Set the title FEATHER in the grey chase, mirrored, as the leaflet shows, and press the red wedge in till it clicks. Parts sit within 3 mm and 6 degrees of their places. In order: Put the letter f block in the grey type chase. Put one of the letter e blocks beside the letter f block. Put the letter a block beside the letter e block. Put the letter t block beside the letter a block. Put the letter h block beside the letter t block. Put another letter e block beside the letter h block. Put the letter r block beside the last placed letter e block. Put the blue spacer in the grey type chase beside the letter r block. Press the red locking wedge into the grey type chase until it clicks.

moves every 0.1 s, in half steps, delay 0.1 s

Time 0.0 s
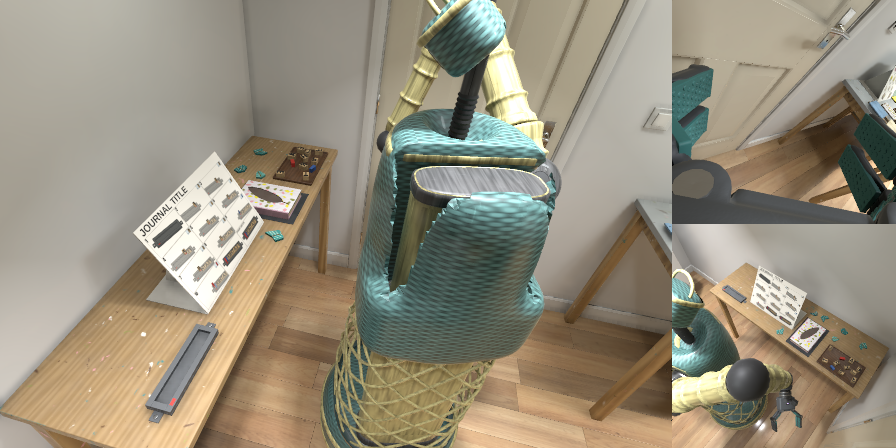C539 R604674582583531546555468423112e599543549

hold
B495500503
B483500511
B469499521
R497494492 B456499530
B448498534
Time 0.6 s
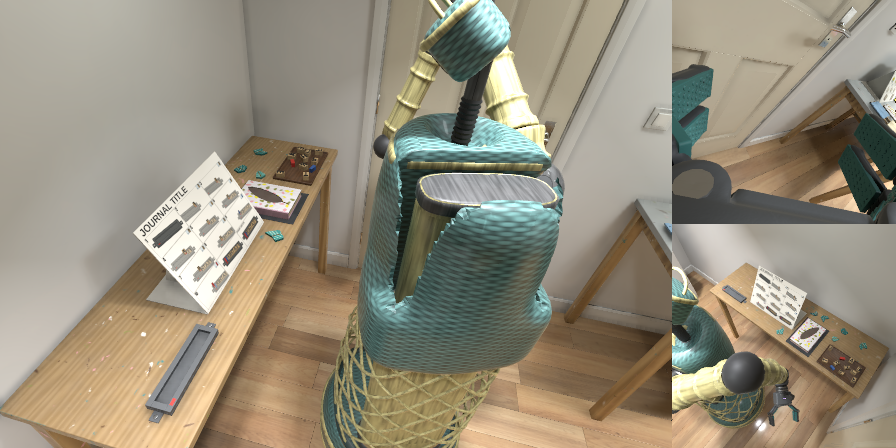C539 R598674574581531549558468425112e595543542

B445498536
R500500500 B448498533
B456499528
B468499520
B484500510
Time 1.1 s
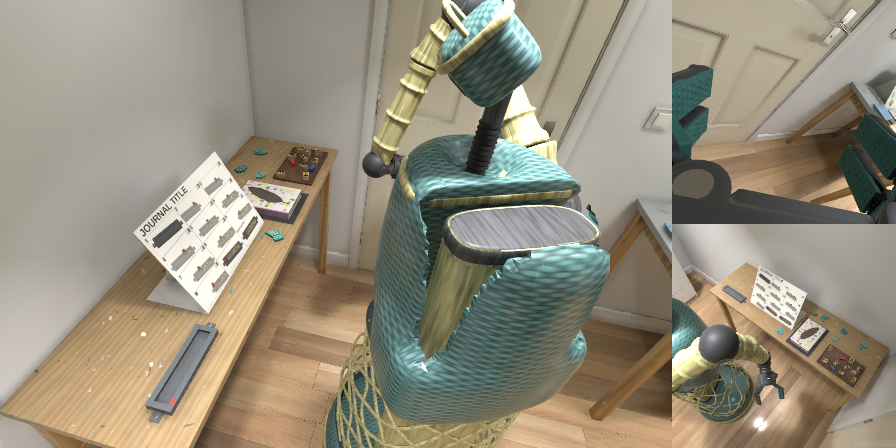C539 R584673548575531559567468433112e585543517

R502504505 B495500506
B499500513
B500500526
R495496496 B500500537
B500500547
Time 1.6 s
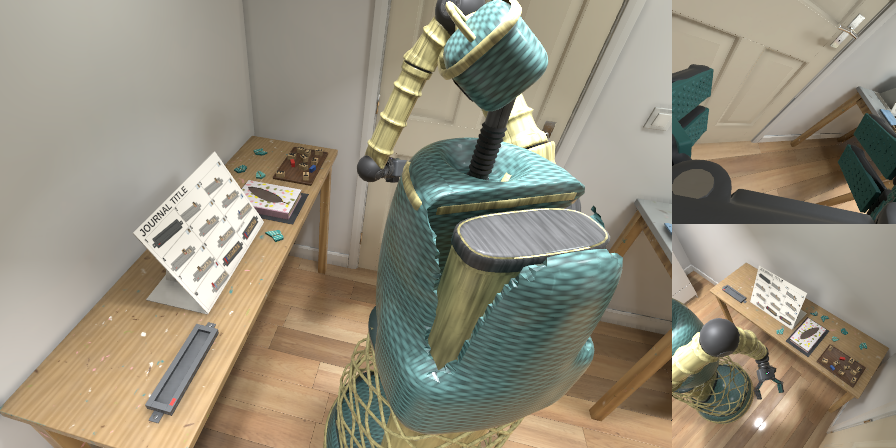C539 R576674546571531563571468437112e580543513

B500500556
R497500501 B500500564
B499500570
B499500575
B499500578
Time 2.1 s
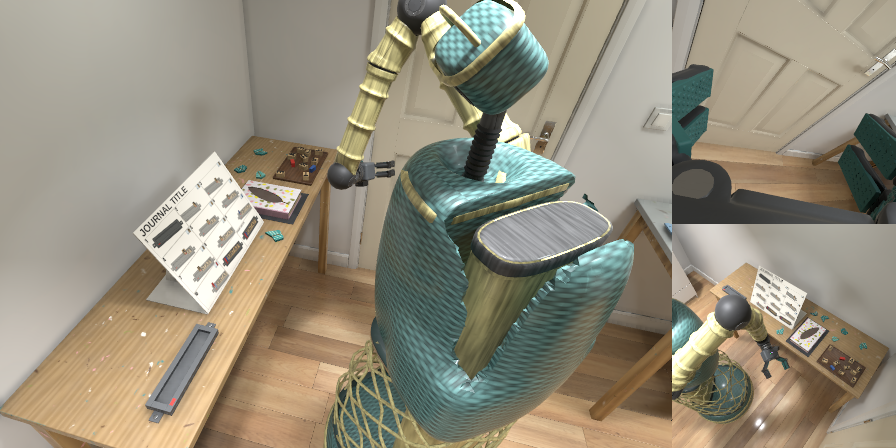C539 R543674541554531578583468455112e556543509

B499500579
B498500578
B498500576
B499500573
B499500567
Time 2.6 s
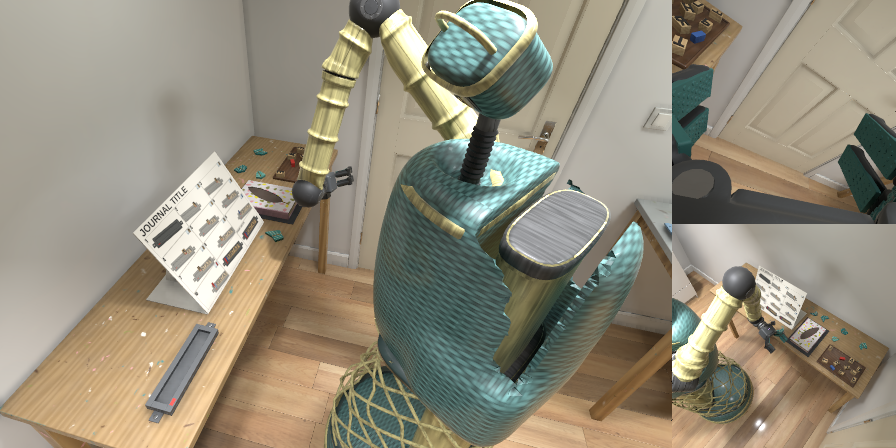C539 R502674521527531591593468483112e522543493

B499500559
B499500551
B499500541
R502500501 B500500531
B500500519
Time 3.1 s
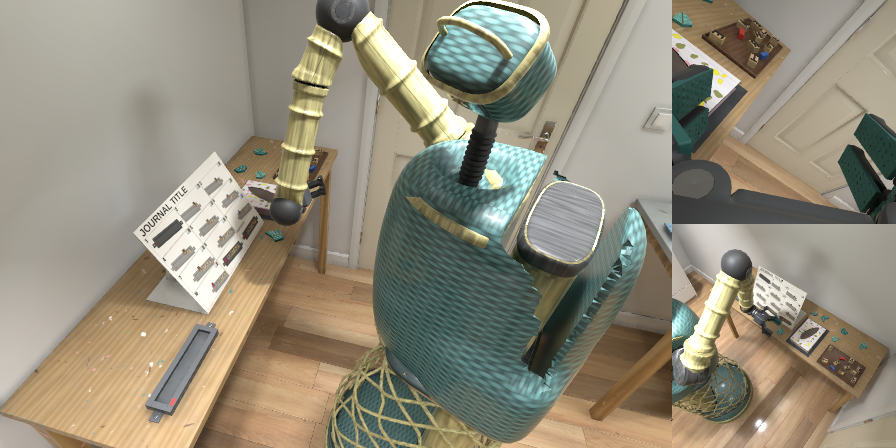C539 R483674505511531594595468500112e507543481

R503500504 B500500508
hold
hold
hold
hold
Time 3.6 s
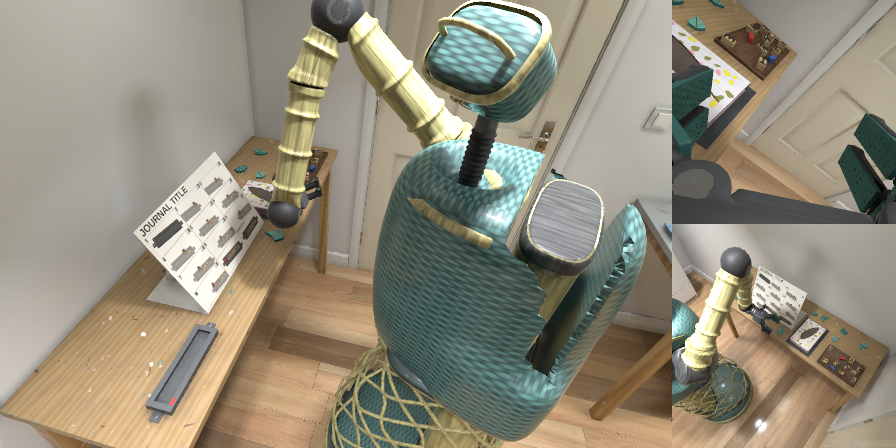C539 R482674504510531595595468501112e506543480

R500504500
R500514500e500516500
R500530500e502532501
R500544500e498544499
R500550500e492548498
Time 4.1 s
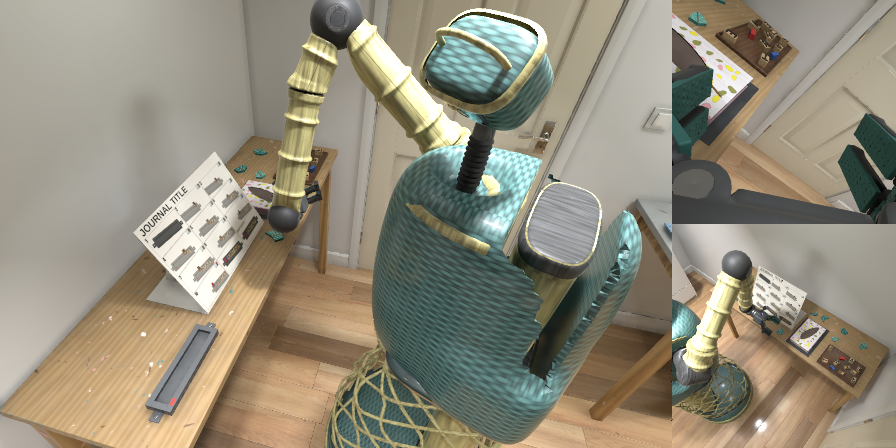C539 R482680504510531594595468501112e505549480

R501548498e492548498
R501542498e498542499
R500540500e501540498
R500538500e502540501
R498538499e502540501
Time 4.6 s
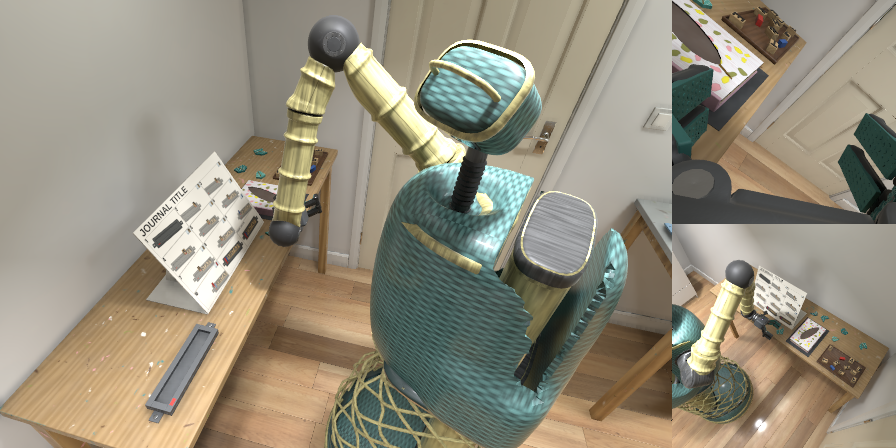C539 R482691504510531595595468501112e505558480

R498536499e504538500
R501528498e509532500
R501514498e508516502
R500502500
hold
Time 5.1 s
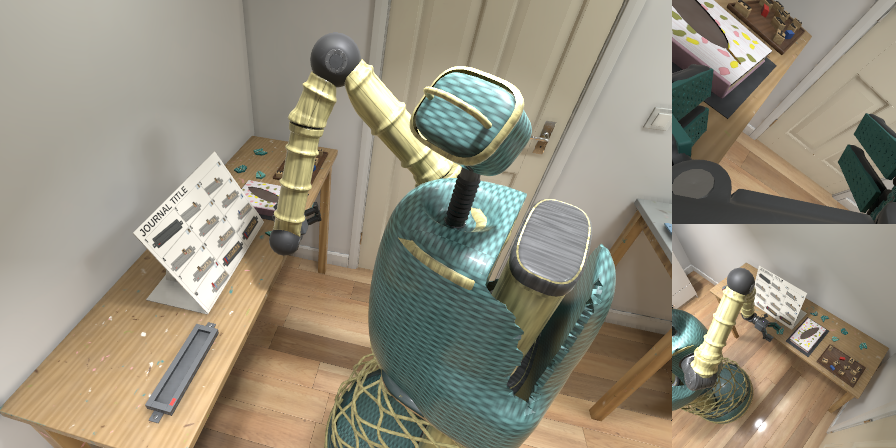C539 R482698503510531595595468501112e506567480

hold
hold
R502500510
R502498523497500501500
R504498544494502504500
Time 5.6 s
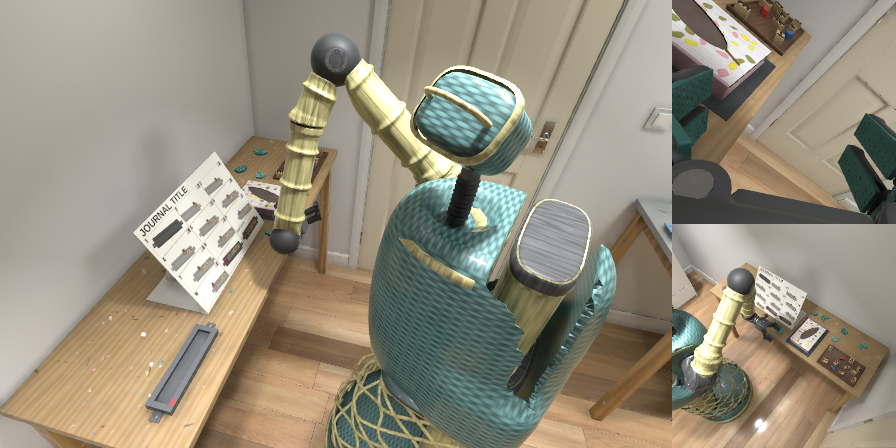C539 R482698505510531594595468501112e506567481

R507496563493502505500
R512496581491504505500
R513494595488504506500
R514494602486504507500
R515494603486504507500
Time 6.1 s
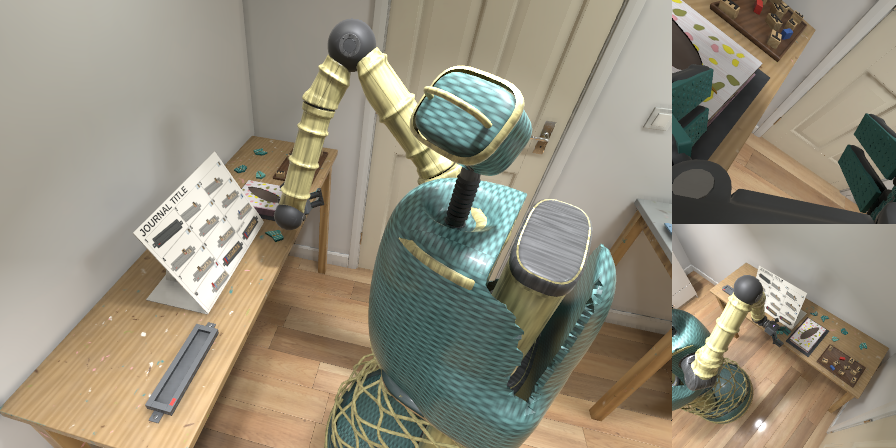C539 R484696526511540591596472501112e516563496

R514492602487504509500
R511492603487504509500
R513494604488504507500
R514494606488504507500
R513494604488504507500
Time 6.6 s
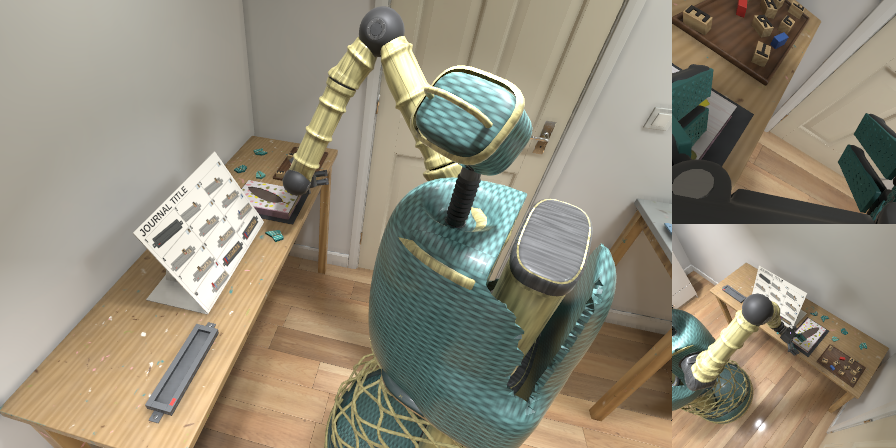C539 R488694557512553584598479499112e539559522

R511494603488504507500
R506494603489504508500
R504492604489504508500
R504492604489502508500
R504492604491502509500
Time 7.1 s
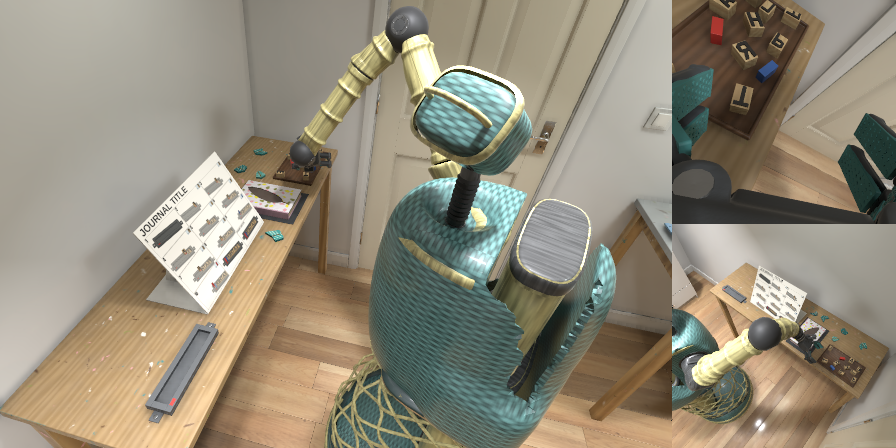C539 R489693582512562578599485497112e554561535

R503494606493504510500
R501494605494504508500
R499494604492502507500
R499494604492502507500
R501494605494504508500
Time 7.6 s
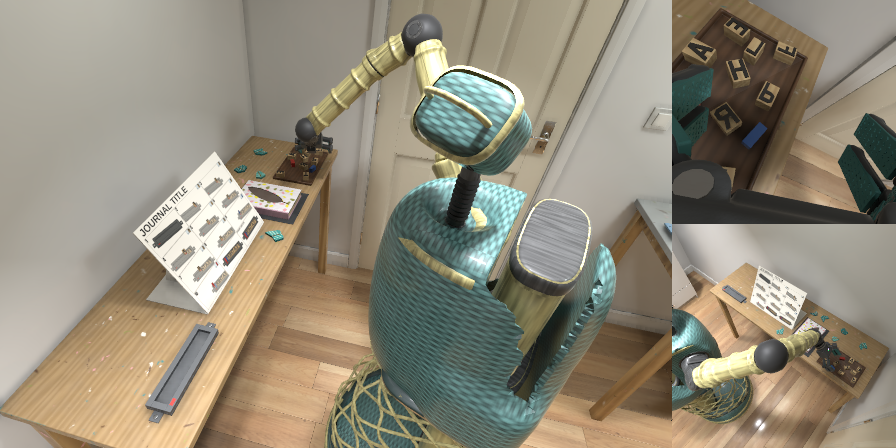C539 R490691614509569572600492495112e570569551

R499494604494504508500
R498492597494502508500
R499494586494502508500
R500494569495502506500
R499494553496502505500
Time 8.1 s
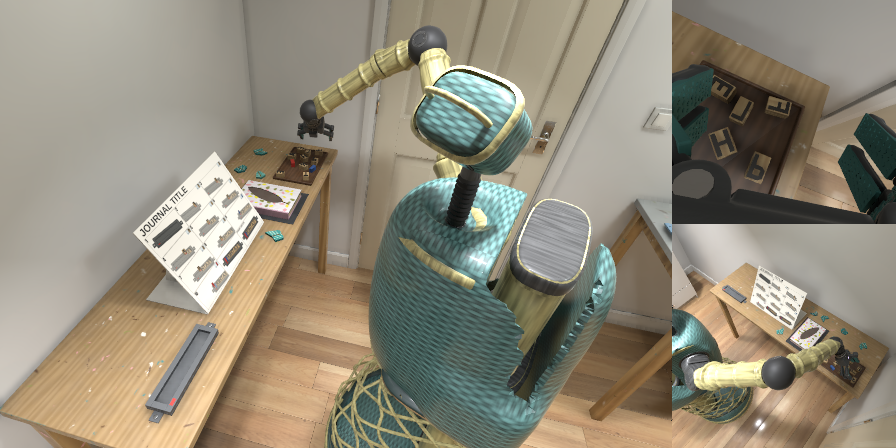C539 R490690637507574567600498492112e576577558

R499494535498500504500
R500496522498500504500
R499498511
hold
hold
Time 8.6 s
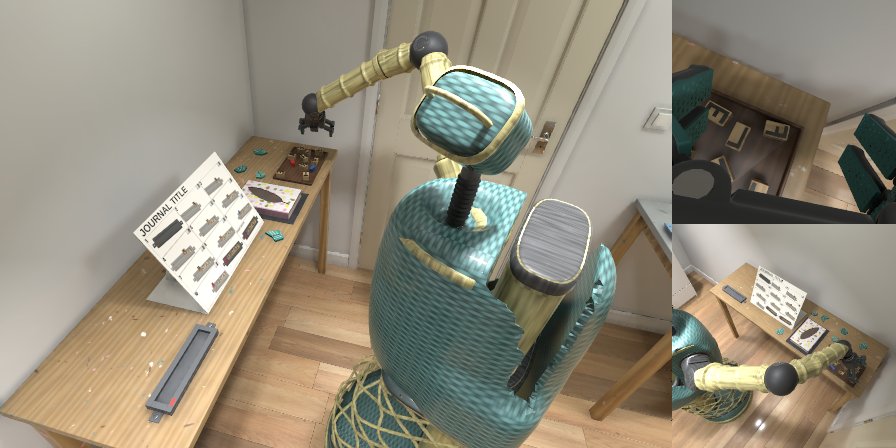C539 R490690645506576565600500491112e578581562

hold
hold
hold
R499498497
hold
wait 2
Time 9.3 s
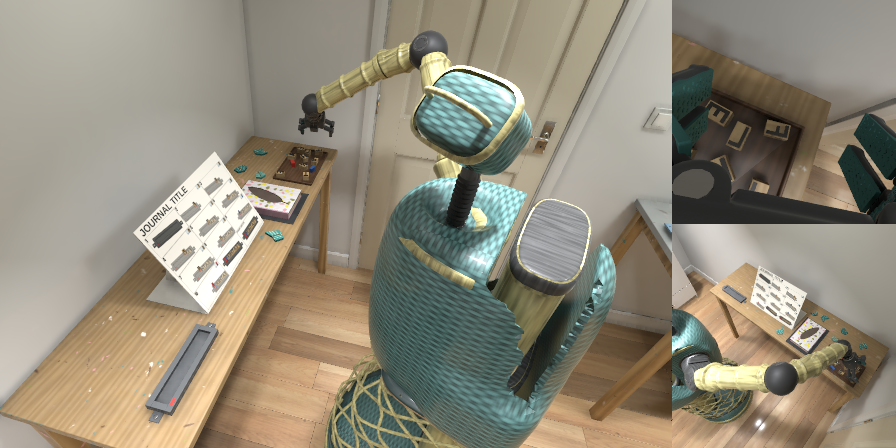C539 R490690644506576565600500491112e578581562

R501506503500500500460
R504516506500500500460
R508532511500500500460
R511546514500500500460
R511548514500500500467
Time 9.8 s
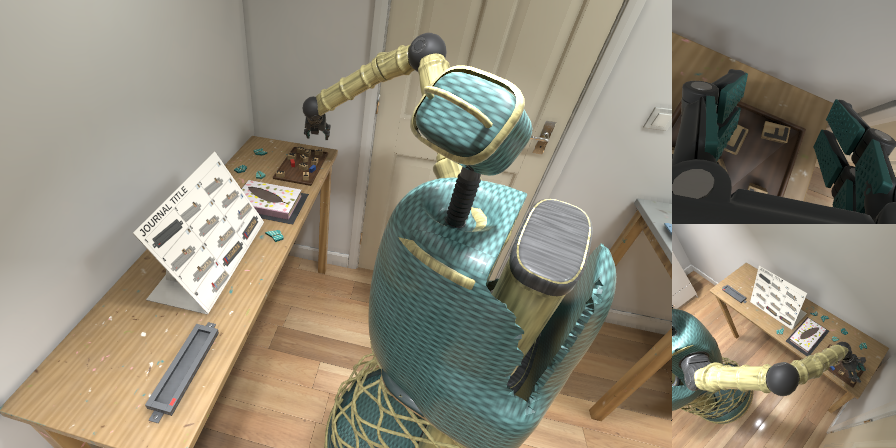C539 R491695646506576565600500491065e577583563

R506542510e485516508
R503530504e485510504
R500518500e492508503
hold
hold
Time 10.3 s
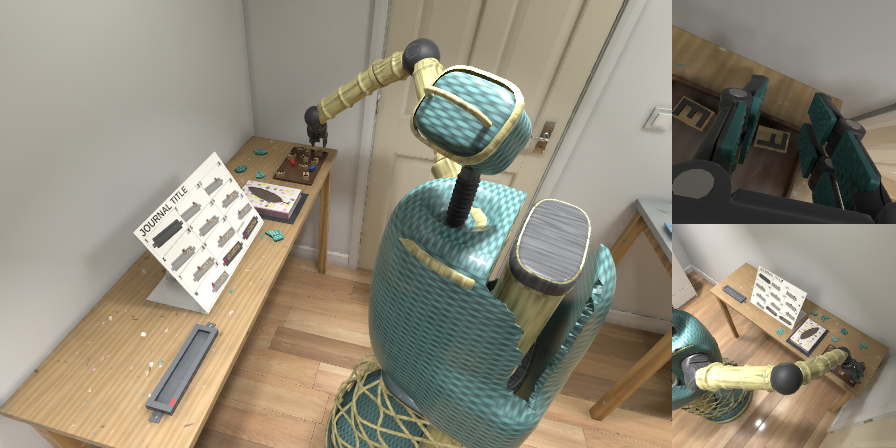C539 R493704648506576565600500491039e574587566

hold
hold
R500500491
R501504483
R502506472503502499500
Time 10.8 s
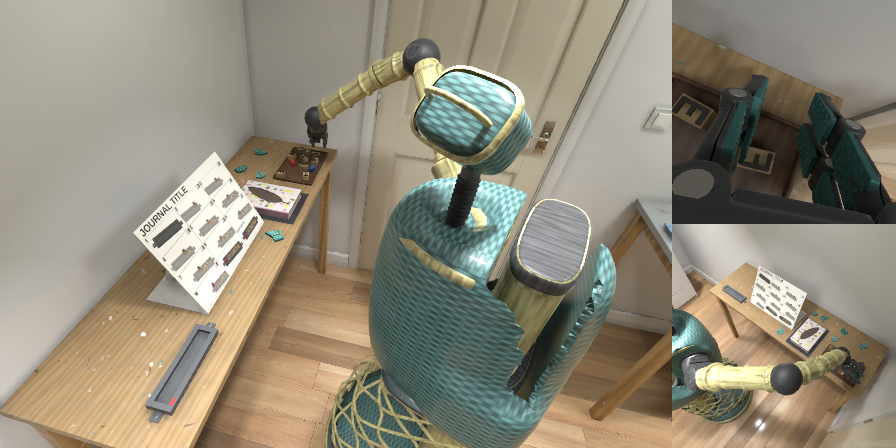C539 R493704647506576565600500491039e574587566

R504506464501504498500
R503506466500502500500
R501508474
R502510486
R501510494
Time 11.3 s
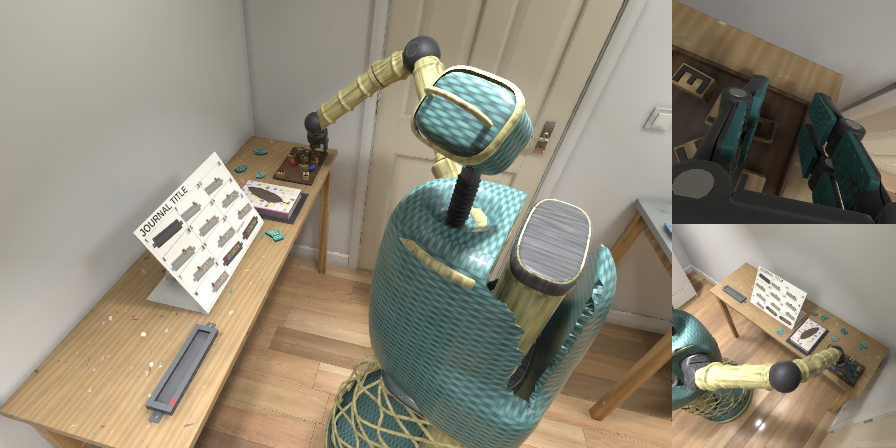C539 R494706640507575565599500490039e574585564

R504504497
R507500499
R512502499
R510500498
R510500498
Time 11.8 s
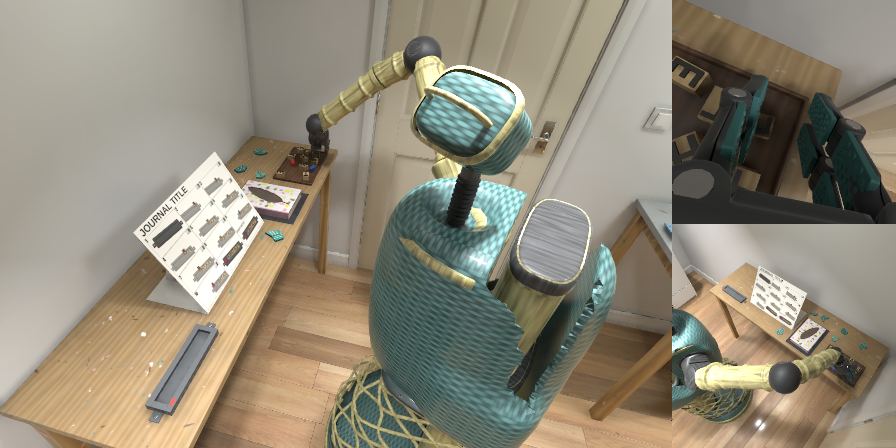C539 R495707639506575565599500490039e574585564

R507498499
R502492501
R495486502
R482486505
R474490508
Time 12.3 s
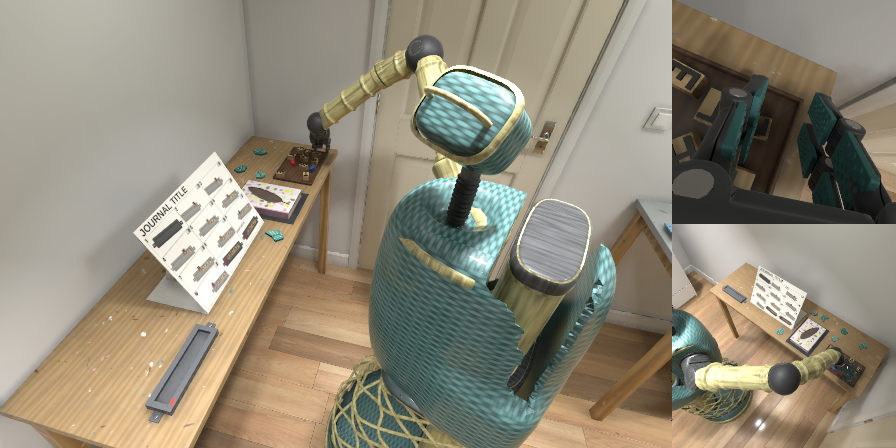C539 R495705640507576565599500490039e575584564

R476496508
R487498505
R495496502
hold
R498498499
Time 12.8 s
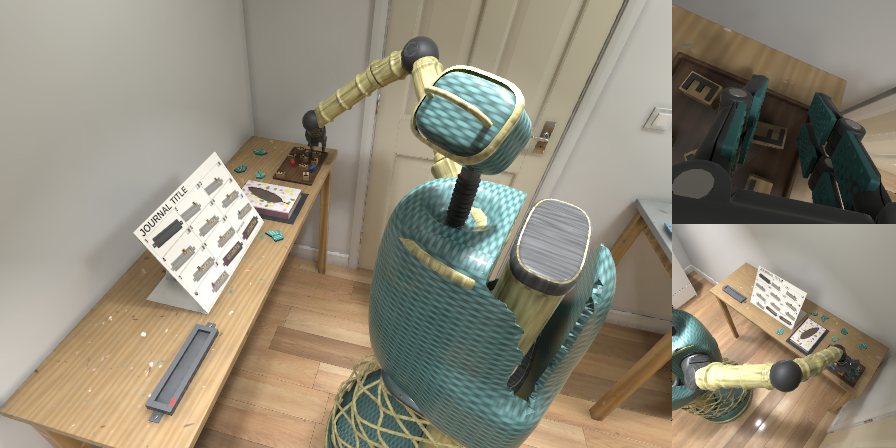C539 R492705641507576565599500490039e572585564

hold
R498500499
R495502496
R494506495
R494514495500502500500
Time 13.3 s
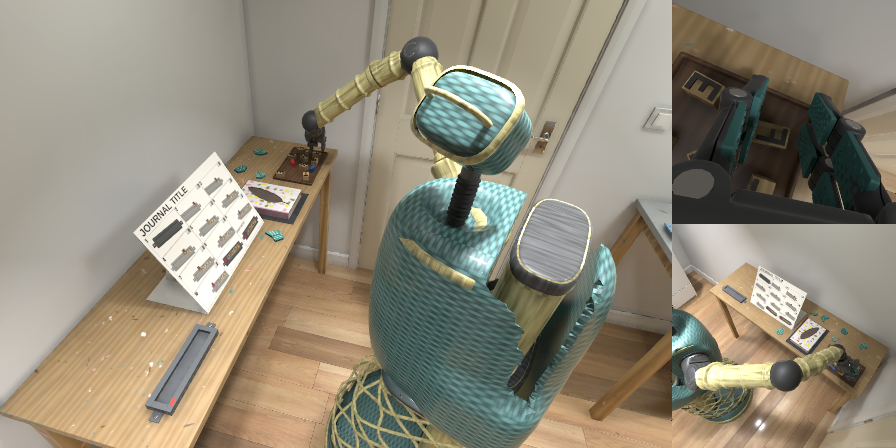C539 R491705641507576565599500490039e571586564

R497520496
R500518500
R500510500500500500461
hold
R500500500
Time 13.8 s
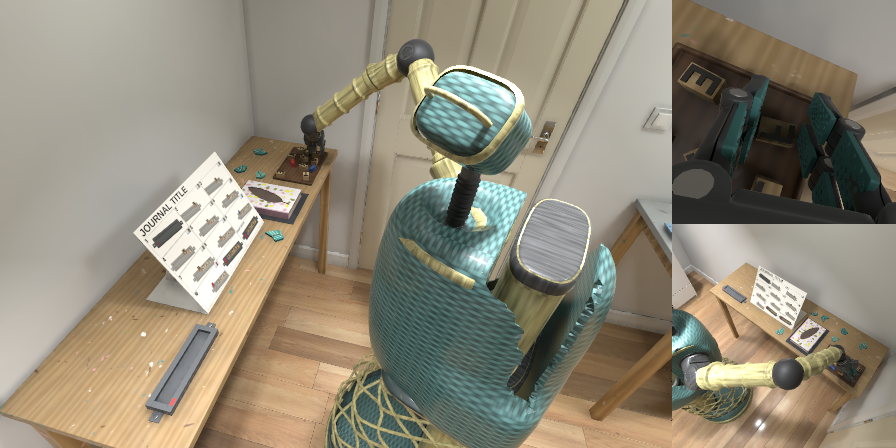C539 R490709641507576565599500489034e570587565

hold
hold
hold
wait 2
R501488498
R499474497
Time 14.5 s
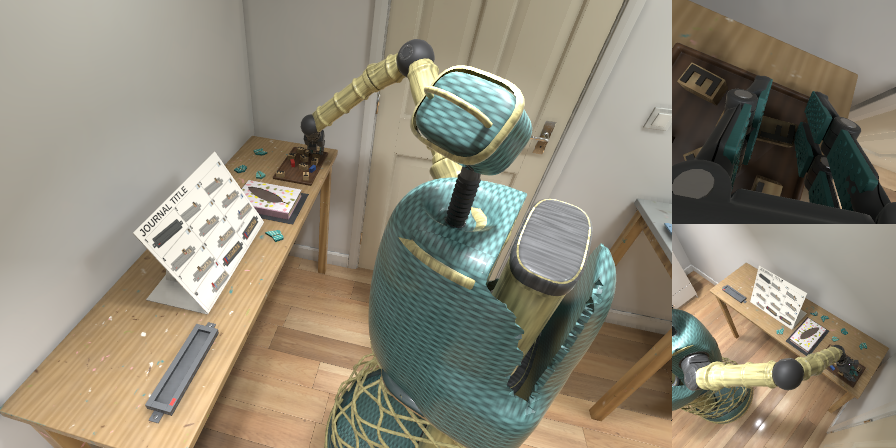C539 R490709641507576565599500489033e570588565

R497454488500496500500
R492442474500490500500
R486448442500480500500
R478462412498470499500
R474476397496464498500
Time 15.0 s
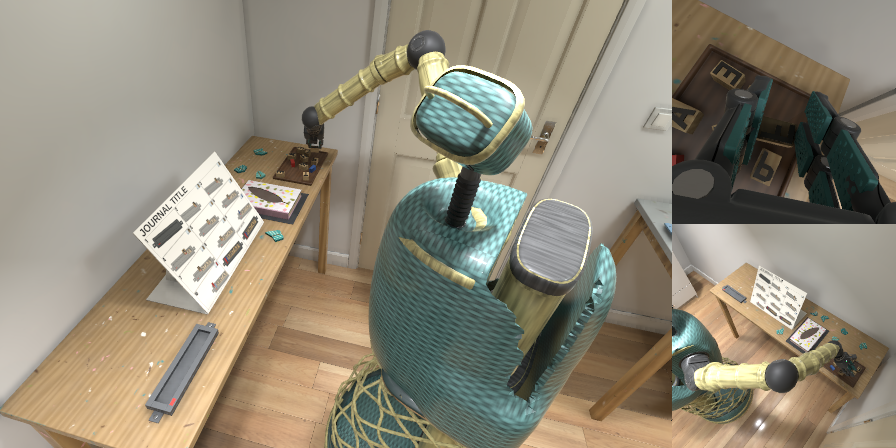C539 R488698632500576565600500500033e576580561

R475484395494462499500
R477490396494462499500e533472482
R477494396492462498500e527476484
R476496393492462498500e524480487
R476498393490462498500
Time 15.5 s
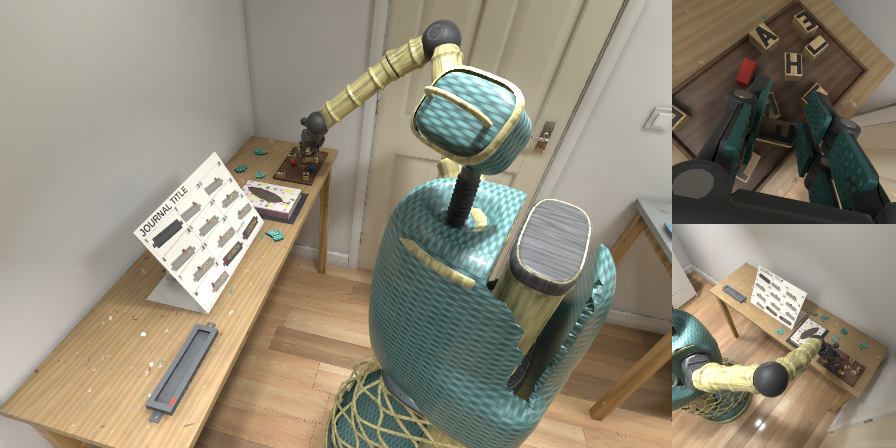C539 R482694604480579558594499534033e584572556

R476498393490462498500
R475502395491462496500
R475502395492462494500
R475500395490462493500
R476500393492462494500
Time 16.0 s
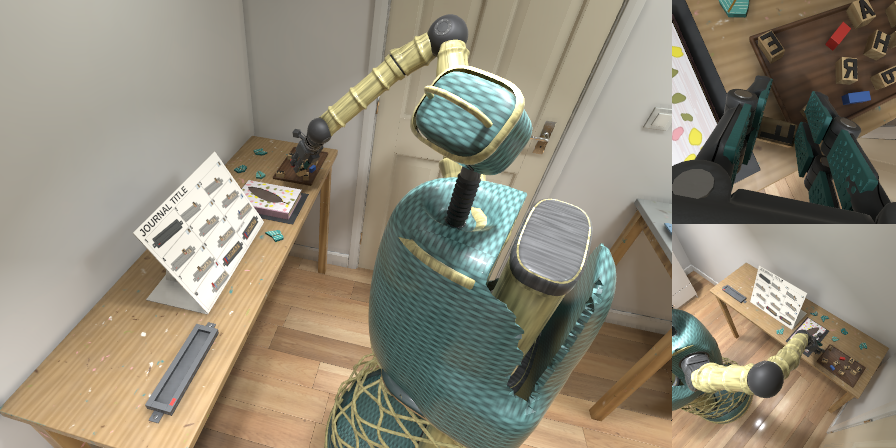C539 R475694573464584541574499567033e587567552

R474500392492462494500
R474502392492462494500
R472502391494462495500
R472502391494462495500
R472500391495462496500
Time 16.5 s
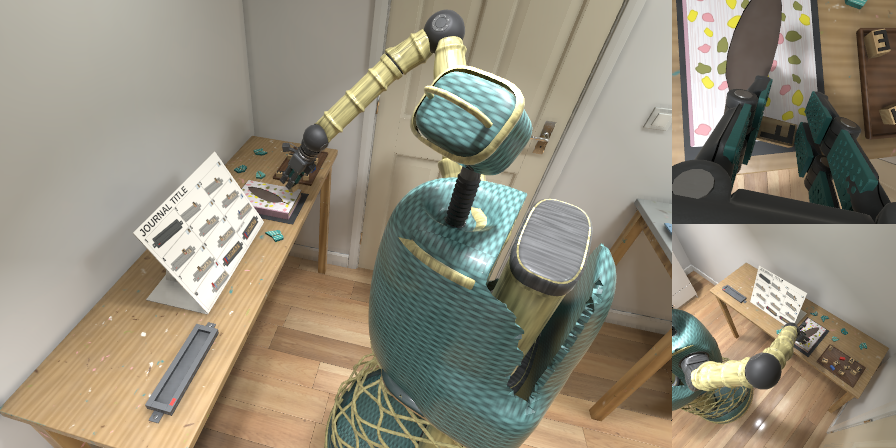C539 R469694547459588525550499586033e583564549

R473500390497462496500
R473500390497462496500
R470500391497460496500
R470502391498460499500
R470502391499462502500
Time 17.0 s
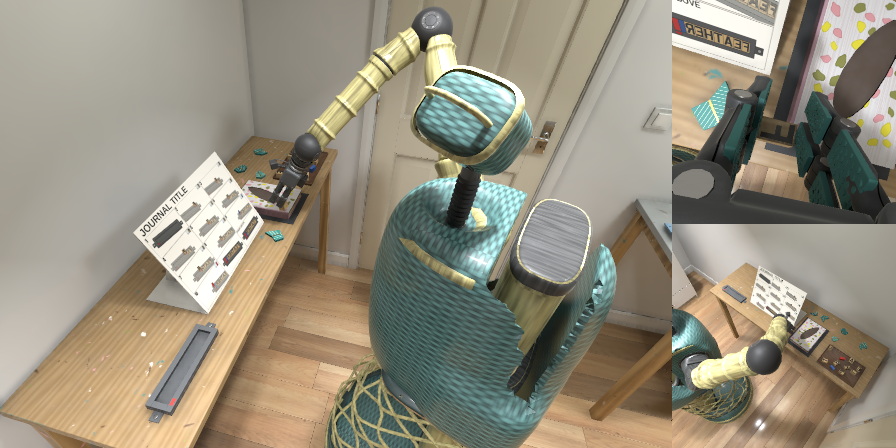C539 R461694515456589507514499599033e570562544

R470500391498462504500e451500481
R470500391498462504500
R468500390497462505500
R468500391497462505500
R469500392497460507500
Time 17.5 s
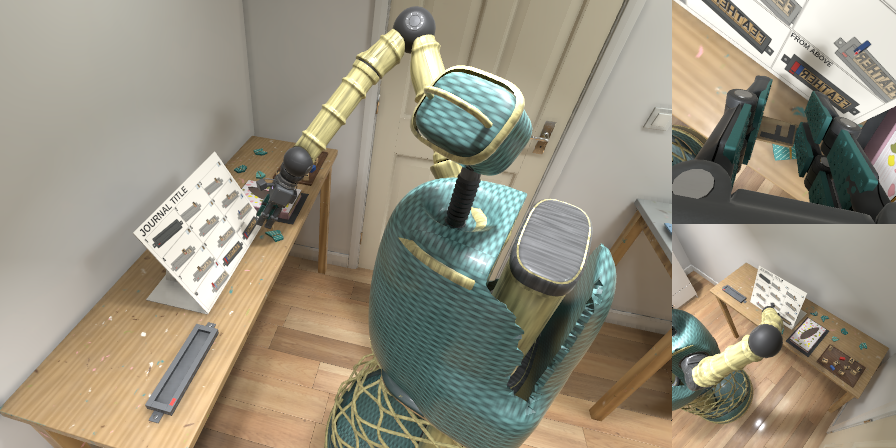C539 R454694489453588492483499598033e560562539

R469498392496460509500
R470500395494462508500
R468500396494462508500
R468500396494462508500
R468500396494462508500
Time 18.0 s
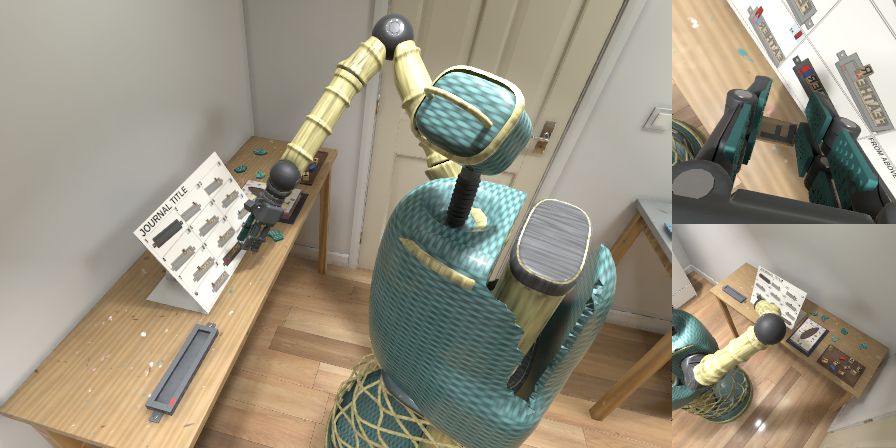C539 R446694457454584471446500584033e542568535

R467500398494462508500
R467500398492462507500
R467500398490462506500
R467502398490462506500
R468502396491462505500
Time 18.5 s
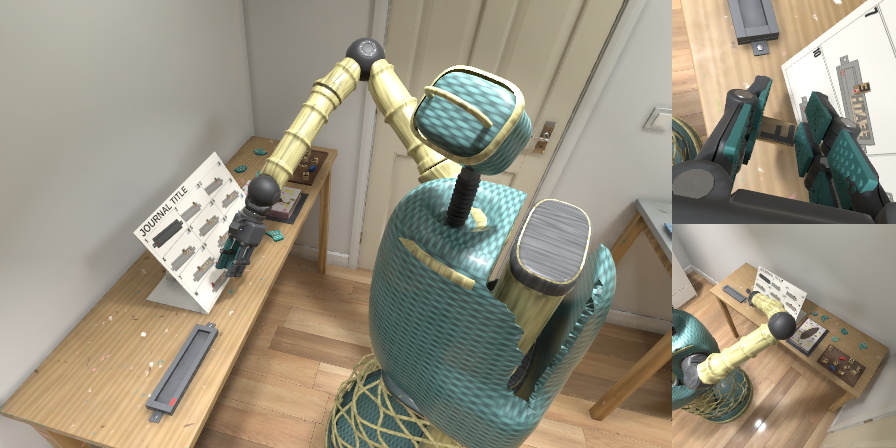C539 R439694433462580454423500564033e528583539

R468504396494462504500
R467506398494462504500e419606488
R470508401494464504500
R474512410495468502500
R479518428497476501500
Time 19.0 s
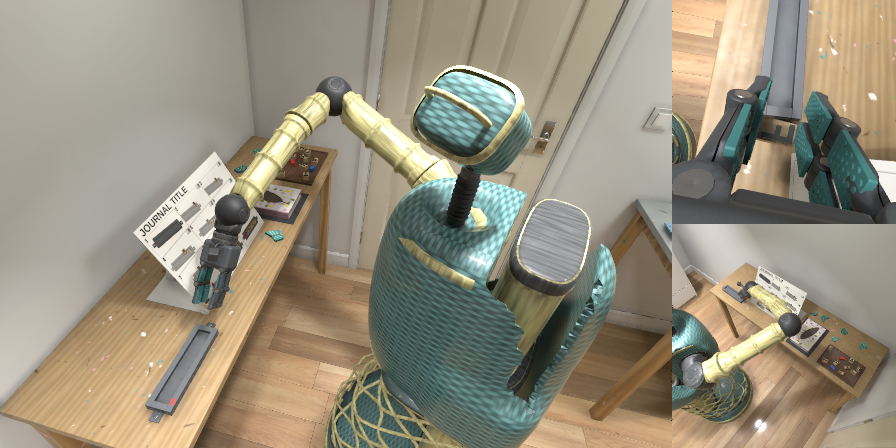C539 R431695406478577440406500534033e507610538

R486522447497482501500
R493522468499490502500
R499520488500496500500
R501510498
hold
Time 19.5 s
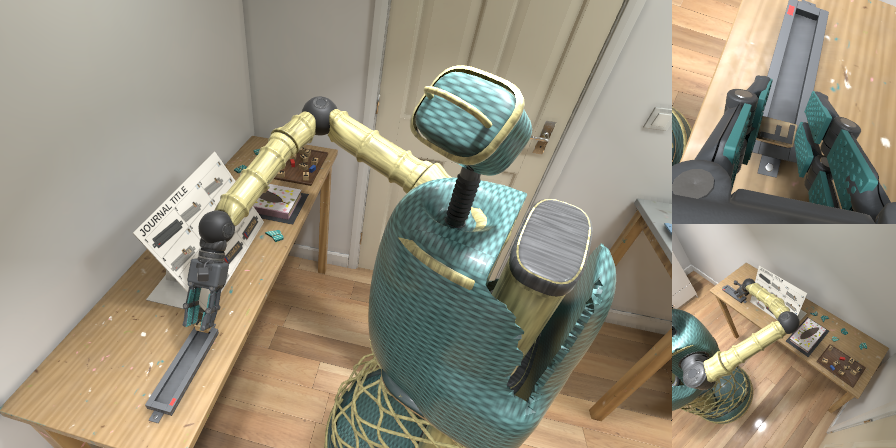C539 R428700396486576437403500522033e497624532

R500500500
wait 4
R499500502
R501500503
R500500500
R501500498
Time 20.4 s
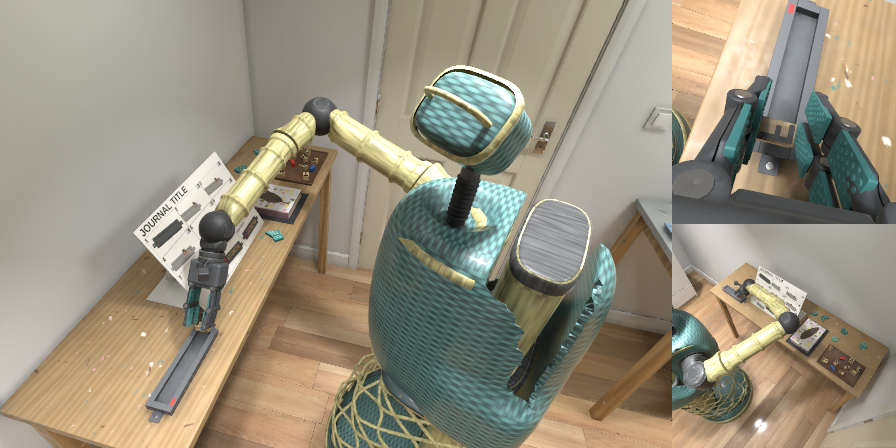C539 R428701396486576437403500522033e497624533

hold
R498504499
R493508497
R490512493
R492514494
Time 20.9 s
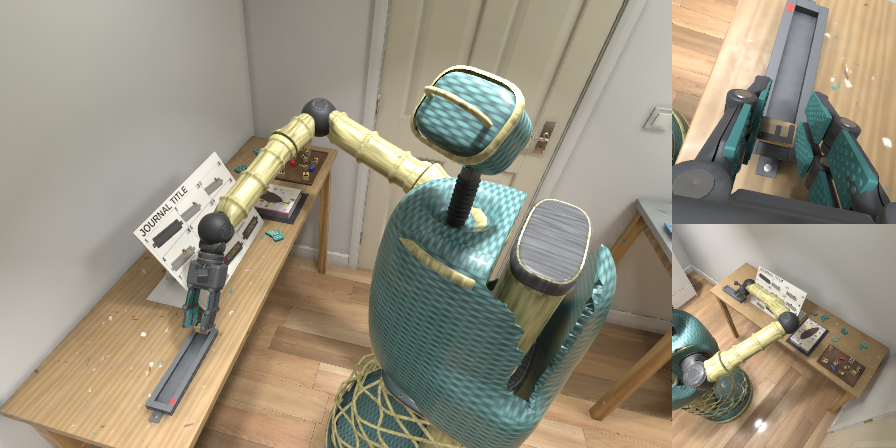C539 R427702396486576437403500522033e496625532

R495514497
R497514501
R497512501
R500512500
R500512500
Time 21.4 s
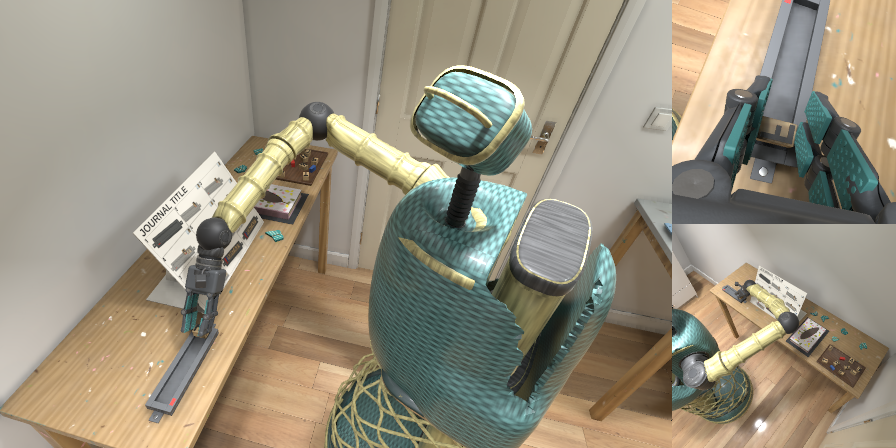C539 R426706395486576437403500522033e495628531

R502512501
R501512503
R501512503
R501508503
hold
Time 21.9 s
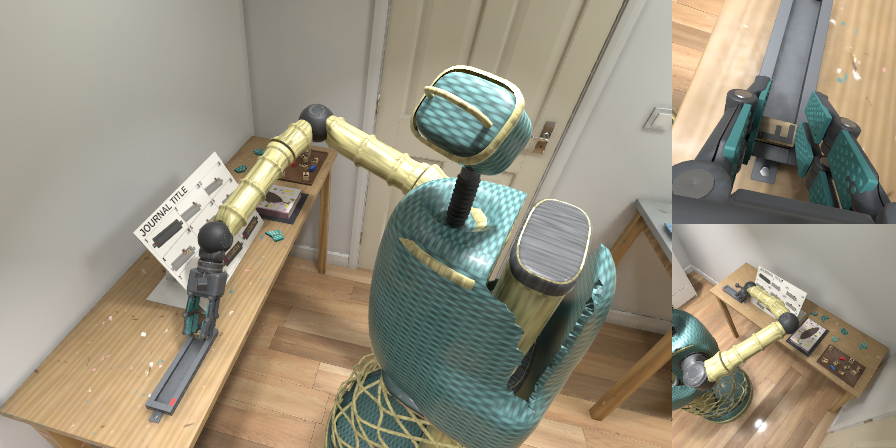C539 R426709396486576437403500522033e495629531

hold
hold
R500502500500502500510
R500502500500502500509
hold
hold
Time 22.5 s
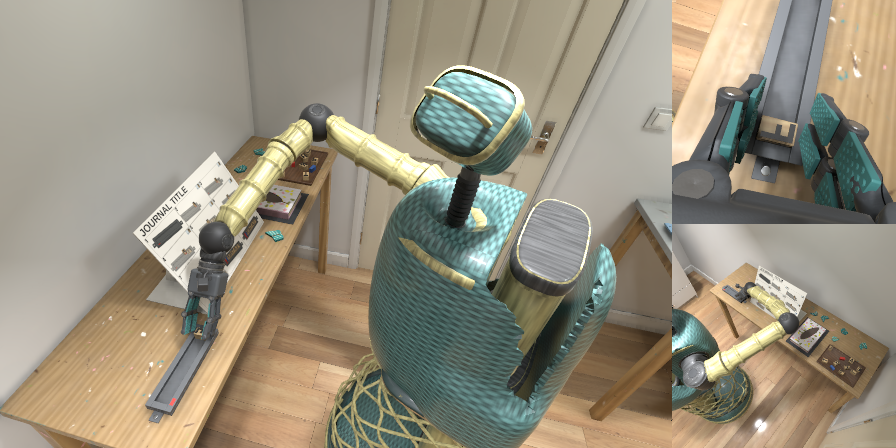C539 R426709396485576437403500523042e495629531

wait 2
R500488500
R501474503e504484500
R504460520502498501500e517478515
R511454543e532482535
R517456570501498498500e548490556
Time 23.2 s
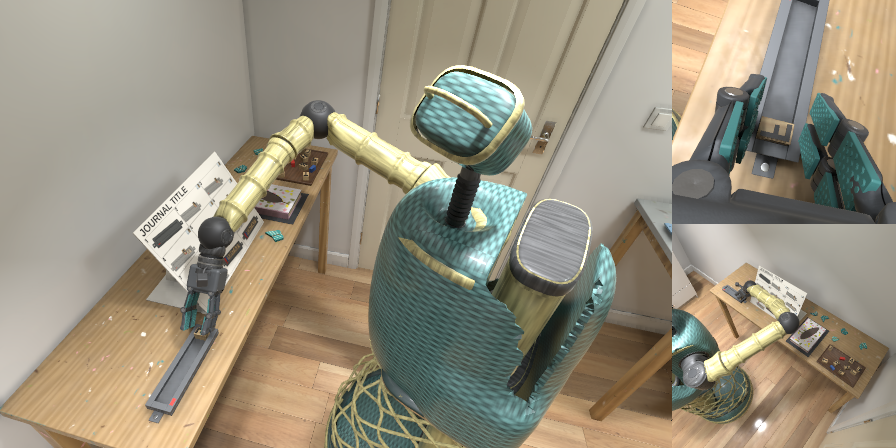C539 R427703399485577437403499523042e499625535

R526466590503498499500
R530476601504496497500
R534482605504496497500
R534490605504496497500
R536494606505496498500
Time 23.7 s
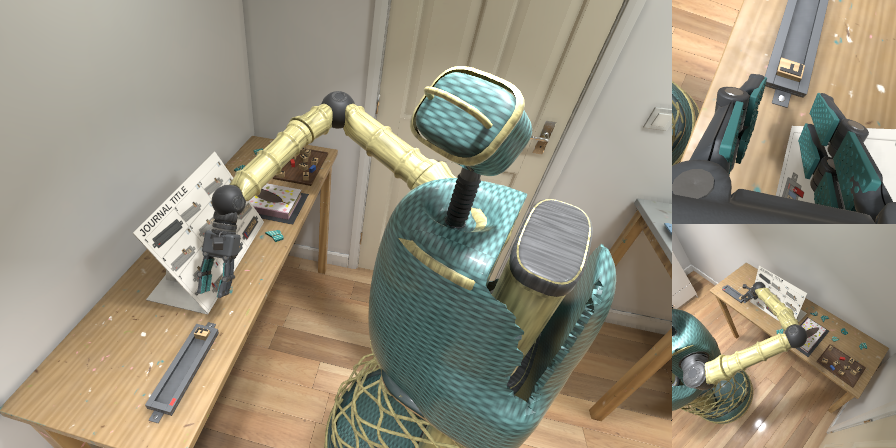C539 R433696421487578439402500521042e513625551

R536498606505496498500
R538500607505498498500e580502556
R535502608506498496500e578502550
R533500607506496496500
R531502606505496498500
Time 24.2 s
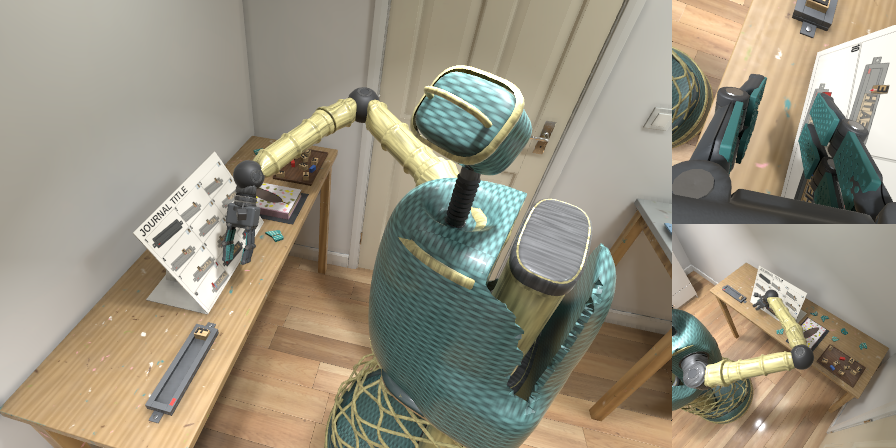C539 R443694450489581442402500519042e534627567

R531502606505496498500
R529502607505496498500
R524502607505496498500
R522502608
R519502609504498497500
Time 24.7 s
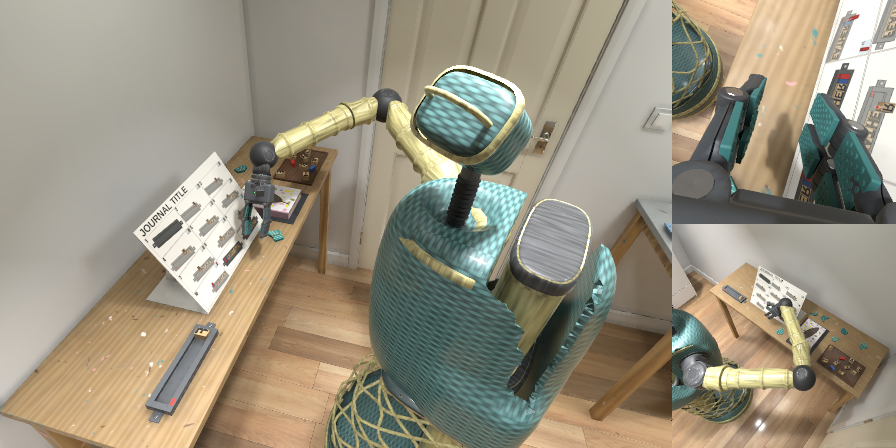C539 R450695479491583445401500515042e555631578

R516502612505496498500
R514500611
R509500611503496499500
R507502612
R505502611
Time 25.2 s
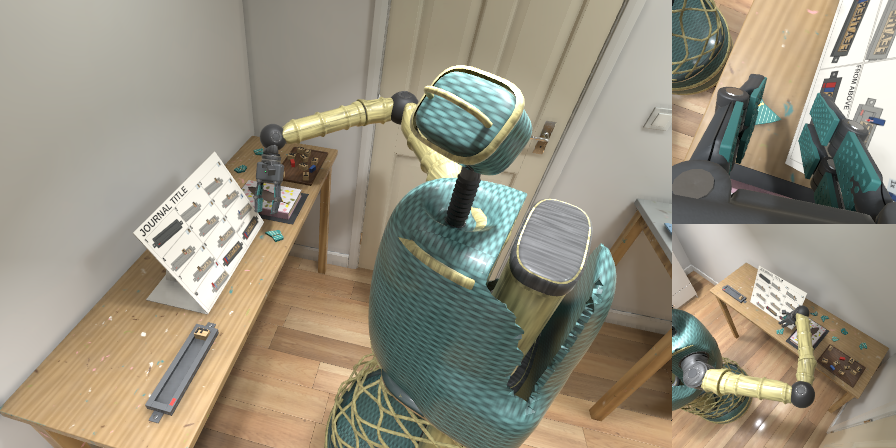C539 R454695509493584447401500513042e571635583

R502502612500498500500
R500500611500496500500
R498502612
R497502609501496498500
R497502609
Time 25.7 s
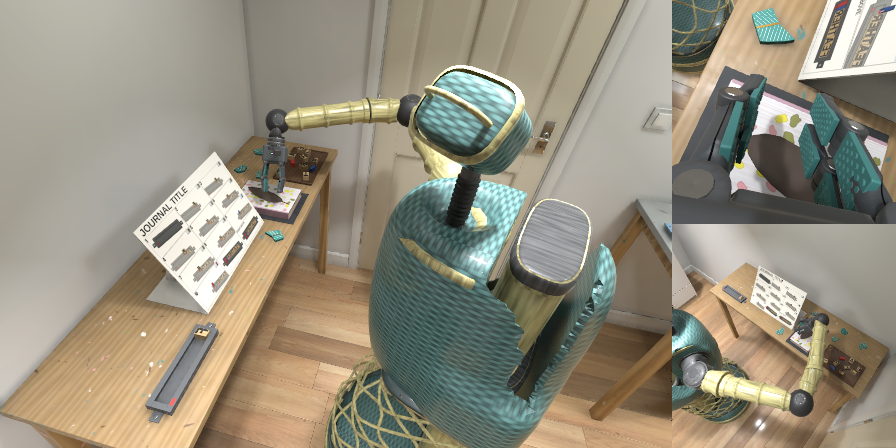C539 R455695542494584446401500510042e578639585

R496504611500498500500
R496506611502498501500
R498508612503496499500
R497512609
R498518601503498499500
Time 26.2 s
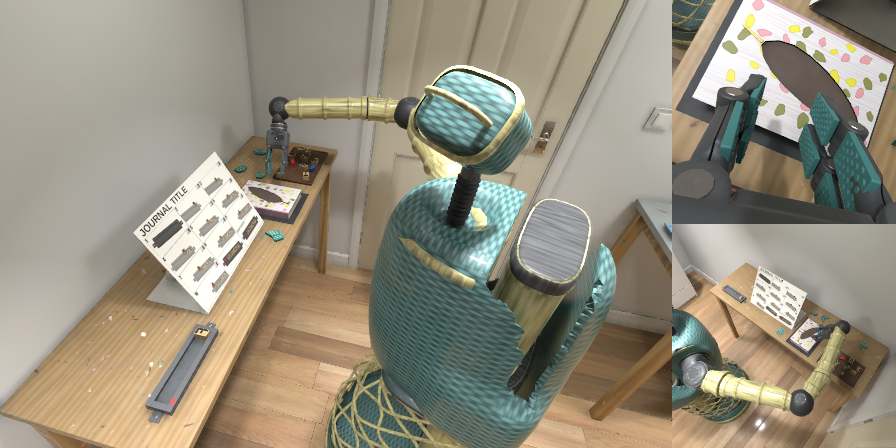C539 R454696572496584446400500507042e575641585

R503520592
R502524574503498499500
R502526552
R500526529
R500520513
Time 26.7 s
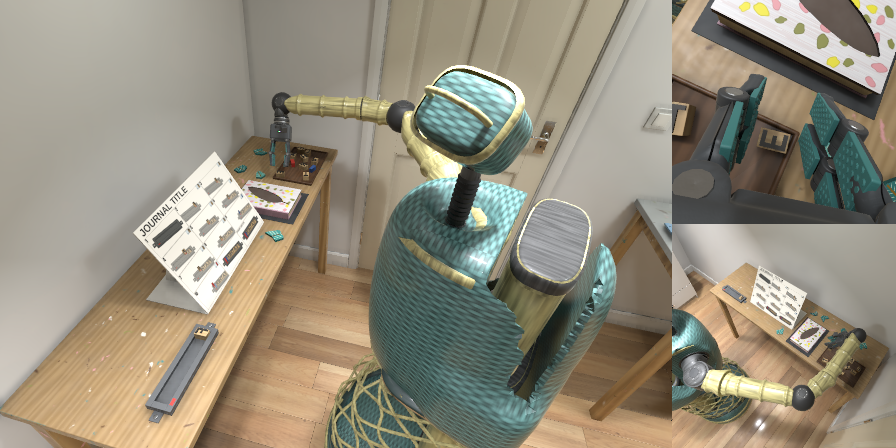C539 R455702592498584446400501506042e570644584

R499512502502500501500
R499504497502500501500
hold
hold
hold
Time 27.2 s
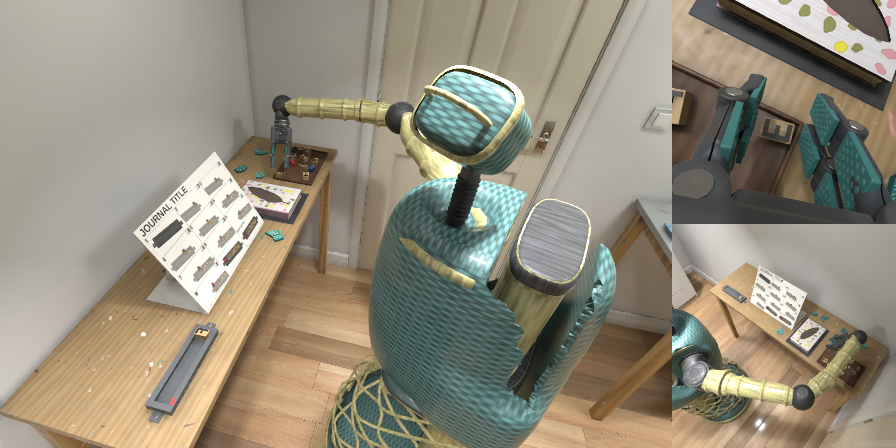C539 R455704593497585447400500506042e570645584

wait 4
R497504496
R496512494
R498520495
R499524497
R498522499
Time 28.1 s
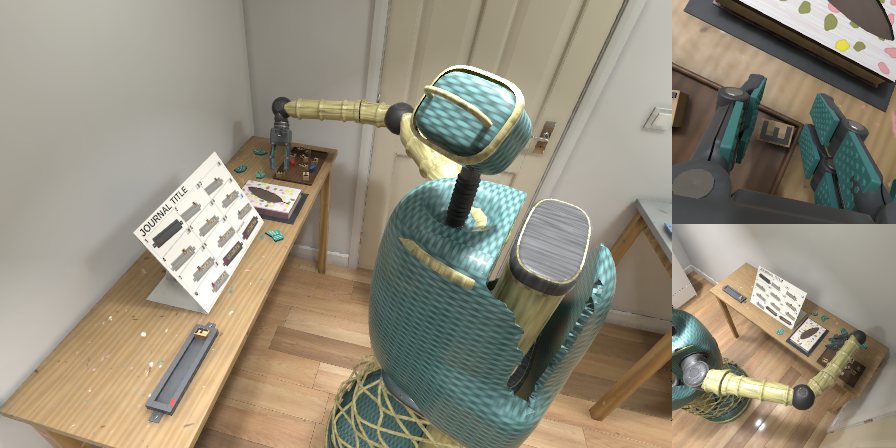C539 R454707593497585447400500505042e570647584

R498514499500502500460
R499504497500502500460
R500500496500500500460
hold
hold
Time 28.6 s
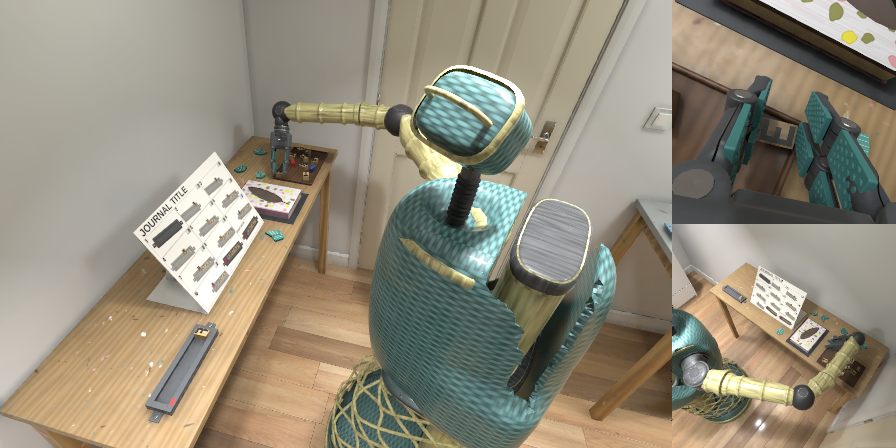C539 R454710592497584446400500506033e569647584

hold
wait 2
R501488498
R499474497
R499454488
R497442470
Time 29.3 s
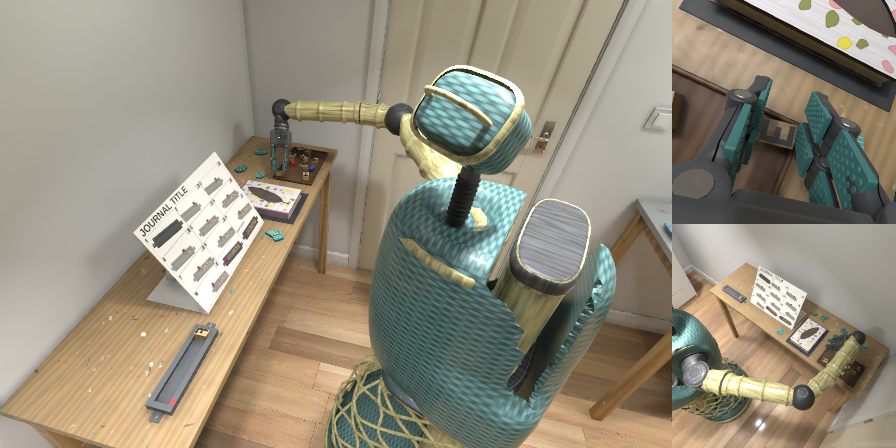C539 R454705591497584446400500506033e570645584

R496448438502502501500
R495462409
R496476392500502500500
R498484388
R501490387500502500500
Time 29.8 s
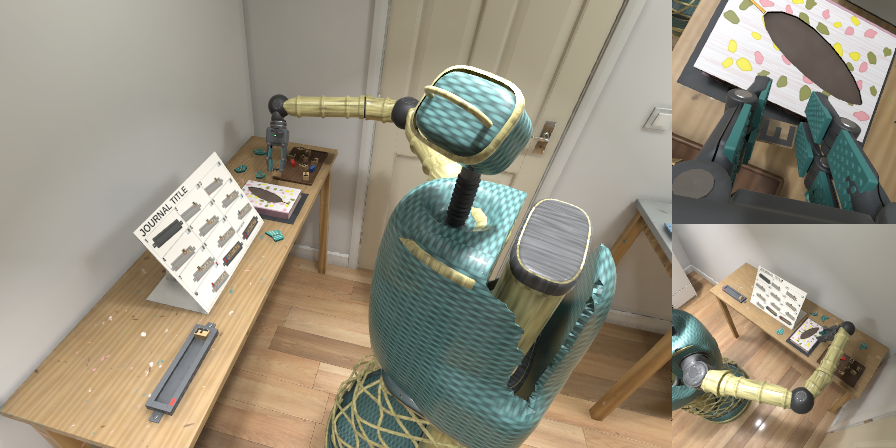C539 R453696568496585448400500508033e576640585

R502492388501504498500
R504494389
R503496386502502501500
R501500385502502501500
R501500385503502499500e484496497
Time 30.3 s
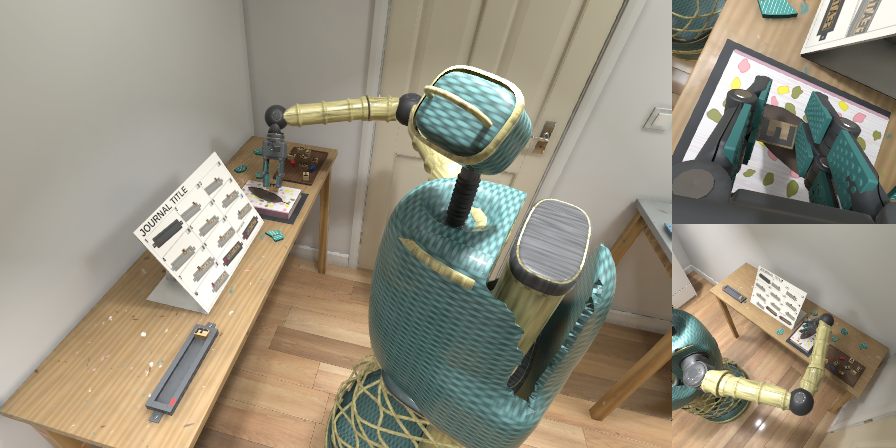C539 R454695541495586450401500510033e577637584

R499500386e480492495
R498500388500502500500e470490493
R496498387500504500500
R494500386502504501500
R491500389
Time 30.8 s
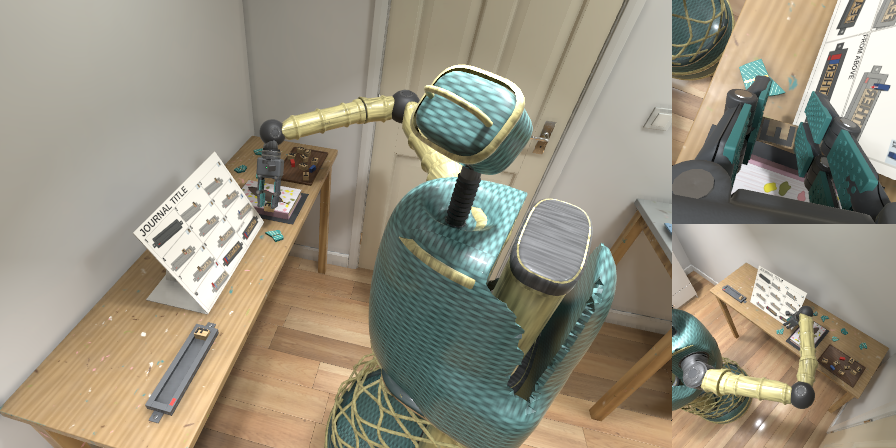C539 R454695511494587452401500513033e571634583

R489500388500502500500
R486500389
R482500389500504500500
R480500389
R477500389497502501500
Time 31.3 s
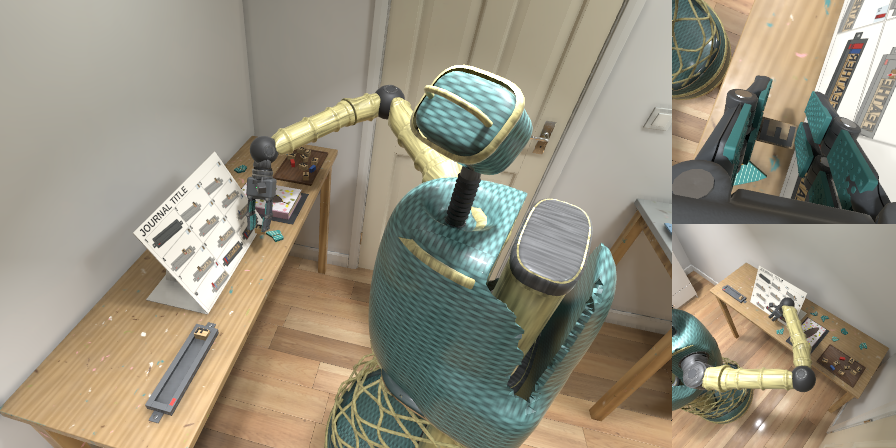C539 R451695481493588453401500515033e555628577

R475500390497502501500
R474500392497504501500
R469500392497504501500
R467498393
R465498392496502503500
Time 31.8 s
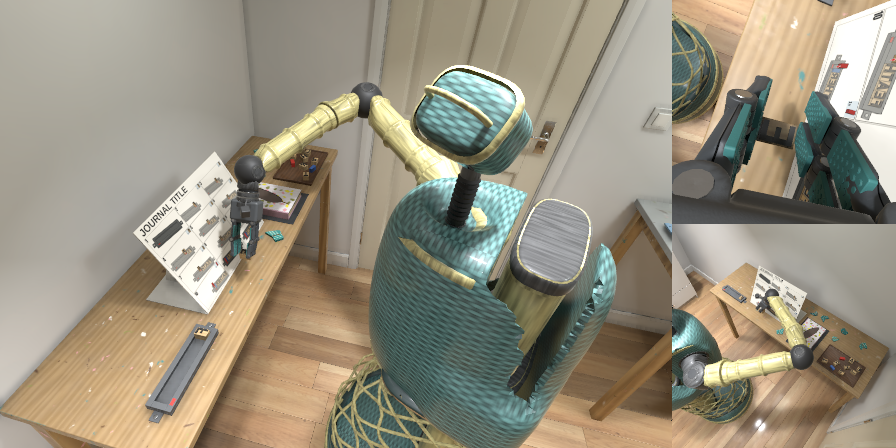C539 R443695449492587451402501517033e530622563

R465500392495504502500
R464500394
R461500395496504503500
R462502393496504503500
R462502393
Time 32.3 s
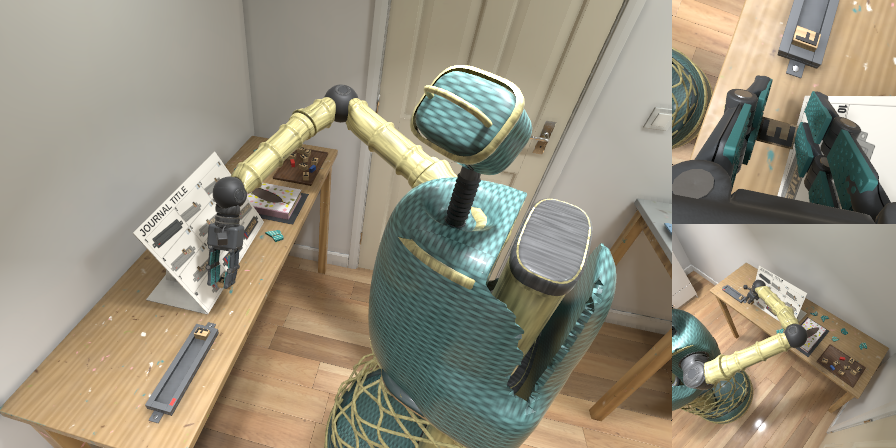C539 R435695423490586449402501520033e513620549

R464506394497502501500
R466508395497504501500e436492416
R470514401e445492421
R475518413498502504500e452498428
R483526439e465504448
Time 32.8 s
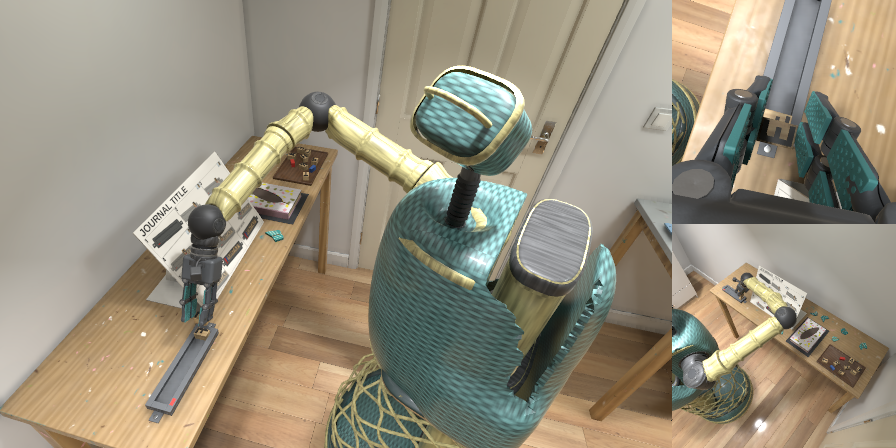C539 R427698395489585448402501522033e495618527

R489532462499502502500e475508464
R495532482
R495524496
hold
R500502500
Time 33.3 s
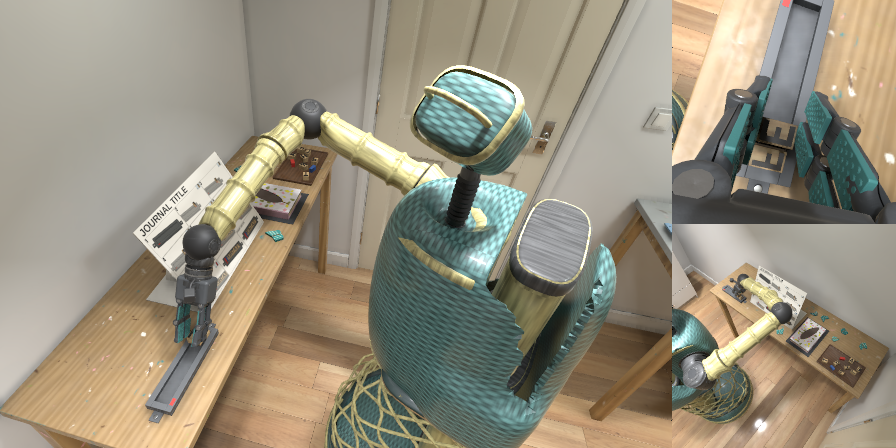C539 R424705388488584448403500523033e489621519

hold
hold
R501504503
R502508505498500499500
R502510505
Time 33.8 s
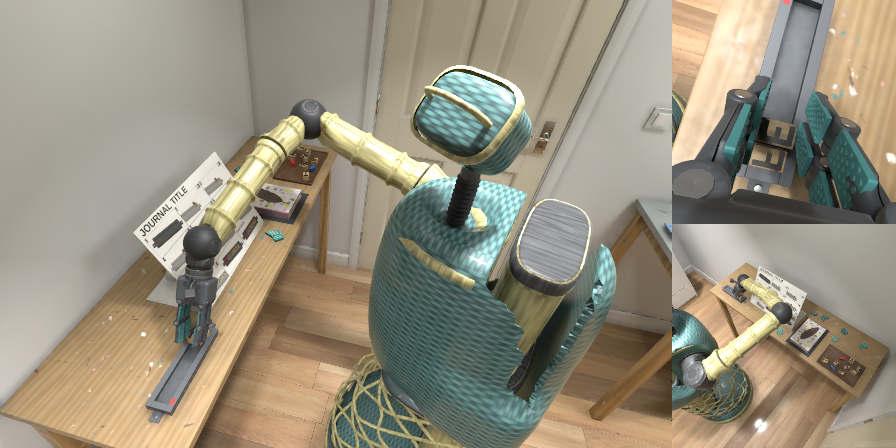C539 R425706389488584448403500523033e489621519

R501512503
R502512501
R502512501
R501510503
R501508503
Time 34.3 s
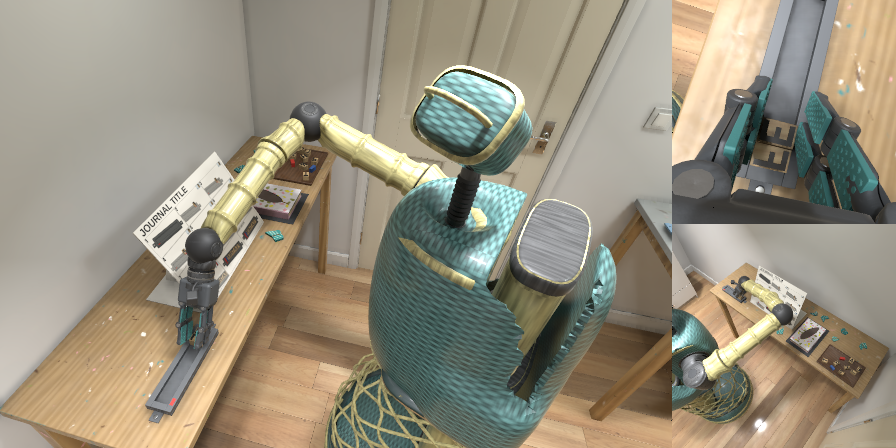C539 R425709389488584447403501523033e489623520

R501506503
hold
hold
hold
R500502500500500500510
R500502500499500502509
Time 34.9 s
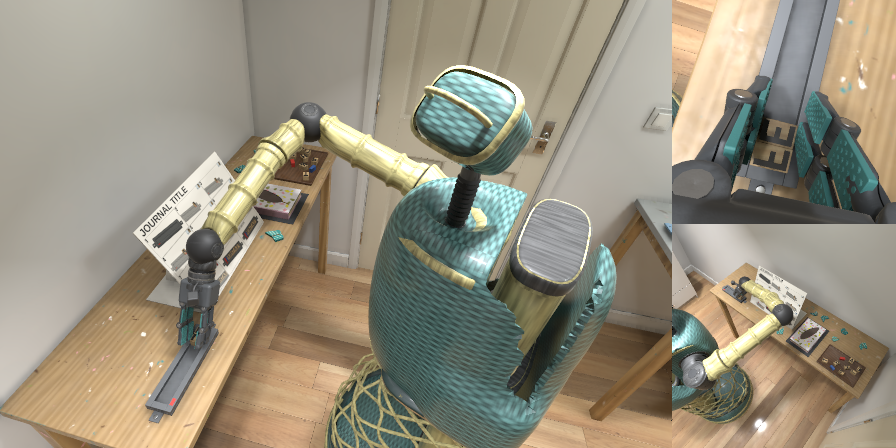C539 R425709390488584447403501523033e489624520

R500500500
hold
hold
hold
R500488500
R501476503
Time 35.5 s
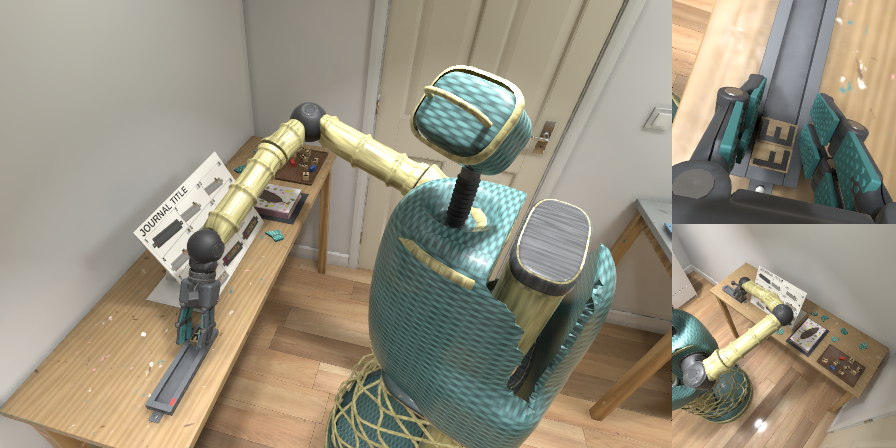C539 R425709390488584447403500523042e489624521

R504462520
R510454540
R516454568
R523466591501500498500e555486571
R527476601
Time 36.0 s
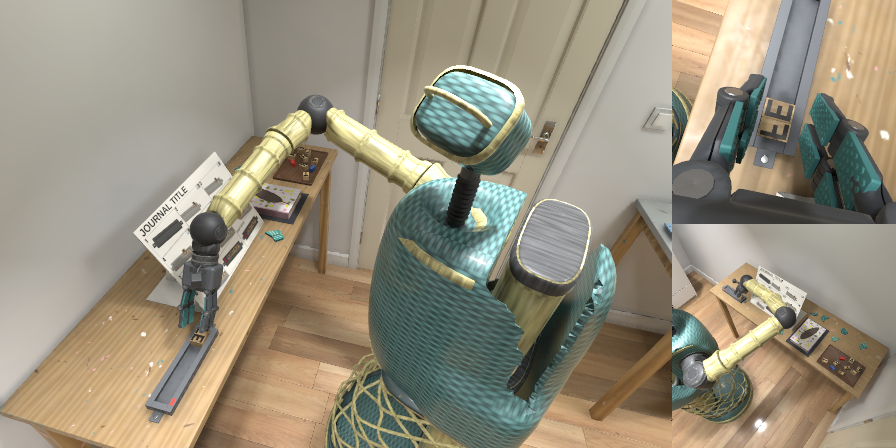C539 R427700398487584447403500523042e495620529

R531482603503500499500
R534488605
R534492605503498499500
R534496605
R536498606504500497500
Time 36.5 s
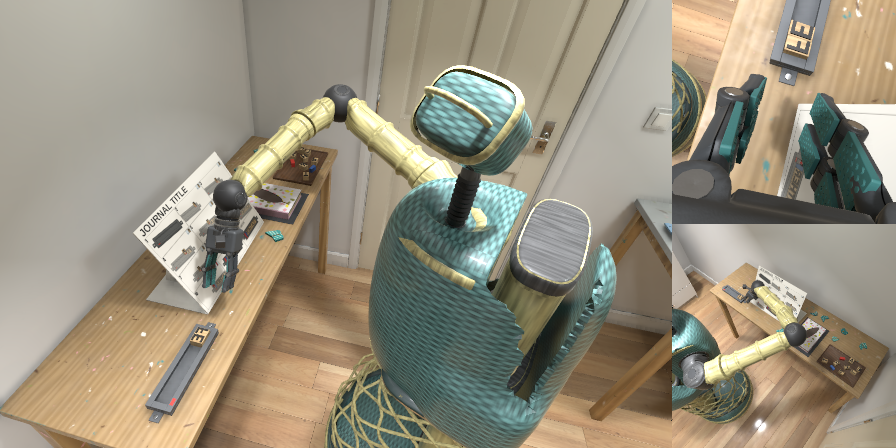C539 R435695426487585448403499523042e514620550

R536500606504500497500
R534500605
R534502605504498497500
R534502605
R532502604504500497500
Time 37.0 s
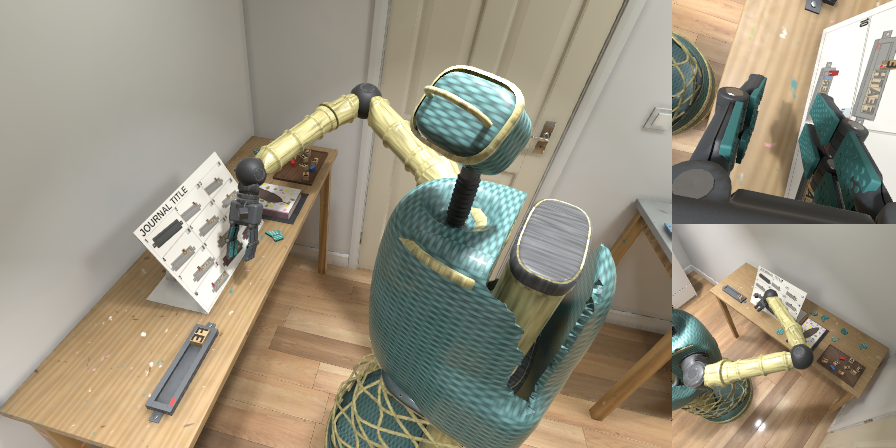C539 R444695455488586450403500523042e536624567

R531502606504500497500
R529502607
R527502606503498499500
R525502605
R524502607503500499500
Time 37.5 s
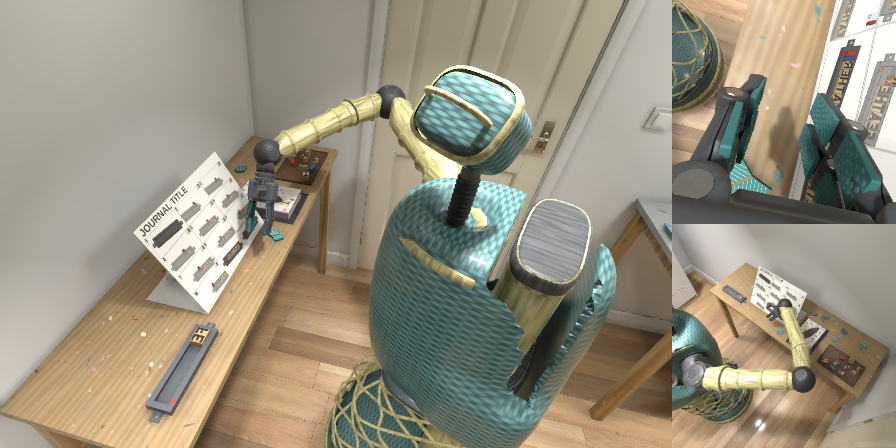C539 R452695483489587452402500522042e558628578

R521502610
R519502609
R516502610
R515502609
R512500610
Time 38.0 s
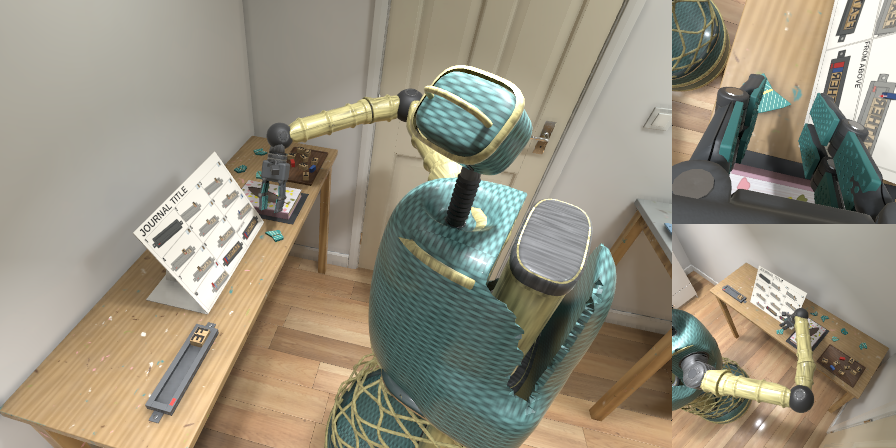C539 R458695513489587452403500522042e576633584

R510500609500498500500
R507500610
R506500609500500500500
R504500608498500499500
R504500608
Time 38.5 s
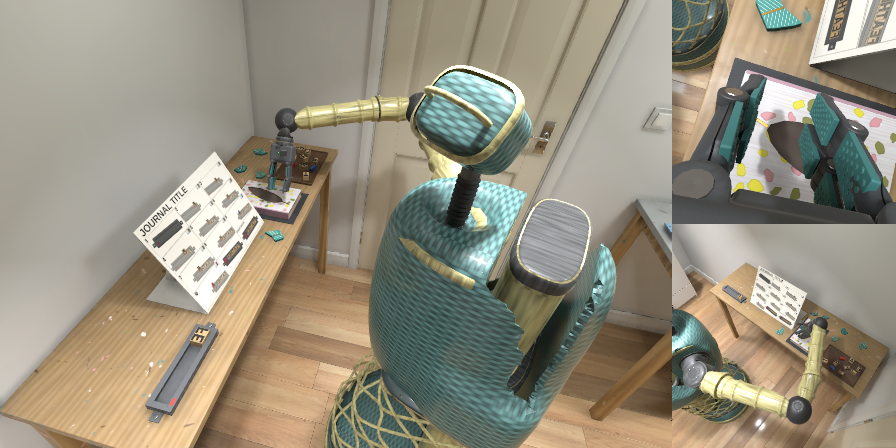C539 R460695543489587451402500521042e587637586

R501502609500500500500
R500500611500500500500
R498500610498500499500
R497500609497500501500
R498502607
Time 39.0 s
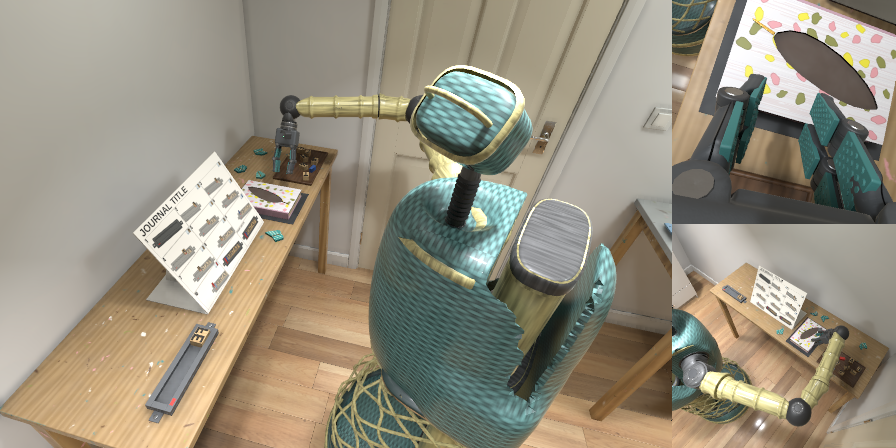C539 R461695575489585449402500521042e586640586

R499502608500500500500
R499502608500500500500
R497504609
R499508608500500500500
R500512606
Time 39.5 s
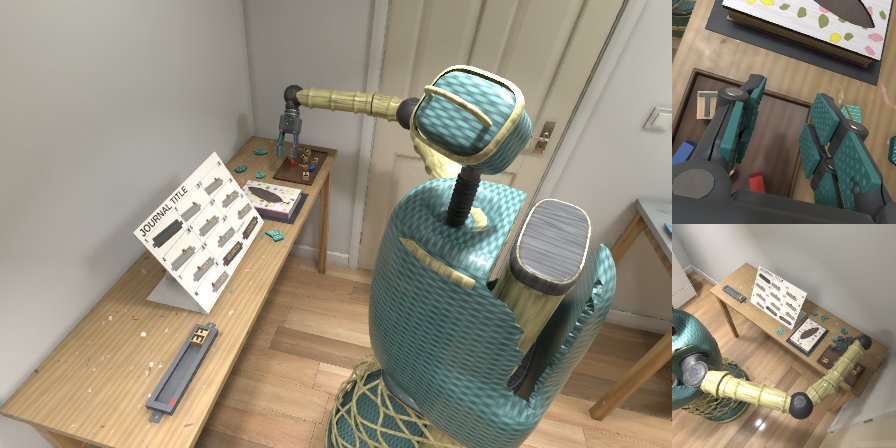C539 R461696605489584447402500521042e576642585

R501516600
R502518589
R502522570
R503526550
R502526528
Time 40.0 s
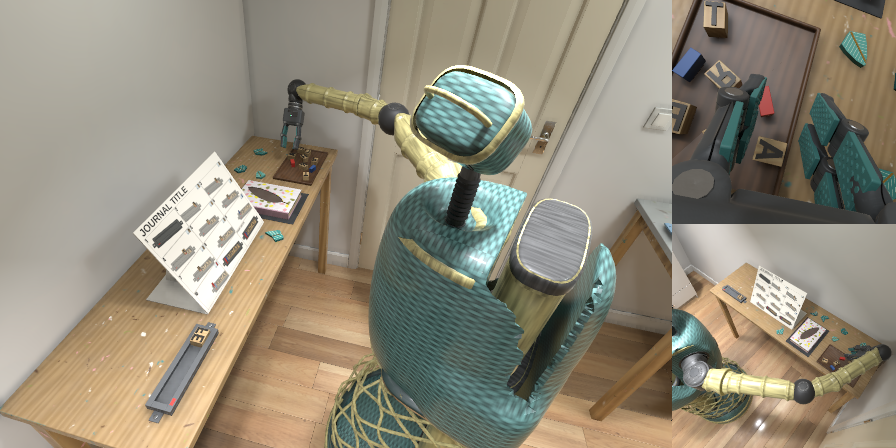C539 R462701629489583446402500521042e560647581

R499520511
R497512501
hold
hold
hold
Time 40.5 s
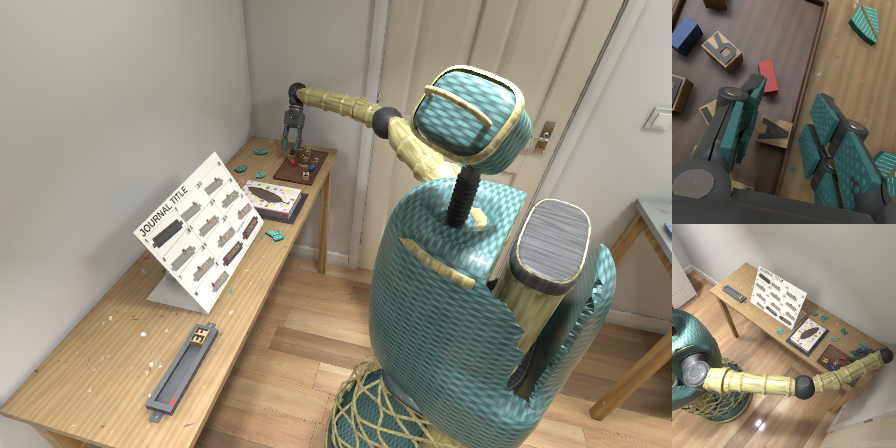C539 R462705632489584447402500521042e558649581

R501504498
R499512497
R499520497
R498522499500502500500
R500520500
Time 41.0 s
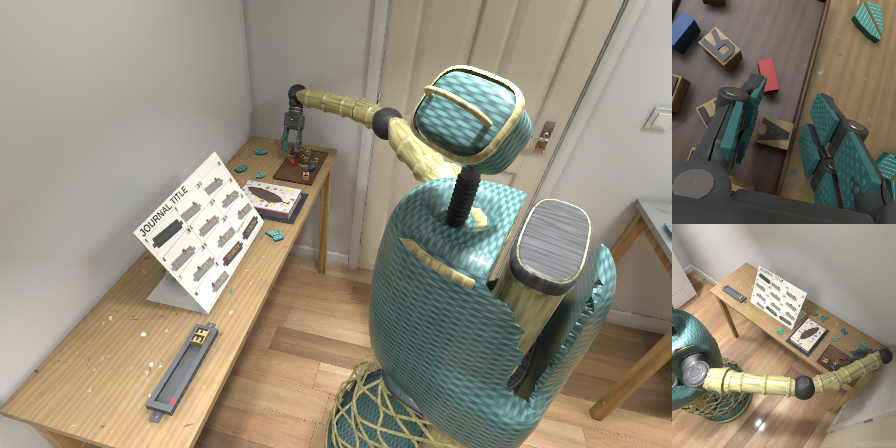C539 R462707631489584447402500521042e558650581

R501512498500500500460
R499506497500500500460
R500500496500500500460
R500498496500500500490
R499500497500500500490
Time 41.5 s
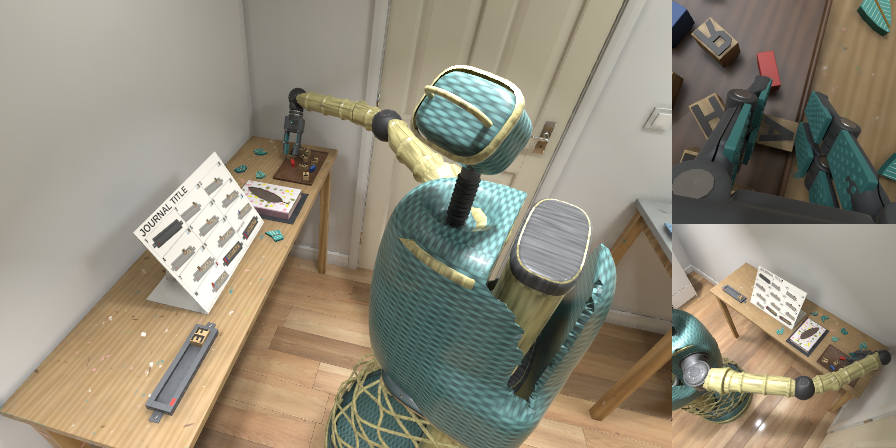C539 R462710631489584447402501522033e558651581

R500500500500500500490
hold
hold
hold
R499488497
R499474497
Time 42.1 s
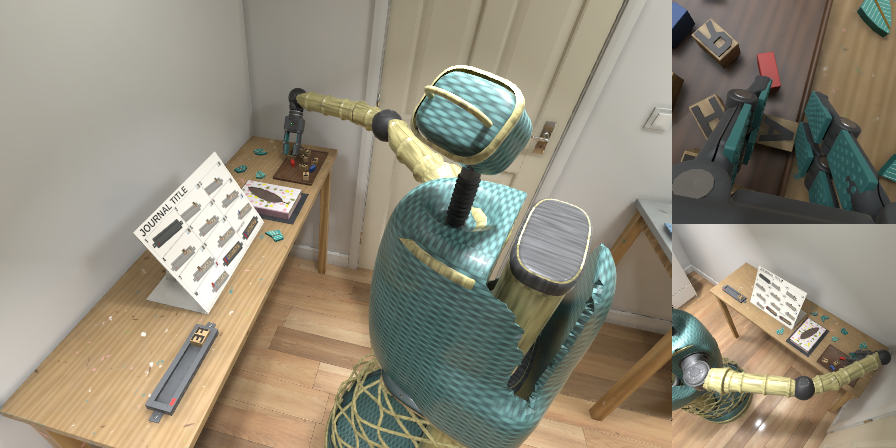C539 R462710631489584447402501522033e558652581

R498454486
R497444470
R495448440
R492464410
R494476393
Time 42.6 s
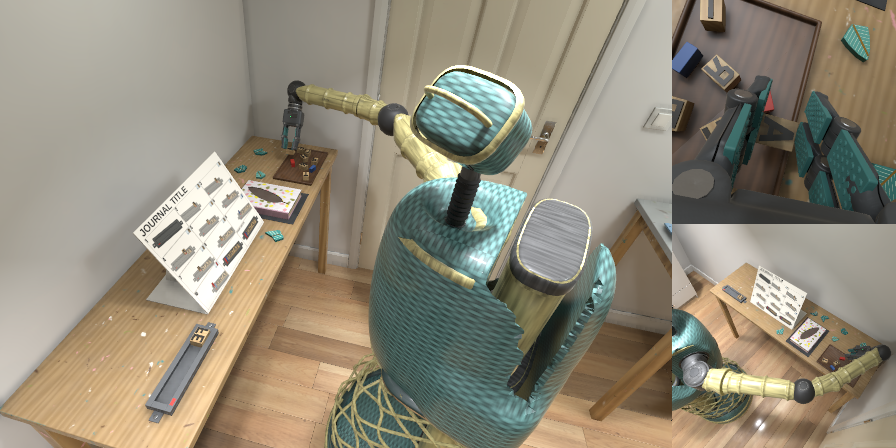C539 R461699622489584448402501522033e569644584

R495484389500500500500
R497488390
R500492389500500500500
R500494389
R500496389500500500500
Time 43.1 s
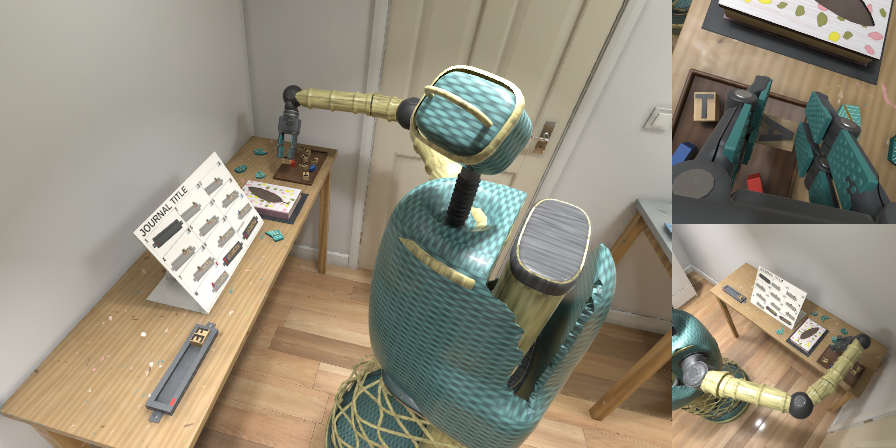C539 R460696596489585449402500522033e581641586

R500498389
R498498388500500500500
R496500387503500499500
R496500387
R496498387
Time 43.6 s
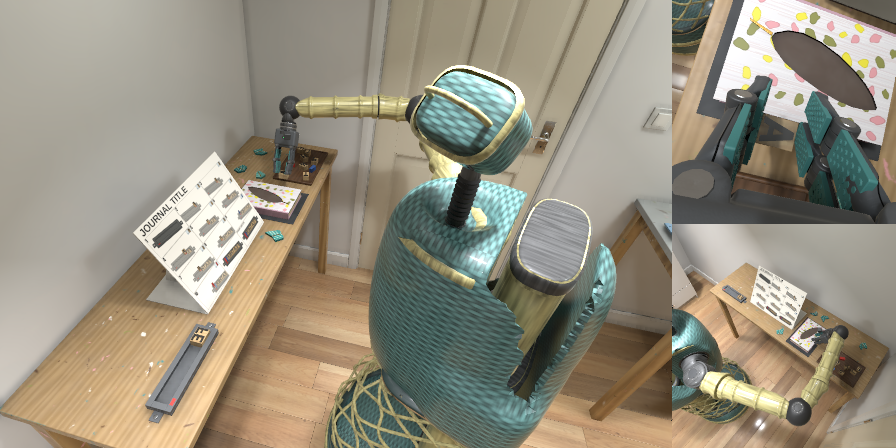C539 R460695563489586451402500522033e587638586

R496498387500500500500
R495500389
R493500388503500499500
R491498389
R489498388
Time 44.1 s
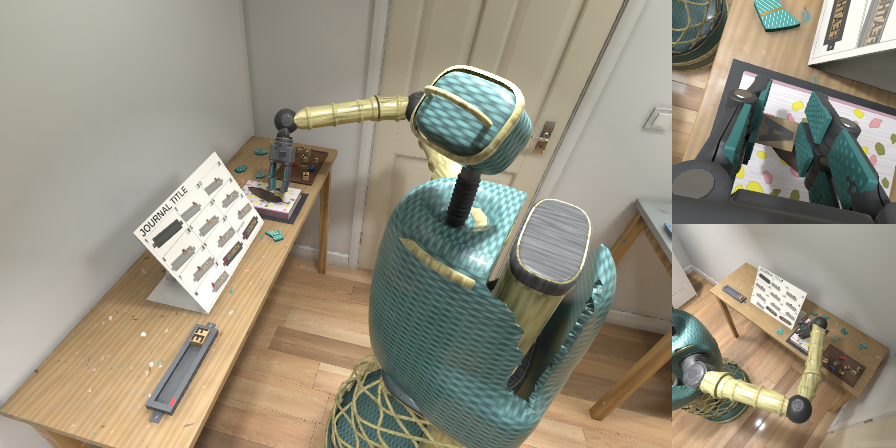C539 R460695536489587452402500522033e584635585

R488500390
R485502391500500500500e452492490
R484500390
R482500389
R479498390
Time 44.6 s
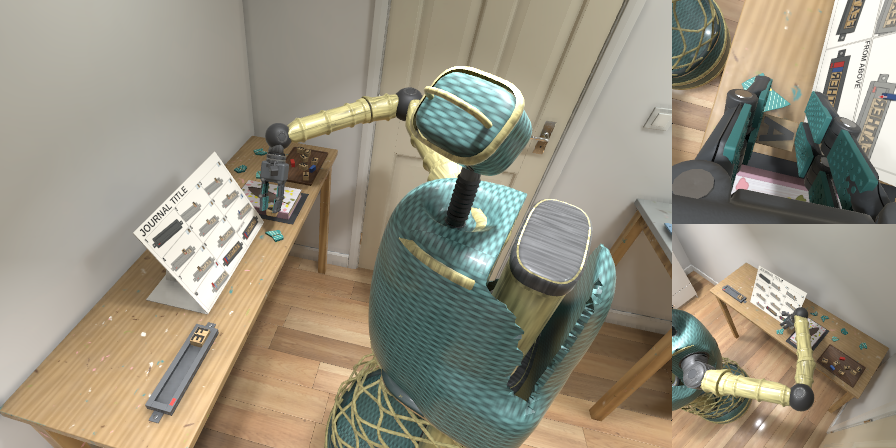C539 R457695506490588453402500522033e572631582

R478500392
R476498393497502501500
R474498392
R471498393497500501500
R471500393
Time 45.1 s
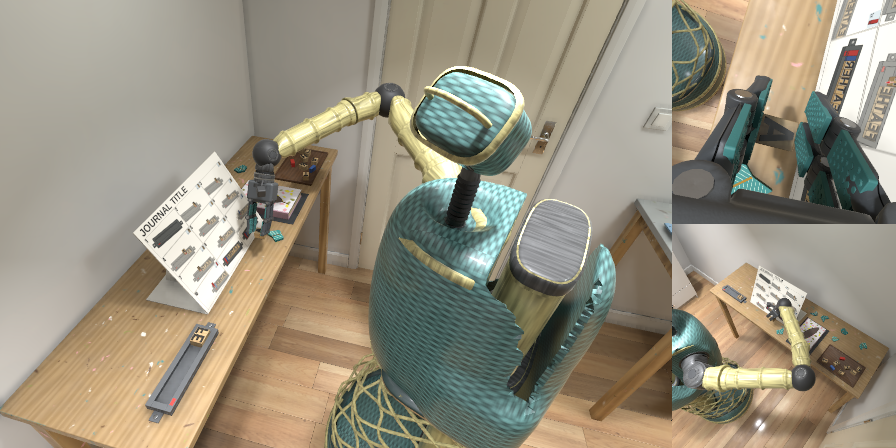C539 R451695477489587452403500523033e553625575

R469500394496500503500
R467498393
R467498393497500501500
R464498394497500501500
R463500396496502503500
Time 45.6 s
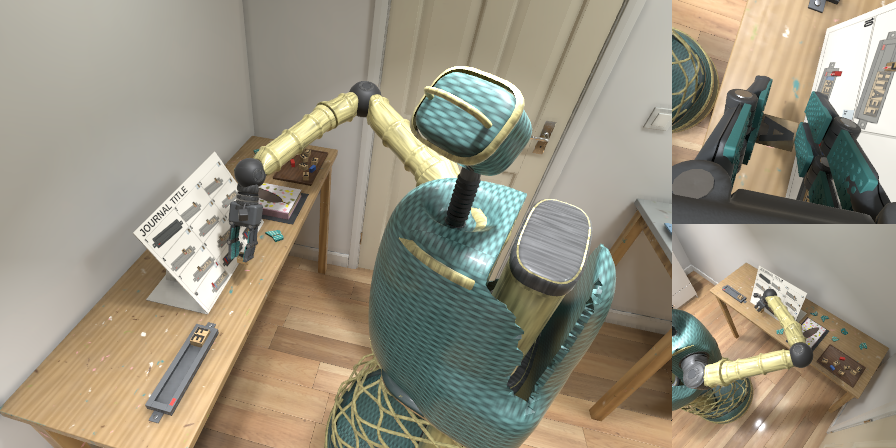C539 R443695448489586451402501522033e530621563

R463500396496502503500
R463500396496500503500
R464500394497500501500
R464502394
R464502394496502503500
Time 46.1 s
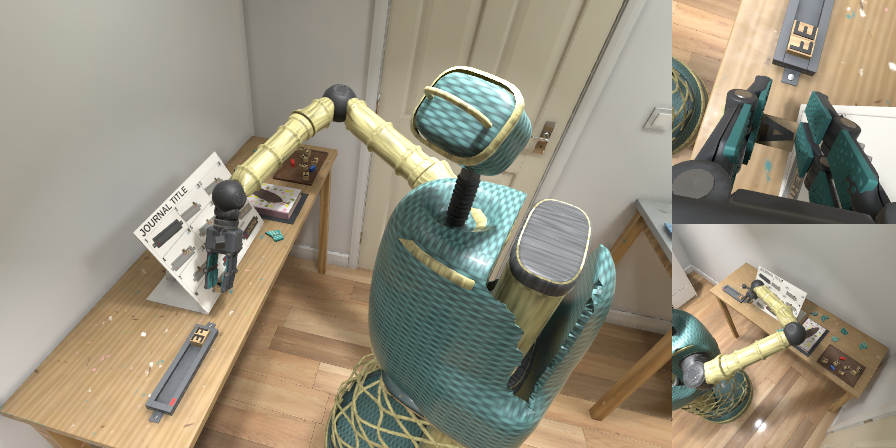C539 R434695420489585449403501522033e509619545

R466504395
R468508396e440492416
R470512404e446496419
R476518415e453504427
R483526439e466508446
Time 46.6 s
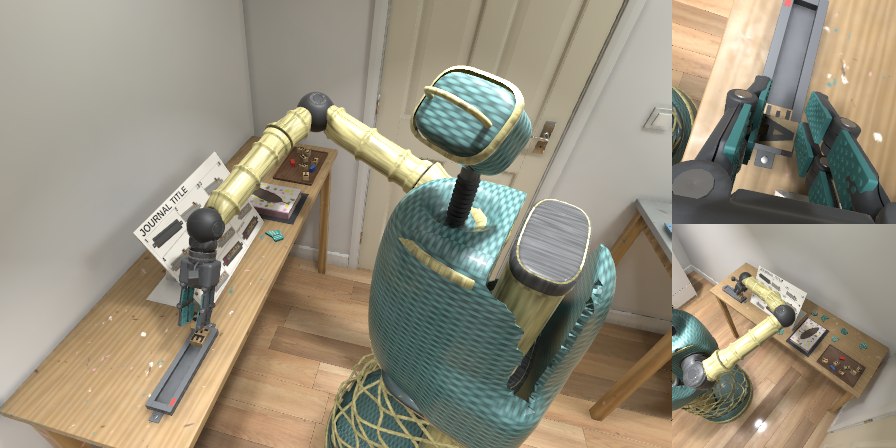C539 R425698390488584448403500523033e490618519

R489532462e477512465
R494530484e487514485
R499524497e494512495
R499512502e498504499
Re500502500
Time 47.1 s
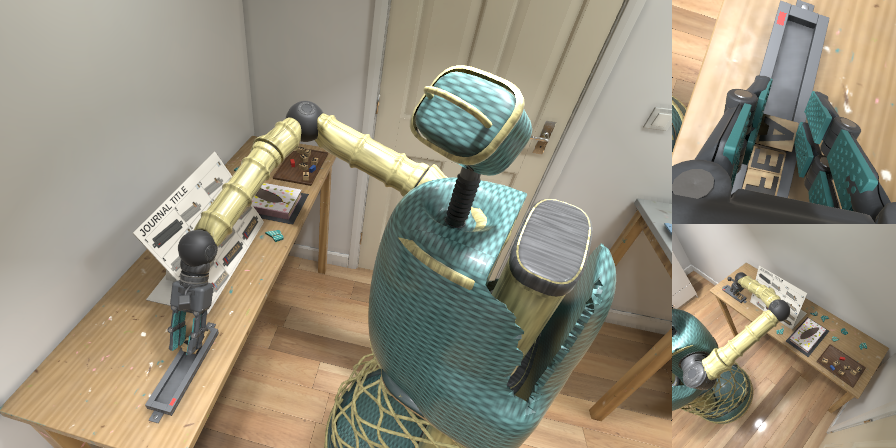C539 R423705383487584447403500523033e487621514

hold
hold
hold
hold
R501502503498500499500
R502506505
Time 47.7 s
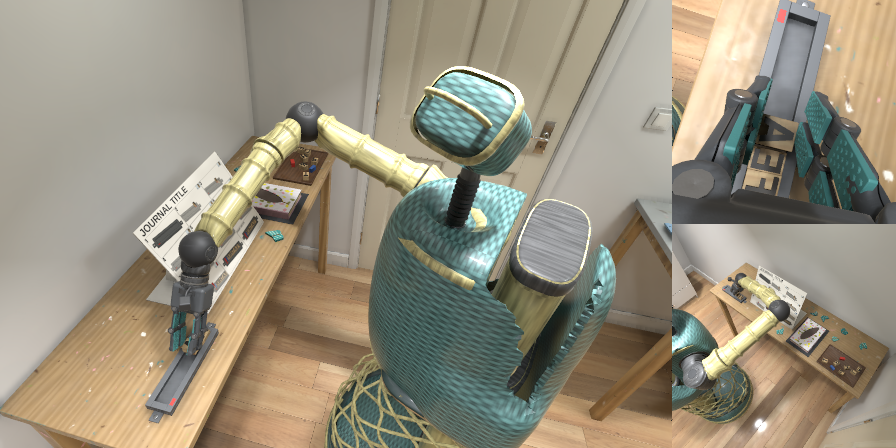C539 R423705383488584447403500523033e487622515

R502510505
R501510498500498500500
R501510498
R502510501
R501510503
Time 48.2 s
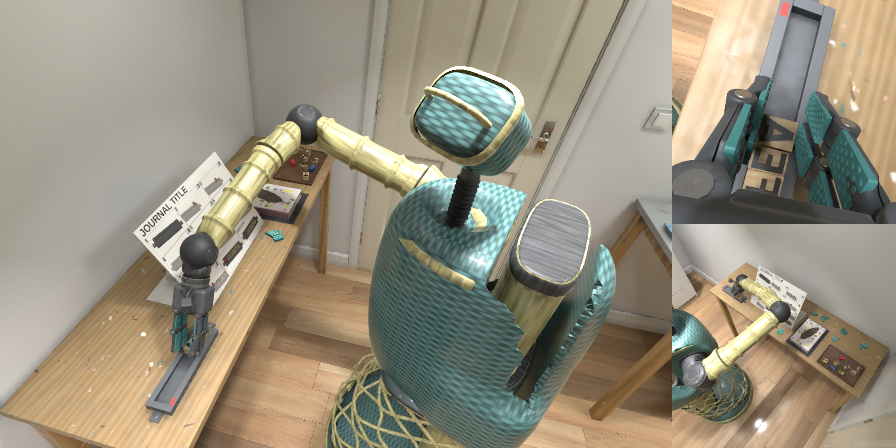C539 R423708384488584447403500522033e486624515

R501508503
hold
hold
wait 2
R500502500500500500510
R499502502500500500509
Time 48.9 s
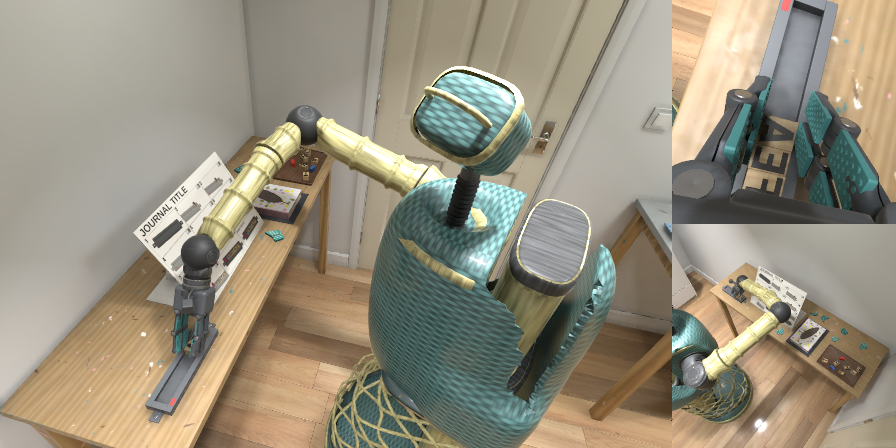C539 R424709384488584446403500522033e486625516

hold
hold
R503498499
hold
hold
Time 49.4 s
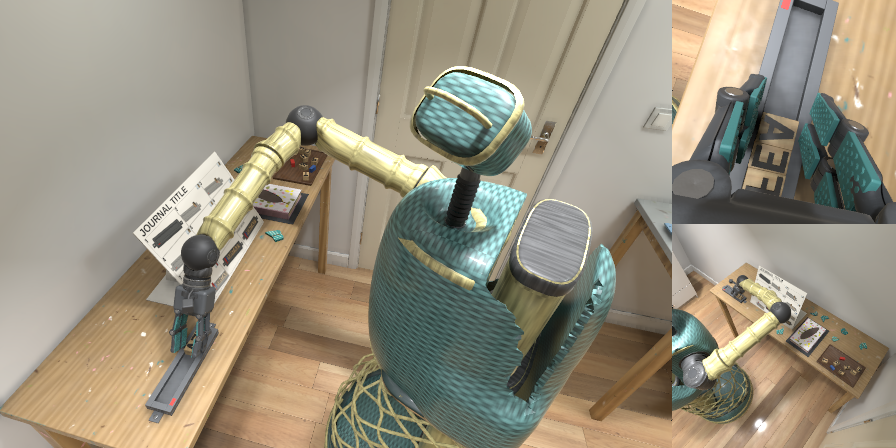C539 R424709384488584446403500522042e487625516

hold
R498490499
R499476502500502500500
R504462515500510500500e518454509
R510456529500518500500e531430515
R516460545502528501500e541416517
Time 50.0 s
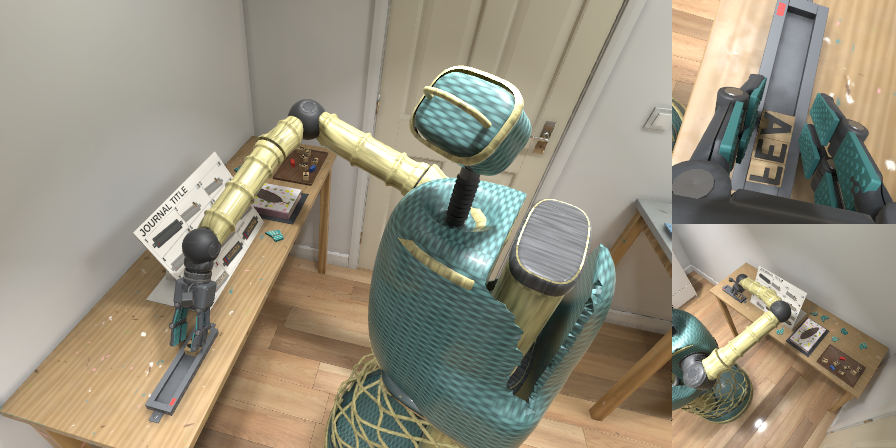C539 R424704386485584447404500527042e488620517

R519472558503536499500e549406514
R520478560503538499500e552398503
R520484560503538499500e553396492
R523488560504538497500e553398481
R523488560504538497500e553400472
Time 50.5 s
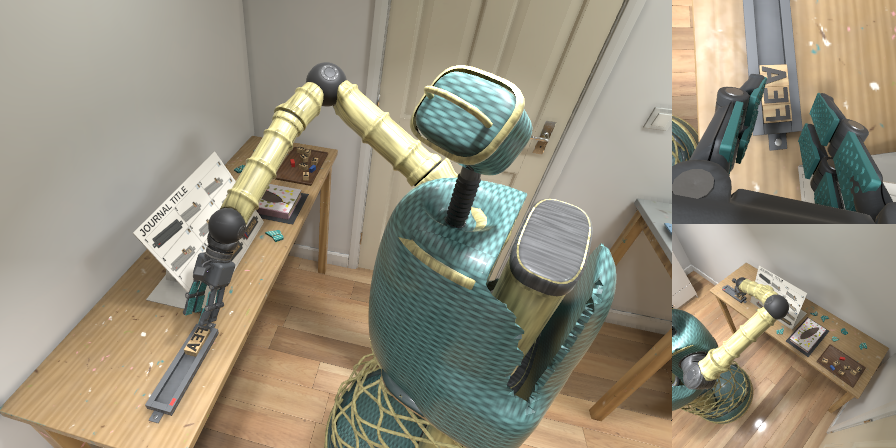C539 R429697402469584456418500557042e501595519

R524490562504538497500e553404463
R524492562504538495500e551410458
R524494560504538495500
R525496559504538495500
R525498559505538494500
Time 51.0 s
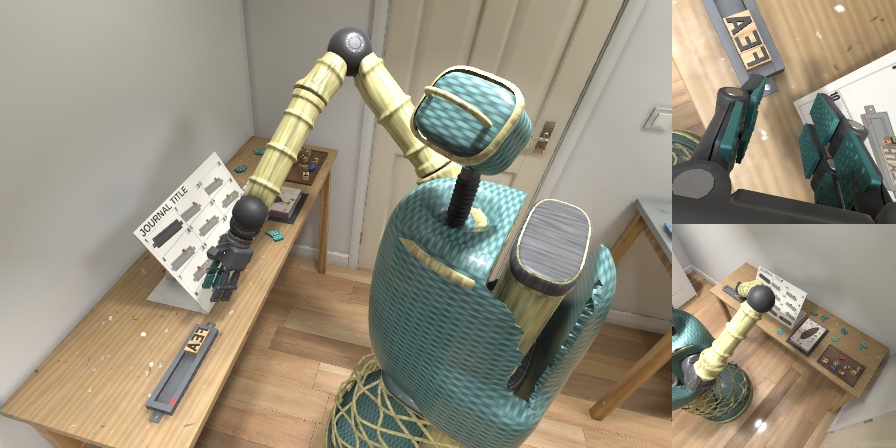C539 R435695418459587471443500582042e515570509

R524500560503538493500
R524500560503538493500
R524500562503538493500
R526500561503538493500
R524500560503538493500
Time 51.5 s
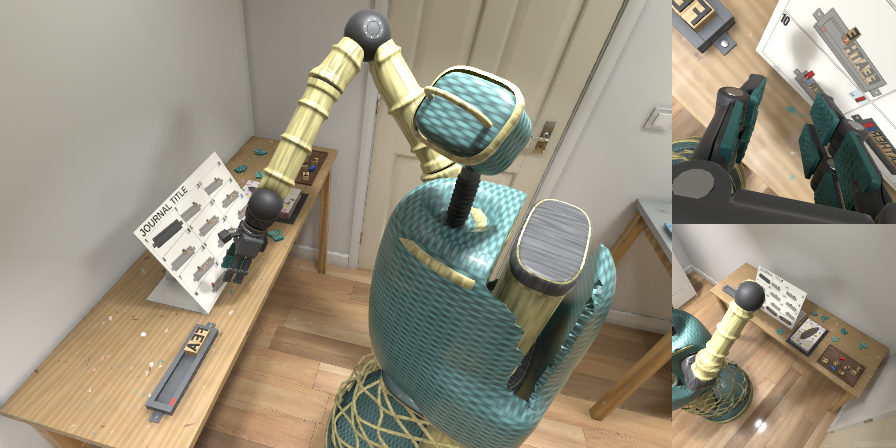C539 R442695435457590488475501597042e525558504

R526502561503538493500
R525502563501538494500
R525500563501538494500e524484500
R525500563501538494500e522484500
R524502562501538494500e520488501
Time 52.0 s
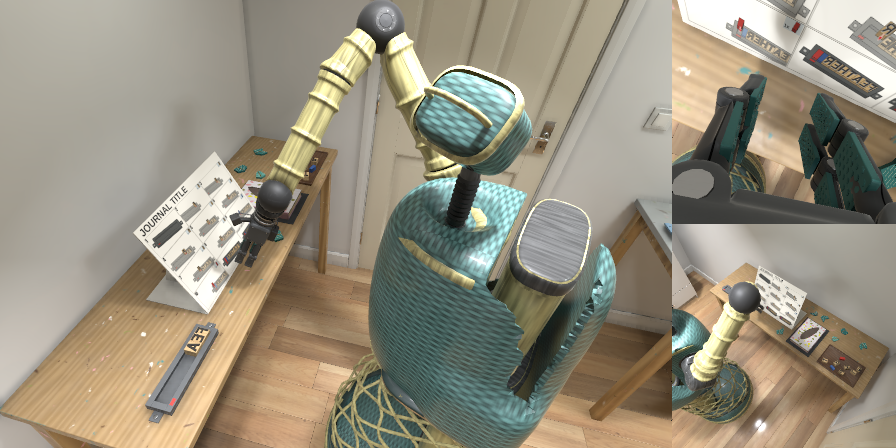C539 R449695452461592504510500599042e532553503

R523502564499538493500e522490506
R524500565499538493500
R524500565500536496500
R524502565500538496500
R525500563500538496500
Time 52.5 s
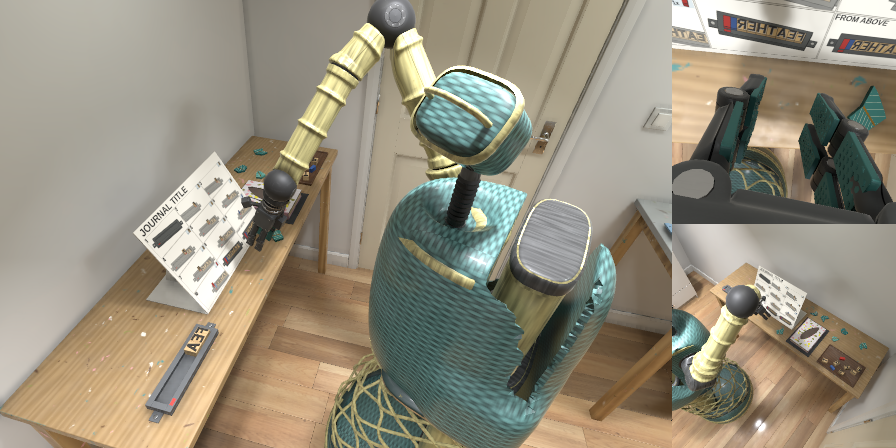C539 R455696470469594515544501590042e538550505

R524500565499538497500
R524500567499538497500
R523500564501538498500
R520500565501538498500
R521500563501538498500
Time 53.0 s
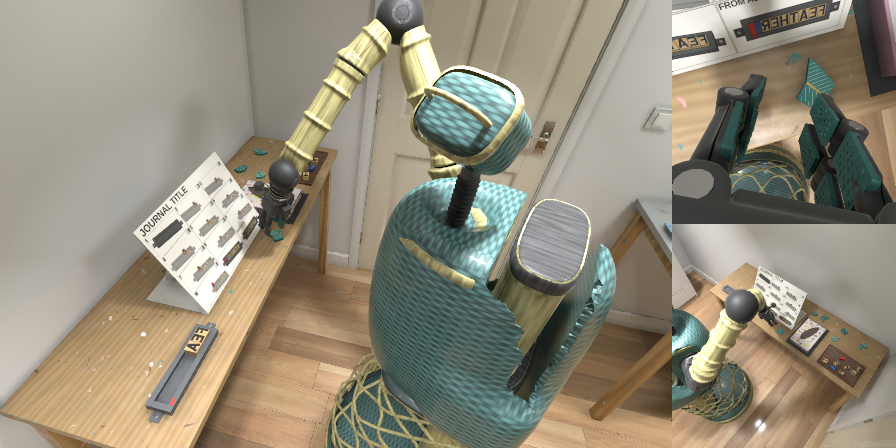C539 R462696488477595523573500569042e544549509

R522500566502538501500
R522500566502538501500
R521498563503538499500
R518500564503538499500
R516500563504538500500
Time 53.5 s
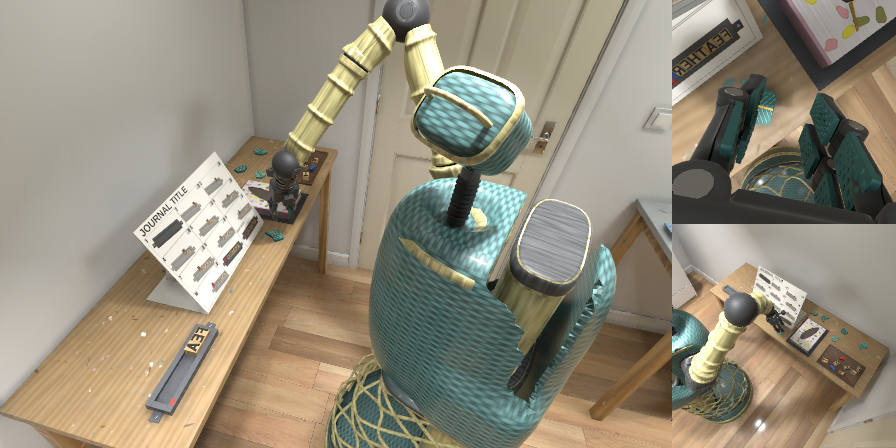C539 R467696507488594531594500535042e548548511

R516500563504538500500
R517498561504538500500
R516498563506538501500
R515500562506538501500
R514500560507538499500e486502491
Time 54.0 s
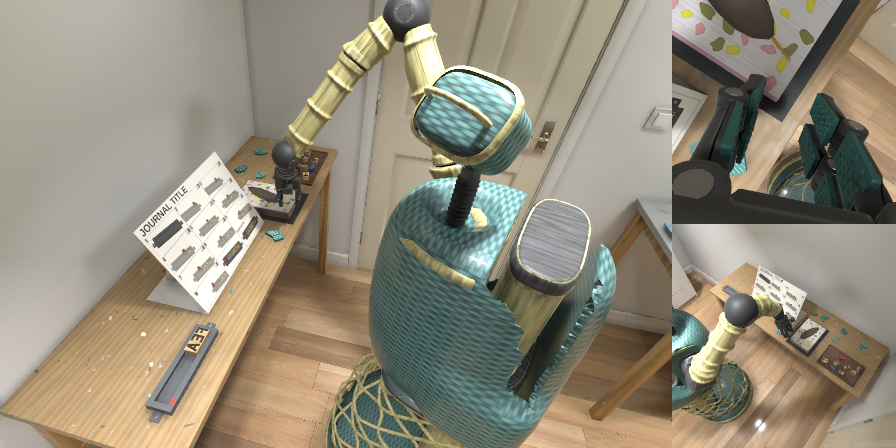C539 R472696523498593536600500504042e548548511

R514498560507538499500e484504492
R514498560505538498500e483506499
R513498561505538498500e483510503
R511500561508538497500e482512505
R511500561508538497500e481514507
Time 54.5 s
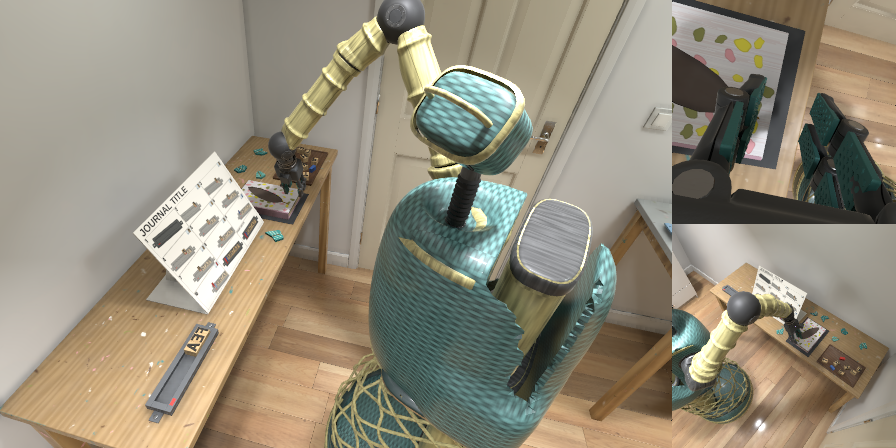C539 R475695541515591539594500465042e544550512

R509498560506538496500e480516510
R509498560506536496500
R509500560506536496500
R509502560506538496500
R509502560504538495500
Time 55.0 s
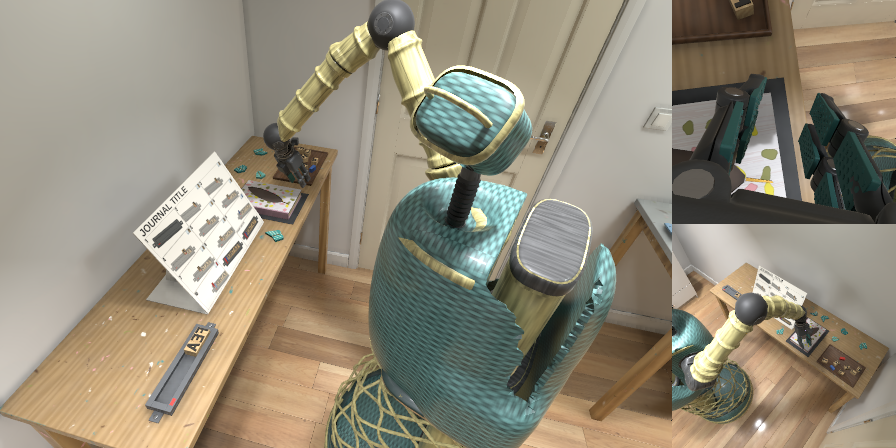C539 R478695558531588535576500435042e539556516

R508502562504538495500
R508502562504538495500
R509504560504538497500
R509506560504536497500
R509506560502536496500
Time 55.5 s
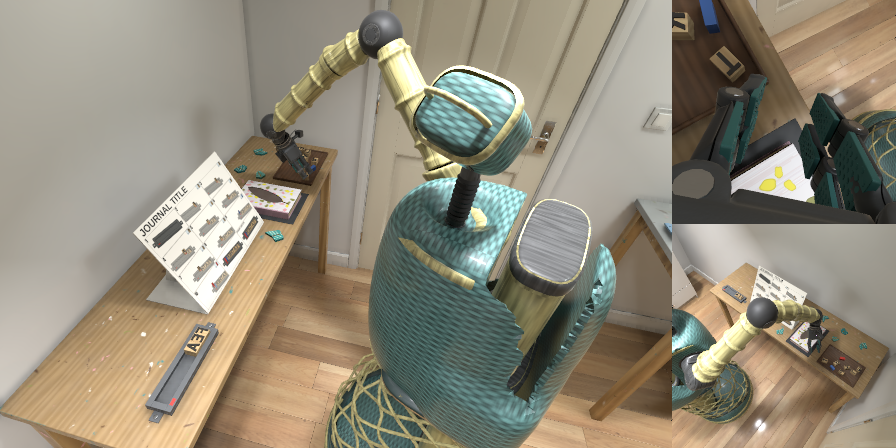C539 R480696573543587525551500414042e535562522

R509508560502538496500
R510512558502538496500
R512514554501534498500
R512516550501532498500
R509518542501526498500
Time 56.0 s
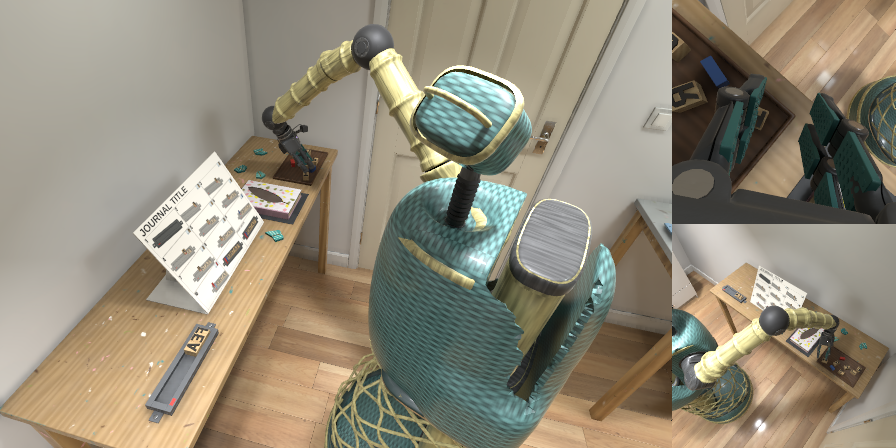C539 R482699588551585509519499402042e532572532

R507522532502520501500
R505520518502512501500
R504518506500506500500
hold
hold
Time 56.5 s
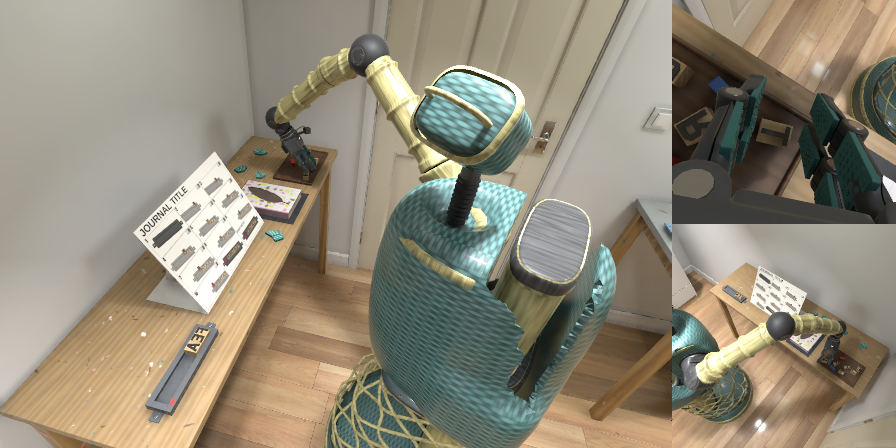C539 R484705594552585502505499400042e530580539

R500498500
hold
R498500499
R498506499
R497512496
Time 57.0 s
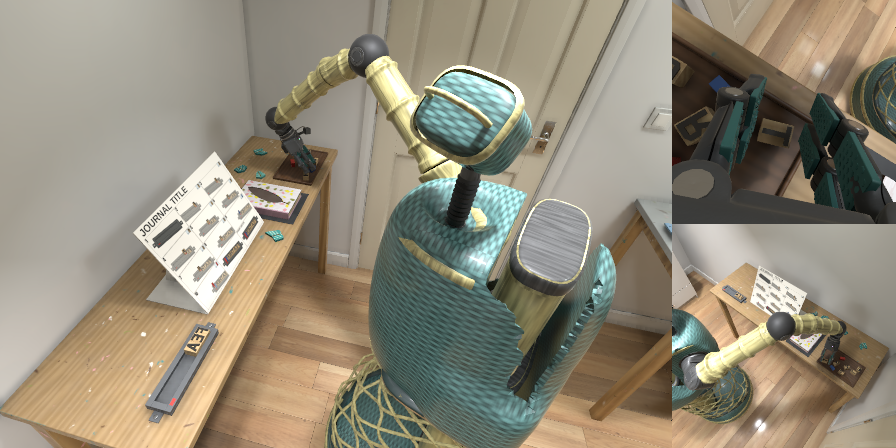C539 R484705595552585502505500400042e530580539

R497520496
R499524497
R500520500
R500512500500500500460
R501504498502500501460
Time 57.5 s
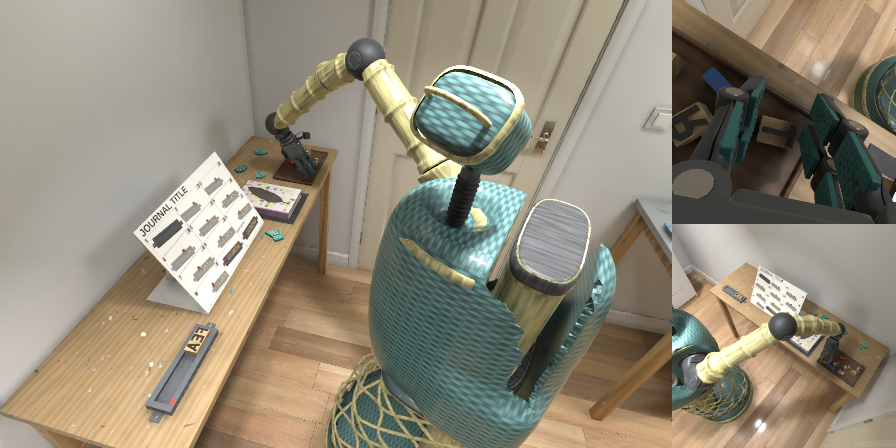C539 R483710594552585502505499400042e528583540

R501500498502498501460
R503500499500498500490
R500500500500500500490
R500500500500502500490
hold
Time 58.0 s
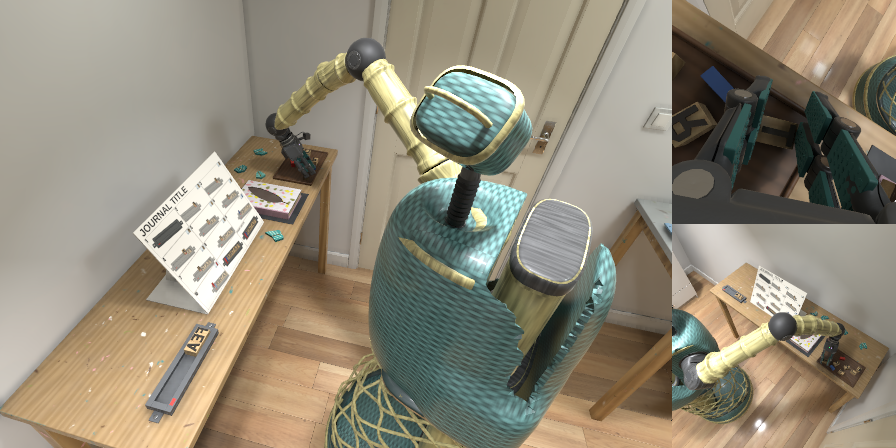C539 R484710594552585503506500400033e528583540

hold
hold
R501488498
R499474497500498500500
R496456489500492500500
R495446478500486500500
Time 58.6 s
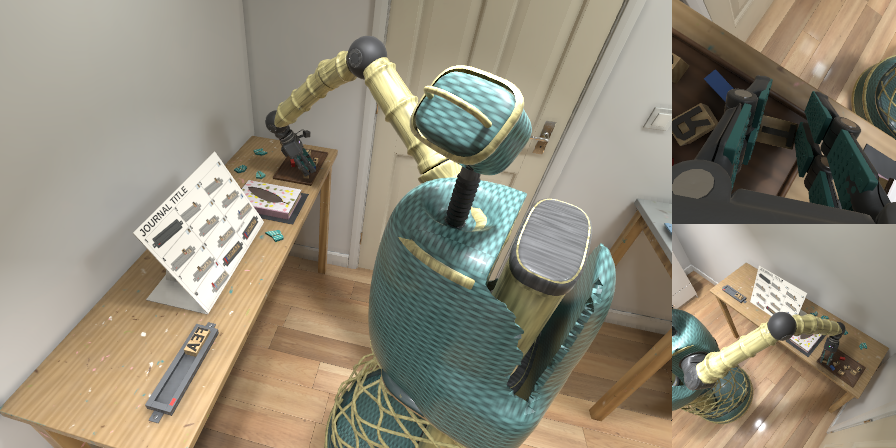C539 R483707594552585503507500400033e529581539

R491452458500476500500
R489466444500468500500
R488480437500464500500
R488486437499462502500
R491490436496462503500
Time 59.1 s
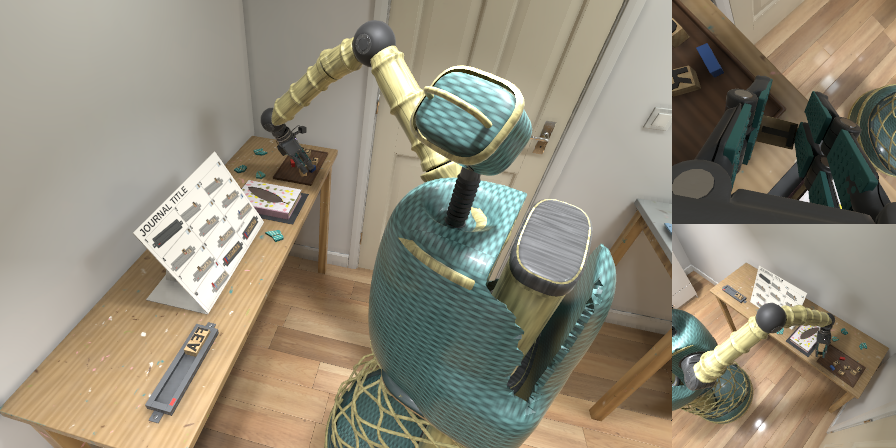C539 R481697581549585517533500406033e532569529

R491490436496462503500
R491492436498462504500
R489494435497462505500
R491496436496462505500
R491496436494462504500
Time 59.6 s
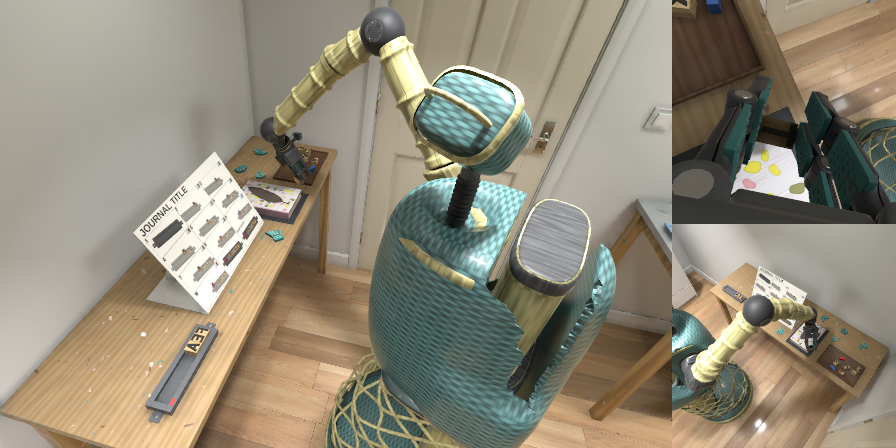C539 R478695562535588533567500426033e537558518

R491498436494462504500
R491498436496462505500
R491500436494462504500e518476476
R491500436494462504500e518478480
R490500438494464504500e519482487
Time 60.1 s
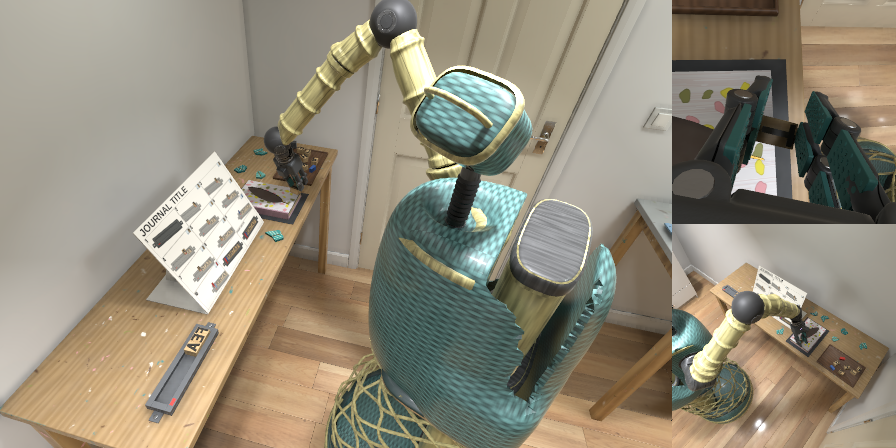C539 R476695547521590538587500452033e541552512

R488498437492464503500
R487500434492462503500
R488500437492462503500
R486500436493462501500
R486500436493462501500
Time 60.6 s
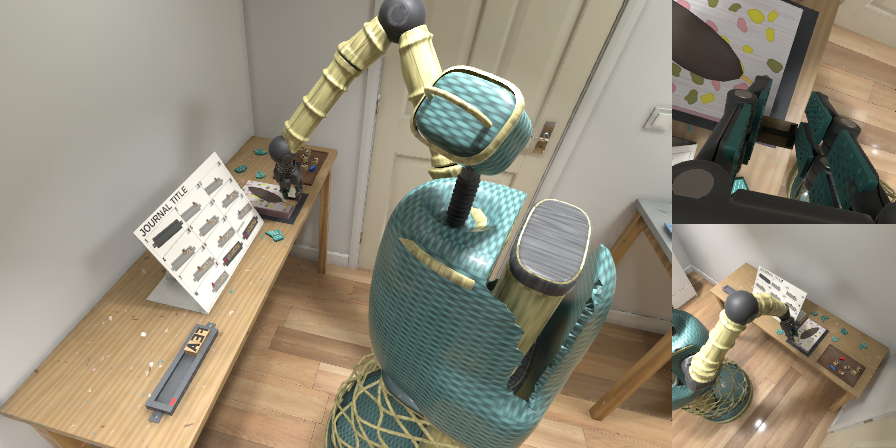C539 R473695527505593537599500489033e546548509

R486502436493462501500
R485500433493462501500
R483500434496462500500
R481500433496462500500
R481500433496462500500
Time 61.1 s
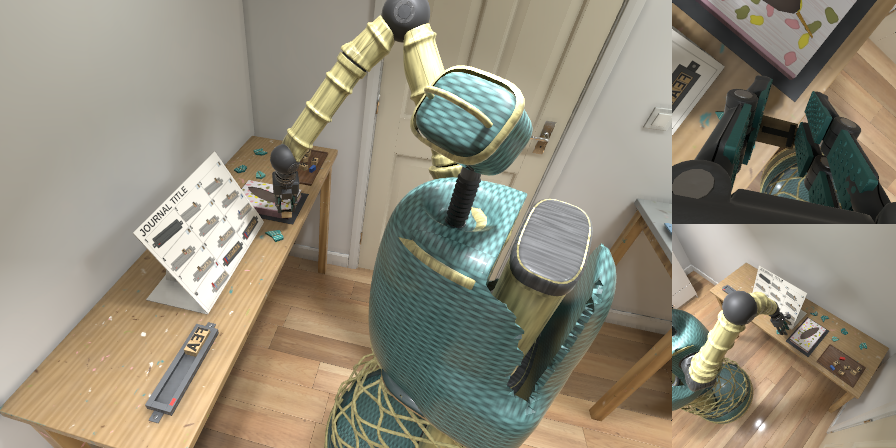C539 R469696511493594533598500521033e547547509

R481500433496462500500
R482500431496462498500
R480500431496460498500
R477500432498460499500
R476500433497462501500
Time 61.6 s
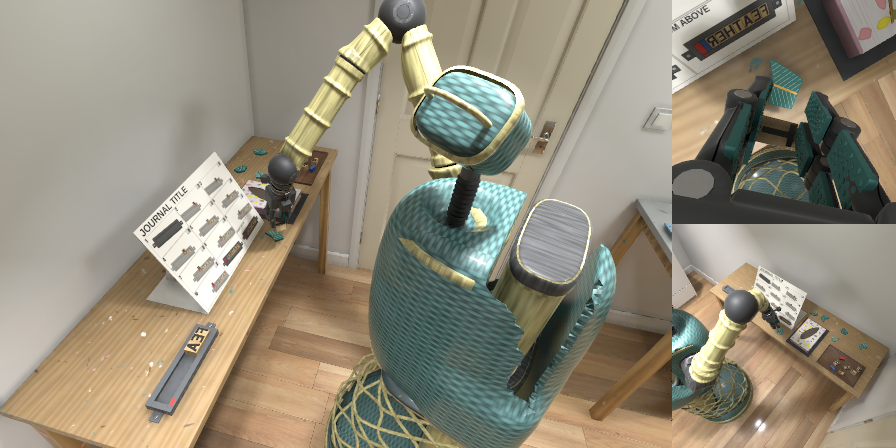C539 R464696493484595526584500554033e545548509

R477500432497462501500
R477500432499462502500
R475500431501462503500e477504483
R476500429501460503500e477504483
R475498431501460503500
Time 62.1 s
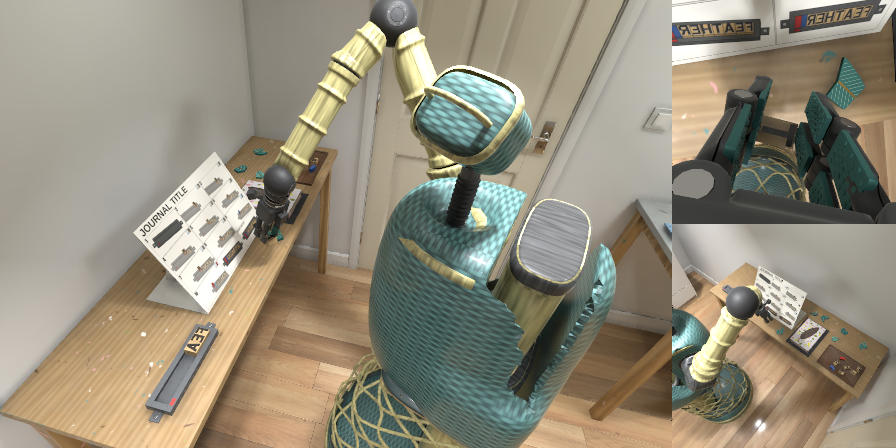C539 R457696474475595519559500581033e540550507

R475498432501462503500
R475500432501462503500
R474500430500462504500
R474498430499462506500
R475498432499462506500
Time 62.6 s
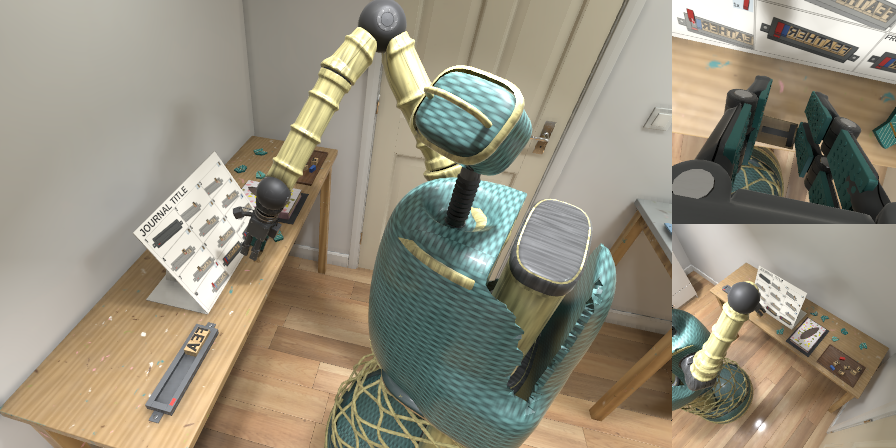C539 R451696455467594509527500596033e533552503

R476500433499460506500
R474500434499460506500
R472498433499462506500e476514491
R474498434499462506500e473516492
R475498432498462508500e471520500
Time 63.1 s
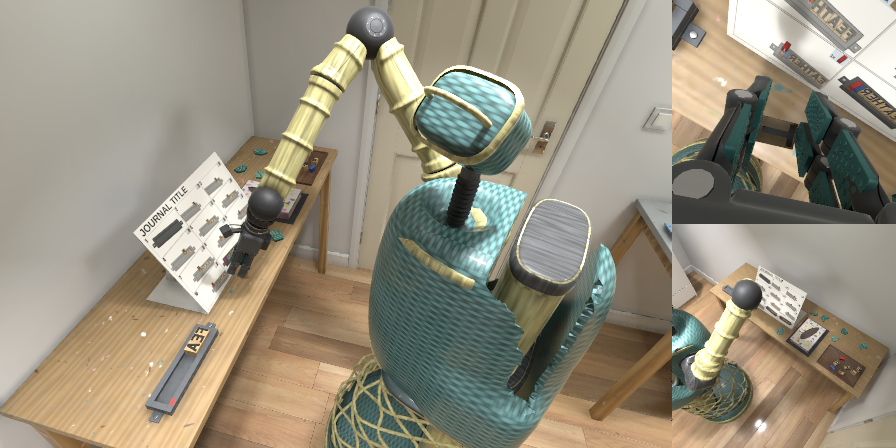C539 R443695435461592495487500599033e525557501

R474498434497462507500e471526506
R473500436497462507500e469532510
R473500436497462507500
R474500434497462505500
R475500437497462505500
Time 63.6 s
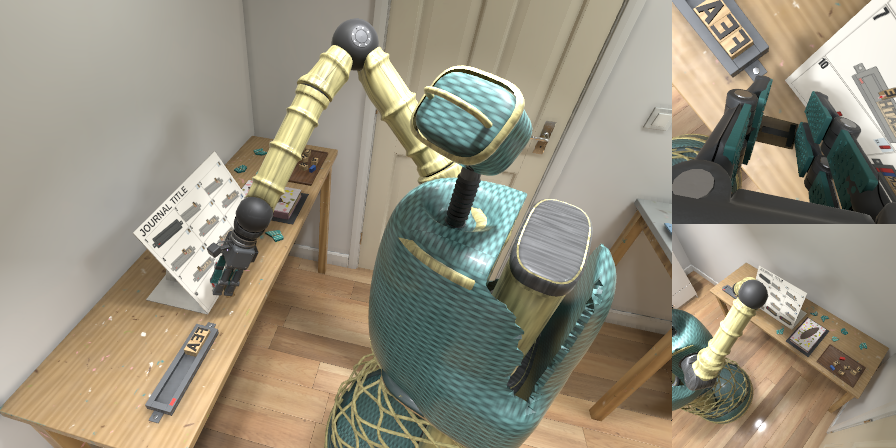C539 R437695419459589480457500590033e518564502

R475500437495462506500
R475500437494462504500
R475502437496462505500
R475504437496462505500
R476506435496460503500
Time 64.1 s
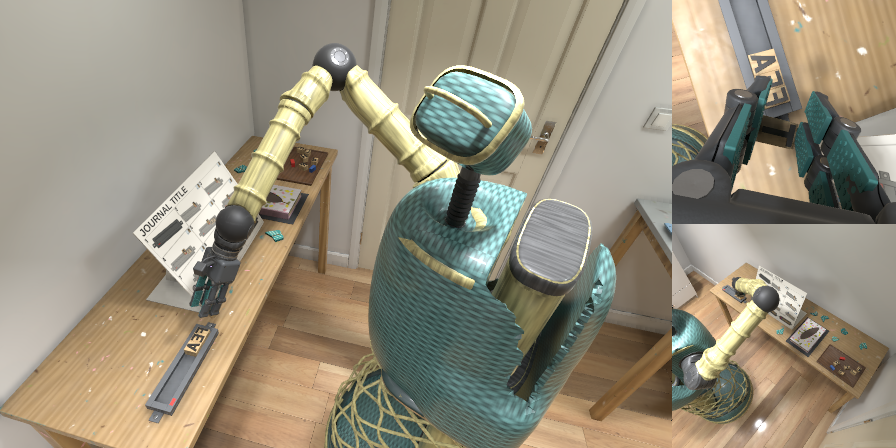C539 R430695400467587463425500566033e503584510

R476506438496460503500
R476508438495462502500
R477510436495462502500
R480512440497464501500
R484516446499468502500
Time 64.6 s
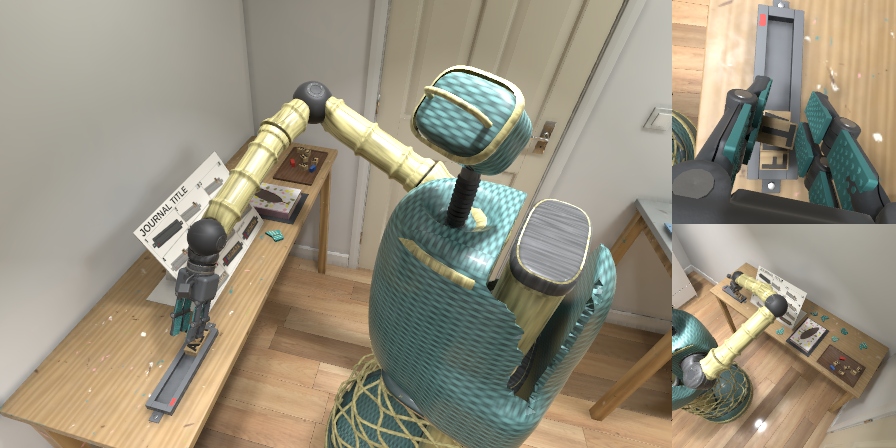C539 R424697385480585451408501539033e492606513

R489524457499476502500e469552476
R494532471499484502500
R498530486
R499524497500498500500
R500512500
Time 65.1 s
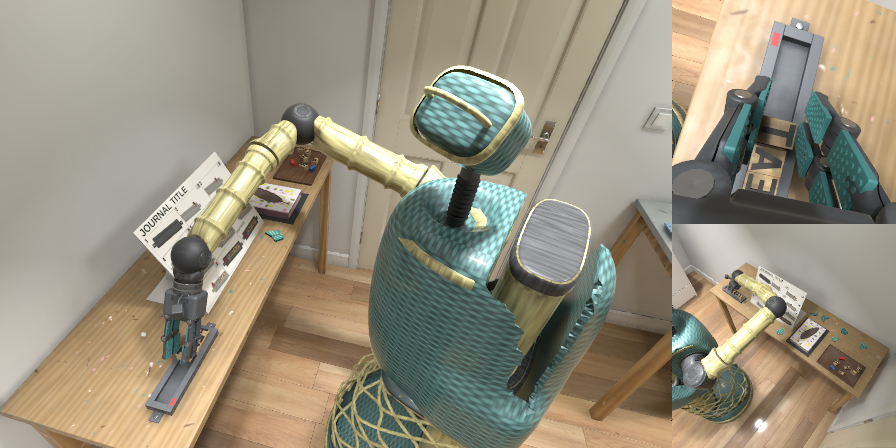C539 R422705376488585449403500523033e484621508

hold
hold
hold
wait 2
R501502503
R502506505
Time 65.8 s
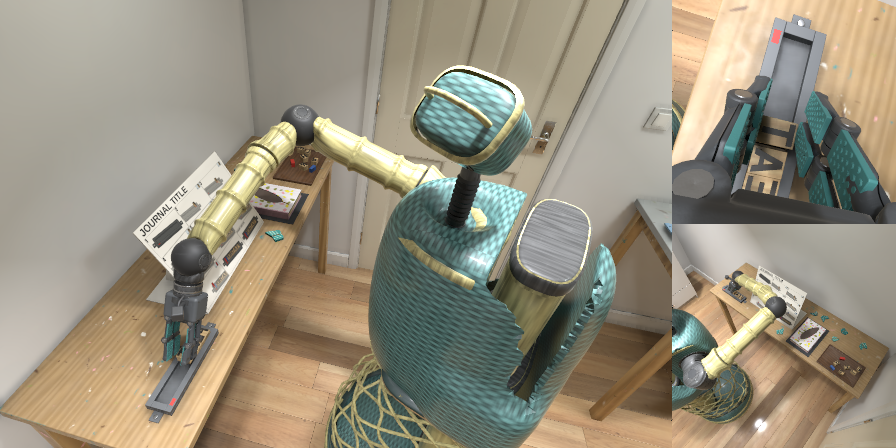C539 R422705376488585449403500523033e484621508

R502510505
R501512503
R500512500
R500510500
R501510503
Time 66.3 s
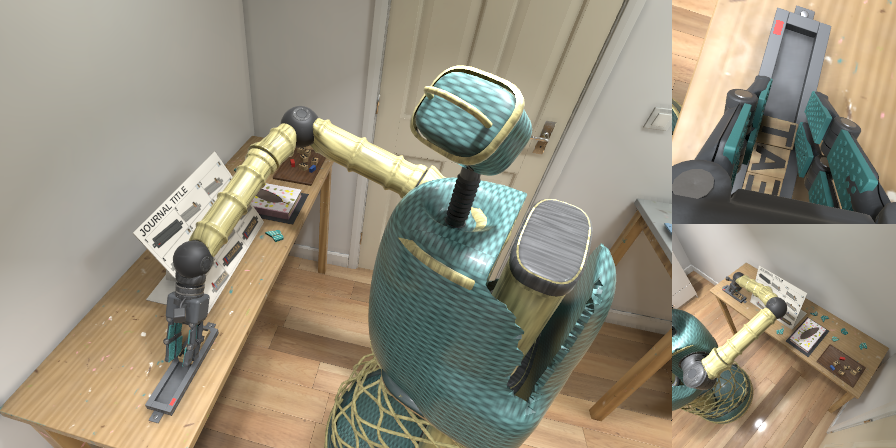C539 R422708377488585449403500523033e484622509

R501508503
R501504503
hold
R501502503500500500500
hold
R501502503500500500510
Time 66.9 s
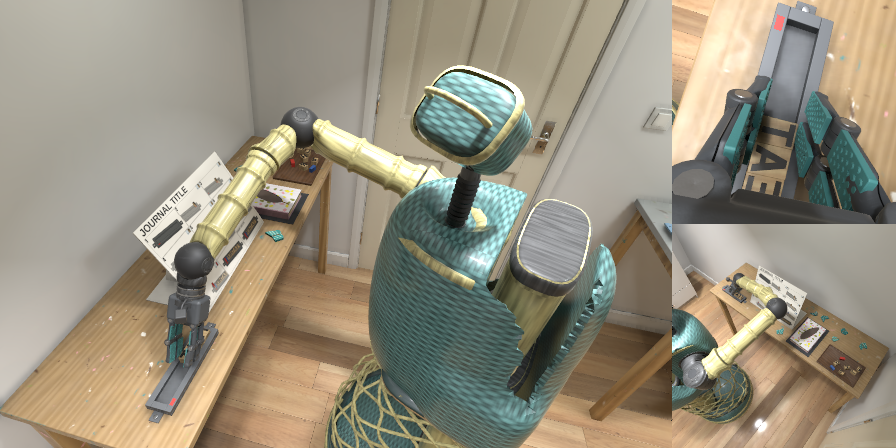C539 R422709378488585448403500523033e483623509

R501502503500500500509
hold
R500498500
R501498498
hold
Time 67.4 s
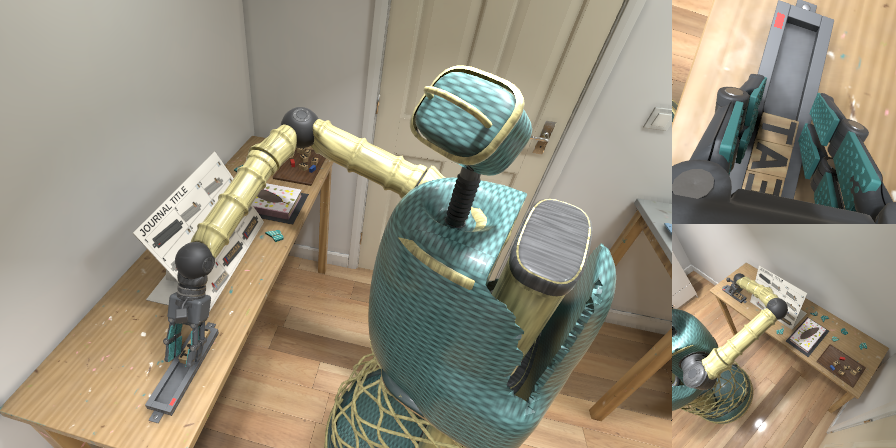C539 R422710378487585448403500523042e484623510

hold
hold
R500488500
R501476503
R505462518500502500500
R510454540500504500500
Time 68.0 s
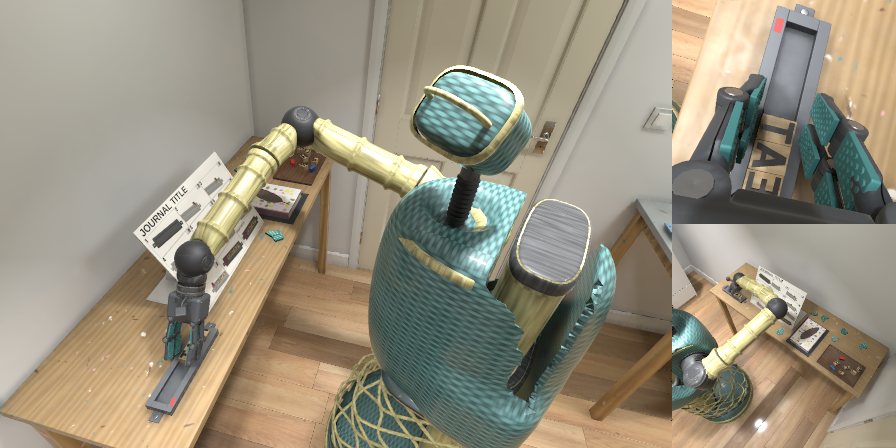C539 R422707378488585448403500523042e484622510

R520456569498506499500
R528466591498508499500e555470579
R532474600500508500500
R536482601500508500500
R538488602500508500500
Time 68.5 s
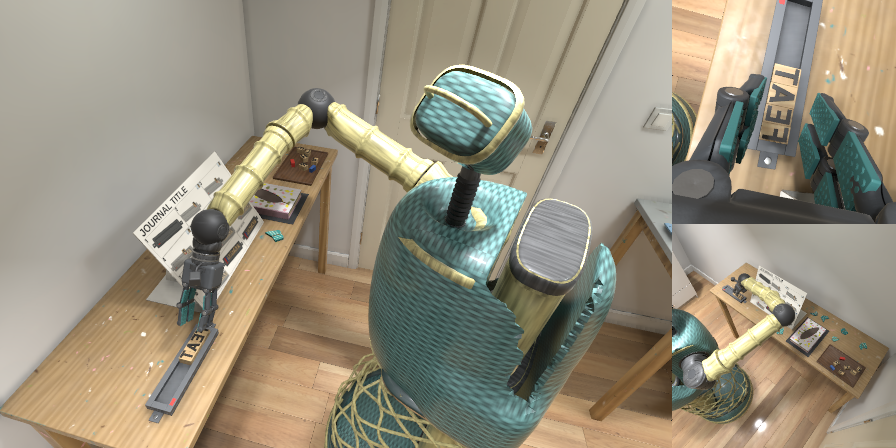C539 R428697397484584449404500529042e496614527

R539492605501510498500
R539496603501510498500
R539498603501508498500
R539500603501508498500e584496571
R541500604501510498500
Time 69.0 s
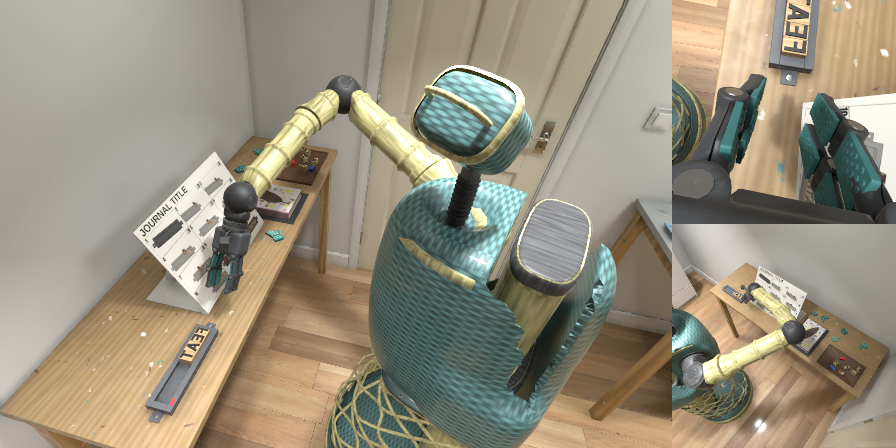C539 R438695425479584450407500537042e517612549

R540502601501510498500
R538502602501508498500
R537502604501508498500
R537500604501510498500
R535500603503510499500
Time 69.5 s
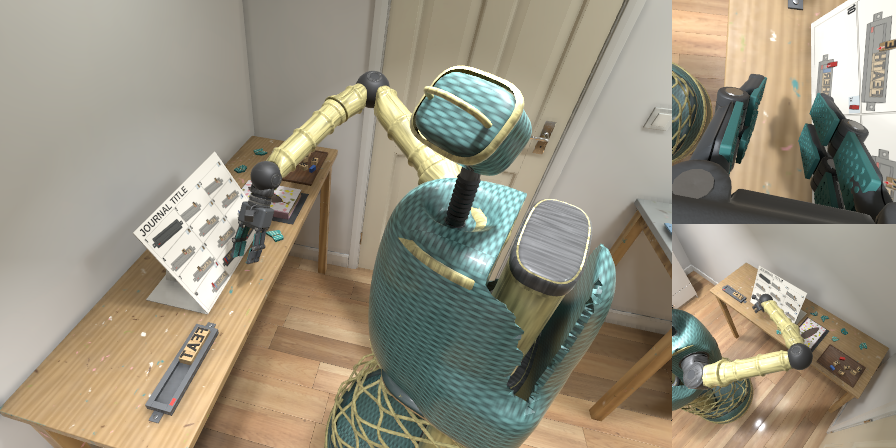C539 R448695453476584452411500545042e541614567

R532500604503510499500
R531502606501508498500
R531502608501508498500
R529502607500510500500
R525500605500510500500
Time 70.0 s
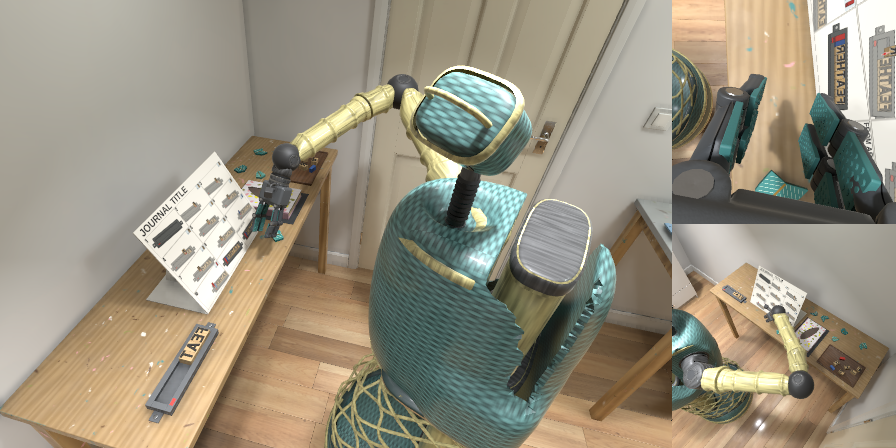C539 R457695482472585455415500553042e568619579

R524502607500510500500
R522502608500510500500
R520502607498510499500
R517500608497510501500
R517500608499508502500
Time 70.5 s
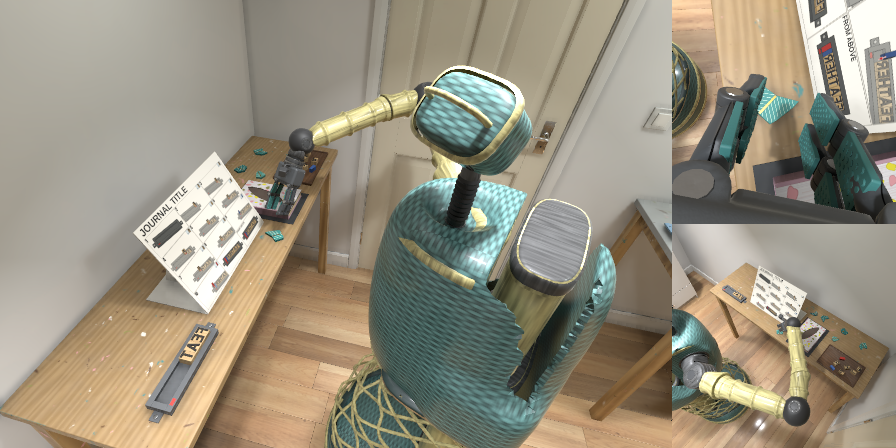C539 R464695514466584457421500562042e596629585

R515500609499510502500
R513500608499510502500
R511500607497510501500
R511500607497510501500
R510500609498510504500
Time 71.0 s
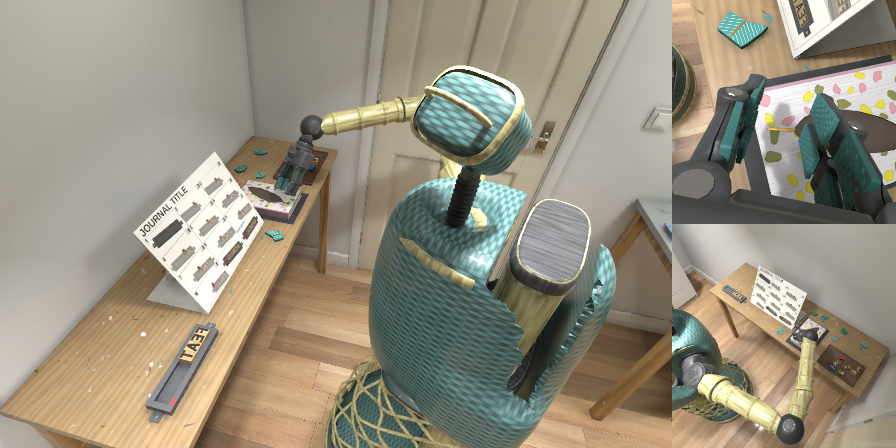C539 R468695541462582458426500568042e608634585

R510500609498508504500
R508500608498510504500
R506500609499510502500
R506498607499510502500
R505498606498510504500
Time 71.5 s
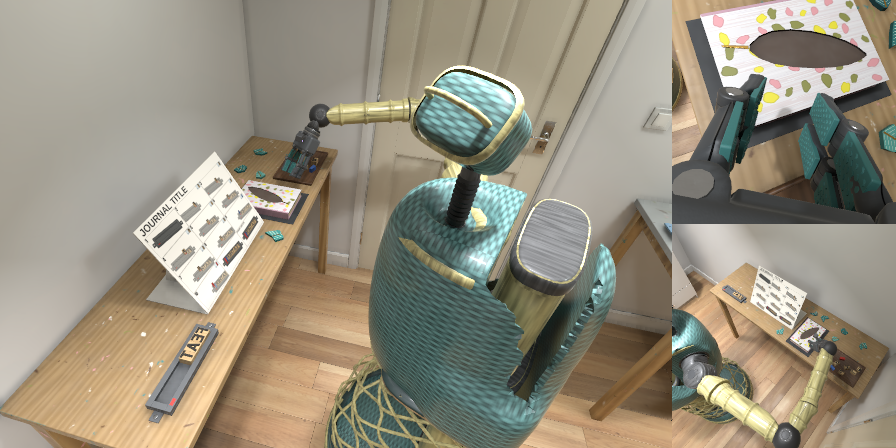C539 R470695574455580459433500574042e616639585

R506502609498510504500
R506504609498510504500
R507504610499510502500
R508506608499510502500
R509510606501510503500
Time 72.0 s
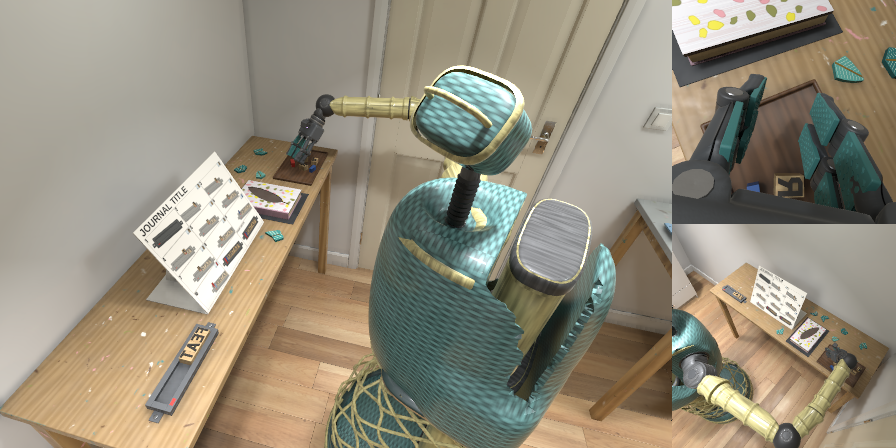C539 R472696601450577461439501579042e615641586

R509514597501510503500
R510518587501510503500
R508522571
R507526550500504500500
R502524528500504500500
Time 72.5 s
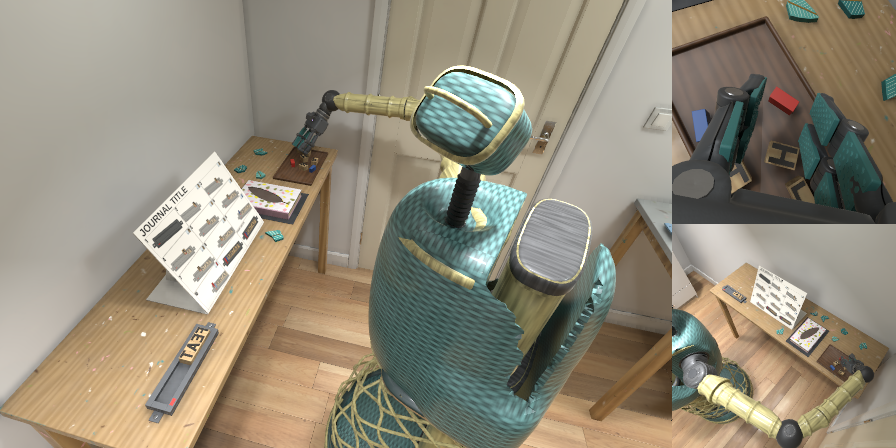C539 R475700626446576464445500584042e610644587

R502518510
R500510500
hold
hold
hold
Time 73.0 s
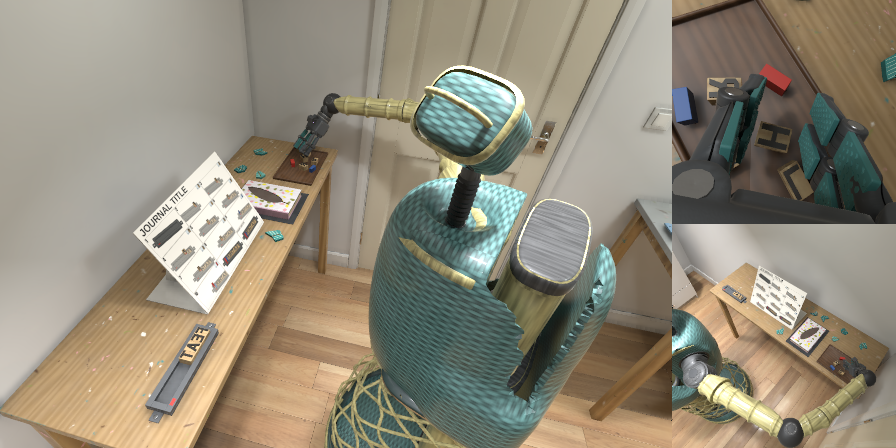C539 R475705630445576465447500584042e609645587

R501504498
R503510499500502500500
R503516499
R500520500
R498516499
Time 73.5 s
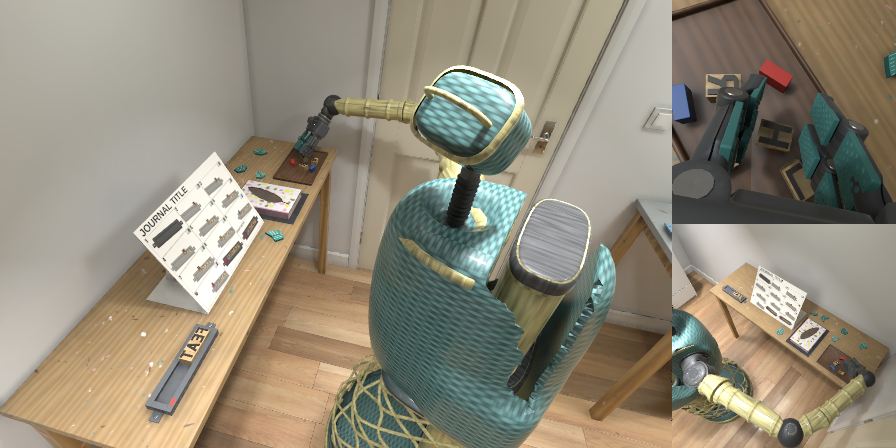C539 R476707630445576465447500585042e609646587

R499512497500500500460
R499504497502500501460
R499500497502500501460
R499498497500500500467
hold
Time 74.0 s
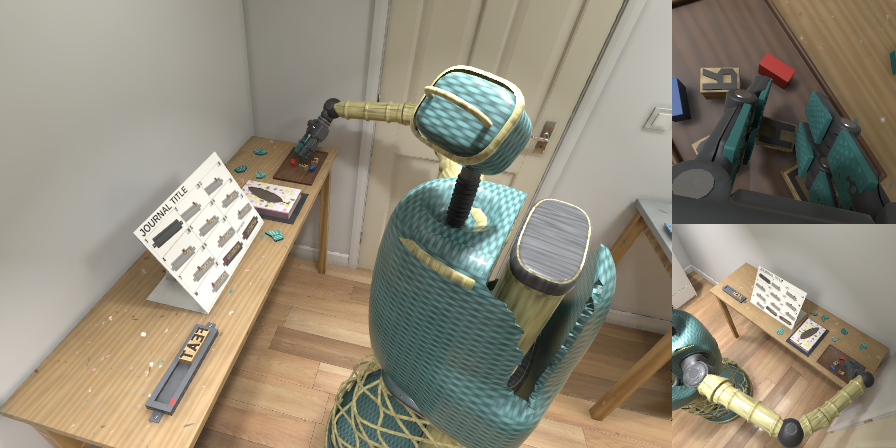C539 R475710630444576466447500585033e609647587

hold
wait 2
R499488497
R499474497
R498456486
R493446468501498498500
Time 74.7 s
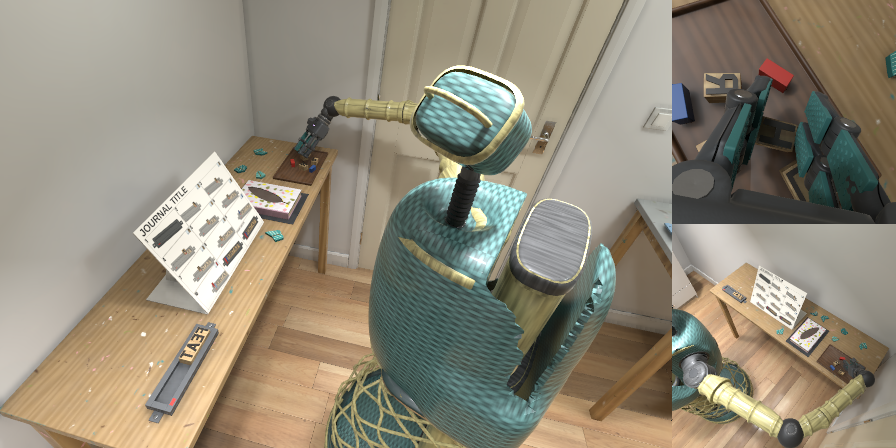C539 R475706630444576465447500585033e609646587

R488450437501494498500
R487464407500490500500
R489478393500490500500
R490484391500490500500
R489488388498490499500
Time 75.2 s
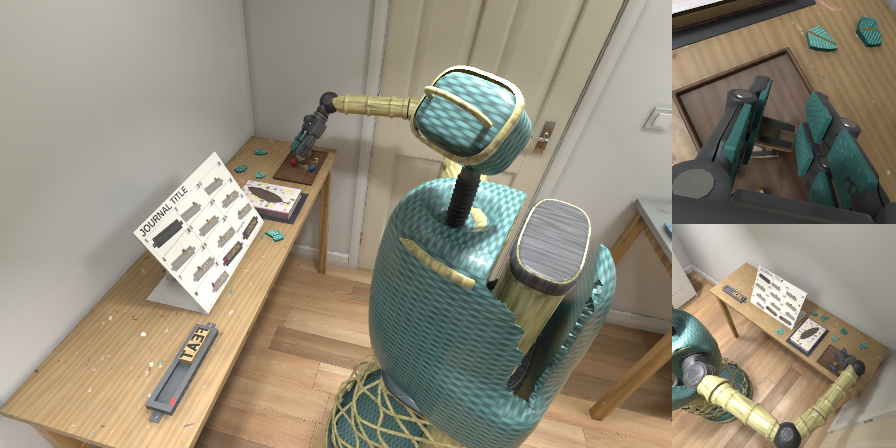C539 R472696606448576463441499581033e616641586

R489490388499490497500
R492494387501490498500
R493496388501490498500
R493498388499490497500
R493500390501490498500
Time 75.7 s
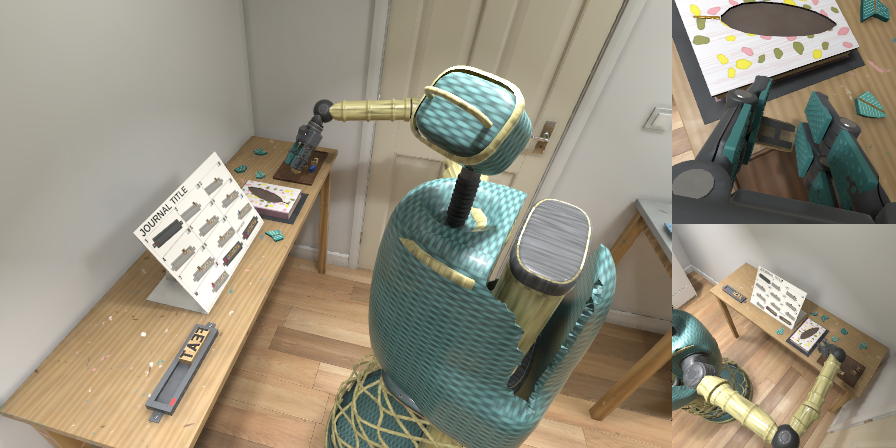C539 R470695579452578459435500576033e618639585

R491500389501490498500
R491498389501490498500e486496502
R491498389501490498500
R491500389501490498500
R488498390500490500500
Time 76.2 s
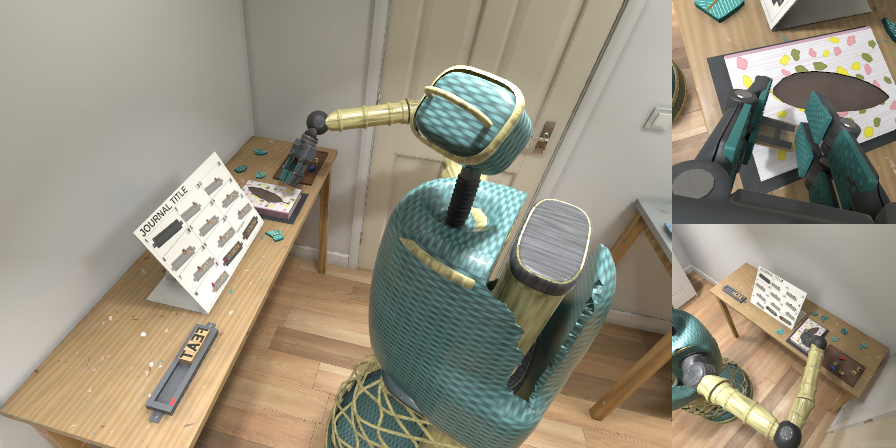C539 R468695549457579457429500570033e614637586

R488498390501490498500
R486498389501490498500
R486500389501490498500
R484500390500490500500
R483498392500490500500
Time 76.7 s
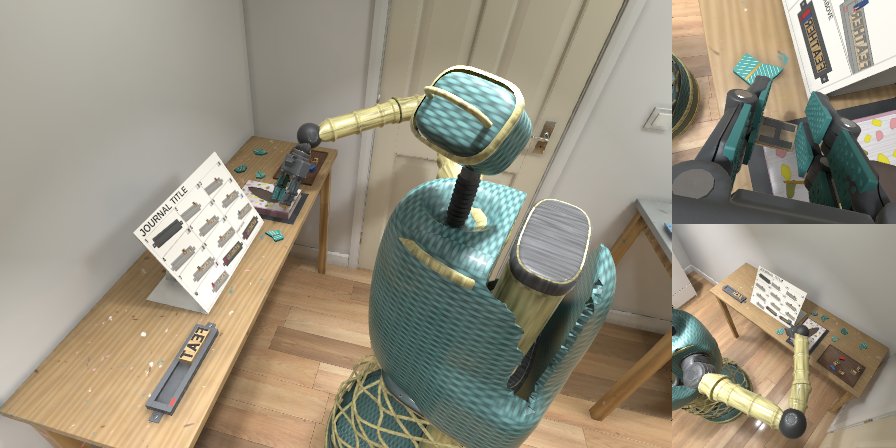C539 R465695519462580454423500564033e601631585

R481498391500490500500
R478498392500490500500
R476498393498490499500
R476498393497490501500
R474500392499492502500
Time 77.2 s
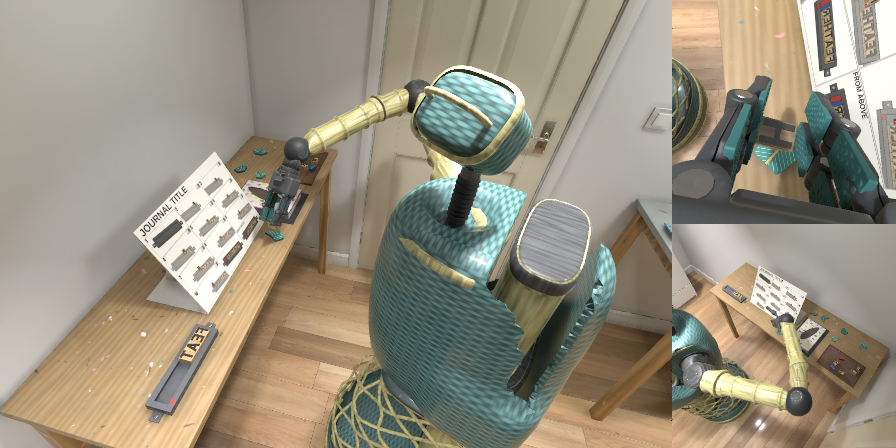C539 R459695490467580451417501556033e581624582

R471500393499492502500
R469498394499490502500
R468498396497490501500
R468498396497490501500
R463498396496492503500
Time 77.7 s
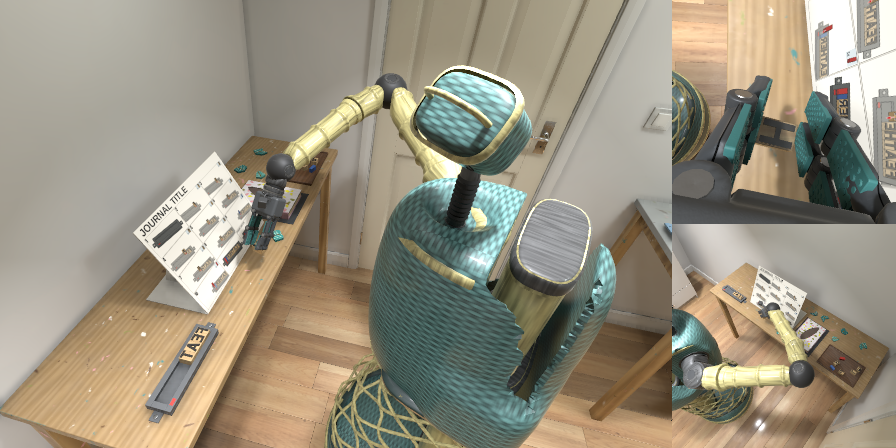C539 R452695461471580447413501549033e555617574

R463500396496492503500
R463500396496490503500
R461498397496490503500
R458498398497492501500
R458498398497492501500
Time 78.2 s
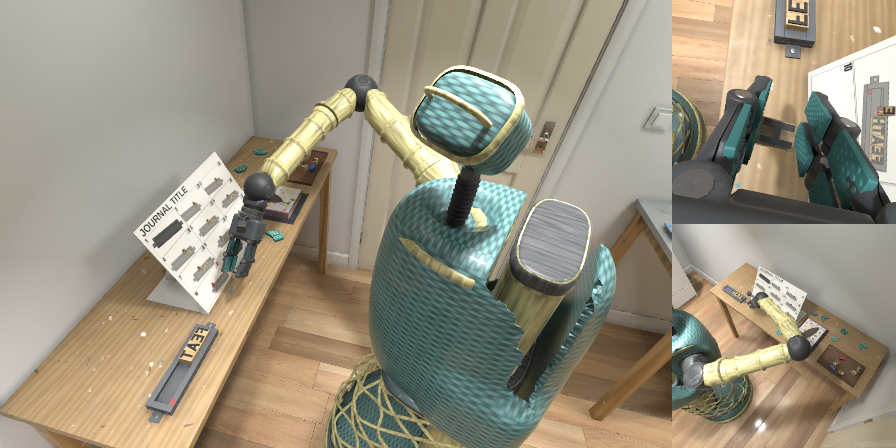C539 R441695430476578442408501540033e524615556

R461498397498490504500
R460500399498490504500
R458500398496492503500
R458502398497492501500e427512425
R460504399497492501500e430512420
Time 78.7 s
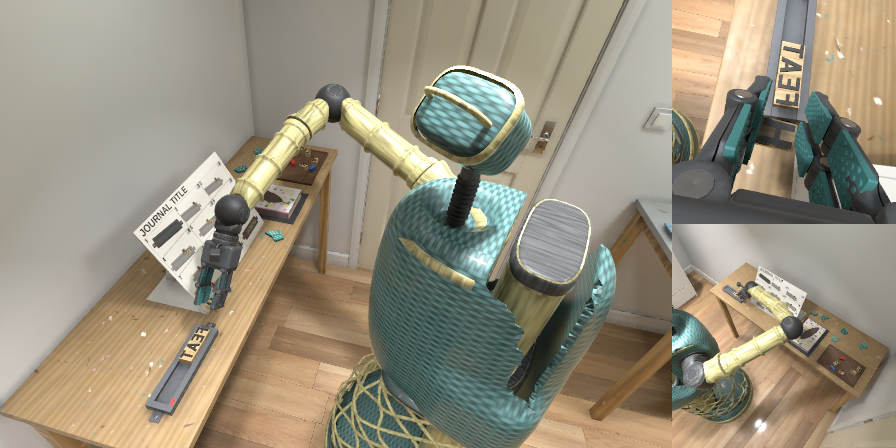C539 R432695405480577439405501533033e506617541

R462506398497492501500
R464508399498492504500
R467512407498492504500
R471518417499492502500
R479526441
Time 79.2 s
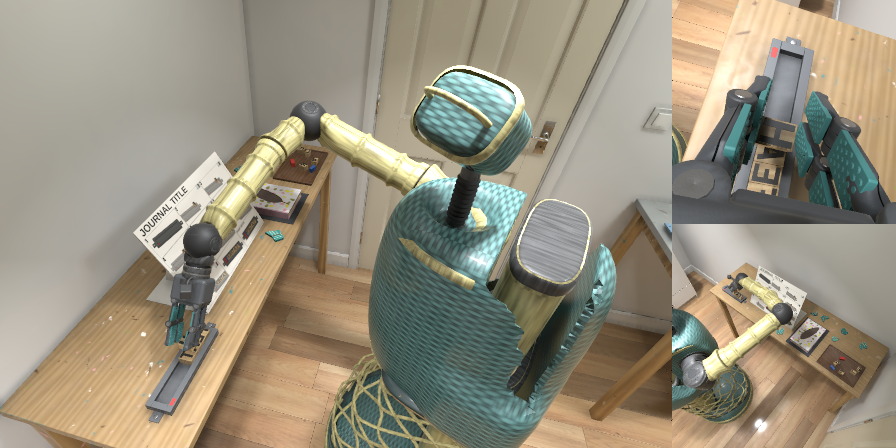C539 R423698378485576437403500524033e489622519

R488534465499498502500
R493530486
R498522495
R500512500
hold
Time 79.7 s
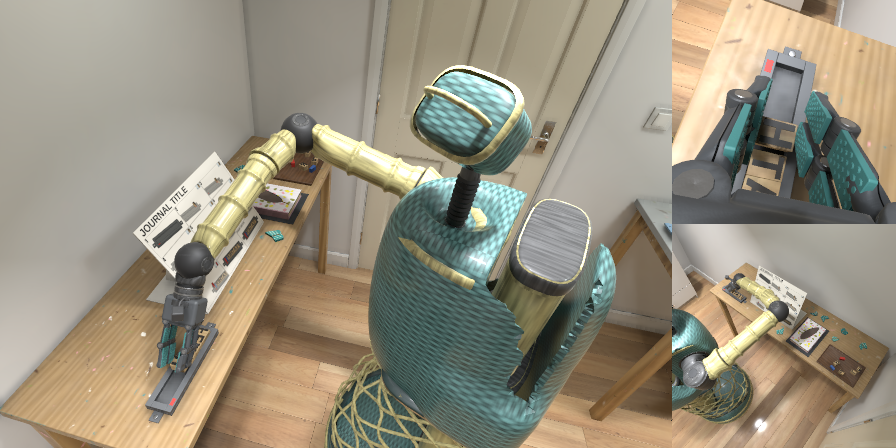C539 R421705371485576436403500523033e483629511

hold
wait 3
R500500504
hold
hold
R501500498
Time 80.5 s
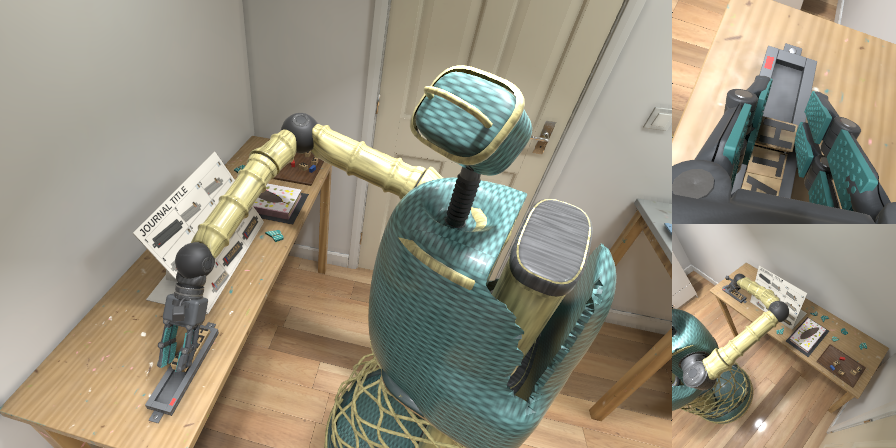C539 R421705372485576436403500523033e483629512

hold
hold
R500502500
R501506498e498496495
R501510498
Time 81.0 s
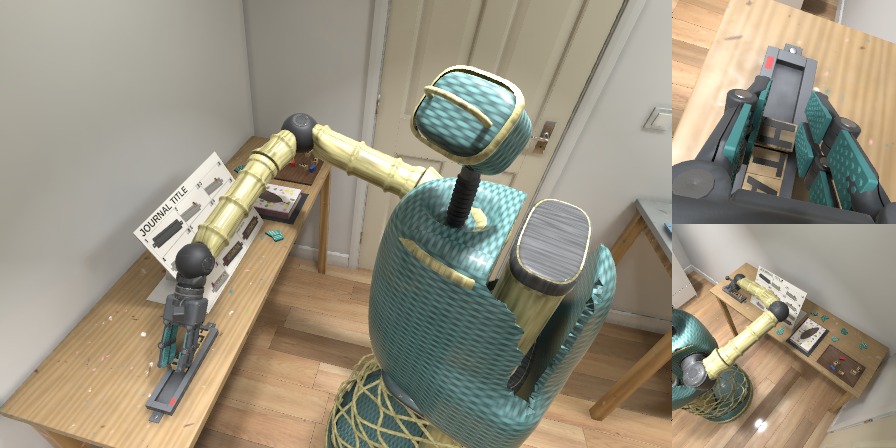C539 R421706372485576436403500523033e483629512

R500512500
R501512503
R501510503
R501508503
R501506503
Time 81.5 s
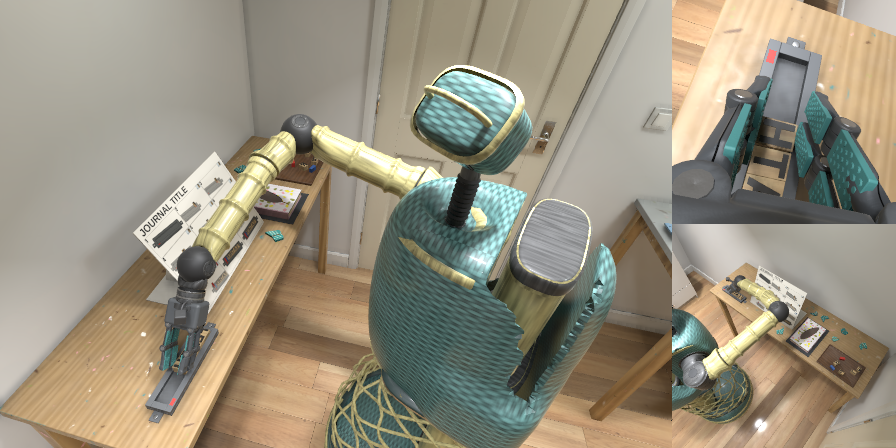C539 R421709372485576436403500523033e483630511

hold
R500502500
hold
hold
R500502500500500500510
R500502500500500500509
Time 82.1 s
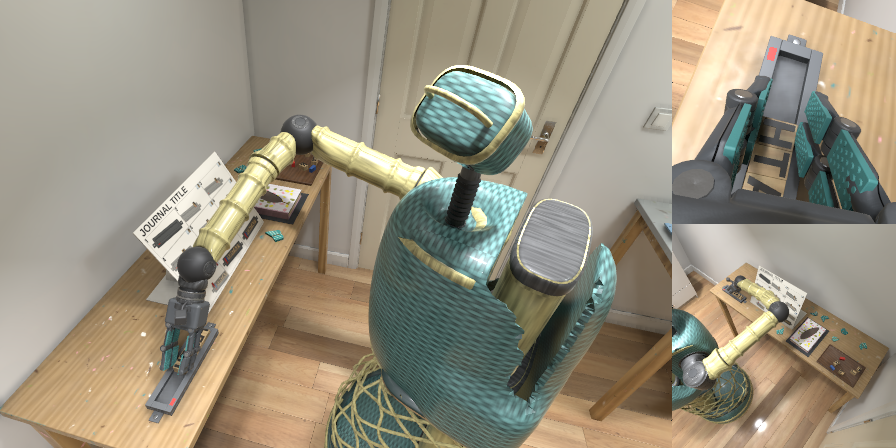C539 R421709372485576436403500523033e483630512

hold
hold
hold
hold
R501488498
R501476503
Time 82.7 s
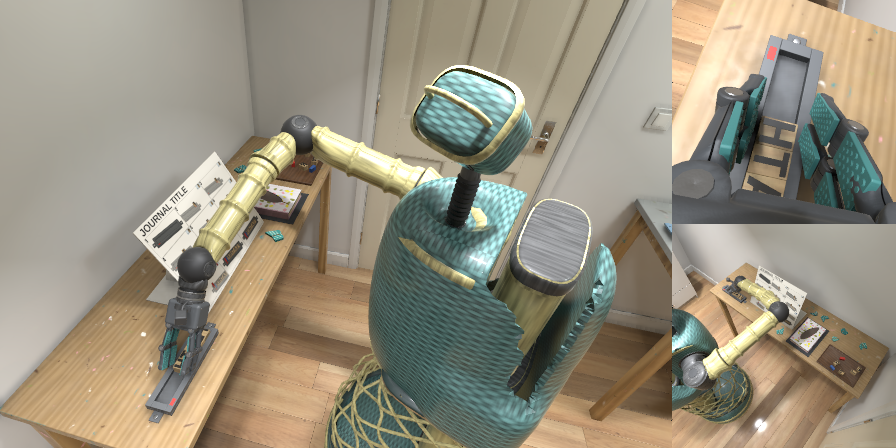C539 R421709372485576436403500523042e483630512

R505462518
R508454539503500499500
R515456567
R520464589503502499500e548478572
R522474602504502497500e555482579
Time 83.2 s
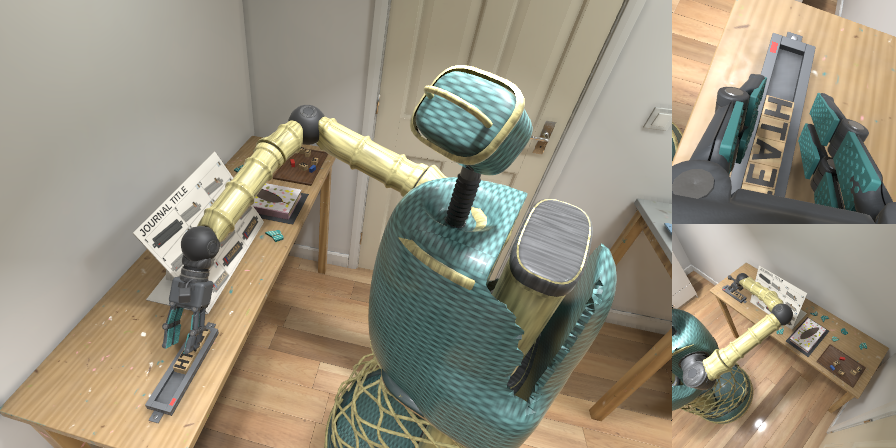C539 R423699383485577437403500523042e488626519

R523482604505500498500e556490578
R525488605505500498500e559496577
R526492608505500498496e563500577
R526496608505502498500e565502573
R526498608506502496500e567502569
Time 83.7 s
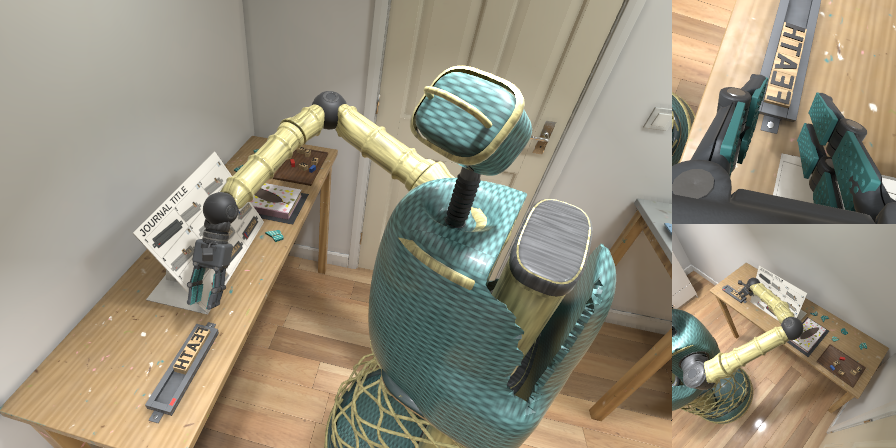C539 R429695411485579441403499524038e504622540

R526500608506500496500e567504565
R525502605506500496500
R525502605505500498500
R525502605505500498500
R525502605508502497500
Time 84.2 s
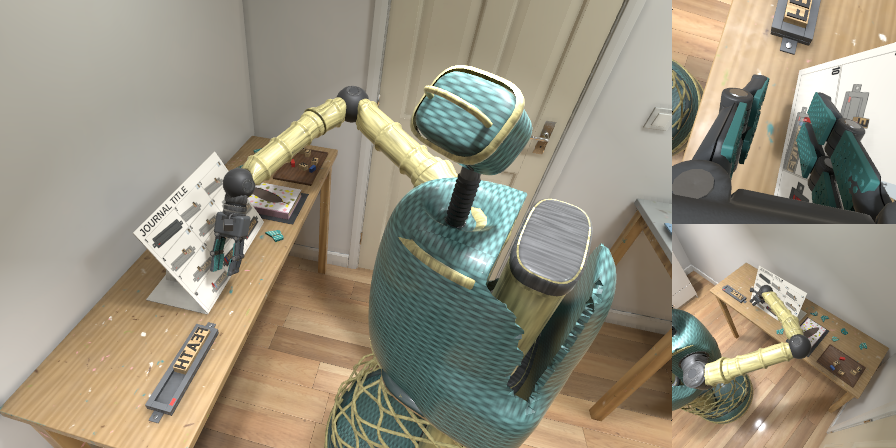C539 R437695443485582445403500526038e527624561

R524502607508502497500
R524500607506500496500
R524502607506500496500
R524502607506502496500
R523502606505502498500
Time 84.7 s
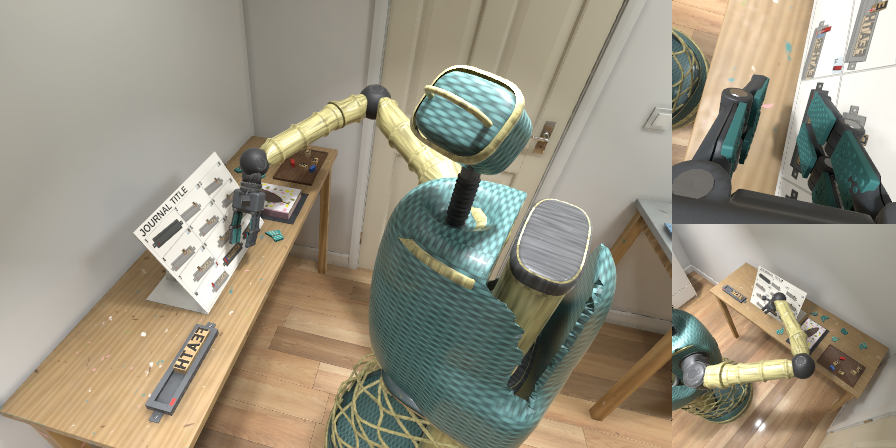C539 R443695469486585450404500527038e542626571

R523502606505500498500
R522504608505500498500
R522502608505502498500
R522502608506502496500
R520500607
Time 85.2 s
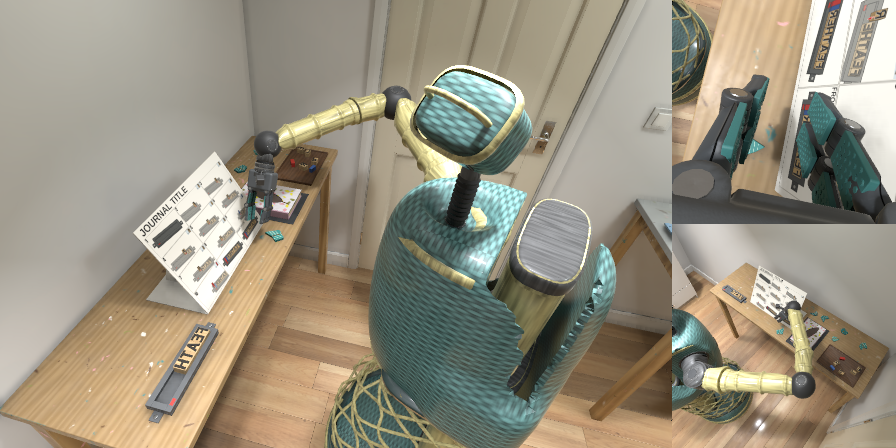C539 R449695498486587453404500528038e562629579

R517502608505500498500
R517502608
R518500606503502499500
R518502606504502497500
R517502608
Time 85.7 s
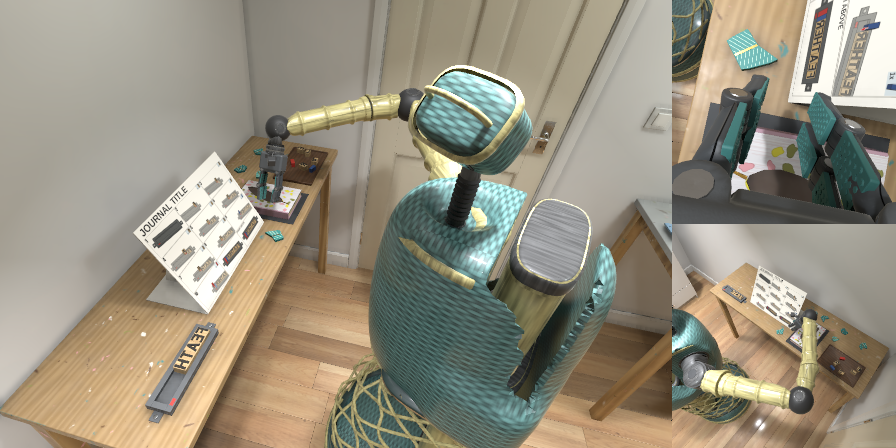C539 R454695527487589456404500529038e577632584

R515502607503502499500
R515502607503502499500
R515500607
R515500607504502500500
R514500606
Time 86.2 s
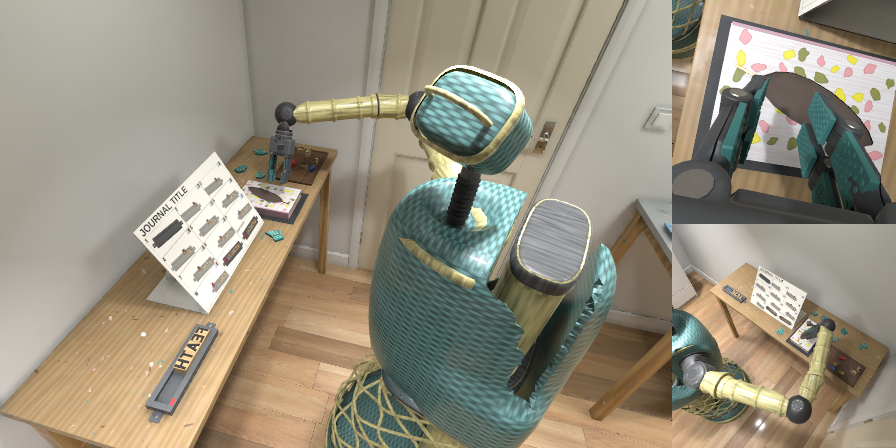C539 R458695556487589457405500530038e586635585

R514500606
R514500606
R514500606503502499500
R514498606
R513500608
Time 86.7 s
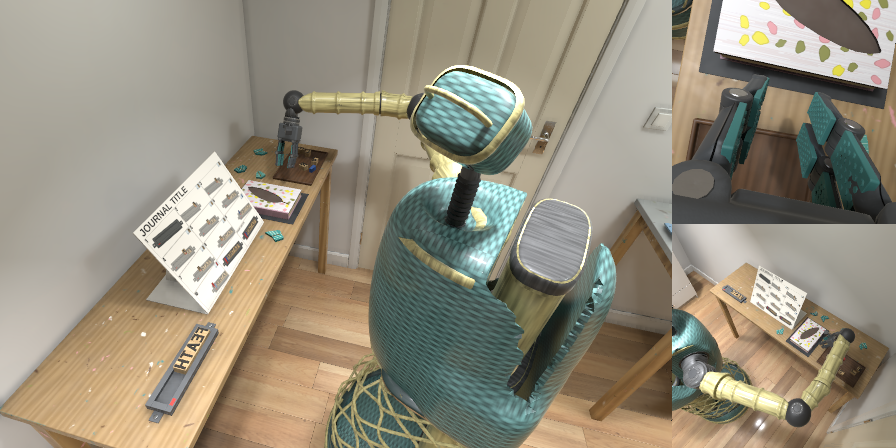C539 R462696586487590459405500531038e589637586

R513500608503502499500
R513502608
R512502605505502498500
R512506605
R512508605
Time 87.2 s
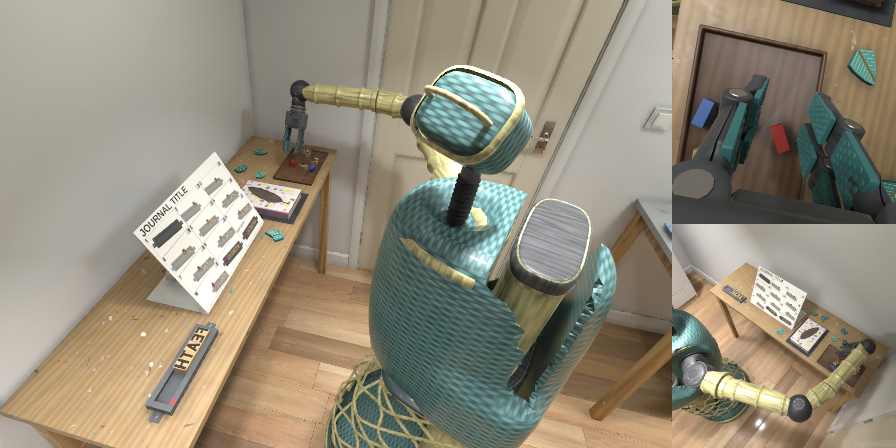C539 R466696618487591460405500532038e581639585

R514512604504502500500
R513516597505502498500
R510518587
R508524568505500498500
R505528549
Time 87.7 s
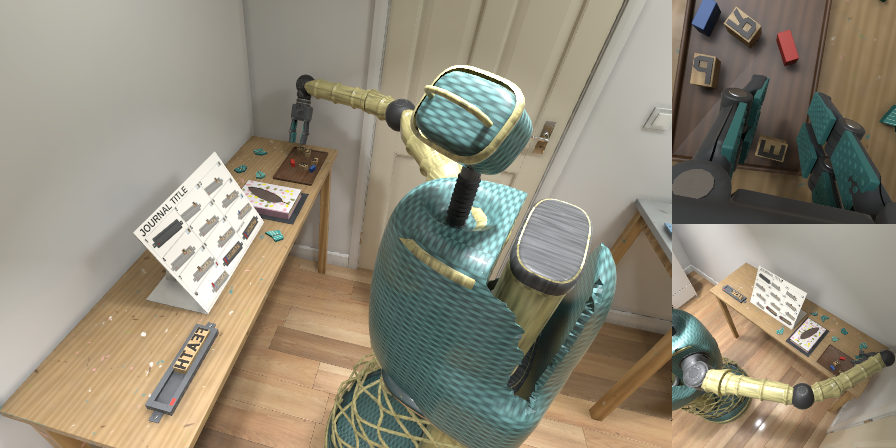C539 R470701643487591461406500533038e567643583

R503524526
R499518511
R497510501
hold
hold
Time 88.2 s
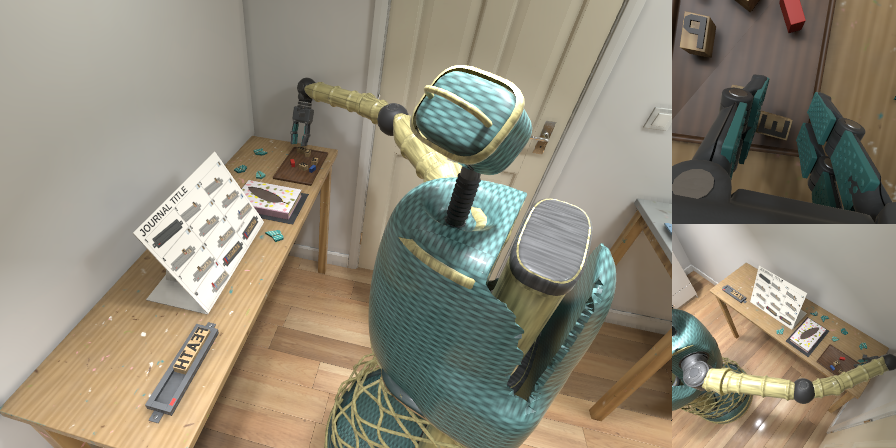C539 R470705646487592462406500533038e563646582

hold
hold
hold
R499498497
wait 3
R500504496500502500500
R499512493
R500514496500502500500
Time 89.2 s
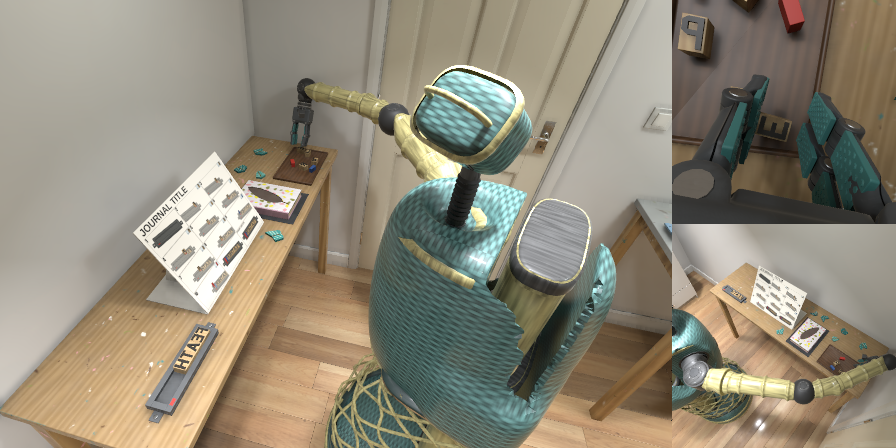C539 R470706646487592463406500534038e563646582

R499512497
R498508499
R496504498
R494500499
R493498501
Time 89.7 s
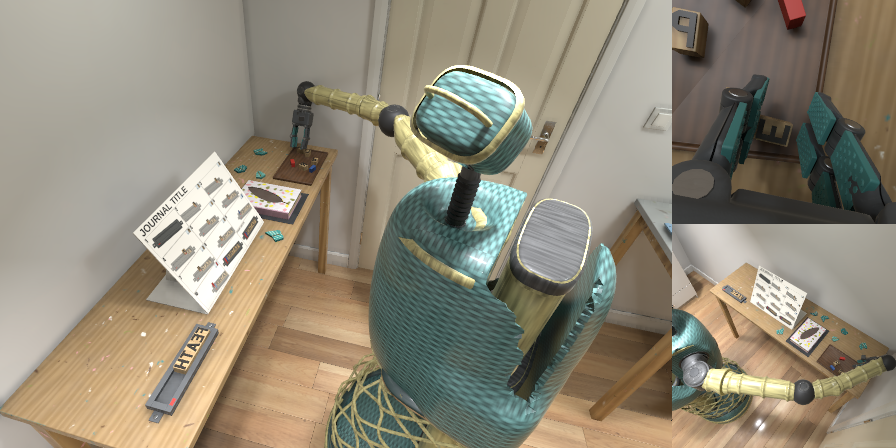C539 R470709646487592463406500534038e564647583

R493498501
hold
R497500501
hold
hold
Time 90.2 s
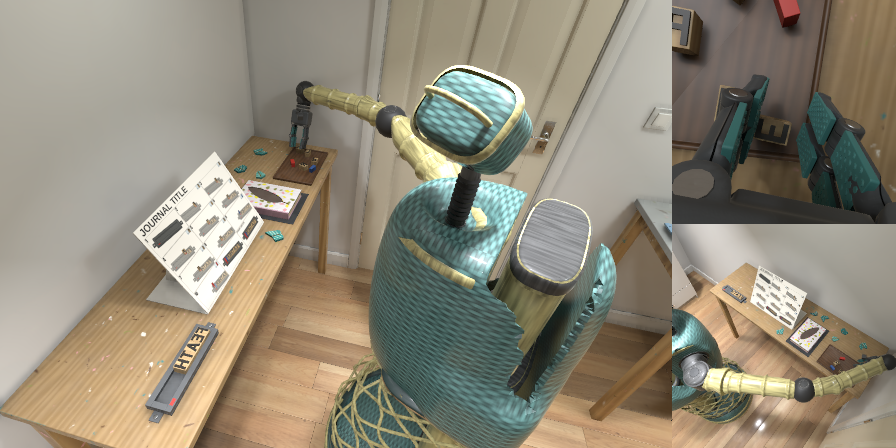C539 R469709646487592463406500535038e561648582

R499498497
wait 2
R501498498
R504498497502498501500
R504498497502496501500
R505498498
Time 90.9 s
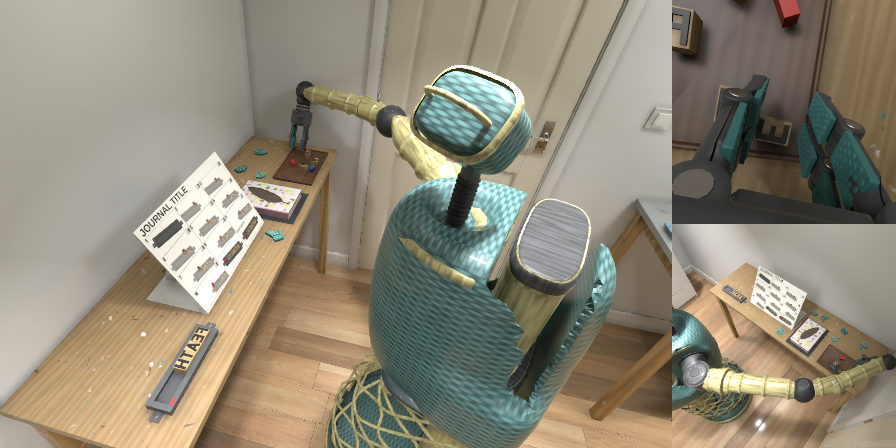C539 R469709646487592463406500534038e562648582

R503498499498498499500
R503500499
R501504498500498500500
R501508498
R501508498500500500462
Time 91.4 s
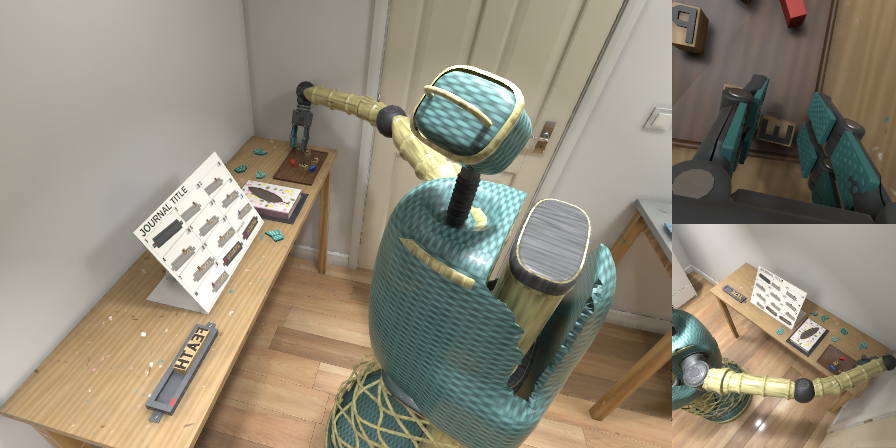C539 R470710646488592463405500532038e562648582

R499506497
hold
hold
R499488497
R500474496
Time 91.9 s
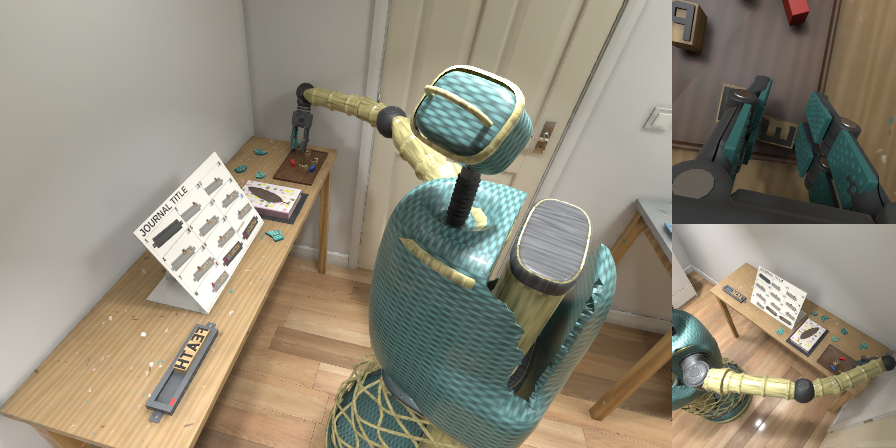C539 R470711646488592462405500532033e562648582

R498456486
R496444471
R493448441
R489462411500498500500
R491474394
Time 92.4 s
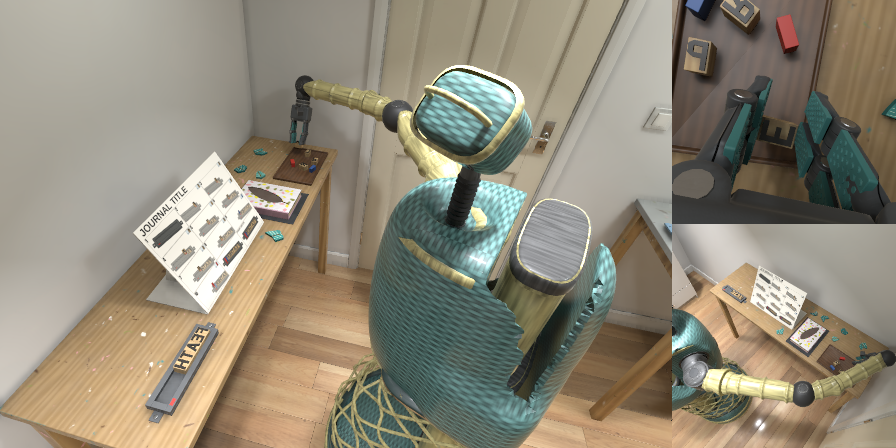C539 R469700639488592463405500532033e569642583

R491482389
R492488387
R493492388498498499500
R495494389500498500500
R495496389
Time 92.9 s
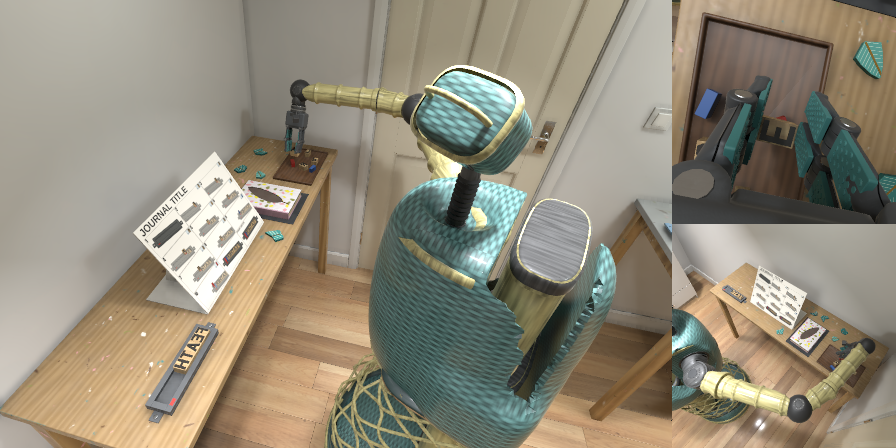C539 R467696611488593464405500531033e585637586

R494496386500498500500
R492498387
R492500387501498498500
R492498387
R494498386
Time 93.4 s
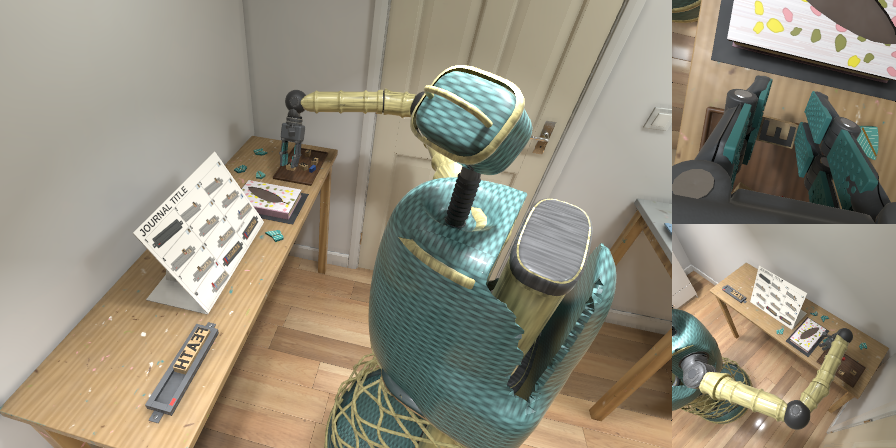C539 R465696581489593466404500529033e591634586

R493500388500500500500e494498499
R492500387501498498500
R489500388501498498500
R489498388
R491498389500500500500
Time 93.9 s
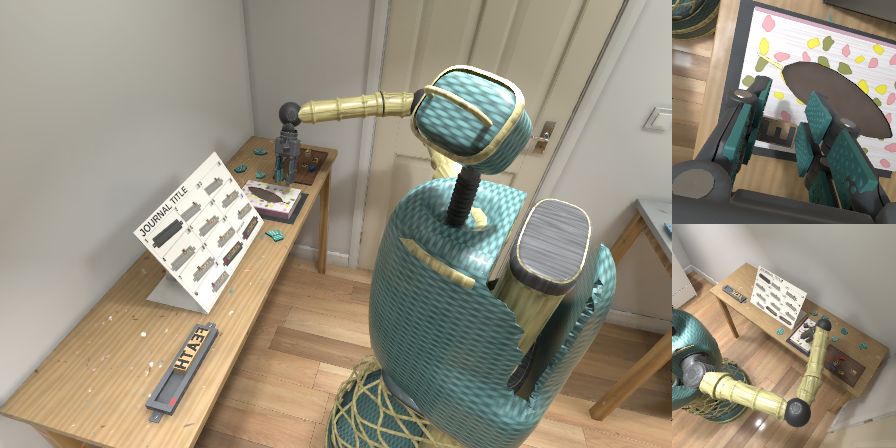C539 R463696548490594467404500529033e587631585

R488498390500498500500
R486500389
R484500388
R484500390500500500500e446486488
R484498390e439486484
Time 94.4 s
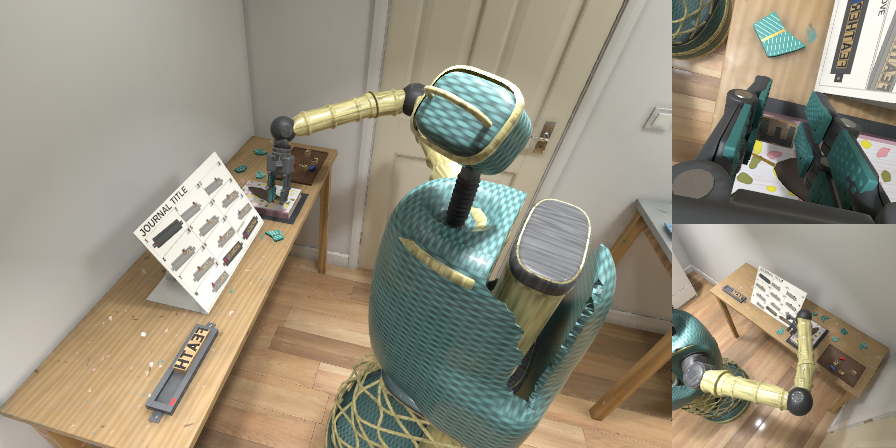C539 R461696521491594468404500528033e578627583

R481498391500498500500e433484482
R478498392
R478500392
R477500391
R476500393497498501500
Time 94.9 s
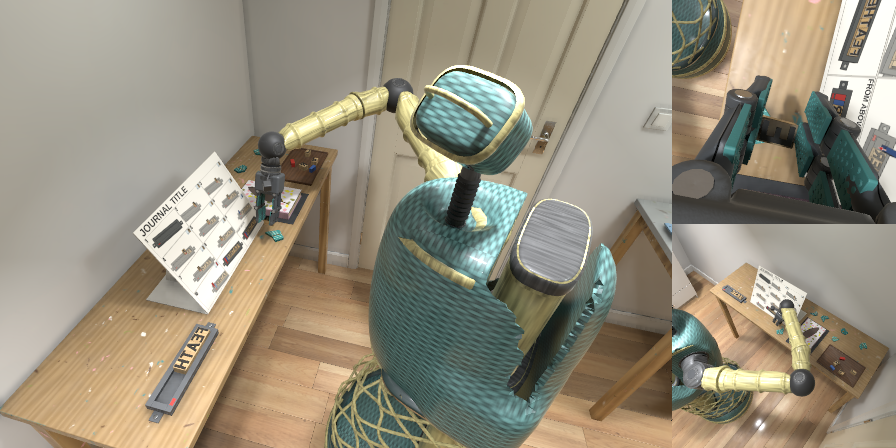C539 R455696489492594468404500527033e555620575

R474498392
R471498393
R469498394
R469498394496498503500
R469498394
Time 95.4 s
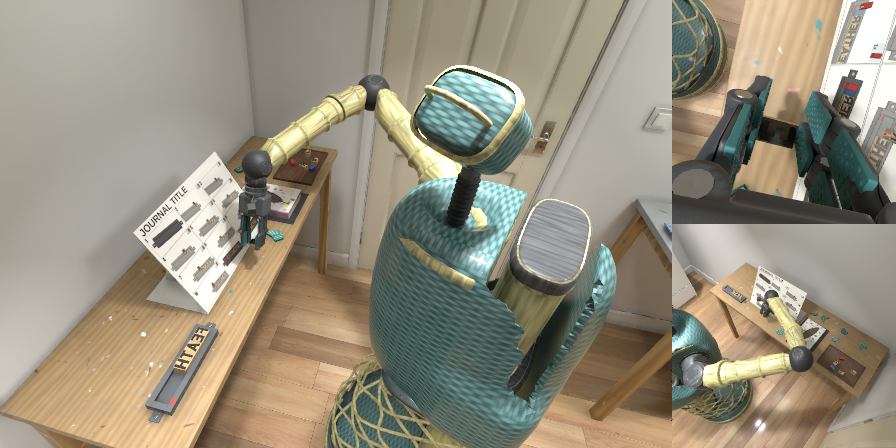C539 R449696463492594467403501526033e537616565

R468500396
R466500395497500501500
R466498395496500503500
R465498397496500503500
R465498397496498503500
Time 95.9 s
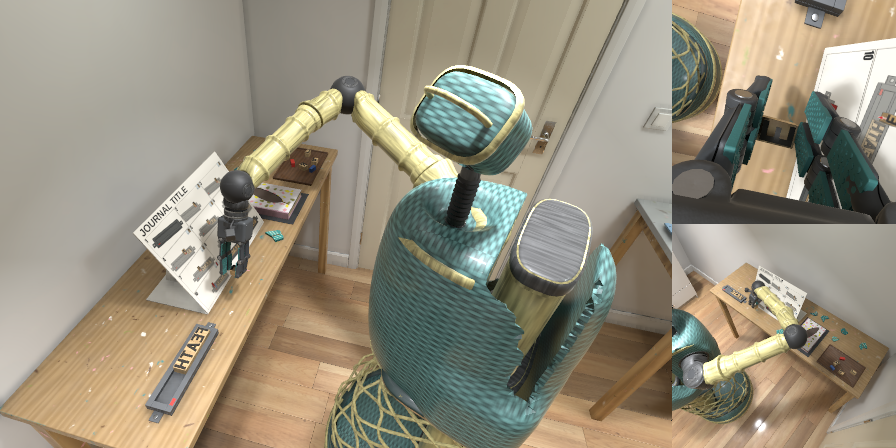C539 R439696432491593465403500525033e512613545

R463500396
R463500396497500501500
R463500396497500501500
R465500397496500503500
R466502395496500503500
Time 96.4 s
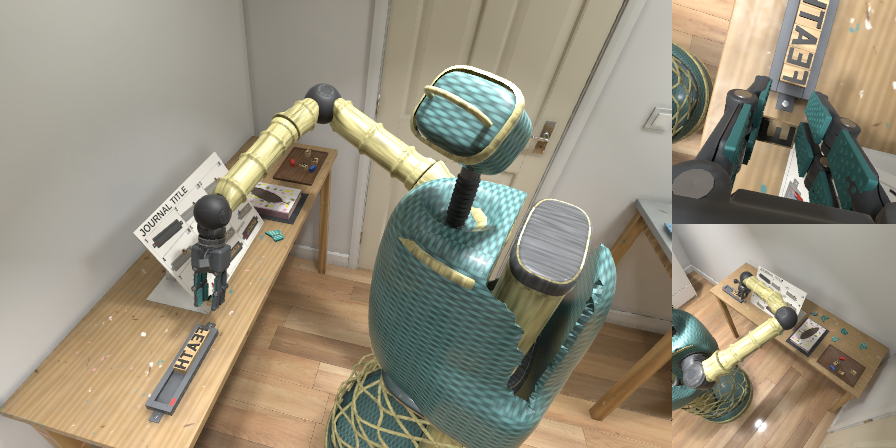C539 R431696406491593463403501524033e497613528

R466502395
R466506395497498501500
R468508396
R472512405
R477518418
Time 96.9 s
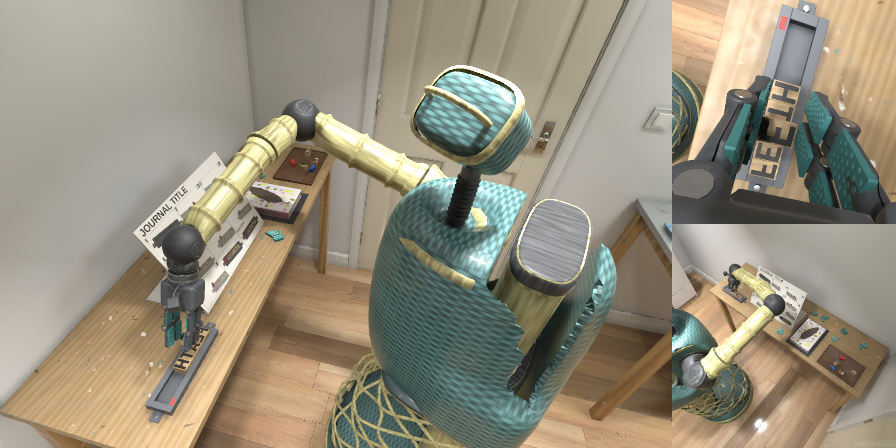C539 R422697378492592461403501523033e483617504

R484528441
R489534464
R493530486
R497522496499500502500
R499510502
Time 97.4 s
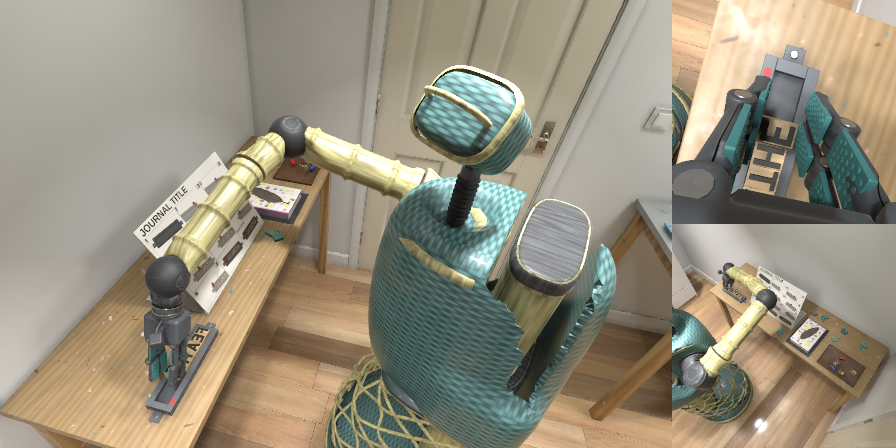C539 R419704363491592461403501523033e477622490

hold
hold
R500500500
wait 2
R501500503
Re502496501
hold
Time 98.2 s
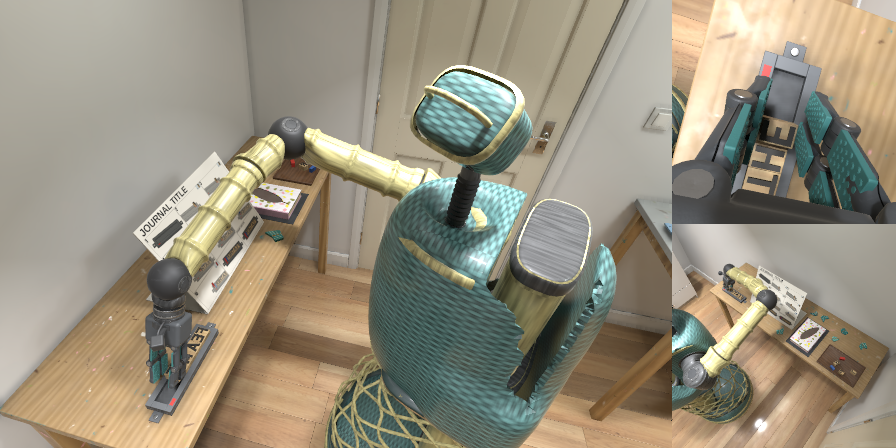C539 R419706364491592461403500523033e477623491

hold
hold
R501504503
R502508505
R502510505
R501510503
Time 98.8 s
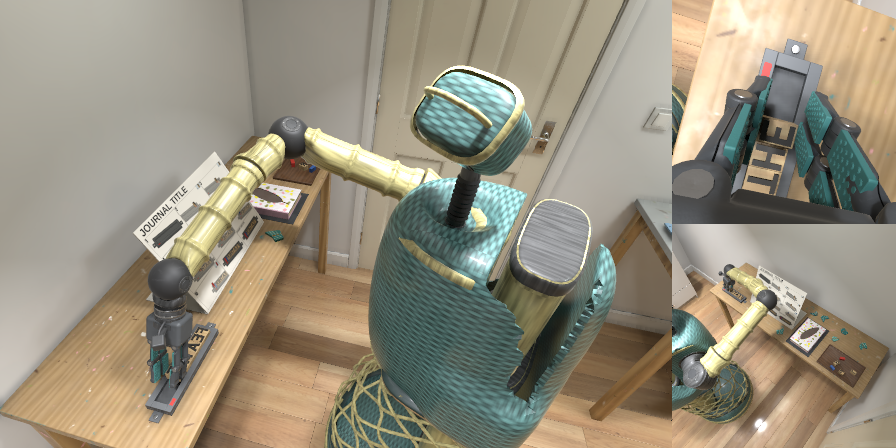C539 R419707364491592461403500523033e477622491

R502512501
R501512503
R501510503
R501508503
hold
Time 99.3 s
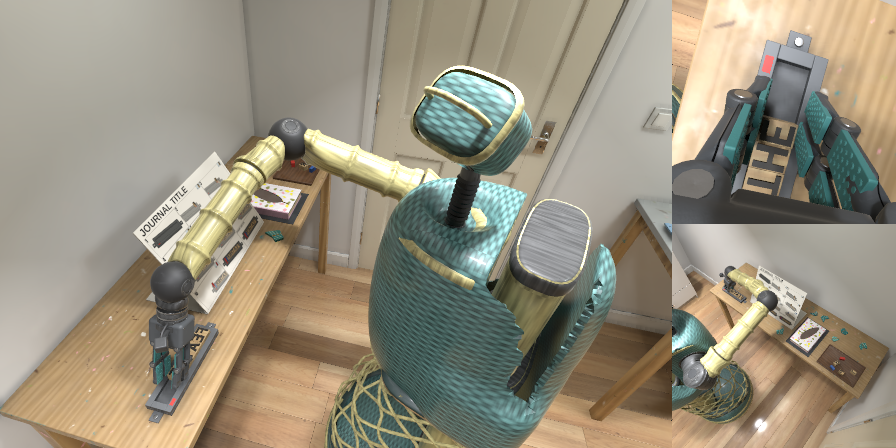C539 R419710365491592461403500523033e477624492

hold
R500502500500500500510
R500502500500500500509
R500502500
hold
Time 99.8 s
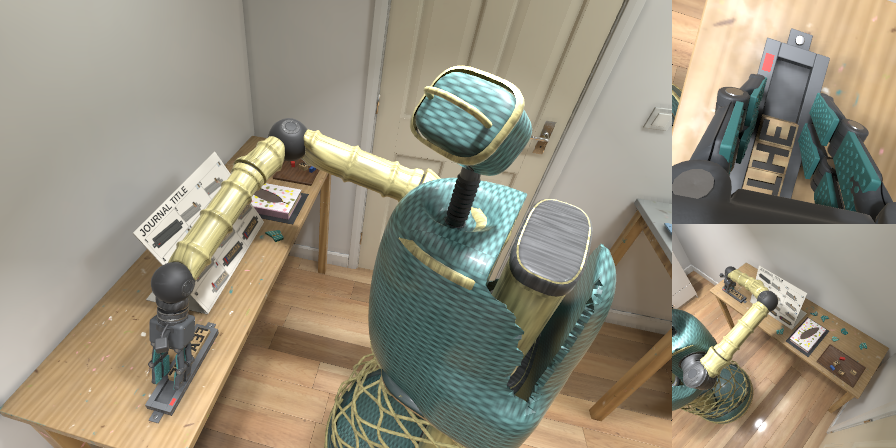C539 R419710365491591461403500523043e477624492

hold
hold
R500488500
R501476503
R507460519
R512454539500502500500
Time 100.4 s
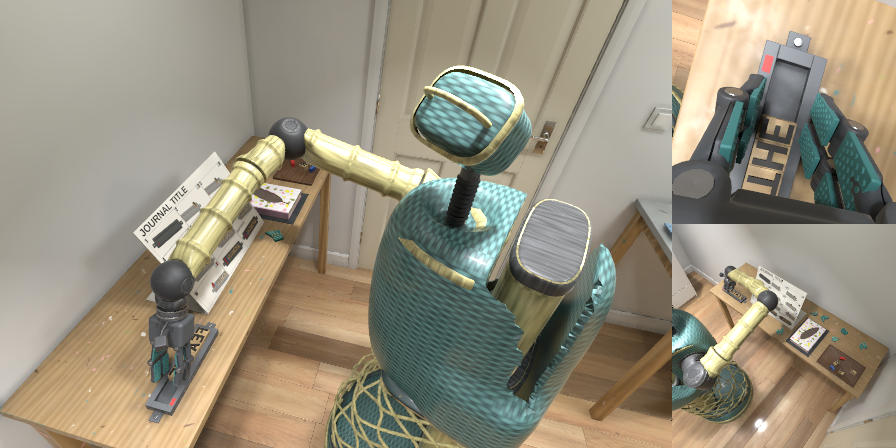C539 R419708365491591461403500523042e477623492

R522456566497504501500e533466566
R529466587496504500500e543470587
R535474599496504500500
R539482600498506499500
R539486600498506499500
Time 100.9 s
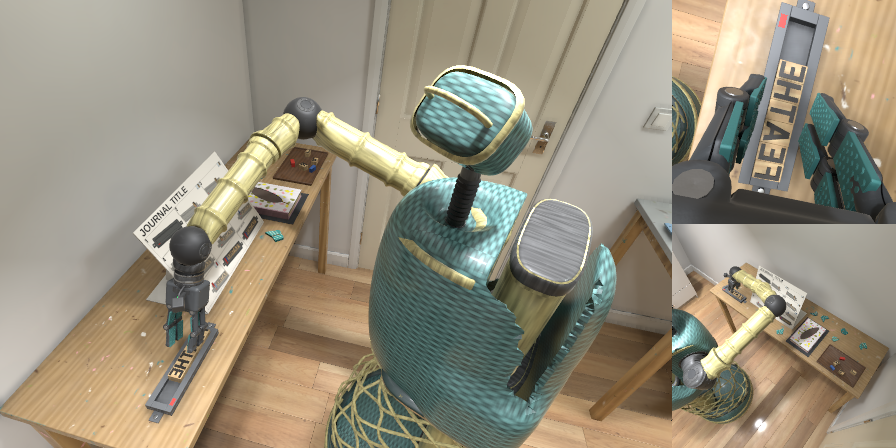C539 R426697387488590459404500527042e490614516

R540490601498504499496
R541496604498504499500
R541500604498506499500
R542500602498506499500
R541500599498506499500
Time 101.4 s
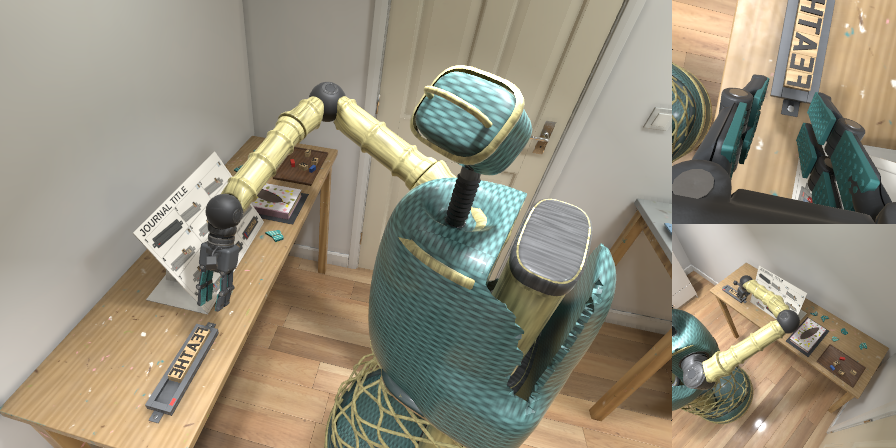C539 R436695411486589458405500531038e504613536

R541502599
R540502601501504498500
R539502603500506500500
R538502602498506499500
R538502602498506499500
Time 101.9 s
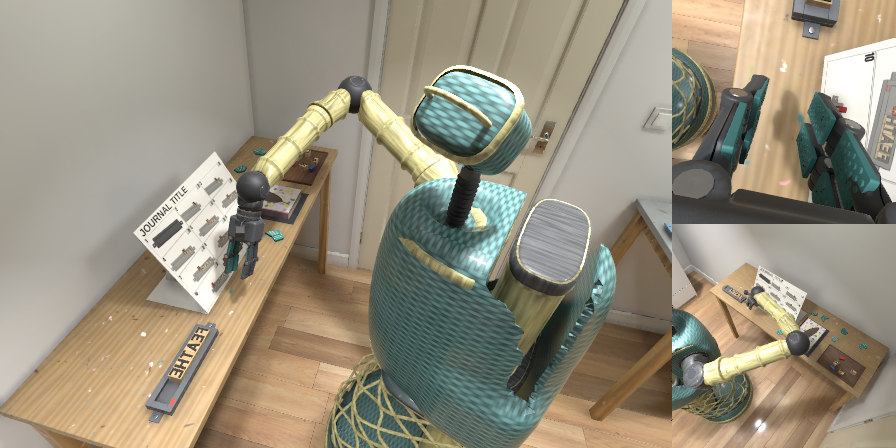C539 R448695442482589457407499537038e531616562

R535502603498506499500
R535500603498504499500
R533500602498504499500
R531502603498506499500
R530502605497506501500
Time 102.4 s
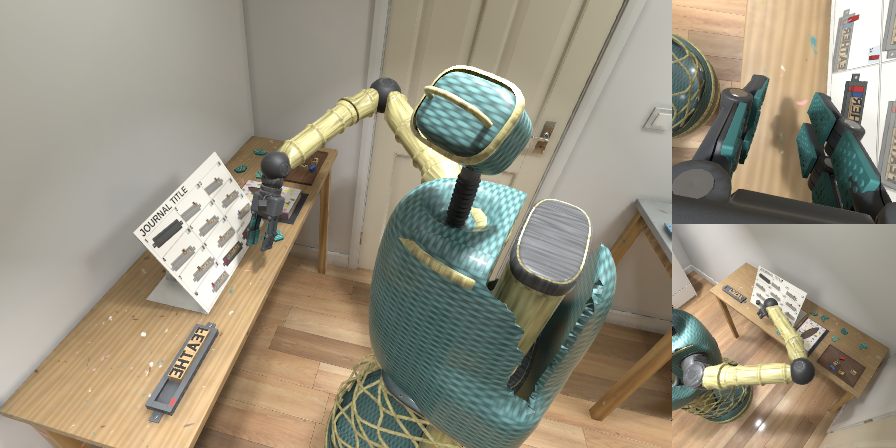C539 R456695467480588456409500541038e553621575

R527500606497504501500
R525500605497504501500
R522500603497506501500
R521500605497506501500
R518500606495506502500
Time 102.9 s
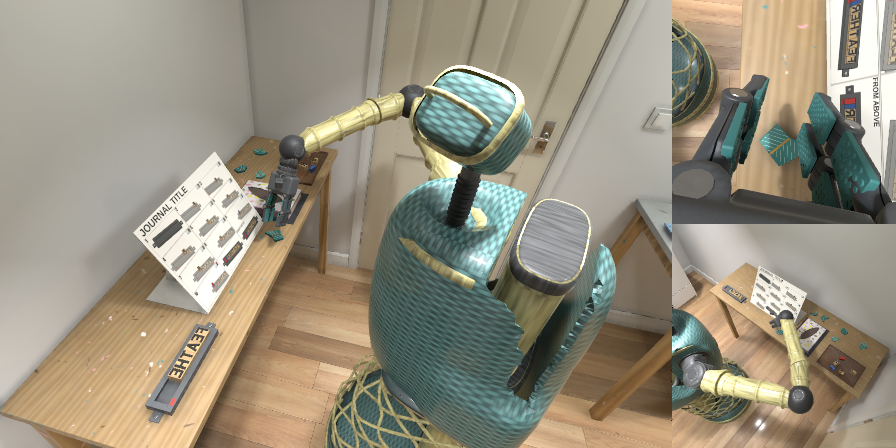C539 R463695495476586454411500546038e579629584

R515500607495506502500
R514500606496506503500
R514498604496506503500
R514498606495506502500
R511500607494506504500
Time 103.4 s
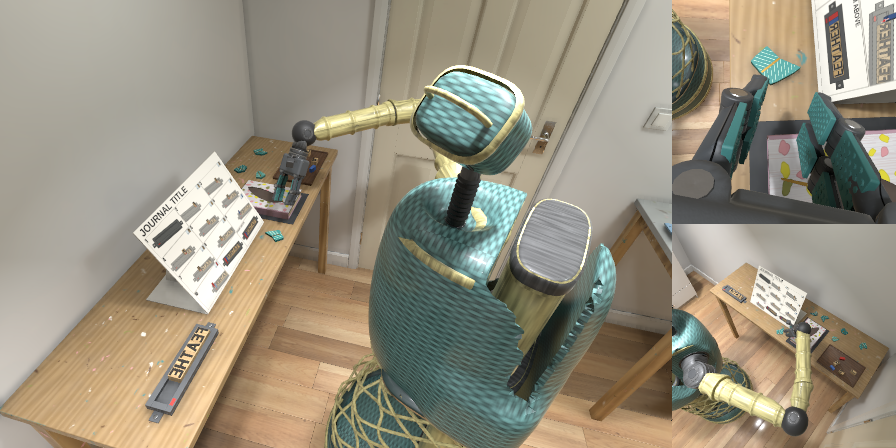C539 R468695525472583452414500551038e600637586

R509502606496506505500
R509500606496504503500
R509498606496504503500
R509500606494506504500
R509500606494506504500
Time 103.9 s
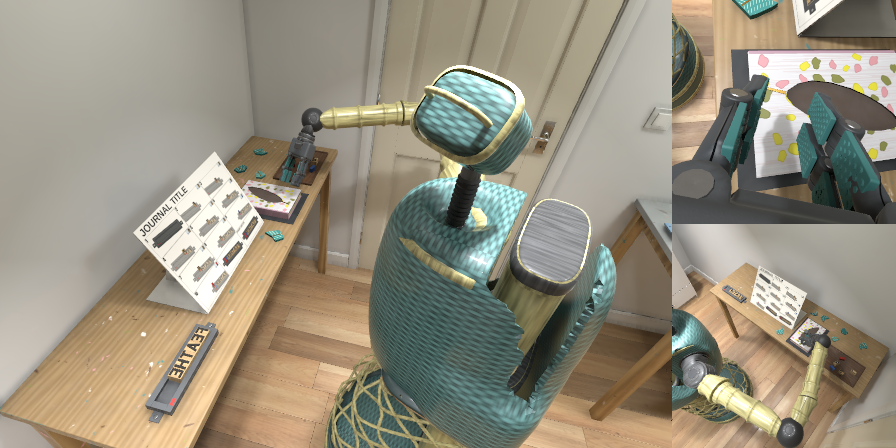C539 R471695557466579448416500555038e611642586

R508502608496506503500
R506502607496506503500
R507504605496506505500
R512508605496506503500
R512512605498506504500e495520502
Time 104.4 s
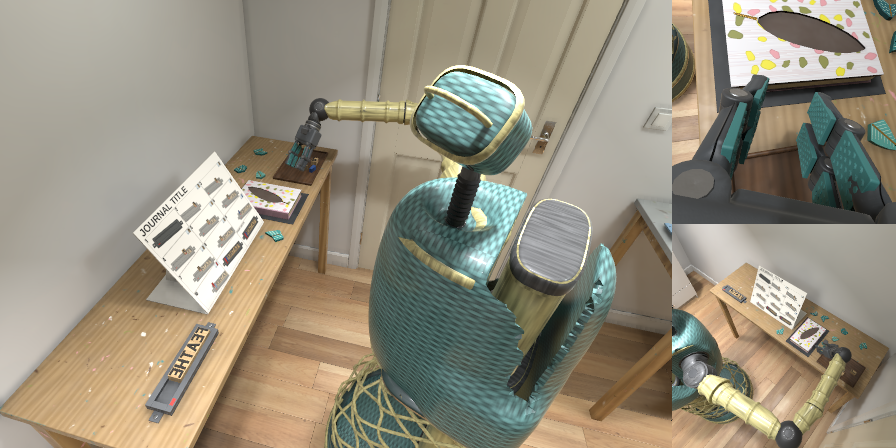C539 R473695584461575446419500559038e612645587

R512514596498506504500e490516502
R512520586497506501500e486514502
R510522567499504502500e486510502
R507526550499504502500e491508500
R503524526e496510500
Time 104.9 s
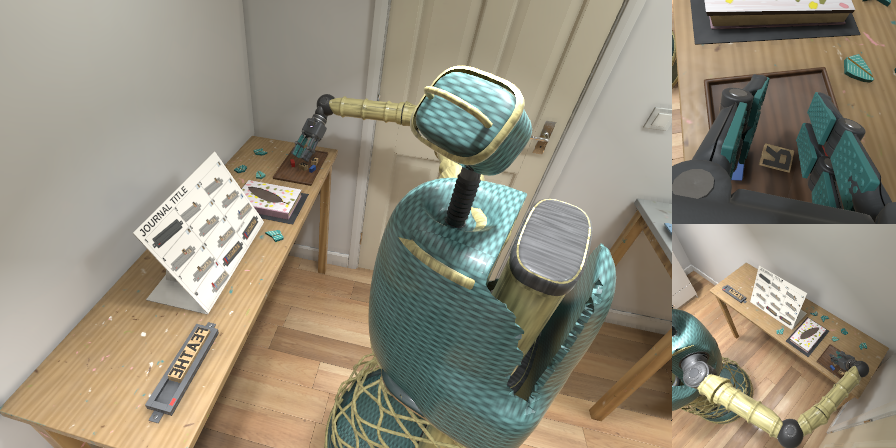C539 R476700609457572445422501562038e609649587

R500518509
R500510500
hold
R499498497
hold
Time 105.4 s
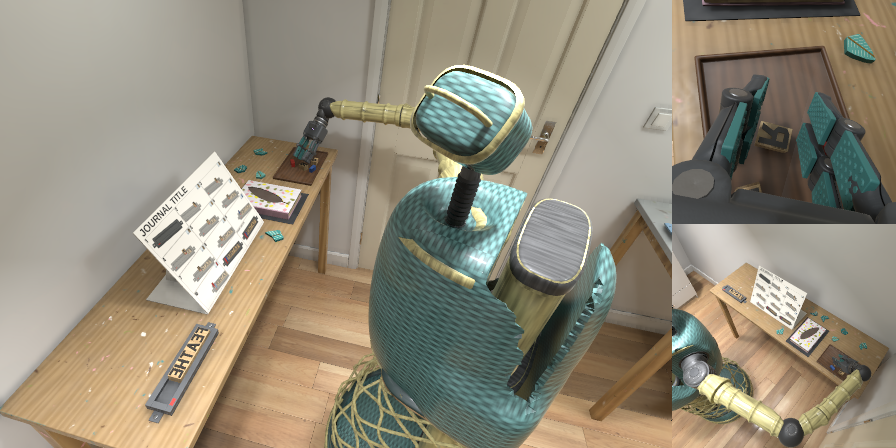C539 R477704612456572446422500563038e608650587

hold
hold
R499498497
R499496497
hold
R499498497
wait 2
R501504498
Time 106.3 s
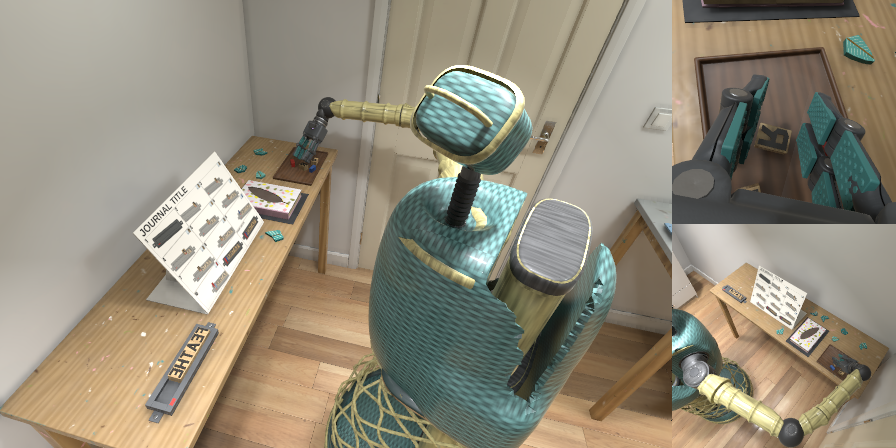C539 R476704612456572446423500563038e608650587

R500512500
R498520499
R498522499500502500500
R501518498
R501512498500500500462
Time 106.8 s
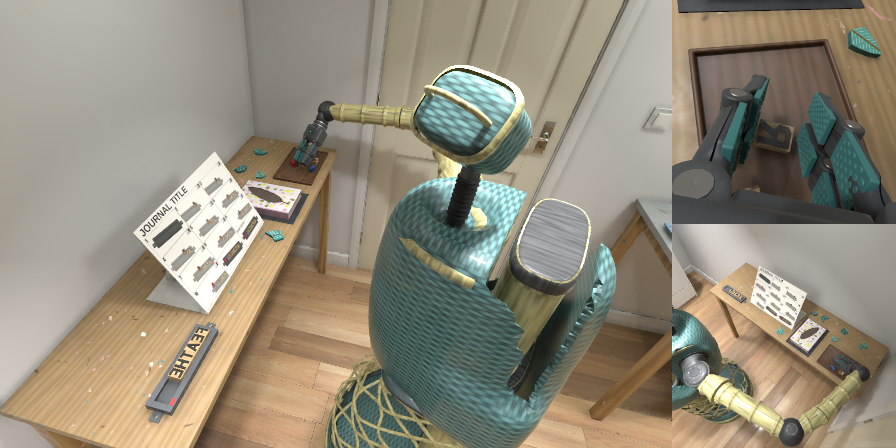C539 R476709612456572446423500564038e608652587

hold
R497500496
hold
hold
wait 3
R501488498
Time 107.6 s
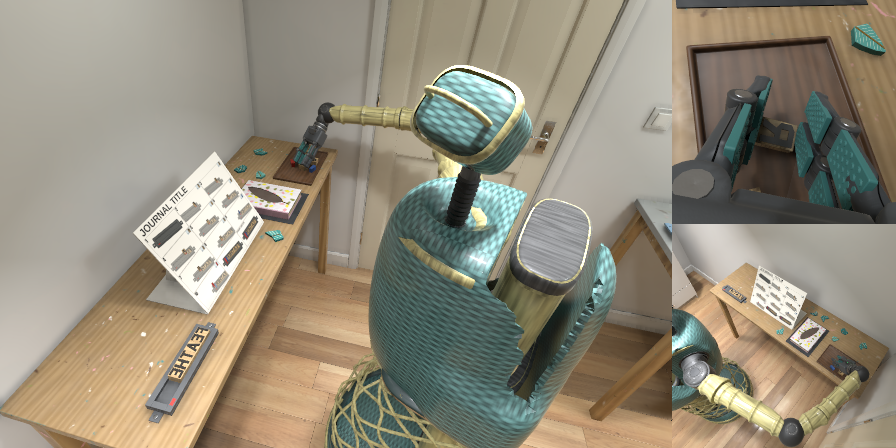C539 R476710612456572446423500564033e608652587

R499474497
R497456488
R495446473
R490450442502496501500
R486462413500494500500
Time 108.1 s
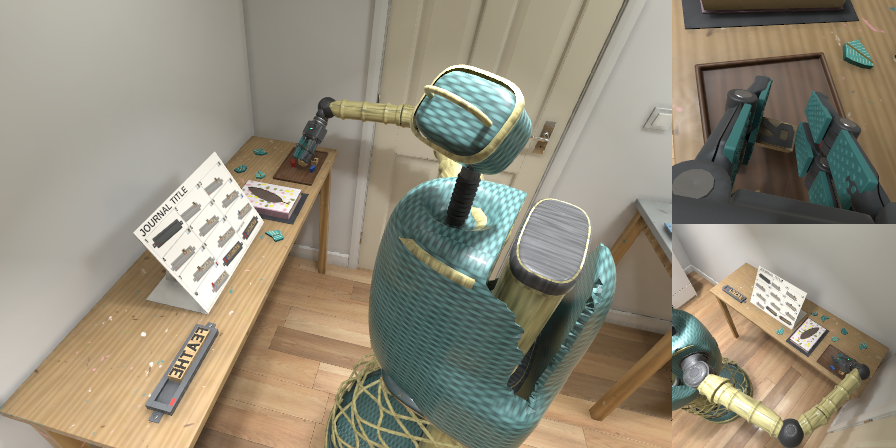C539 R476702609456572446423500564033e609649587

R486476396501494498500
R487482392501494498500
R490488391500494500500
R489492393500494500500
R488494390500494500500
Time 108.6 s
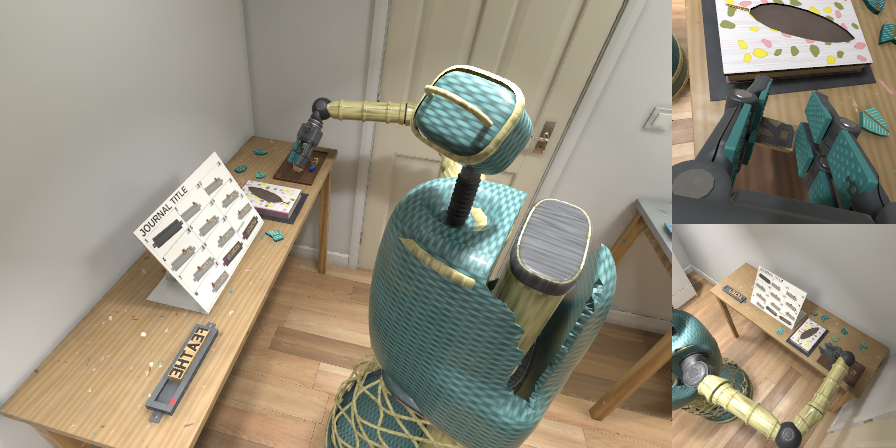C539 R473695583459573445420500560033e614646586

R489496388501494498500
R491498389501494498500
R490498391501494498500
R490500391501494498500
R490500391501494498500
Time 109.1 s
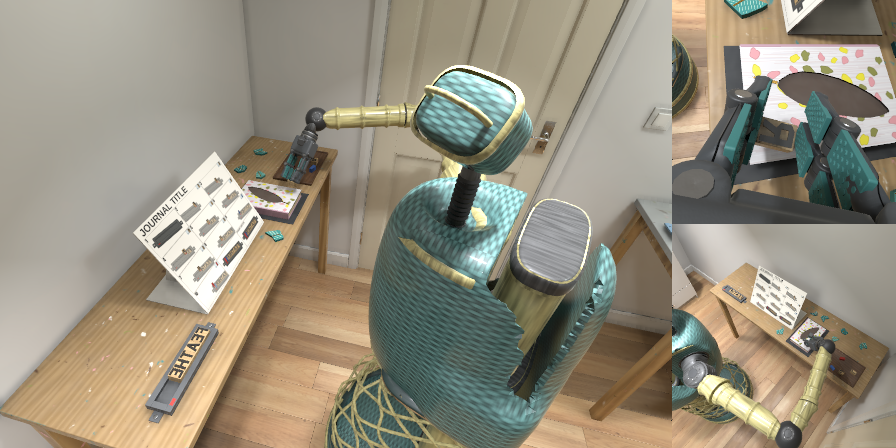C539 R470695554463574444417500556033e612644586

R492498392501494498500
R490498391503494499500
R487500392502494501500e462492502
R485500391500494500500e451494501
R485500393501494498500
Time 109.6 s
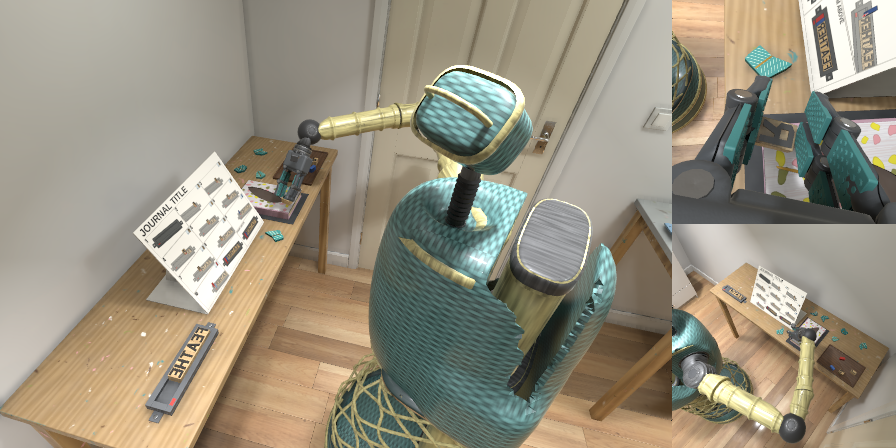C539 R467695522467576444414500550033e600640587

R485498393
R483498392500496500500
R483498392500494500500
R479500395500494500500
R477500396500494500500
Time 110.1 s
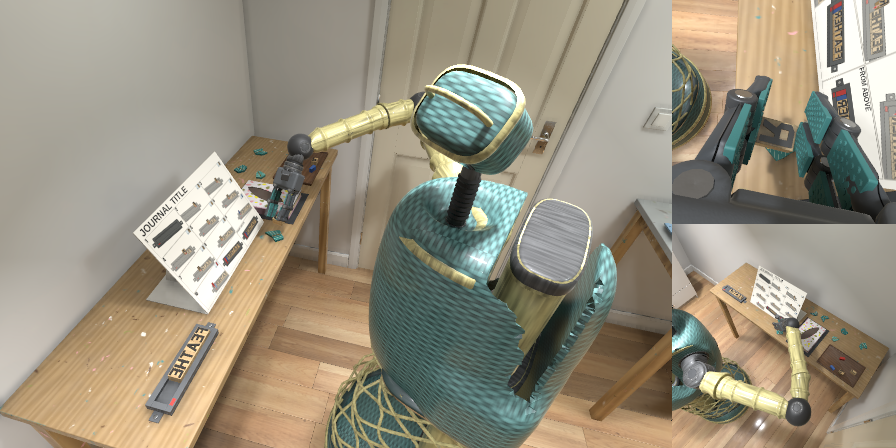C539 R463695495470577443412500547033e586635585

R475498395500494500500
R473498394500494500500
R470500395499494502500
R469500397
R468498396497496501500
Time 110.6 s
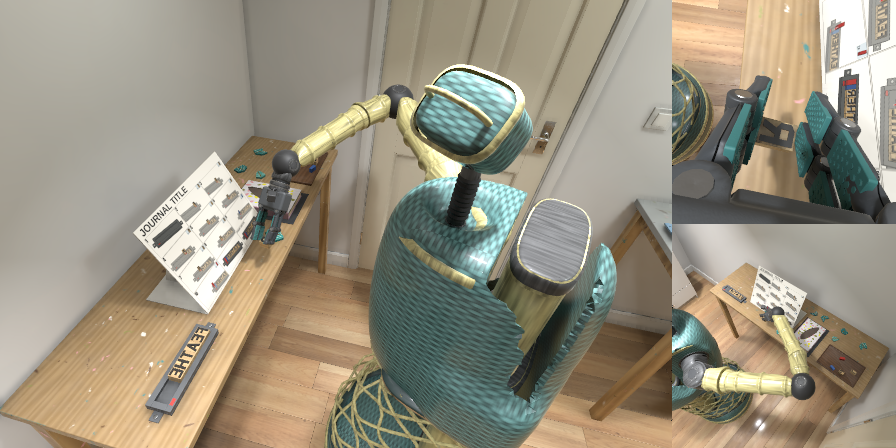C539 R456695467474577442409500541033e561628579

R465498397497494501500
R464498399497494501500
R464498399496494503500
R462498398
R460498399499496502500
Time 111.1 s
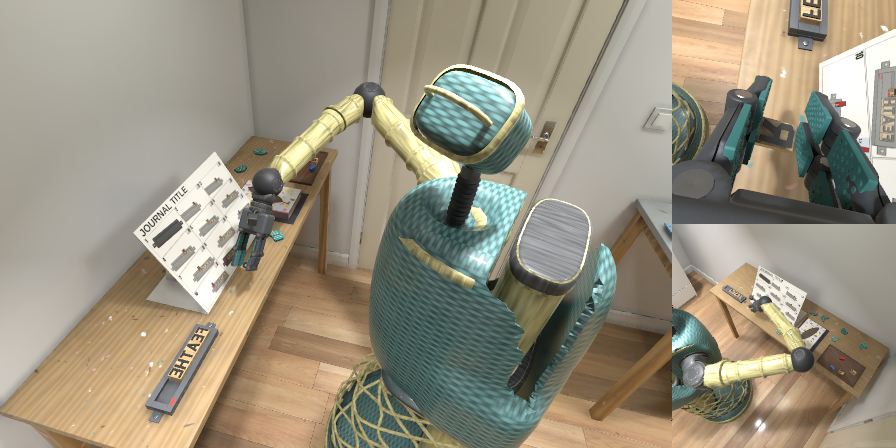C539 R448695439477576439407501537033e534623566

R459500401497494501500
R456500402496494503500
R456498402496496503500
R457498400496496503500
R458500398496496503500e429498422
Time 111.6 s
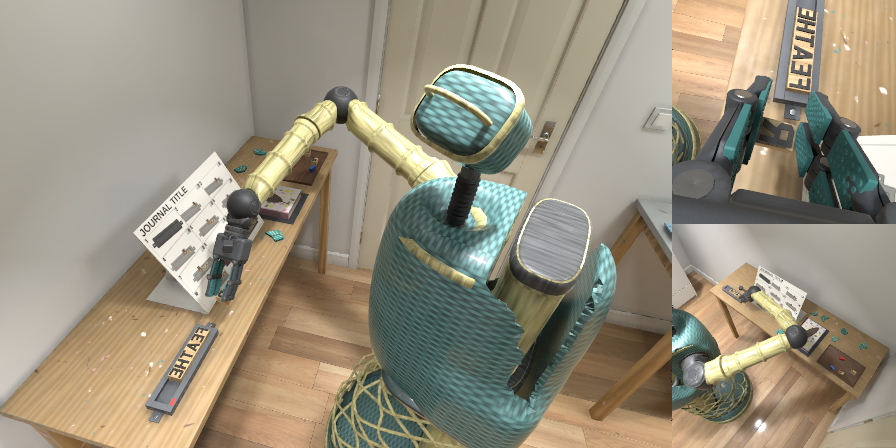C539 R437695412479574436405501532033e511621548

R459502401497496501500e432498419
R459502401499494502500
R459502401499494502500
R459506401497496501500
R461510401496496503500
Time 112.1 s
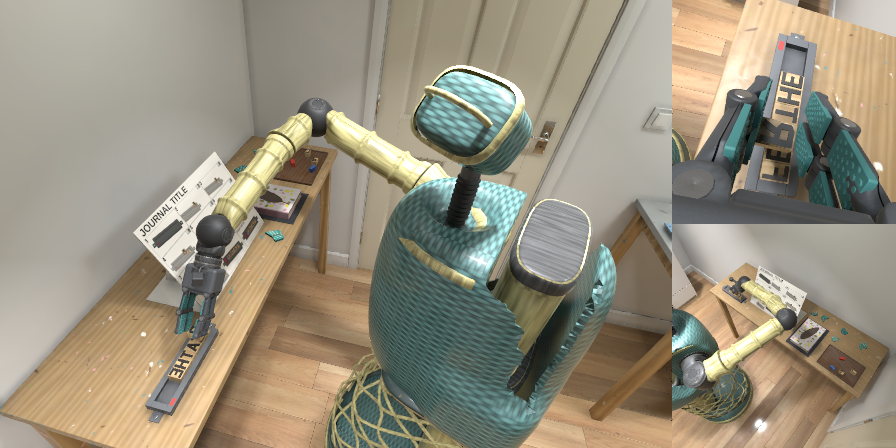C539 R426695384482573434404501526033e492624526

R466514408498496504500
R471518422499498502500e462512426
R480526444499498502500
R487532467
R493530488
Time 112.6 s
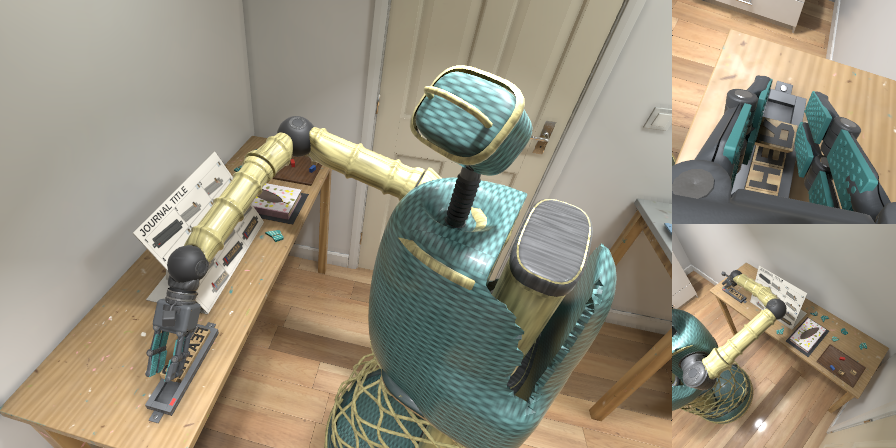C539 R419700361485572433403500523033e480630506

R496522498
R499512502
hold
hold
hold
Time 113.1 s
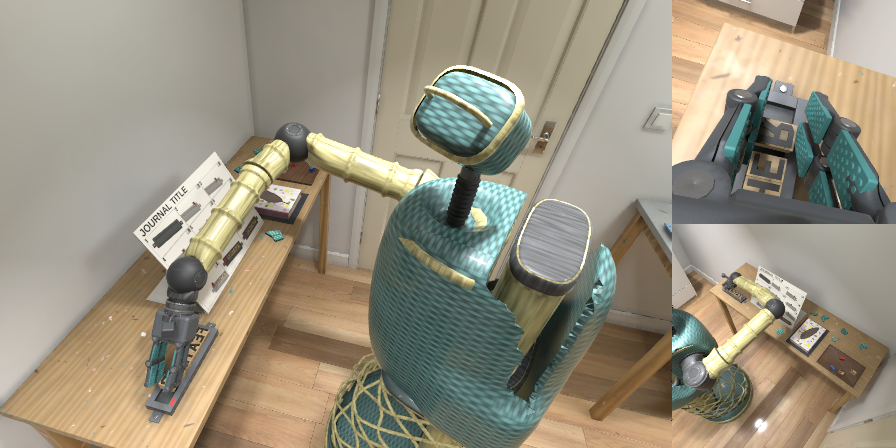C539 R418705360484572432403500523033e479633504

hold
hold
R501500503
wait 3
R501504503
R500506504
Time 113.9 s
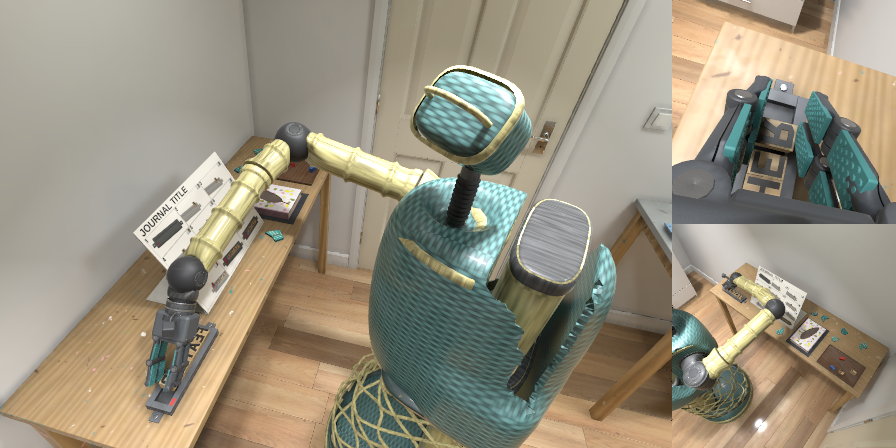C539 R418705360484572432403500523033e479633504

R501510503
R500510500
R502512501
R501510503
R501510503
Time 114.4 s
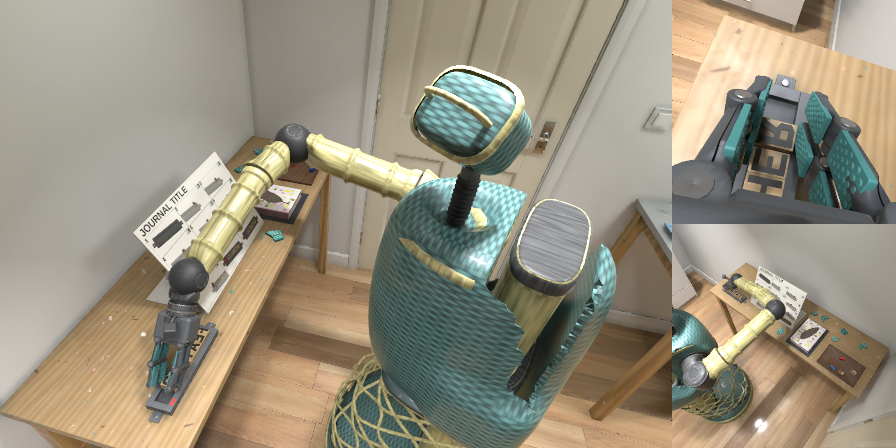C539 R418708361484572432403500523033e479634505

R501508503
hold
hold
R499502502500500500510
R500502500501500498509
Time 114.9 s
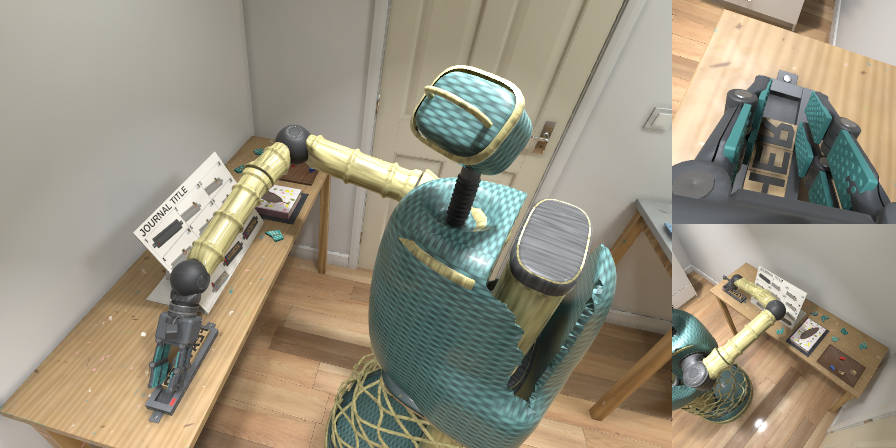C539 R418709361484572432403500523033e479635505

hold
R500500500
R500500500
hold
hold
R500488500
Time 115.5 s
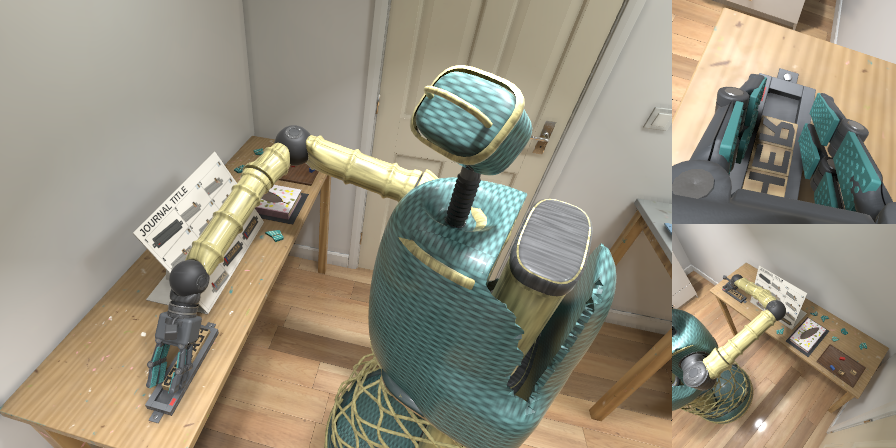C539 R418709361485572432403501523042e479636505

R501476503
R507462519
R513452537499502502500
R522454566499506502500e538454560
R529464587500506500500e549460579
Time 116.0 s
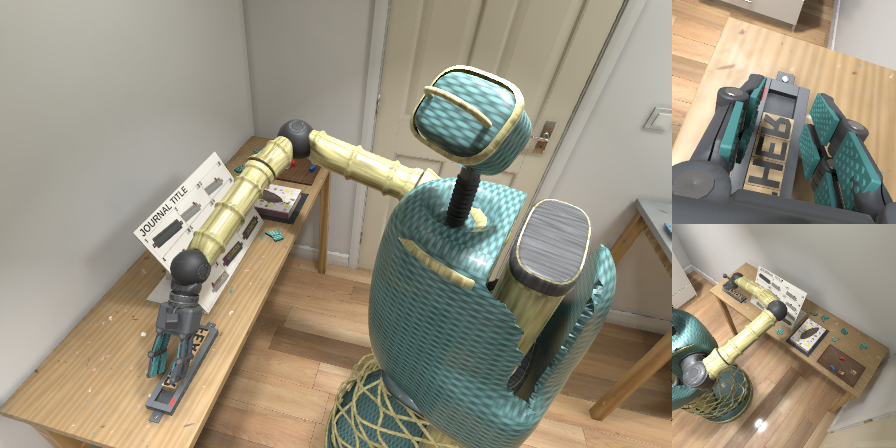C539 R419702365483572432403500524042e482631509

R532474600500508500500e556468587
R535482603501508498500e561472587
R538488602501510498500e566472585
R536490601501510498500e570474582
R537494604501510498500e573476579
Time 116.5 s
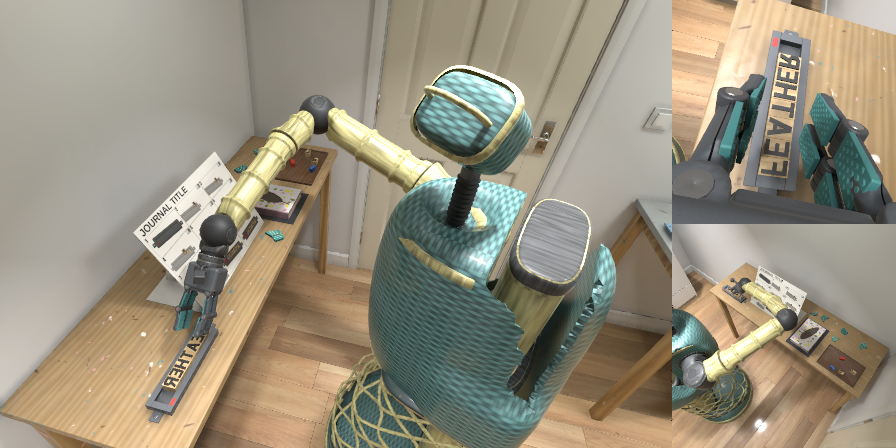C539 R428695391478572434405499532042e497621531

R536498606501512498500
R537500604501512498500
R538502602501512498500
R538502602503514499500
R536502601503516499500
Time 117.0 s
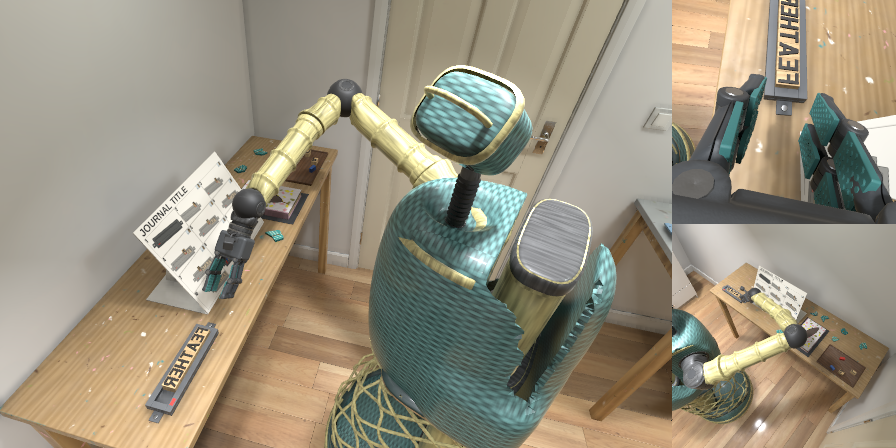C539 R439695422470572437410500543042e523614555

R535500603501516498500e592484557
R535500603502516496500
R534502605504516497500
R534502605503518499500
R532500604501518498500
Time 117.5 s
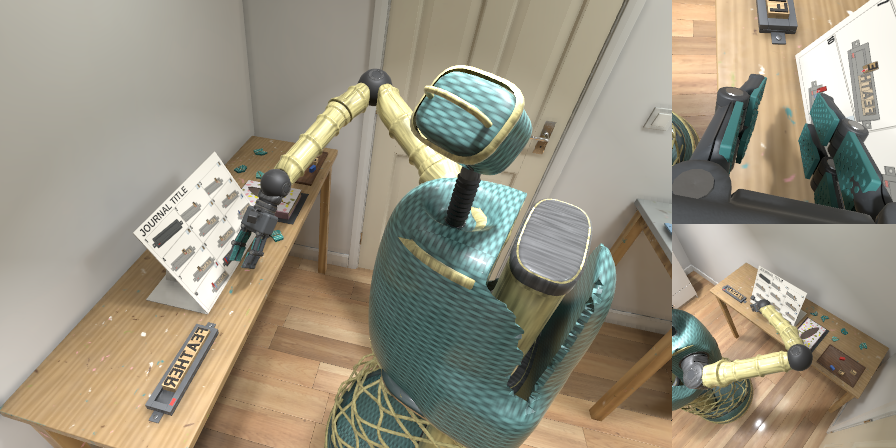C539 R447694448462573443417500555042e543611567

R532500604501520498500
R532502604500520500500
R531502603500520500500
R530500605501522498500
R527500606500524500500
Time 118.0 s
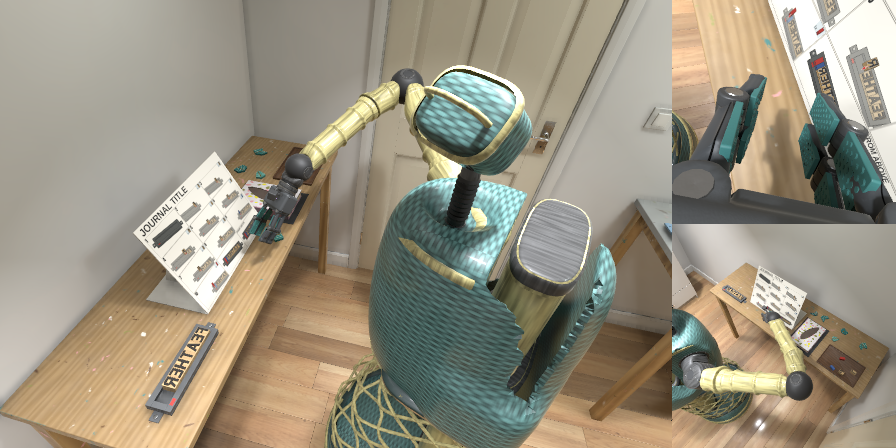C539 R457695479451573451430500571042e577615579

R527500606500524500500
R527502606500524500500
R526502608500524500500
R527500606499526502500
R525500605501526503500
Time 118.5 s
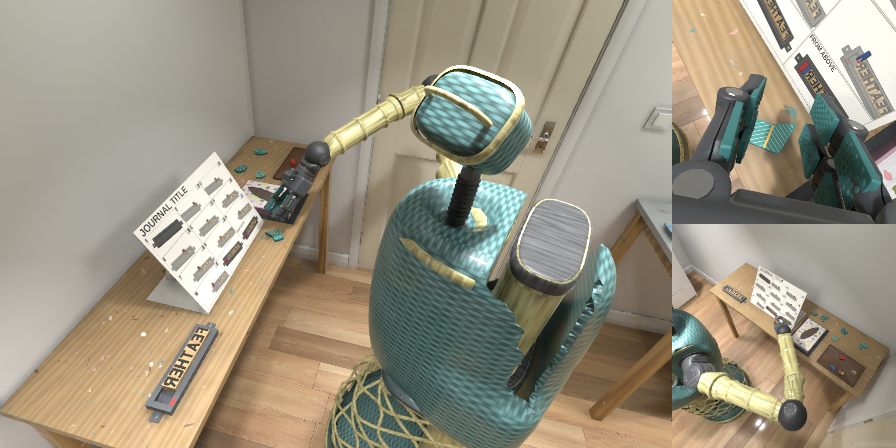C539 R463695505442572462445501584042e599620583

R524500607501528503500
R522500608499528502500
R522500608499528502500
R522500608501530503500
R522500608501532503500
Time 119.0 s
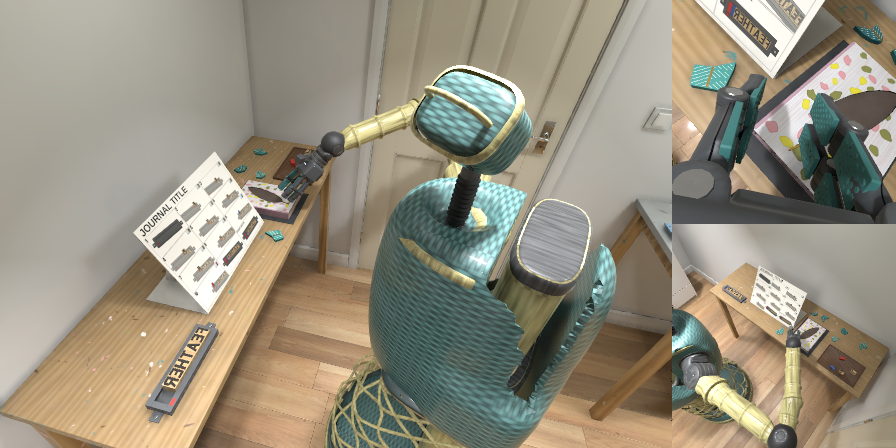C539 R471695537432570478470501595042e625629582

R522498608500532504500
R522500608500532504500e553538492
R523502611501532503500
R523502611501534503500
R522502608503536504500
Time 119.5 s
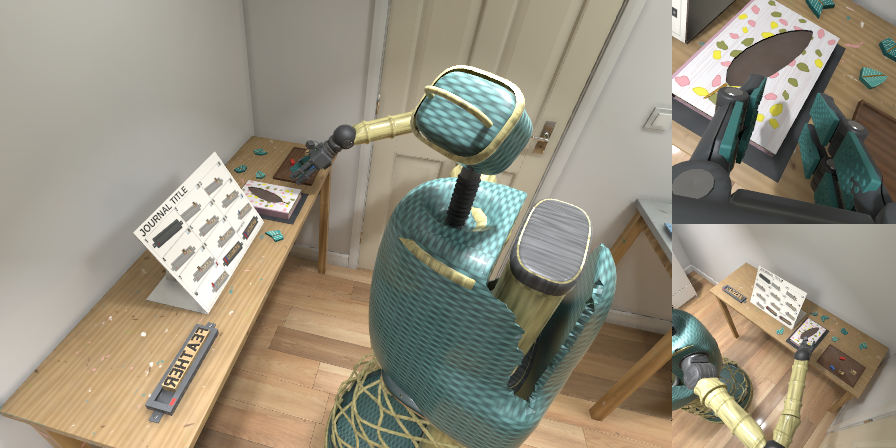C539 R476695564426567497496501600042e637636580

R522504608503536504500
R523508609501536503500
R523512609502536501500
R522514602504536502500
R520518589504532502500
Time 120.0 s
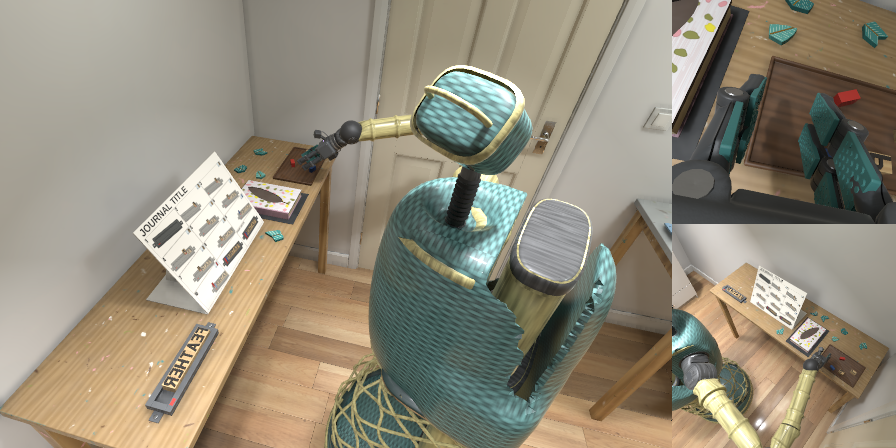C539 R483697596428565523531501595042e645642579

R516522569502526501500
R512526550502520501500
R507524528503512499500
R502518510
R499510502500502500500
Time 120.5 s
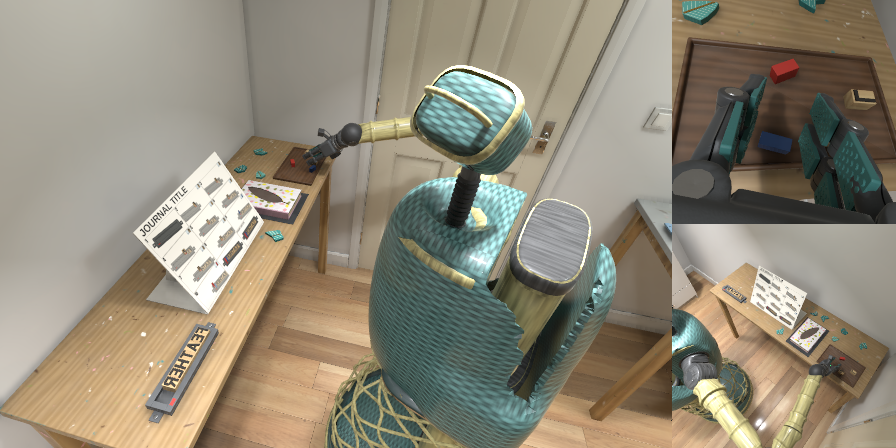C539 R487703610432564536547500588042e644643579

hold
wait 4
R499498497
hold
hold
hold
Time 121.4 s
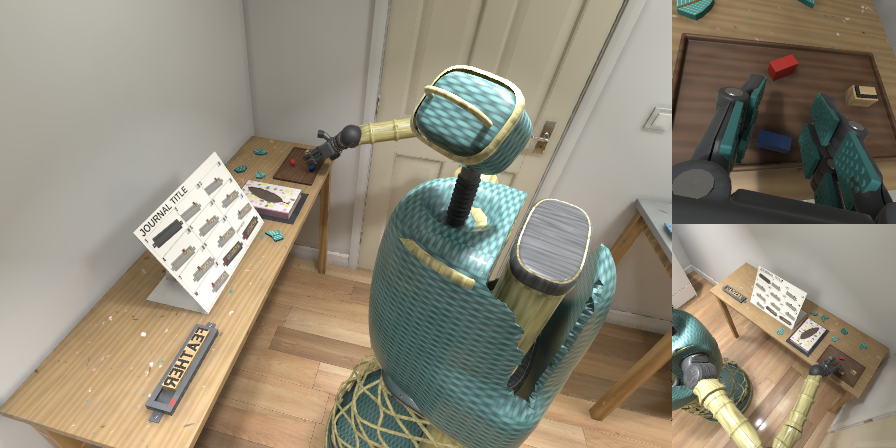C539 R487704610433564537548500588042e643643579

R500504500
R500510500
R500516500500502500500
R500520500
R500518500
R501512498500500500460
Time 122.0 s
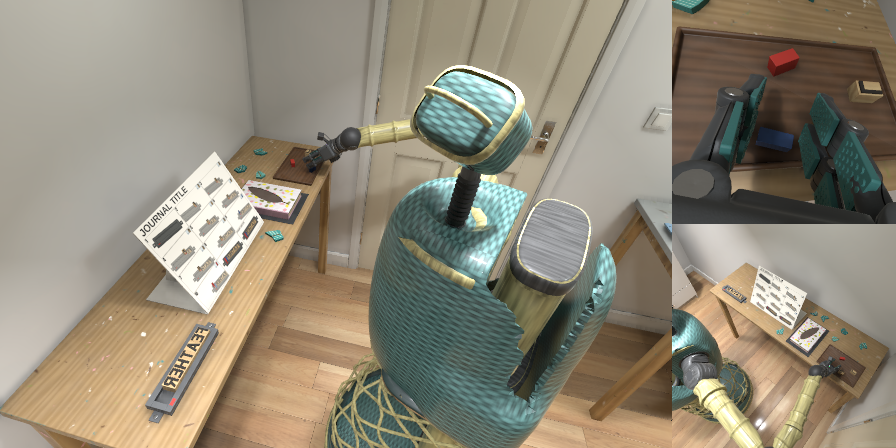C539 R487708610433564537549500587042e643643579

R501504498500500500460
R498500499500500500460
hold
hold
hold
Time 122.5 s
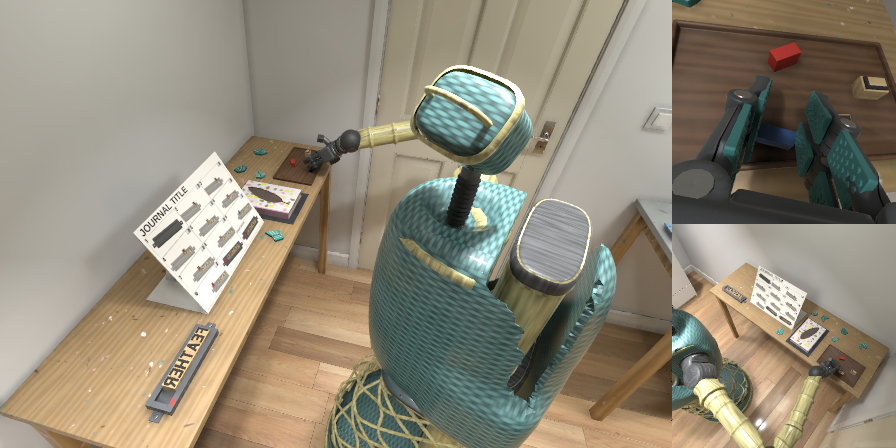C539 R487709611433564537549500587033e642643580

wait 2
R498488499
R499474497
R497456488500496500500
R492446470501490498500
R485452439501480498500
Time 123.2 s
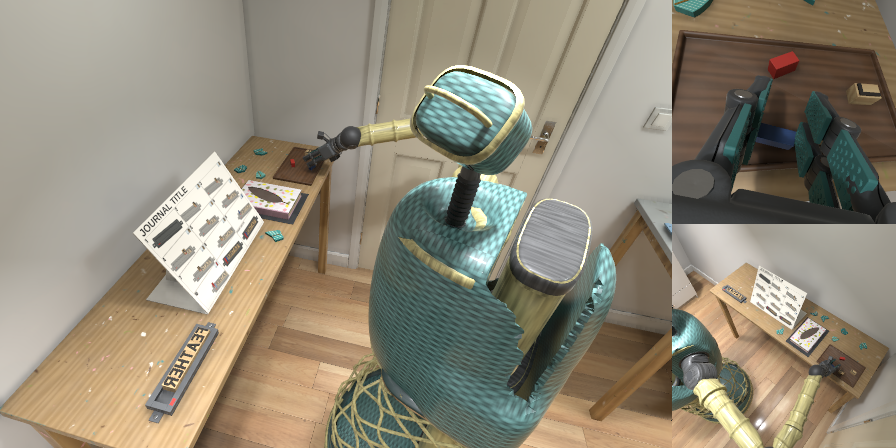C539 R486704610433564536548501588033e643643579

R476464411500470500500
R474476397500464500500e500496500
R475484390498464499500e492498503
R475490390498464499500e485490504
R475492390498464499500
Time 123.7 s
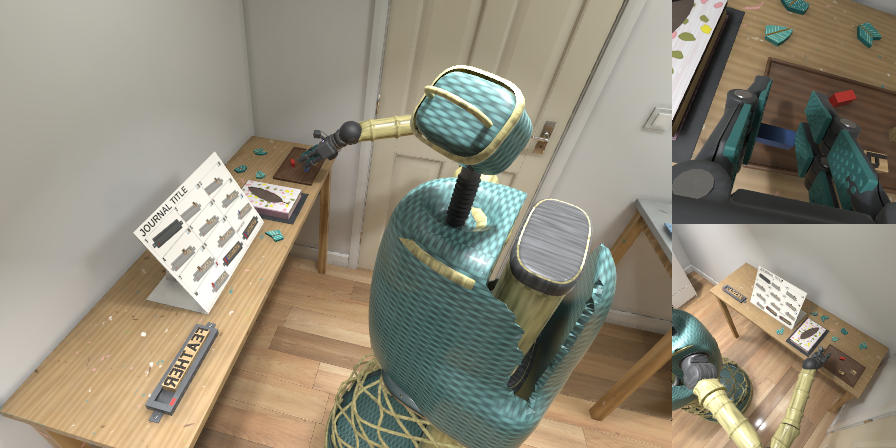C539 R481695587426565518524500597033e643641579

R476494389499464497500
R476496389499466497500
R476500389499468497500
R476500389499466497500
R476500389499468497500
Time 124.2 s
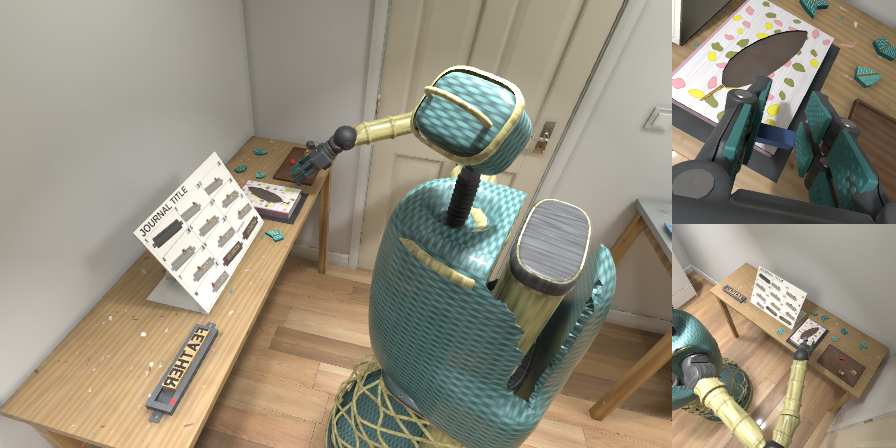C539 R474694555426567493490500600033e632633581

R476498389499468497500
R476498389501470498500e434476508
R475500390501470498500e432472508
R477502391501472498500e425468504
R475500390499472497500e419472503
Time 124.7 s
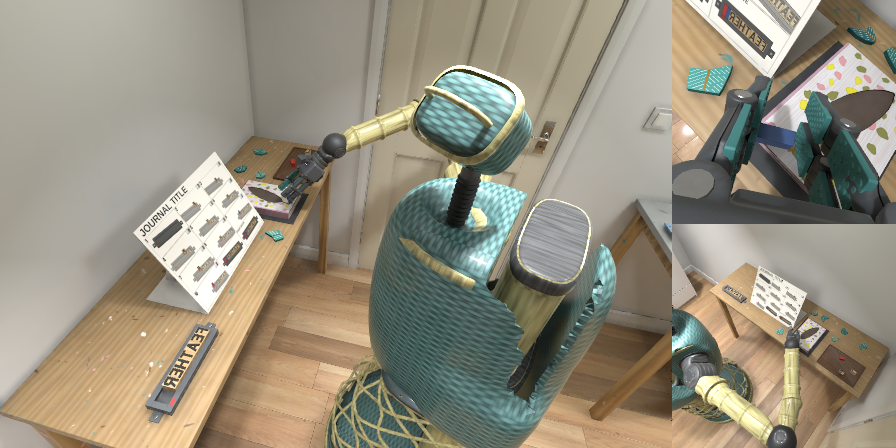C539 R468694526432569473463499593033e614624583

R475500390499472497500e413472501
R474500392501474498500e409470496
R474500392500476500500
R472498391500476500500
R471498393500476500500
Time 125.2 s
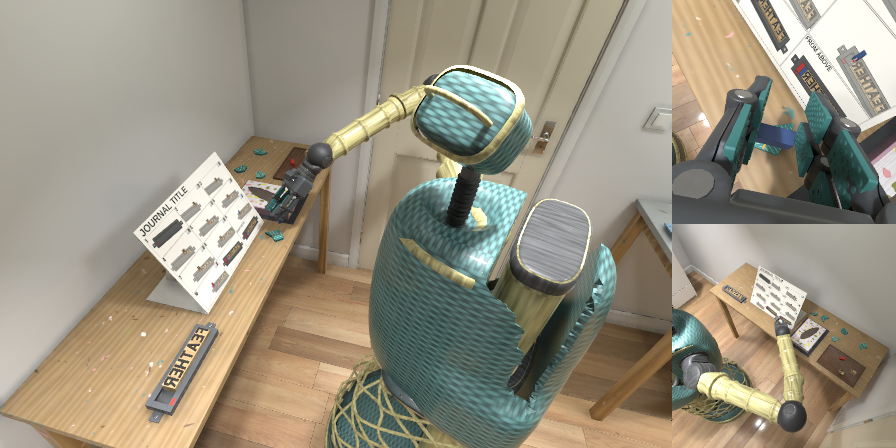C539 R462694499441570460444500583033e595618582

R471500393500476500500
R470500395500476500500
R470500395499478502500
R469500394497480501500
R469500394497480501500
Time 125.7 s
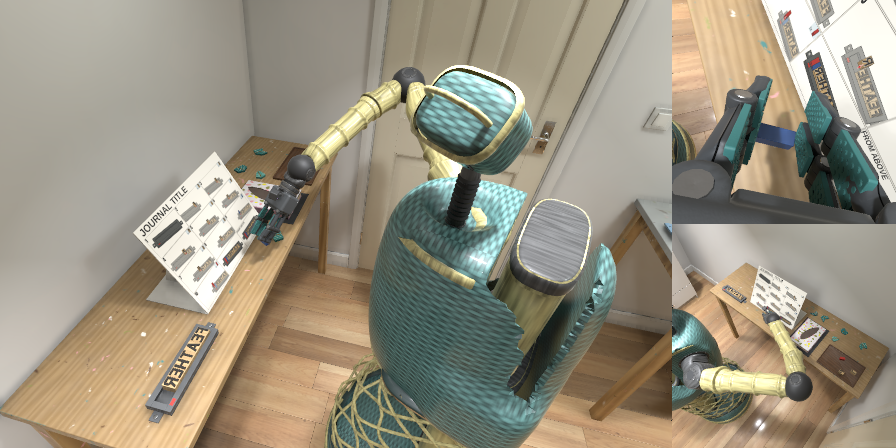C539 R454694471451570449427500569033e567612576

R468498396499480502500
R466498395499482502500
R466500395497482501500
R465500397497482501500
R464500399496484503500
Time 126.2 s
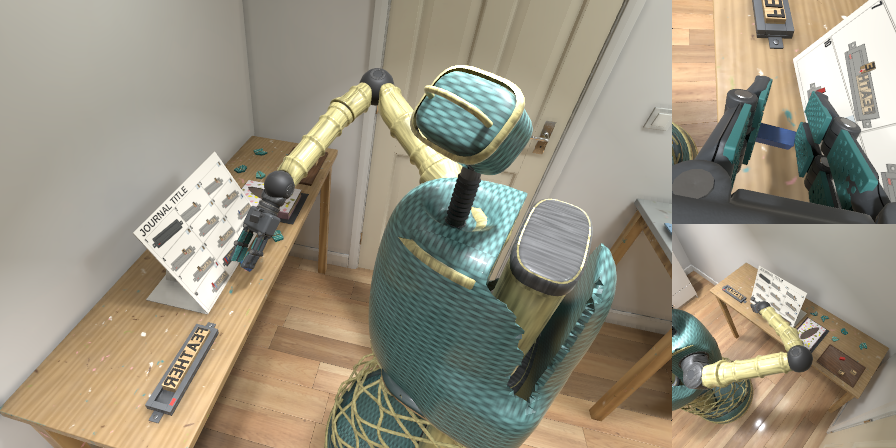C539 R446694442461570440416500554033e539612565

R465500397496484503500
R463500396497486501500
R461500397497486501500
R462500398496488503500
R462500398496488503500
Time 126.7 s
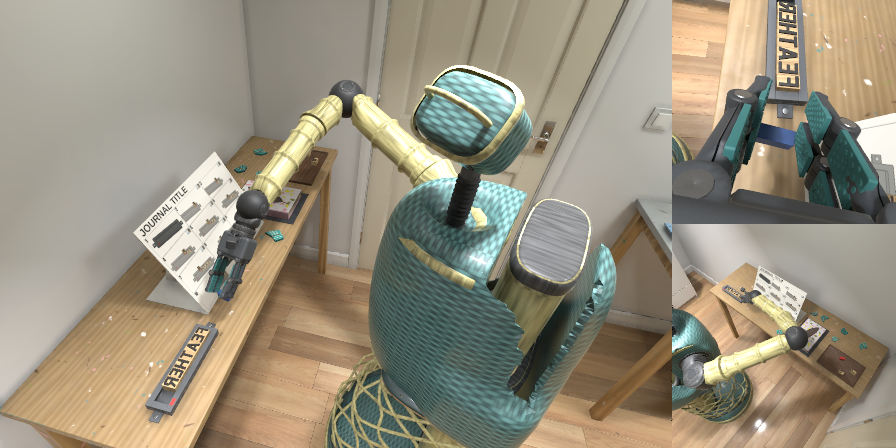C539 R435694411471568432408501540033e510620546

R462498398498488504500e426520427
R462502398499488502500e430522424
R462502398497490501500e431528421
R462504398497492501500
R461506400499492502500
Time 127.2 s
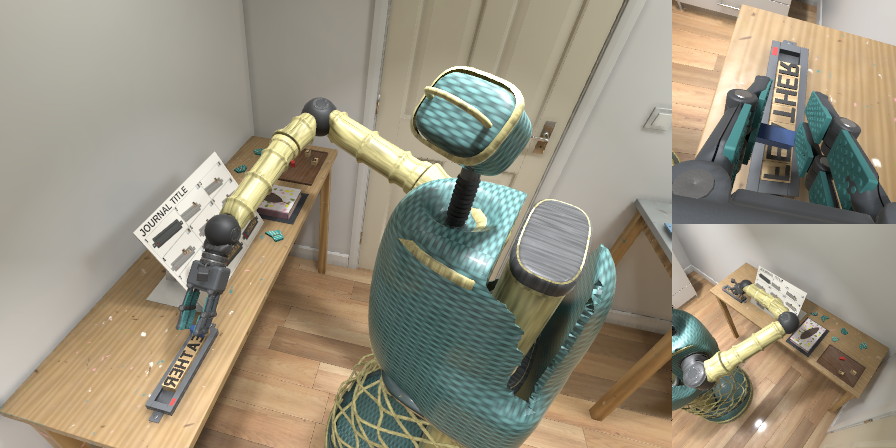C539 R426695383478566428404501530033e491627526

R463512400499492502500
R469514408499494502500
R473518421499496502500
R481528442499498502500e472524447
R488536465499498502500e481522465
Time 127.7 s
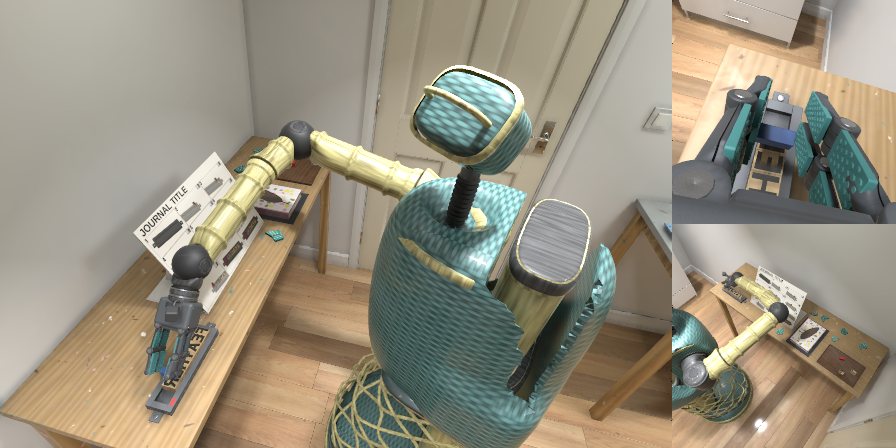C539 R419698360483566427403501523033e481635509

R493532488e491514482
R496522498
R499510502
hold
hold
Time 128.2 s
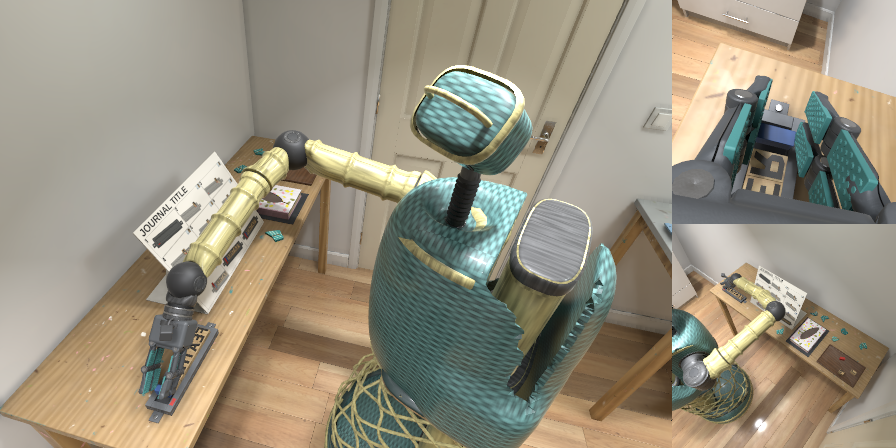C539 R417705355483566426403500522033e478639504

hold
hold
hold
R501500503
hold
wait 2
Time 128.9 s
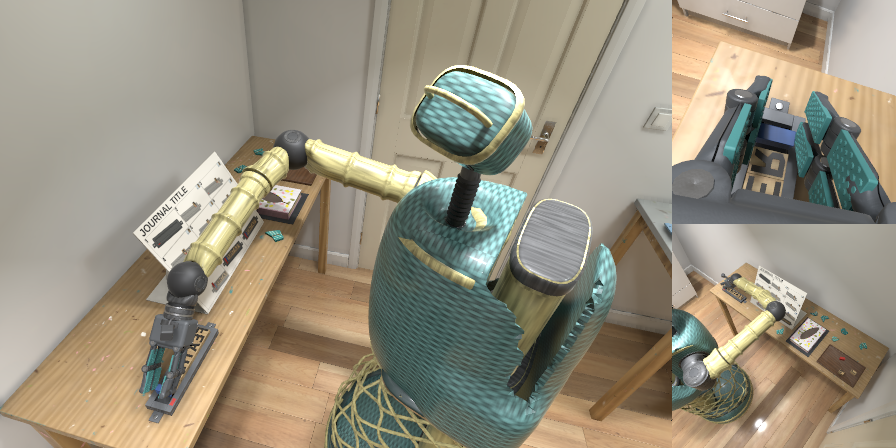C539 R417705356483566426403500522033e478639504

R501504503
R500508504500502500500
R500510504
R502512501
R502512501
R501512503
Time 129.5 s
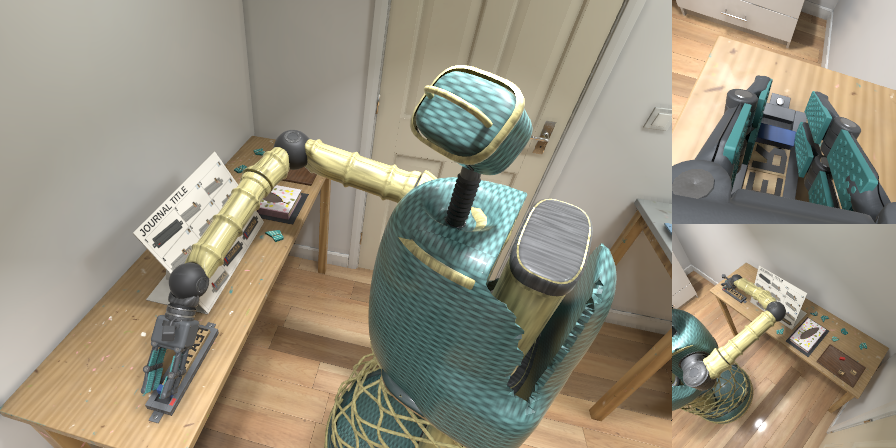C539 R417707356482566427403500523033e478639504

R501510503
R501508503
hold
hold
R502504501500500500510
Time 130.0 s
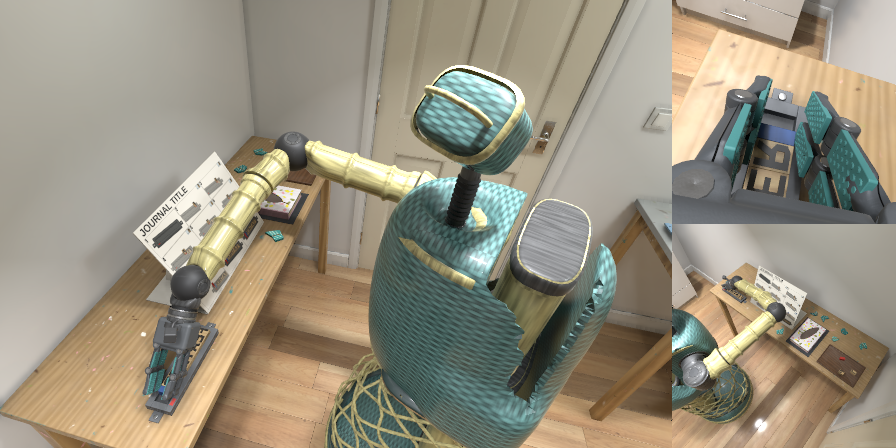C539 R417709357482565426403500523033e478641505

R502504501500500500509
hold
hold
hold
hold
R500488500
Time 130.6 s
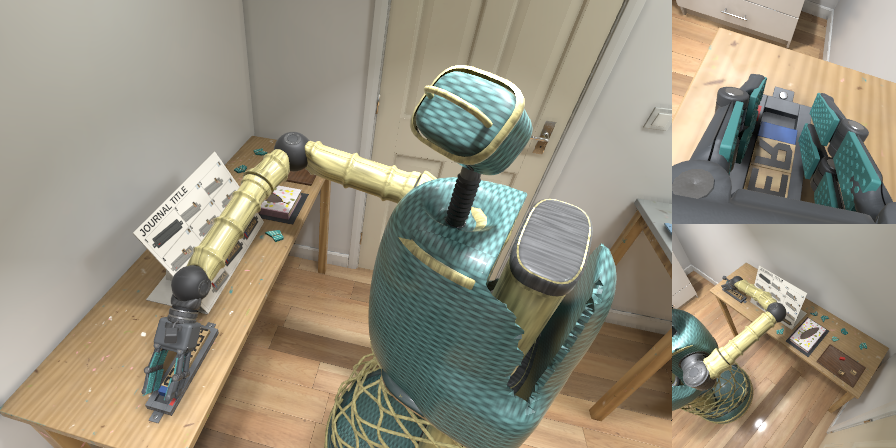C539 R417709357482565426403500523042e478641505

R501476503
R505462518500502500500
R508454539500504500500
R516454568500508500500
R524464589501510498500e548440572
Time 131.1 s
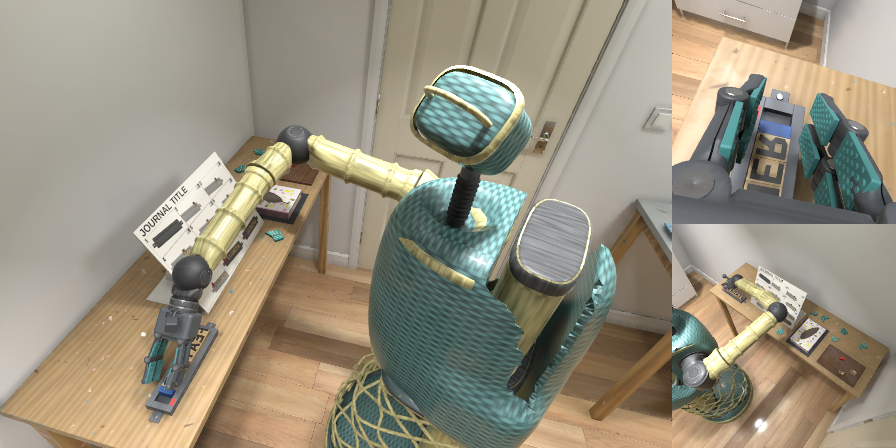C539 R418702361481565427403500525042e481636509

R528474600501512498500e556442578
R531480601500512500500
R533486602503512499500
R535492603503512499500
R536496601503512499500
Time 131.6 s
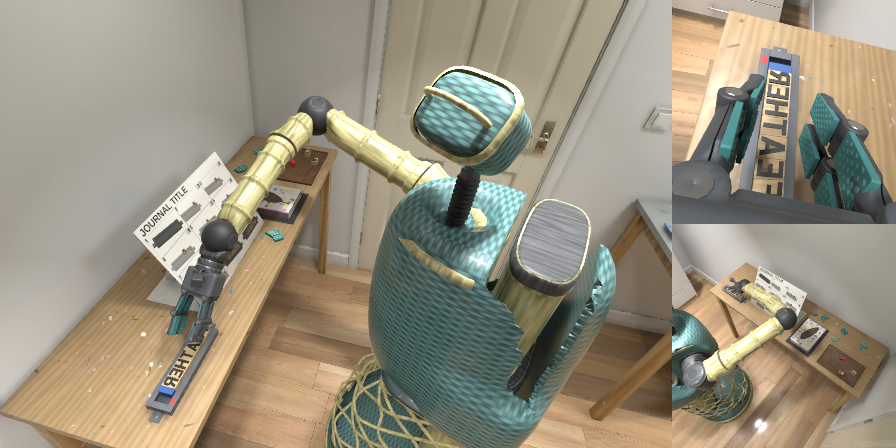C539 R427695390472566430407500537042e500618533

R535498603501512498500e573466570
R534498605502512496500
R535500603504512497500
R536502601504512497500
R536502601503512499500
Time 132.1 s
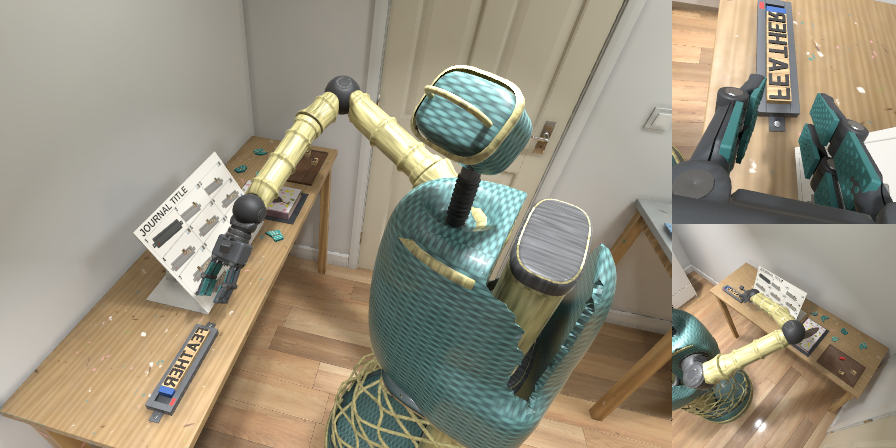C539 R435694415466567434411500547042e516611548

R532500604503512499500
R532500604504512497500e588496557
R532502604504512497500
R531502603504512497500
R528502604501512498500
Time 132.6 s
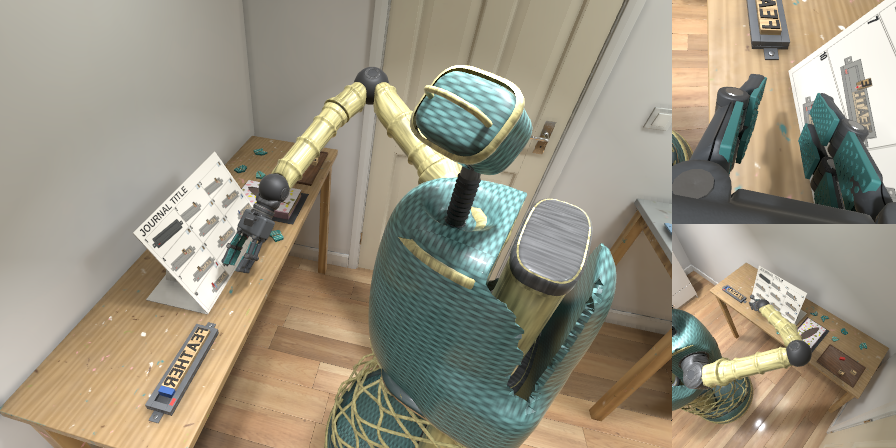C539 R444694444459569440418500557042e540610564

R527502606501514498500
R527502606503512499500
R525500605503512499500
R521500605501512498500
R520500607501514498500
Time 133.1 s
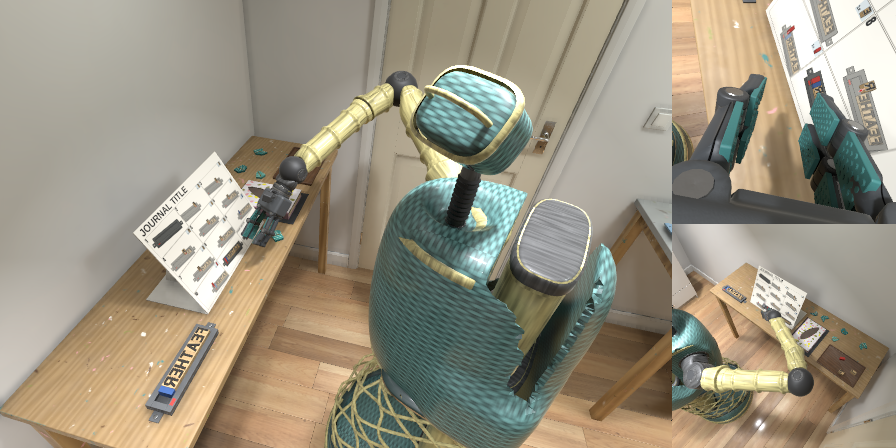C539 R451694472452569446425500566042e566616577

R517502608501514498500
R518500606500512500500
R515500607500512500500
R513500608500514500500
R511500607500514500500
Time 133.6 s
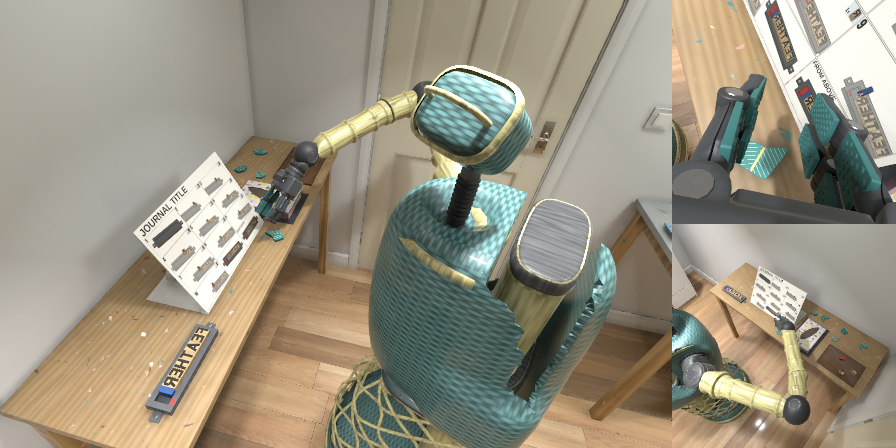C539 R457694505446569452434500575042e595627585

R509500606499512502500
R509500606499512502500
R508502608499514502500
R506500607501514503500
R506500607501512503500
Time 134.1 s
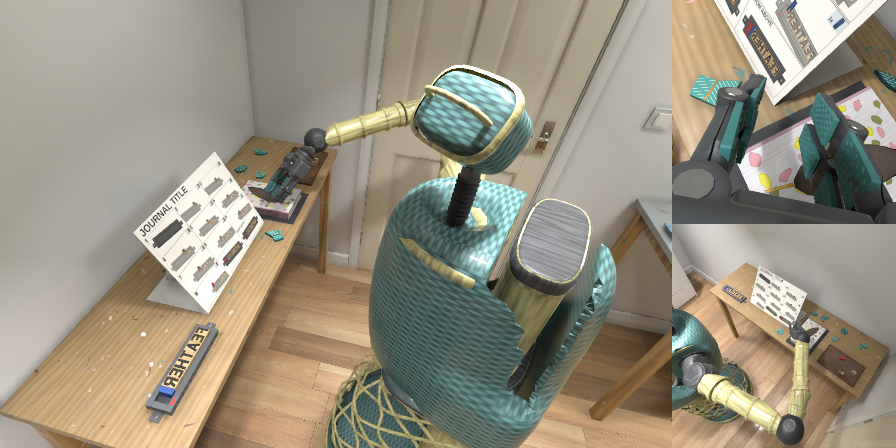C539 R459695531440568458443501582042e609634586

R506500609499512502500
R504500608499514502500
R502500607499514502500
R502500607499514502500
R504500608501514503500
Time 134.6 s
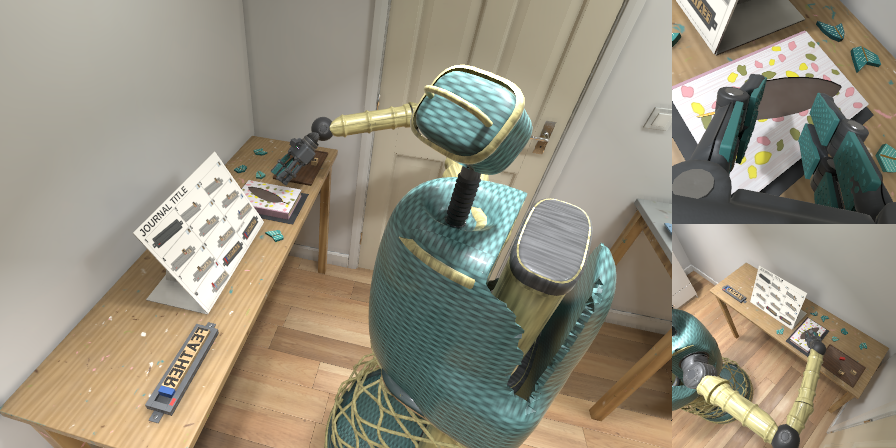C539 R460695561434566464453501588042e618639585

R504502608501512503500
R504502608499512502500
R504504608500514500500
R506508607502514501500
R507512605501514503500
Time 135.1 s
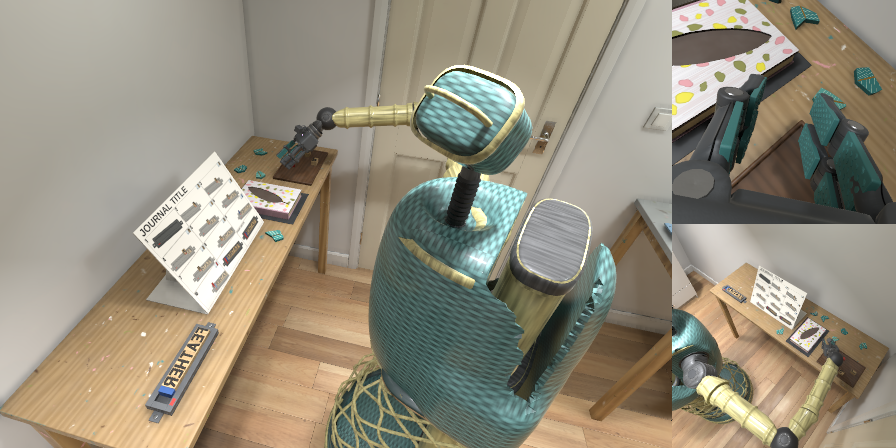C539 R461695590430565472463501593042e620642585

R508516599502514501500
R507520588500512500500
R506522567502510501500
R505524549
R505522527502504501500
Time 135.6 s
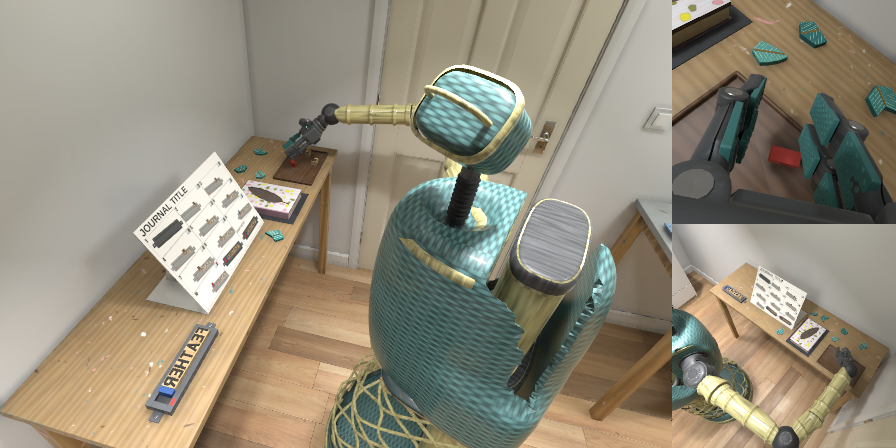C539 R464700615426564479473501596042e618645586

R500518509
R500510500
hold
hold
hold
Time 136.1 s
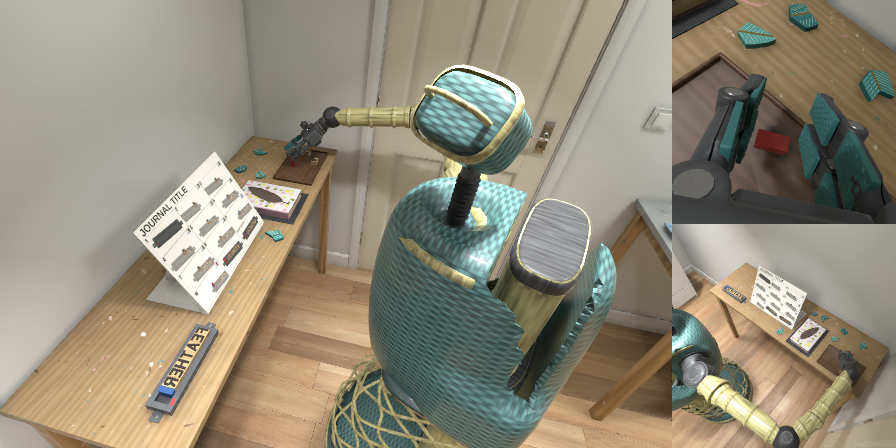C539 R464704619426564481475500597042e618647586

R498500499
hold
R501502498
R501506498
R501512498500502500500
R500518500
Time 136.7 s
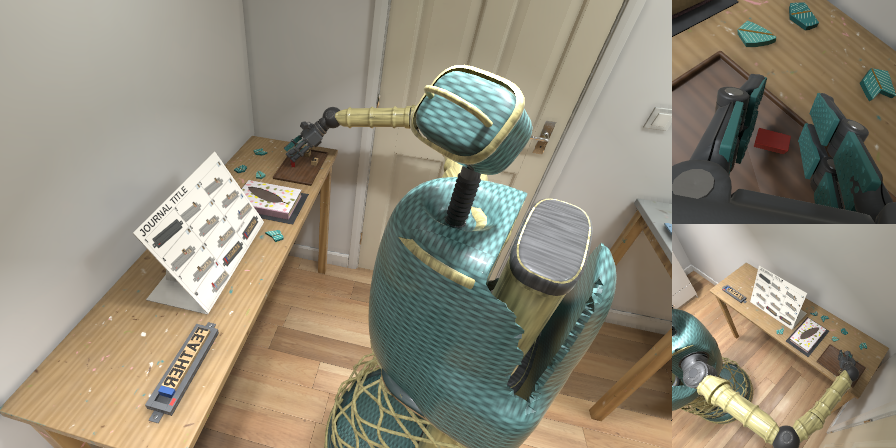C539 R464705619426564481475500597042e618647586

R500520500
R499514497
R499508497500500500460
R499502497500500500460
R498500499501500498464
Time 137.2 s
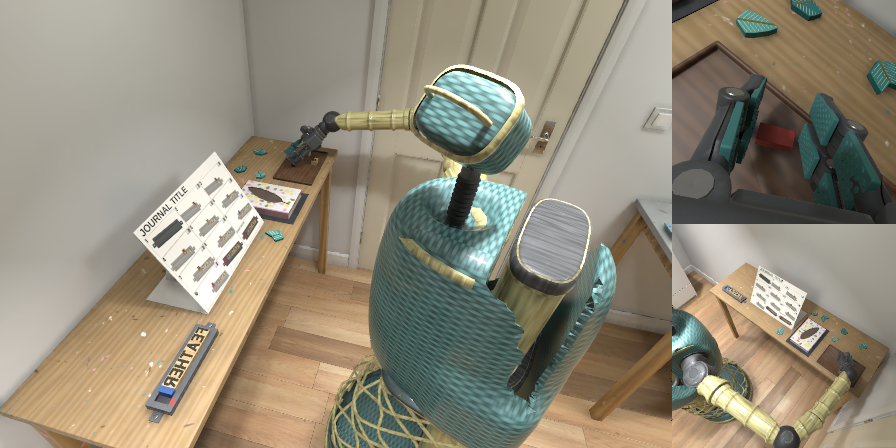C539 R464709619425564481476500597036e617648586

hold
R499500497500500500500
hold
hold
hold
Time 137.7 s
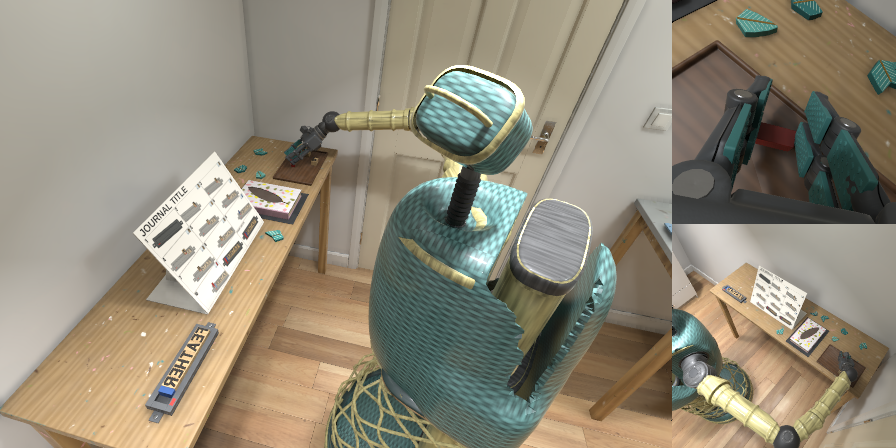C539 R464709619426564481476500597033e617648586

hold
R498488499
R499476497
R497456488500498500500
R496446471500496500500
R492450438500494500500
R490464409500490500500
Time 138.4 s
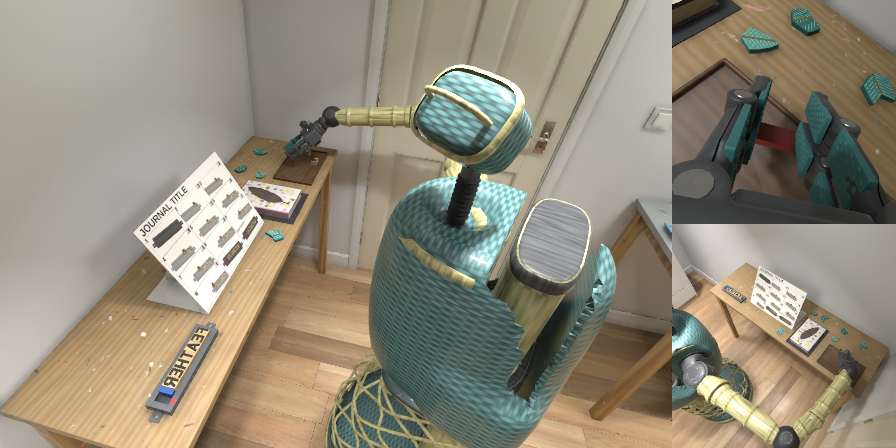C539 R464701617426564480475500597033e618646586

R490474396501488498500
R492482392501486498500
R494490391499486497500
R494492391498486499500
R493494390498486499500
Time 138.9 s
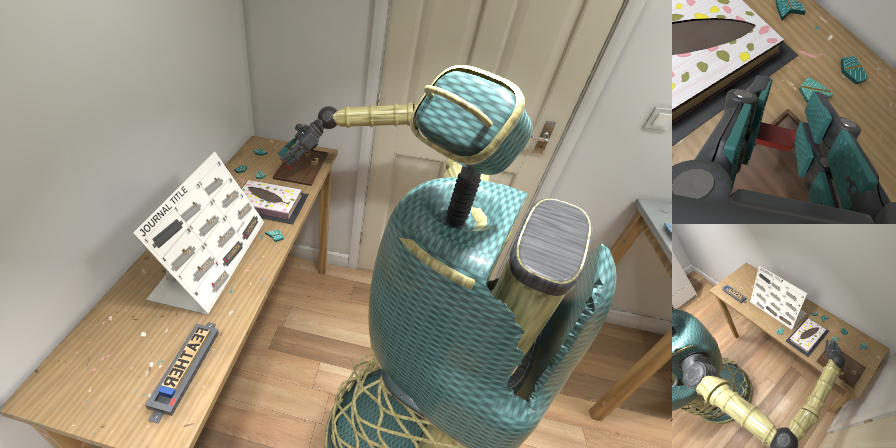C539 R461695587429565473464500593033e621641585

R493496388501486498500
R493498388501486498500
R495498389501488498500
R494500391501488498500
R494498391501486498500
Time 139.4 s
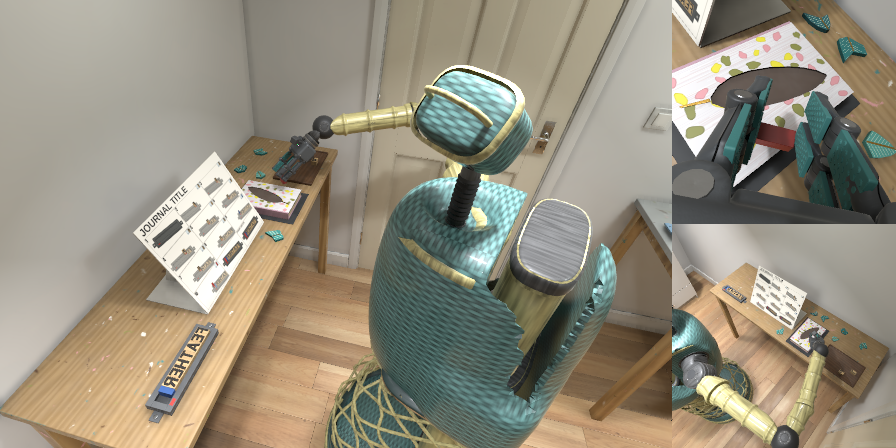C539 R460695560433566466454500589033e618639585

R494498391500486496500
R495500389500486496500
R493500390501488498500
R492498392501488498500
R492498392501486498500
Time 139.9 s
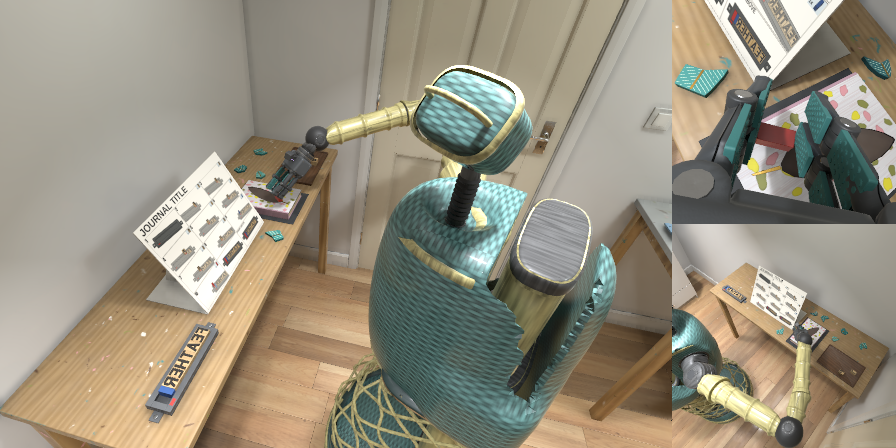C539 R459695531439568459444500583033e608633585

R490500391501486498500
R488500390501488498500
R488498390500488500500
R485498393500486500500
R485498393500486500500
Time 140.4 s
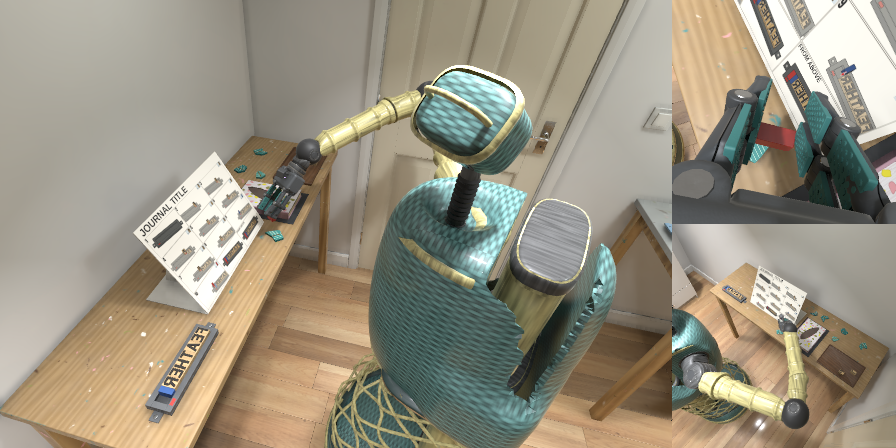C539 R456695502446570453435500576033e591624584

R482500394500488500500
R480500393500488500500
R478498392500488500500
R477498394497488501500
R477500396497486501500
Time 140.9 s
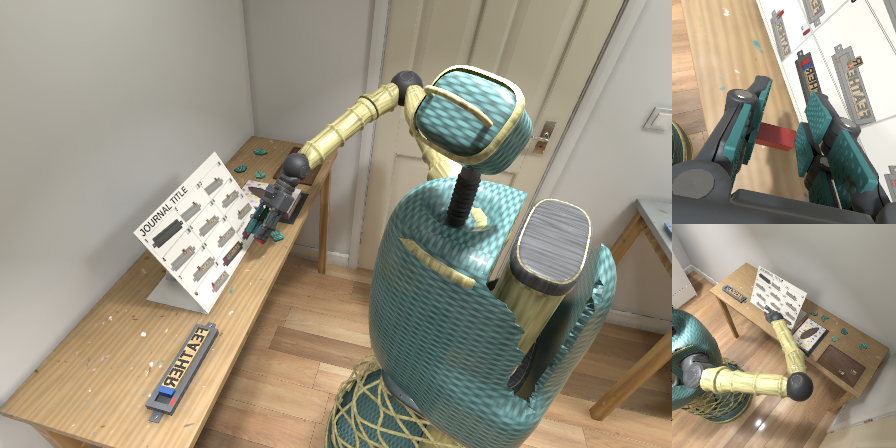C539 R451695473452570447426500568033e566614577

R474500397499486502500
R472498396499488502500
R471498393499488502500
R470500395497488501500
R469500399497488501500e411492440
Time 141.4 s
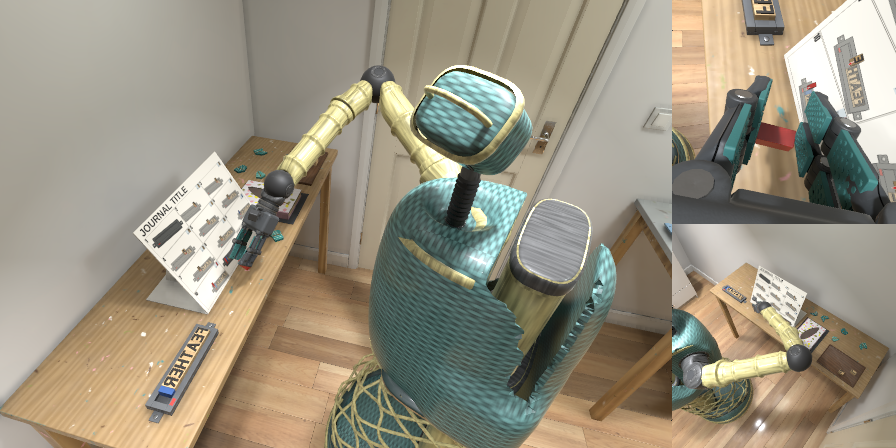C539 R444694444458569441419500558033e540608564

R469498399496488503500
R467498398498488504500
R465500397497488501500
R464498399497488501500
R463500400496488503500
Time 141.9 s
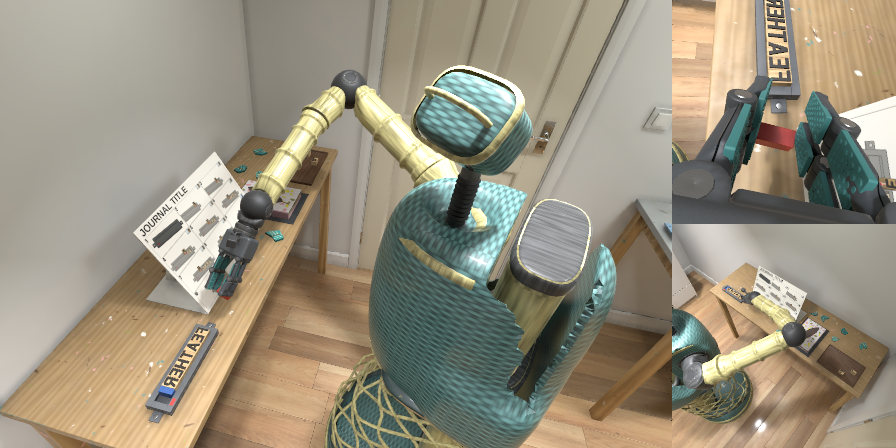C539 R436695416465568436412500548033e516609547

R464500399496488503500
R464500399497488501500e430532433
R464500399499488502500
R464502399498488504500
R464504399496488503500
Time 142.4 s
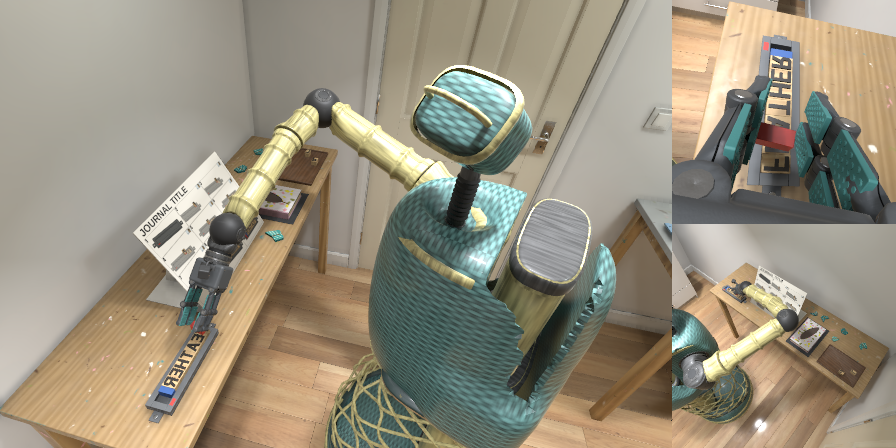C539 R427695388473567431407500537033e496618529

R466506400497488501500
R468510400499488502500
R473514407499490502500e455538423
R478518421499492502500
R485526444500494500500
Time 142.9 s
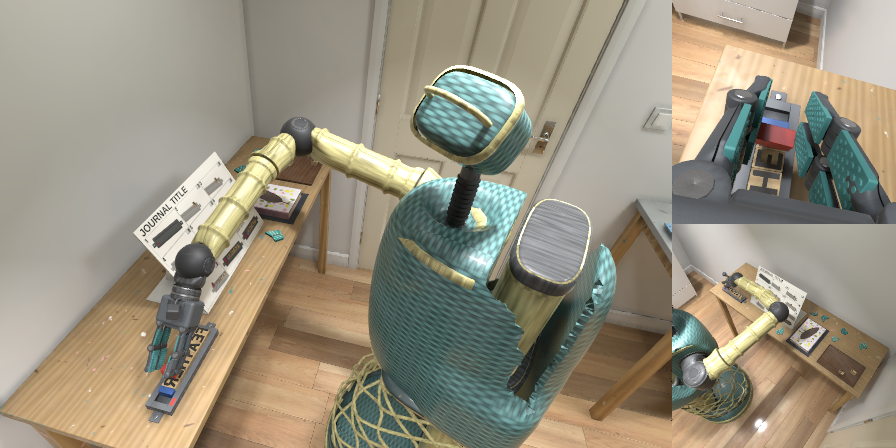C539 R419697361480565427403500526033e481632509

R490534466
R495530487
R499522497499500502500
R499510502
hold
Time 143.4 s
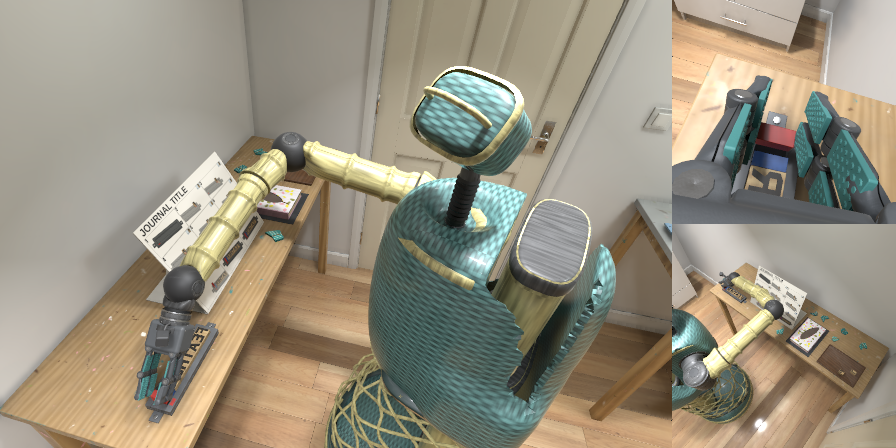C539 R416704352482565426403500523033e477639501

R499500502
hold
hold
R500502504
R501504507
R501508507
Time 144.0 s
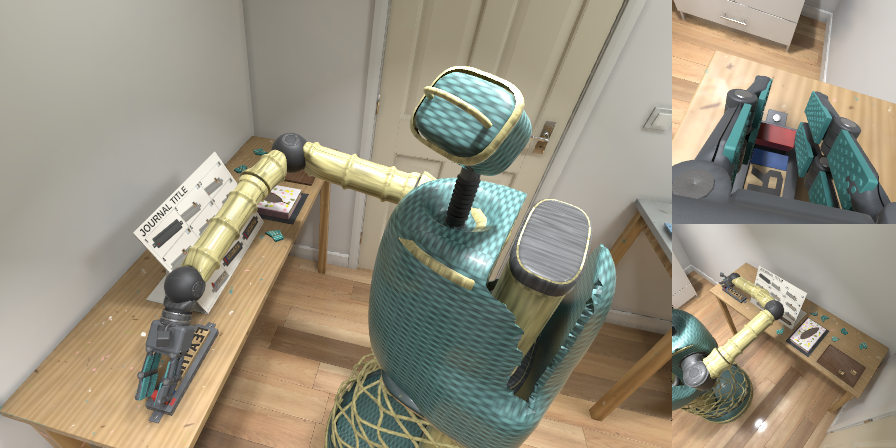C539 R416705352482565426403500523033e477640502

R501510503
R501512498
R501512498
R500512500
R500510500
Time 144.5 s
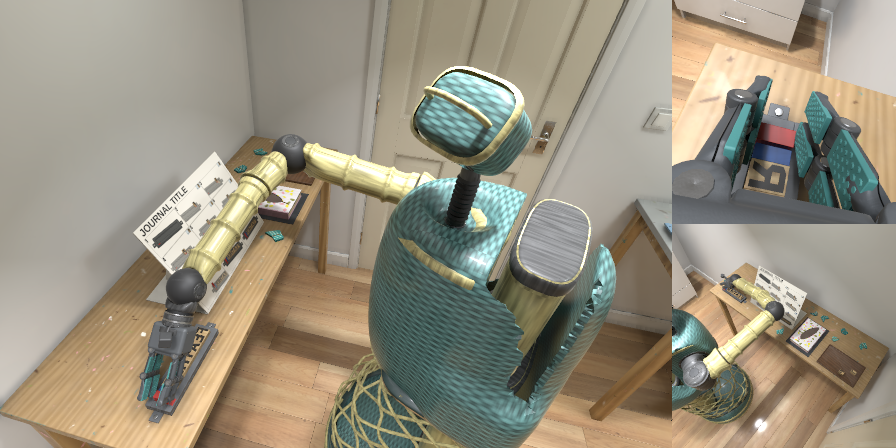C539 R416708353482565426403500523033e477641502

hold
hold
R501508498
R501512498
R501514498
R501518498
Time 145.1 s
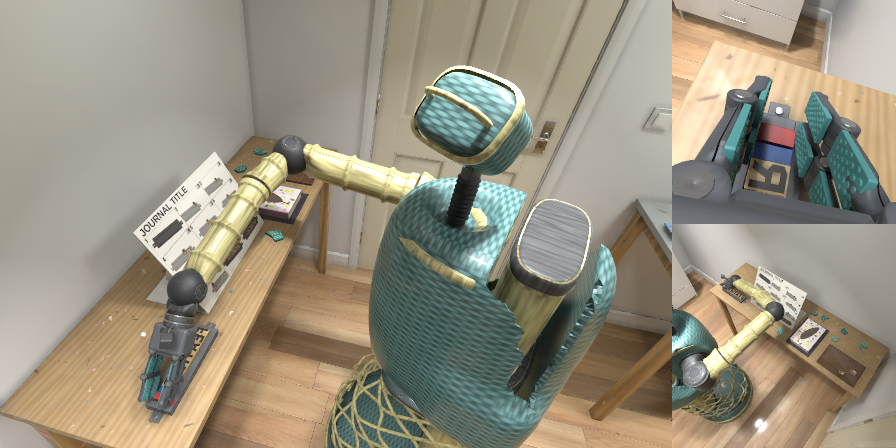C539 R416708353482565426403499523033e477642502

R501518498
R500520496
R500520496
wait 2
R502516496
R501512498
R501508498
R501504498
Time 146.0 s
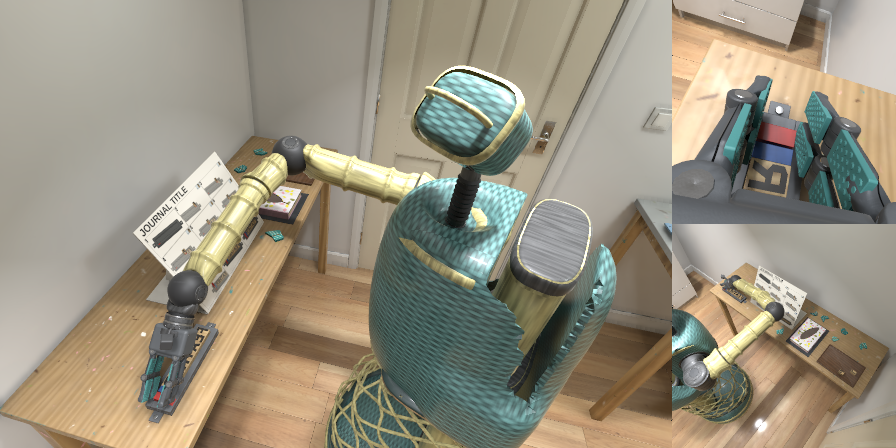C539 R416709353482565426403499523033e477642502

R502500501
R502498501
R502496501
hold
R501498503
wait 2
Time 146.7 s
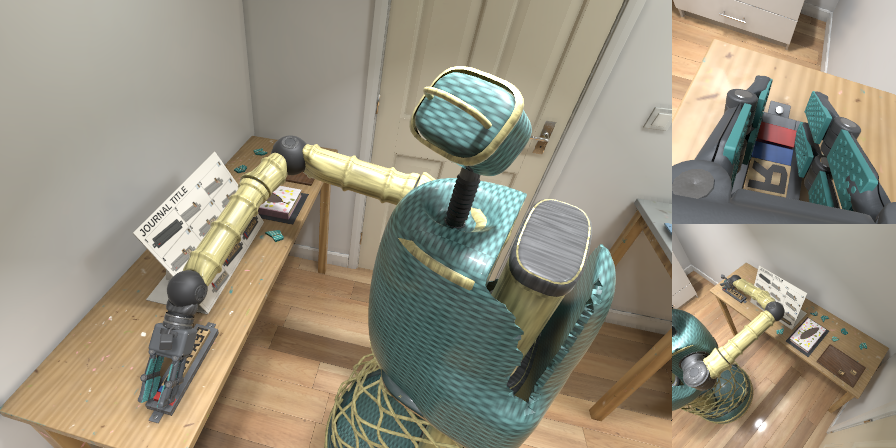C539 R416709353482565426403500523033e477642502

R502500501501500498510
R502500501501500498509
hold
R500500500500498500500
R500496500
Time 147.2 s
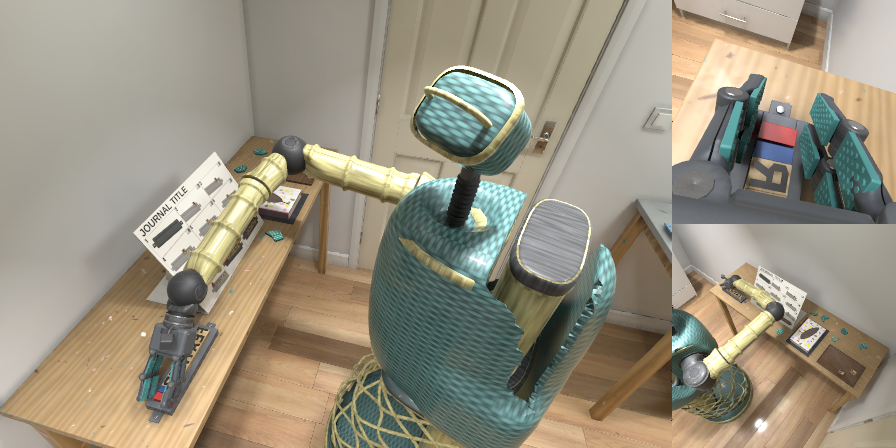C539 R416709353482565426403500523042e477643502

R500488500
R500474500e504476502
R502460501e504472502
R507450514500500500540
R514448540500500500540
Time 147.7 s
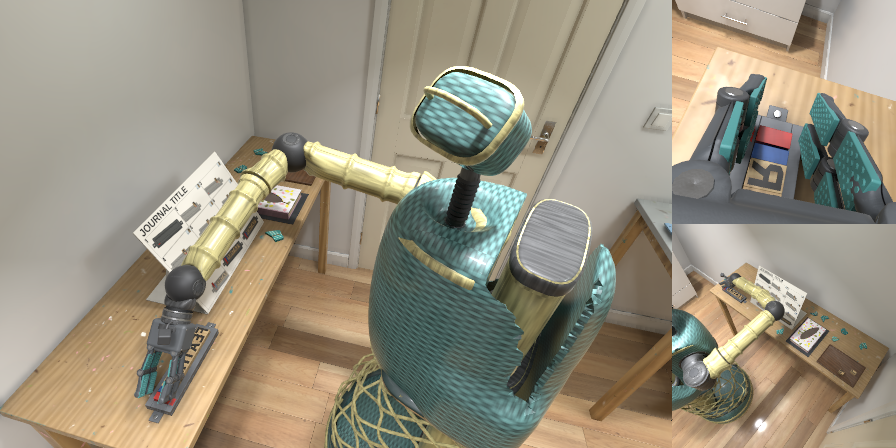C539 R417702353483565426403500523043e478638504

R523452564500500500540
R529456578498500499540
R528462580498500499524
R526466576e543484572
R524472567e540488561
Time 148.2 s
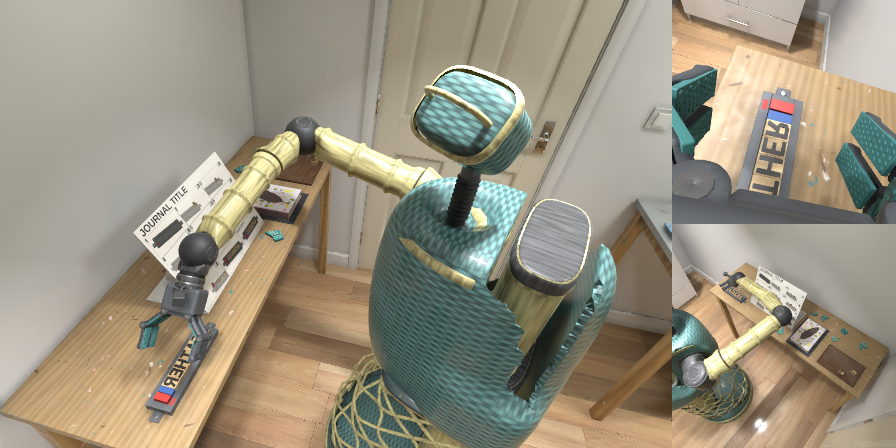C539 R423691372482565426403500523112e488632523

R522474557e536496555
R517480548e529502545
R512484539e522504533
R511490528
R507494517
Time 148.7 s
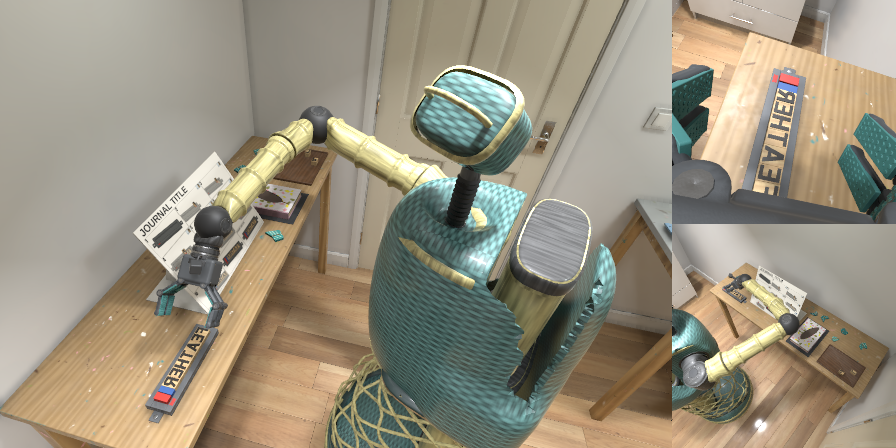C539 R427685385482565426403500523112e495631532

R503496508
R501498503
hold
hold
hold
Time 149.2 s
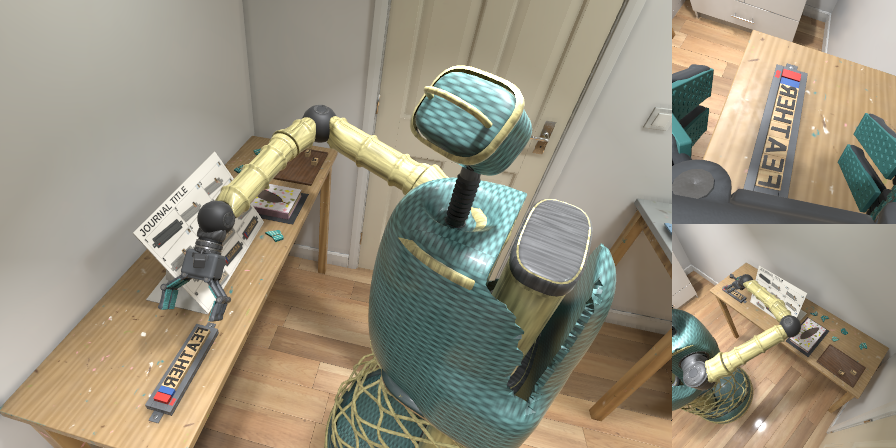C539 R428684387483565426403500523112e497631535

hold
hold
hold
hold
hold
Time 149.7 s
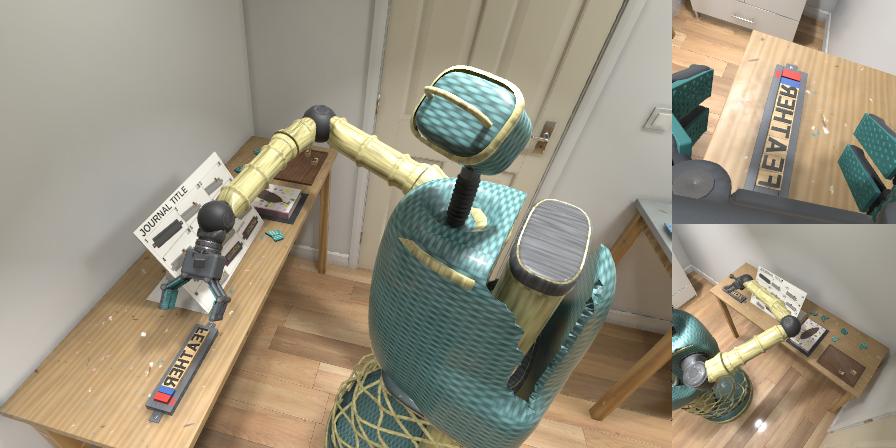C539 R428684387483565426403500523112e497632535

done
